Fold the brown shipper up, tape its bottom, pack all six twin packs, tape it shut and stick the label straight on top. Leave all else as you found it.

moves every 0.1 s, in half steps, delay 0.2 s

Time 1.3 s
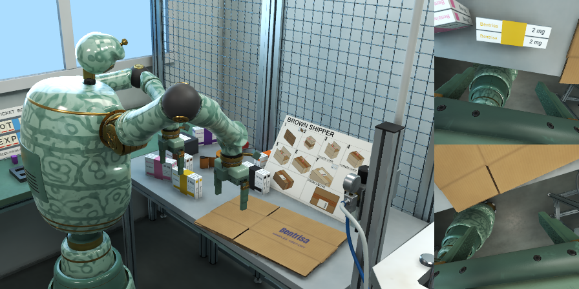C523 R514685565500600500563500422110e481589515 L460698646500600500562500422110e424624706

hold
R498494500 L498494500e500488496
R498482500e498484498 L498480500e496466492
R498466498e496470496 L500464500e494444488
R498452498e494458496 L498452498e490432486
R498444500500500498500e492452498 L498444498500500498500e490430488
R500450500e496452500 L498452500e490440490
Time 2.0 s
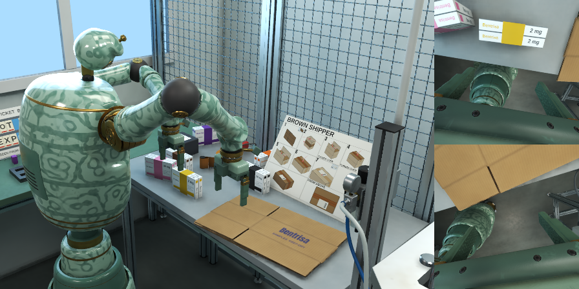C523 R514681565500600500563500422110e481586515 L460694646500600500562500422110e424618705

R500456500e500452504 L500456502e492446490
R500458502e500452504 L500456500e492446488
R500458502e500456504 L500456500e492448490
R500460500e500460502 L498460500e494452490
R500462500e502460502 L500464500e494454490
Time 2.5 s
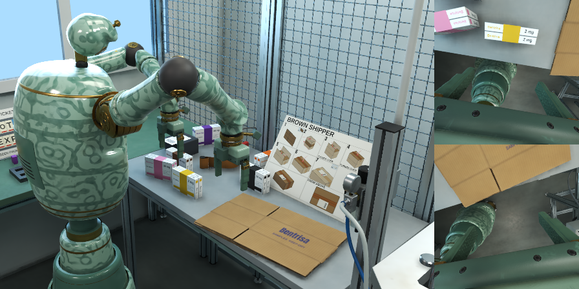C523 R514667565501600499563499422110e480573516 L460680646500600500562500422110e421601702

R500466500e506462502 L500468500e496456490
R500478500e508474500 L500480500500500502500e498466490
R500492500 Le500484494
hold
R500500502
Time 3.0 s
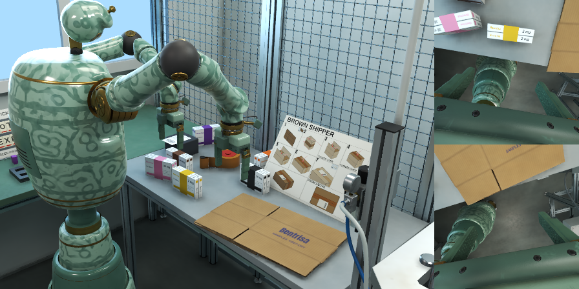C523 R514660565501600499563499422110e481563516 L460672645500600500562500422110e420590699

hold
hold
R498498500500502500500
R498498504504506502500
R498500514510512502500
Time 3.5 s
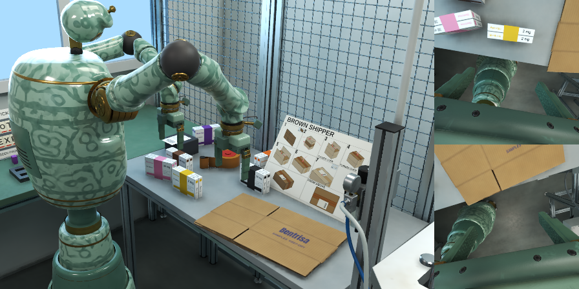C523 R514660565501600500563499422110e481563516 L460673646499600500562501422110e420590699

R498500524516522504500e500510490
R497498534524532506500e498514488
R501496546530544511500e498522480
R503492558538554515500e498530476
R507484568544562519500e500536476
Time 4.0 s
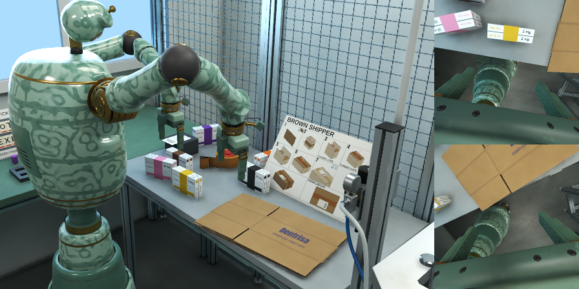C523 R514660571498599513546513412110e481566514 L460673646499600500562501422110e420590699

R512476576549570525500e501544472
R522466582553578533500e503550472
R530456585559584543500e503558472
R542446585563588553500e505564474
R552438581567590563500e506568478
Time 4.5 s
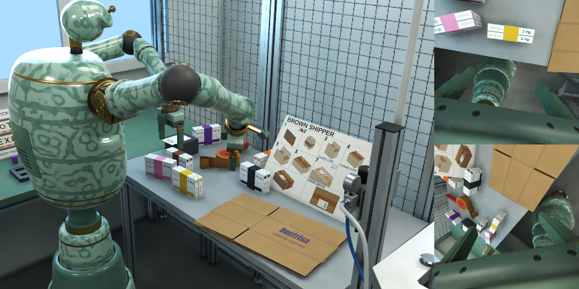C523 R517654590498584554481553417110e481575507 L460673646500600500562500422110e420590699

R565430573573590574500
R575428562574590586500
R585432552576586596500
R589440542580582604500
R591452532582576612500
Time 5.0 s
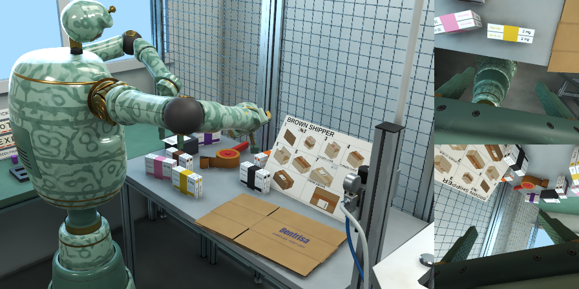C523 R533638609518542589408538500110e483593503 L460672645500600500562501422110e420590699

R589470526582568618500
R583488528580562622500
R575506530578558622500e533568547
R563526533573554624500e531560549
R551546535570550621500e531558557
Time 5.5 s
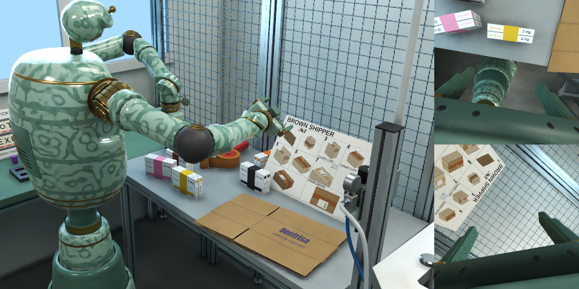C523 R556629616550513586446427542110e489612508 L461672645500600500562501422110e420590699

R537562537562548619500e529550559
R523576538554548617500e529542563
R507586538544548613500e527534563
R495590536534548607500e525526563
R483588532524546599500e521520560
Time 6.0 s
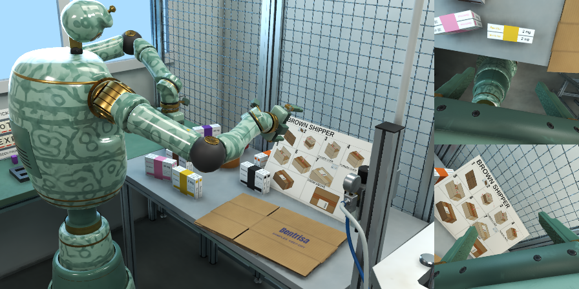C523 R567644626563533571554416490110e497626522 L461673646499600500562501422110e420590699

R471584527514544590500e519516558
R464578523508540582500e517512554
R458568519503536572500e515508548
R456556515499532564500
R458544511495528554500
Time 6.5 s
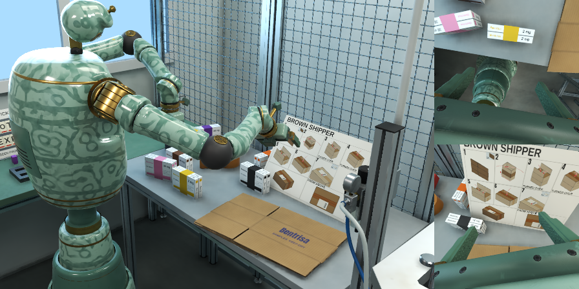C523 R561667634545569557585485450110e502631537 L461673646499600500562501422110e420590699

R464532509493522544500
R468524507493518534500
R476516506496514524500
R484510502496508516500
R492504500
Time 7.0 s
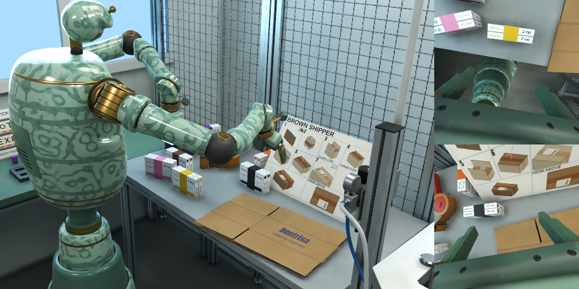C523 R552677636524586546572516432110e505632547 L461673646499600500562501422110e420590699

R496500500500500502500
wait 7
R498498500
L498498494496498500500
L494498486490492502500e500504504
R500498500 L492498476484486504500e496502508
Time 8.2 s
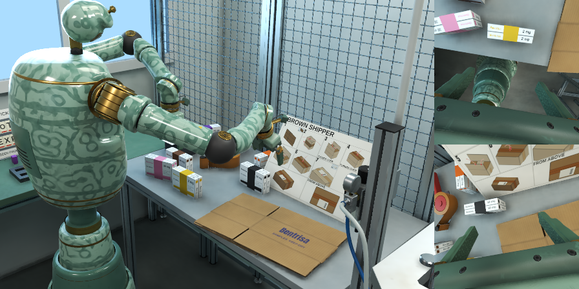C523 R550678636520587545569519431110e505632548 L461673646499600500562501422110e420590699

L491498466480482506500e496504508
L491494456474476507500e494508512
L491488448466470509500e492514516
L493480440460462513500e492516516
L495472434456456517500e490516518
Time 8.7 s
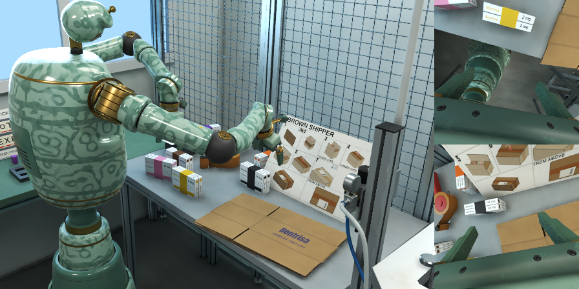C523 R550678637520587545570519431110e505632548 L459672639497599485573492432110e419591700

L501462430450448519500e488518520
L509452428446442523500e488520520
L521438432441436529500e486522522
L533428439437430537500e484526524
L547418453433424543500e482526524
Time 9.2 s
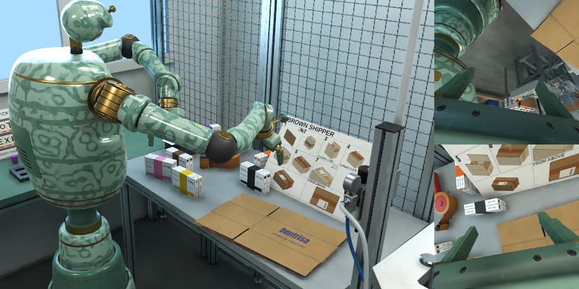C523 R550678637520587545570519431110e505632548 L459664621497584445595486473110e417595705

L563412471431420547500e479530526
L576412496429418553500e477534526
L586418520427416559500e475536528
L595428546425414564500e473534525
L597446572423412568500e473536525
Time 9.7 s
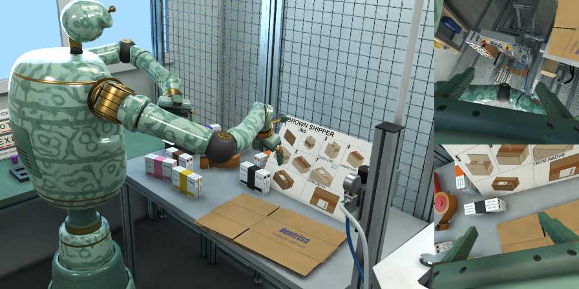C523 R550678636520587545570519431110e505632548 L472643611522544413588530538110e412601710

L594466596423412570500
L582494614422412574500
L569518627422414576500
L549544635424414576500e470534519
L527568635426416575500
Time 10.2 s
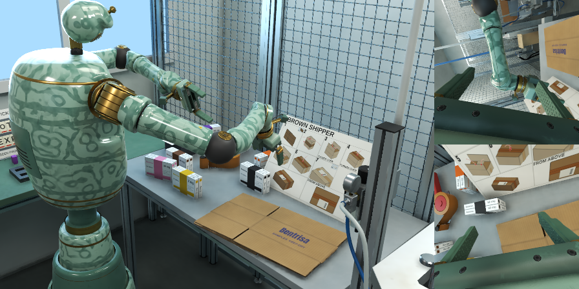C523 R550678637520587545569519431110e505632548 L497632631570518431510593535110e405608717

L501586628430420575500
L480596616434422575500
L458602601438424573500e470526513
L438602585445428571500e470530511
L423598566451434569500e472524511
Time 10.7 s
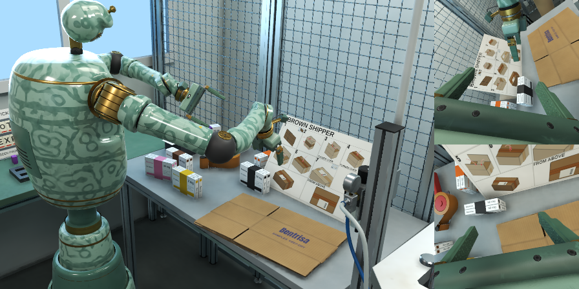C523 R550678637520587545570519431110e505632548 L502650664586544472448574457110e397615722

L413588550457440565500e474518509
L407578536461446561500e474516509
L407564524467452557500e478512508
L410554516471458555500e482512506
L414542508475464549500e482510506
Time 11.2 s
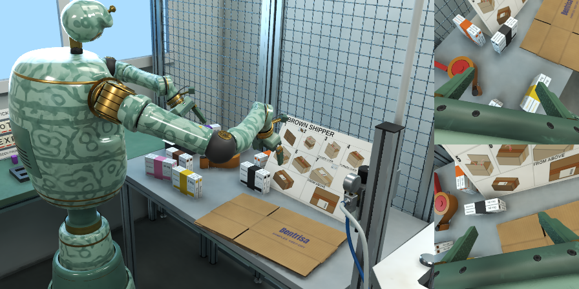C523 R550678637520587545570519431110e505632548 L483673680558581488463513408110e389621725

L422532502479470544500e484510504
L430524501483474538500e486508504
L442516499487480532500e488506502
L452512497489486526500e492506502
L464506497494490520500e494504502
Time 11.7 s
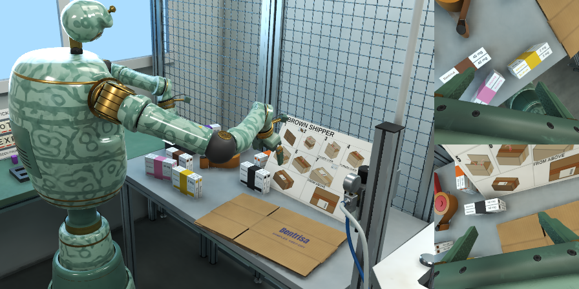C523 R550678637520587545570519431110e505632548 L462684683525595482494483402110e384624726

L476504500496492514500e498502500
L488500500498496508500
hold
hold
hold
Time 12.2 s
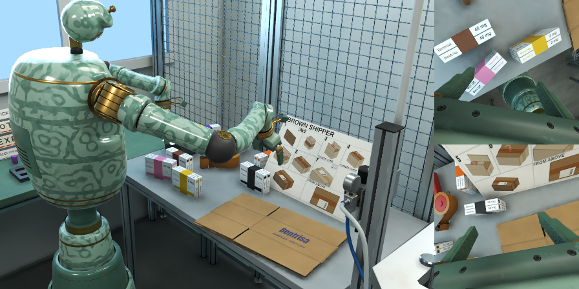C523 R550677637520587545570519431110e505632548 L454686682512597478506478403110e382625727

B500499500
B498495500
B496490500
B494484499
B492478499
B491472499
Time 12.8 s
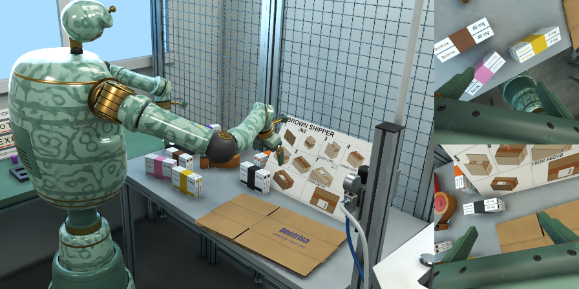C523 R551678635520587544570519431110e506632546 L454686681512597478506477403110e383625724

B489467499
B487463499
B485459499
B485456498
B484453498
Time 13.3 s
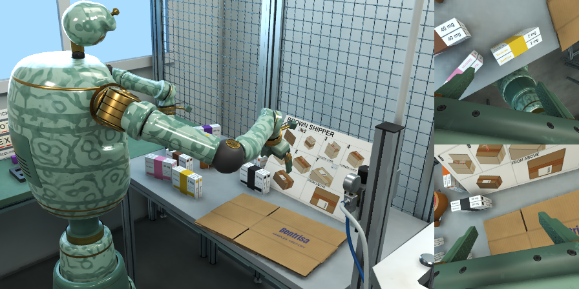C523 R557678619521587544569519430110e511632531 L460686665512597478506477403110e389625709

B483452498
B483451498
B483451498
B483452498
B484454498
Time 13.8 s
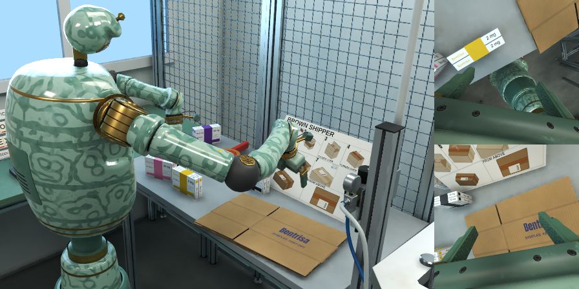C523 R565678596521587544569519430110e519632505 L468686643511597478505478403110e398625685

B485456499
B486459499
B487463499
B488467499
B490471499
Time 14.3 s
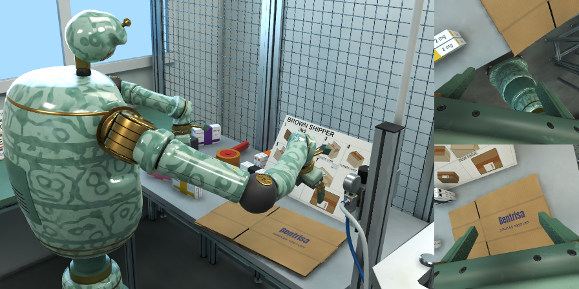C523 R573678571521587544568519430110e527632481 L477686618511597478505478403110e407625661

B492477499
B494483499
B496489499
hold
hold
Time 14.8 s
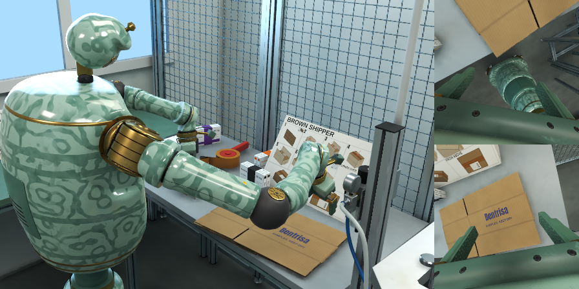C523 R579678554521587544568519429110e531632467 L483686601511597478504478403110e412625647

hold
R500538502 L500534502500500500460
R500576502 L500568502
R500596502 L500588502
R500594504 L502586504
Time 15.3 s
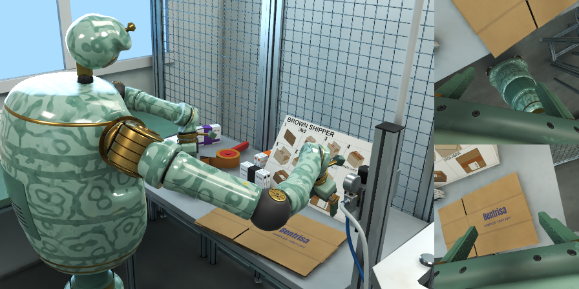C523 R579680553522587544568519429110e531633466 L483688601511597478504478403103e413626646

R500594502 L502584504500500498500
R500588502 L500578504
R500556500 L500550502
L500518500
hold
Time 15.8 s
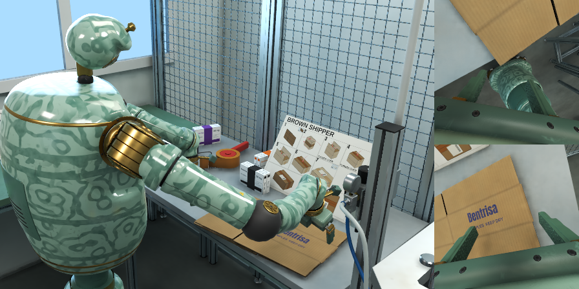C523 R580704554521587544568519429110e527643471 L484710602511597478504477403070e413639641

hold
R498500500
hold
hold
R500500500
hold
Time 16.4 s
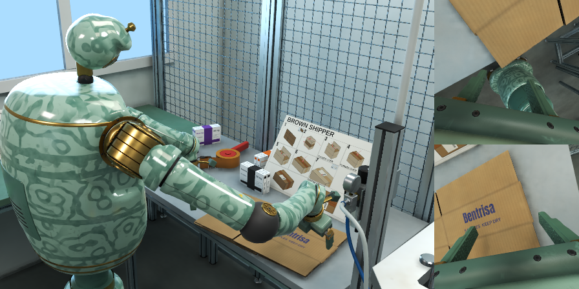C523 R580707554521587544568519429110e527644472 L484713602512597478504477403070e412640640

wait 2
R500546506 L508538500500498504500
R500588510500498500500 L514574502500498506500
R498588510 L514576502500498506500
R498554506 L512550502
R488526508 L512524494
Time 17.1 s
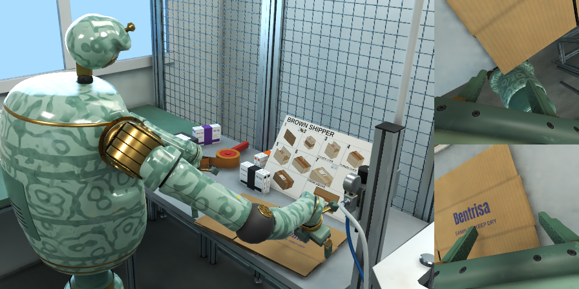C523 R580719556521587544569519430110e525648477 L486722602509597478506477403070e415644637

R482508514 L514508486
R480500520 L520500480
R482498518 L520502484
R480490518 L518500484
R478482520
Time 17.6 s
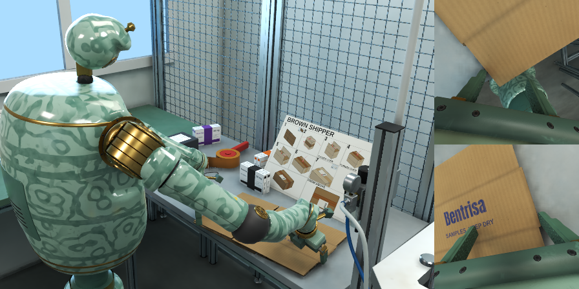C523 R578724558522587543569517429110e523651481 L489727601507598480508479403072e419647632

R480478520
R482476520
R484470520 L510500488496506494500
R486470518 L508502488
R486480514 L508502488496506494500
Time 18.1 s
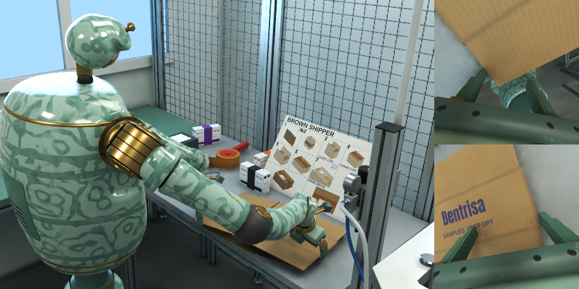C523 R577719558524587542569515429110e524650479 L489727601507598481510481402073e421647632

R486492512
hold
L508500488
hold
Re492514506
Re480530510
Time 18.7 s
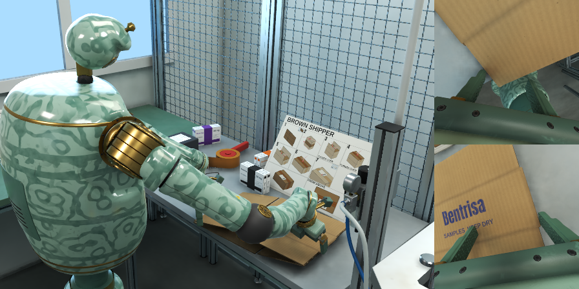C523 R577715558523587543569516430110e525649477 L489727601507598482509481402072e421647632

Re472540511
Re468542515
Re466542521
R486504510e463540525
Re461538529
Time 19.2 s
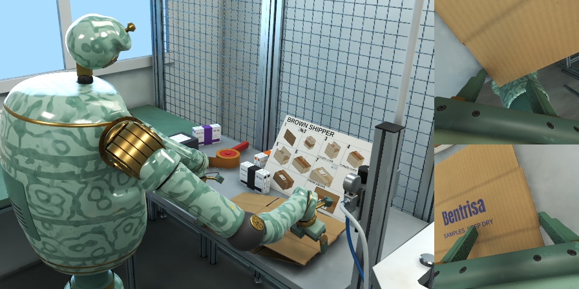C523 R577715558523587543569516430110e520655479 L489727601507598482509481402072e421647632

Re461536533
Re461532537
R486506512e465526535
Re480516524
hold
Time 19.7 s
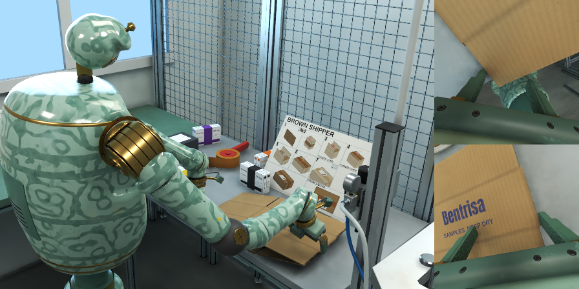C523 R577715558524587543569516430110e511664485 L489727601507598482509481402072e421647632

R486504510
hold
hold
R484484514508502502500 L508500492502504482500
R482464518512506498500 L506500492511502470500
R478454522512508496500 L506498492515502464500
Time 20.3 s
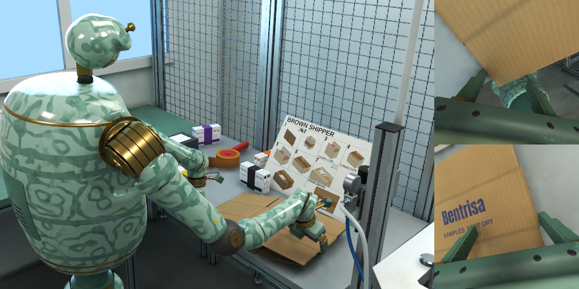C523 R577715558524587543569515430110e508666488 L489727601508598482508482402072e421647632

R478456522512508494500 L508496492517500464500
R476456524514508494500 L510494492517500462500
R471456525514508494500 L512492492515500462500
R467456529514508494500 L512492492513500460500
R461456535514508492500 L512492492509500460500
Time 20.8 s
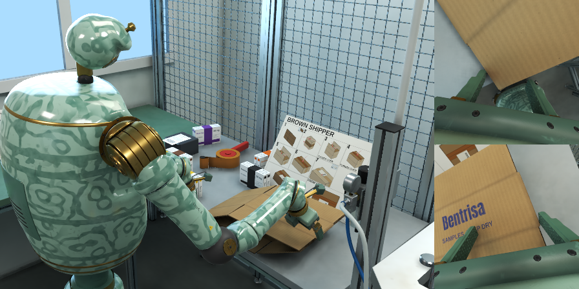C523 R574702562535580548566515426110e505669484 L489728602536593499508496400072e410650634

R455454541514508492500 L512492492507500458500
R449452547514508492500 L510492496505502460500
R439454555510504496500 L508490494503504464500
R431460561 L510492492503504468500
R425472564 L510494490500504478500
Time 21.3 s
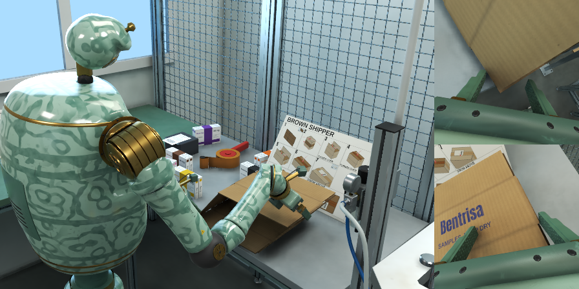C523 R564688570546571553562517423110e498673485 L491727602564577506509500400071e398658632

R423484566500498502500 L510494490500504486500e492506494
R427498561496492498500 L508492494
R431510551490486494500 L504492498
R439518545486482490500 L492490512
R443526543484482490500 L474488519
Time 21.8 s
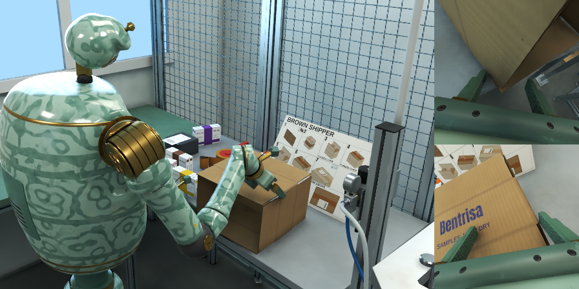C523 R546681586547569555564516425110e490675497 L491727600573568506509499400070e392661629

R443532547486484490500 L450486499
R439536553488486490500 L433486469
R437548553488488492500 L433478451e448506495
R447548545488490492500 L445472447e460504493
R494510508 L471480463e478504494
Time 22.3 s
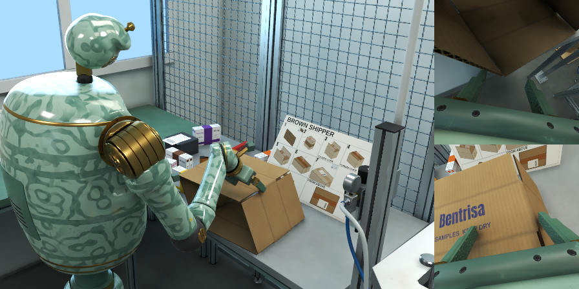C523 R530686600546570556574505433110e485675504 L480724599574567506508500400070e383660631

R541464465 L490492486e494502496
R571448439 Le500500498
R581456432
R585468430
R585476428500500500460
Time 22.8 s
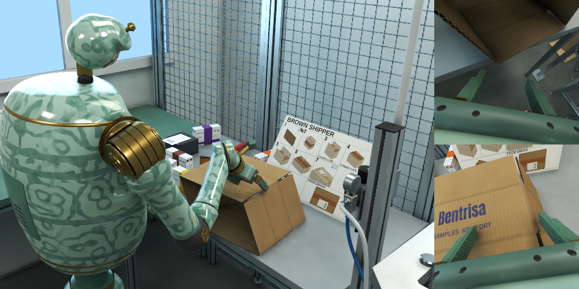C523 R535683595546571554576500435110e487674504 L475720593574567506508500400070e378661630

R584476426500500500460
R572474423502502500460
R528462421512504504472e515504436
R482448418522506506500
R458444415528506509500
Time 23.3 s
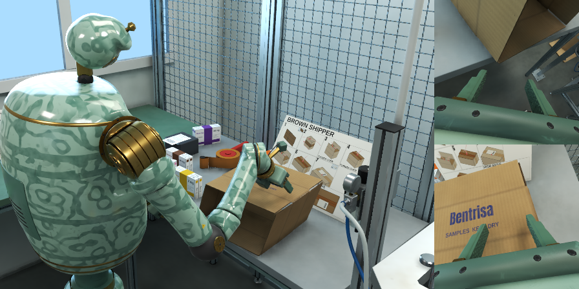C523 R555676576546570555576502435055e497672492 L475720593574567506508500400070e378661630

R454452415528506509500
R458486417530506511500
R462524421532508513500
R467560427532508511500e384516408
R473580437530506509500e380506422
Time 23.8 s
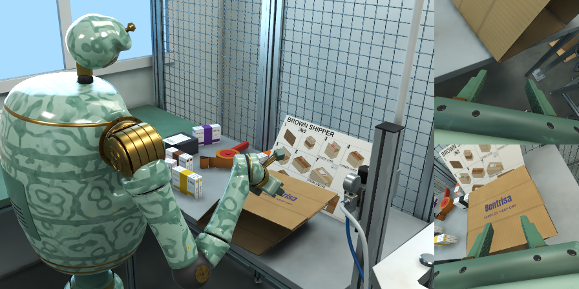C523 R545667554543558569572525435050e489677471 L475720593574567506508500400070e378661630

R479590444528506509500e391494430 L500500500502498500500
R483588446526506509500e413484438 L504498498506496500480
R491578458524506506500 L514494496514488498500
R500564476520506506500 L524488494524480498500
R508548492516504504500 L526486495530476501500
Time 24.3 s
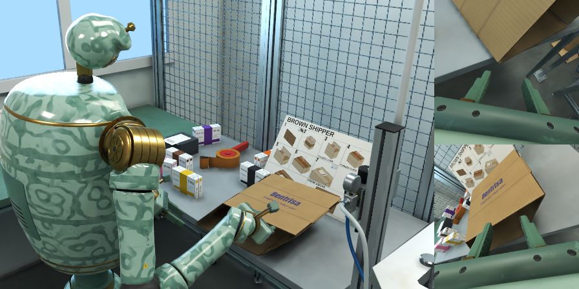C523 R539687539542542580565547441050e462677450 L475720593574567509510503401050e378662629

R510536500512502504500 L528484495532476501500
R510528506508502502500 L528482495532476499500
R510524508506502502500 L526484493532476499500e543540431
R512520510508502502500 L526484493530476499500
R514520510508502502500 L526482493530476499500
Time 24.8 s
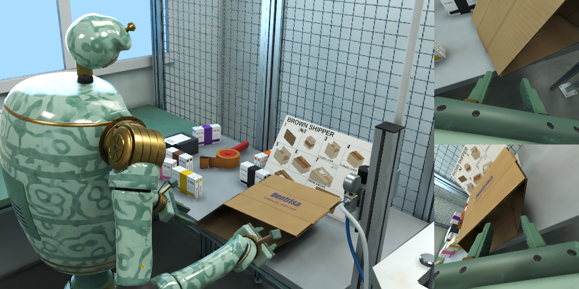C523 R542698538543534583562556445050e460676446 L482716591569560541530528409050e386673614

R514520510506500502500 L526480491532476501500
R512522510506500502500 L524480490532476501500
R512520510506502502500 L524480490532476499500
R512520508506502502500 L524482490530476499500
R512520510508502502500 L524482490530476499500
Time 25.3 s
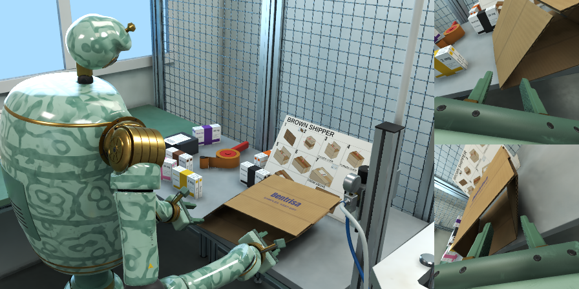C523 R545704541543530585560561448050e465677448 L489712589557544569547551428050e398680595

R512520508508502502500 L522482490528478501500
R508512506 L514488492518486500500
R502504502
L498498500
hold
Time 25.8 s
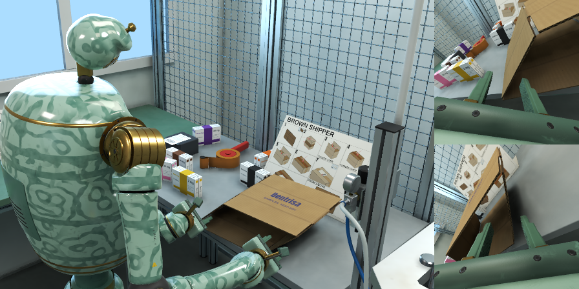C523 R548708543544526586558564451050e466678452 L494708587544526586558564450050e410680579

R504502504500500502500 L504502504502500502500
R524514520506500508500 L526516521508500508500
R543524541512500514500 L549526537512502514500
R549518549510500510500 L553520545508502510500e556476515
R539508543 L539508541502500504500
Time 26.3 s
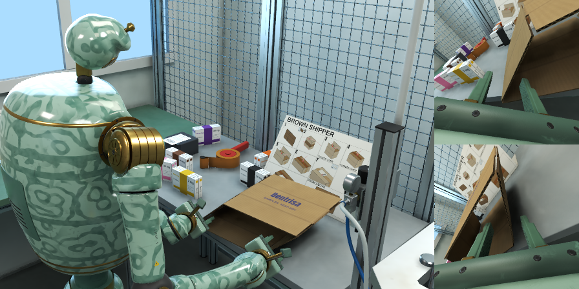C523 R551710545543525587556568452050e468679455 L497710590543525587556568453050e412679578

R520500524 L520500524
hold
L500498500
R500500498500500502460 L500498500500500500460
R500500500500500502460 L500500500500500500460
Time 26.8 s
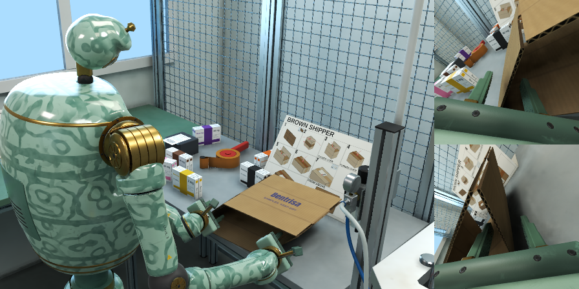C523 R558712553542524587554571454050e476680465 L505712597542524587554571454050e421675581

R500498500500500500460 L498500500500500500460
R500498500500500498488 L498500500500500500488
hold
hold
L500500500
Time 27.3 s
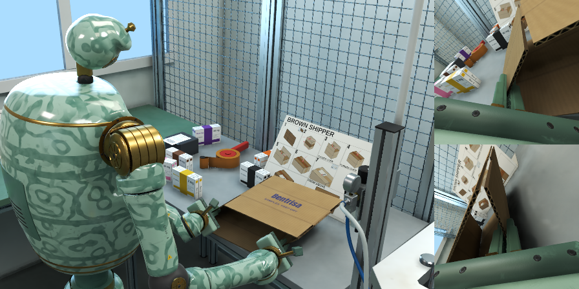C523 R558712553542524588554571455003e476680465 L505712597542524587554571455003e421675581

Le512492518
Le525482535
Le531476539
Le533472535
Le535470533
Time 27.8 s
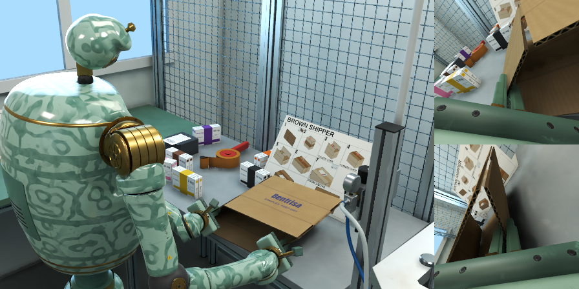C523 R558712553542524588554571455003e476680465 L505712597542524587553571455003e423673584

L500498502e537468529
Le538466523
Le540464517
Le542462511
L502498500e540460507
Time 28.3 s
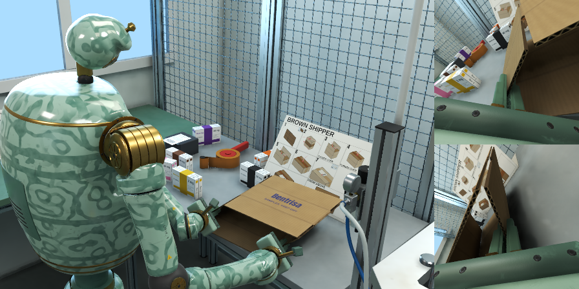C523 R558712553542524587554571455003e476680465 L505712597543524587553571454003e433666591

R500478500490502502500 L502476504492500500500e529460531
R496448502482502502500e525480449 L500446506482502500500e509464562
R492422502476500502500e513488468 L498424508476502500500e494468580
R492412504472500501500e496502506 L500414512472502499500e488468578
R494412504468500501500e504506524 L502412514468502499500e486466574
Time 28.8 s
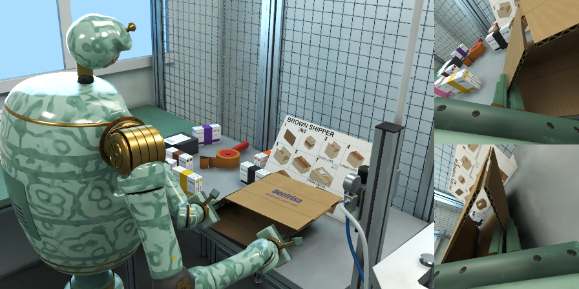C523 R557706553543532585553567448003e479678459 L505705597543532584552567448003e441656599

R496422506466500501500 L504420516466500501500e487464566
R494434506466500501500 L504430516464500501500e487464558
R494440508466500501500 L504438518464498501500e485464552
R494442512464498503500 L502444520464496503500e485466546
R494446514464496505500 L502450522464494505500e485468542
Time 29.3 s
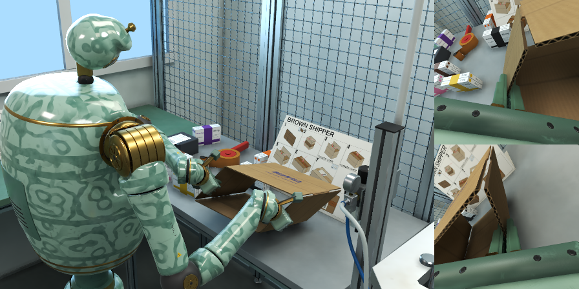C523 R555686554542557571551549430003e483678464 L505686601543557570551549429003e437646618

R494450514464494505500 L504452524464494505500
R494454516466492505500 L504452524464492505500
R492456516466490505500 L502456524464490507500
R492458518466490507500 L503458526464490507500
R494460520466490507500 L503462526464488509500
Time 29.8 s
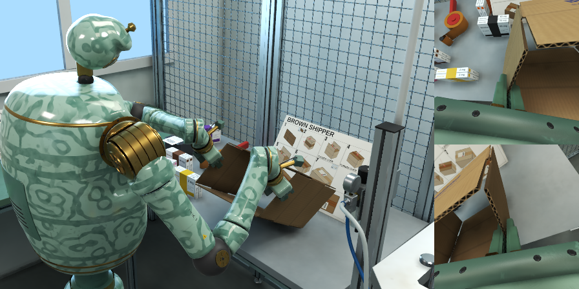C523 R554673557535579550553527420003e500672477 L506673607536579550553527419003e433638628

R494462522466488509500 L505466528466486509500
R496464524468486509500e557434549 L505470528466486511500
R495470526470484511500e563422533 L505472528466486511500
R496474524472486513500e561414527 L505476528468488513500
R494478524474488515500e551412529 L507480530468488515500
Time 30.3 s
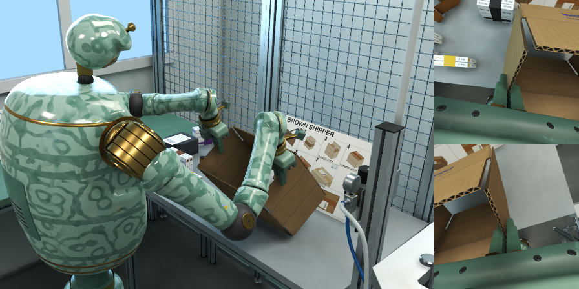C523 R553664562524594524560506420003e516658493 L507665614524594526560507420003e432631633

R496480522478490516500e537420533 L507484526472490515500
R496488514488494510500 L504490514482494510500
hold
hold
L500498496
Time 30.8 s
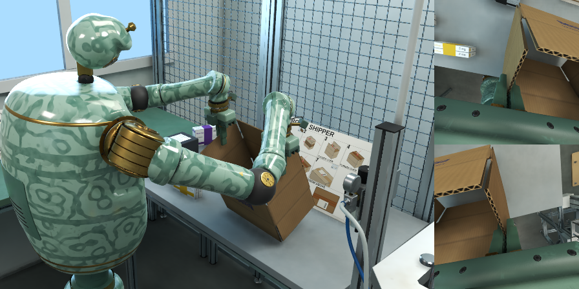C523 R552661567511599505566496425003e528637501 L508661621511599507566498425003e434625634

hold
R498498500 L500500496
R496498494 L498500492 B502501501
R496498490 L498498486 B503502501
R496498488 L500500486 B504503501
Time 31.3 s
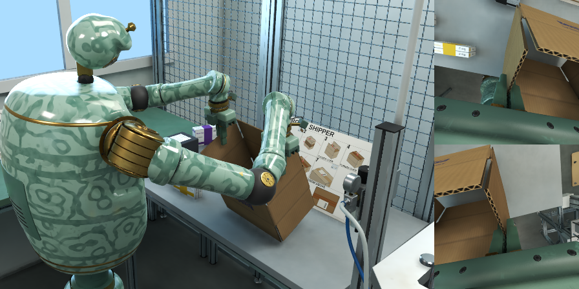C523 R552661566511599505566497425003e528637500 L509661621511599507566498425003e434625634

R496498486502500500500 L500500482 B505504502
R496498482 L498500478 B506505502
R494498478 L499498474498502500500 B507506502
R495498474504502500500 L499498472 B509507503
R495498472 L499498470498502500500 B510508503
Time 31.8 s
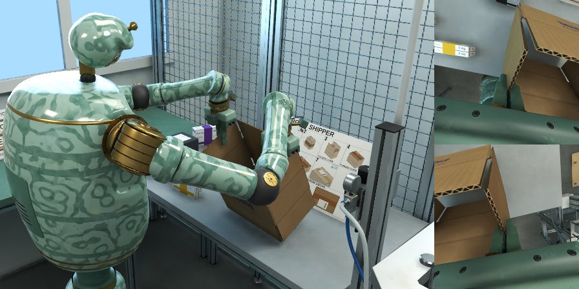C523 R552660566511599505566497425003e530637500 L509661620511599507566498425003e435624636

R495498470 L499500468498502500500 B510508503
R493498468 L499500464 B510509503
R493498464502502500500 L497500460498502500500 B511510504
R493498462 L497498460 B512510504
R493498462 L499500460 B513510504
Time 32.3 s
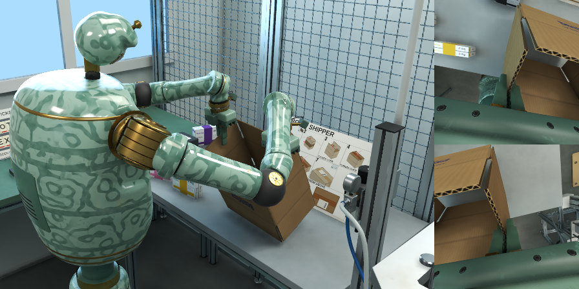C523 R552660566511599506566497425003e533637498 L509661620511599507566498425003e437624642

R493498460502502500500e499506460 L499500458498502500500 B513511504
R493498458 L499498458 B513511504
R491498458 L497498458498502498500 B513511505
R493498458 L497498456498502498500 B514511505
R493498460502502500500 L499498458498502500500 B514511504
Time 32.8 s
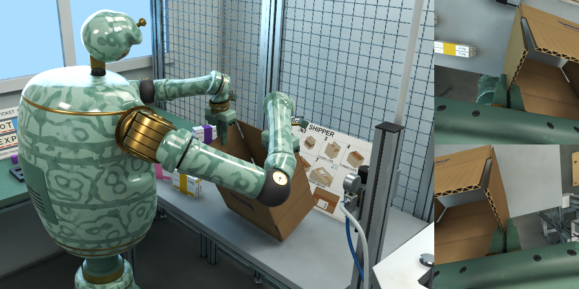C523 R552661566511599505566497425003e536637498 L509661620510599507566499425003e440623648

R493498460 L499500458 B513511504
R493498460 L497500458498502500500e512508486 B513511504
R491498460504502500500 L497498458498502498500e512508486 B513510504
R493498462 L499498460 B512510504
R495498464 L499498462496502500500 B511509504
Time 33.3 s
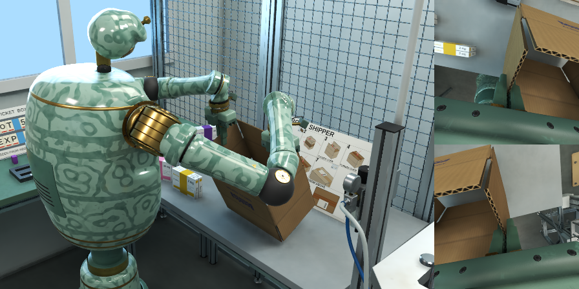C523 R552661566511599505566497425003e538635497 L509661620510599508566499425003e443622654

R493496466502500500500 L497500464496502500500 B511509504
R493496468502502498500 L497500466 B511509504
R495498472e489502472 L499498470498502500500 B510508503
R495498474e489506474 L499498474 B508507503
R496498476 L499498474 B507506502
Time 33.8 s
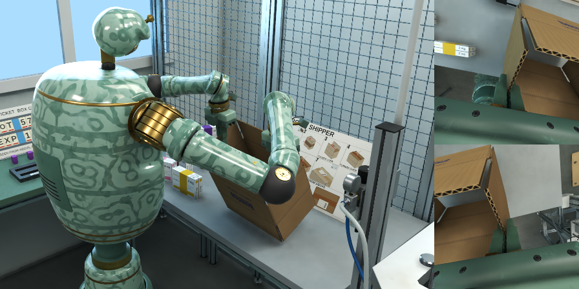C523 R552660566511599505566497425003e539634497 L508661620511599507566498425003e446622659

R494498478 L498500476 B507505502
R496496484 L500498480 B506505502
R498498488 L500500486 B505504502
R496498492 L498498488498502498500 B503503501
R496498494 L498498490 B502502501
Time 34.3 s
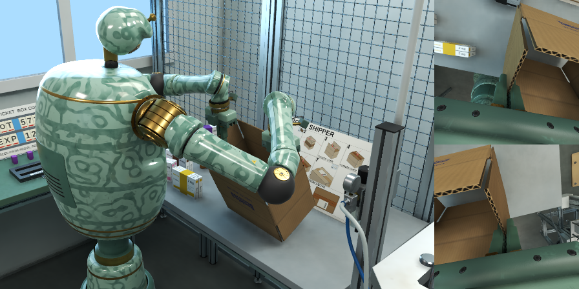C523 R553661566511599505566497425003e538634497 L509661620510599507566499425003e448621662

hold
R498496500502500500500
L500500498
L500500498498500500500
hold
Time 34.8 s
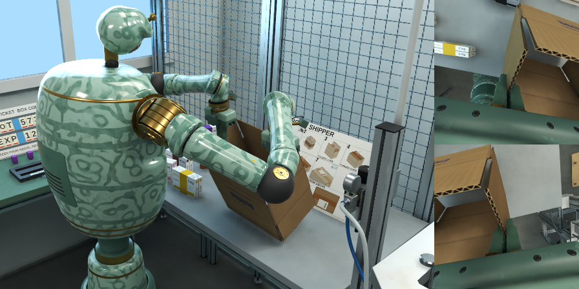C523 R552661566511599505566497425003e538633497 L509661620511599507566498425003e449621663

hold
R496498514496502510500 L502498512490502510500
R496498522488504520500e525468539 L506498524482504520500
R497500530484504524500e529460549 L511502532478504524500
R497504528486504524500e523468548 L511506532478504524500
R495506526485506526500e519472548 L509508530480506524500
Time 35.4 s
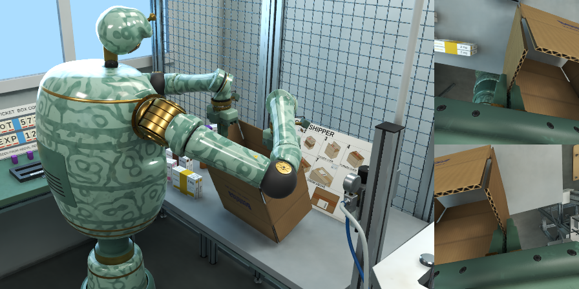C523 R552661568504600499565497424003e541630501 L509661623503600501565499424003e449620663

R495510526485506526500e517474550 L509510528480506524500
R495514526486506524500e513480550 L511516530482504524500
R497520526488504522500e509486548 L509522528482504522500
R498524518494504516500e505492532 L506526518488502514500
R496526508498502508510e502500514 L502526506494500508510
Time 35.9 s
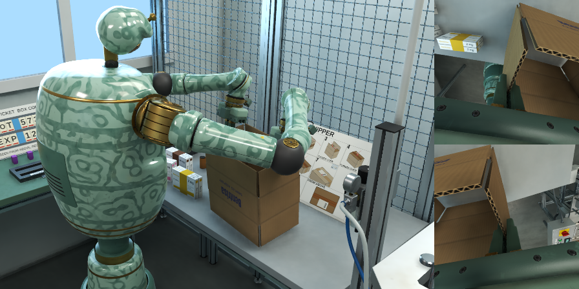C523 R552663574480597483561498421003e546622514 L512664631480597485561500421003e453619657

R494516502 L500516498
R498506500 L498506500
hold
R498498504502502500527 L500500498498500498527
R486496514508506500500 L506498482496506492500
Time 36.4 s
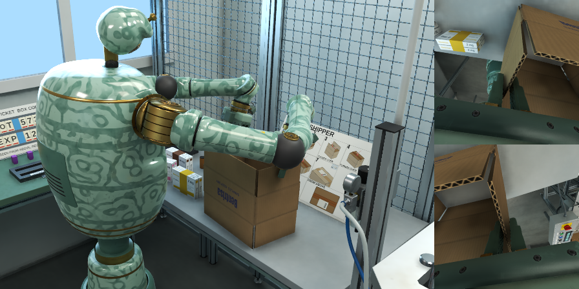C523 R552668576473594479560500420013e547621518 L513669633472594480560500420013e456620653

R472494523518510502500 L513496464492510484500
R465494531526510505500 L519494456488508476500
R469496537532506505500 L523496458485502472500
R469506543536504505500 L529504457483498470500
R467518545536504505500 L531518453483496470500
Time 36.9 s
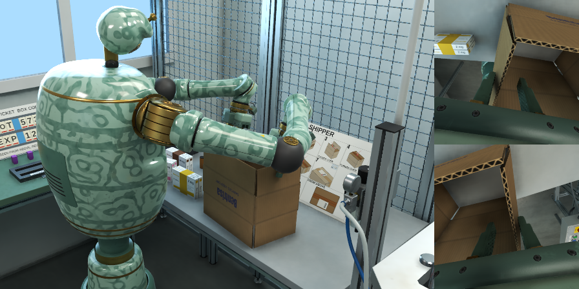C523 R547668581471595491555510417041e546624516 L515668628481595476556490417041e454623654

R469536541528502501500 L527536453489496474500
R473554535518502496500 L521556460496496482500
R482568524502502492500 L513570474506498494500
R494576510488502488500e488538524 L504578488516500506500e511528460
R504576496478500484500e489530528 L496576504522500514500
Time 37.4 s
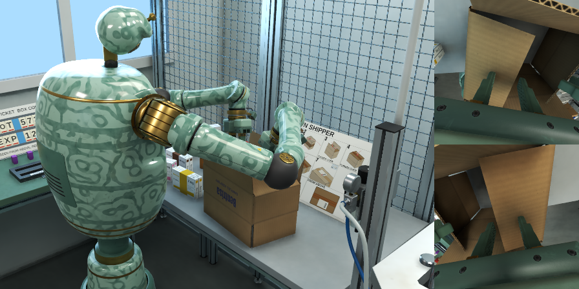C523 R541674590471594515553529421041e542633512 L522674618504595468553471421041e451634653

R510568484474498481500e493522528 L488568514526500519500
R517560472472498481500 L479560528528500521500
R521552466472500481500 L475552534528498519500
R517532474482500488500 L481532526518498512500
R506510490494500496500 L494512508506500504500
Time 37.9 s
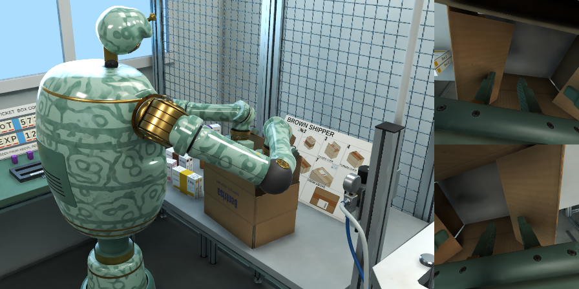C523 R542691589485599497556506417040e541639518 L520691620492599487555494417040e454637644

R492486510510500506500 L506488488490500494500
R481468526520500514500 L517468474478500486500
R479448528526500519500 L517450472474500483500
R484434522526500519500 L512436480474500483500
R492420512524500516500 L508420488476500484500
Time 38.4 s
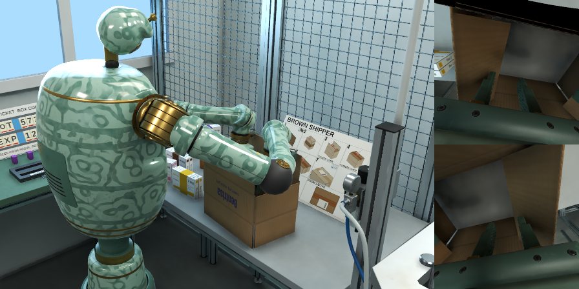C523 R542692588485599497556506417039e541639518 L521692620492599487556493417040e454638644

R500408504522500514500 L502408498480500486500
R504402496514500510500 L496404504486500492500
R506402490508500506500e512458486 L492404510490500496500
R508404486 L490404514
R510412484 L490410516
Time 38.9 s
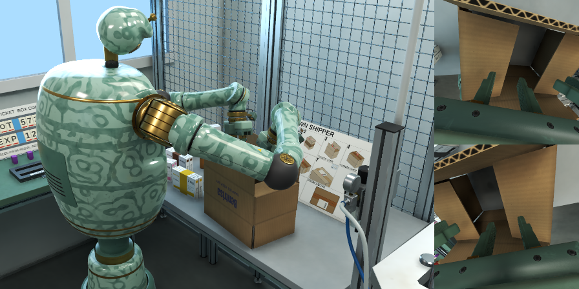C523 R541670591473595516553529421040e543632512 L522671618505595469553471420040e451634654

R506444488 L492442508
hold
L500498500
R500500500
R500492502500500500540 L500494500500500498460
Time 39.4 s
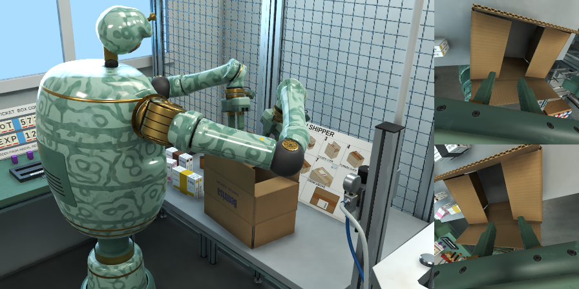C523 R542653588472594517553531421040e546622510 L520654620506594467553469421040e451623659

R506454506498500496540 L500464500504506490500
R514422516494500494540 L502434504508512480500e498478510
R519444532492498492540 L492434506508516476500
R519490540492498492540 L480458502508516476500
R513510530496500496515 L472494479510514476500
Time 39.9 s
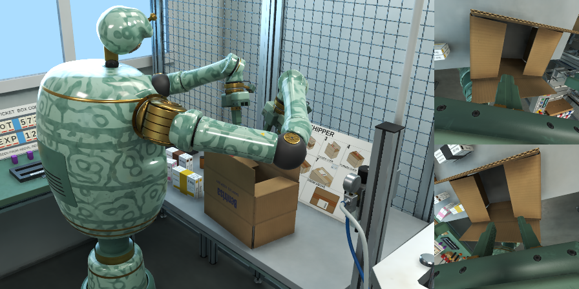C523 R544645590474595516553528420044e547617514 L521647621511595469547468418000e451621660

R506506512 L471520455508514478500
L479520462506510488500
R498500496500500498500 L490508484502504496500
L498500498
hold
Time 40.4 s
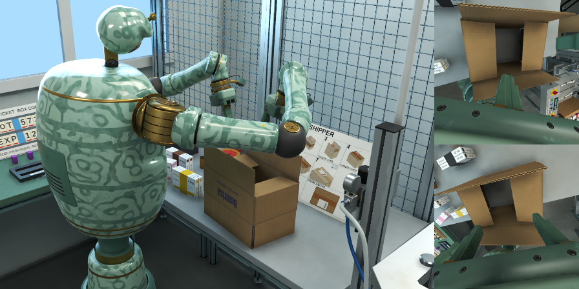C523 R547644595476596512555524420090e548615522 L515645615526593474530467411000e446626664

R498498500
R498486498e500474494 L498488498e494460516
R498470500e500438488 L498472498e487412528
R498454500e498416488 L498454502e483384528
R498446500e496414490 L498444502e486384518
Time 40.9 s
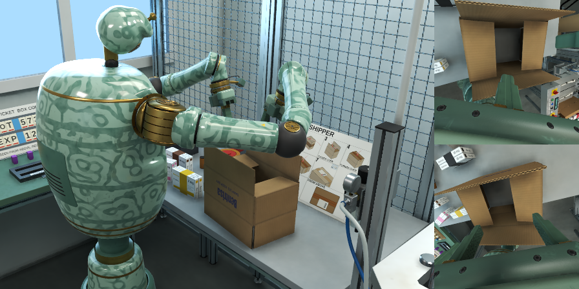C523 R547643595477597512555523420090e548613521 L515644615525593474530467411000e446624665

R500450498e496426492 L500448500e488402510
R500460498e496444494 L500460500e490426504
R500464500e496450496 L500464500e492436500
R500464502e496448498 L500462502e490432500
R498472500e496452498 L500472502e492438500
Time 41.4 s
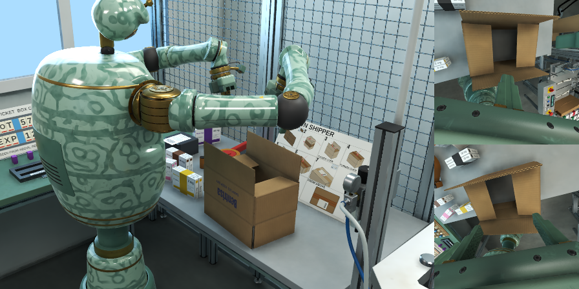C523 R547631595477597512555523420090e547593519 L515632615525593474530467411000e442597669

R498488500e498472496 Le492460502
hold
L500500500
hold
hold
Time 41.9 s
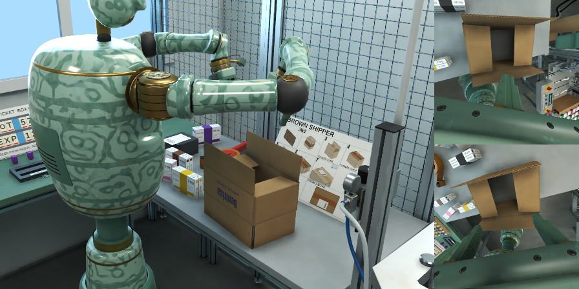C523 R547626595477597512555523420090e546584519 L515627615525593474530467411000e441585669

R515526526494500494500 L488510488506508486500
R533556553488498488500 L480522480511516474500
R541572569484498484500 L476530478511520470500
R543570571486498482500 L478530480513520470500
R541570567486500482500 L476530476513520468500
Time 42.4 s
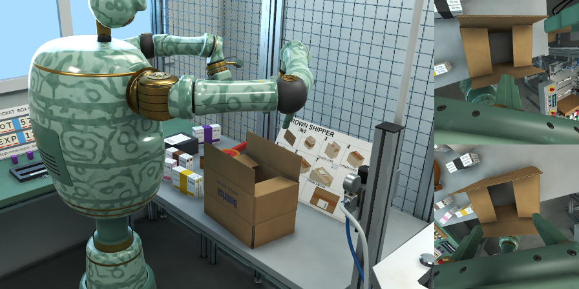C523 R550632600481598508556518419090e546586526 L513630613532592476522468408000e439588671

R537564561488500484500 L477528474513520468500
R523540538492500488500 L477528474513518470500
L477528474513518470500
L475528473513520468500
R500498498 L475526471513520468500
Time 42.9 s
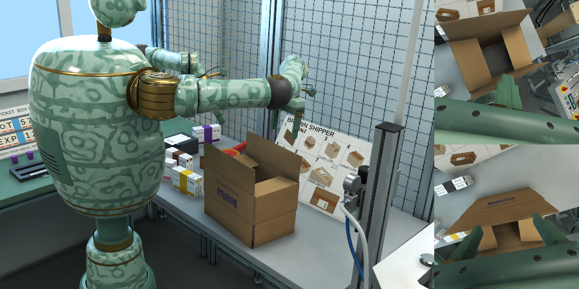C523 R560648616493600496558501418090e541592550 L507637607553582478497476403000e433599675

L477526474513520470500
L477526474513520470500
L475526473513520468500
L475524473511518470500
L484516484506512482500
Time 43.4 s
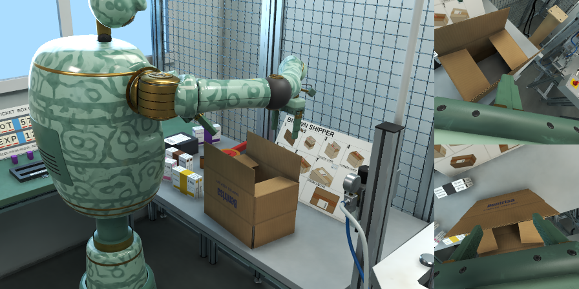C523 R561648616494600496558500418090e541592550 L501645600570568475475491404000e425613675

L494506494
hold
hold
hold
hold
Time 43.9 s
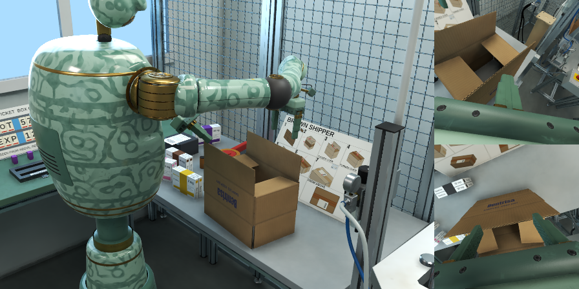C523 R561648616494600496558500418090e541592550 L498648597576559472466500406000e420620675

hold
R500498500
hold
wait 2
R492526508 L510528488
R486554514 L520556476
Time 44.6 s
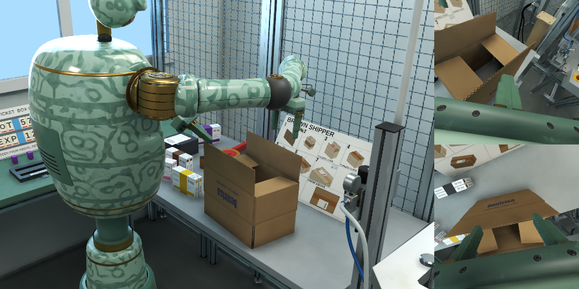C523 R561648616494600496558500418090e541592550 L498648597576559472466499406000e420620675

R482570518 L525570470
R482564514 L526566477
R468536495 L536538499
R455506475 L547508525e518480502
R449496463 L553498539502500498500e520468510
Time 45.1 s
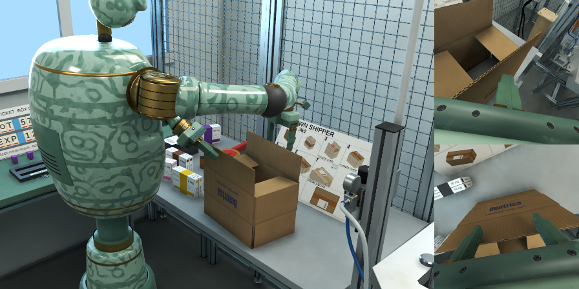C523 R557662620494600496558500418090e539599553 L504662591576559472466499406000e422629668

R447504461 L555506539e516474506
R447520461 L553518539e514484500
R447534463 L549528539e512492498
R453550465 L541540535500498500500e510504492
R461556471 L535550531e506510488
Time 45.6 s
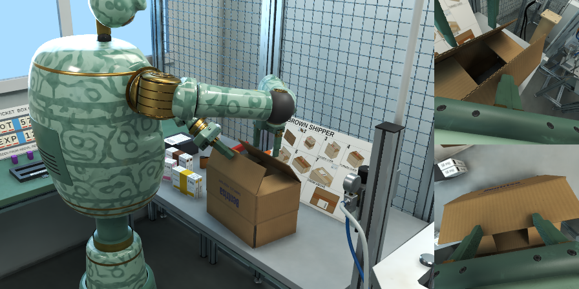C523 R544664611495600497557500418090e543600542 L517664600576558472465500406000e426624669

R472564477 L526558525e504518484
R480564486 L518560518
R488544492 L510544512
hold
L498514502
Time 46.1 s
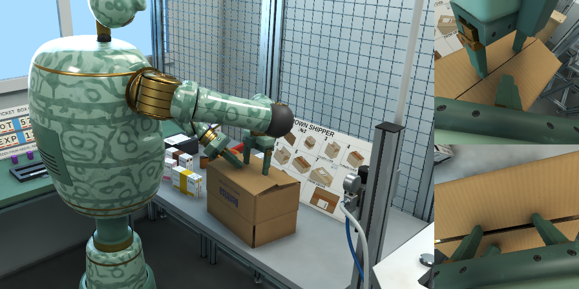C523 R536678605495600496557500418090e542607537 L525676605577557472466500406000e428626666

hold
R500494500 L496506500
R508456506 L484478502
R514414510 L470444505
R518392510 L462422507
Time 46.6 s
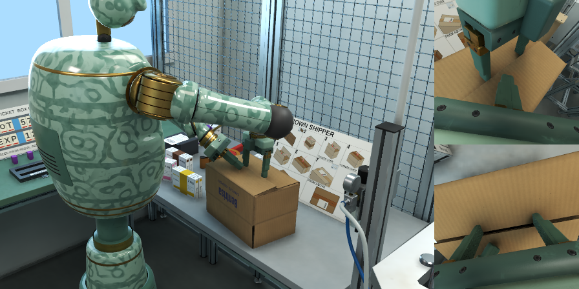C523 R536678605495600496557500418090e542608537 L524676606577558472466500406000e428627666

R516394500500500500470 L462418505
R515408466 L468414503e491446534
R513428430 L474412501e497440530
R512446406 L484410500e504438524
R508454398 L492414498
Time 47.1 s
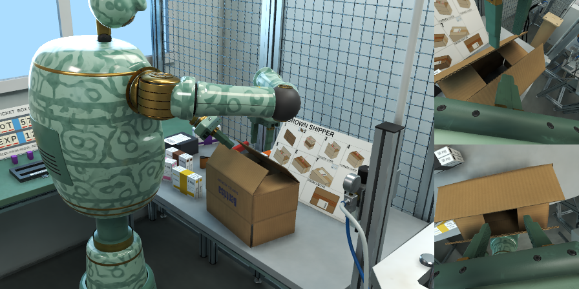C523 R540653602495600497558500418060e545595534 L516656608577558472466500406000e424618674

R506458396 L498444498
R506462402 L500478498
R503476436
hold
L498500502
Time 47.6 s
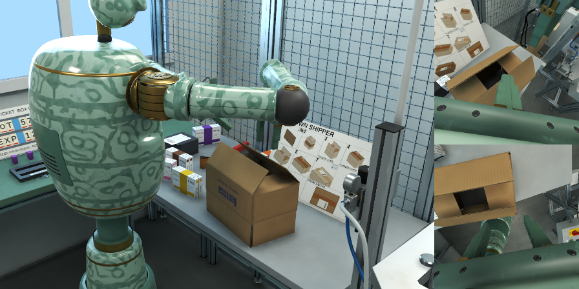C523 R542642577495600497558501418060e545588509 L514642607576559472466500406000e425606678

hold
hold
hold
R500500496
R502500498 L498498498
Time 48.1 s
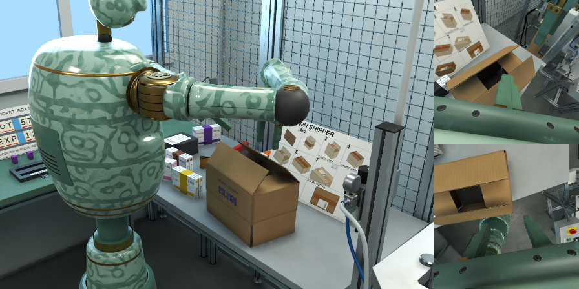C523 R542642576494600496558500418060e545587506 L514642608576559472466500406000e425606678

hold
hold
hold
B501500502
B503502507
B505504515
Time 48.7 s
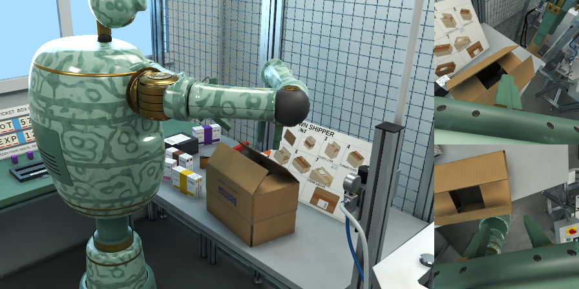C523 R542642576494600496558500418060e545587506 L514642607576559472466500406000e425606678

B507506524
B510507533
B513509541
B516511548
L500500502 B518513555
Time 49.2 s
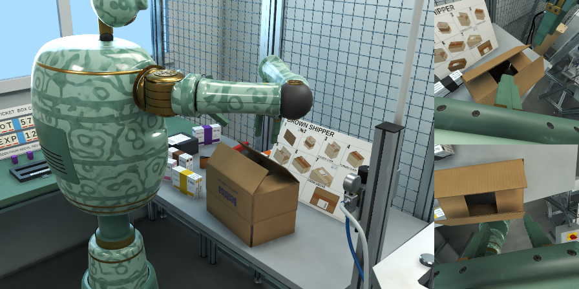C523 R541642590494600496564500423060e549587518 L511642619578559479474500403000e418606681

B520515561
B521516567
B523517572
B524519577
B526520580
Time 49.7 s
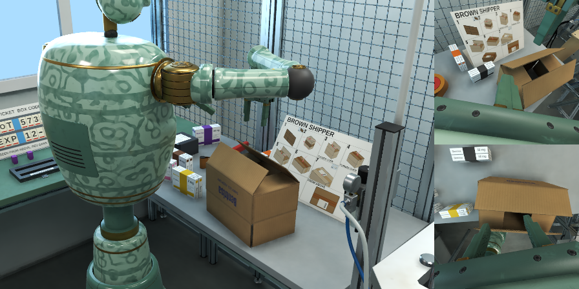C523 R534642628495600495579500439060e557587557 L498642650581559496495500400000e395606690

B526520583
B527521585
B527521586
B527521586
B527521586
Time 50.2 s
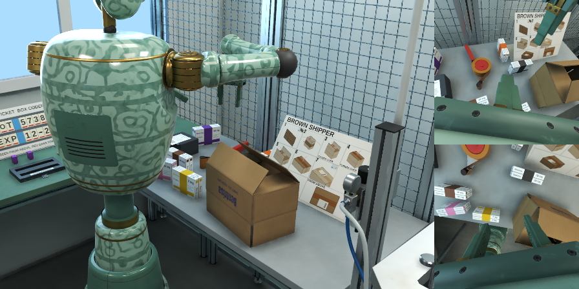C523 R511642675497600493594500465060e554587613 L471642685578559520525500403000e361606693

B527521584
B526520581
B524519578
R500498496 B523518574
B522516569
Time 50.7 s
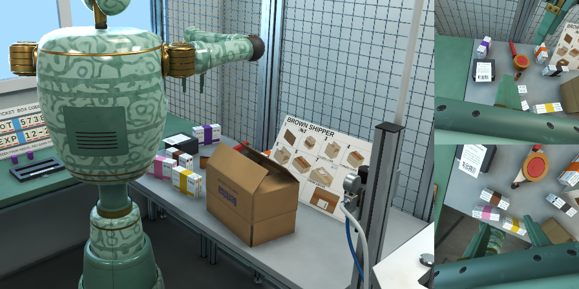C523 R474642715499600493600500495060e534587669 L433642712569559543553500415000e325606686

B520515563
B518514557
B517512550
B514510543
B511508535
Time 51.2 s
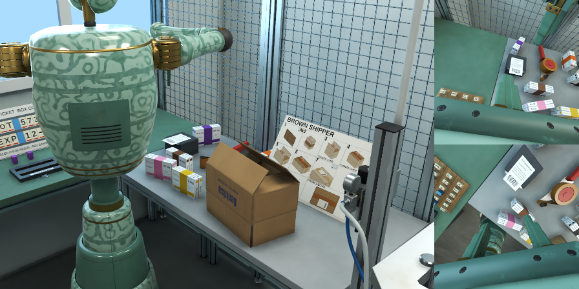C523 R439642736501600493598500518060e507587706 L399642723557559558571500430000e300606673

B509506527
B507504519
B503502511
hold
hold
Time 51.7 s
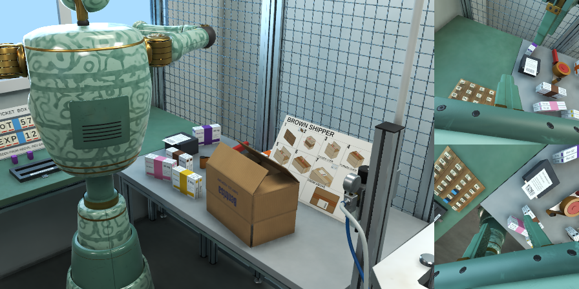C523 R422642743502600493596500529060e490587722 L383642726551559563578500438000e289606664

hold
hold
hold
R538522501500510500500
R580546500502522500500
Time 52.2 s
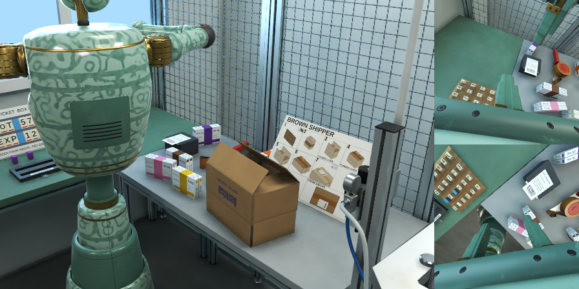C523 R422642743502600493596500529060e489587723 L383642726550559564579500438000e288606664

R602558500502526500500
R600558500502526498500
R596556500502526498500
R594556500502526498500
R596556502502526500500
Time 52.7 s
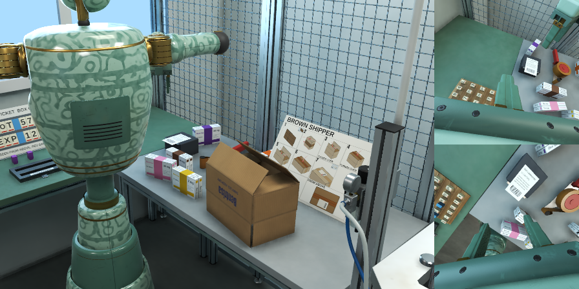C523 R443655743501600494600500510060e503591713 L384642726550559564579500438000e288606664

R598556502504526500500
R598556502504526498500
R596556500502526498500
R594556500502526498500
R596556500502526500500
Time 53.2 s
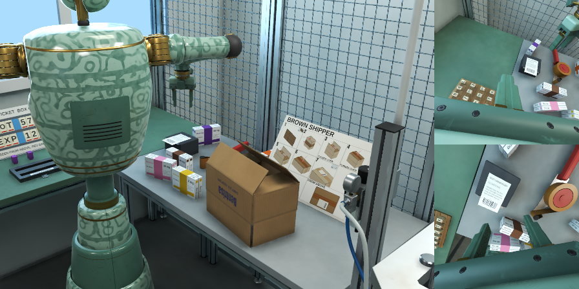C523 R468670743500600496599499486060e515592698 L383642726550559564579500438000e288606664

R596556500502526500500
R596556502504526498500
R596556502504526498500
R596556502504526498500
R596556500502526500500
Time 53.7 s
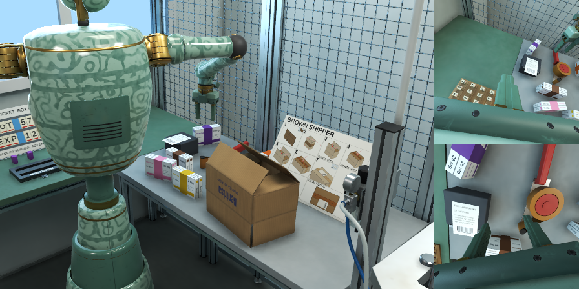C523 R493685744500600498593499463060e520591691 L383642726550559564579500438000e288606664

R594556500502526500500
R594556502502526498500
R588552502504524498500
R556532501504516500500
hold
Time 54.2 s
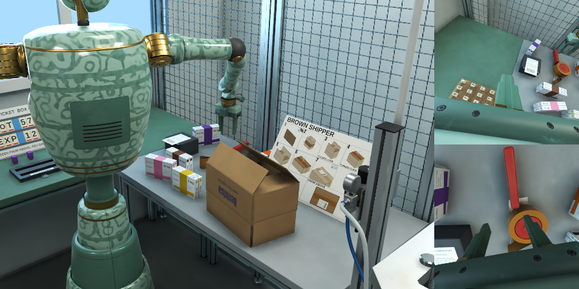C523 R518700744500600499582499442060e518594693 L383642726550559564579500438000e288606664

R500500500
hold
hold
hold
hold
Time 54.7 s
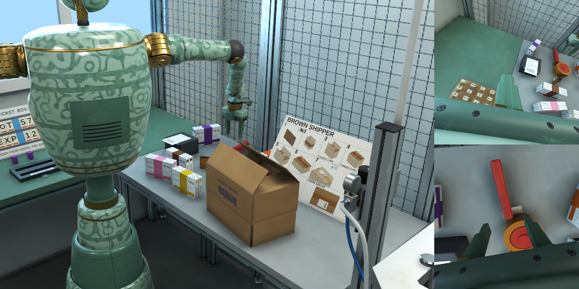C523 R523703744500600500579500438060e517596694 L383642726550559564579500438000e288606664

R496500500
R494500500
hold
hold
hold
R500544496
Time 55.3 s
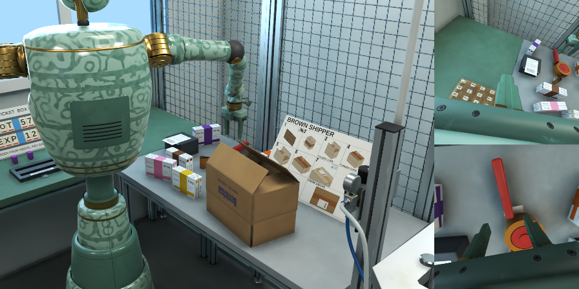C523 R522703744500600500579501438060e517596694 L383642726550559564579500438000e288606664

R498588494e463552541
R498600494
R500582498
R502568494
R502554496
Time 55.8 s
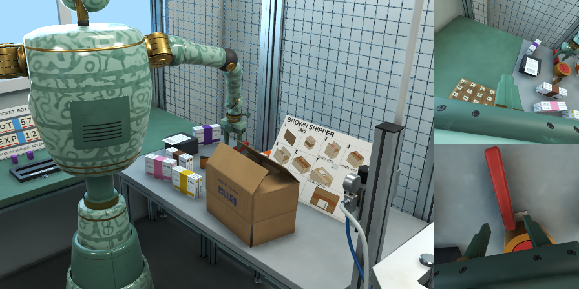C523 R522719744499600500579500439060e511605701 L383642726550559564579500438000e288606664

R500532498
hold
R500502500
R500502500500502500460
R500502500500502500460
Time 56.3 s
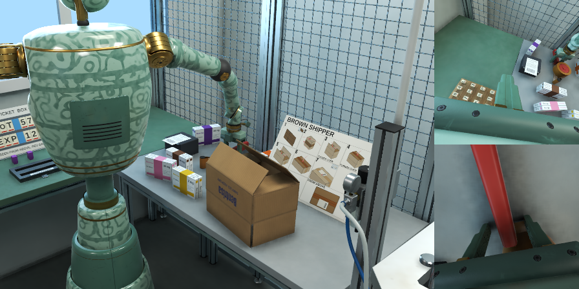C523 R522728744500600500579500439060e505616703 L383642726550559564579500438000e288606664

R498502500500500500460
R500502500500500500478
hold
hold
R498456502500498500500
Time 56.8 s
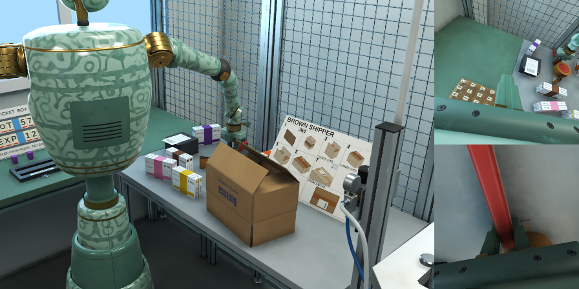C523 R522728744500600500578500438022e505616703 L383642726550559564579500438000e288606664

R492412506504496500500
R480390514514492500500
R462394521522486500500
R453400529528482501500
R449408531530480501500
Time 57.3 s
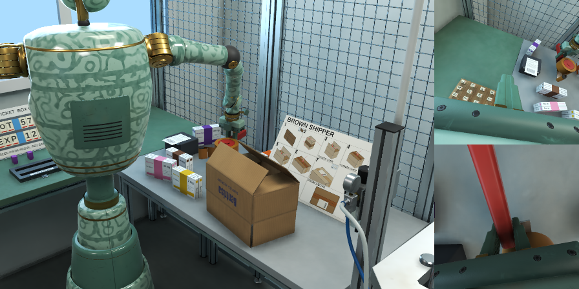C523 R519712746501600508581504442022e513602699 L384642726550559564579500438000e288606664

R447414531532480501500
R445414531532480501500
R443414527532480499500
R439414527532478499500e517484460
R437418525530478501500e513490462
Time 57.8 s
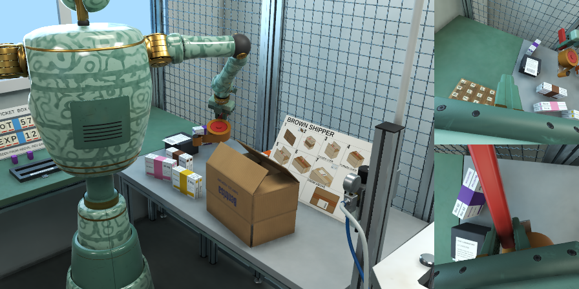C523 R506689754498593536590517461022e522589685 L383642726550559564579500438000e288606664

R435420525530480501500e511494466
R434422523532480501500
R430422521532478499500
R430422521532478499500
R428422521530480499500
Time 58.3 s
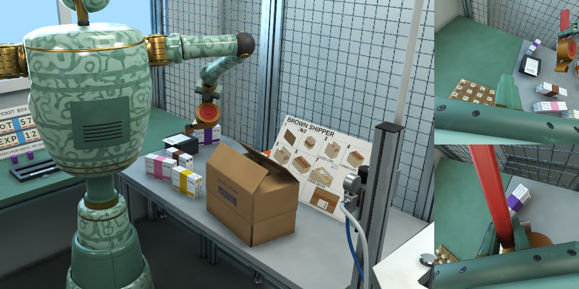C523 R489668761489579561596525485022e526586675 L383642726550559564579500438000e288606664

R428422519530480501500
R428422517532478501500
R428422517532478499500
R428422517532480499500
R428422517532480501500
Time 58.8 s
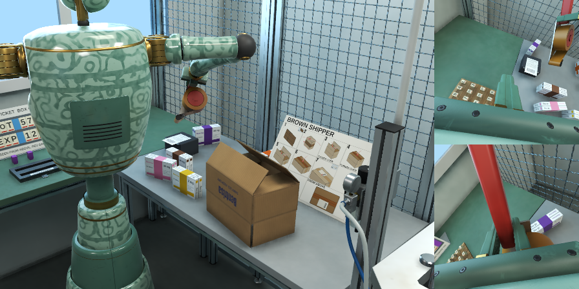C523 R471648766477558578596524511022e526587673 L383642726550559564579500438000e288606664

R428420515532478501500
R426420512532478499500
R426420508532480499500
R426422502532480499500
R428420497532480499500
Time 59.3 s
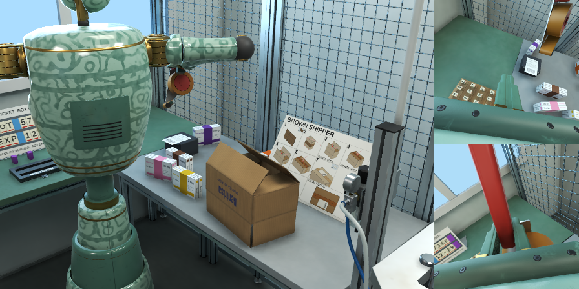C523 R452628770462534586592516535022e525589677 L383642726550559564579500438000e288606664

R428420493532478499500
R426420486532478499500
R426420482532480499500
R432426481530482499500
R456452487520488500500
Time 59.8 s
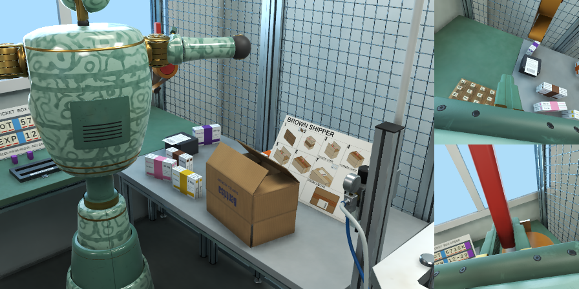C523 R432607769446510584584502554022e523590684 L383642726550559564579500438000e288606664

R484482494508494500500
hold
hold
hold
hold
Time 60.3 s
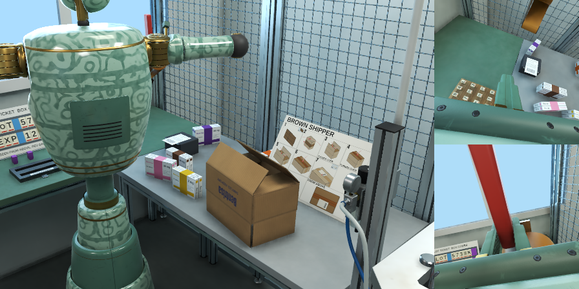C523 R425599767440500580580495560022e521589689 L383642726550559564579500438000e288606664

B500500499
B499500494
B498499487
B497498480
B497497474
B496497467
B494497460
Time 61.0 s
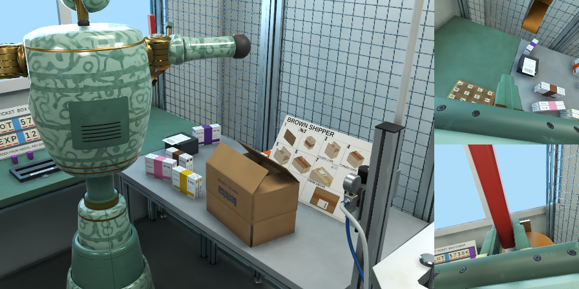C523 R430599766443500582582495557022e524589684 L387642726552559562576500435000e290606667

R500496498502500498500 B493496454
B493495448
B492495443
B491495438
B490494433
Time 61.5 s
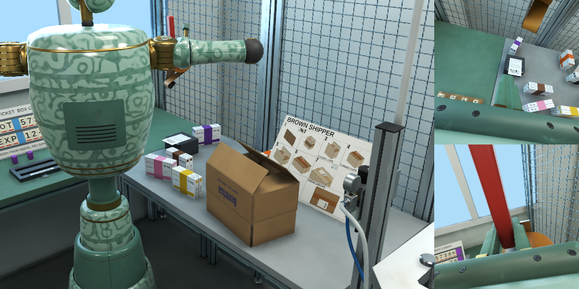C523 R454599757456500590589494544022e534589662 L406642724561559553566500425000e301606680

B490494428
B489494424
B489494421
B488493418
B488493416
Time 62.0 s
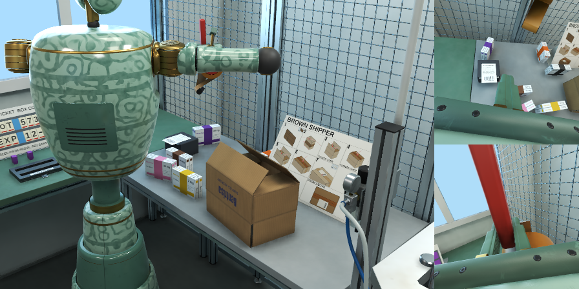C523 R490599735479500598598495521022e544589624 L435642715572559536545500411000e323606699

B488493414
B487493413
B487493412
B487493412
B488493413
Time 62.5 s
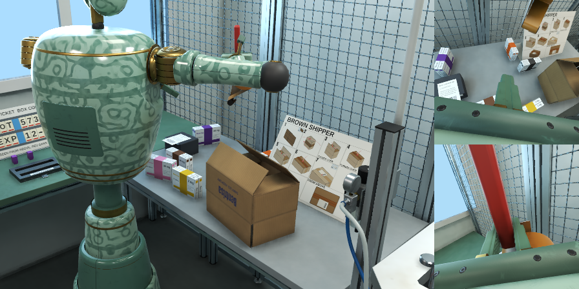C523 R522599701507500600600495493022e542589574 L464642697580559515519500402000e355606713

B488493414
B488493415
B488493417
B488493420
B489493423
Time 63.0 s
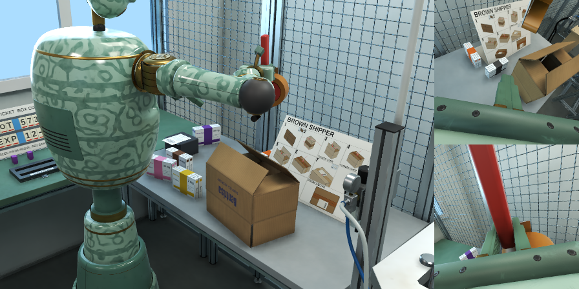C523 R547599649541500591591495460022e525589527 L491642665580559487484500401000e390606717

B490494427
B490494432
B491495436
B492495441
B492495446
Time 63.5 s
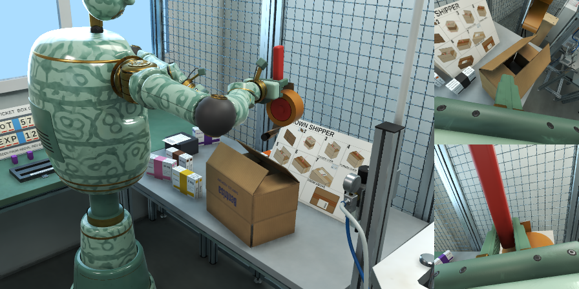C523 R553599602564500577577495436022e499589491 L504642633573559466458500409000e421606712

B493496452
B494497458
B495497465
B496497471
B497498478
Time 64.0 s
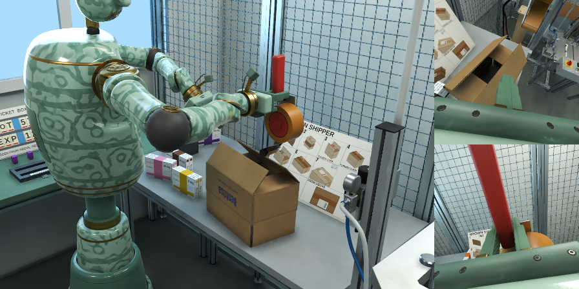C523 R550599570577500563563495423022e476589472 L507642610566559453441500419000e441606703

B498499485
B499499492
hold
hold
hold
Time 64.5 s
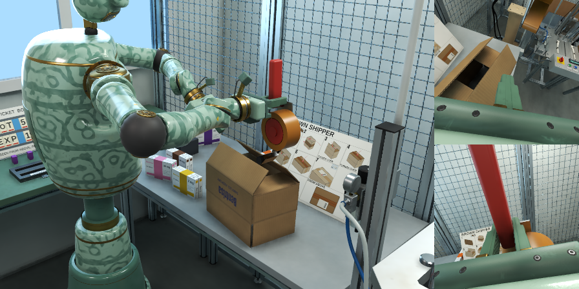C523 R547599558582500558558495418022e466589465 L507642601562559448436500423000e448606698

hold
R530498489 L508508522508508508540
R562504479 L517518544518514516540
R574530490 L525522557522516518540
R564558507 L525522557522518520540
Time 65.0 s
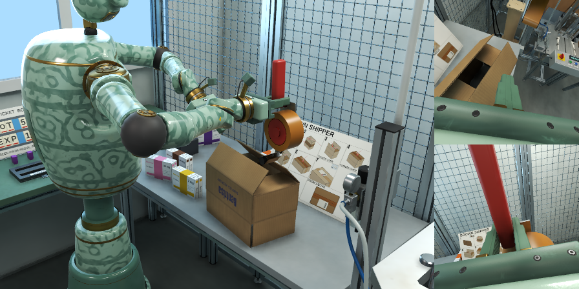C523 R551599557582500558558495418022e466589466 L508643604558563448433500426012e448604699

R550574523500500500500 L523520558522518520540
R535580533 L521518556522516520523
R515580542 L519520556522516520500
R499574548 L519518552520516518500
R493546534 L511510532512512512500
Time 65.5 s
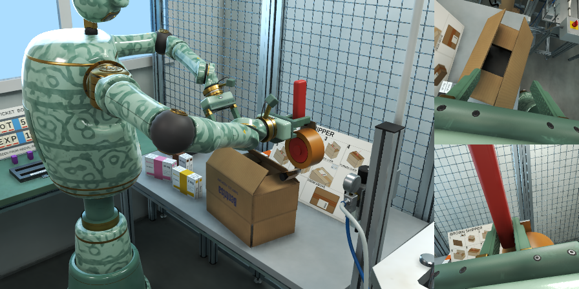C523 R566616561581500558558494419022e480591473 L515649619538581455422501437090e450589700

L502502512
L496500500502500500500
hold
hold
hold
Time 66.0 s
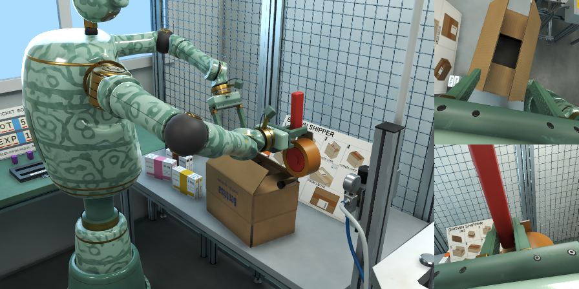C523 R565624567582500558558495419022e486595479 L517651625529586459418500442090e451587698

hold
R496496498 L498498500
L498498502
hold
hold
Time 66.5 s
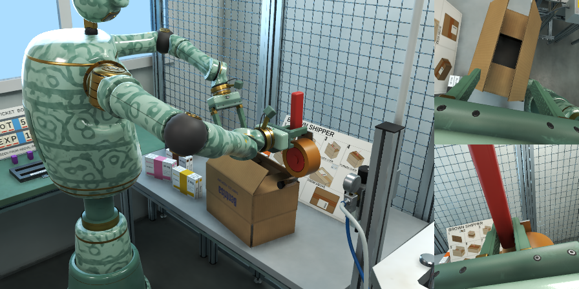C523 R565624567582500558558495419022e486594479 L517651625529587459418500442090e451587698

hold
R488532506498504498500e514508514 L506544500500506500500
R476566510498510498500e524518524 L510586500500510500500
R476576514498510498500 L510598500500508500500
R484562514496506498500 L508582502500506500490
R488550510 L502568500
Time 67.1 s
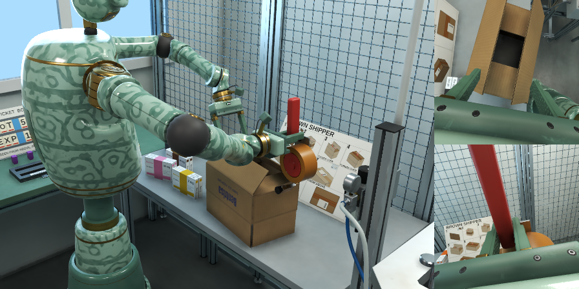C523 R563631567583500555555494417022e488596481 L518660625527587458416500445090e452593696

R488540508 L496562500
R492532508498500498500 L496558500
R494524512 L498554500
R488514524 L498538502
R479504534
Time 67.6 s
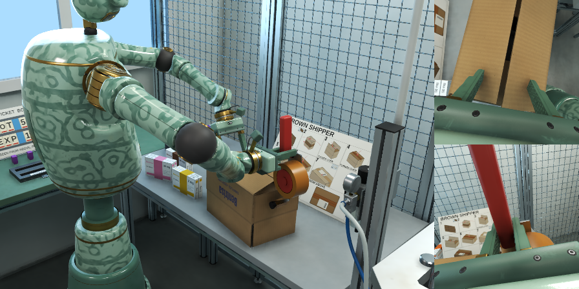C523 R559644570585500553553491415022e492603486 L519676625526586457415500448079e452605693

R483500528
R492494516
R498474508506498504500
R498452504e496474488
R500440504
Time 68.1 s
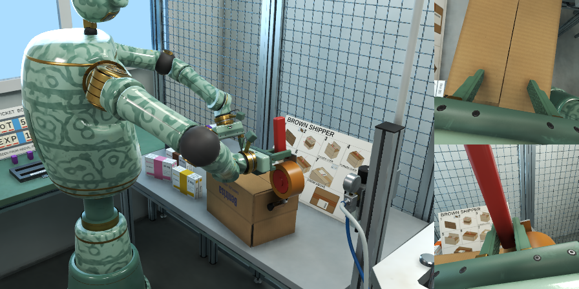C523 R557646575585500552552488415022e494606489 L519679625527586457415500447079e452607693

R500442504
R498452508502498502500
R494462512502498500500
R494466514500500498500
R494472512498500498500
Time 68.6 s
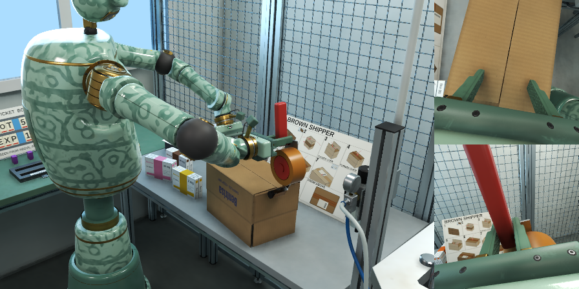C523 R557635575585500552552489415023e492600486 L519679625527586457415500447079e452607692

R490486520498500498500
R485504526494500496500
R481514532494500496500e520508524
R481512532494498496500
R488510520
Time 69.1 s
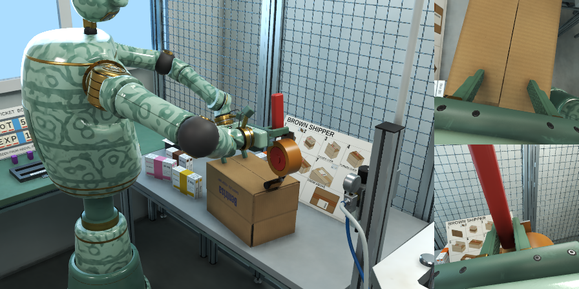C523 R554630580585500552552486416022e493599487 L519679625527586456415500447079e452607692

hold
R500510502500500502500
hold
hold
R490510524498500500500
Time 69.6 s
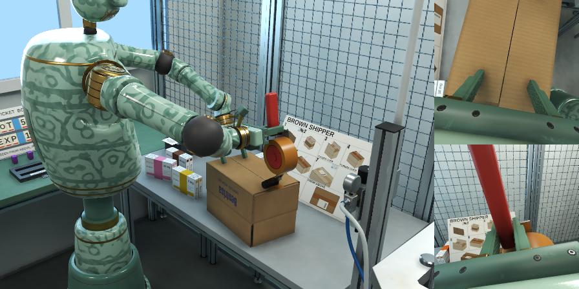C523 R551630584585499553552482416022e496600490 L519679625527586456415500447079e452607692

R479510548496500498500
R473510561494500498500
R473510561494500500500e529518555
R473510561496500500500e527520555
R475510557496500500500e523522554 L498510502502500502472
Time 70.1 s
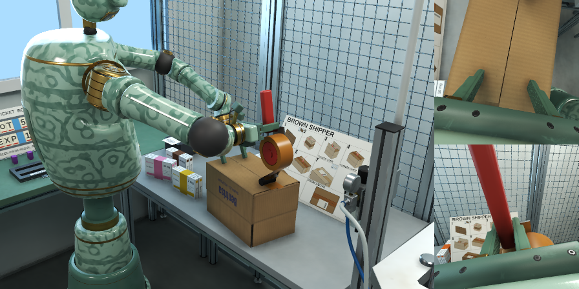C523 R548630591585499553551477417022e499603496 L519679625527586456415500447079e452607692

R483510542498500500500e513518538 L492472506504498502500
R492510522 L486426512504496502500
R496512510 L484390512504496502500e493416532
R494512508 L478388510504496504500
R494512512500498502500 L476388504504496504500
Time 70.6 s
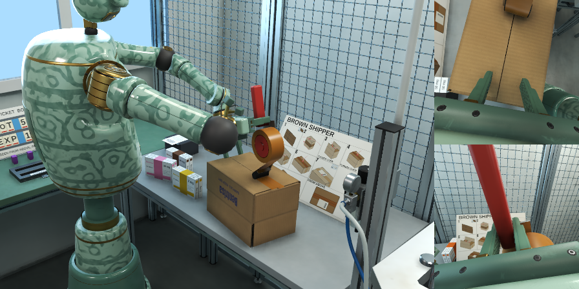C523 R543630603585499552550473418022e504606507 L518672626527587458416500446051e452602695

R492514516 L474390499504494504500
R490514518500500502500 L470390495504492506500
R486514520498500502500 L468390491504492506480
R481516526494500500500e507512532 L470390487506492506500e490412494
R477518536490500496500e507514542 L474390485506492508500e488410484
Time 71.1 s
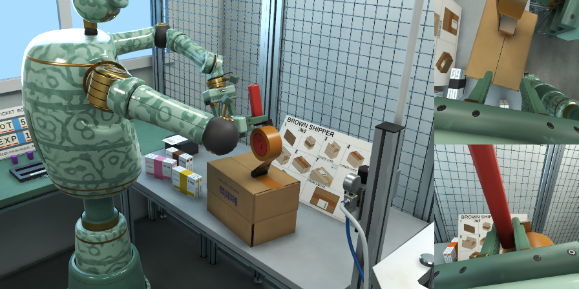C523 R541630607585499553550471419022e505608510 L511644627526589463419500442051e449581700

R471520545484500494500e507522552 L478390482506492508500
R465524555478500490500e507526562 L484392478506490508500
R457528567476500488500e504530578 L497408468508490506500
R450530577474500487500e500534590 L509428458508490506500
R444532587474500487500e492538600 L521458448506492506500
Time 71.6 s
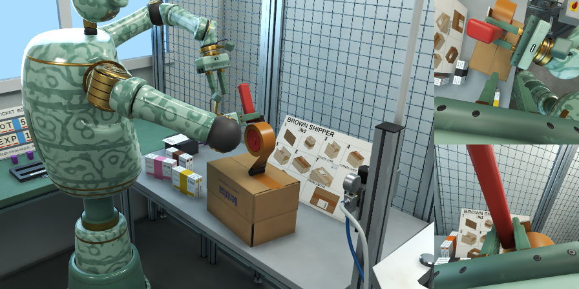C523 R535632617585499552546455424022e507612522 L505615623524592470424499435031e446559696

R440532593474498487500e484538606 L531480445506492506500
R438528595478498490500e474536607 L535496447506490506500
R436526595480500490500e466532605 L535508451506490506500
R436522595484500492500e458528603 L535520459506490504500
R438520593486498494500e454522597 L535536465506490504500
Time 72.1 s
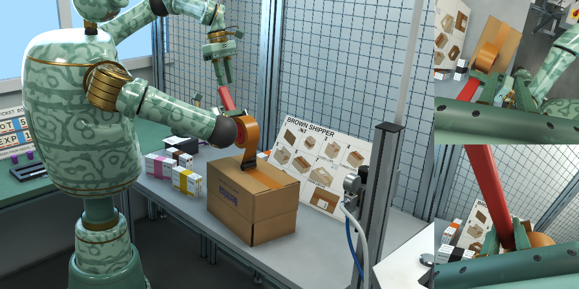C523 R521639639585499553537430439022e505620548 L511605611521595478430499429031e452550678

R444516585490498496500e454516585 L533560475506492504500
R452512573492498498500e456510573 L530584485506492504500
R461508559494500498500e461506559 L524602494504494502500
R467508547e467502547 L520610500502494500500
R473506537498500500500 L514612504502496500500
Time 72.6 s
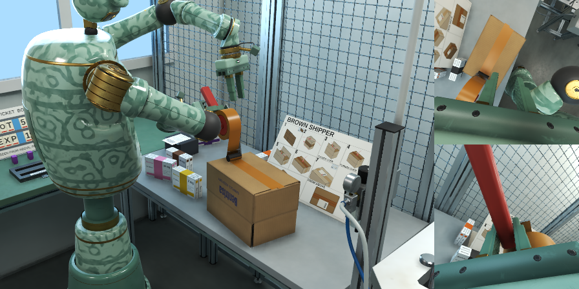C523 R507643662585499553531420449022e494625572 L520617602517597485436499423031e461557663

R477506532 L510614506
R483504526 L506616506
R486502522498498498500 L502616508
R486500520 L498614506e510564494
R486500520496500498500 L498612506e508562488
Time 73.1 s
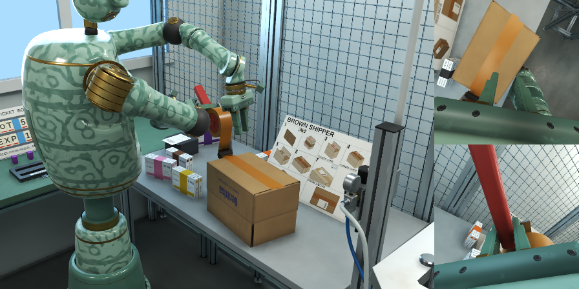C523 R501645672585500552531420449022e486626582 L523646603516598487438500422031e466573661

R490500514 L498596504
R494500506 L500576504
R500502498 L500554502500500500500
R502502492498500498500 L498542502
R504502490 L498536500
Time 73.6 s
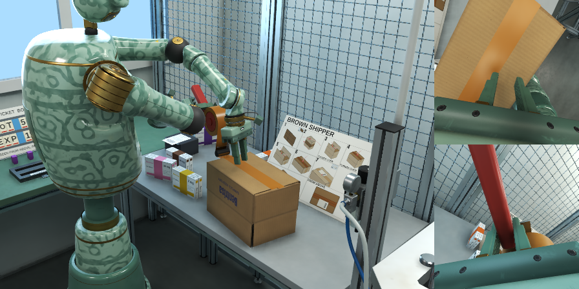C523 R498646676585500553531419451022e483626586 L524672604516598487438500422031e468589658

R504502490 L498532500
R508502484 L498520500
R515500474
R521500468500500500500
R521502470e523498474
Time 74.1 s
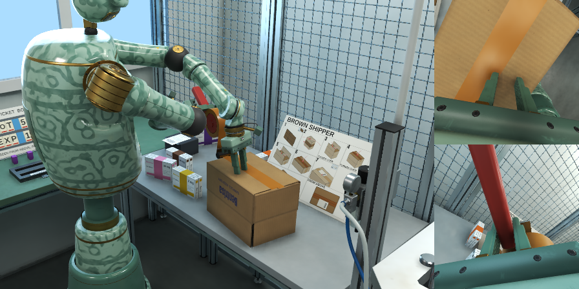C523 R499647674585500553530418451022e484627583 L524680604516598486438500422031e467595657

R514524480e508504486
R508548490e492512498
R502560496496500496500e482518506
R502556496496500498500
R508526488504500504500
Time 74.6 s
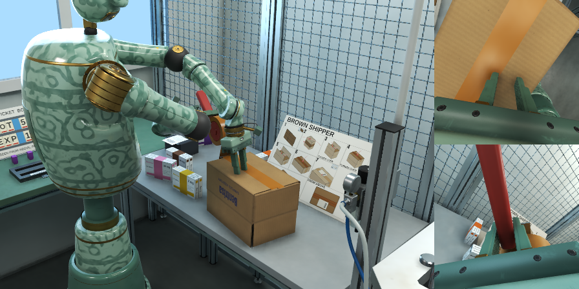C523 R503652668585500553532420449023e487628579 L523680604516598486438500422031e467595657

R514492478514500510500
R519472472520500512500
R519470472522500512500
R519474472522502512500e523498470
R519478472524502512500e521498468
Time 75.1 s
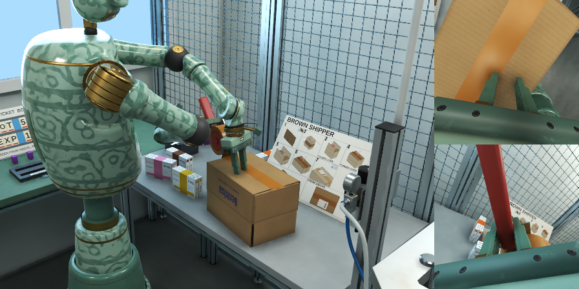C523 R505656664585501553537428442023e488631575 L523680604516598487438500422031e467595657

R521480468522500512500e521500464
R521482468520500510500e519500464
R516490478510500504500e512498478
Re506498490
hold
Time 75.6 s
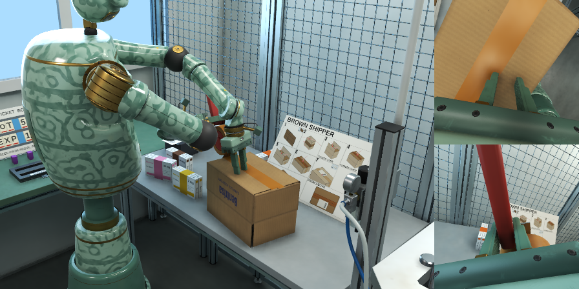C523 R509650658585500553546449427023e493631566 L523680604517598486438500422031e467595657

R506504494
hold
R502506500
R483508530486502492500
R465508557480500488500e465498565 L498502502
R463496559480500488500e469490561 L498464500
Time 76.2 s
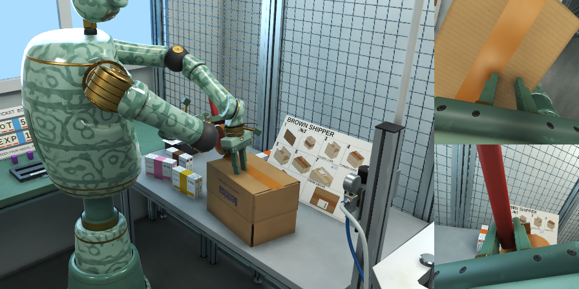C523 R509650658585500553546450426023e493631565 L524680604517598486438500422031e467595657

R473488541482500490500e481486542 L496416500
R479486526482500492500 L494384498
R482486522484498492500 L492380496
R484484522484498490500 L494380498e490420512
R484484522484500490500 L494382500
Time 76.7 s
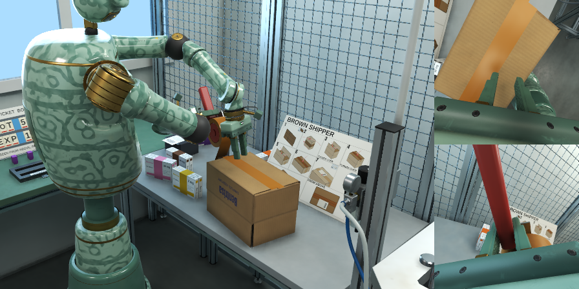C523 R502649669585500552540435436022e487630578 L523663604517598487438500422031e467585660

R490478512488500492500 L492382500
R496472502490500494500 L488382498
R502468496490500494500 L486380496
R504466494492500494500 L486382496
R504466494492500494500 L484382498e474436495
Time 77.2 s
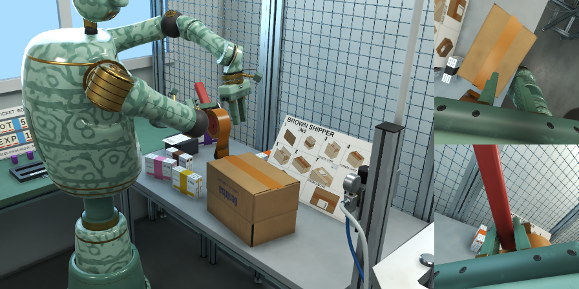C523 R500644672585500553535426443022e485627582 L521632604517598487438500421031e464566663

R506468488492500496500e520482492 L482384504e472436497
R523476462494500496500e535484469 L474402521
R541484433496500496500e551486439 L465424543
R556492413e558488417 L459446561
R562494405e556484407 L455462571500500500520
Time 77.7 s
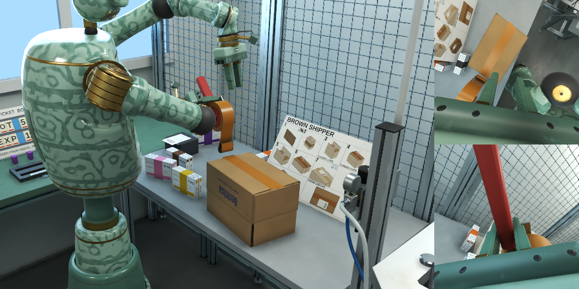C523 R504637667585500553533421448022e491623578 L516605607517598487438500421031e457550664

R562494403502500500500e550480401 L452480579
R560490403506500500500e544474399 L450494587
R560486403508500502500e536468399 L452510597
R560482405508502504500e528464399 L454522603
R558482407510502506500e522460398 L454528605
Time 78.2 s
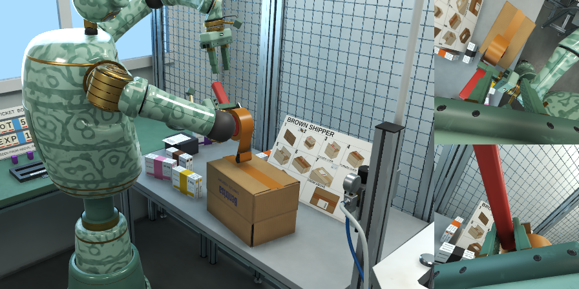C523 R519635642585500553534423446022e505618554 L505599627517598487438500421051e445544684

R556476409510500504500e514454400 L456528599
R548448423e510444414 L471518563
R533422445e507438434 L488506524
R506432488e506462484
R486460524e503494528
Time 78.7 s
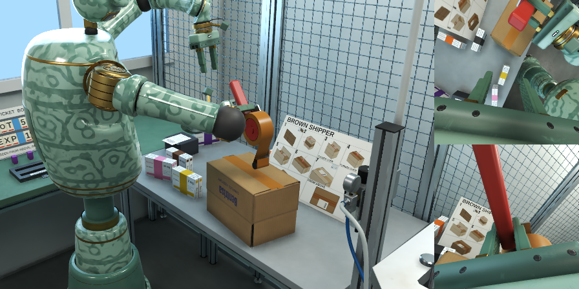C523 R533626620585500553538429440022e510607528 L496604649517598487438500421051e432549703

R481482532e503504534
Re502500514
hold
R498498496500500500500
R498498498
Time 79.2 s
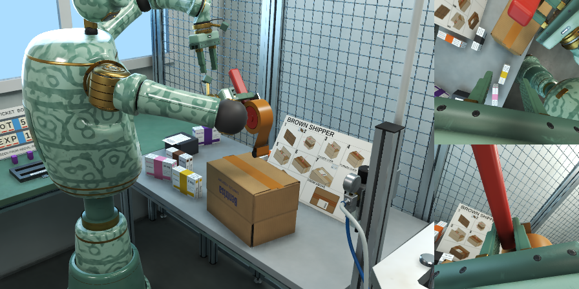C523 R531619623585500553537429440022e511603528 L496604649517598487438500421051e432549704

hold
hold
hold
B500498503
B502494511
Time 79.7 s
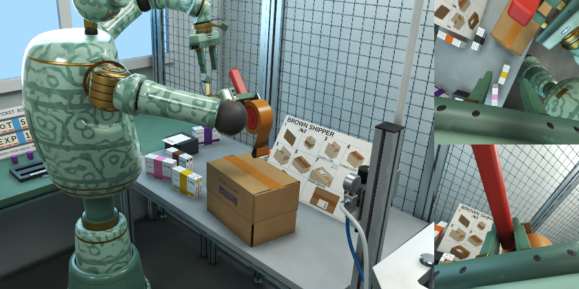C523 R531619623585500553538429440022e511603528 L496604649517598487438500421051e432549703

B504488524
B506481538
B508475550
B510471560
B512467568
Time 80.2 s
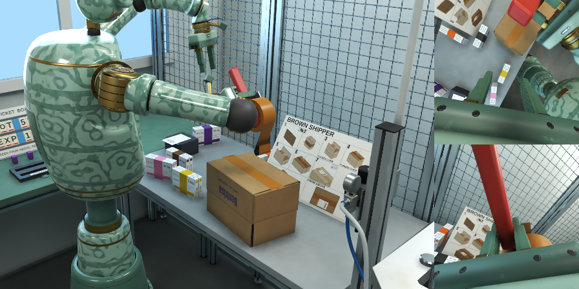C523 R532619628580500560542429443022e518603532 L495604651518598488445500417051e428549701

B513463574
B514462578
B514462579
R498498500498500498500 B514462577
B513464572
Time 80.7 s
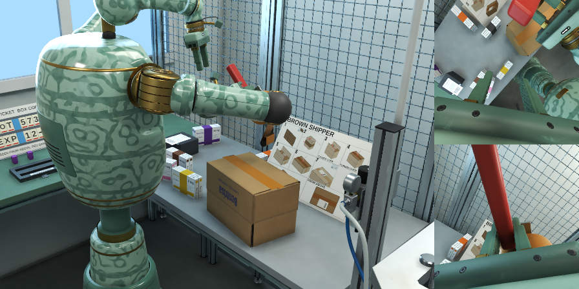C523 R532619646562500578556430456022e542603548 L490604658520598493468500405051e412549690

B512467565
B510472557
B507477547
B505483534
B503490521
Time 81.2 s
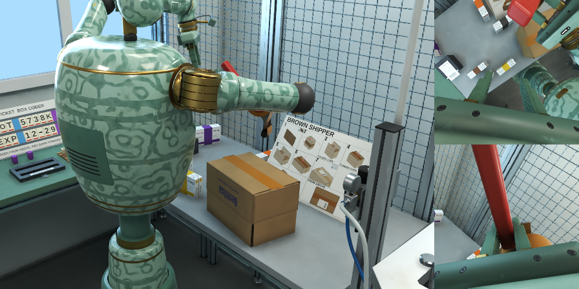C523 R528619662542500591564429471022e561603571 L484604664521598498492500400051e401549676

hold
hold
hold
hold
hold
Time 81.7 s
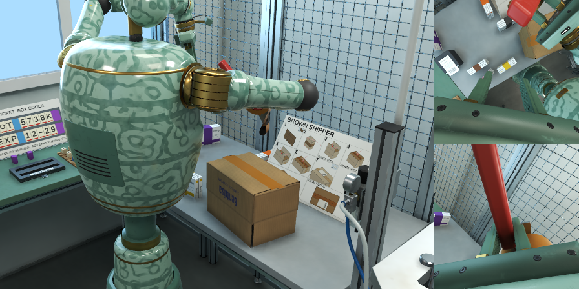C523 R526619665537500593566429474022e565603577 L482604665521598499497500400051e398549671

R544504489498502500500
R588510480498504504500e537474435
R613512474498506506500e542468419
R615514472498506506500e532468425
R611516472496508504500e528472425
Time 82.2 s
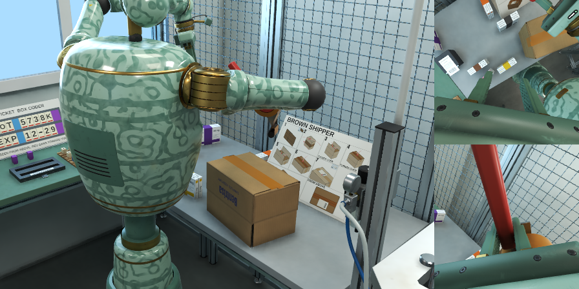C523 R537621663538502592567431474022e569600571 L482604665521598499497500400051e398549671

R607520470496508506500e519482428
R603526464494512510500e515488430
R601536458494514514500e511494434
R597544452494516516500e507498440
R589552448492518518500e503502450
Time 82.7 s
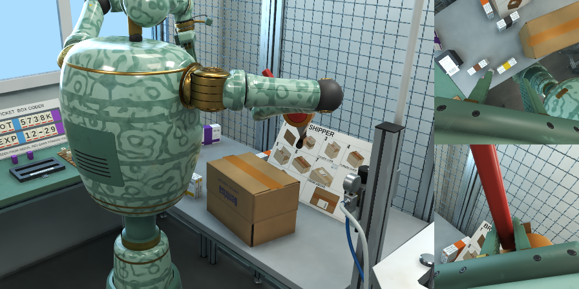C523 R566627655545509589571436470022e576595551 L482604665521598499497500400051e398549671

R583558444492520522500e501502454
R577564440492522524500e501502456
R575566438490522524500e499504460
R575566438490522524500e499500464
R575564438490522524500
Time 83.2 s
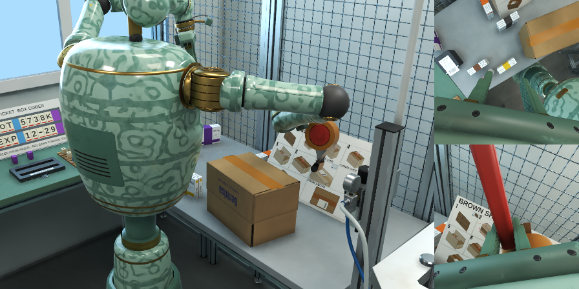C523 R589643641556524579577450461022e577595537 L482604665521598499497500400051e398549671

R573566437489522526500
R571566437489522526500
R569564437489522526500
R563564435489522526500
R555562435489524526500e500496496
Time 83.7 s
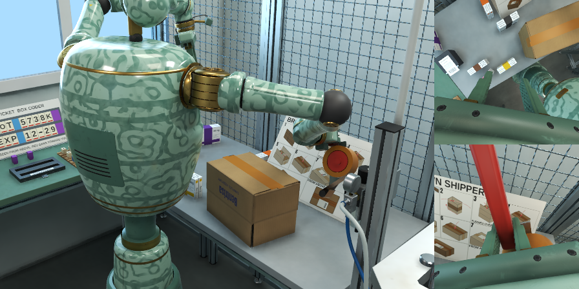C523 R608661625562544565579465449022e576596529 L482604665521598499497500400051e398549671

R541560435489524526500
R529556439489524528500
R515556438487524530500
R507550440489524528500
R499548440489524528500
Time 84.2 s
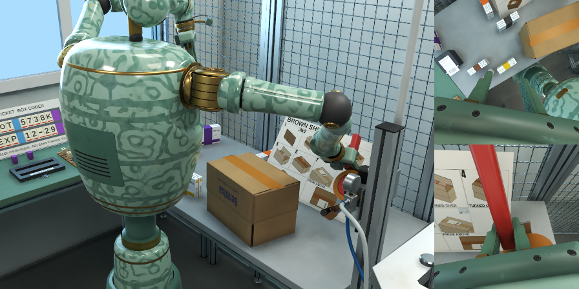C523 R620677608560564548573480435022e576596527 L482604665521598499497500400051e398549671

R495548440489522528500
R489544444489522528500
R485544442487524528500e498506494
R483544444487524530500e498510496
R483544442489524530500
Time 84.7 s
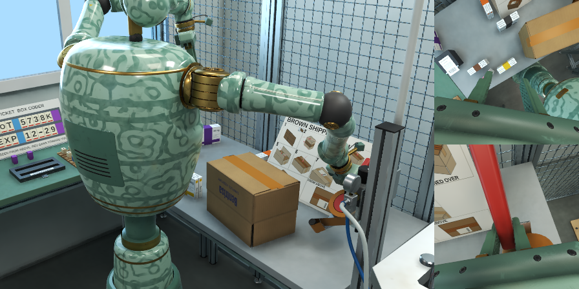C523 R620690593549582530561492421022e576596527 L482604665521598499497500400051e398549671

R481540446489522530500
R481540444489522530500
R481542444489524530500e498518502
R481542444489524530500e498520504
R479540446489522530500
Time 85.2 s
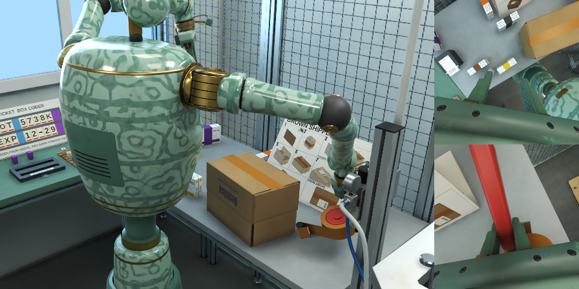C523 R616702578530594514544499410022e575598527 L482604665521598499497500400051e398549671

R479540448489522530500
R479548448489522528500
R481554454491520526500
R487560470494514518500
R492562486
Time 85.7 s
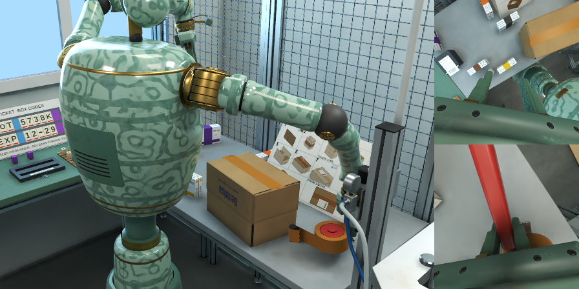C523 R611715565507600502525500403022e575605529 L482604665521598499497500400051e398549671

R496550496
R498532498500500504538
R498514498
hold
R500504500500500500500
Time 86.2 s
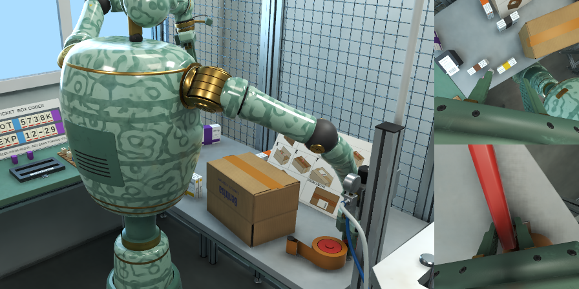C523 R610728562500600500521500402045e571618536 L482604665521598499497500400051e398549671

hold
R500500500500500500482
hold
hold
R502452500500500500518
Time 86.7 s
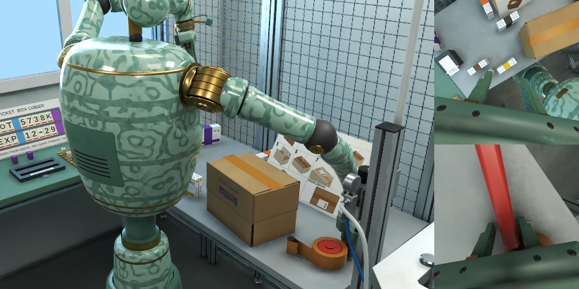C523 R610728562500600500521500402042e571618536 L482604665521598499497500400051e398549671

R504404502502500498540
R512382504504498496540
R516386506506494494527
R520386506508490492500
R514386506510490492500
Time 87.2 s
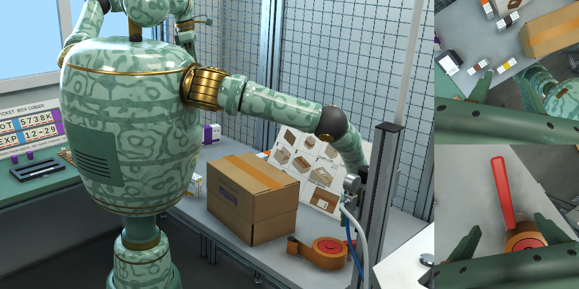C523 R612710563502600502522502402108e574606527 L482604665521598499497500400051e398549671

R490392498512488490500
R462402489514488488500
R430430481514488488500
R408464478512488490500
R400506484512488490500
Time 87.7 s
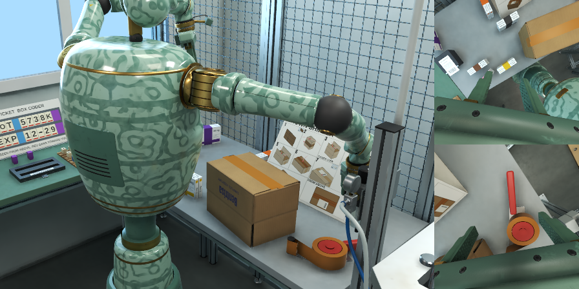C523 R609683562511598513532509406109e570592506 L482604665521598499497500400051e398550671

R404538494512490490500e475500463 Le500500500
R410562502512490490500
R422568506510490492500
R448546505508494496500
R478516504504498500500
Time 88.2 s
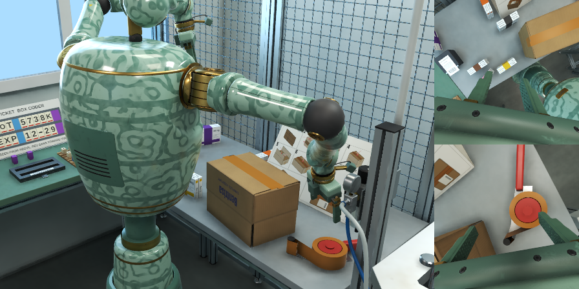C523 R585690560519595525542515410109e562590493 L482604665521598499497500400051e398550671

R496500500
hold
B499500499
B495501491
B488502477
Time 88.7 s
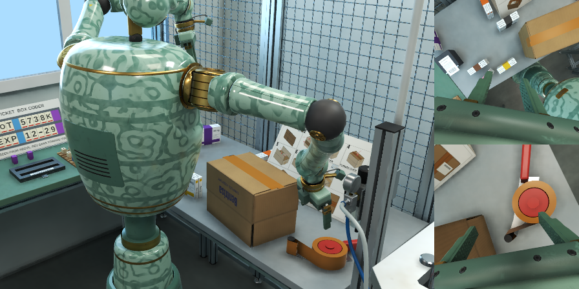C523 R580694561519594527543517411109e563591495 L482604665521598499497500400051e398550671

B479504461
B470506447
B464508436
B462509430
B461509428
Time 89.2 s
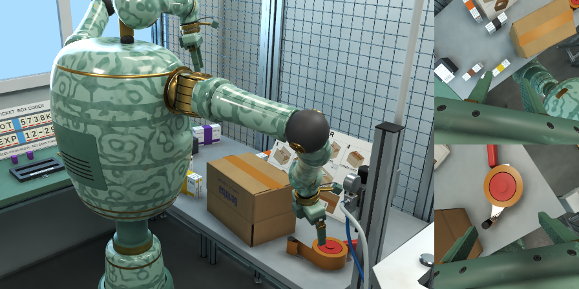C523 R572694536522594525532517407109e550591477 L488604652521598497484500401051e404550669

B462509431
B465508438
B472506449
B480504463
B489502480
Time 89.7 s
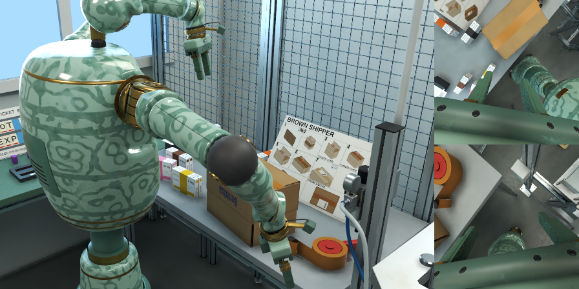C523 R546694492527594519508517402109e510591440 L492604625519598492461500408051e416549663

hold
hold
hold
hold
R496498504500498498500 L496506498500500498540
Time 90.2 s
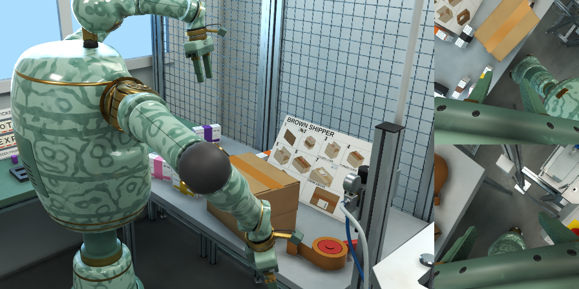C523 R540694485528594517503517402109e497591431 L493604620519598491456500410051e419549660

R491496534504492488500 L494544494498496494540
R485494566510484478500 L492588490498492490540
R480490584513480474500 L490610488496490486528
R478488586513480472500 L488610486496490482500
R476488584515480472500 L490610484494488476500
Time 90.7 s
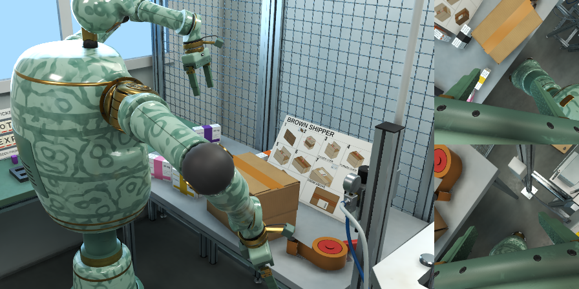C523 R538693494536590524513520403109e499592433 L492617619524597491460502409105e418554663

R476488584515478472500e535524533 L490608486495484472500
R476488584515478472500e535532537 L490602486493482470500
R476488586515480472500e535540541 L492594488493482468500
R476488586515480472500e533544543 L494584488493480466500
R474486585515478472500e525550541 L496576490493480466500
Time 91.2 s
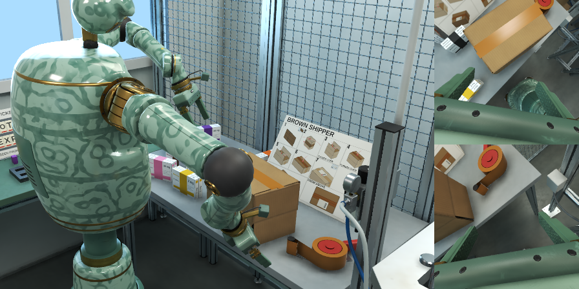C523 R532690515551576542536525410109e508597440 L490644615546588491473504404110e417571670

R472486583515478472500e519554540 L496566492491480464500
R472486581513480472500e519554546 L496562494493480464500
R474488581513480472500e519552550 L496558496493480466500
R474486581513480472500e515552552 L498554496493480466500
R472488581515480472500e513552554 L498550496493480464500
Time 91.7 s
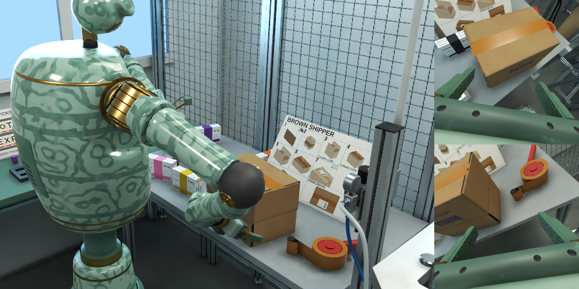C523 R526687535557558558556524421109e515610451 L489661612570572495489503401110e412599673

R472486581515480472500e511548556 L496548496493478464500
R470486581513478472500e507544558 L494548498493478466500
R472486575511480474500e505538554 L494548498495480466500
R483492548508488484500 L494548498495480466500
L494544498495482468500
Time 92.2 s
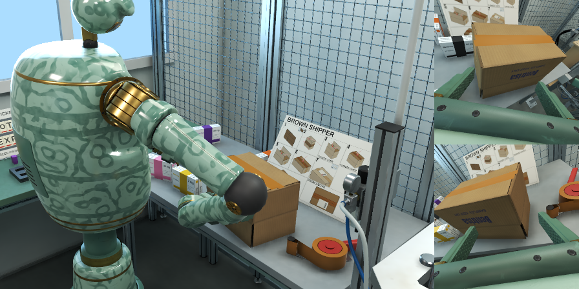C523 R518684559556533576577514437109e519623466 L488676611589545506510495401110e404624666

L496526496496488478500
R500500498500500500500
hold
hold
hold
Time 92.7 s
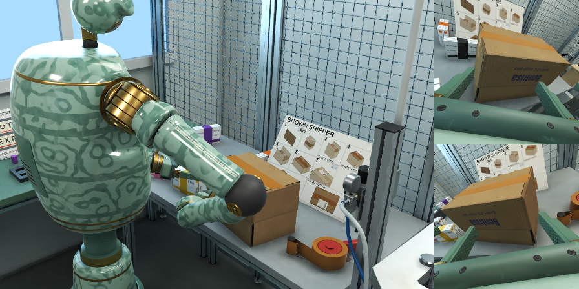C523 R517683563555528578579512440109e519626470 L487683610595529515519489402110e399638658

R498498500
R514496488
R543494469
R563494453
R569492449e505448458
R569492449e499452458
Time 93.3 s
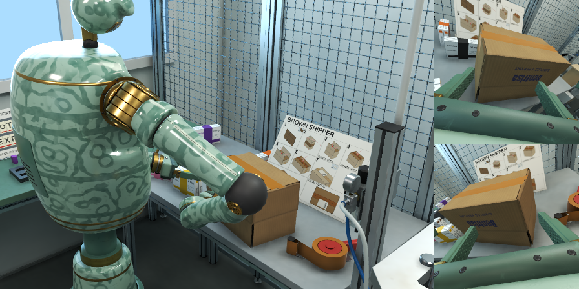C523 R521683560555528578579512440109e519623467 L487683611595529515519489402110e399638658

R569492449e489460452
R553494459
R526496479
hold
hold
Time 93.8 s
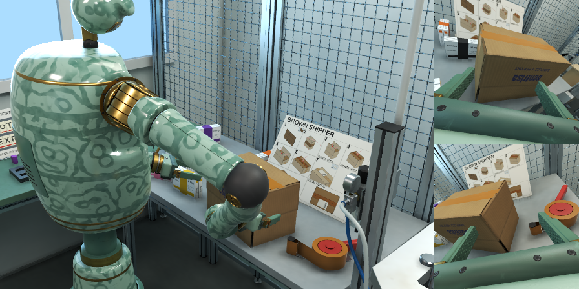C523 R538681548555529578579512440109e518613456 L487683610595529515519489402110e399638658

hold
R495508472508512504460 L498476500
R491516444518524508460 L498452500
R491520428522528510460 L500438500e498478518
R495518430520528510489e467522471 L500442500e502480516
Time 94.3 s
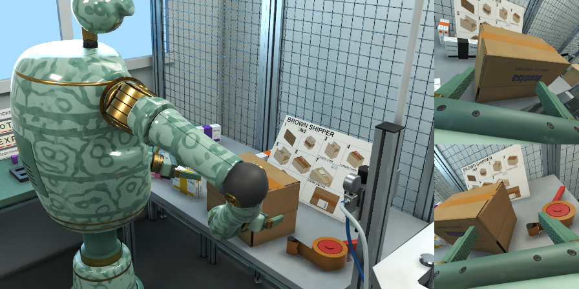C523 R539681545557528577577514438102e517613455 L487682611595529515519489402110e399637658

R501514442516524510500e451524459 L502464500e502488510
R503510452512518508500e439524451
R505506456508514506500e435520451
R505506456508514506500e431520455
R511506452508514508500e425516454
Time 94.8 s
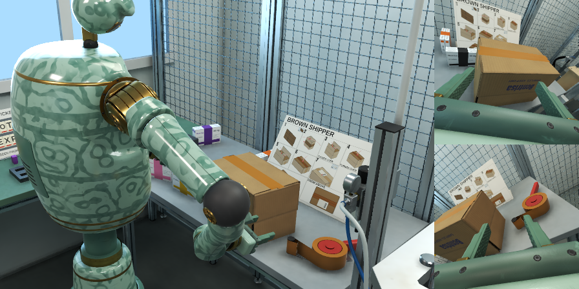C523 R538685529571522567560531426060e506619446 L488671611595529515519489402110e399633661

R521502446506512510500e421510456
R527500441504512510500e417506458
R529498437502512510500e419504464
R538492427498512516500e447478467
R548482417494508522500e481444468
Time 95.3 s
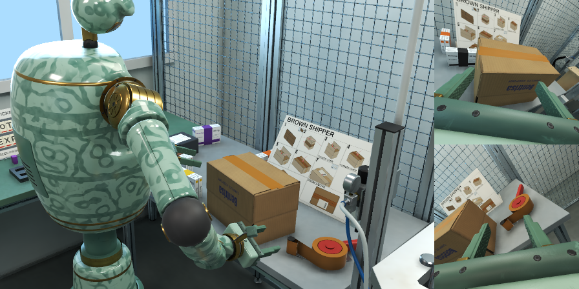C523 R542687517576525561549540423060e487622435 L487671611595529515519489402110e399633661

R539470429487504526500e509416470 L500498500
R519466450481502528500e524406478
R501472474480502524500e504438484
R490478492484500518500e464484483
R486478496486500512500e446512487
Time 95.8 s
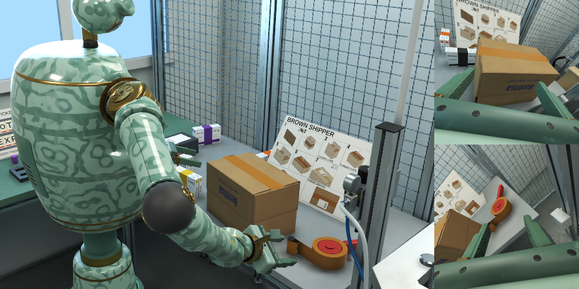C523 R550682499572545554536542417060e482606427 L488671610595529515519489402110e399633661

R484478498488498512500e446512487
R484478498488498512500e450518493
R480478502488496514500e450522495
R476478504486494516500e464518499
R472478503484492518500e484504500
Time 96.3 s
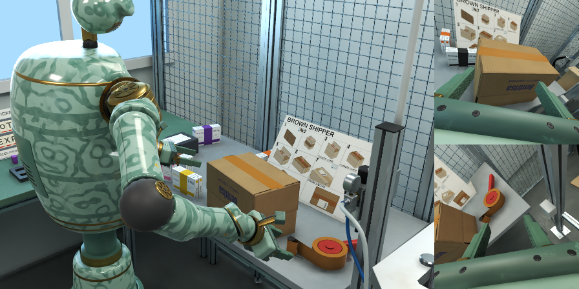C523 R547676498564560547531536412060e471606424 L487671611595529515519489402110e399633661

R468470503482494520500e494494498
R464466503478494524500e502490496
R474478501484494518500e506496500
R488492502e506496500
R498500500
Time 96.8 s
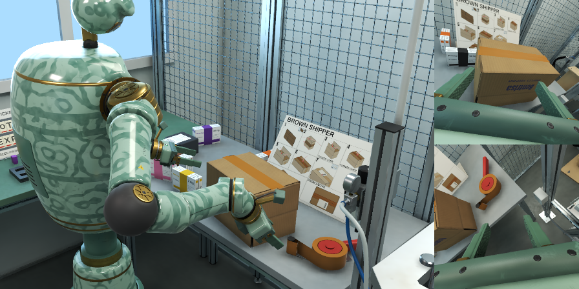C523 R539669498551576540531527409060e466607423 L487671611595529515519489402110e399633661

hold
hold
hold
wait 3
R498502500 B501500502
B506499510
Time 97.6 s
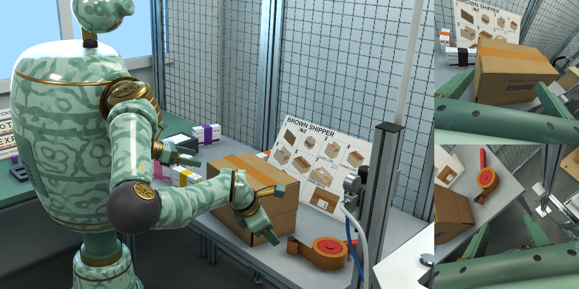C523 R538668499548579538532525408060e467607423 L487671611595529515519489402110e399633661

R500500500 B513498521
B519498533
B524497543
B529496550
B532496556
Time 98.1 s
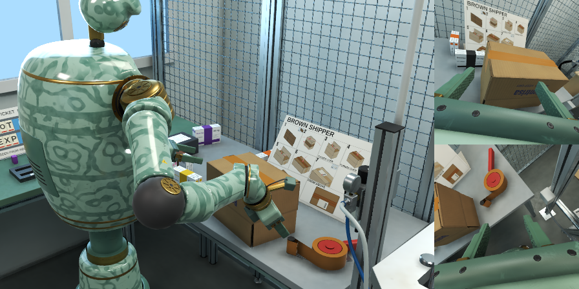C523 R546668510545579542538525411060e478607428 L488671618593529522526489404110e396633662

B534497559
B535497559
B534496557
B530496552
B526497545
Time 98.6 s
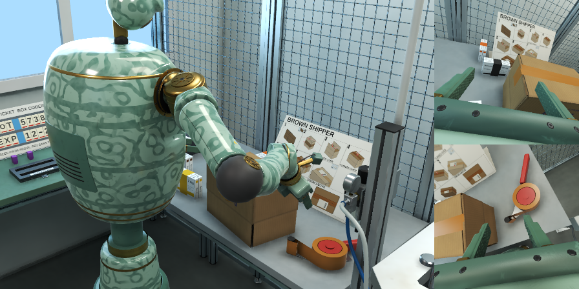C523 R565668546536579550555525421060e514607451 L486671640587529540545489411110e388633665

B521498536
B515498526
B508499514
hold
hold
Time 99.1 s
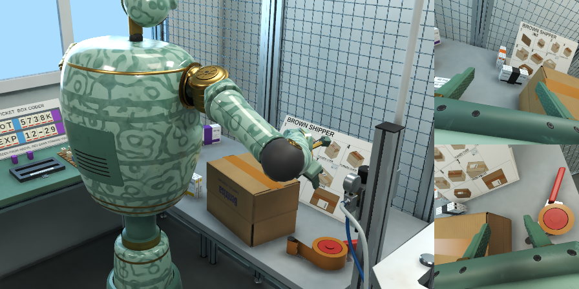C523 R573668572529579554566525429060e538607473 L482671655581529552556489418110e381633665

hold
hold
R506504506
R525518529494506506500e541522535
R547532553488512512500e577534570
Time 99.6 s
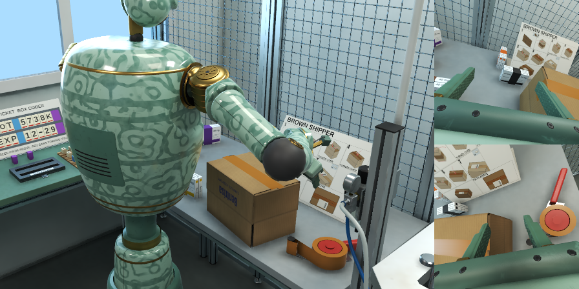C523 R574668572529579554566525429060e539607474 L482671654581529552557489418110e380633665

R555534563488512512500e592508582
R549530557490510510500e590470580
R539528547490508510500e586448586
R535522535492508508500e559468567
R536518523492508506500e521520540
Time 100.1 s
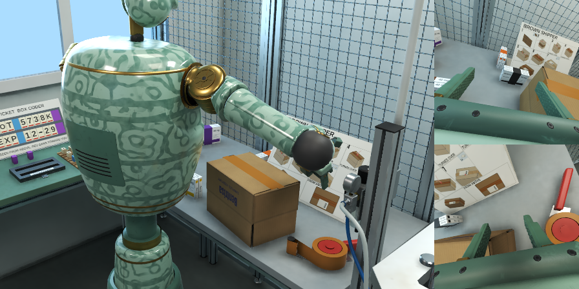C523 R585676585526586544557523421060e557608490 L482671655580529552557489418110e380633665

R530520521494506506500e497562528
R526522523494506506500e491572530
R528526525492508508500e493568540
R546544521488510512500e495572558
R562564513484514516500
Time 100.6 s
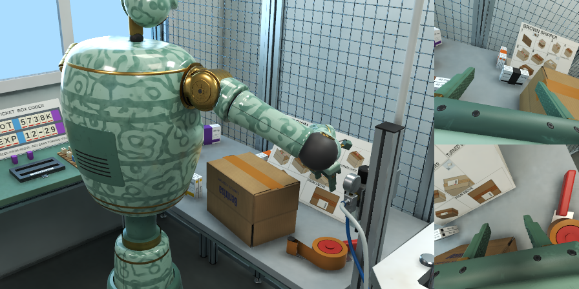C523 R594682591523590536551520416060e563614502 L482670654581529552557489418110e380633665

R564574493482516516500
R561576471482516514500
R553574447482516514500
R544564427482518514500
R526540409482518516500
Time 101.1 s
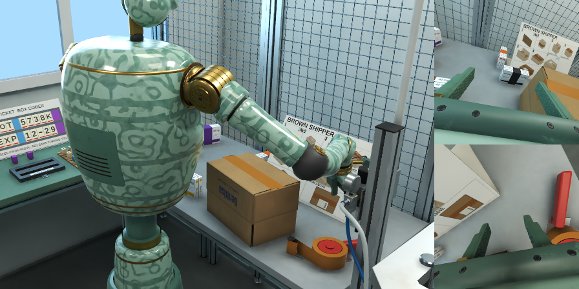C523 R609699590514597520537513408060e562629519 L482671654581529552557489418110e380633665

R506512394482518516500
R488488390482516514500
R478476404484514512500
R485480442
R494492480
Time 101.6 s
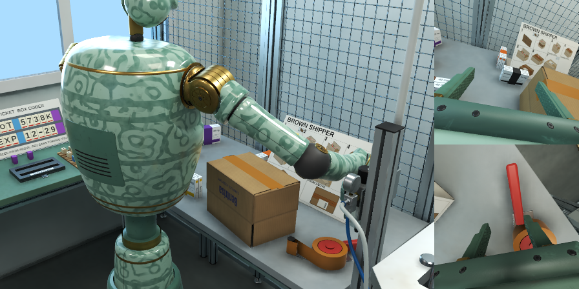C523 R612705566502600503522502402060e563627517 L482671654581529552556489418110e380633665

hold
hold
hold
hold
R500498500
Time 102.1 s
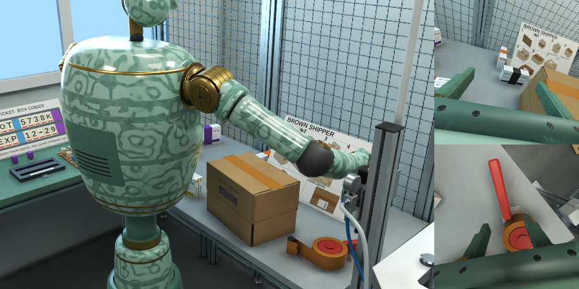C523 R611703561500600500520500402060e563623512 L482671654581529552557489418110e380633665

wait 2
R500506500
R500544500
R498582502
R496594504
R496584502500502500500
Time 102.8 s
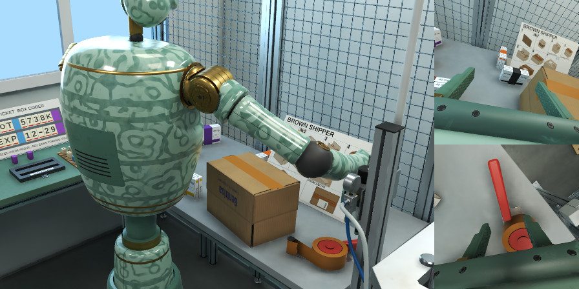C523 R611706561500600500520500402060e563625513 L482670654581529552557489418110e380633665

R498568500
R498554500
R500532500
R500512500
hold
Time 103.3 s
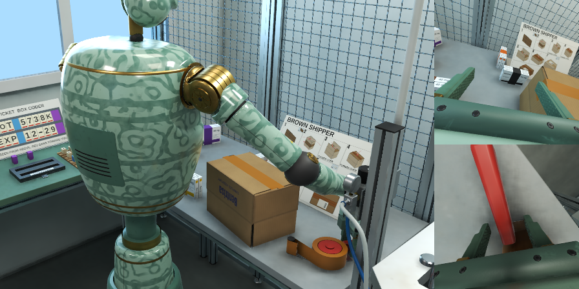C523 R611726562499600500519501402060e558637525 L482671654581529552557489418110e380633665

R498502500500498500460
R498502500500500500460
R498502502500500500460
R500502498500500500476
hold
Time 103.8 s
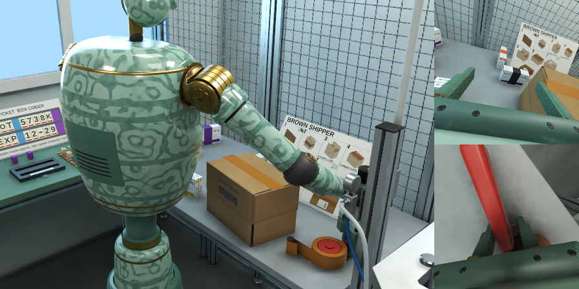C523 R611728562500600500519500402024e558638527 L482671654581529552557489418110e380633665

hold
hold
hold
R504456504500500498500
R512414512502498494500
R525402529508492486500
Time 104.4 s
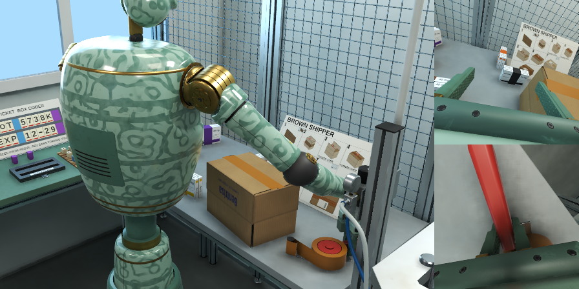C523 R611727562500600500519500402022e558638526 L482671654581529552557489418110e380633665

R535422545514488478500
R541432555519486472500
R539436557519486470500
R533436553519484470500
R527436551519484470500
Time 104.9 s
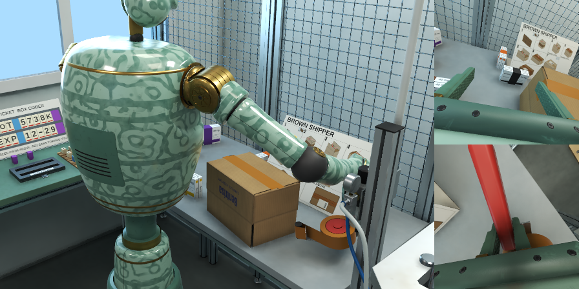C523 R619707572519597512528507404022e561629516 L482671654581529552557489418110e380633665

R519432548519486470500
R515430546519486470500
R509426544519486470500
R503424542519484470500
R495422540519484470500
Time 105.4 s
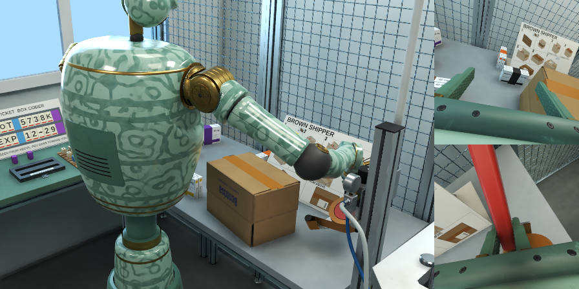C523 R625690585542585532544512411022e562625510 L482671654581529552557489418110e380633665

R491420538519486470500
R489418538519486470500e488498478
R489418536519486470500
R489418534519486470500
R487418532519486470500
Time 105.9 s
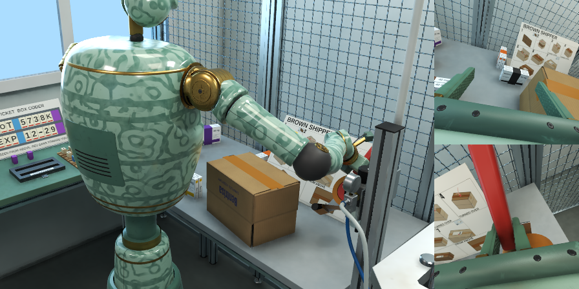C523 R623670596557563552559513420022e560621503 L482671654581529552557489418110e380633665

R483418528519486470500
R478418522519484470500
R476418514519484470500
R472420507519486470500
R468420501519486468500
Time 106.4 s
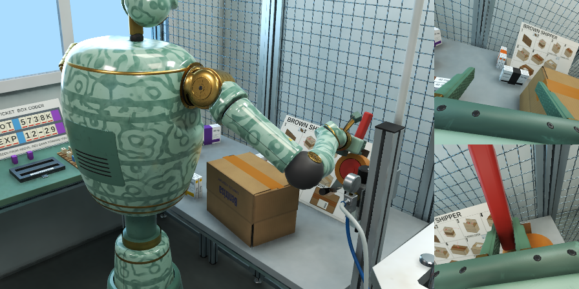C523 R619649603562536569572508431022e555625499 L482671654581529552556489418110e380633665

R462420495519486468500
R460420489519486470500
R462424487519486472500
R476452492512490480500
R490482498
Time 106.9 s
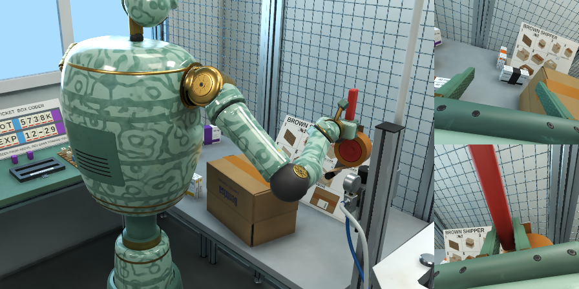C523 R610628602559507581581497441022e546630493 L482671654581529552556489418110e380633665

hold
R500498500
hold
B499504492
B496512477
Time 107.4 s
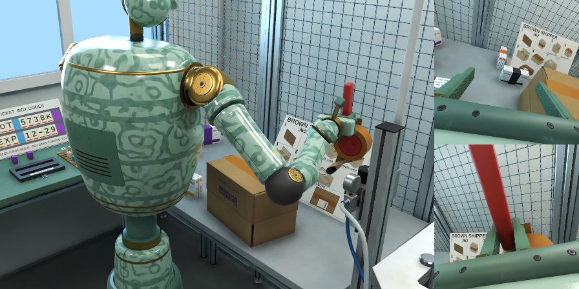C523 R608624601556500583583495444022e543632492 L482671654581529552557489418110e380633665

B493521461
B491529447
B490534436
B490537430
B489538429
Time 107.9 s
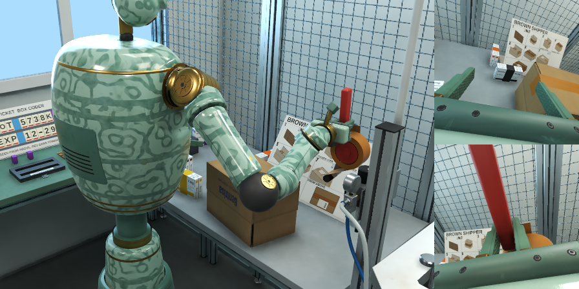C523 R601624583566500575575495434022e527632484 L483671652586529541546489412110e383633673

B489537431
B490533438
B492528449
B494520464
B497510480
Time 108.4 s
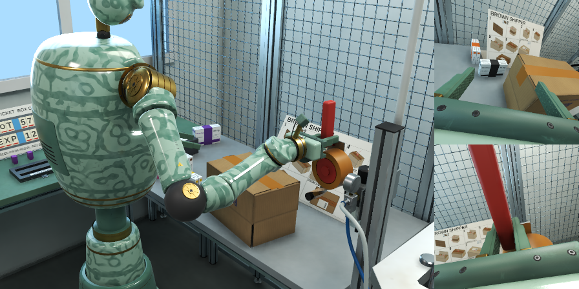C523 R582624551582500557557495418022e486632473 L485670646594529519523489403110e393633691

hold
hold
hold
hold
hold
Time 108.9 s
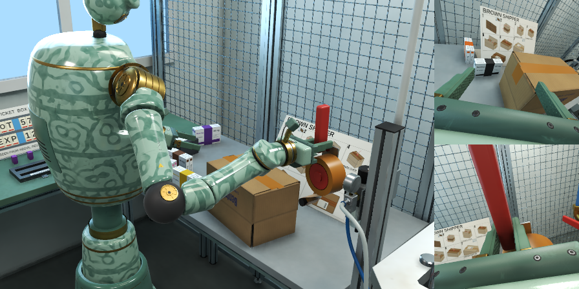C523 R579624545585500553552495415022e474632471 L486671645595529514518489402110e397633696

hold
hold
hold
hold
R496496506 L500498496500502502480
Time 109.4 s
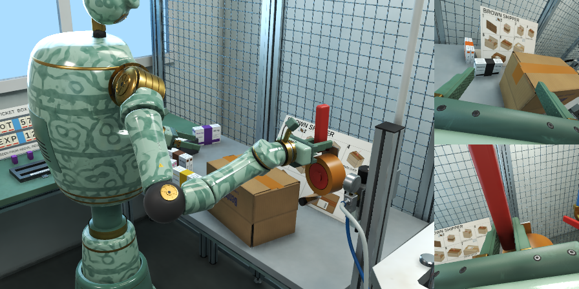C523 R578624545585500553553495415022e475632471 L485671645595529515518489402110e397633696

R479498528 L511490468504514508500
R463498551 L523482440510526514500
R455496565 L528478427512530518500e566478499
R455496569 L528478425512532518500e576470498
R455498569 L528476425512532518500e578464496
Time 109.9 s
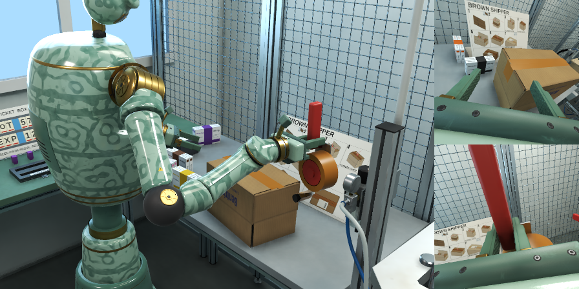C523 R573624552585500552552495415022e474635474 L488668637594535505507494400090e401632696

R457498563 L530474427510532520500e580456494
R471496539 L529472431510532520500e582446490
R488496514 L531470435512534520500
L533466439512534520500
L537464445512532520500
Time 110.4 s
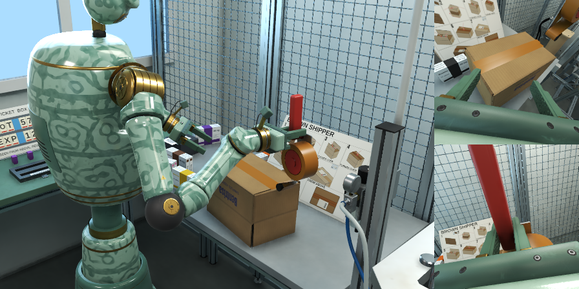C523 R564624567585500552552495415022e473645484 L496662618584551483478503402090e422622694

L539462457512532520500e570398479
L539462471512532520500e558384481
L536468491510532520500e540380483
L534478509510534520500
L533484527512534520500
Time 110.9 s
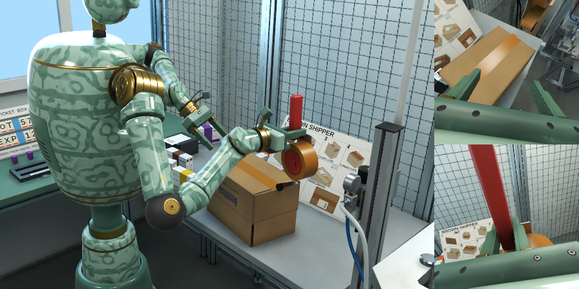C523 R564624566585500553552495415022e473645483 L506653606566567467450508414090e441599689

L531490543512532518500
L529492551510528516500e509416468
L527494551508524512500e498480496
L523500550508524514500e494534518
L523504560510528518500e496562518
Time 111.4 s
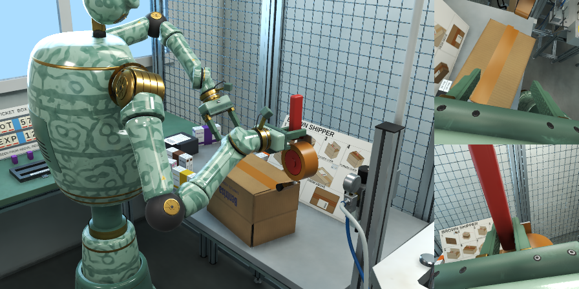C523 R564624566585500553553495415022e473645483 L515651615544580459427505432090e446570682

R498498502 L519504558510528518500
L509500532506518510500
L502500508
hold
hold
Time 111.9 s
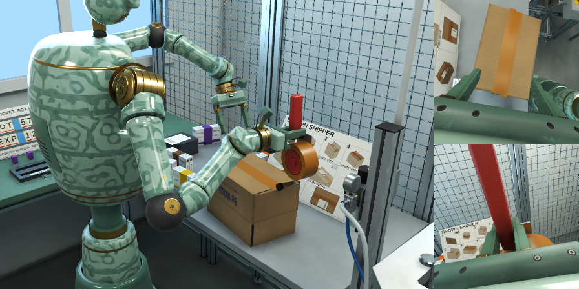C523 R564624567585500553553495415022e473645483 L520651627526586457415500447090e445580685

hold
R502530510498500498500 L502544492
R504560518496500498500 L504586486
R502570520 L504598488
R498558518496498500500 L502582494500500500490
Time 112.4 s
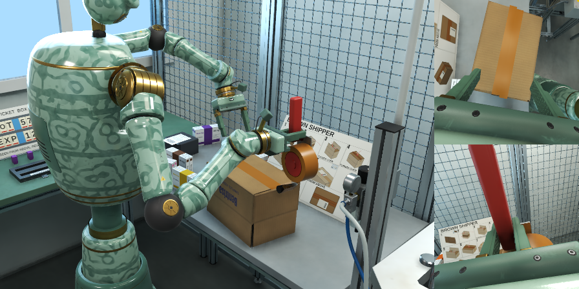C523 R564628568585500553552494415022e472646484 L520657626526587458415500447090e446582684

R492548514 L498568498e508540486
R490540510496500498500 L498556498
R492532508 L500548498
R492524510 L498544500
R490514514 L498526502
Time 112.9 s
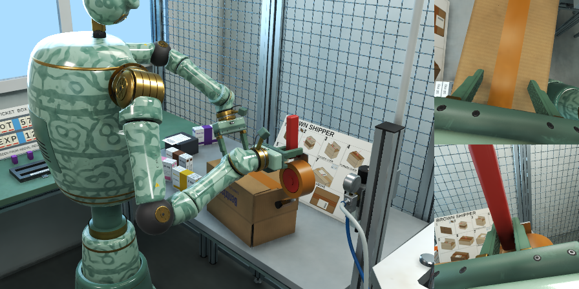C523 R564642572585500553553491415022e466654492 L521676625526587457415500448080e449596680

R486504522 L496514500
R485498526
R485498526
R492498516 L498514502
hold
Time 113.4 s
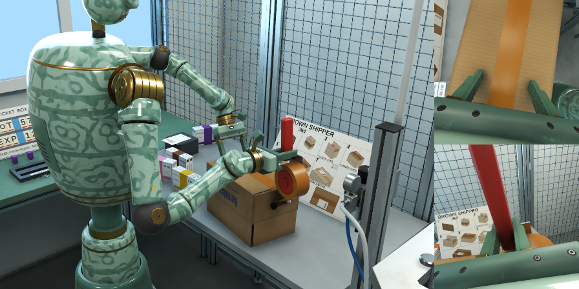C523 R561645576585500552552490415022e462657497 L521679624526586457415500448080e449599679

R498498506506498504500
hold
hold
R498484504
R498468504
R500460502
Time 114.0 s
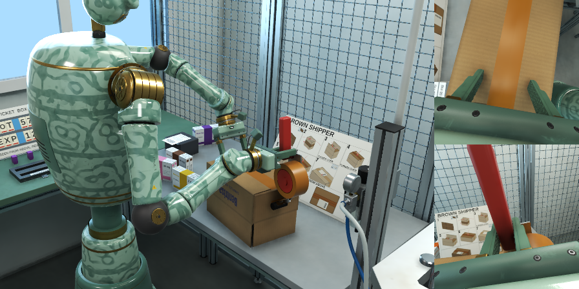C523 R560645577585500552552488415022e462657498 L521679625526586457415500448080e449599679

R500460502
R502458502e524486486
R502458504e526486487
R498462506e522490492
R496468510500500500500
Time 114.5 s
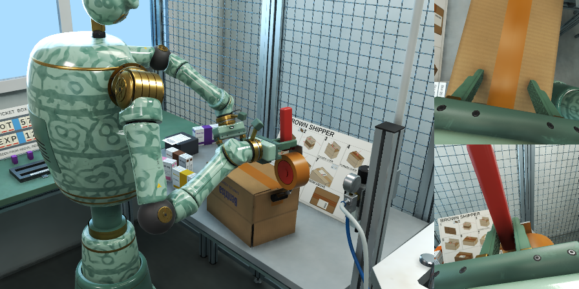C523 R560636577585501553552489415022e467655495 L521679625527586457415500448080e449599679

R494468512500498498500
R494474512498498498500
R490488518496500496500
R485504528494500496500
R481512534494500496500
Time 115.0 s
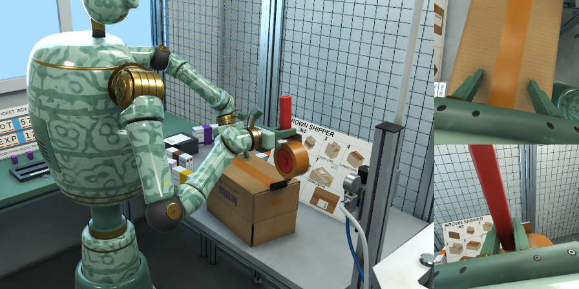C523 R559628579585500553553489416022e472653494 L521679625527586457415500448080e449599679

R483512532494500496500
R490512520
R498512510498498502500
hold
hold
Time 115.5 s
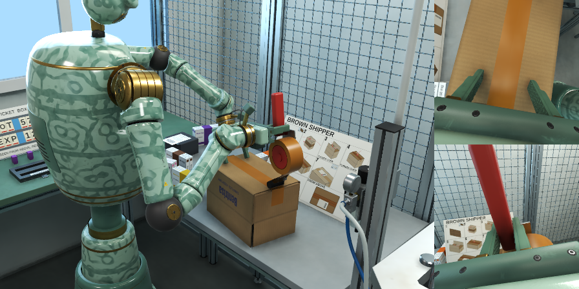C523 R555628585585499553552482416022e471657500 L521679624527586457415500448080e449600679

R488512524498500500500
R475512545494500500500
R467514559494500500500
R467514559496500500500e485522552
R467512557496500500500e485518550
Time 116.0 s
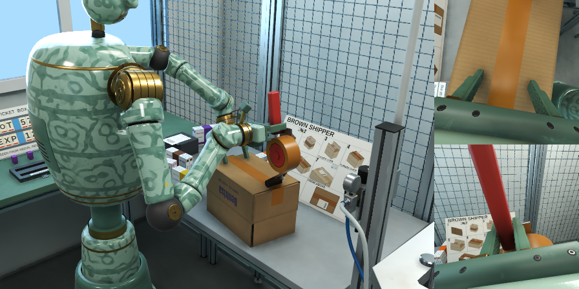C523 R552628589585499553552479417022e471658504 L521679624527586457415500448080e449600679

R469512555496498500500e485516548 L498508502502498502470
R479512542e485512534 L492470506
R490514524e490506518 L484424512504496502500
R494514512e492502508 L484390512504496502500
R492514508e490502508 L480386510504496502500
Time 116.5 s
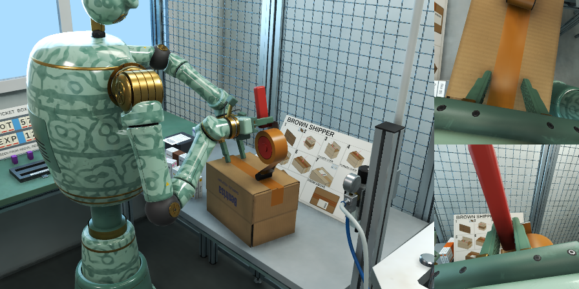C523 R545629602585499553550473418022e468663516 L520678625526587457415499447050e449598680

R492516512500500504500e490504512 L478386506504494504500
R492516518e490504514 L474388501504494506500
R490516520500500504500 L468390495504494506500
R490516520500500504500e494502512 L470396491504494506500
R492514514e526494489 L480434494504496504500
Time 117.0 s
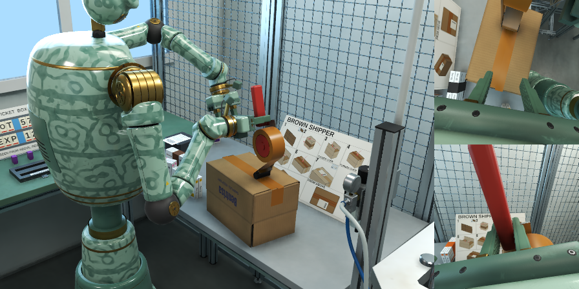C523 R543629605585499553550471418022e467663519 L514649627526589462418500443050e444574685

R498514508502498504500e563480465 L492474498
Re583468454
R504512502e587460458
Re587452464
Re585448470
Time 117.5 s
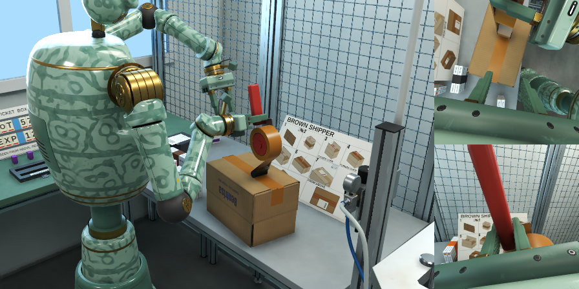C523 R541629608585499553550470419022e478660515 L510635626525590465420499440050e440563685

R502510502e580444478
Re576442486 L502500500500500500480
R496512510498500500500e554460503 L496472496502496502500
R486514524492500496500e524490522 L486430490504494504500e484442484
R475518539486500492500e503512542 L478398484506492506500e478424476
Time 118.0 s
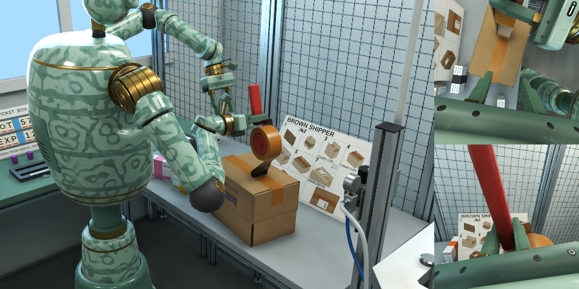C523 R541629608585500553551471419022e499647509 L510635626525590465420499440046e440563685

R467520553480498490500 L480390478506492506500e479426470
R461524565476498488500 L493404470506490506500e489436460
R454528577474500487500 L507424462506490506500e505454452
R446530585474500487500 L517450454506490508500e525480451
R442532591474498487500 L527470447506492506500e539498447
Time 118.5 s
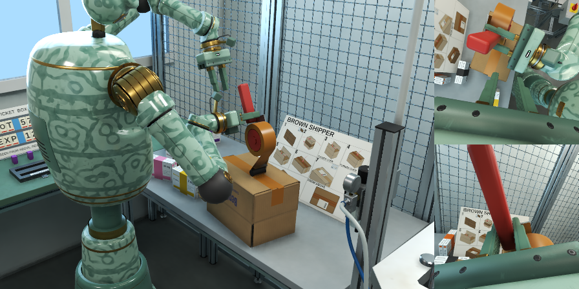C523 R535631617585499553547455424022e502648521 L506614622524592471424499435030e435546679

R440530595476498488500 L535490447506492506500e547514447
R438528595478498490500 L537504449506490506500e549522447
R438526595482498492500 L537518457506490506500e547530451
R438522595484498494500 L535530461506490504500e545534453
R442518589488500496500 L533550471506490504500e545548463
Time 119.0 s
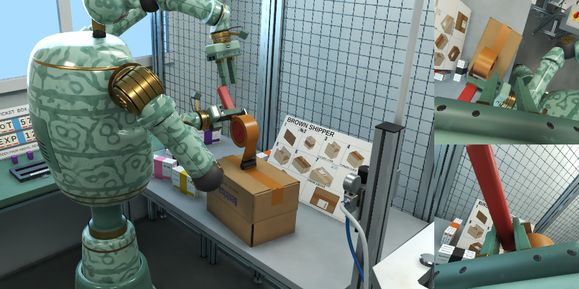C523 R520638642585499552536429440022e496652546 L514605609520596479431498428030e445546665

R448514579490500496500 L530572481506492504500e541554469
R457512565492498498500 L526594491504494502500
R465508551496498500500 L522608496504494500500
R471508541498498500500 L516612502504496500500
R475508536498500500500 L510614504502498500500
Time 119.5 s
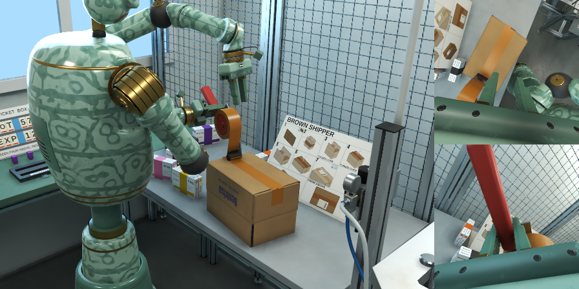C523 R507642664585499552531420449022e485650568 L522621602517597485436499423030e456558655

R481508530 L508614506500498500500e516560496
R484506524500500502500 L504614508
R486502520 L502614508
R486500518e496486522 L498614506
R488500516e502484518 L498602506
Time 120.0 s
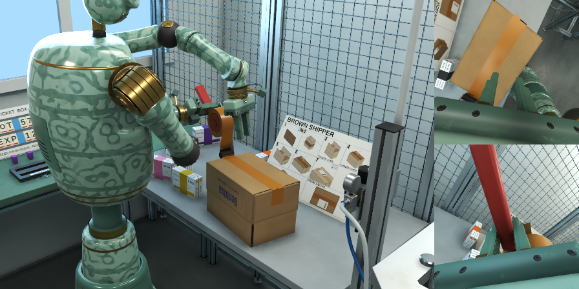C523 R501644673585500552531419450022e478648576 L525650603516598487438499421030e462575653

Re506488512 L498584506e502568498
R498502502 L500562504502500498500e500556498
R502502496496500498500 L498546500e498538496
R504502492 L498536500e500528494
R504502490 L498534500e498528496
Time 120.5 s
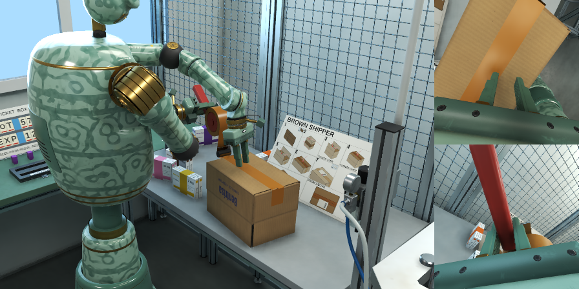C523 R499645676585500553531419450022e478645580 L525674604516598487438500421030e463592652

R508502484 L498526500e498526498
R512500476500500498500 L500512500e498512498
R519500470
R521500468502500500500
R519516474
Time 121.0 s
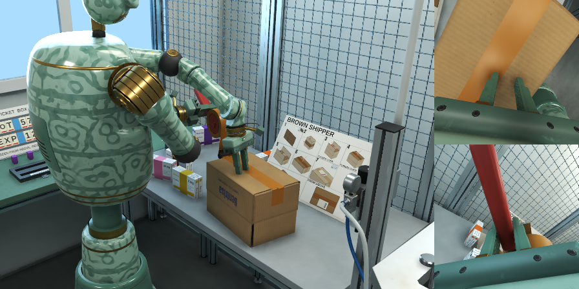C523 R501646673585501553531418451022e480647577 L525680604517598487438500421030e463597651

R510540486
R506556494
R502560498
R506538490500500500500
R512504480510500506500
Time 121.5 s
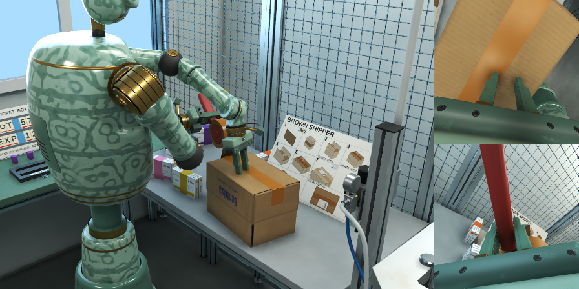C523 R504653669585500553532421448024e481649572 L525680604517598487438500421030e462597651

R519478472516500510500
R519472472520502512500
R521474470520502512500
R523478468522500512500
R525480466522500510500
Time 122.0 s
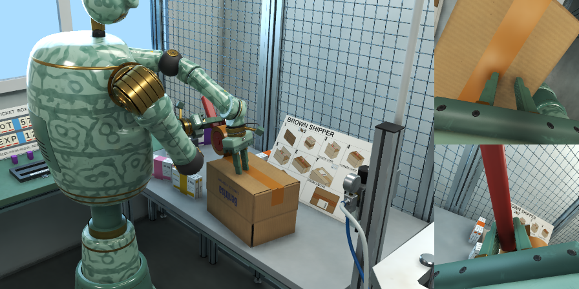C523 R506654664585501553538431439024e482652567 L525680604517598487438500421030e462597651

R525482464520500510500
R523488470514502506500
hold
R510504490
hold
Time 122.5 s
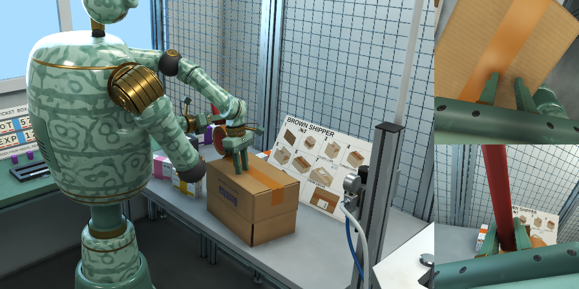C523 R510648658585500553547451426024e485654559 L525680604517598487438500421030e462597651

R508506494
R496508516488500494500e500494520
R473510549480500490500e483486554
R465502561480500488500e475482563 L498482500
R469492547482500490500e479484550 L496436498
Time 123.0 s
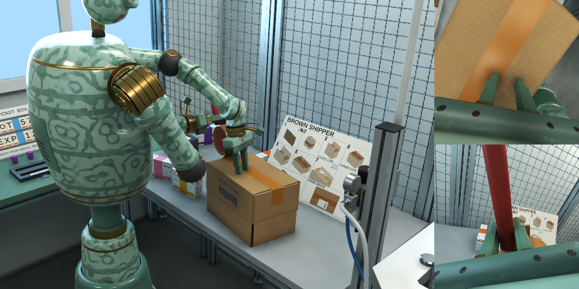C523 R509649659585500553545447428024e485654560 L525680604517598487438500421030e463597651

R477486532482500490500 L496394498
R480484524484498492500 L494380498
R482484524484498492500 L494380496
R486486524484500490500 L494380498e490426510
R490482516486500492500 L492382498e488422504
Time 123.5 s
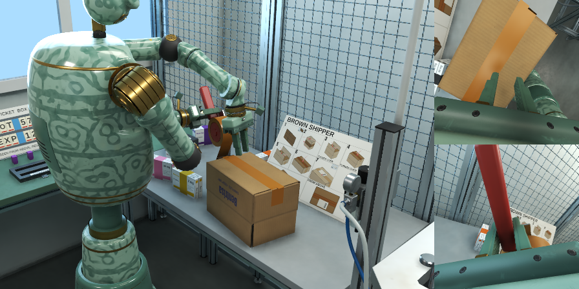C523 R503647670585500553540434436023e480650572 L524659604517598487438501421030e462585655

R494474506488500494500 L490380498
R498470496490500494500 L486382496
R502466494492498494500 L486380498
R504468494492498494500 L486382500
R504466494492500494500 L486382498
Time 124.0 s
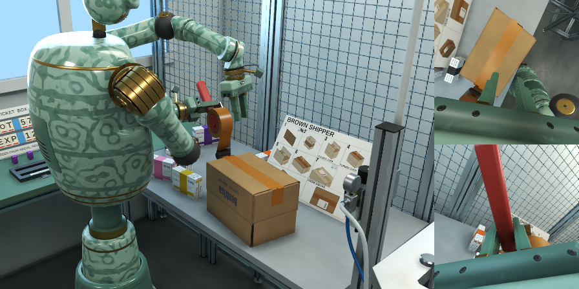C523 R501641672585500553535425444023e479648576 L522629603517598488438501421030e458566657

R515472474494502496500 L478394512
R533480445496500496500e541510453 L467414535e463450529
R550490419496500496500e558514427 L459438555e457458549
R560496407e560514411 L457456565500500502520e453470561
R562496401500502500500e556512405 L452474575e451484569
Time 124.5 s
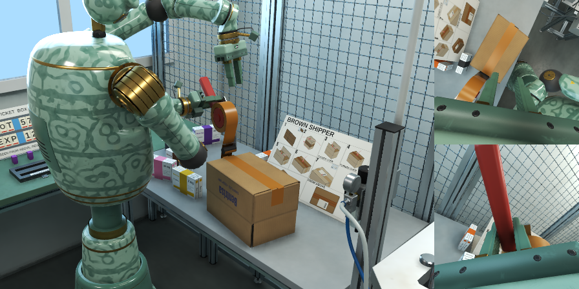C523 R506635664585500553533422448023e485648571 L516603608517598488439501421030e452552659

R562492401504502500500e552506401 L452488585e446494575
R562486403506502502500e546498401 L452504595e444506579
R560482405508502504500e542490401 L454518601e442516581
R558480405510502504500e538484401 L454526605e438524579
R558480405512502504500e536478399 L452528605e434528573
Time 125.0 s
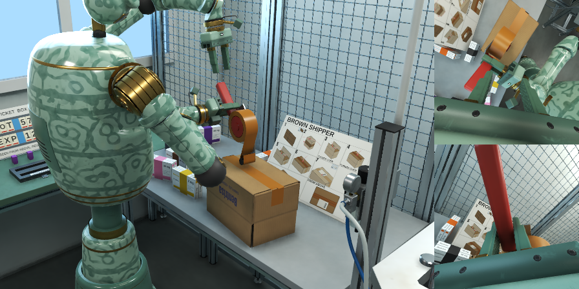C523 R522633639585501553535424445023e499650547 L505599630517598487439500421050e438548677

R536468421508500504500 L462522579e449522551
R499448442 L481512538
R490438476
R510440510
R520456524
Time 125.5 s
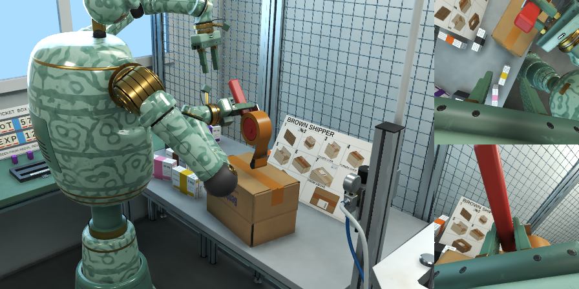C523 R529625620585501553538429441023e506646525 L498604648517598487439500421050e426554692

R512480514
R502494502
hold
hold
hold
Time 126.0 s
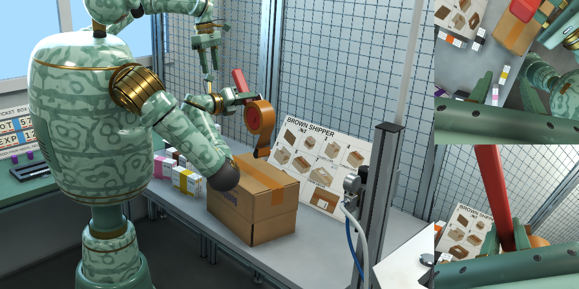C523 R532618623585500553538429440023e507645530 L498604648516598487439500421050e426554692

L498500502
R498498502 L498498502
R496498500
hold
hold
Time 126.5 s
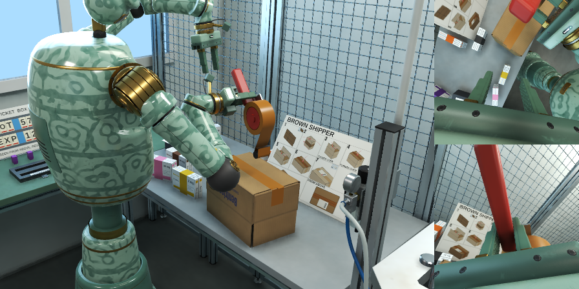C523 R532618623585500553538429440023e507645531 L497604649516598488438500421050e426554692

hold
B501498505
B503492516
B506483532
B510476548
L504500496 B513470560
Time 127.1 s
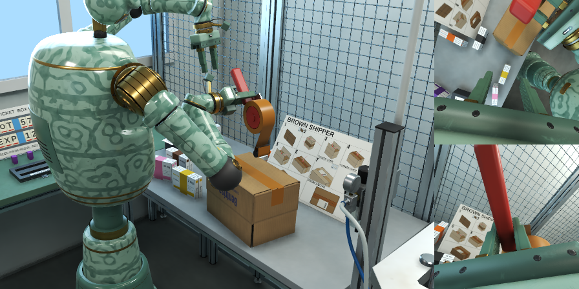C523 R532618626583500555539429441023e509645532 L497604650517598488441500419050e425554692

B514466567
B515464571
B515465571
B514468565
B512472555
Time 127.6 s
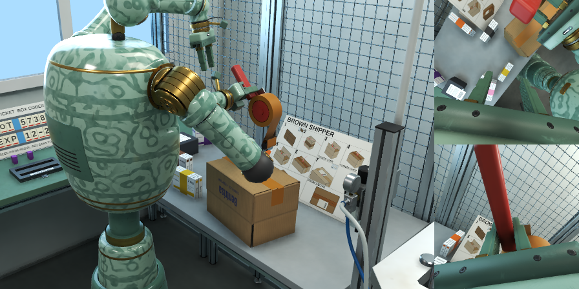C523 R534618642568500573552429452023e532645544 L494604658519598492461500408050e415554683

B509478542
B505486527
hold
hold
hold
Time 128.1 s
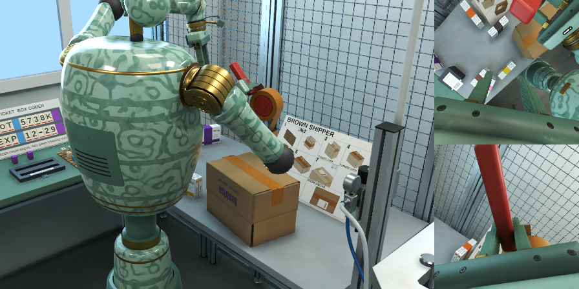C523 R534618654556501583559429461023e548645559 L492604663520598495476500403050e408554674

R500498500
hold
hold
hold
R544508497498508510500
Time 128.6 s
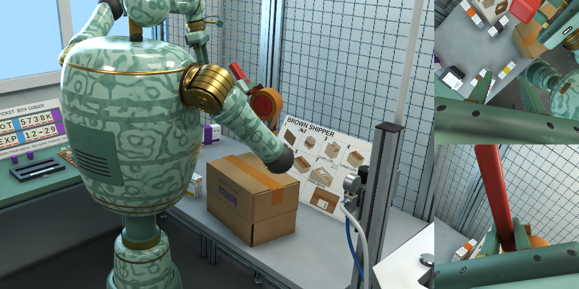C523 R534618654556501583559429461023e548645559 L492604663520598495476500403050e408554674

R592518494496516522500
R616522492493520526500e523488472
R614522490491522526500e522484480
R612522490491522526500e520484484
R610522490493522528500e518484488
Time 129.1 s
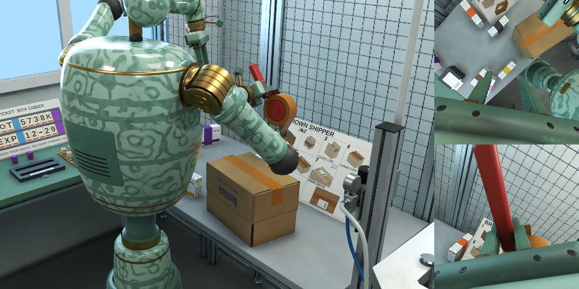C523 R552622653563512576565438456022e551644555 L491604663520598495476500403050e408554674

R610524488493522528500e518484492
R608524484493522528500e518482496
R605530476491522528500e516484492
R599534466491524528500e514486488
R589542452491524528500e512488478
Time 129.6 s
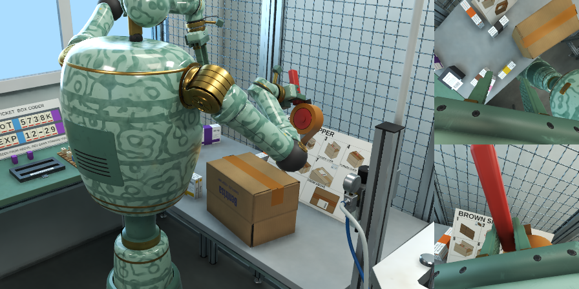C523 R581628650571533562570454445022e556640551 L491604663520598495476500403050e408554674

R579548440491522530500e513492470
R567554429493522530500e511494460
R560558421493522528500
R556558417491522528500
R552558417491520528500
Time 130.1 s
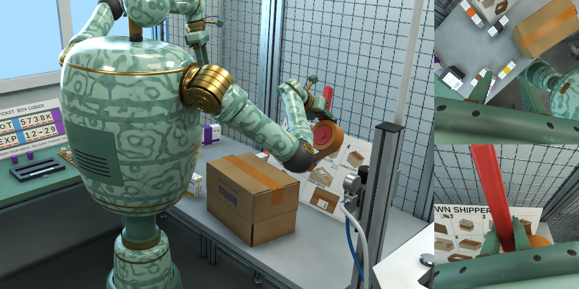C523 R602642636569556546568470433022e559637544 L491604663520598495476500403050e408554674

R550558417491520528500
R550558417491522528500
R548560417491522528500
R544562417493520528500
R534566415493520530500
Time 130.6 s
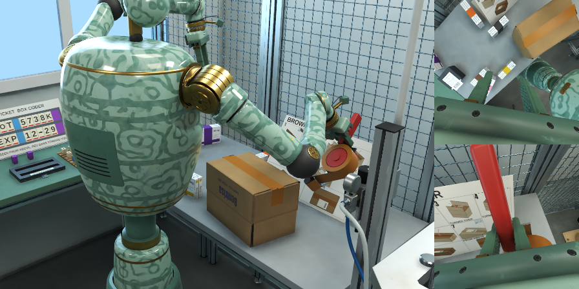C523 R616658615559575530561482422022e561635533 L491604663520598495476500403050e408554674

R522570414491522530500
R508574416491522530500
R496578420491522530500
R484580422491522530500
R474582423491522530500
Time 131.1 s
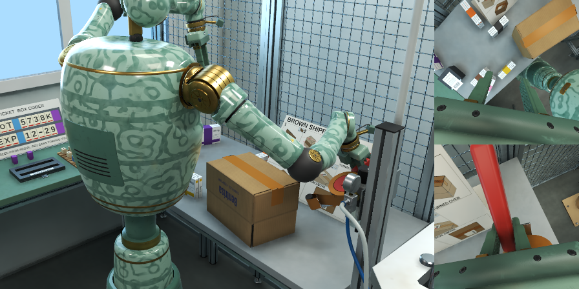C523 R623677593542590516548493413022e560634525 L491604663520598495476500403050e408554674

R470582425491520530500
R467582429493520530500
R465580429493520530500
R465580431493520530500
R469580437493518526500
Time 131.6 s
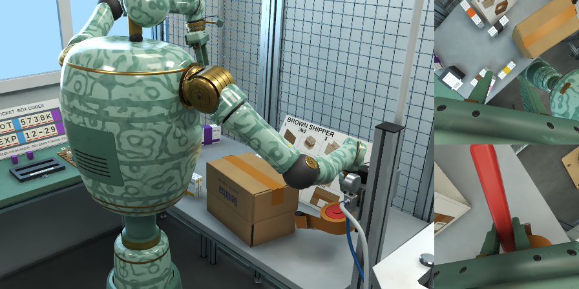C523 R617700574519598505531499405022e557636519 L491604663520598495476500403050e408554674

R475578449494514522500
R483572470496508514500
R490564488
R494548498
R496532500498500502538
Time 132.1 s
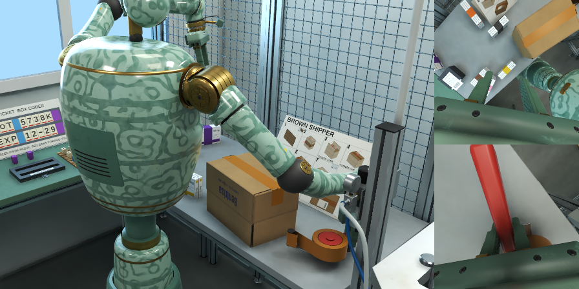C523 R611721562501600501520500402022e554640522 L491604663520598495476500403050e408554674

R498514500
hold
hold
hold
hold
hold
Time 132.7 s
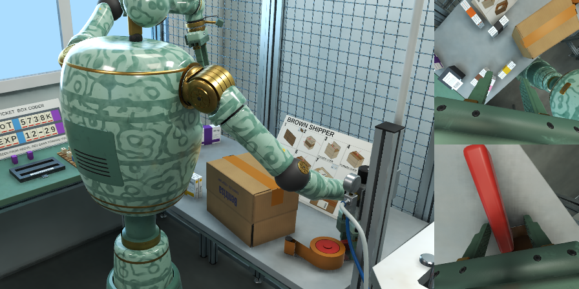C523 R611728562500600500520500402060e553643528 L491604663520598495476500403050e408554674

hold
R502498498
hold
R502498500
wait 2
R502452500 L512532514502490488540
R504404502502500500540 L523564526502482476540
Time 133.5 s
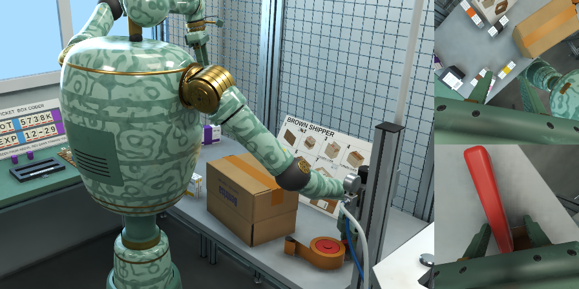C523 R611727562500600500520500402060e553642529 L491604663520598495476500403050e408554674

R510382504504498498540 L519582526503478472540
R514384510504496496540 L510584520505476472522
R510384512508492494500 L500588512505476470500
R496386510512488492500 L494590504505478470500
R462404503518484488500 L486590500505478470500
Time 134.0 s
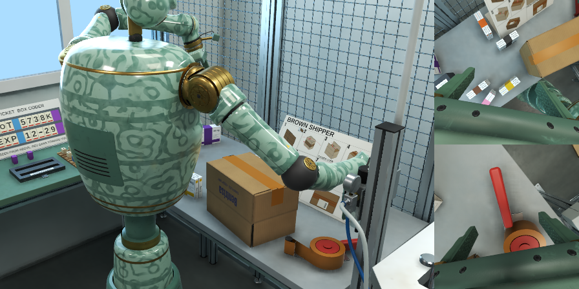C523 R613706563503600502521501402110e556636517 L495620668537593502491505401110e403564679

R430428497522482484500 L482590496505478470500
R410460492524478482500e428500405 L480590494503478470500
R408486492524476480500e404534424 L478590494503476470500
R418512496524476480500 L476586494503476470500
R430528501524478480500 L470578489505478470500
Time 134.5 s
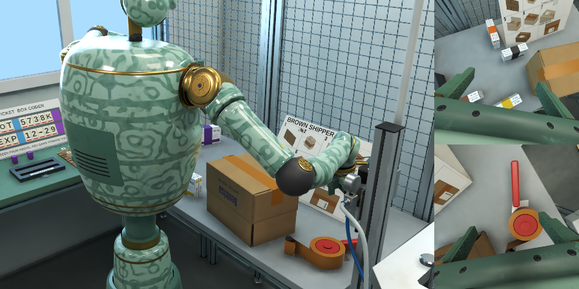C523 R598685563515597522539515409110e549627495 L492645668560579516515508401110e393583682

R438538505524478480500 L462566481505478470500
R442544507524476478500 L451554473505476470500
R446548509524476478500 L439534463505476470500
R450548509524478480500 L433516459505478472500
R468530505516488488500 L453504471502486480500
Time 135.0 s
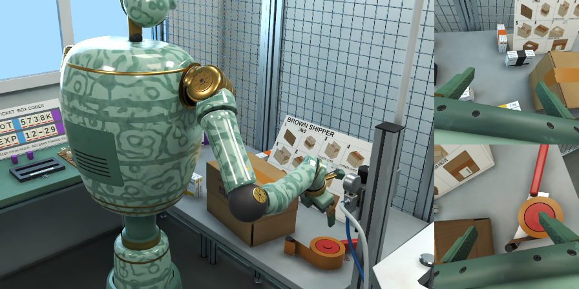C523 R581694565524585546560524424110e521640485 L482663664573561532537504407110e380610677

R488510502506496496500
hold
hold
hold
hold
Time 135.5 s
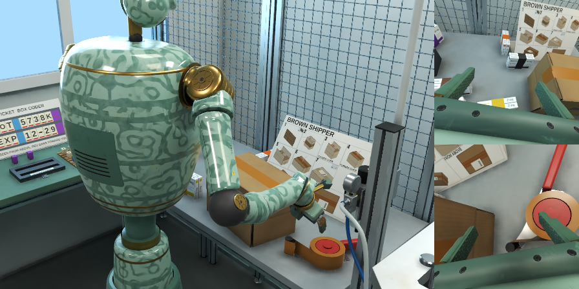C523 R576699566526579556568526431110e510642484 L475664659576552539545500411110e370619671

L498498498
R498500500
L500500498
hold
hold
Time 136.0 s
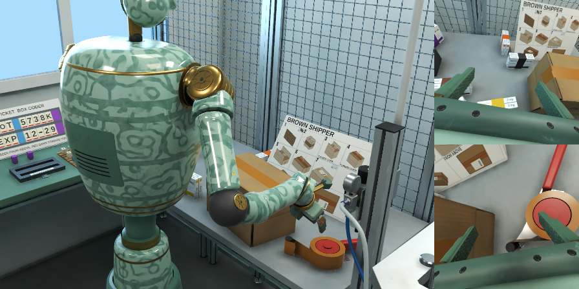C523 R575699566526579556568526431110e510642484 L474664659576552539545500411110e370619671

hold
B498500497
B493499486
R500498498 B486499471
B479499456
B473499444
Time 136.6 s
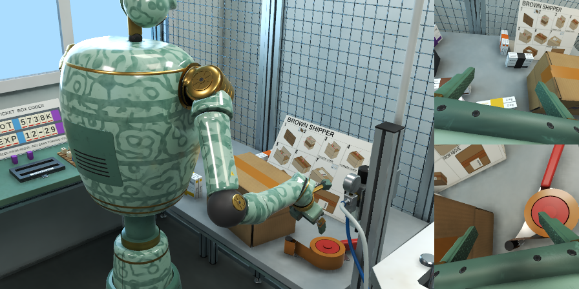C523 R575699563527579555567526430110e508642482 L476664657577552537543500410110e371619671

B469498434
B466498428
B464499425
B465499427
B467499432
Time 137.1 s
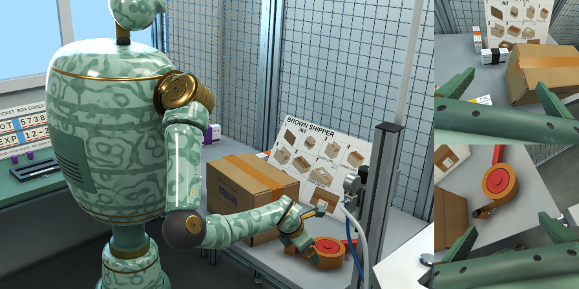C523 R564699523538579549551526418110e482642459 L486664636583552521524500403110e387619671

B471499440
B477499452
B484499466
B491499482
hold
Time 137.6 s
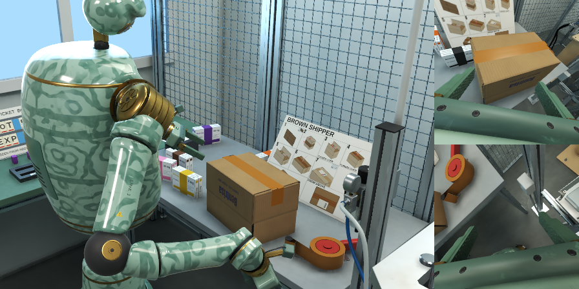C523 R542699483548579539531526409110e448642439 L492664611586552501501501400110e404619668

hold
hold
hold
hold
hold
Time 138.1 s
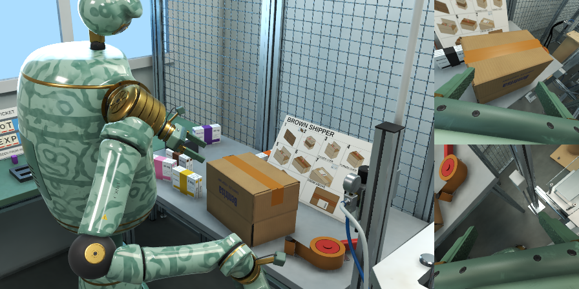C523 R539699478549579537528526408110e443642437 L493664608586552498498500400110e406619667

hold
R489492548504492490500 L509526538496492490500
R478484594508484480500 L515552570492484482500
R472480617510482476500 L493568568492480476500
R470478617510482476500e463530551 L467570535491478474500e457550473
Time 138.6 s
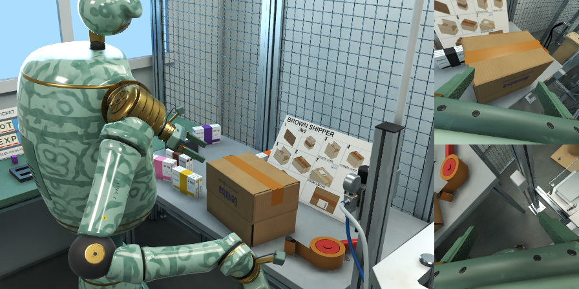C523 R538698482550577539530527408110e442643438 L494666610587549500500499400110e405620667

R472480615510480476500e467528553 L460566479490480476500
R472480613511480474500 L467552437492482478500
R472480613510480476500 L481528446496488486500
R472478615510480476500
R470478617510480476500
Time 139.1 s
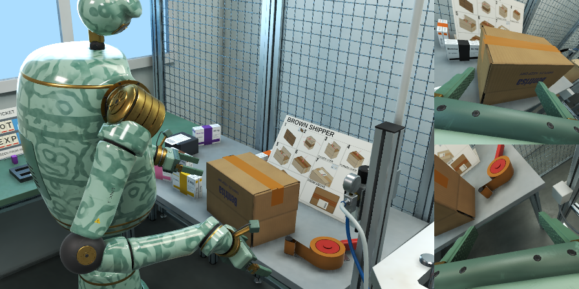C523 R531693512558561554551525418110e433650452 L489682613594531513517490402110e397635659

R470480615510482476500
R470480613512482476500 L500500500
R468480613512480476500e507518538
R468480615510480476500
R470480607508482478500
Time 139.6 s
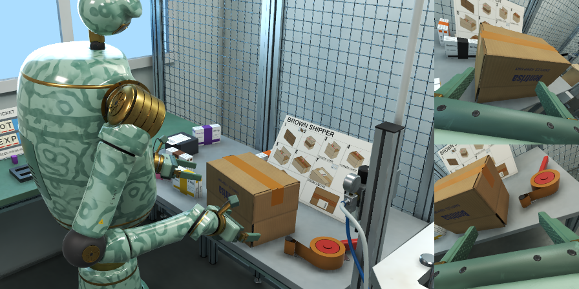C523 R523687542559542569569519430110e431655463 L488683611595529515519489402110e396638656

R481488568506488486500
R492496524
hold
hold
hold
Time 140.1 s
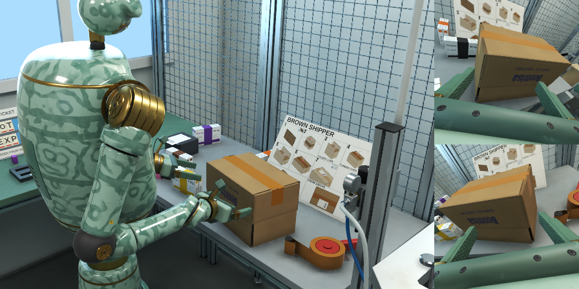C523 R517683563556529578579511439110e434659471 L488683611595529515519489402110e396638656

hold
R500502498 L500500500
R502502498
hold
hold
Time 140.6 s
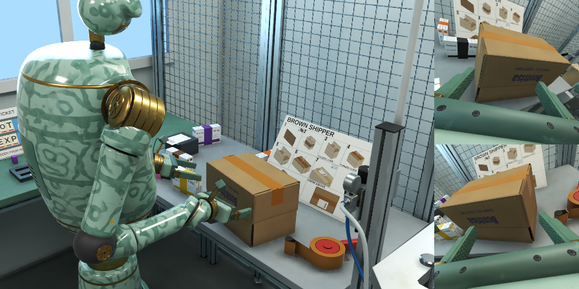C523 R517683563555529578579512440110e434659470 L488683611595529515519489402110e396638656

L500500500
hold
R516500492
R546500481
R552500477
R530498487
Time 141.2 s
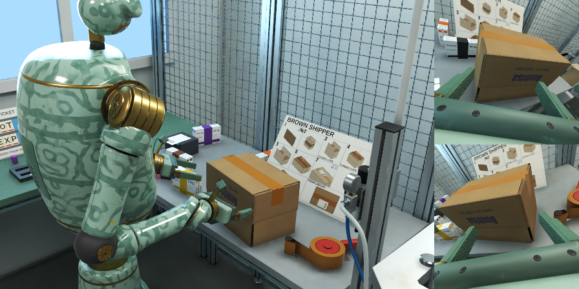C523 R519683562555529578579512440110e435659469 L488683611595529515519489402110e396638656

hold
hold
hold
hold
Re512500488
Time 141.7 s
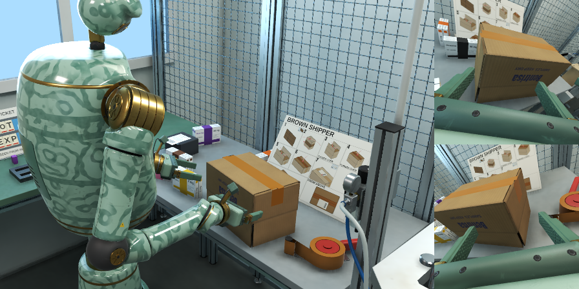C523 R525683559555529578579512440110e442660467 L488683611595529515519489402110e396638656

R500500500e531496473
Re541494465
Re543492465
R502500500e541492469
Re539492473
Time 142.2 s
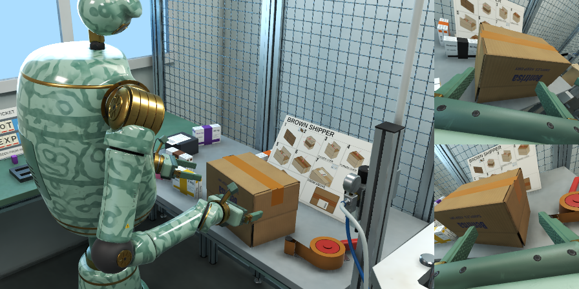C523 R525684560555529578579512440110e447660462 L488683611595529515519489402110e396638656

Re539490475
R500498500e538490477
Re538488477
R500498500500500498500e542488479
Re546486479
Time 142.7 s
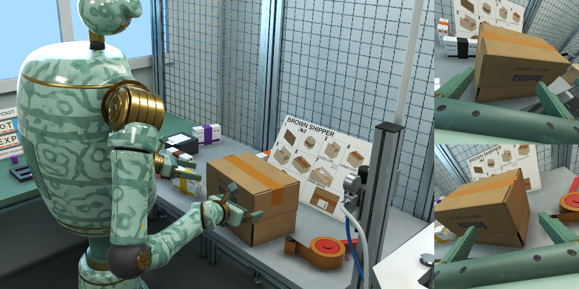C523 R525684560555529578579512440110e457657455 L488683611595529515519489402110e396638656

Re550484479
R502498500e554482481
Re562478483
Re570474485
R500498502502500500500e578470490
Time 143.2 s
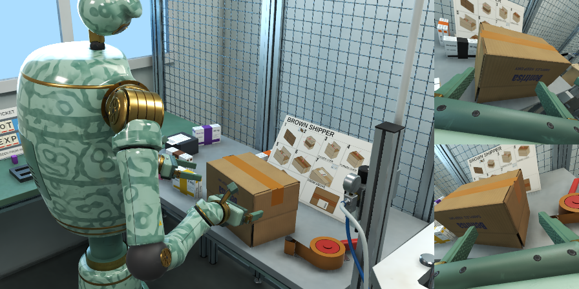C523 R525684560555529578579511440110e469654450 L488683611595529515519489402110e396638656

Re580466494
R500498500e558474497
Re526486499
hold
hold
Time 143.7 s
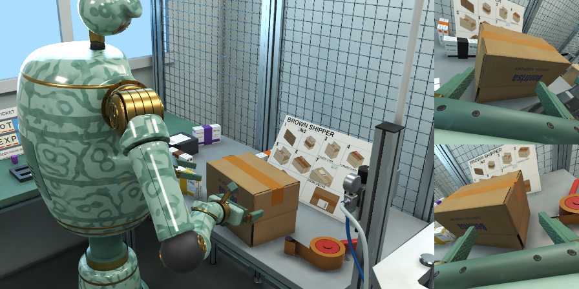C523 R526684560556528578579511440110e487646448 L488683611595529515519489402110e396638656

hold
R505524534506500492500 L532524515504500490500
R509546568510500482500 L559546527510498482500
R510550578510498482500 L569548531510498482500
R511536566508498488500 L560536523508500488500e546520477
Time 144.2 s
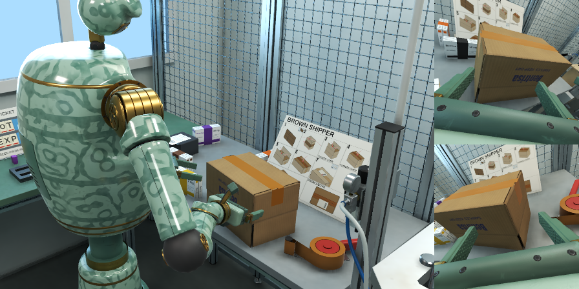C523 R526685562556526579579511440110e486648450 L490685612595526515518489402110e398639655

R503520548 L542520503
R491502532 L524502484
R490474516e506500504 L510472484
R496452506498500502500e516490488 L504450492498500502500
R498448506496498508500e526486487 L504448494494502506500
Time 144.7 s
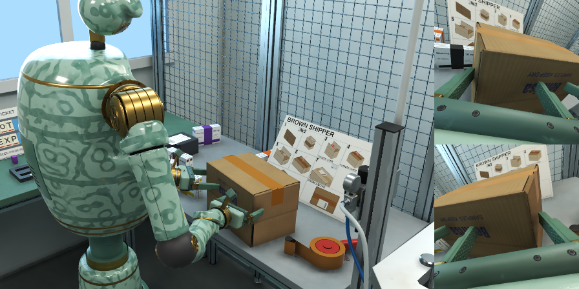C523 R528693577557516580581507441110e481659467 L503693615597516517518494402110e407645649

R500458508494496512500e536484491 L506458496492502510500
R500466508492496514500 L508466496492502514500
R500466508492496516500 L508466498490504516500
R502464510488496522500 L508464498486504520500
R502464512483496528500 L510462500481502526500
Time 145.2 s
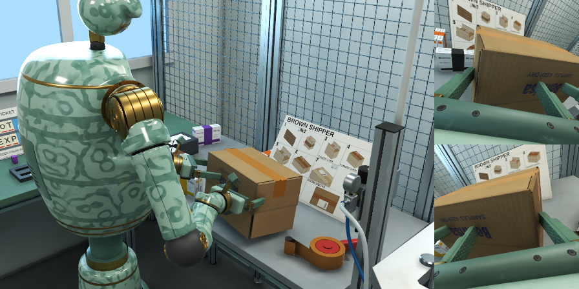C523 R528683578557524578579509440110e488655464 L504683615595525518521491403110e406640654

R504468512481496532500 L512468498479504530500e523454530
R504472512481496534500 L512472498477504530500e527450531
R504474512481496534500 L512474498477504530500
R502478512481496534500 L512476498477504532500
R502480512481494534500e555460531 L512480498477504532500
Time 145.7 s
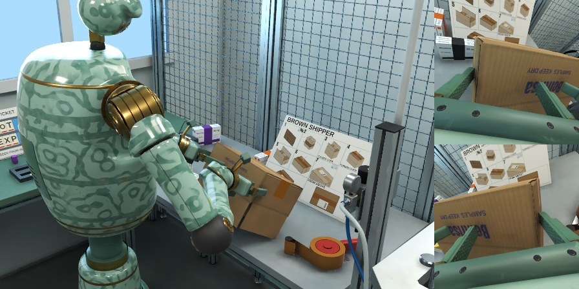C523 R530675579549548573575519437110e502648466 L506675616587549512524481405110e410630661

R502484512483494534500e553460533 L512484498477502532500
R504488512483496534500 L514486498477502530500
R504490514483496534500 L514490498477504530500
R504492514481496534500 L514492498475504530500
R504494514481496534500 L514496498475504530500
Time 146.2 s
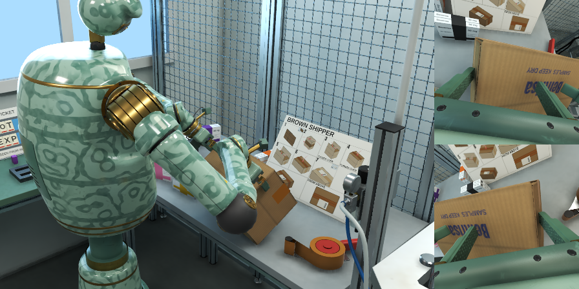C523 R533671580531572562569528433110e515639474 L509671618569572502531472409110e418619666

R506500516483498536500 L516500500477502530500
R510504518483498534500 L518504502477502530500
R516516522485498532500 L528516507477502528500
R523530528487496528500 L536530513480502524500
R527542531494498520500 L540540515486502514500
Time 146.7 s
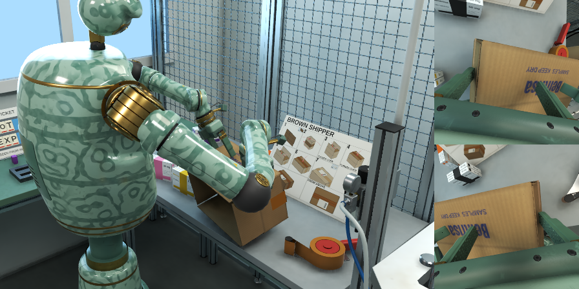C523 R536672582508588547560533427110e523631485 L512672620546588487540466415110e426610666

R529546531 L540544515492502506500
R525546529502498504500 L536546511
R522540522 L530540511
R518524508 L514524512e506510492
R514508488504500500460 L496504518498500496460e488496508
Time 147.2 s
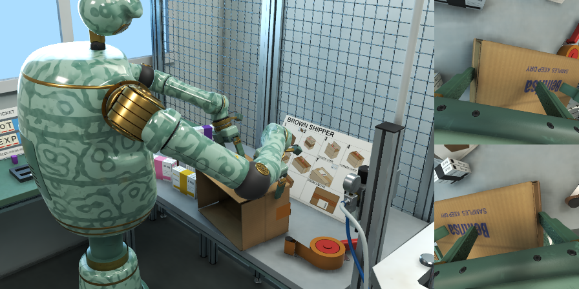C523 R545683588495592540556535425110e523631498 L521682626534592479544465417110e436613660

R517470464504502496460 L475466528502498496460
R517438448500504488460 L461438535510498496460
R513452440492504482475 L453452537520496498474
R517488434484508476500 L447488543528492505500
R519512434481510474500 L447512545532490507500
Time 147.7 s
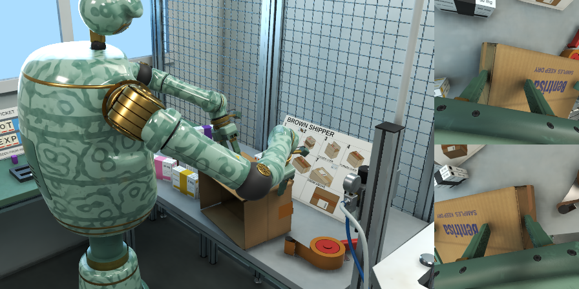C523 R550679583499591541556534425059e525630493 L519679633536591481544466417066e432610664

R517518434479510474500 L447518545534490509500
R507522432481508472500 L439524535534490505500
R493528432487508470500 L436528523532492499500
R469536441499506468500 L432536497528494489500
R449540451511504468500 L435542475526496479500
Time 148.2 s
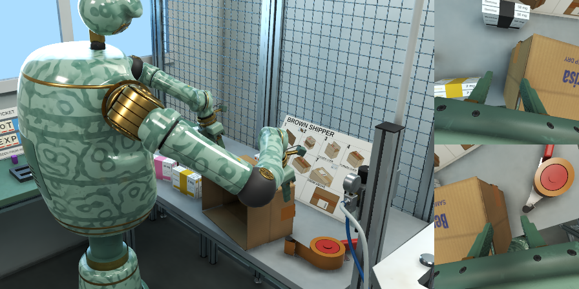C523 R554681566523594525555508417050e525628482 L505681643533594510551492415050e424607668

R437542457517502468500 L433544461523498472500
R435542459519500470500 L435542457521500470500
R433542461519500470500 L435542455519502468500
R433542461519500468500 L435542455521502468500e461562475
R431542459519500468500 L435542455521500470500e465564469
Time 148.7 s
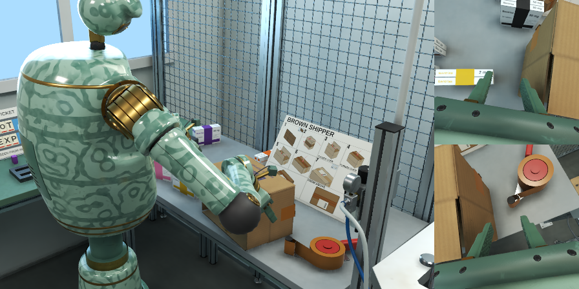C523 R541691553549582531553500415050e514636464 L487691638548582531554500416050e412618667

R435538461519500470500 L441538457519500472500e469564465
R459522475512500480500 L461524471512500480500
hold
hold
R502502502
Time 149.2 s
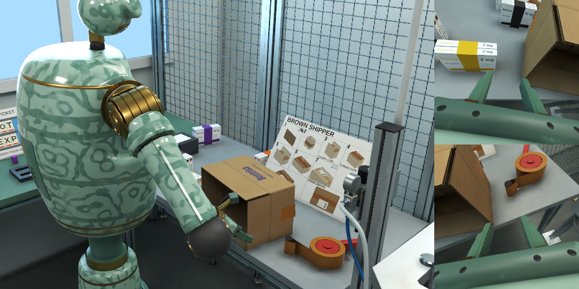C523 R525701543566562542553500415050e500643453 L472701627566562542554500416050e403633660

hold
hold
hold
R500498500 L500498500
hold
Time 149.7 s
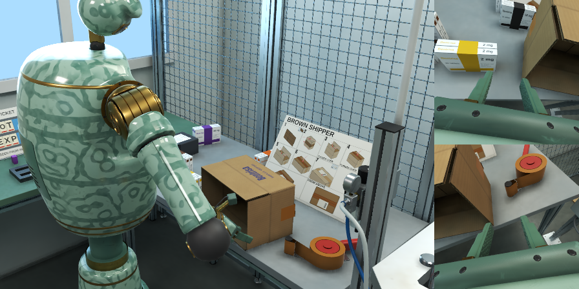C523 R525701544567562542553500415050e499643453 L472701627567561542554500416050e403633660

R498498498
hold
hold
R464490495504500492500
R426480490508500484500e462516487
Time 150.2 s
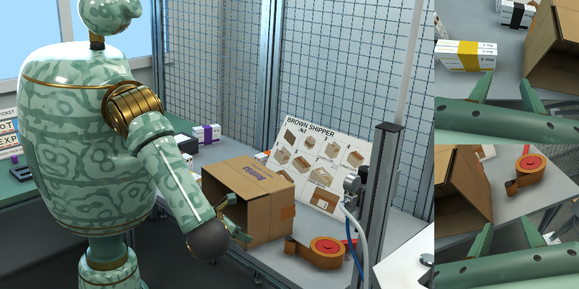C523 R525701543567562542553500415050e499643453 L472701627567561542554500416050e403633660

R406474488512500482500 L498500498
R412474490512500482500
R444482495508500488500
hold
R498498500
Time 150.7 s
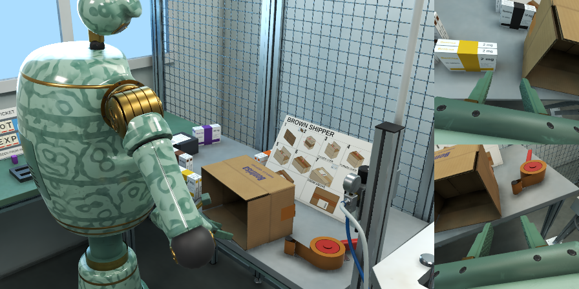C523 R509696541573551546553500415050e490647451 L472701627567561542554500416050e403633659

hold
R498502500
R498510500e464518487 L498510498e456532487
R500526500e427540474 L500526498e417568468
R498542496e405554474 L496542500e405588454
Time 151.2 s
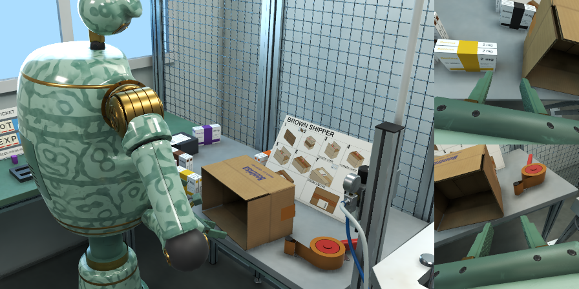C523 R506696541574549547553500415050e488648450 L472701627567561542554500416050e403633659

R498552496498500500500e400556482 L496550500500502500500e413588446
R500554496e402552492 L498552500e425584440
R500546498e412546498 L500546502e437576443
R500540498e410542504 L500538500e441572437
R500528498e404538510 L500528500e443570429
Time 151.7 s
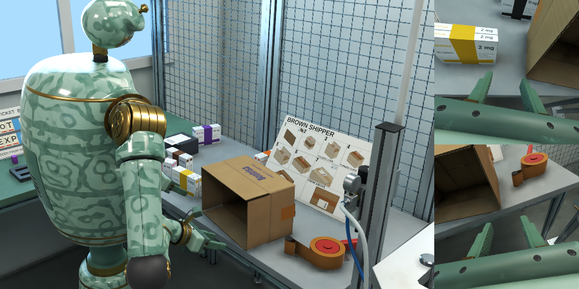C523 R506707541574549547554500416050e466660446 L472712627566562542553500415050e383654648

R500514496e408522514 Le448554425
Re442506513 L498502502
L498498500
R500500500
hold
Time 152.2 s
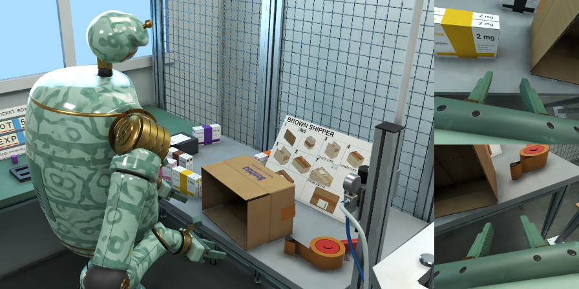C523 R506713541574549547554500416050e445667448 L472718627567562542553500415050e370668632

R502502504 L498498496502500498500
R512514516504500494500 L487492474506500490500
R525520531508500488500 L481484452512500480500
R539502549508500486500 L505470446517500474500
R549476561508500488500 L541458459517500474500
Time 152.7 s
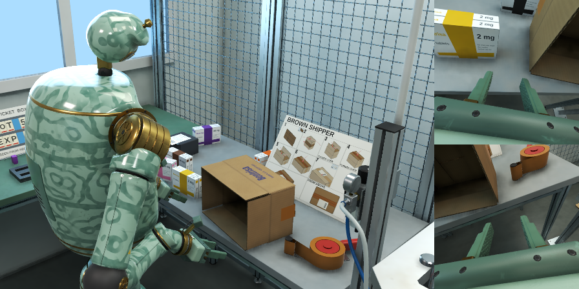C523 R507713542574548547554500416050e444668450 L472717626567560543553500415050e369668631

R557462565506500490500e537534551 L570458481514500476500
R557460559506500492500e539528547 L578466498514500478500
R535472537504500494500e525516531 L552480501508500486500
R512488512 L518492500504500494500
hold
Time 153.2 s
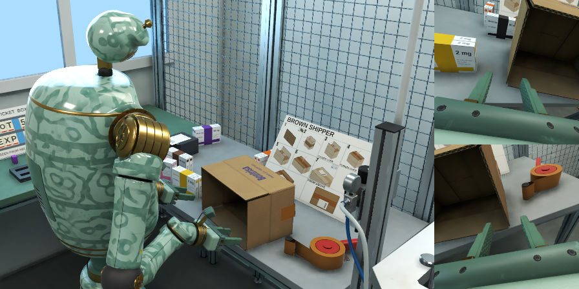C523 R520709557579535550553500415050e451677463 L482708617578537550554500416050e374675621

hold
hold
hold
R500500500 L500500502
L500502502
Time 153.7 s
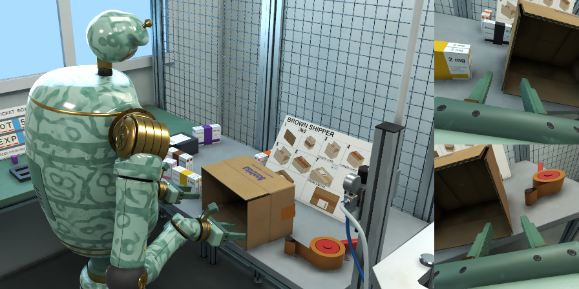C523 R522707559580534550553500415050e452677464 L484707617579534551554500416050e376676620

R502500502
hold
R500500500
hold
R518504510 L518502512
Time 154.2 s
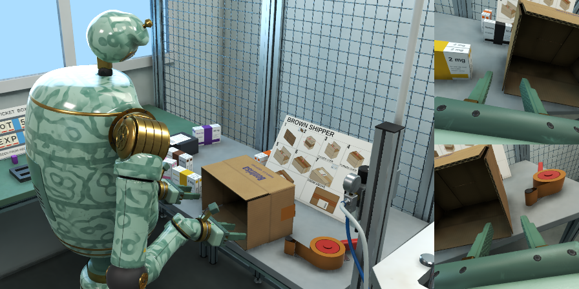C523 R522707559580534550553500415050e452677464 L484708618579534551554500416050e376676620

R551510531 L549510535
R571510543 L569512547
R565506539e551514543 L563506543
R541500527e537508527 L541500527
R516498510e518504512 L516498510
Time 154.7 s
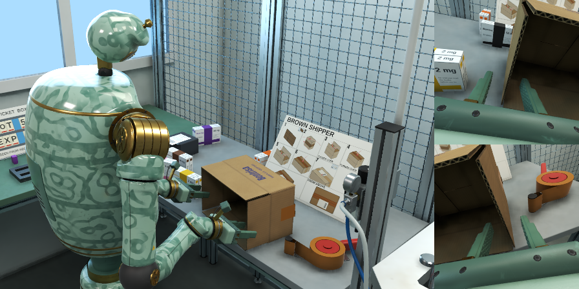C523 R532709565580534550553500415050e458680470 L495709625579534551554501416050e383677622

Re504500502
hold
R500500500500500500460 L500500500498500500460
R500500500500500500460 L500500500498500500460
R500498500500500500464 L500498500500500500464
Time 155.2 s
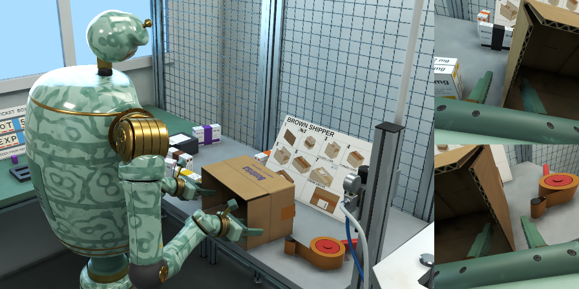C523 R536709568580534550553500415049e463681474 L498709627579534551554500416050e387677623

hold
hold
hold
hold
hold
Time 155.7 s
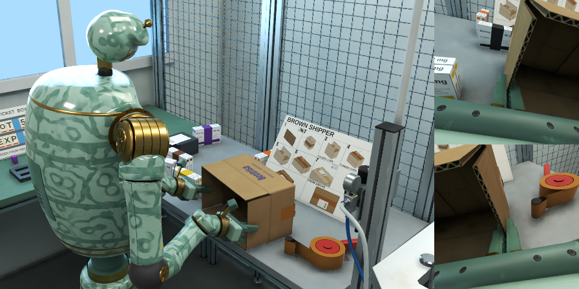C523 R536709568579534550554499416003e463681474 L498709627580534550553499415003e387677624

L498502502e510496520
Le523486544
Le533478561
L500500504e539474561
Le543474559
Le545472553
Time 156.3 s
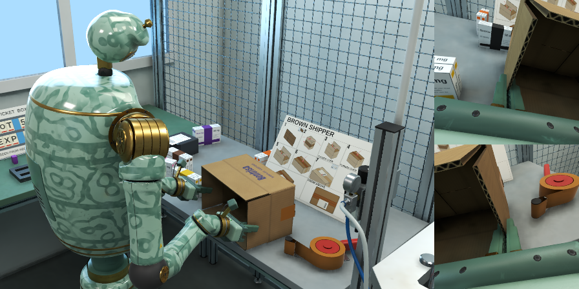C523 R536709568579534550554499416003e463681474 L498709626580534550553499415003e391675631

Le547470549
Le549468543
Re518498494 L498500506e539476533
R502498500e552492483 Le520488516
R502498500502502500500e576486480
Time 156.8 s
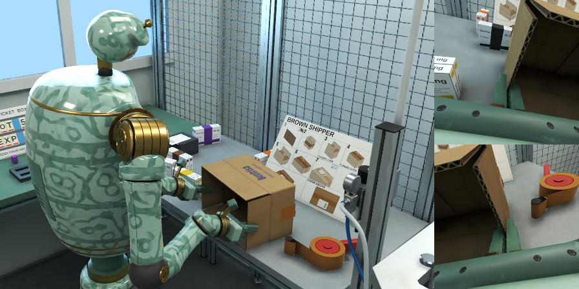C523 R536709568579534550554499416003e463681474 L498709626580534549553499415003e403667645

Re586480482
R502496498e586476488
R502496500e584472494
R502496500e582470500
Re580468506
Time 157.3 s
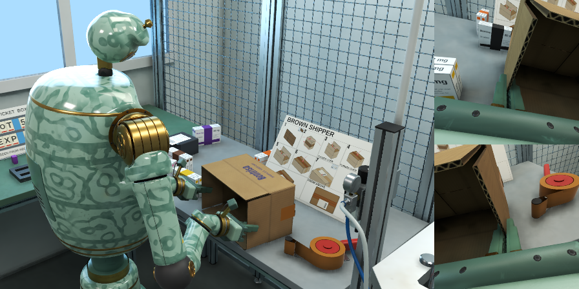C523 R536709568579535550553499415003e481677470 L498709627580534549553499415003e405666647

Re578466512
R502496500504500500500e574464518
Re568462521
R500496500e563462527
R500482500500502506500e558462521 L500488502500500508500
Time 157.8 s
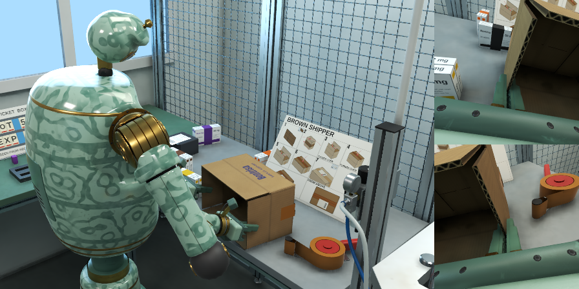C523 R536709568579535550553499415003e501669472 L498709627580534550553499415003e405666647

R500452500492504518500e544464505 L500458504492500520500
R498432500485504528500e532468497 L500436506485502530500
R498434502483504532500e526474501 L500438508481502534500
R498444502483504534500e522480508 L500448508481502534500
R500450504483504534500e522482518 L504456510483502534500
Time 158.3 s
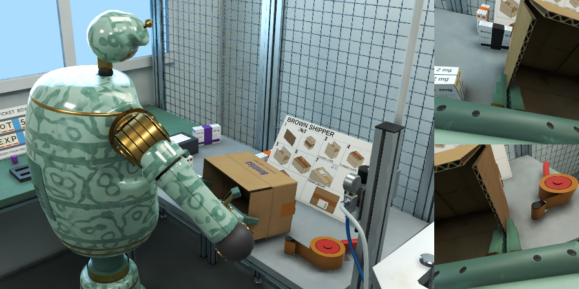C523 R535702568575547546552499415003e514659475 L498702627576547546552499415003e405662651

R500454506483504534500e521484526 L506460512483502534500
R502460508483504534500e521484532 L506464512483502534500
R504464510483506534500e521482536 L506466514483502536500
R506466510483506534500 L508470514483502536500
R506470510483506534500 L510474514483502534500
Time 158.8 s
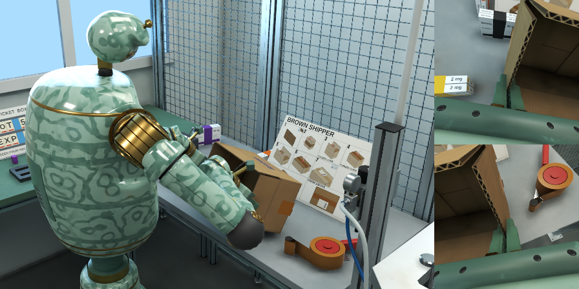C523 R535690569558575533551499414003e521654481 L499690630558574533551499414003e411655657

R508474512483506534500 L512478516483504534500
R508478514483506534500 L512482516483504534500
R510482514483504534500e527458543 L512486516483502534500e552460509
R510486514483504534500e525456541 L514490516483504534500e552456509
R512490514483506534500 L516492518483504534500
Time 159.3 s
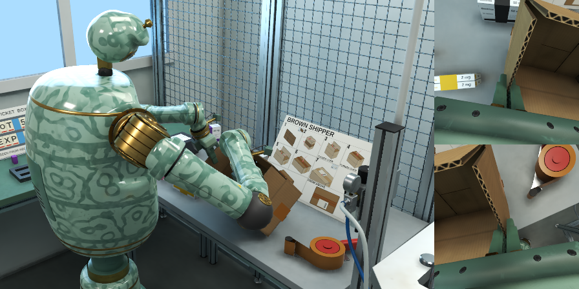C523 R536684572533593517549499413003e526648492 L502684633533593517548499413003e422647660

R512496516483506534500 L516496518483504534500
R512500516483506534500 L516502518485504534500
R512504516483506534500 L518506518485504534500
R514508516483506534500 L518510518485504534500
R514514518483506534500 L520514520485504534500
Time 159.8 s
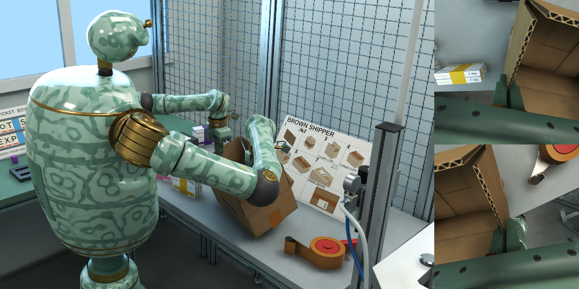C523 R539683576503600501547499412003e531639504 L506683638502600501546499411003e436638659

R514518518483506534500 L520520520485504534500
R512522514487506528500 L516524516487502528500
R506528508492504516500 L508528508494502516500
R502528502496504506537 L502526502498502506537
R498516500
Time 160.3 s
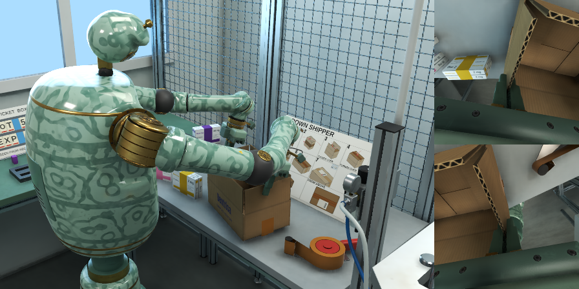C523 R543687580472595486545500411003e528634522 L512688643472595486544500410003e454632648

hold
L500502500
hold
hold
hold
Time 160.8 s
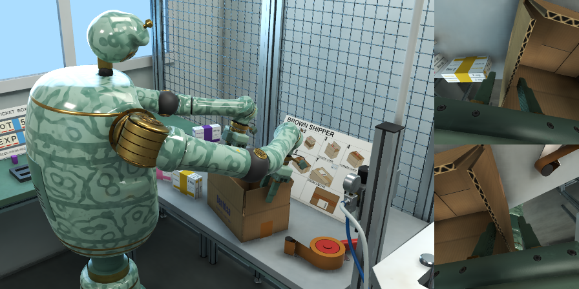C523 R543691581469594485544499410040e526635525 L512691644469594485544500410040e457633645

hold
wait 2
L500498498
R500498500
hold
hold
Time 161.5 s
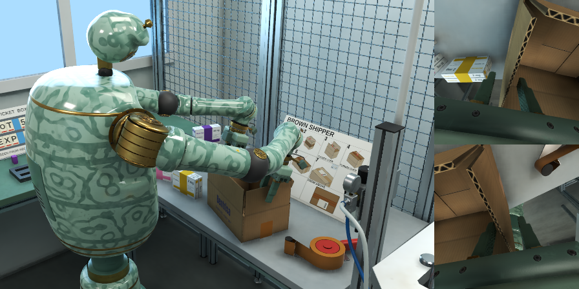C523 R543691581470594485543499410040e526635525 L512691644469594485544500410040e457633645

hold
R510466504 L514454506
R520436510 L524410514500502500530
R526420513 L508396524500510498500
R522428510 L477414536500522496500
R512452506 L449450553500532496500e449474561
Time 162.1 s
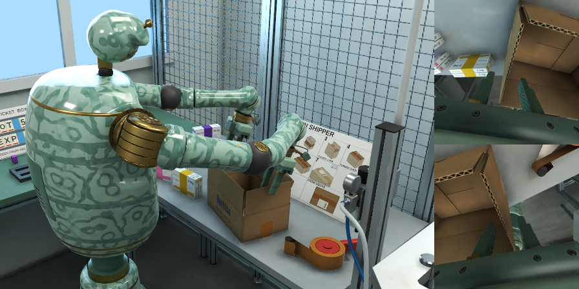C523 R546682582470594485543500410040e527630527 L515679646469594486542500409060e459627645

R504482502 L435486565498536496500e435486565
R500498500 L431512571498538496500
L430522573498540496500
L430526575498540496500
L430528577500538496500
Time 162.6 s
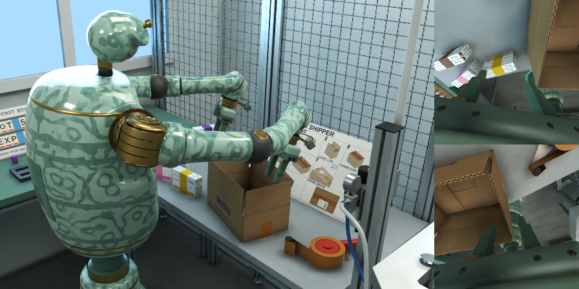C523 R548674583469594485543500410040e527624530 L502672661471596494513498401070e447622659

L432530577500538494500
L432530577500540494500
L432528575500540496500e432536513
L432528575500538496500e434534507
L432528575500538494500e434530505
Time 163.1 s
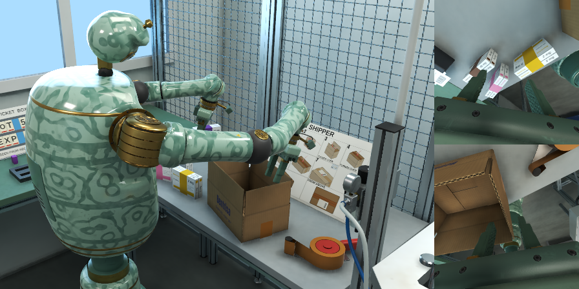C523 R548674583470594485543499410040e527623530 L484680681476597503477498403070e428630667

L430528575500540494500
L430528573500540494500
L431526571500540494500
L431526571500540494500
L435524567500536496500
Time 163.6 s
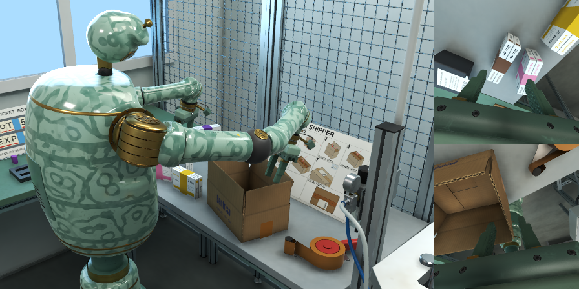C523 R548674583470594485543499410040e527623530 L466688701483598510445499416070e410637668

L459514541500524498500
L486504516
hold
hold
hold
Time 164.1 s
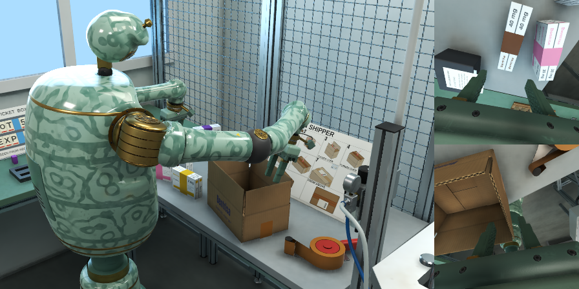C523 R548674583470594485543499410040e527623530 L456692712488599512428500430070e400637669

hold
L496538502
L492574506
L490582508
L492566508
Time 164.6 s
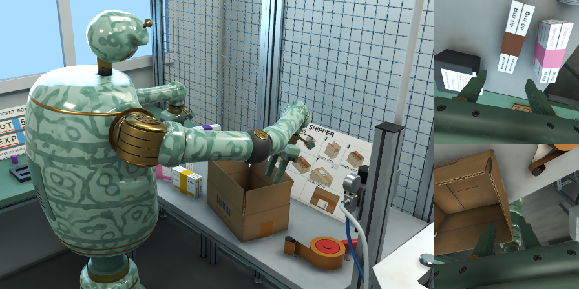C523 R548674583470594485543499410040e527623530 L455697712488598512428500430070e400638668

L494554506
L492548504
L494530504
hold
hold
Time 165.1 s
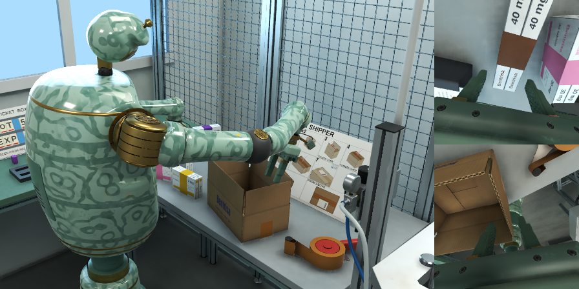C523 R548674583470594485543499410040e527623530 L453713714488599512429500430070e403644665

L500498498500500500463
hold
hold
hold
hold
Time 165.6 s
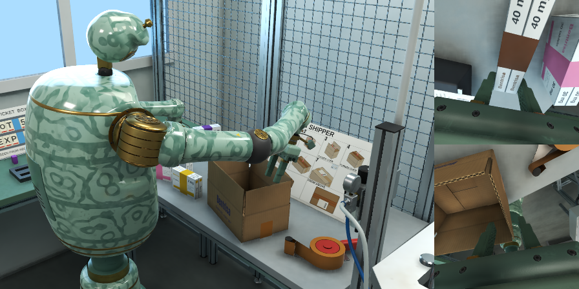C523 R548674583470594485543499410040e527623530 L453713714488598512428500430039e403644665

hold
L506456492500496498500
L516416480500488498500
L531410461500478500500
L547428443500468502500
L555440433500462502500
L557442431498462500500
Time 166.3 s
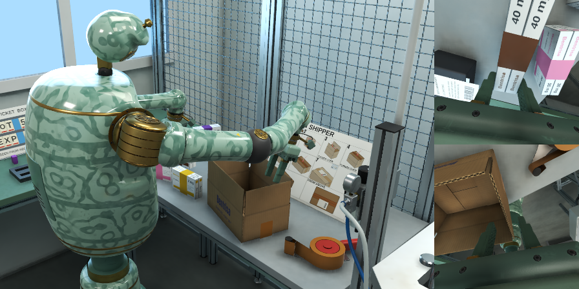C523 R548674583470594485543499410040e527623530 L457701710488599512434501424039e401641667

L557444429498462500500
L557444429498460500500
L557444429498460500500
L557442431498462500500
L559442431498462500500
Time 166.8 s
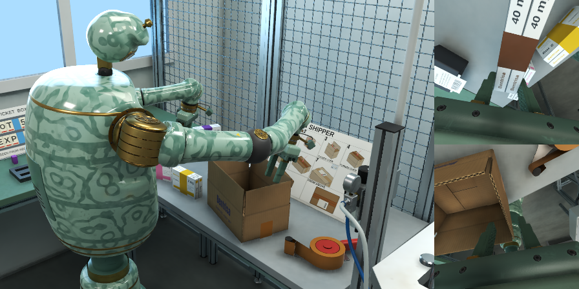C523 R548674583470594485543499410040e527623530 L471686693484598507464501407039e411637668

L560442427500462500500
L558442423500462500500
L556440421498464498500
L554440419498466498500
L552440417498468500500e552454489
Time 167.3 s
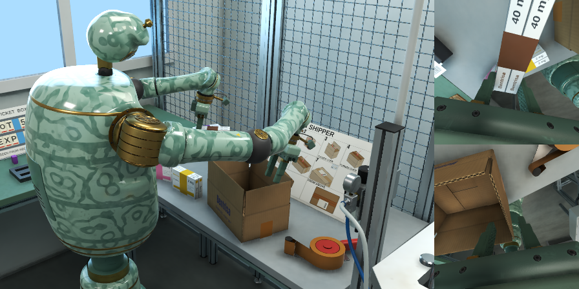C523 R548674583470594485543499410040e527623530 L487671675482598502497501400039e424627669

L548442413498474500500e554458485
L544446409500478500500e552458481
L542454405500480500500
L542464401500480498500
L542486399498480498500
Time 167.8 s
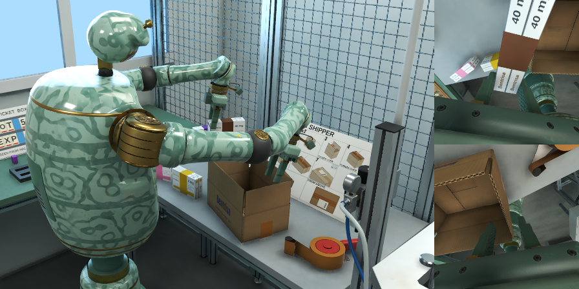C523 R548674583470594485543499410040e527623530 L498658655483598497522501402039e438615666

L542506399498482500500e557502459
L542522401498484500500
L540530409500484498500
L525520441
L508508478
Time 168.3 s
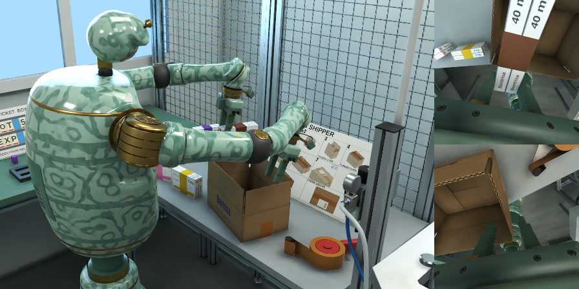C523 R548674583470594485543499410040e527623530 L510655626483598494540501408039e453611656

hold
hold
hold
L500498498500500500500
L502522500
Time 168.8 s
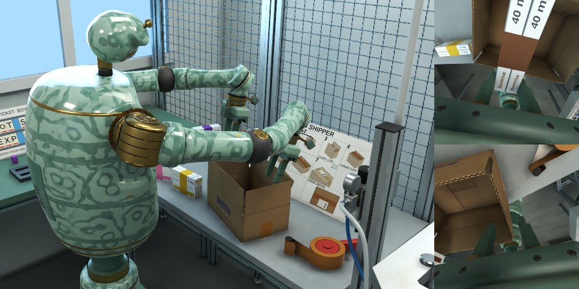C523 R548674584470594485543499410040e527623530 L514658619485599493544500410039e456613652

L508564504500504500500
L510596504e500574482
L508606504e496580478
L504606504e492574478
L504606502e492568476
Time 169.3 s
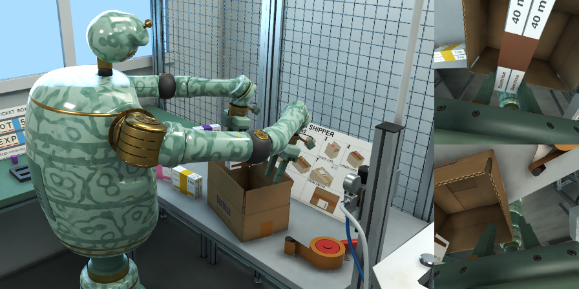C523 R548674583470594485543499410040e527623530 L515669620484598493542500409039e457621650

L502604504e493564474
L502600508
L498586514
L494568518
L494548518
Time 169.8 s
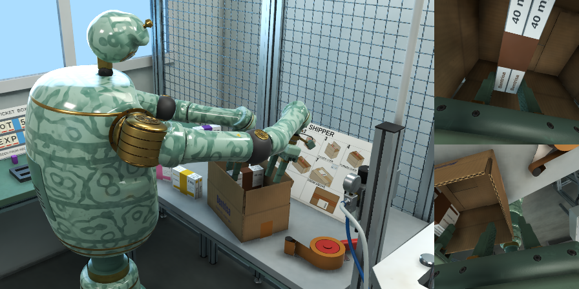C523 R549674583470594485543499410040e527623530 L517697621484598492542500409039e455638643

L496538510
L498528502502500500510
L500512500502500500508
hold
hold
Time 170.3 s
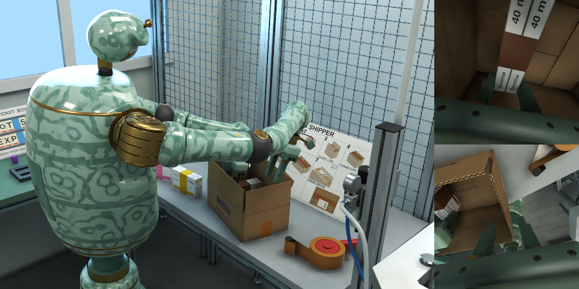C523 R548674583470594485543499410040e527623530 L516710624484598493542500409049e454644640

hold
hold
L506456496
L512412494
L516390492
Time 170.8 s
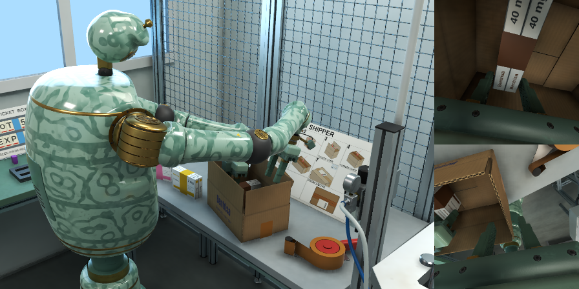C523 R548674583470594485543499410040e527623530 L516710624484598493542501409047e454644640

L514390494
L510390496498502500500
L498396506498506500524
L469420529500512502500
L441444553500520502500
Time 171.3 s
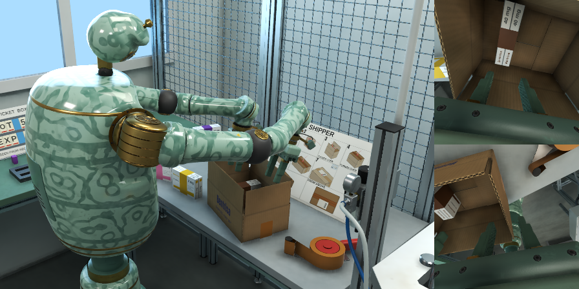C523 R548674583470594485543499410040e527623530 L519682623485599493541500409047e457631645

L423466566500524502500
L418480572500526502500
L418492574500526502500e421504552
L420502576498526502500e419514544
L424518578500528502500
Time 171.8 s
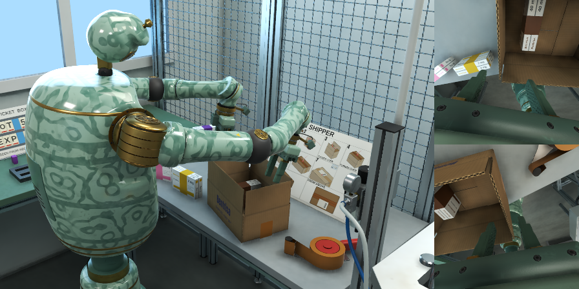C523 R548674583470594485543499410040e527623530 L503671638484599497523501403071e445624660

L428530581500528502500
L430536579500526502500
L428536575500524502500
L425534570502526500500e420524510
L421530570502526500500e418520508
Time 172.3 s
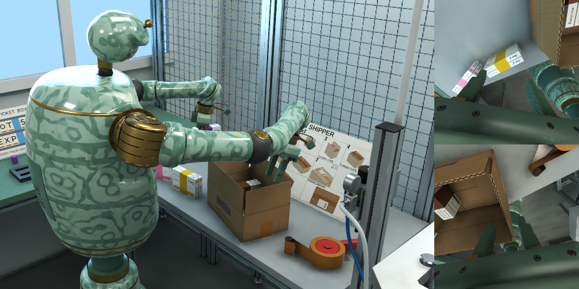C523 R548674583470594485543499410040e527623530 L484678658483599500499500400071e424629668

L417526566502526500500e416510506
L415524562500526502500e414500506
L413520560500526502500e416494502
L413520560500524500500
L413518560502524500500
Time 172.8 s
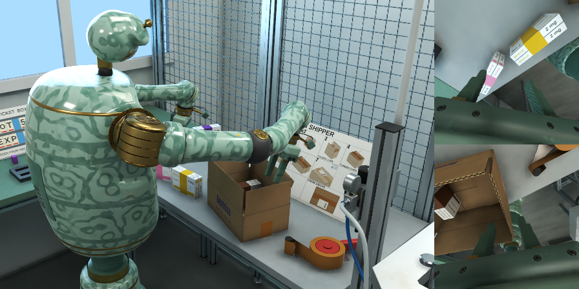C523 R548674583470594485543499410040e527623530 L463685676483599504476500403071e402632671

L413520560502526500500
L413518560500526500500
L419516556500524500500
L447510537500516500500
hold
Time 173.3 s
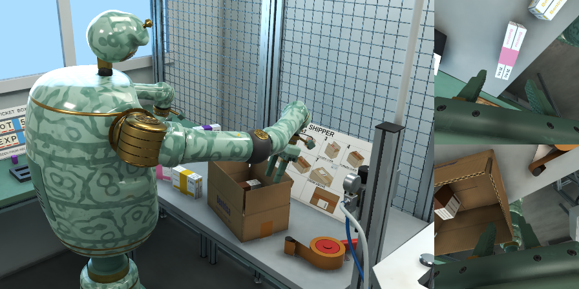C523 R548674583470594485543499410040e527623530 L441691692485599508455500411071e381626670

hold
hold
hold
hold
L498500498
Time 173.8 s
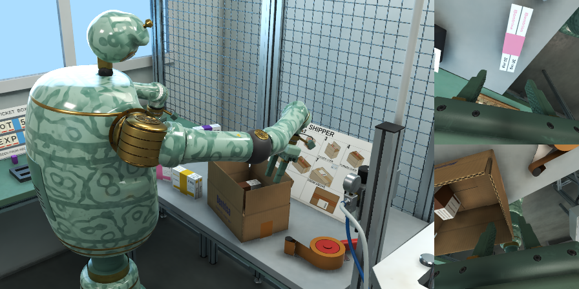C523 R548674583470594485543499410040e527623530 L436692695485599508450500413071e376622670

hold
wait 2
L492538500
L488574502
L486582502
L488566504502500500500
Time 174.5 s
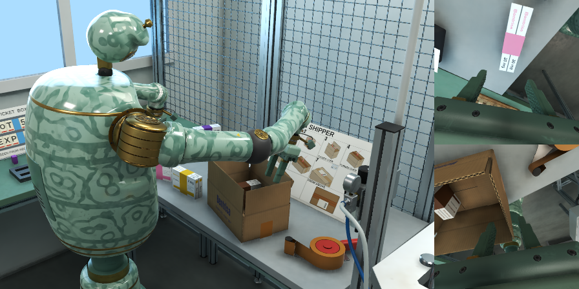C523 R548674583470594485543499410040e527623530 L436692695486599509450500413071e376623670

L490554504
L492546502
L494528502
L498510500
L500500500
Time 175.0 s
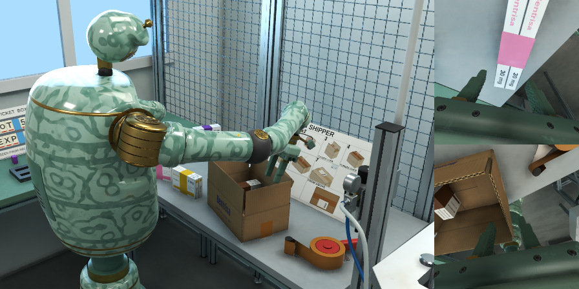C523 R548674583470594485543499410040e527623530 L433712696485599509451500413071e378631668

L500498500500500500463
hold
hold
hold
hold
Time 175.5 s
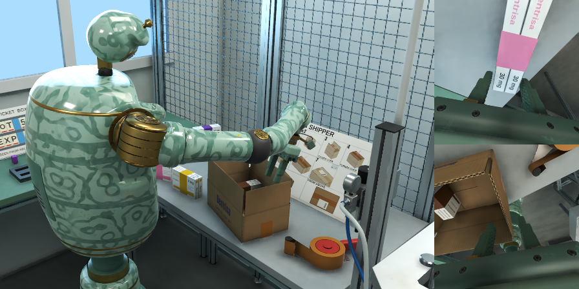C523 R548674583470594485543499410040e527623530 L433713696485599509450500413039e378631668

L500500498500500500494
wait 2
R500460500 L504452500500498500500
R500422500 L512406502500496500500
R502400498 L524384508500490500500
R500410498 L538392509500484500500
R500442500 L548394511500480500500
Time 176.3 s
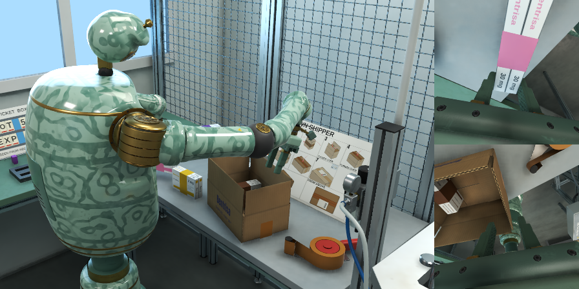C523 R548664584470594485543499410040e529619529 L435701697485598509452501412039e377627669

L554396509498480500500
L562402499498480500500
L568408485500480500500
L577418472502478500500
L583430460500478500500
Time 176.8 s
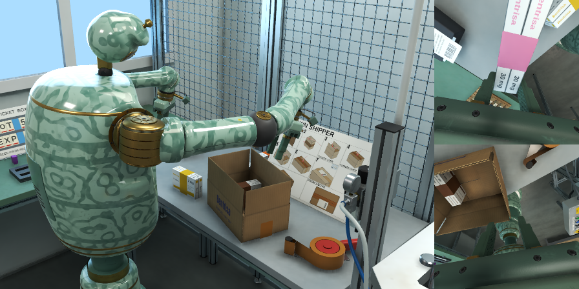C523 R548654583470594485543499410040e530611529 L448675698484599505468500405039e386624672

L587442450500480500500
L589450442500482500500
L589452440500482498500e580454502
L587454438498480498500e578444498
L587454438498480498500
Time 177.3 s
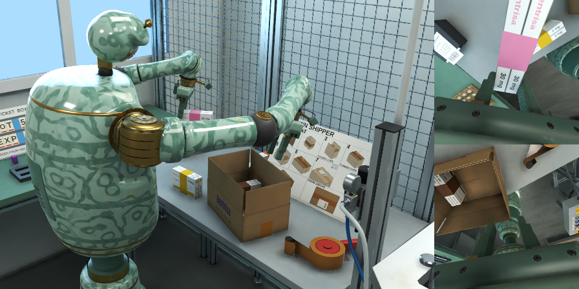C523 R548654583469594485543499410040e530611529 L470659686482598503486501401039e407619674

L587456438500482498500
L585458434500482498500
L584464428500480498500
L576476416500478500500
L566490405500478500500
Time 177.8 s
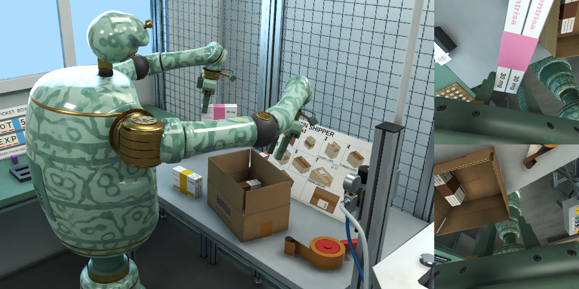C523 R548654583470594485543499410040e530611529 L493648669483598500504500400039e429606671

L552504399500480498500
L540516395500480498500
L532524393498480498500
L528528391498482498500
L526530391498482498500e541518467
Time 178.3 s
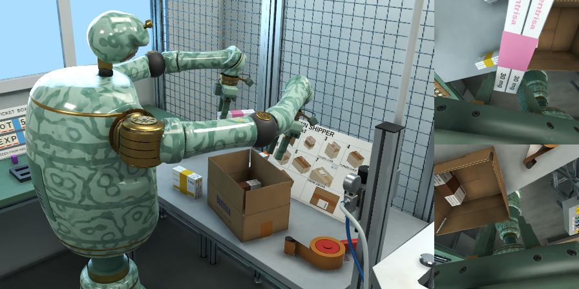C523 R548654583469594485543499410040e530611529 L508648644483598497523501403039e446601662

L524532390500482500500e545526461
L524532390500482500500e547524455
L522530396500482498500
L515516434498488498500
hold
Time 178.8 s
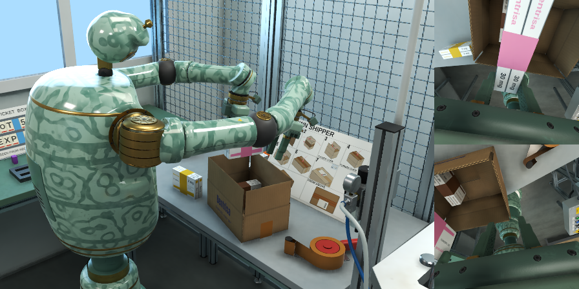C523 R548654583469594485543499410040e530611529 L515656615483598494539501408039e458605652

L498500500
hold
L498506500
L496542500
L494584500
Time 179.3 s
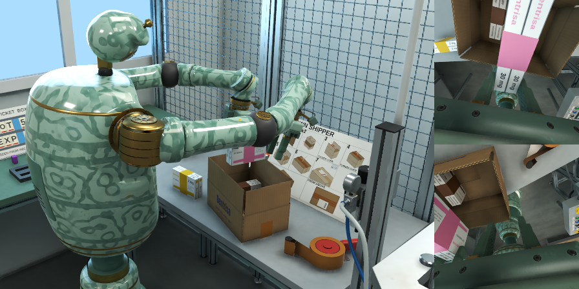C523 R548654584469594485543499410040e530611529 L516658610484598493542500409039e461607648

L492608500
L492610498
L490608496502502498500e488576490
L490606496
L492604498
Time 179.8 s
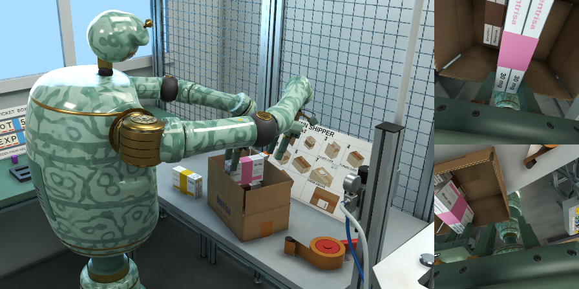C523 R548654583469594485543499410040e530611529 L515679610484598493542500409039e459620648

L492596502
L490578508
L486558518
L479532538
L473510553
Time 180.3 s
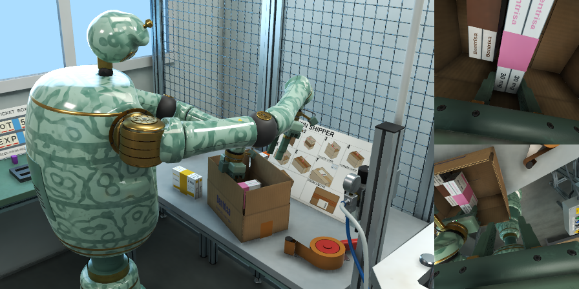C523 R548654583469594485543499410040e530611529 L512706610484598493541500409039e457636643

L471498563
L473500557
L483508534
L494516510500500502510
L500514500500500500507
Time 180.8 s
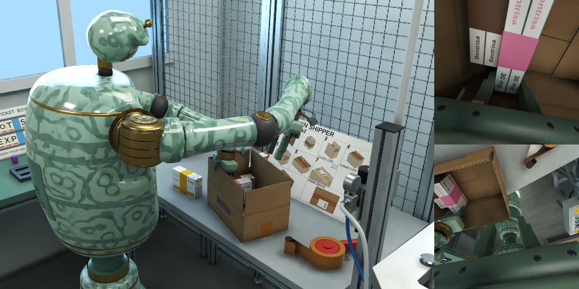C523 R548654583469594485543499410040e530611529 L506709624485599493541500409039e448638651

hold
hold
L498498500
hold
hold
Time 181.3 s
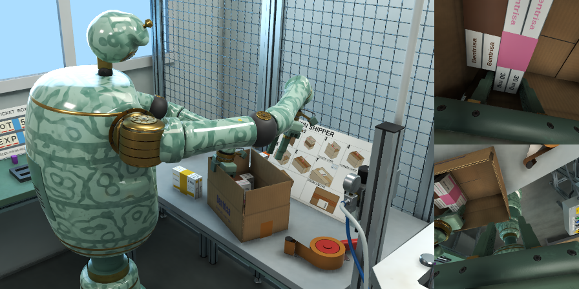C523 R548654583469594485543499410040e530611529 L506711624485599493541500409046e447639651

hold
hold
L500498500
hold
L500498500
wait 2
L506452496
L514406490
L518384488
L516384488500500502524
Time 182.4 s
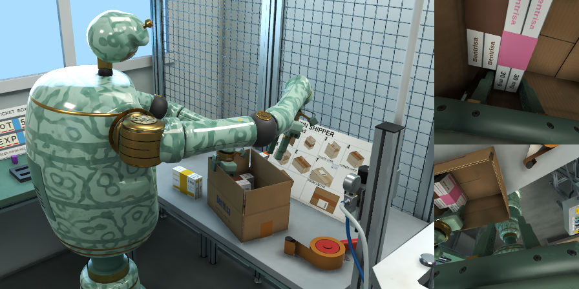C523 R548654583469594485543499410040e530611529 L506708624485599493541500409046e448637651

L508384496500506502500
L498390508500512502500
L477416528500524502500
L457444543498534502500
L447470551498540500500
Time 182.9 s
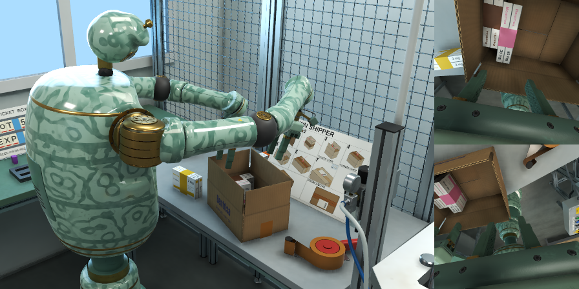C523 R548654583469594485543499410040e530611529 L509678623484599494538501407070e451620656

L445484553500540500500
L443498551500540502500e445512531
L443508549500540502500
L443518551500540502500
L443524551502540502500
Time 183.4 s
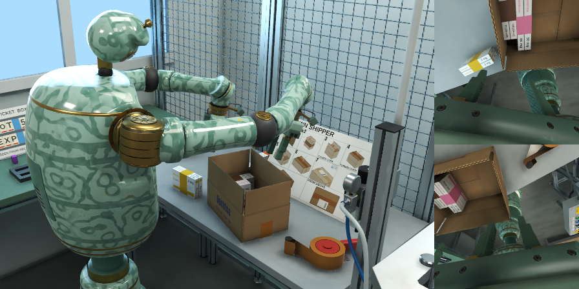C523 R548654583469594485543499410040e530611529 L497670636484599499505500400070e439617665

L443528549502540502500
L443532547500540500500
L443536549500540500500
L445536549500540500500
L447536549500538502500
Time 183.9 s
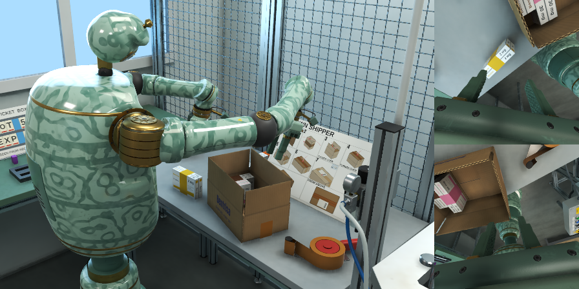C523 R548654583469594485543499410040e530611529 L482677649484599505469500405070e423622671

L449538547502538502500
L457546547502540500500
L469548545500538500500
L481532530500524500500
hold
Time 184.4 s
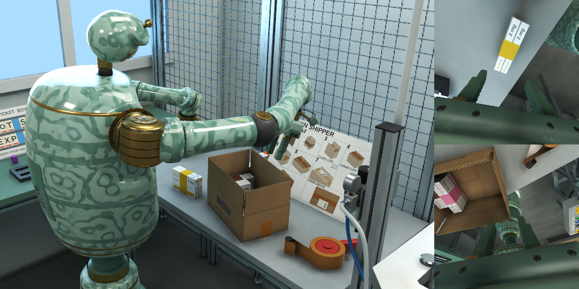C523 R548654583469594485543499410040e530611529 L469688662487599511437500422070e406628672

hold
hold
hold
hold
L496538502
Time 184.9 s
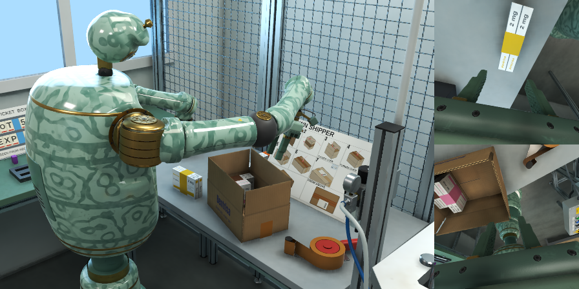C523 R548654583469594485543499410040e530611529 L467692665488599512429500429070e403629672

L492574506
L488580508
L490564508e492534486
L492556506
L492548504
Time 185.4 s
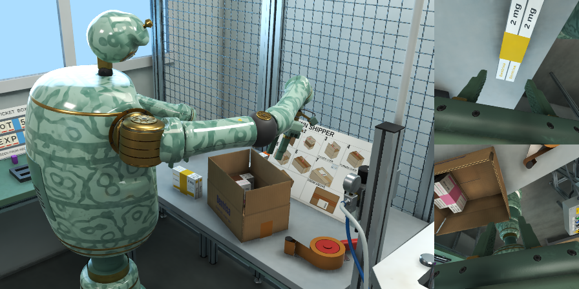C523 R548654583469594485543499410040e530611529 L466705667488599512430500429070e402634670

L494528502
L498510500
hold
L500498500500500500463
hold
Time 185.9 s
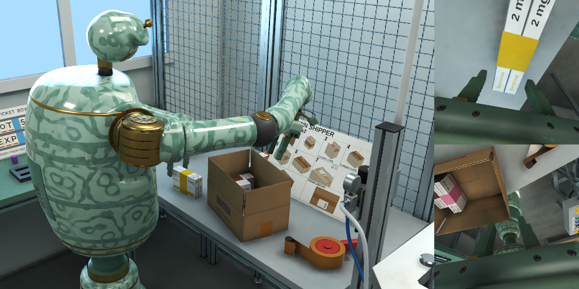C523 R548654583469594485543499410040e530611529 L464713668488599512430500429070e402639668

hold
hold
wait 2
R517498472 L504454498500494500500
R533498443e525492447 L508412496500486500500
R542498427 L516402492500476500500
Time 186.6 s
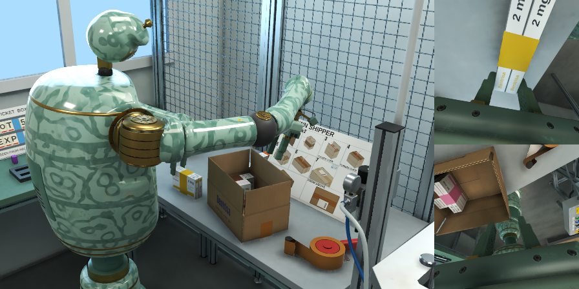C523 R548654583469594485543499410040e530611529 L464713668488599512430500429039e402639668

R540500427 L522418490500468500500
R537500431e519492442 L526430493500462500500
R535500437 L528434495500460500500
R523498458 L528434491500462500500
L528434489498462500500
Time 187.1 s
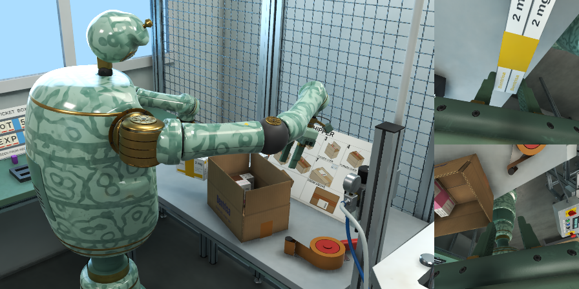C523 R558654567469594485543500410040e536609514 L469692666486599510448501415039e405630671

R500498498500498500500 L528434487498462500500
L528434483500462500500
L531430471500462500500
L535428461500462500500
L537424449500462500500
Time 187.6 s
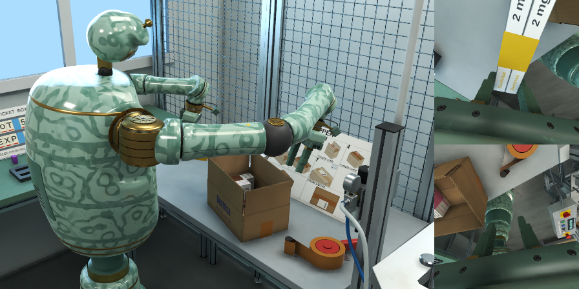C523 R561654562469594485544500410040e537609510 L476675663483599504480501402039e414622673

L537424437498464500500
L538426425498468500500
L538432417498472500500
L536434413500476500500
L536438411500476500500
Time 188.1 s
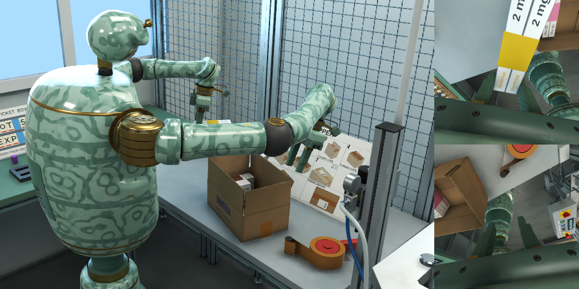C523 R561654562469594485544500410040e537609510 L486656649483598498513500401039e426608672

L540446409498476498500e559456467
L546456407498476498500e563470461
L550470405500476498500
L554486403500478500500
L556502403498480500500
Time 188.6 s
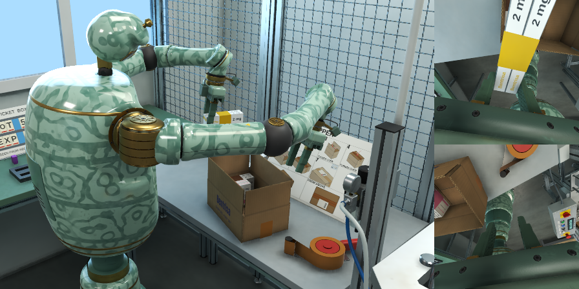C523 R561654562469594485544500410040e537609510 L496642626484598494535501406039e442595663

L558514403498480498500
L560520405500480496500e567512431
L556520413500482498500
L535514445
hold
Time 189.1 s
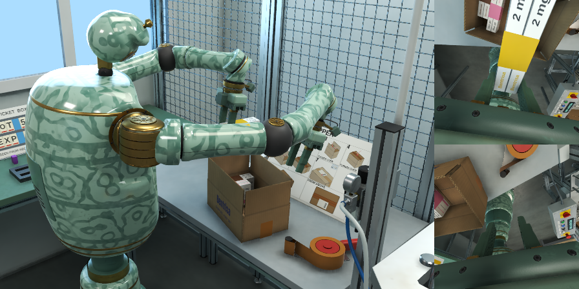C523 R561654562469594485544500410040e537609510 L511642600484598492552501415039e461593647

L500500500
hold
L498500500500498498500
hold
L498498500500500500500
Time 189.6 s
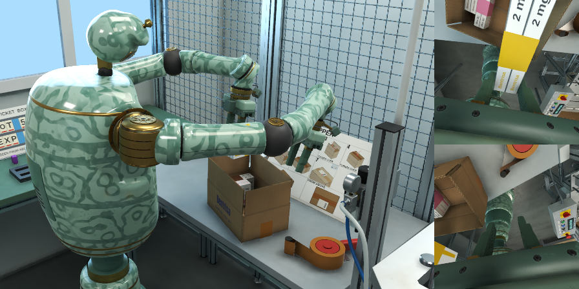C523 R561654562469594485544500410040e537609510 L516644593485598491556500417039e465594641

hold
R500500498
R500500498
hold
hold
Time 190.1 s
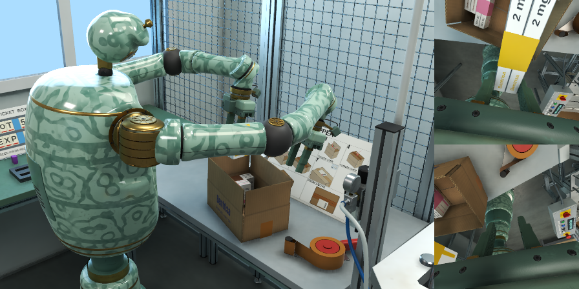C523 R561654561469594485544500410040e537609510 L515644593485598490556500417039e465594642

B500502497
B501509488
B502518475
B503528461
B505537450
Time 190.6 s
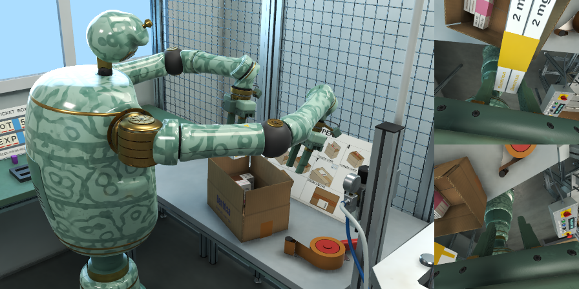C523 R561654560469594486542500409040e536609510 L516644593485598491554501416039e466594642

B507544440
B508550431
B508554425
B509557422
B509557422
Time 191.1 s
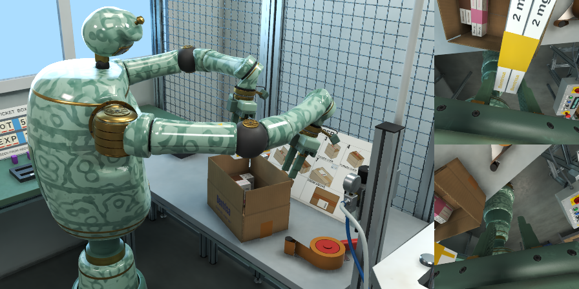C523 R555654552467594492522500402040e522609508 L518644593484598494536500407039e478594651

B509556424
B509553429
B508547436
B506540445
B504533455
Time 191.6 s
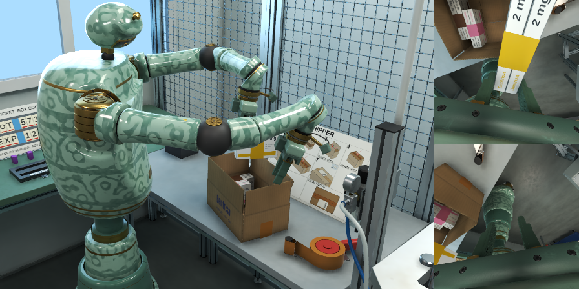C523 R546654544466594501497500400040e501609510 L520644594483598498512500401039e498594660

B502524468
B501513482
hold
hold
hold
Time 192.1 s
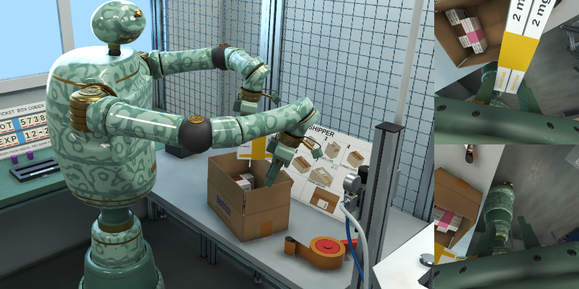C523 R540654541466594506482500402040e490609513 L522644593483598501497500400039e509594662

hold
hold
hold
hold
L484504492500488500500
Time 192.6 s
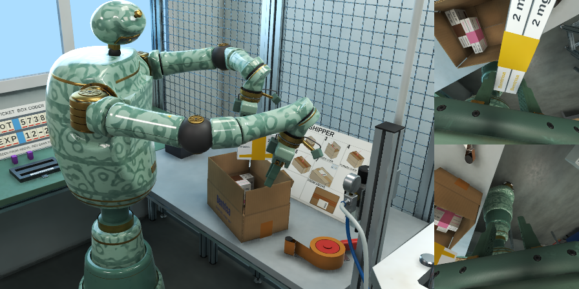C523 R540654541466594506483500402040e490609513 L522644593483598501497500400039e509594662

L472510487500474500500
L478516496500468500500
L496522508498468500500
L514530522498470500500
L525536531500470500500
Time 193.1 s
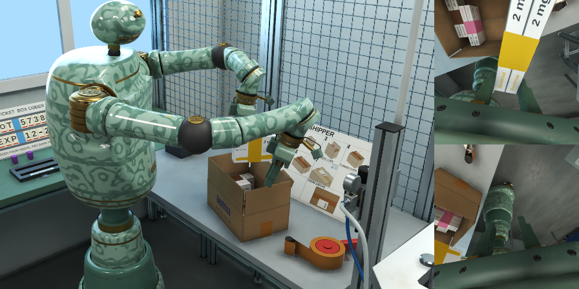C523 R540654540466594506483500402040e490609513 L518647592483598498515500401039e509593663

L528542523500468500500
L526542513500470498500
L518528504500482498500
hold
hold
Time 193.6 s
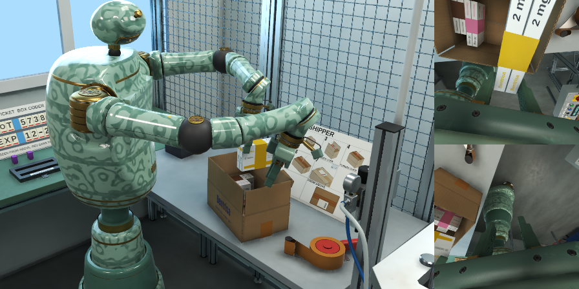C523 R540654540466594506483500402040e490609513 L524657597484598493540500409039e509599669

hold
hold
L500542504
L502586506
L504608506
L506606504
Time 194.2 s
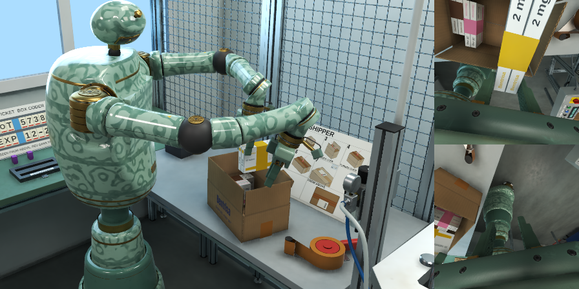C523 R540654540466594506483500402040e490609513 L525660597485599493541500409039e509601669

L504608502e492576492
L504608500
L506602498
L506594494
L508576488
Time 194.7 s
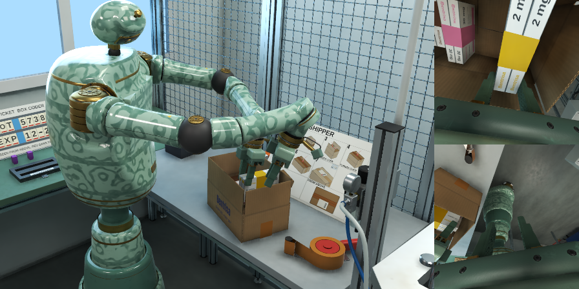C523 R540654540466594506483500402040e490609513 L526689598484598493541500409039e508620667

L508558482
L506544488
L502536494500500498510
L498520498500500500508
hold
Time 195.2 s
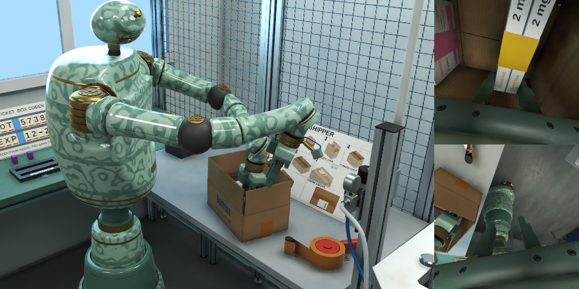C523 R540654540466594506483500402040e490609513 L529708595484598493541500409039e505631660

hold
hold
hold
L502454508
L504410514
L506386518
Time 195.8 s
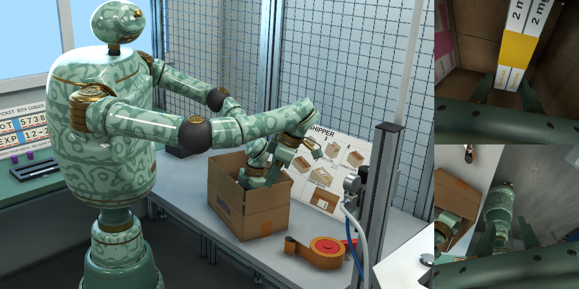C523 R540654540466594506483500402040e490609513 L528710595484598493541500409047e504633659

L504388518500500500524
L502390524
L497398536
L489424562
L478452588
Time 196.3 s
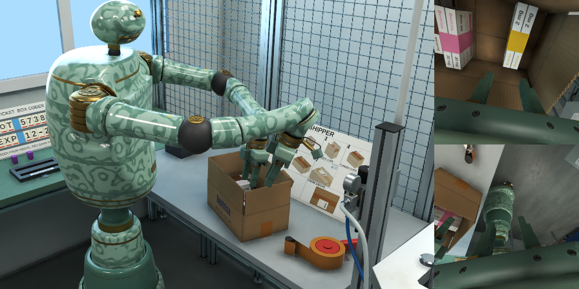C523 R540654540466594506483500402040e490609513 L530684599485599492541499409047e508618669

L472472605
L470478609
L470482607
L470482607
L470484609
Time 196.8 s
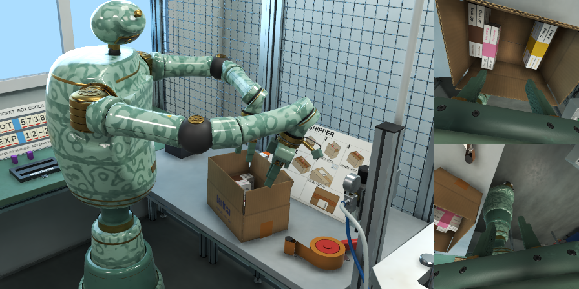C523 R540654540466594506483500402040e490609513 L525672621485599492541499409071e504609692

L470486609
L468490609
L468494609
L466500609
L466506609502502502500
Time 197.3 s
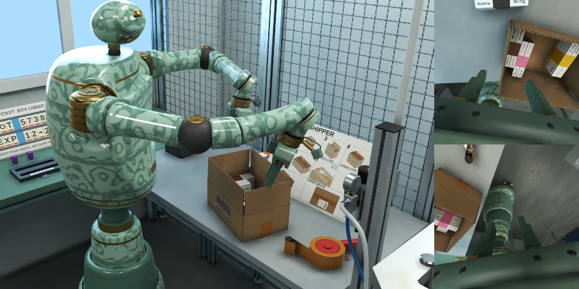C523 R540654540466594506483500402040e490609513 L519668646485599492541499409071e489606716

L464512607
L464516607
L466518607
L466518607
L466518607
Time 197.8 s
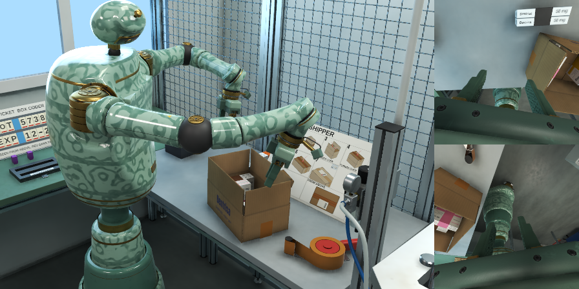C523 R540654540466594506483500402040e490609513 L509670677485599492541499409071e467607733

L466518605
L466518605
L466518605
L466518605
L466518605
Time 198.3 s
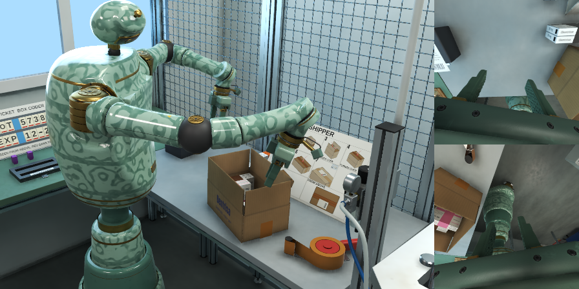C523 R540654540466594506483500402040e490609513 L502675702484598492540499409071e446606740

L466518605e452498505
L466518603e458502501
L466518603e466504501
L466518603
L468518603
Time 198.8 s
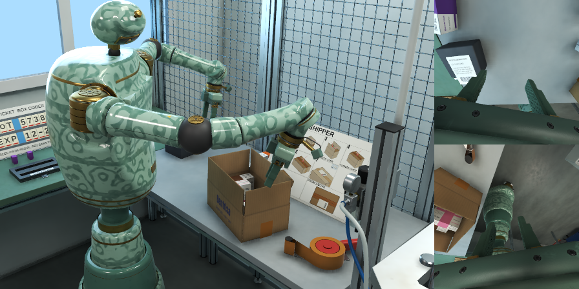C523 R540654540466594506483500402040e490609513 L493680733484598492541499409071e432605742

L468520603
L472522605
L474526605502502500500
L480530604
L484532596
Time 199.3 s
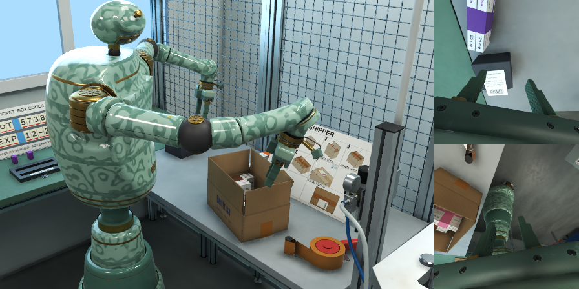C523 R540654540466594506483500402040e490609513 L484686760484598492541499409071e429605742

L493522560
L500508522
hold
L500498498
hold
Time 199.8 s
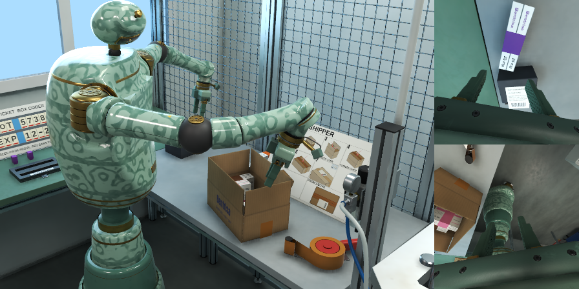C523 R540654541466594506483500402040e490609513 L481692779484598492540499408071e438607741

hold
L502500500
hold
hold
hold
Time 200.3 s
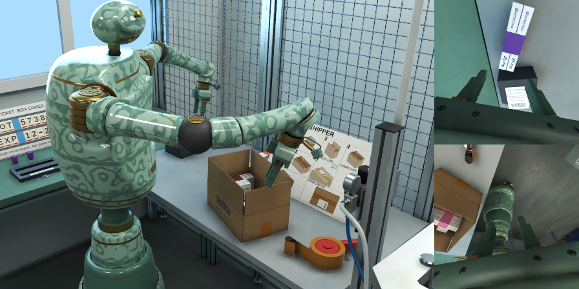C523 R540654540466594506483500402040e490609513 L481692779484598493540500408071e438607741

L494538496
L490574492
L490580494
L492564496
L490552496
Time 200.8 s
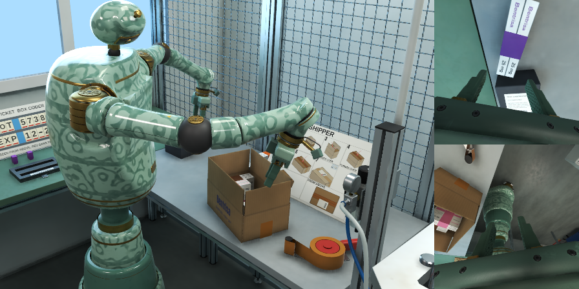C523 R540654540466594506483500402040e490609513 L480702778484598493540500408071e442609741

L490544498
L494528500
hold
hold
L500498498502500500463
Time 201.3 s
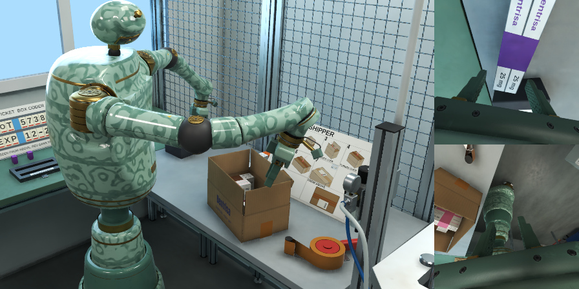C523 R540654540466594506483500402040e490609513 L478713777484598493540500408071e449613739

hold
hold
hold
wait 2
L504458490498500500500
L514418476
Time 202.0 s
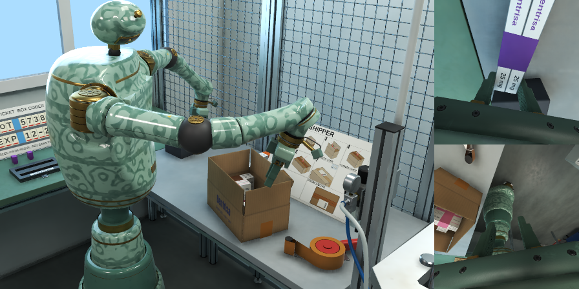C523 R540654540466594506483500402040e490609513 L478713777484598494540501408039e449613739

L529412453
L543430429
L556442417500500500500
L558446415
L556448415
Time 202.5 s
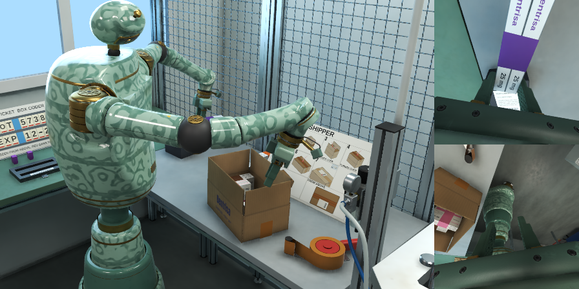C523 R539654540466594506483500402040e490609513 L484698768484599493540500408039e438607741

L552448411
L550450407
L546454405
L542456401
L538458399
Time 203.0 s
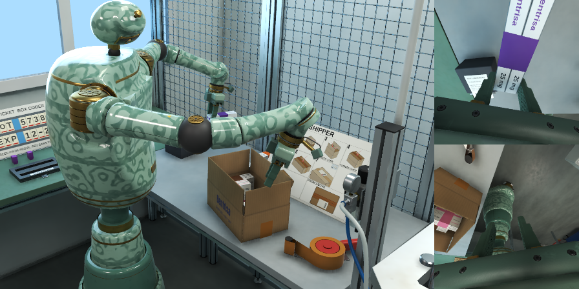C523 R540654540466594506483500402040e490609513 L498684746484599494540501408039e438606741

L532462397
L528464395
L526466395
L526466395498498500500
L526466395
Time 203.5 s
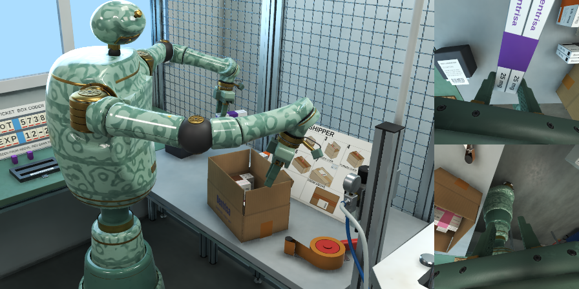C523 R540654540466594506483500402040e490609513 L507674719484599494540501408039e447606740

L526466395e566496479
L526466395e571490473
L526466395
L526466395
L526466395
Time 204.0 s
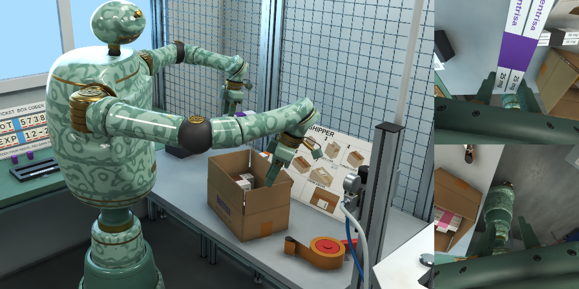C523 R540654540466594506483500402040e490609513 L513666694484598493541501409039e462606735

L526466397
L524466396
L522468394
L522470392
L516478390
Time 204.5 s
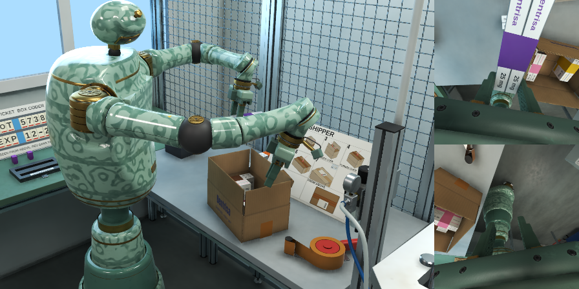C523 R540654540466594506483500402040e490609513 L520658667484598493541501409039e482603723

L510484390
L500496388
L492504388
L484512390
L480518392
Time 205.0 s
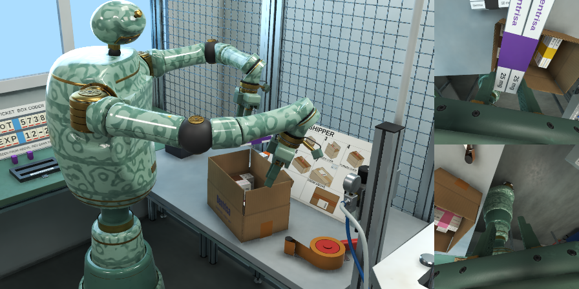C523 R540654540466594506483500402040e490609513 L524652636484598494541501409039e499598703

L476522393
L478522400498498498500
L483514436
L492506476
L500500500498500500500
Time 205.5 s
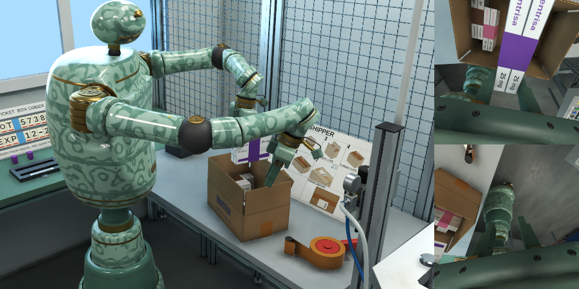C523 R540654540466594506483500402040e490609513 L519657607484599494541501409039e508599681

hold
hold
L496544498e502536498
L494588496e502566496
L492612496
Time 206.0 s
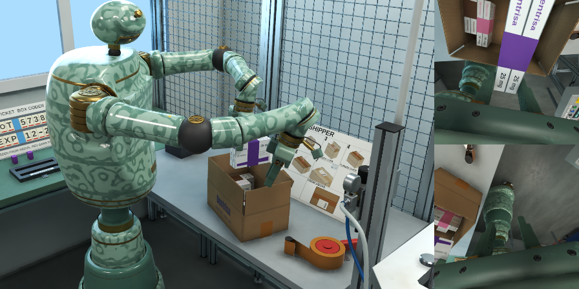C523 R540654540466594506483500402040e490609513 L518658604484598493541500409039e508599678

L494610498
L492610498
L490610498
L492606496
L494598496
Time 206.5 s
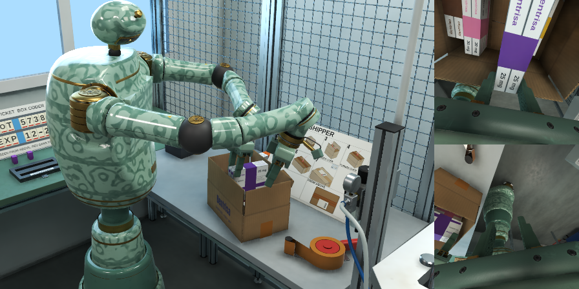C523 R540654540466594506483500402040e490609513 L517684603484598493541500409039e508617676

L498580488
L504560480
L513532462
L523510446
L527500439
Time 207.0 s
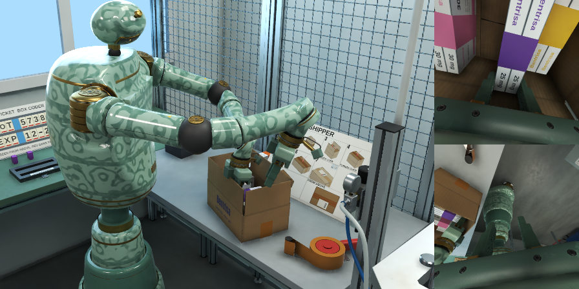C523 R540654540466594506483500402040e490609513 L516707600484598493541500409039e505631671

L525500443
L515508466500500498500
L504516488500500498510
L500512500500500498507
L500504502
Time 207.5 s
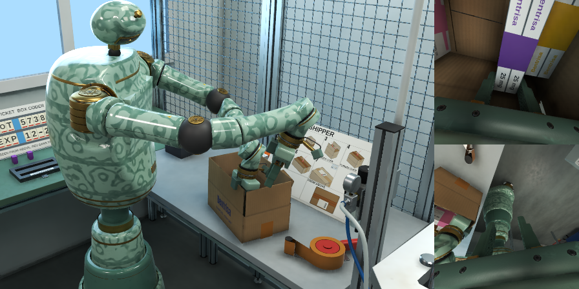C523 R540654540466594506483500402040e490609513 L522708588483598493541500409039e504633655

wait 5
L498500500
hold
hold
hold
L500454508
L502410516
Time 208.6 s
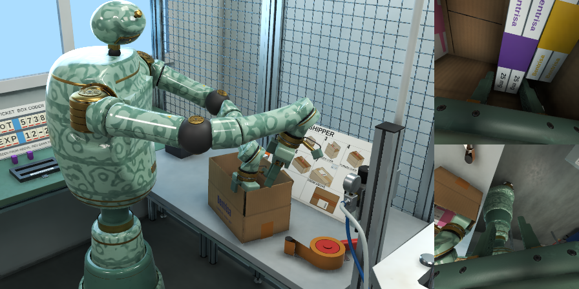C523 R540654540466594506483500402040e490609513 L522711587484599493541500409046e504634655

L504386520
L504388520
L508390522
L513394528500498500508
L529408545502498500500
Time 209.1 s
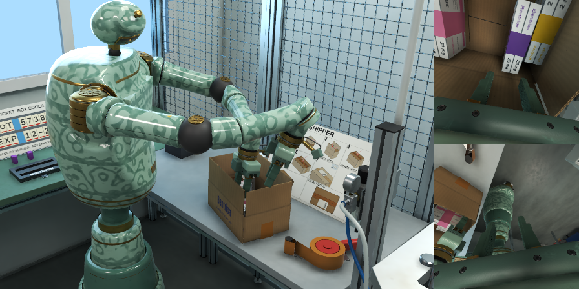C523 R540654540466594506483500402040e490609513 L523690591485599493541500409046e508622662

L547426563504496498500
L554446581504496496500
L552460591504494496500
L544472599504494496500
L536480603504494494500
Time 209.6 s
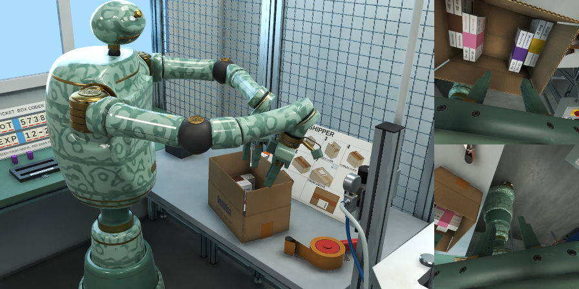C523 R540654540466594506483500402040e490609513 L532669604487599494544500410054e509608674

L532488607504494494500
L528496609504494494500
L522506608504494496500e471512569
L518516608504494496500
L516524608504494494500
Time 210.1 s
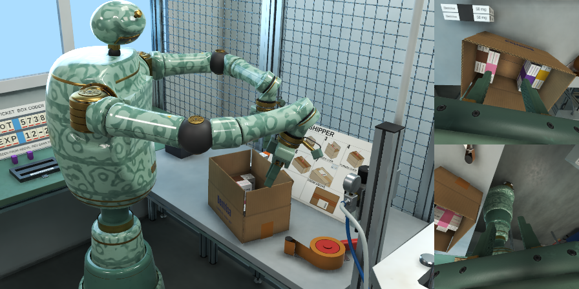C523 R540654540466594506483500402040e490609513 L542665631493600496549500413054e504605693

L510532604504496494500
L506540602504496494500
L504544600504494494500
L504546600504494494500
L502548600504494494500
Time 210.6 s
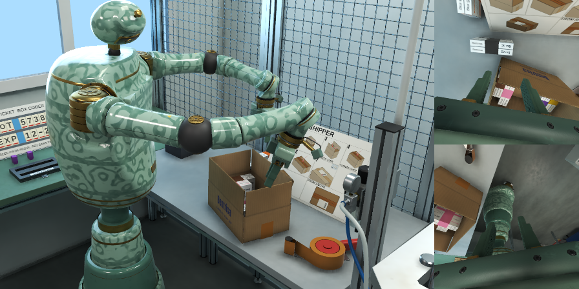C523 R540654540466594506483500402040e490609513 L546672659497600499553500415054e495610709

L502548600504494494500
L502548600504494494500
L504548600504494494500
L502544594
L501528560502496496500
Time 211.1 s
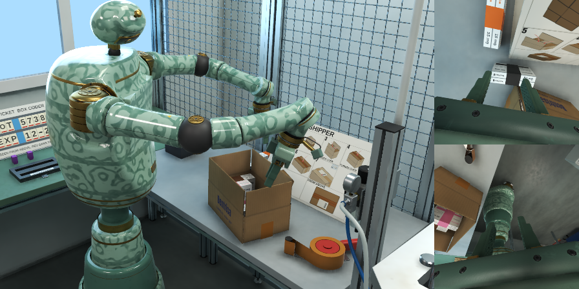C523 R540654540466594506483500402040e490609513 L547685685502600502557500418054e484616720

L500510522
hold
hold
hold
L500540502
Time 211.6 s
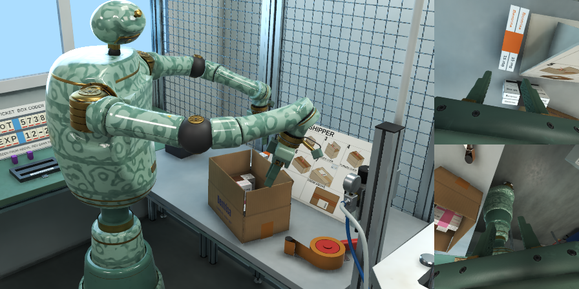C523 R540654540466594506483500402040e490609513 L548691698504600503560500420054e480618723

L500578504
L500584504
L500566502
L500554502
L500546502
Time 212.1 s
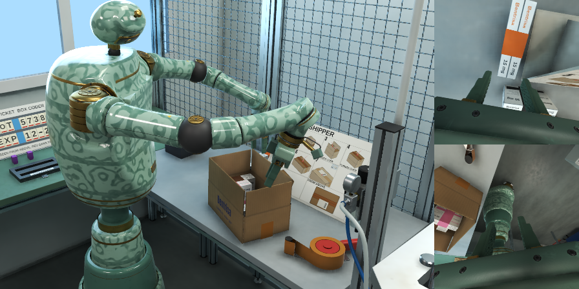C523 R540654540466594506483500402040e490609513 L548704699504600503560500420054e482623721

L500530500
hold
hold
L498496500500500500479
hold
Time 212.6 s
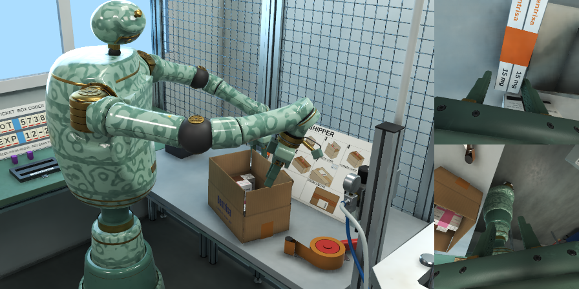C523 R540654540466594506483500402040e490609513 L548714699504600503560500420054e483628718

hold
L500500500
hold
hold
L490454506
L478410512
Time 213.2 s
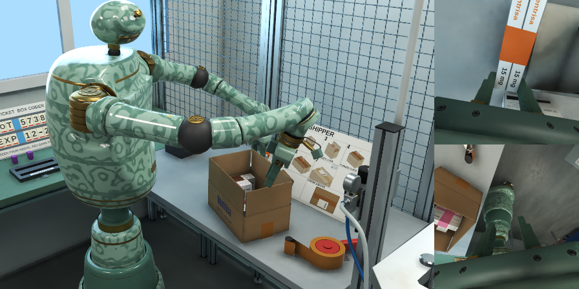C523 R540654540466594506483500402040e490609513 L548713699504600503560500420039e483628718

L466390511
L456392503
L454392493
L458394483500502502500
L463396471500504502500e480458518
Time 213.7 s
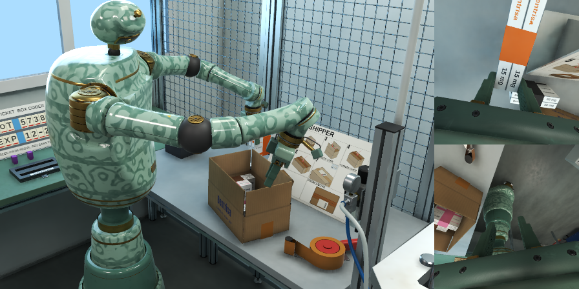C523 R540654540466594506483500402040e490609513 L540691700505600503560500420039e475618727

L467398459500506502500
L467404443500506502500
L465414431500506502500
L462428419500506502500
L460440409500508500500
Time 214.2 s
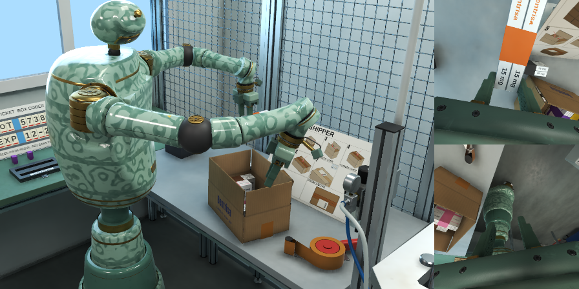C523 R540654540466594506483500402040e490609513 L531665690505600503556500417039e470608732

L458454401500508500500
L456464397500506502500
L458470395500506502500
L460472393498506500500
L464478389498506500500
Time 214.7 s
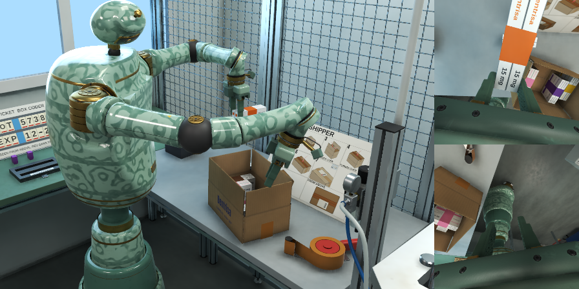C523 R540654540466594506483500402040e490609513 L521652666504600503551501414039e478603727

L472486387500506500500
L484498386500506500500
L496508386498508500500
L508522390498508500500
L516530392498506500500
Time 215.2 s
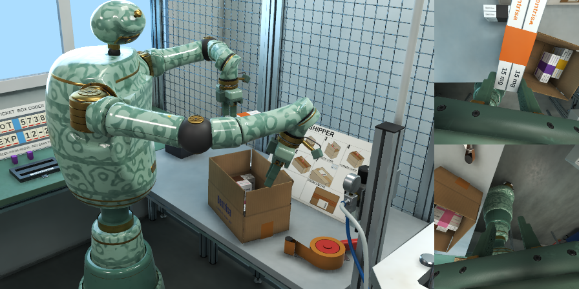C523 R540654540466594506483500402040e490609513 L514649638505600503547501412039e494596709

L522536392498506498500
L522536400498506498500
L513524436e519526438
hold
hold
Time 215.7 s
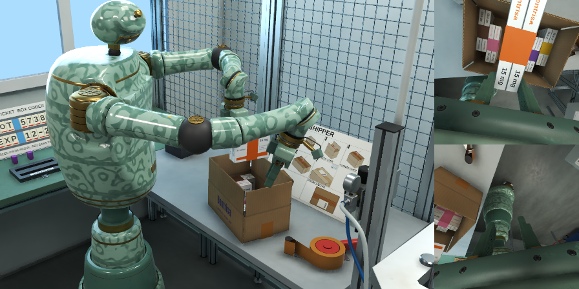C523 R540654540466594506483500402040e490609513 L518657611504600503541501409039e507599683

L500498502
L500506500
L502540498
L504576500
L504596502
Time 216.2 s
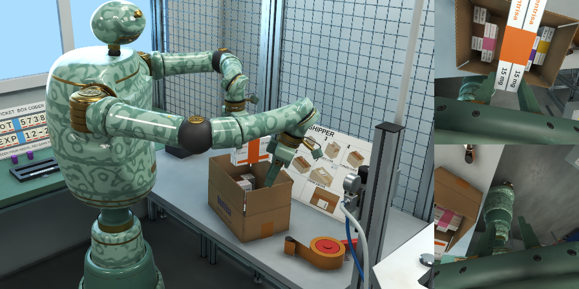C523 R540654540466594506483500402040e490609513 L519659610505600502541500409039e508602681

L504600504500502498500
L504600502e490574498
L504600502e486576498
L504600504
L504598504
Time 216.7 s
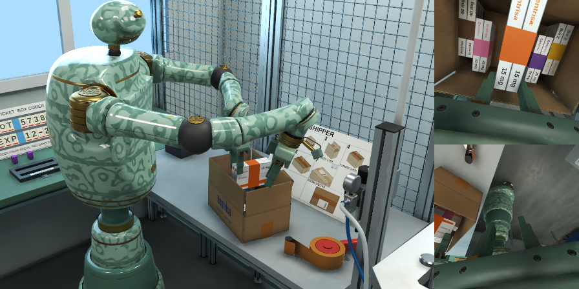C523 R540654540466594506483500402040e490609513 L520684610505600502541500409039e507618680

L502584506
L498570508
L492554520
L487542530
L490528524
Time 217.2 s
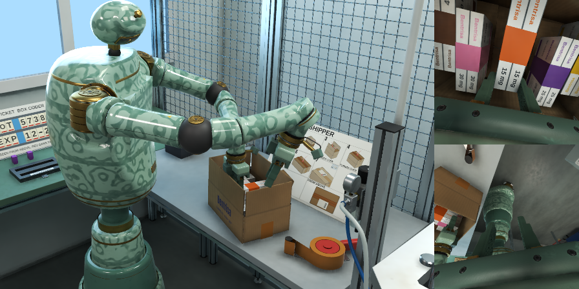C523 R540654540466594506483500402040e490609513 L521706611505600502541500409039e503633679

L496518508500500500510
L500508500502500500508
hold
hold
L498498502
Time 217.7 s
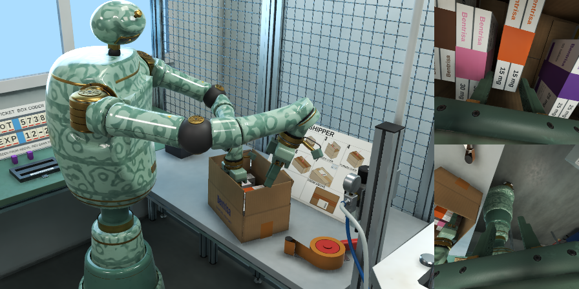C523 R540654540466594506483500402040e490609513 L519712615505600502541500409047e500637682

hold
hold
hold
hold
L500452498
L500406496
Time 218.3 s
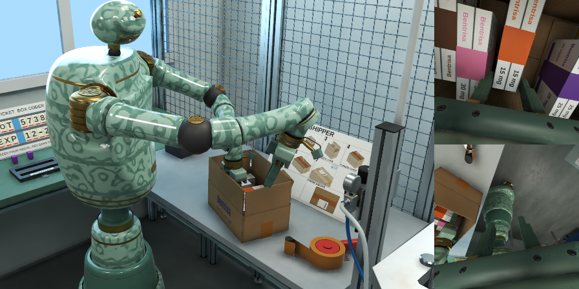C523 R540654540466594506483500402040e490609513 L519712615505600503541500409047e500637682

L500382496
L500384498500500502524
L498384504500504502500
L494388514500510504500
L487402536502522506500
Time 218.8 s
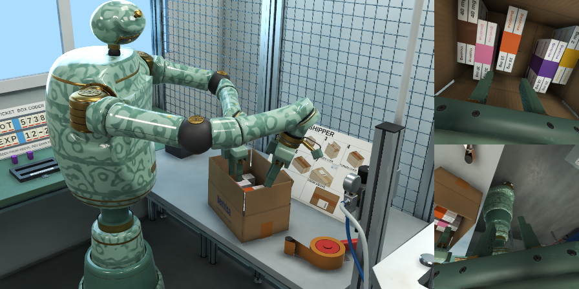C523 R540654540466594506483500402040e490609513 L520688615505600502540500409063e504624684

L483416558502532506500
L481430570502536508500
L481440572504538508500e473472563
L484450574504540508500
L488460576504540508500
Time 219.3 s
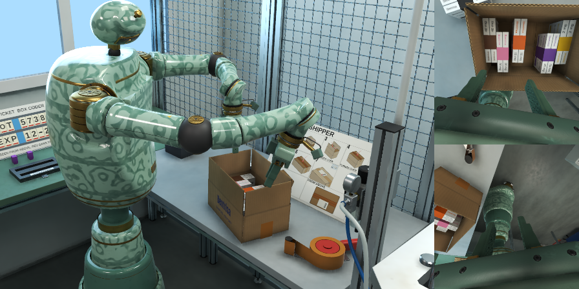C523 R540654540466594506483500402040e490609513 L516665627501600502517502402071e503609696

L494476582502538510500
L500496584502538510500
L512518582504540508500
L522536578504540506500
L529550569504538508500
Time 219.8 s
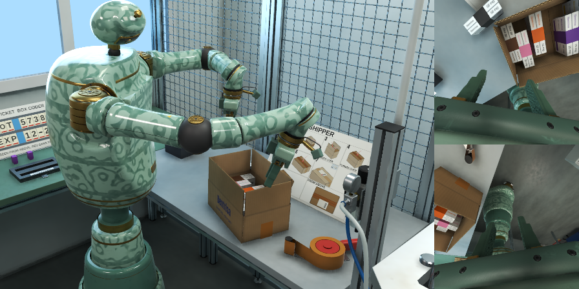C523 R540654540466594506483500402040e490609513 L515659648496600504482503402071e493607712

L533558563504538508500
L537562557502538506500
L541564555502538506500
L543568553502538506500e494546496
L543570549502538504500e496548490
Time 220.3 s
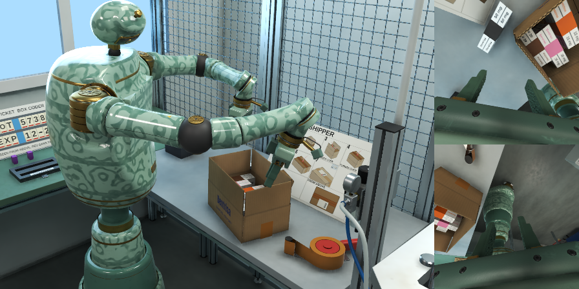C523 R540654540466594506483500402040e490609513 L524673664491599508449502414071e486615719

L543570549502538504500
L541564545502536504500
L525540529502524502500
L510514510
hold
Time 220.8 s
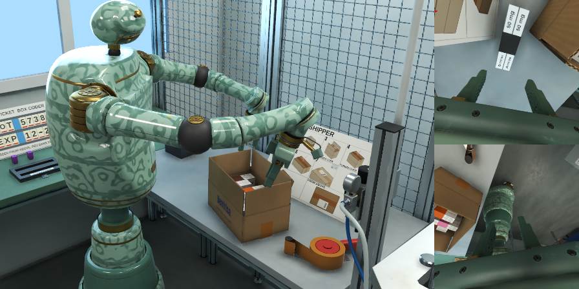C523 R540654540466594506483500402040e490609513 L535691677488598513423499436071e485626716

hold
hold
hold
L500500498
hold
L500498498
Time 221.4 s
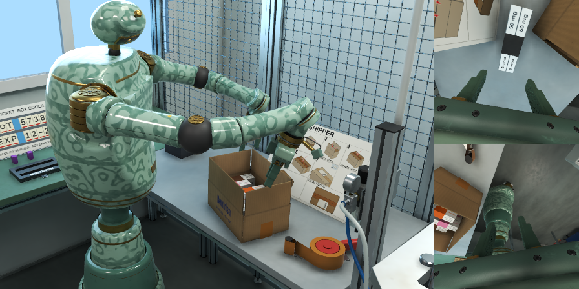C523 R540654540466594506483500402040e490609513 L535692677489599513422500437071e485627715

hold
hold
hold
L492538506500502500500
L486574512
L486580514
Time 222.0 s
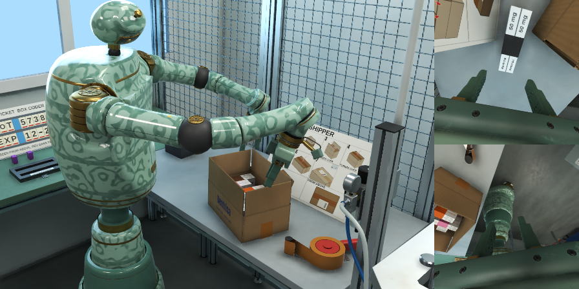C523 R540654540466594506483500402040e490609513 L536692677489599513422500437071e486627715

L490564512
L492554508
L492548506
L496530504
hold
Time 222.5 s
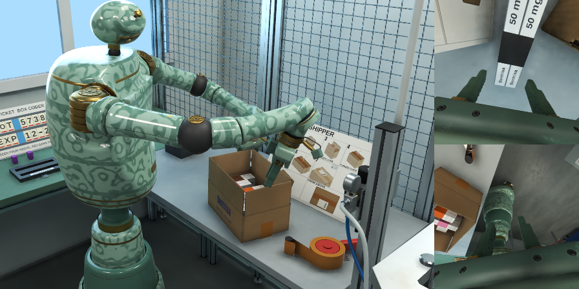C523 R540654540466594506483500402040e490609513 L533710680489598513422500437071e483635714

hold
L498498500500500500463
hold
hold
hold
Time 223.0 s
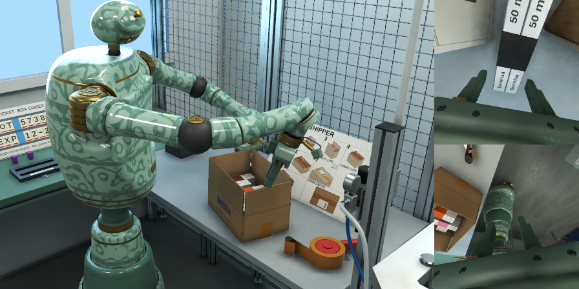C523 R540654540466594506483500402040e490609513 L532713680489599513422500437054e482637714

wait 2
L500454502500498500500
L500408504500494500500
L502386512500486500500
L502388518500478500500
L504388522500472500500
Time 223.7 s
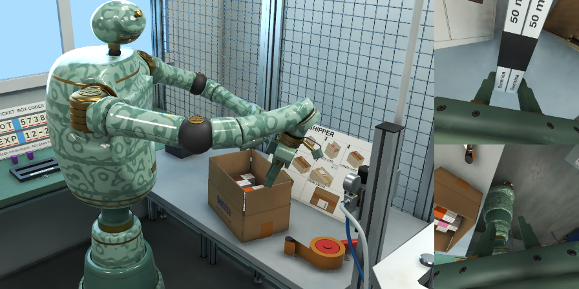C523 R540654540466594506483500402040e490609513 L533704681489599513423500436039e482632716

L506390524500472502500
L506390522500472502500
L506388520500470500500
L508388506500468500500
L510390490500466502500
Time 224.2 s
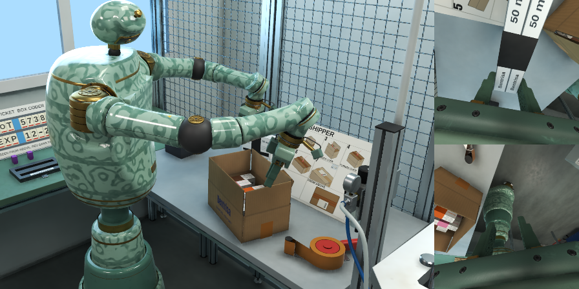C523 R540654540466594506483500402040e490609513 L534676686486599510439500421039e482618722

L517402460500464502500
L521418434500466500500
L518440410500468500500
L512460398500468500500
L500480390500468498500
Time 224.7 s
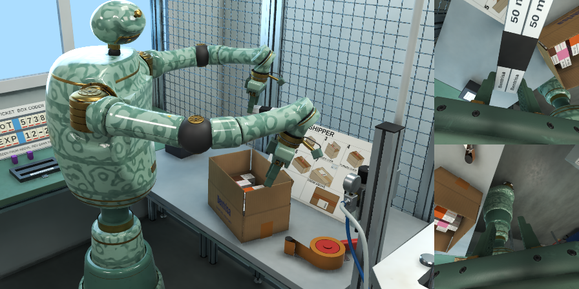C523 R540654540466594506483500402040e490609513 L537650680483598506466500406039e487604718

L488494390498470498500
L478506392498472500500
L472514393498472500500e529502455
L468520393498472498500e529510453
L466524395498472498500
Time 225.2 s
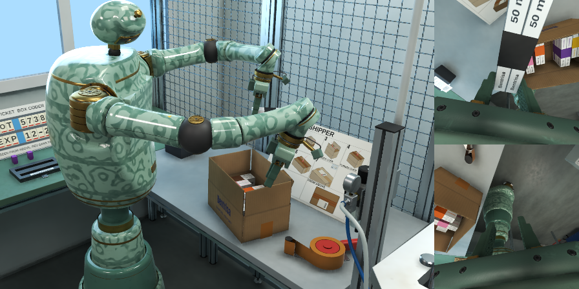C523 R540654540466594506483500402040e490609513 L537646653482598502493501400039e497598705

L464524395498472500500
L464524395498472500500
L464524395498472500500
L464524395498472500500
L466524395498472500500
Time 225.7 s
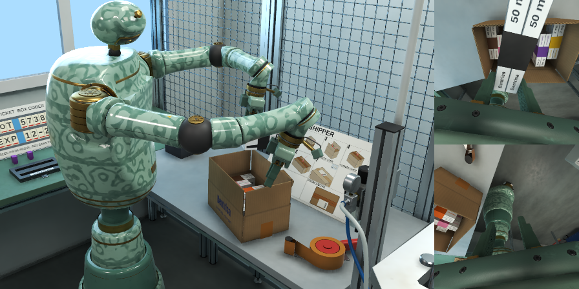C523 R540654540466594506483500402040e490609513 L528652625483598498519501402039e504599691

L468522403498474498500e515512432
L479512438498482498500
L490504476
hold
hold
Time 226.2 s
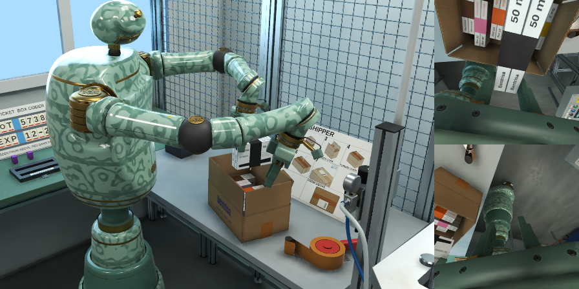C523 R540654540466594506483500402040e490609513 L520657601484599494541501409039e509600675

hold
hold
L498542500
L496588500
L494612498500502500500
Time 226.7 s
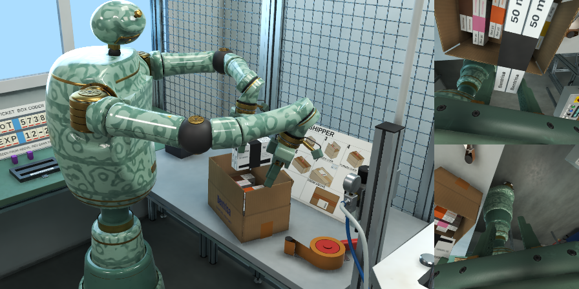C523 R540654540466594506483500402040e490609513 L520658601484598493541500409039e509601675

L494610498
L492610498
L490608500
L490592504500500498500
L488576508
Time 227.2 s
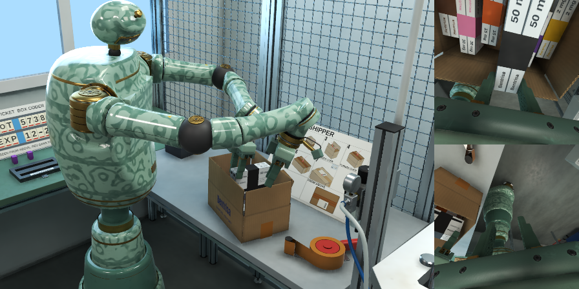C523 R540654540466594506483500402040e490609513 L518684600483598493540500408039e508617673

L488564510
L490556508
L494546506
L496540502
L498536500
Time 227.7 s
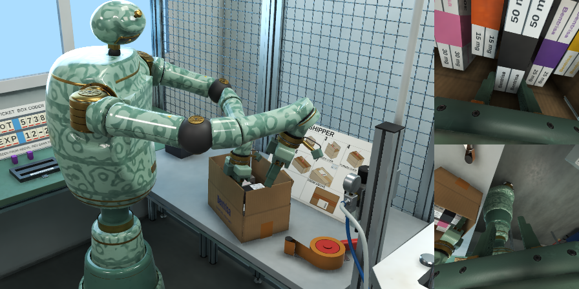C523 R540654540466594506483500402040e490609513 L516704601484598493540500408039e505629672

L500532502500500500510
L500518500500500498507
L498506500
L498500500
hold
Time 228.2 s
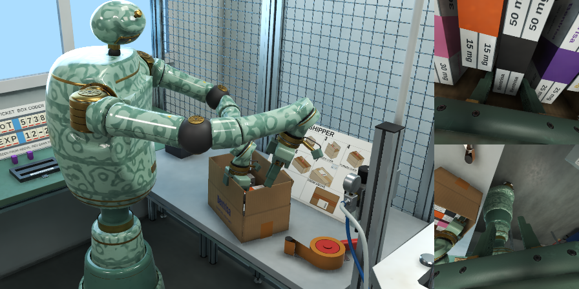C523 R540654540466594506483500402040e490609513 L516713602484598493540500408046e503634671

hold
R466510489498508494540 L504456502
R434522479494516486540 L506414506
R417526470494520482540 L508394506
R415526472494520482530 L506394506e514444518
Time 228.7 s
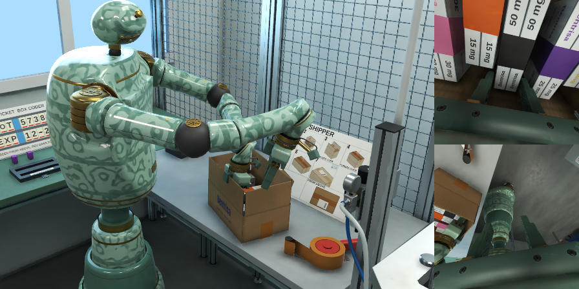C523 R536656539469595505479499402066e489610509 L516707602485599493540499408046e504633672

R417528474494520484500 L510394506
R419528474494520486500 L510396506498504500540
R419526472494520486500e421520436 L514400506496514498540
R421524474494520486500 L516410504492524494540
R448516485496512490500 L520424504490530492526
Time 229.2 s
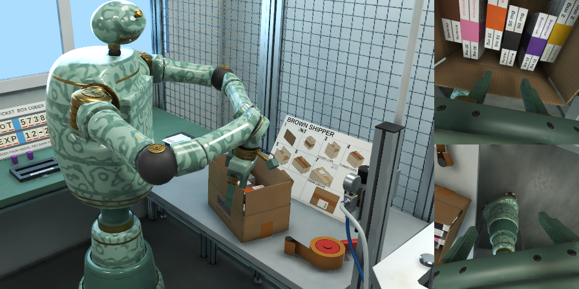C523 R514663532486599504462498408110e469616485 L519680604486599492538498408069e508617677

R480506496 L522438510488532492500
L526448519488532490500
L526458521488530490500
L514474508490532490500
L500494490490532490500
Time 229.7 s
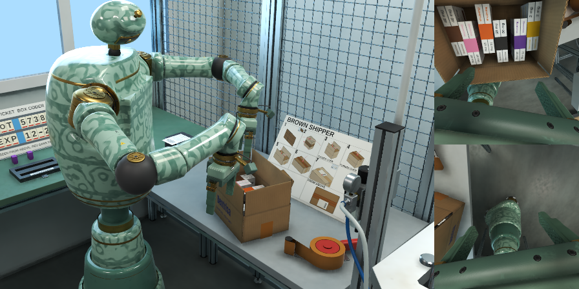C523 R506666530492600502455499411110e459618478 L525663607491599486511487402110e507609683

L489512470488532490500
L481522460488528492500
L485516470492518494500
L492506488
hold
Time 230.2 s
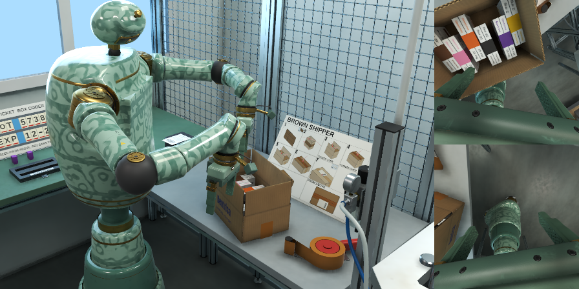C523 R506666530492600502455499410110e459618478 L523664601494597478483477404110e507613684

hold
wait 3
R500500502
hold
hold
hold
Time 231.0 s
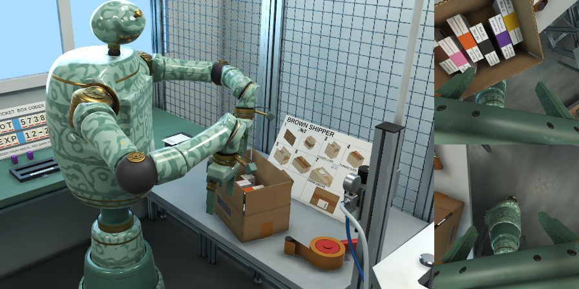C523 R506666530492600502455499410110e459618478 L523664601494597477482477405110e507614683

B500500502
B500497509
B501494519
B501491529
B502488538
B502484548
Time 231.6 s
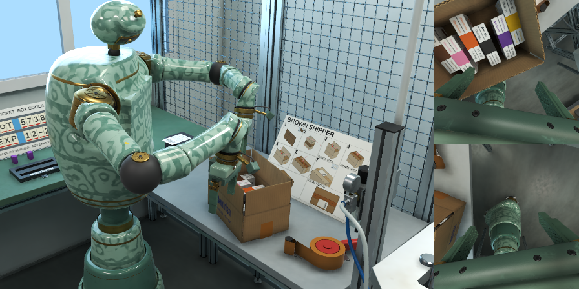C523 R508666531492600502458499409110e463618478 L523664602495597477484477404110e505614684

B503482557
B503480564
B504478570
B504476575
B505474579
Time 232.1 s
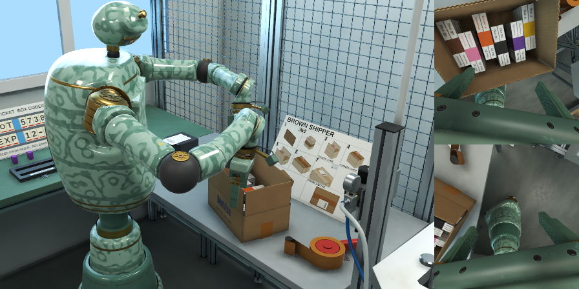C523 R520666541491600501475499403110e486618480 L522664614499597477502477403110e489614691

B505473582
B505473584
B504474584
B504474583
B505474580
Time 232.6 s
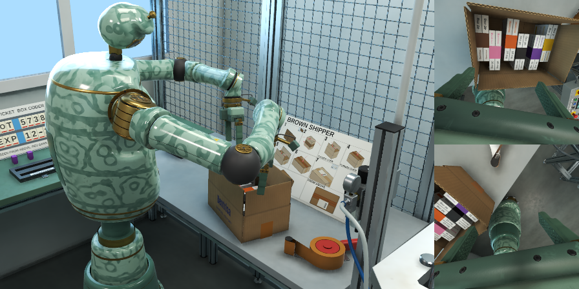C523 R536666560492600498504499400110e520618493 L517664631506597477530477407110e463614696

B505475576
B504478571
B503480564
B503482557
B502484549
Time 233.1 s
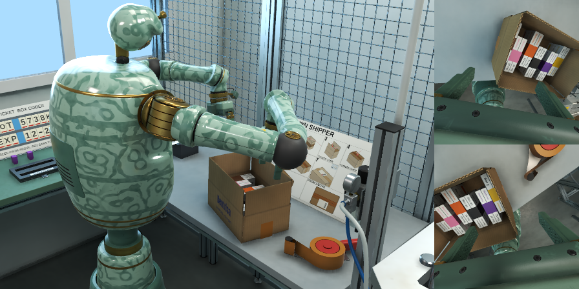C523 R546667584492600496532499405110e549618514 L508664646512597480555477419110e437614693

B502487541
B501490531
B501493521
B500496510
hold
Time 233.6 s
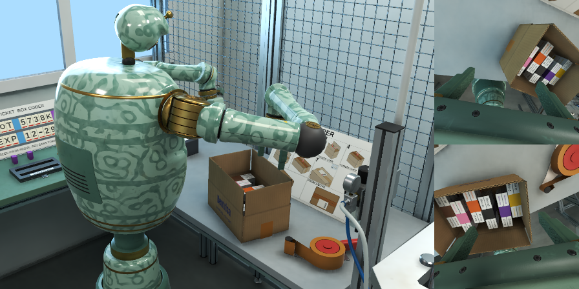C523 R548666598493600495547499412110e563618530 L500664653515597482567477430110e423614688

hold
hold
hold
R487514460506510492500 L504502502500514494500
R475526427510520486500 L508504502502528486500
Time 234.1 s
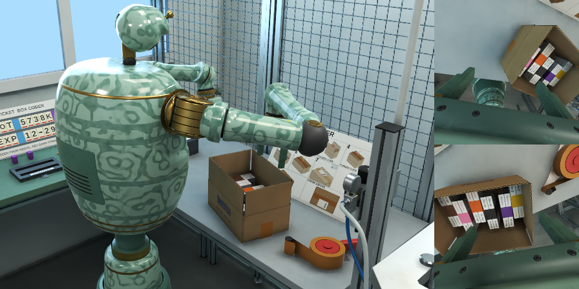C523 R548666600493600495549499413110e564618532 L499664654516597483569477431110e422614687

R479520440508516488500 L508504500502534482500
R490506476 L508504500502534484500
L510508506502534484500
L512508506502534484500
L508504502502534482500
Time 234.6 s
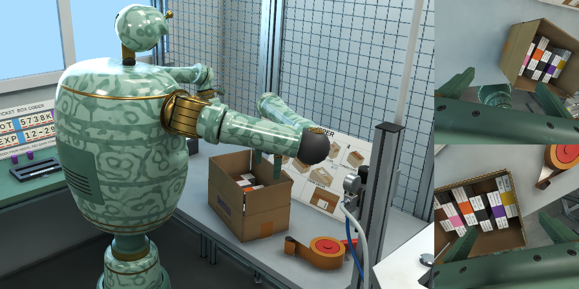C523 R544670589500600500540500408110e563618520 L501665654522595480549471418110e420619687

L508502498502534482500
L508504500502534484500
L510506504502534484500
L510506504502534484500
L508506502502534482500
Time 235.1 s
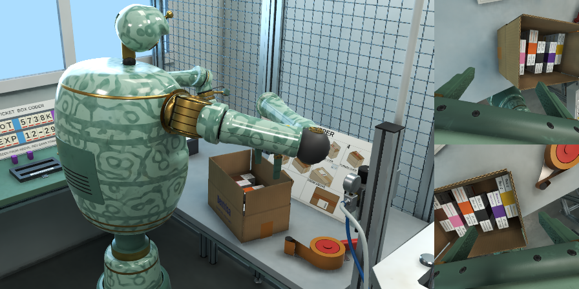C523 R544670589500600500540500408110e563618520 L503667655528592473516468407110e418625686

L506504500502534482500
L506504502502532484500
L508504502502532484500
L508506500502534484500
L508506500502534484500
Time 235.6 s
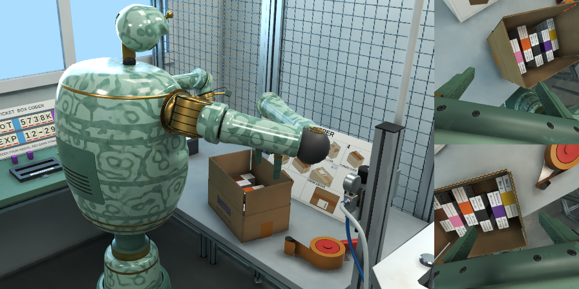C523 R544670590500600500540500409110e563618520 L506668656533588465482470406110e417631684

L508504502502534482500
L506504502502534482500
L506504502502534484500
L506506500502534484500
L508504500502534484500
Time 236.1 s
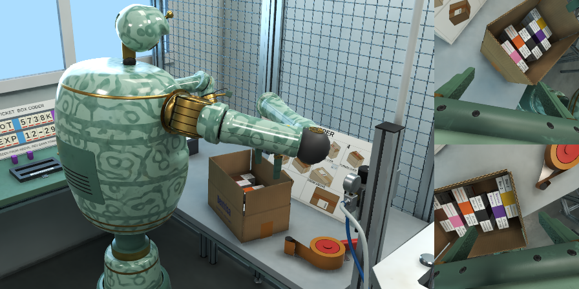C523 R544670590500600500540500409110e563618520 L508669656534583456450477417110e418635682

L506504502502534484500
L506504502502534482500
L506506500502532482500
L506506500502532484500
L506504502502534484500
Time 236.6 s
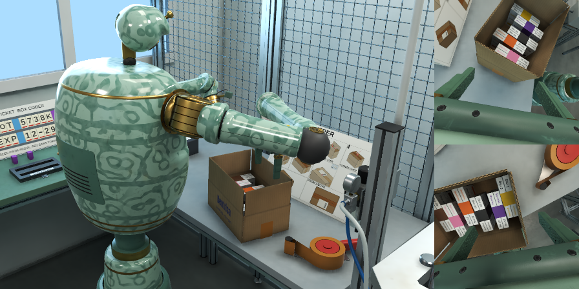C523 R544670590500600500540500409110e563618520 L510671657531579448423488437110e421638680

L506504502502532484500
L504502500502520490500
L500500500
hold
hold
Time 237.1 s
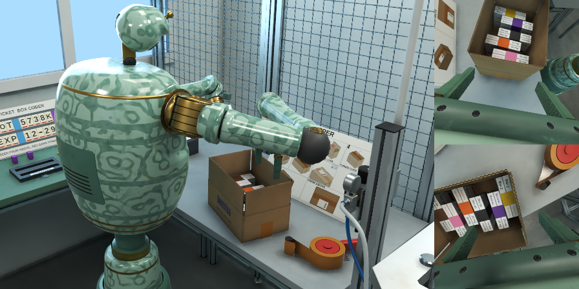C523 R544670590500600500540500409110e563618520 L511672657526576441408500460110e426639677

hold
hold
R510536506 L504534490
R518572514 L506568482500498500500
R522590516500498500500 L508586478
R520580520 L510578476500498500500
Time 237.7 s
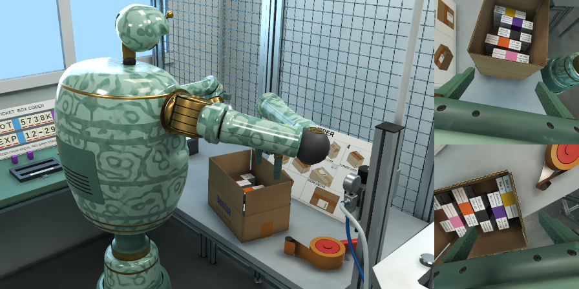C523 R545673590500600500540500408110e563619520 L512674657526577441408500460110e426640676

R503548530 L517544462
R485516542 L523508446
R475504549 L527498441
R473512553 L527510439
R473526553 L525526443
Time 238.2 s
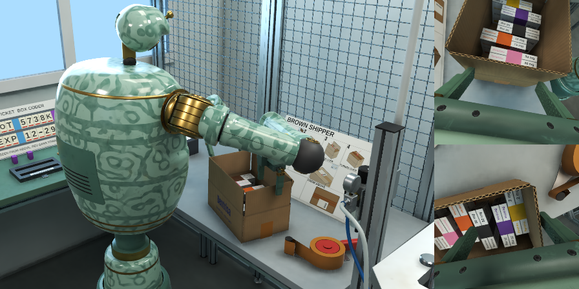C523 R547688597500600500541500409110e562628527 L516689648526577441409500459110e429648669

R477538550 L523538446
R481550542 L517548456
R483554536 L513550464
R481536538 L507544474
R479516540 L502534484
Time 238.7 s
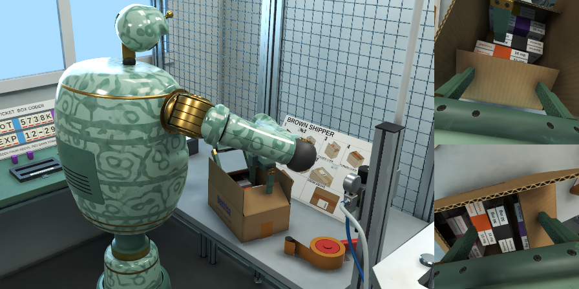C523 R542696610500600499541499409110e559634541 L522696635528577442409500457110e434652662

R485520530 L500520494
R492532514 L498502500500500500460
R498526502 L490462518500500500460
R498510498 L481424538500498500460
L469402537498492498460
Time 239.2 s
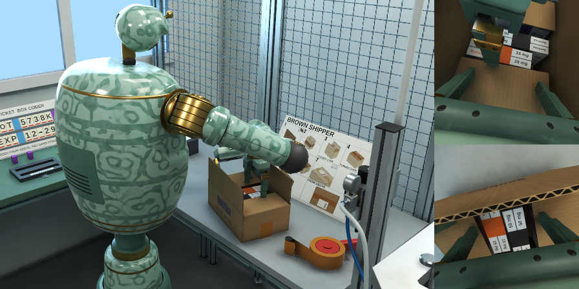C523 R538704617501600499541499409110e556640548 L523702632527576441409500458097e436654659

L460402521494484496460
L452414499492474496471
L450426485490466494500
L449442471488464494500
L447458459488464492500e418528502
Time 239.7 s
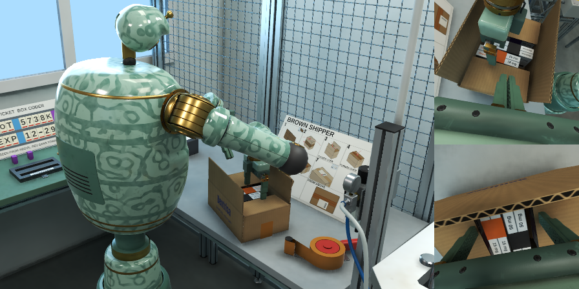C523 R538704617501600500541500409110e556640548 L515681637535574443415501448000e423650671

L447484439488464490500e418546480
L448508423488466488500e419560460
L452524415488466488500e423568440
L462534413488470488500e434572423
L492552422492480492500
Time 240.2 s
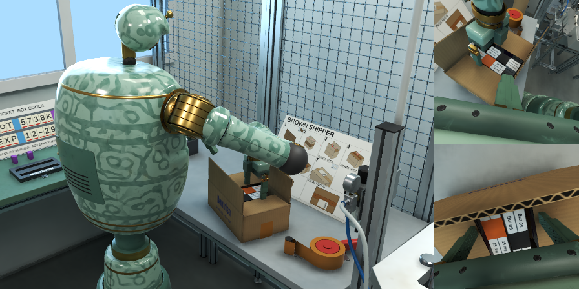C523 R538704617501600500541500409110e556640548 L501673625559565452436501423000e402659669

L527564437
L557544471500498500500
L568514503
L571502525
L571510533
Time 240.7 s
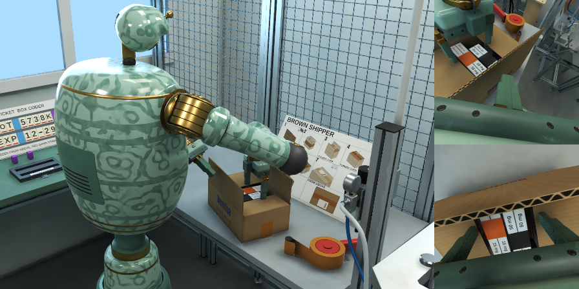C523 R538704617501600500541500409110e556640548 L503685608569559459449500414000e398673652

L569526533
R498500498500500502480 L563538531
R498464498 L542526521
R502424500 L518512510502498498500
R508400502
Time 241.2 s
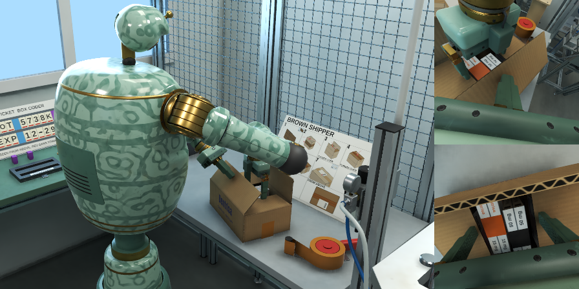C523 R539704617501600501541500409110e556640548 L519690614569559458448499414000e412670653

R512396504e520446506
R518400508498500502500e516448510
R530412513e514452510
R558446519496500506500
R581482528496500508500
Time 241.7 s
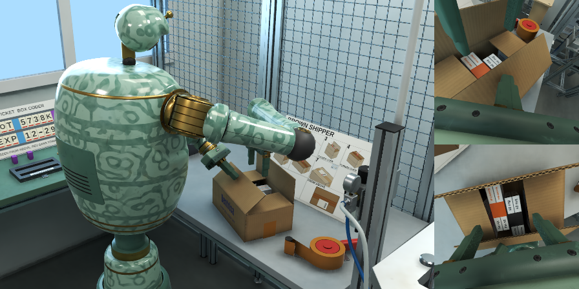C523 R540681618500600501541500409090e561628549 L522691615570558459449500414000e413670653

R591506532496500508500
R581520528496498506500
R548546515
R508564502500500500500
R472544485 L504506506
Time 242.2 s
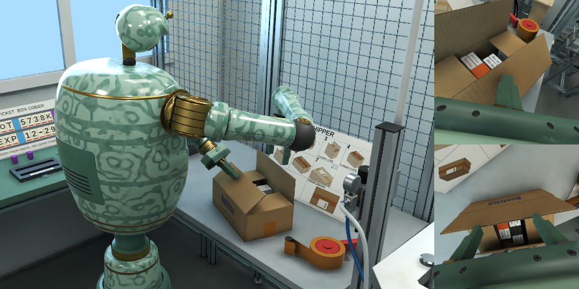C523 R559676625494600497542500409090e561624554 L522691615570558459449500414000e413670653

R450510477 L508506506
R439500473
R433510471 L506504506
R435526469 L508508506
R441538471e492528482 L510512508
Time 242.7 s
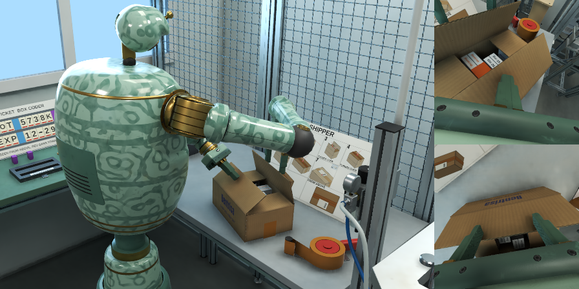C523 R553684622495600498541500409090e560628551 L522691615570559458449500414000e413670653

R448548477 L514518508
R456556479 L516526510
R466564483 L516536510
R476564488 L514544510
R488544494 L510534508
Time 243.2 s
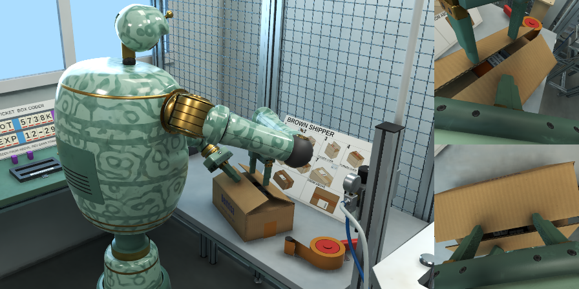C523 R540693616494600498541500409090e559635547 L524695616570558458449500414000e415670652

R494520496 L502518504
R496506498
hold
hold
R506460502 L486476506
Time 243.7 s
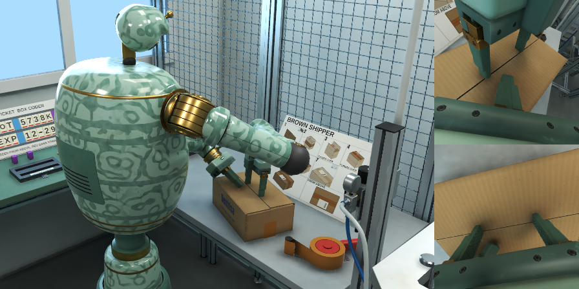C523 R537701614494600498541500409090e557639546 L526700617570558459449500414000e416671651

R514414506 L474446511e482494520
R524390506 L468426513
R532398499500502500470 L468426513
R553422475500504500500 L470424513
R573450451500506498500 L472428511
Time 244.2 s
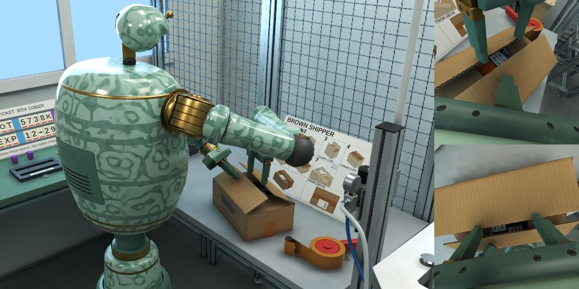C523 R540687615494600497542500409090e560631546 L522691619570558459449500414000e413670654

R585474436500506498500 L482452508
R589490432500508498500e504490426 L492480502
R591502432498508498500
R593512434498508498500
R591522438500508496500
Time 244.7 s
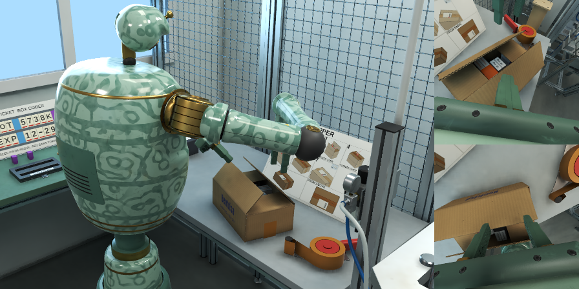C523 R558675603495600499537501407060e563622532 L516677621570559459449500414000e410666660

R589532442500508496500
R589540446500508496500
R587546448500508498500
R581550444502508498500
R577552440502508496500
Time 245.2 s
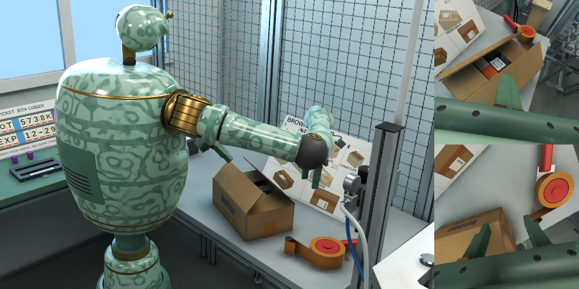C523 R582682587497600499530500405060e562622520 L516677621570559459449500414000e410666661

R573554433500508496500
R567556429500508496500
R564556427502510496500
R555554431502508496500
R535534455500504496500
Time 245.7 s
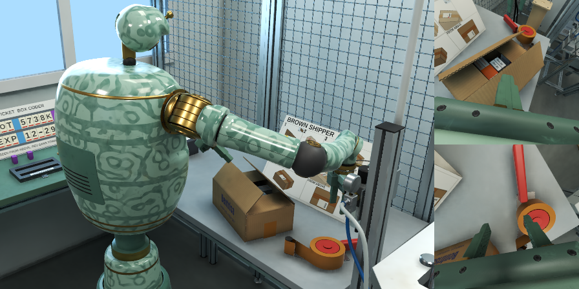C523 R603696571498600499523500403060e560626516 L516677621570559459449500414000e410665661

R512512484
R500500500
hold
hold
hold
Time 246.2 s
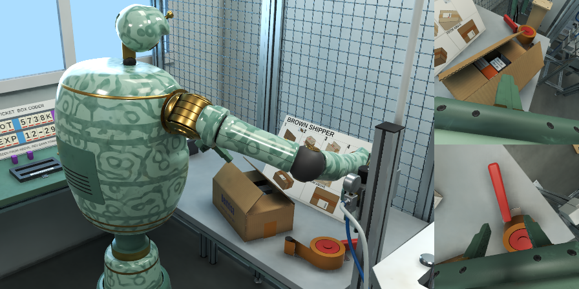C523 R611703561500600500520500402060e559628515 L516677621570559459449500414000e410665661

R500500502
hold
hold
R498498502
hold
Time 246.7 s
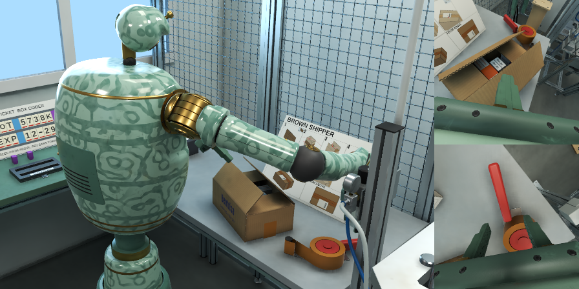C523 R611703562500600500520500402060e559628515 L516677621570559459449500414000e410665661

hold
R494544500
R488586500
R486598500
R492582500500498500500
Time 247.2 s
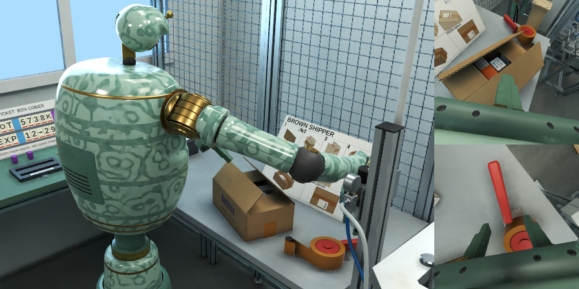C523 R610709562500600500520500402060e559629516 L516677621570559459449500414000e410665661

R494568498
R496554498
R498530498
R500510500
hold
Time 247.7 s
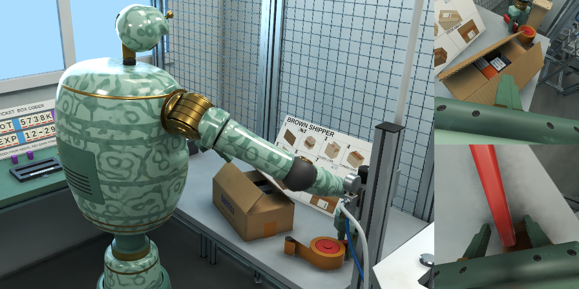C523 R608727562499600500521500402060e556640523 L516677621570559459449500414000e410665661

R500500500500500500460
R500500500500500500460 L500500500
R500500502502500500460
R498502500500500500478
hold
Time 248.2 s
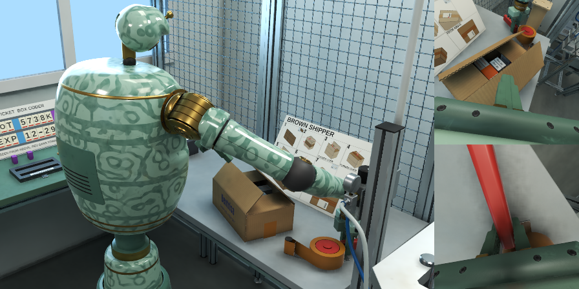C523 R608728562500600500521500402022e556640524 L516677621570559459449500414000e410665661

hold
R500468500 L506496524506500510540
R500436500 L511492548512502520540
R502416500500500500500 L513488560516504524540
R500412502 L511488560516504524540
R500412500 L511488560516504524535
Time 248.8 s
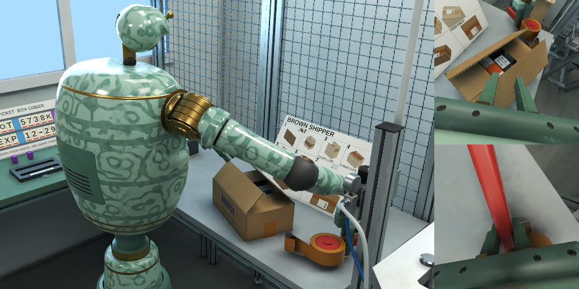C523 R609722562501600500520500402022e557637520 L517676626565565461449500414041e414661664

R500420498 L511490556514504522500
R500448498 L507492536510504514500
L502496514504502506500
R498492500
hold
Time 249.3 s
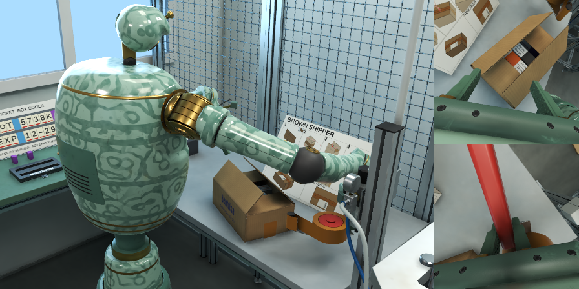C523 R608704562501600500521500402022e559628513 L521674640550580468445500416090e424648672

hold
hold
R498494500498500502500
R498494498 L496500498
hold
hold
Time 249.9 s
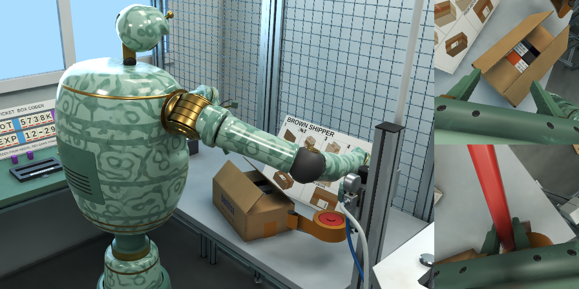C523 R609703562500600500520500402022e559628513 L521674640549581468445500416090e425648672

hold
B500502497
R498496500 B501509487
B502519473
B503530459
B504539447
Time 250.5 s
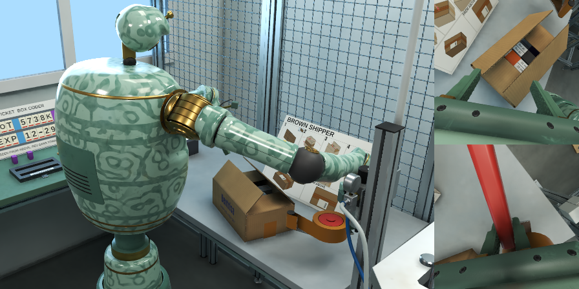C523 R608703560500600500519500402022e557628512 L521674639549581467444500417090e425648673

B505545437
B506550429
B507554425
B507555424
B507553426
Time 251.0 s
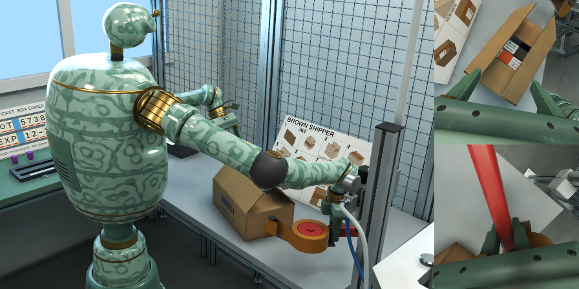C523 R589703542500600500499500400022e530628505 L520674637541581458429500430090e433648689

B506549431
B505543439
B504536450
B502527463
B501517477
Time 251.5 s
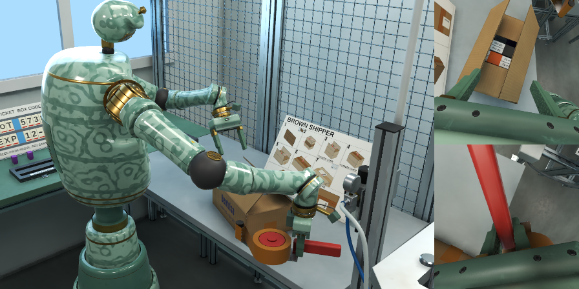C523 R562703524500600500474500403022e495628503 L518674634529581449413500450090e448648706

hold
hold
hold
hold
hold
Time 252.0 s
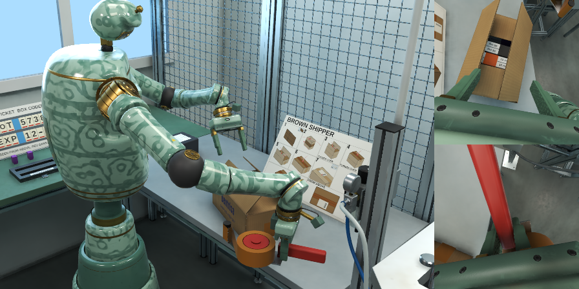C523 R553703520500600500467500406022e485628504 L518674633525581447410500457090e453648710

R502486510500494486500 L516494520510502504500
R508478516501488472500 L531488535518502508500
R508472520501486466500 L525488529514502508500
R506470524501486466500
R505468526501486466500 L498498504502500500500
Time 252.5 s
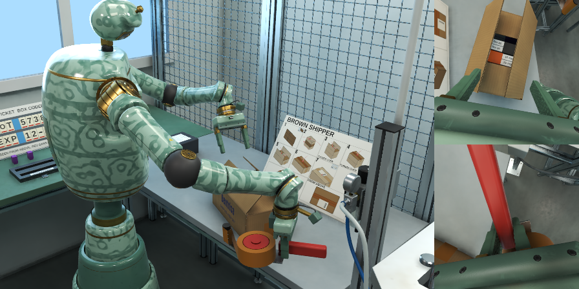C523 R554701522511599500471503404022e482626501 L521673636522585452409500458090e456644709

R505468526503484466500 L498498500
R508468524503484466500
R508468524501486464500
R505466526501486464500
R503464528501484466500
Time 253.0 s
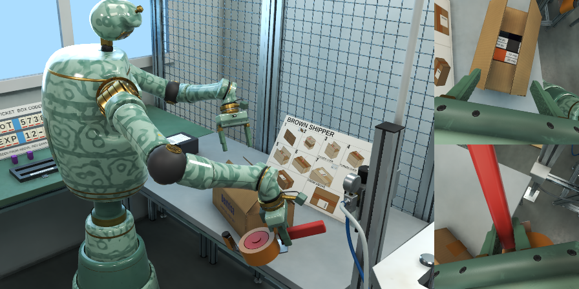C523 R556694528542591504486511402022e473619493 L522673638521587454409500458090e457642709

R503462528501484466500
R505462530501486464500
R503462532501486464500
R501460534501486466500
R501456536501486466500
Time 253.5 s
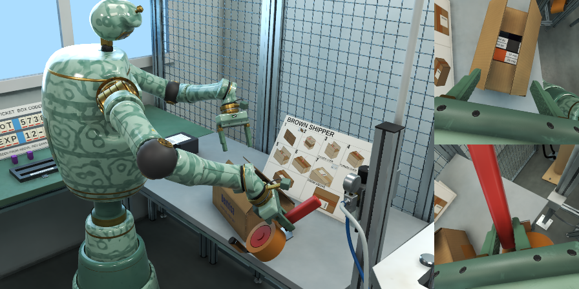C523 R558686536569572512504513401022e468614490 L522673637521586454409500458090e457642709

R501452540501486464500
R501444546501484464500
R501438554501484464500
R501432558501484464500
R499430562501486464500
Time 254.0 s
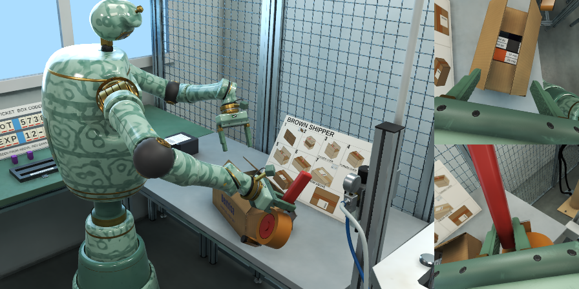C523 R559674546586546523521510403022e467613489 L522673637521587454409500458090e457642709

R499426566501486464500
R499422570501486462500
R499418570501484462500
R497424568501486466500
R497450542500492478500
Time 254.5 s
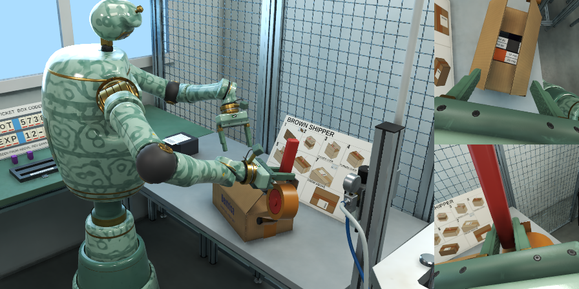C523 R559656563592516535535501406022e468618490 L522673638521587454409500458090e457642709

R498480516
hold
hold
R498498500498500498500
hold
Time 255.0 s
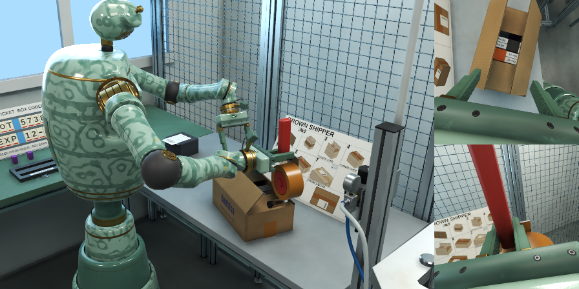C523 R559646572591500541541496409022e470623492 L522673637521587454409500458090e457642709

Le504488508
Le510464520
Le513444528
Le513436528
R498498500 Le514434522
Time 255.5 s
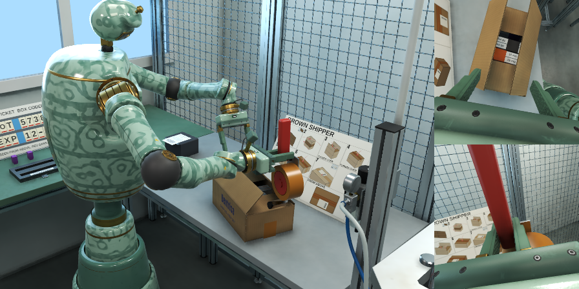C523 R559646572591500541541495409022e470623492 L522673637521587455409500458090e458639711

Le514432516
L500496500e514434510
L500498502e510450506
Le504474504
hold
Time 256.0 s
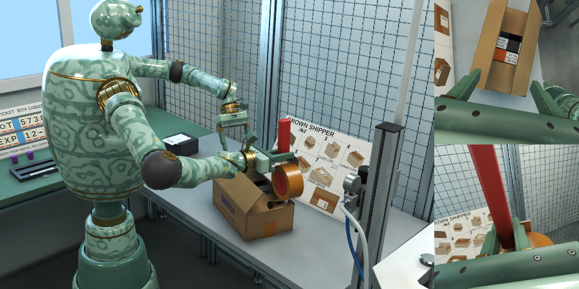C523 R559646572591500541541495409022e470623492 L522673637521587455409500458090e462622716

hold
R498532506498502498500e508520510 L506542494500504500500
R498566510496506498500 L514584488500506500500
R500574512 L514596488500506500500
R498562510496504500500 L508580492500504498490
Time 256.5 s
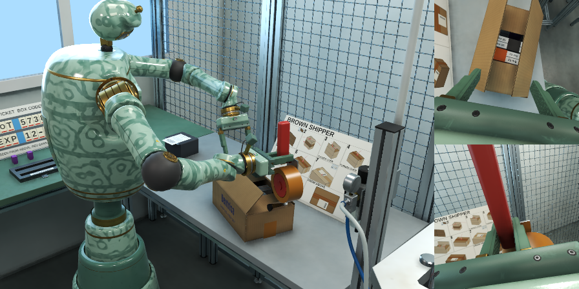C523 R559651573591500540540494409022e471624493 L523679637520587454408500460090e463620715

R494548510 L500566496
R492540510 L498560500
R494532510498500500500 L498558500
R496526510 L498554500
R494514516 L498538500
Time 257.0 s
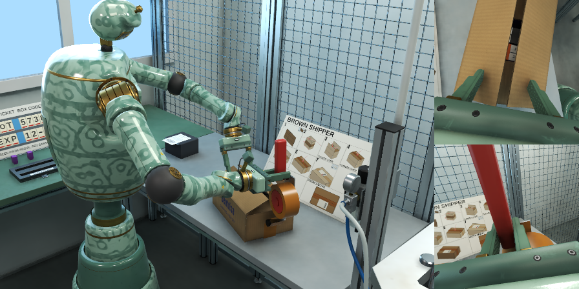C523 R558665575592500538538492408022e472636498 L525696635520586453407500462079e462632709

R490504524
R487498528
R489498528
R492498522
hold
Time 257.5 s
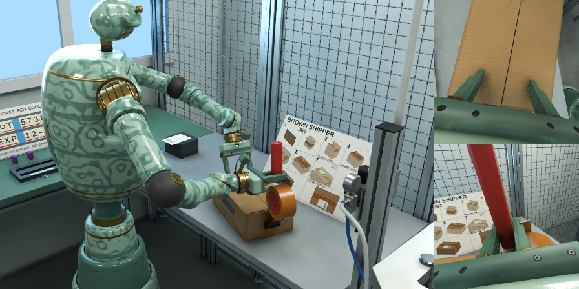C523 R556668580593500538538488408022e472640501 L525701635520586453407501462078e462636708

hold
hold
R500482504e506488496
R500466504
R500458502
R500458502
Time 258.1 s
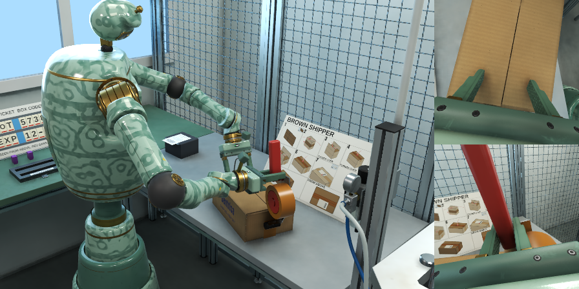C523 R556667582592500538538488408023e473641501 L525701635520586453407500462078e462636708

R500458500
R500460502
R498462506502500500500
R498466510500500500500
R496468510498500500500
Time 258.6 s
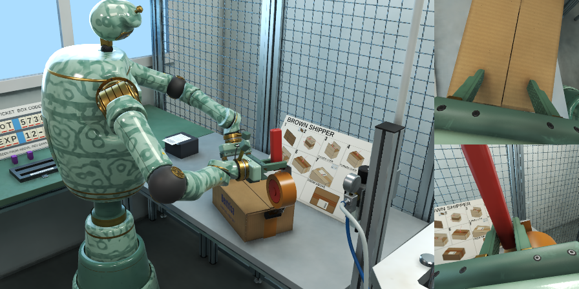C523 R556657581593500538538489408023e473635499 L525701635520586453407500462078e462636708

R496472512498500498500
R494486520496500498500
R489502530494500496500
R485512534494498496500
R487514530494500498500e510520518
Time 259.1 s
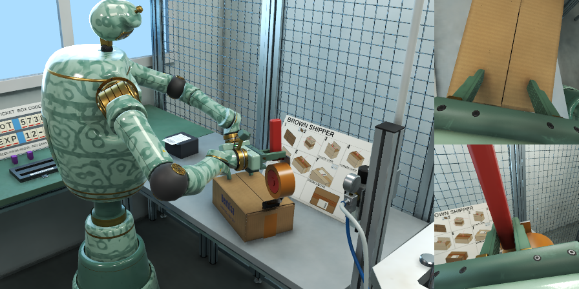C523 R555651584593501538537487408022e475634499 L525701635520586453407500462078e462636708

R492510520496500500500 L496512500
hold
hold
hold
R490510524498500500500
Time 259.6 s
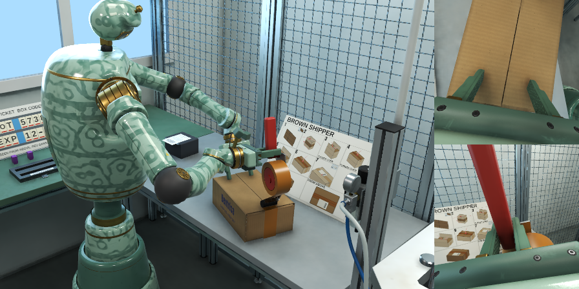C523 R552652590593499538537482409022e476639503 L525701635520586453408500462079e462636707

R479510548494500500500
R473510561494500500500
R473510563494498500500
R473510561494498500500e515540546
R475510557496498500500e513536548 L496504502502500502472
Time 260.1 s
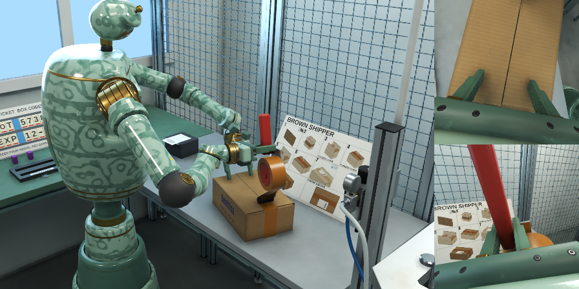C523 R549652598593499537536478410022e478644508 L525701635520586453408500462079e462636707

R483510542e507526534 L490466506504498502500
R490512524e502516520 L484422512504496502500
R494512512e500510512 L484392514504496502500
R494514510e498510512 L482388514504496502500
R494514514500500504500e500510514 L478388510504494502500
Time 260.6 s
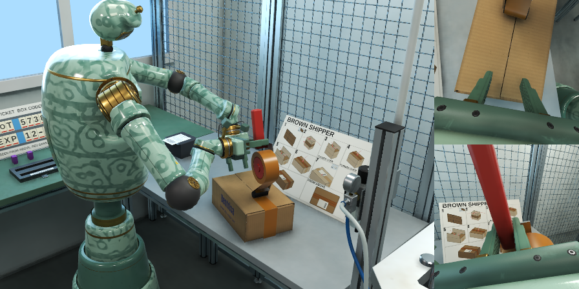C523 R544652610592499538536473411022e481652517 L523691637520587455408500460051e462631711

R492514518500500504500 L474388505504494504500
R490514522500500504500 L470390499506492506500
R490514524498500502500 L468390495506492506480
R485516530494498500500 L470390493506492506500
R483518540490498498500 L474390489508492506500e502404490
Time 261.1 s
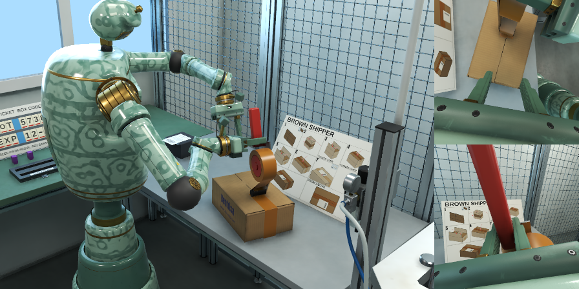C523 R542652614593499538536470411022e482654521 L516662639520589460411500455051e462612719

R479522552484500496500 L476390484508492506500
R473524561478500494500e509526560 L480392478508490506500
R466528575474498493500e509528572 L491408468508490506500
R462528585472498491500e504530584 L503430456508490506500
R460530595472500491500e498532596 L515458446506492504500
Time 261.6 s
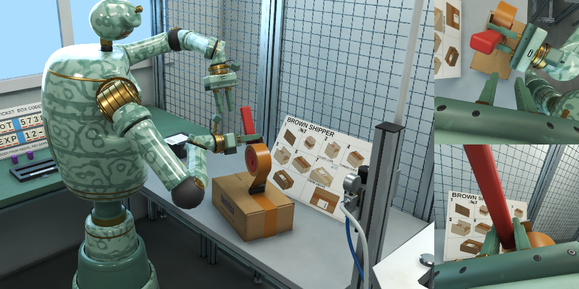C523 R537655626593499538532452418022e484659532 L510635635519593468415499447031e462589716

R458530601474500491500e494528604 L523478440506492504500
R454528605476498494500e490524606 L525496443506492504500
R454526605478498494500e484518604 L527508447508490504500
R454522605482498496500e478510604 L529522453508490504500
R454518601486498496500e474504601 L529536459506490504500
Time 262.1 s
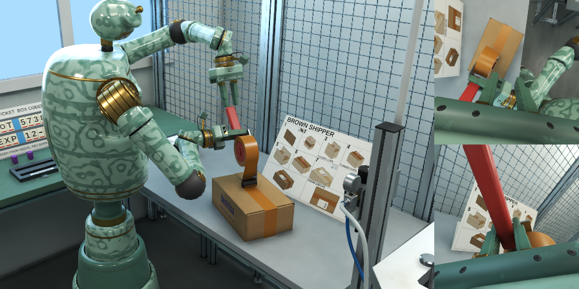C523 R527661652593500538526429435023e484666556 L515627621517595475419499441031e467578698

R458514591490498498500e474500589 L527562471506490502500
R464510579492498498500e474496577 L526584483506492502500
R473508563494500500500e477494564 L522600490504494502500
R477508552496500500500e481492552 L520610496504496500500
R481506542498498500500 L514614500502496500500
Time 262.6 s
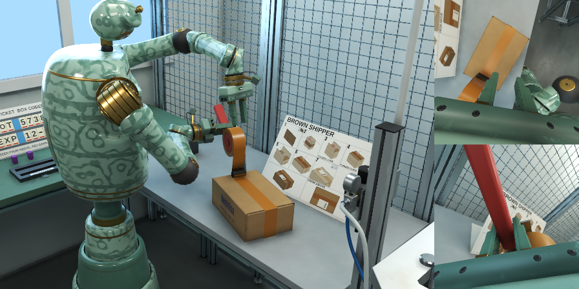C523 R517665675593499538522420444022e478667581 L522642613514597483425499434031e472584682

R483504536500498500500 L510614504
R485504530 L506614506
R488502524498500500500 L504616506
R490502522496500498500 L500616506
R490500520496500498500 L500612506
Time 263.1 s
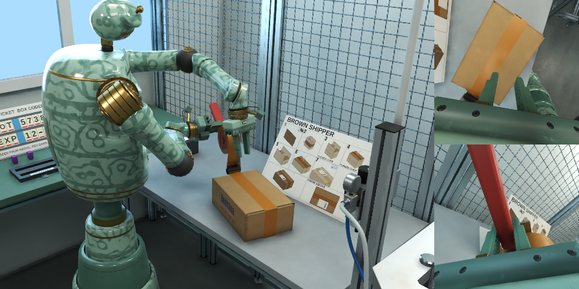C523 R513667685592500538522419445022e473665592 L526671613514598484426499433031e476601679

R492500514 L500594506e496554488
R496502506 L498576504
R500502498 L498556502
R500502494 L498542500502500500500
R502502492496500498500 L500534500
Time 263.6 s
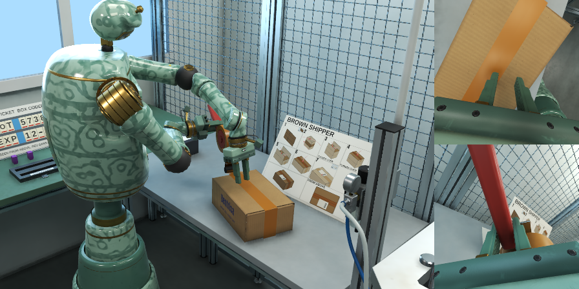C523 R511668689593500538522419446022e471664597 L526696614514598484426500433031e475617676

R502502488 L498532500
R506502480498500500500 L498520500
R511500472500500500500
R515500466502500500500
R515502468
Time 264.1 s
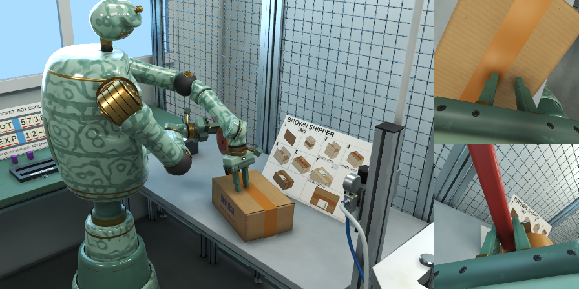C523 R512669686592500538522418447022e472665594 L526702614514598485426500433031e474623674

R512524476e508504480
R506546488e498502494
R502560494e490504504
R502556494496502498500e488506504
R506526486504502502500
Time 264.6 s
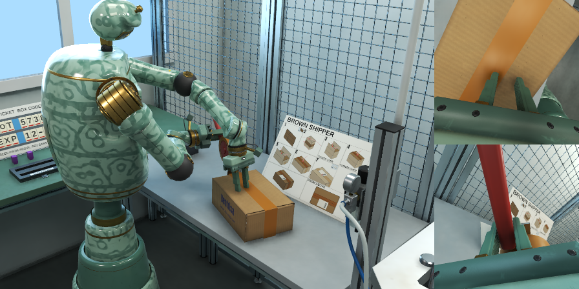C523 R515676681592500539523420444023e473667588 L526702614514598485426500433031e474623674

R510492476514502506500
R515472470520500508500
R515470468524500508500
R515472468524502508500
R515478466524502508500
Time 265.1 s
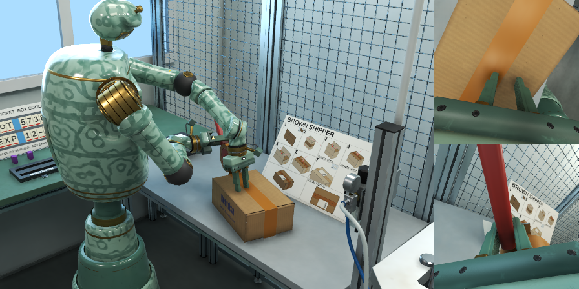C523 R517678676592501539528430434023e473669584 L526702614514598485426500433031e474623674

R517480462524502508500
R517484462520502506500e511502468
R515492474510504504500
R510500486
L498510502
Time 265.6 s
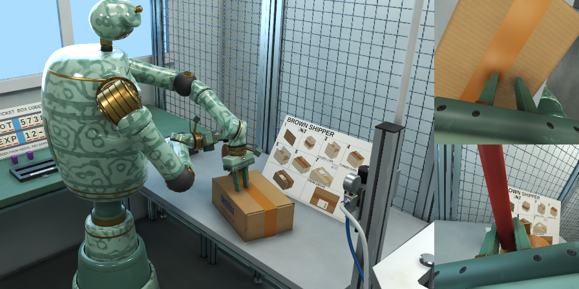C523 R519671669592500540534451420024e475671575 L526702614514598484426500433031e474623674

hold
R502504500492502496500
R489506530484502494500
R477506562476502492500 L498502502
R475498565478500492500 L496462500500500500500
R479490546482500494500 L496414500
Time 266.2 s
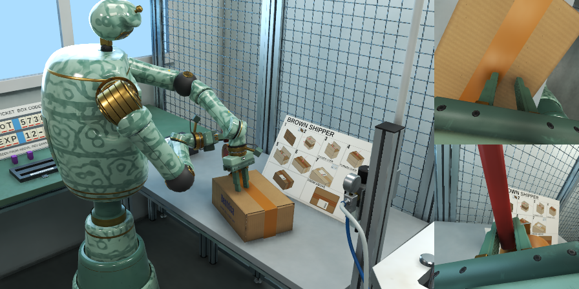C523 R519672670592500538533448421023e474671577 L526702614514598485426500433031e474623674

R483484530482500494500e501486530 L496384500e511420528
R485484526482500494500e503486528 L494380498
R489484526482498494500e502486524 L494380498
R490484524484498494500e498488522 L492380498
R492478512486500494500e502490512 L490380500
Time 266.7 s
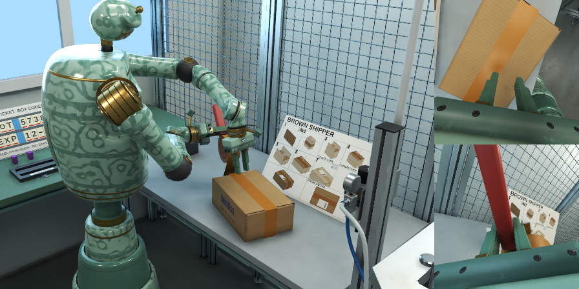C523 R514670681593500537528435430023e472668590 L525685614515598485426500433031e476609679

R496472502490500494500e508494504 L488382500
R500468496490500496500e512494498 L486382500
R504468494490500496500 L486382500
R502466492492500496500 L486380502
R504468486492500496500 L484384506
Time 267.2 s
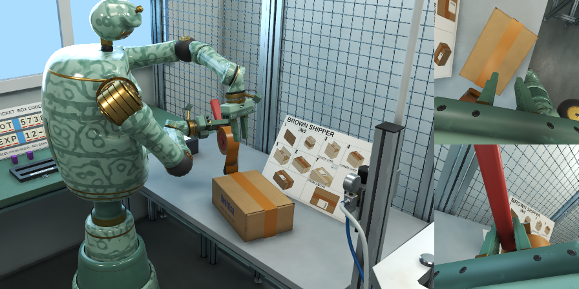C523 R513665685593500538525425439023e473665593 L523652614514598485426500433031e474590682

R517476458494500496500 L477402526
R531484429496500496500 L471422547500500500500
R540492407e540508409 L467444565
R542494397e540502399 L466460575500500500520
R544492393500500500500e534496393 L466480587
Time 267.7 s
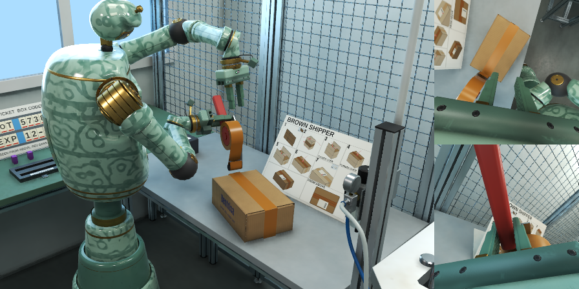C523 R517658676592500538524422443023e477666584 L518625620515598485426501432031e469575687

R544490393504500500500e528490393 L468494595
R544484395508502502500e522484394 L468510603
R544482399510502502500e516478396 L470522609
R542480399510502502500e512470396 L472528613
R538482405510502502500e508468402 L472526605
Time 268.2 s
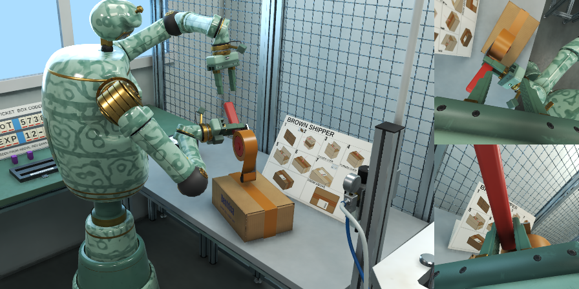C523 R528656649592500539525424440023e486665557 L511621642515598484426501432051e460573710

R523486438506500502500 L481518566
R508494476502500500500 L491506526
hold
hold
hold
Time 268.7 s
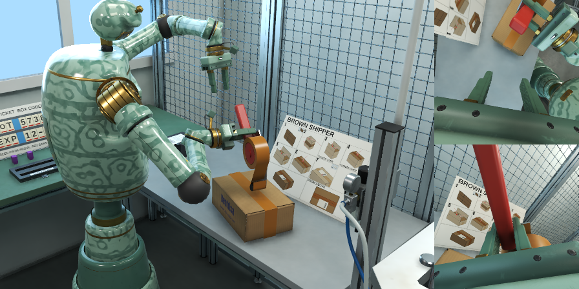C523 R535653631592500538527429435023e487659537 L506626662515598484426500432051e450578726

hold
hold
R498500500
hold
hold
hold
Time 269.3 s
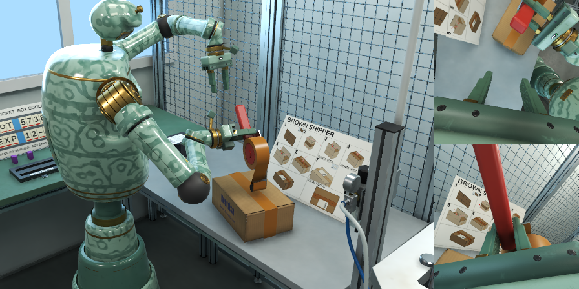C523 R535653631592500538527429435023e487659538 L506626663515598485426500432051e450578726

R510458478
R519424464
R506428488e520476496
R486458524e515500534
R483482532
R492492516
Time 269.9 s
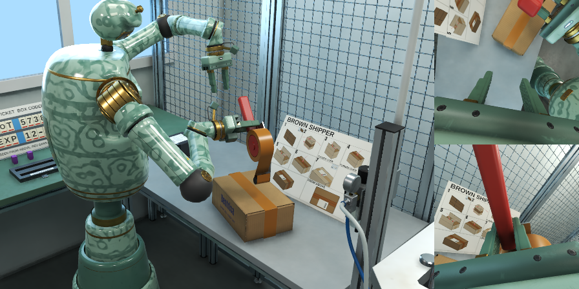C523 R537643627592501538528429435022e490655535 L506626662515598485426500432051e450578726

R498496500
R498498496
hold
hold
B500501501
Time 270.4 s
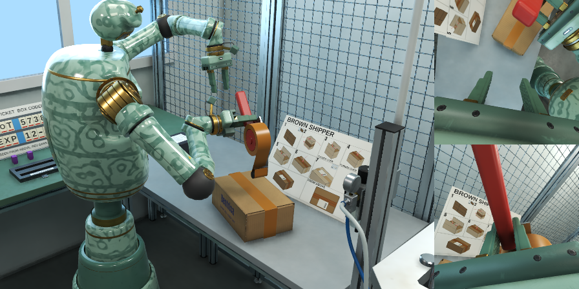C523 R535641630592500538527430434022e490656539 L506626662515598485426500432051e450578726

B500501507
B500502515
B501502524
B501503533
B501504541
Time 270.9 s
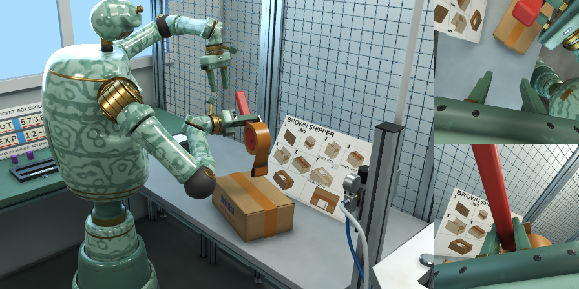C523 R535641634592500540529430435022e492656542 L505626665515598485428500431051e448578727

B501505548
B501506555
B501507562
B501507568
B501507573
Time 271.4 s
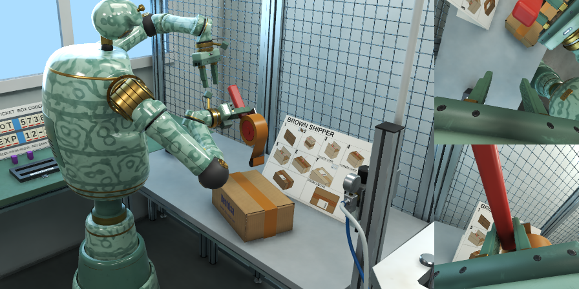C523 R530641656584500554538430440022e502656558 L495626682517598488439500421051e430578735

B501508577
B501509580
B501509583
B501509585
B501509586
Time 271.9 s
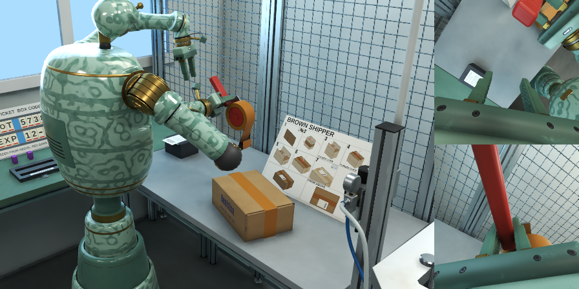C523 R514641691567500574553430453022e512656590 L473626707520598492463500407051e396578741

B501509585
B501509584
B501509583
B501508581
B502508577
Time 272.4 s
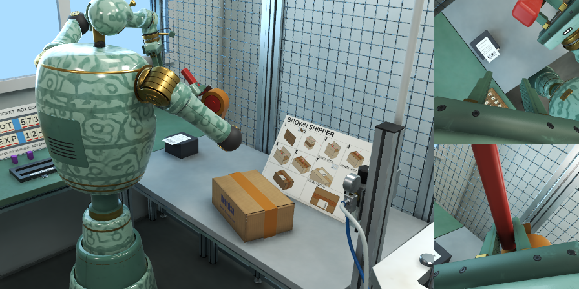C523 R483641725541500591565429471022e513656628 L440626728521598499493500400051e356578736

B502507573
B501507568
B501507562
B501506555
B501505548
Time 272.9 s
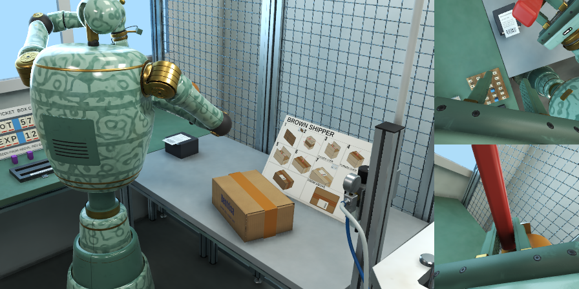C523 R449641746514500599570429490022e505656661 L407626737521598505520500402051e324578722

B500504541
B500503533
B501503525
B501502516
B500501508
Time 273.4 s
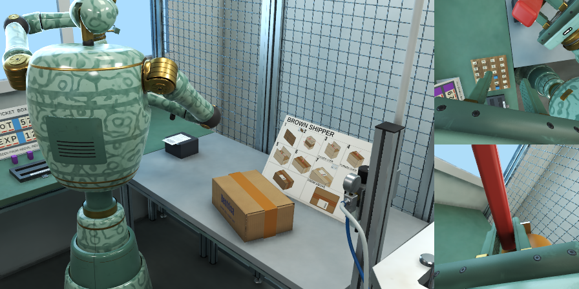C523 R426641754498500600571429502022e495656679 L386626738520598508536500407051e307578709

hold
hold
hold
hold
R518512498490510506500
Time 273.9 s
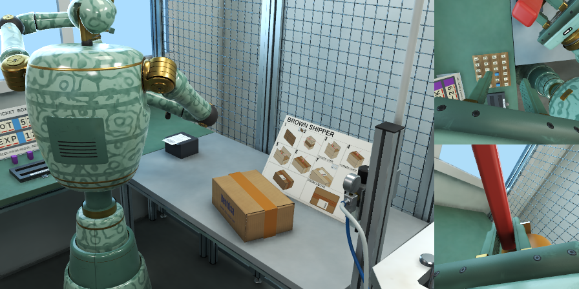C523 R422641755495500600571429504022e493656682 L382626738519598509539500408051e304578706

R536524497480518516500
R544530495476522520500
R544530495476522520500
R544530495476524520500e482526480
R544530495476524518500e480524482
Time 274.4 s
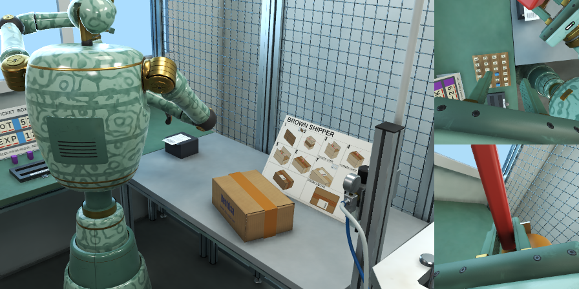C523 R427645755504512599578437504022e491661679 L382626738519598509539500408051e304578706

R544530493476524518500e476524482
R542532493476524520500
R542532493474524519500
R542532491474522519500
R544532491474522519500
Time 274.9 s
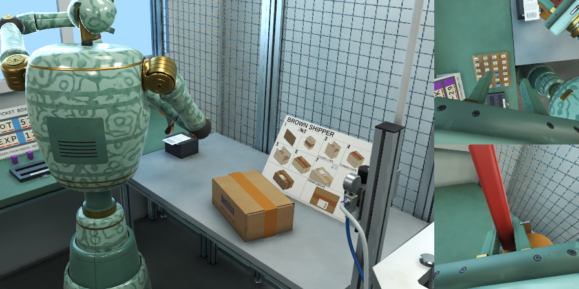C523 R439654754519535591589454499022e486667673 L382626738519598509539500408051e304578706

R546534491476524520500e470518487
R548536491474524519500
R548536489474524519500
R550536489474522519500
R552540489474522519500
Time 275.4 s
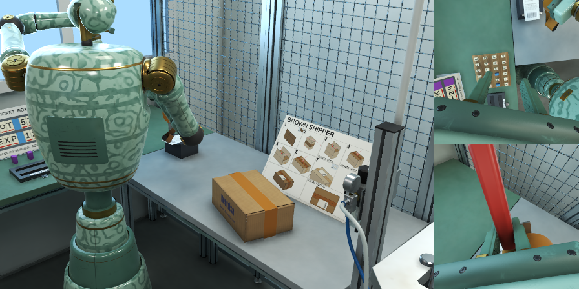C523 R451663752527560576595470489022e478673669 L382626738519598509539500408051e304578706

R558542489474522519500e478508496
R562546487474524517500e486504498
R570550487474524517500e492502500
R576554488474522519500
R584558486474522519500
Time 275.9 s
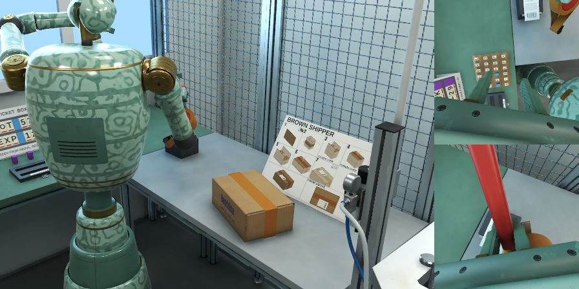C523 R466674750527580554596485475022e472675667 L382626738519598509539500408051e304578706

R588562486476522520500
R590562486476522520500
R592562486476520518500e538484513
R590560488476520518500
R592560488478520518500
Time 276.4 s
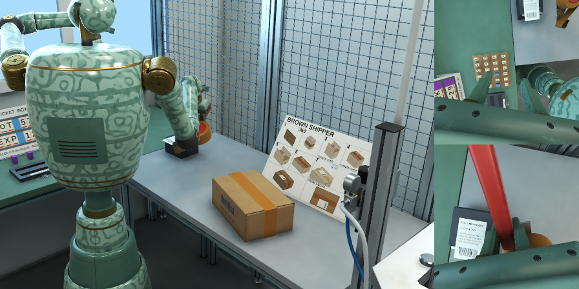C523 R488691747519594530591495458022e476674666 L382626738519598509539500408051e304578706

R590560488480518518500
R590560488480516516500
R584560490480516514500
R572564491484514512500
R544566493490508508500
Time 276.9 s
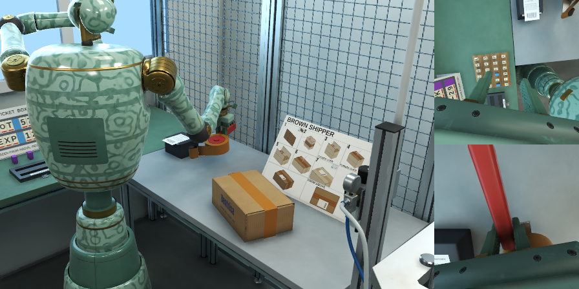C523 R512708744506599509583500444022e487668671 L382626738519598509539501408051e304578706

R520564496494504502500
R504548498
R500532498498500500538
R498514498
hold
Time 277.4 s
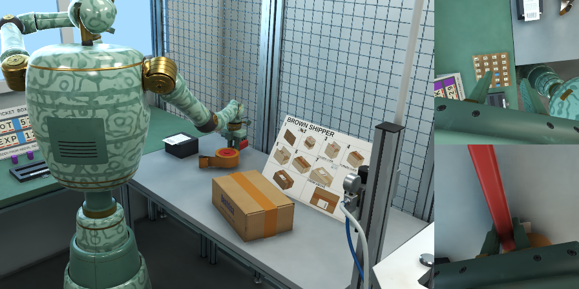C523 R523726743501600501578500438022e492661677 L382626738519598509539500408051e304578706

hold
R500502500
hold
hold
R500474500 L518522500514508498480
R500444500 L536546501528516499500
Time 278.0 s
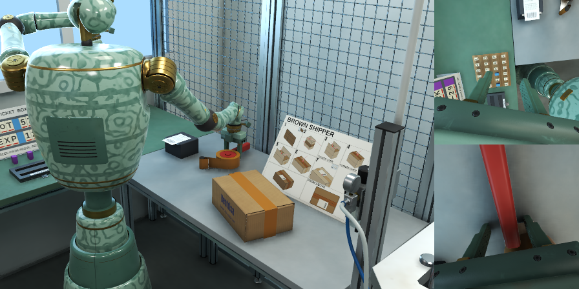C523 R523727743500600500579500438060e492660678 L382626738519598509539500408051e304578706

R502428500 L544558497534520499500
R500432500 L544556497534520497500
R500456500 L546556497534518497500
L546556499534518497500
R500496500 L546554497534520497500
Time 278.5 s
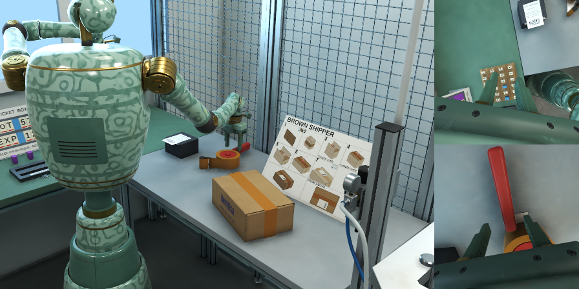C523 R523715743500600500579500438060e492661677 L390637738523594527527520406031e306584710

L546554497534520497500
L546554495536520497500
L546554495536520497500
R500500500 L546554495534520497500
L546554495534520497500
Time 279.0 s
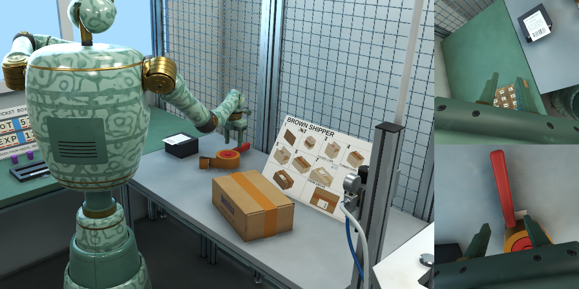C523 R523713743500600500579500438060e492661677 L402651737531581549513548413031e313596714

L546554495536520497500
L546552493536520495500
L546552491534520497500
L548552491534520497500
L548554493534520497500
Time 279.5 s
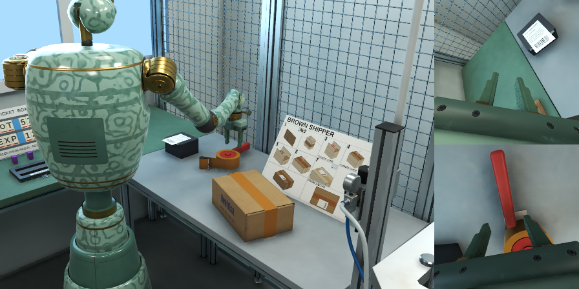C523 R523713743500600500579500438060e492661677 L414665737544562565500572431031e321614716

L546554493534520497500
L544552491536522497500
L546552489536522497500e540546487
L546552489534520497500e544544485
L546552489534520497500e546544481
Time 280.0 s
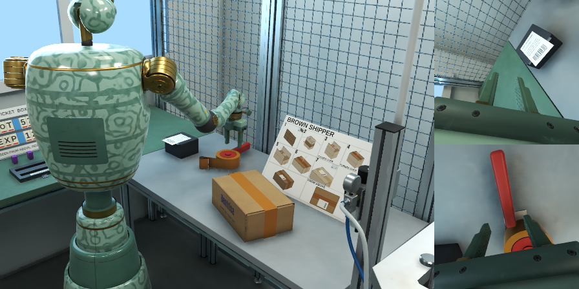C523 R523713743500600500579500438060e492661677 L426679735557540571492590456031e330630714

L546554489534520497500e546546477
L542550487532520499500e546542477
L526532491520512498500e530526485
Le512508494
L500502498500502500500
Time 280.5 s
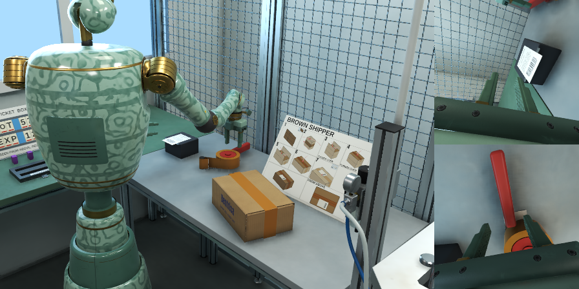C523 R523713743500600500579500438060e492661677 L437691733569518570490598484031e342641709

hold
hold
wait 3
R498498502
hold
R500498500
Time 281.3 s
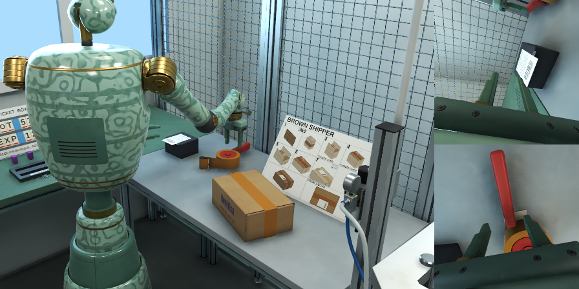C523 R523713743500600500579500438060e492661677 L439694732572514568490599490031e343642708

hold
hold
L510542510e508538476
L518582520e523568452
L523584526e535566449
L527560529e541546457
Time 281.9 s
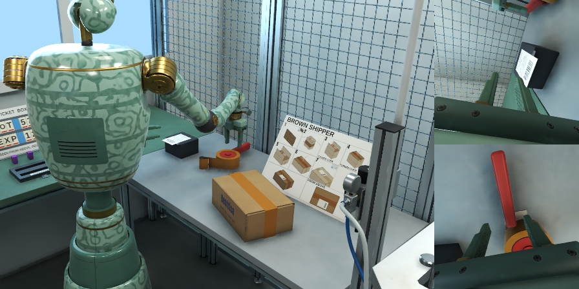C523 R523713744500600500579500438060e492661677 L440697733572514568490599490031e344645706

L529534531500498502500e539530467
L527516529e533518475
L518506516
hold
hold
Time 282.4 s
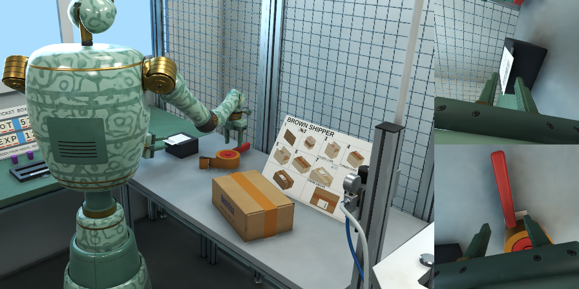C523 R523713744500600500579500438060e492661677 L448711741572514568490599490031e353656696

L498498500500500500469
hold
hold
hold
hold
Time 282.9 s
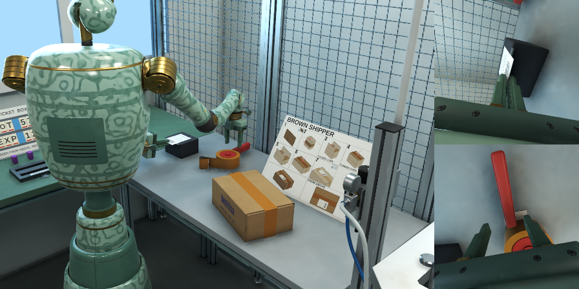C523 R523713744500600500579500438060e492661677 L449711741572514568490599490001e354656695

L500506500
hold
hold
L498484498
L494460494
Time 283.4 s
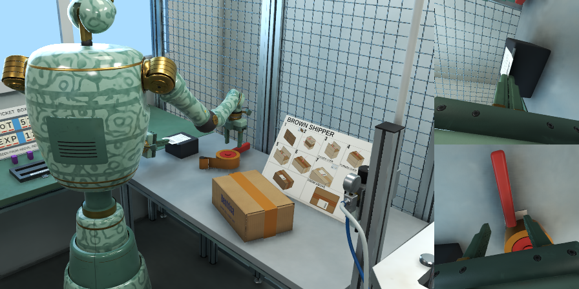C523 R523713743500600500579500438060e492661677 L449710741572513568491599491000e354656695

L486436486
L476424478e445466537
L474418475e445464535
R496494500500498500460 L475420471500502500500e447466531
R472466501504488500460 L479432462502514498500e449464529
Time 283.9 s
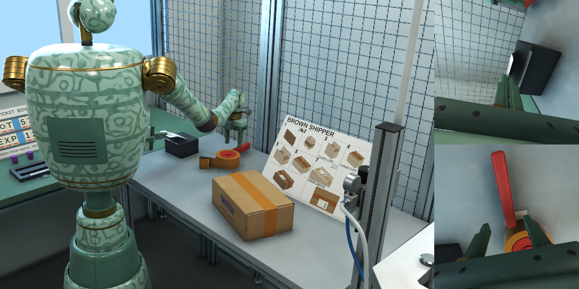C523 R523713744500600500579500438060e492661677 L446699739572514568490599490000e345651701

R446434503508478498460 L483446452502526498500e453458527
R430420503510472496475 L483452446502532498500e455454525
R422424498510470496500e460526491 L485454444500532498500e460452523
R416434494510468496500e458526491 L487456444500532498500e462452521
R412442490510470496500e476520484 L487458448500532498500e468454517
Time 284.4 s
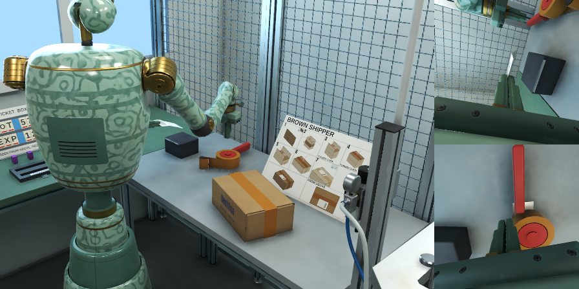C523 R513701744501600505586502449000e487665675 L440682728581514557489599492000e332641709

R406448490510470498500e510508476 L491474466500522500500
R402452492510470498500e547492475 L496490486
R398458498510470498500e558478487
R404466504508472500500e552470503
R436478503504482500500e530476509
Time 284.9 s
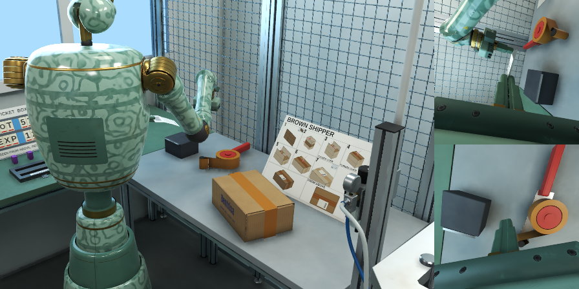C523 R490686742503599516597502474000e486669670 L437675718591514539488599494000e326632713

Re512490504
R494498498500498502500
R500500500
hold
hold
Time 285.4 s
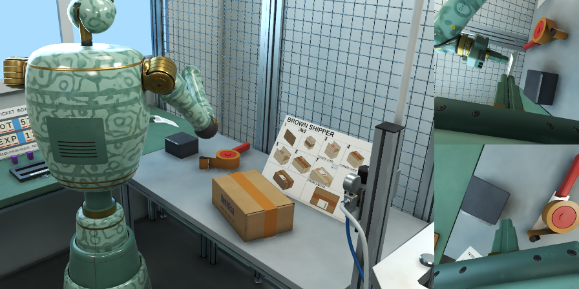C523 R476682742501598520599501487000e493665671 L437675718591514539488599494000e326632713

B500500496
B500500489
B500499480
B500499471
B500499463
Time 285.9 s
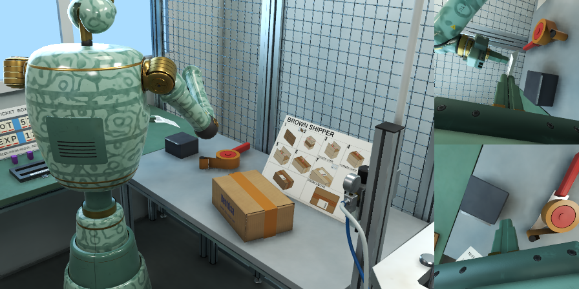C523 R478682741501598520599502486000e493665669 L438675717592514538488599495000e327632714

B500499456
B500499448
B500499441
B500498435
B500498430
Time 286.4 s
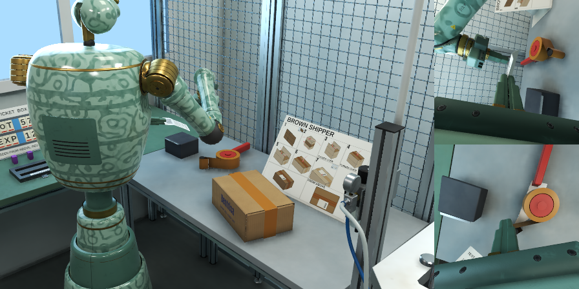C523 R494682728504598519596502472000e499665655 L451675710596514524487599496000e340632722

B500498425
B500498421
B500498418
B500498416
B500498414
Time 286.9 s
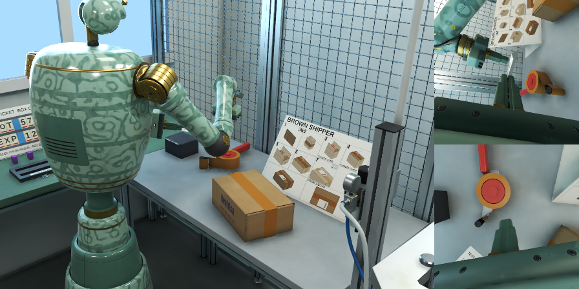C523 R517682699509598518586502449000e503665627 L472675693599514499486599500000e368632733

B500497414
B500497414
B499498416
B499498418
B500498421
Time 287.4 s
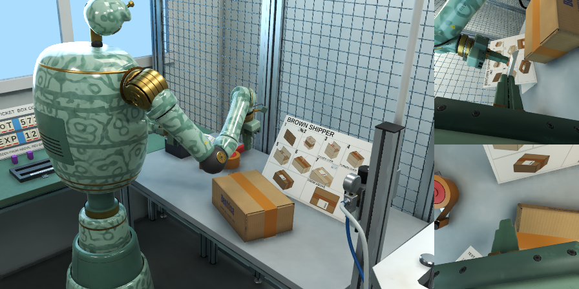C523 R535682658514598514566502425000e499665593 L489675665594514468487599504000e403632736

B500498425
B500498429
B500498435
B500499441
B500499448
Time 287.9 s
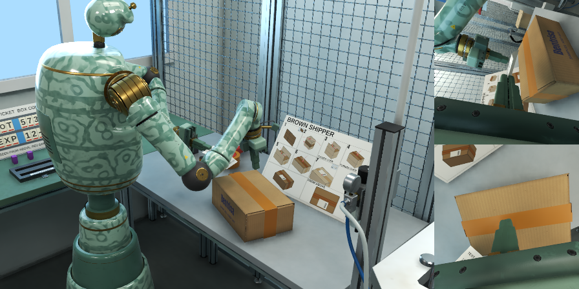C523 R539682617517598510542502409000e486665565 L497675637581514443489599507000e434632729

B500499455
B500499463
B500499471
B500499479
B500500488
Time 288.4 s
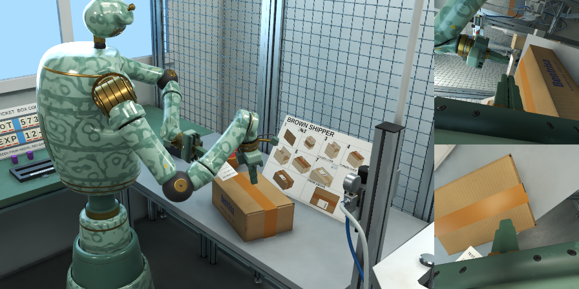C523 R535682591519598507525502403000e474665549 L498675618570514430490599509000e452632720

hold
hold
hold
hold
R491478526500490496500e514482484 L523516528498512500500
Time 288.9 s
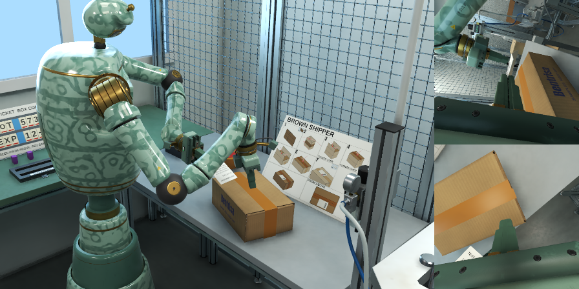C523 R533682585519598506521502402000e471665546 L498675614567514427491599510000e456632718

R483458554500480492500e531464475 L545534561498524498500
R479450566500476490500e539454475 L554542577500530498500e485488536
R479454562502478492500e538456483 L555542573500530500500e502480510
R485470538502484496500e526468491 L563534533502532500500
R494488514 L568524485502532500500
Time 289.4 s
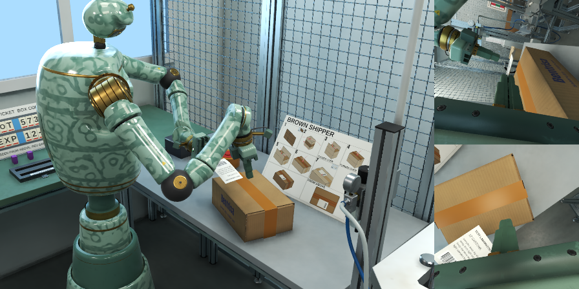C523 R531676594523597508532500405000e476659542 L505680624557512418493599509000e453631723

R498498502 L549512469500524500500
Le511506470
hold
hold
L500498500
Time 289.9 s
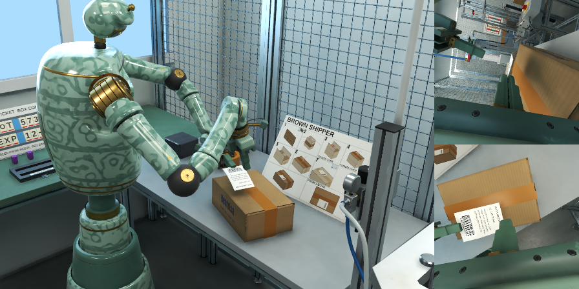C523 R529672599524597510538500408000e480655541 L518686625537512408496599511000e460628711

hold
R500500498
R500498498
hold
hold
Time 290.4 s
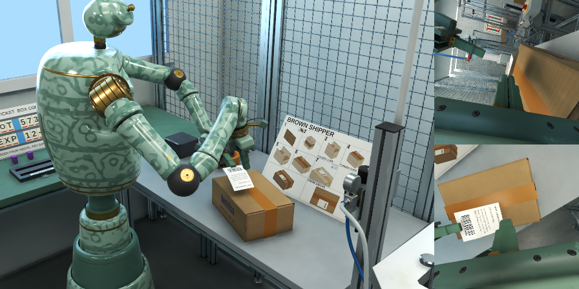C523 R529672599524597510538500408000e480655541 L518686625538512408496599511000e460628711

hold
R496526512e492508502 L500508502
R492550524500498500500e484524512 L498516502500498500500e492522500
R491562528 L498520502498498500500e488530502
R491562530 L498520504498498500500e490528500
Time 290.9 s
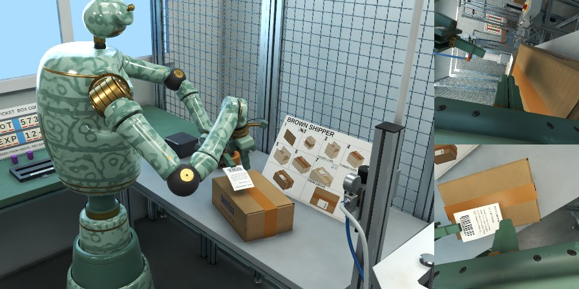C523 R529674599524597510538500408000e479655541 L518687625538512408496599511000e460629711

R491558528 L500520506e492522496
R492552524 L498518504e496518494
R490544522500498498500 L498516500
R490542520 L498514498
R492538516 L500510500
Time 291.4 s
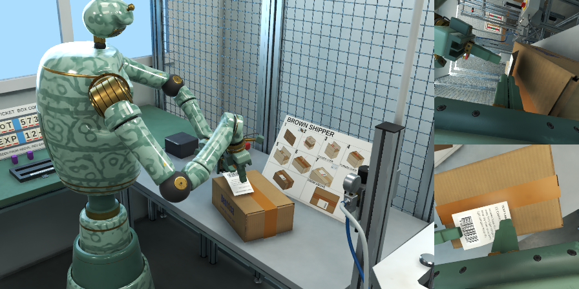C523 R527689607524597510539500408000e473664548 L518692626539511409496599510000e457635711

R494538512 L500506500
R496536508
R496534504 L500500500500500498515
R498520502
hold
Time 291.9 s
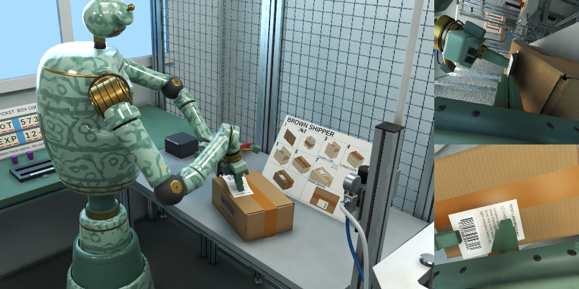C523 R525700611524597510540500408000e468668551 L518694626539511409495599510000e457637709

R498516500
L498500502
L490498522
L481494542
R498510500 L477480560
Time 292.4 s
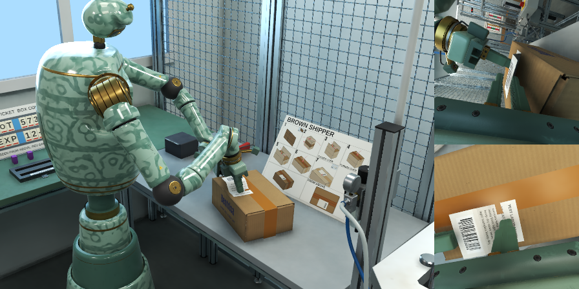C523 R525701611525596511540500408000e468668551 L517694626539511409496599510015e457637709

R498502500 L475464565
R498490500 L471446569e468456585
R496480506 L469436567
R485480532 L479454546498500500500
R475494555 L492482516
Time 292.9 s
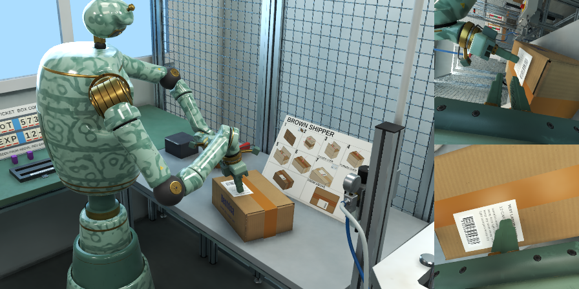C523 R525700611524597510540500408000e468668551 L511688641540511409496599510015e452630726

R481510546 L498498500
R492518518
R496522504
R498518500
R498500500
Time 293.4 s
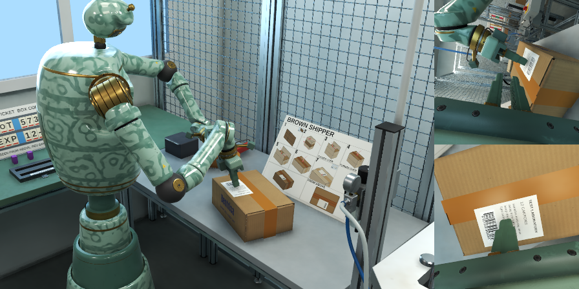C523 R522700619524596510540500408000e469669557 L509682647540510409496599509015e449625732

R500482500500500502540
R502478494500500502540
R504486488500500500540
R504496486500500500540
R504502486500500500538
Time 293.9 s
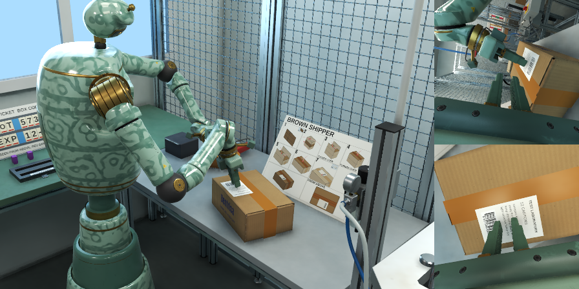C523 R522698619524597511540500408033e470669557 L509682647540510409496599509015e449625732

R504510492
R500520496
R498524498
R498518500 L500496500500500500525
R500486500 L500484502
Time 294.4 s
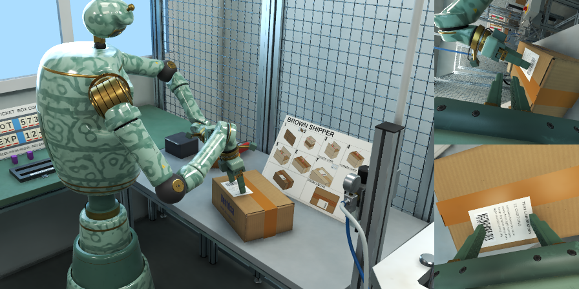C523 R523699617524597511540500408080e469669555 L509682647540510409496599509015e449625732

R500452500 L500470506
R502422500e528484511 L498460508
R498414500 L494458508
R500412502 L494458506
R502418500e560440481 L496462506
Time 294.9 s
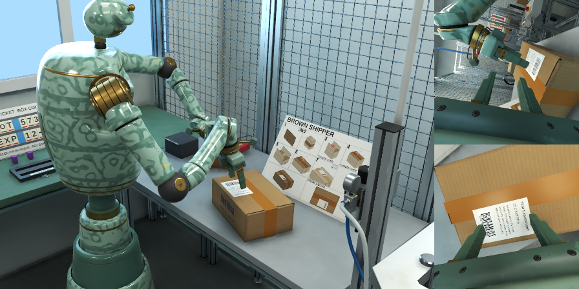C523 R523692616524597510540500408080e472667555 L509677648540510409496599509040e448621735

R502448500e546450479 L498476504
hold
R498496500
hold
hold
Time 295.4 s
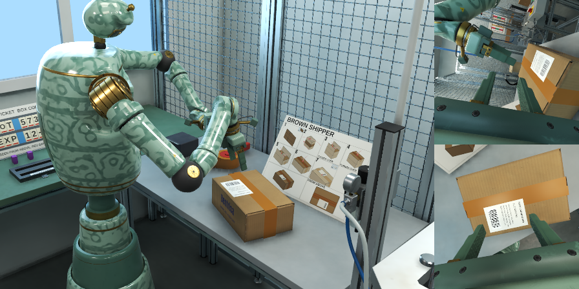C523 R523677616524597510540500408080e482658553 L508669649540510409496599510040e447616738

hold
hold
hold
hold
hold
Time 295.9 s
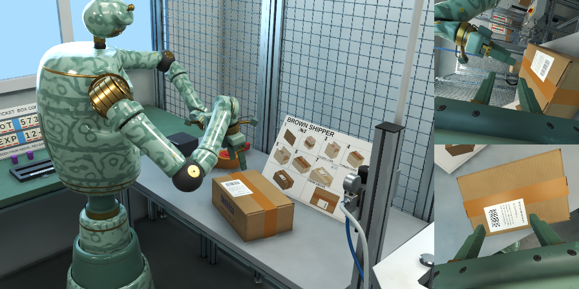C523 R523677616524597510540500408080e482658553 L508669649540510409496599509040e447616738

hold
hold
hold
hold
hold
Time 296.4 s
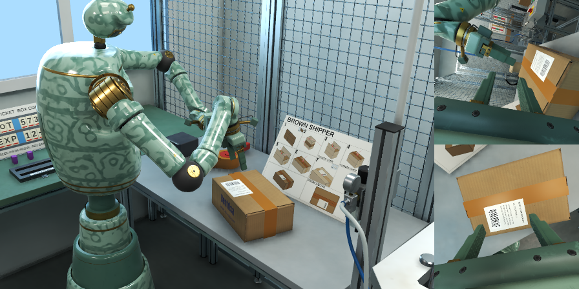C523 R523677616524597510540500408080e482658553 L508669649540510409496599509040e447616738

done
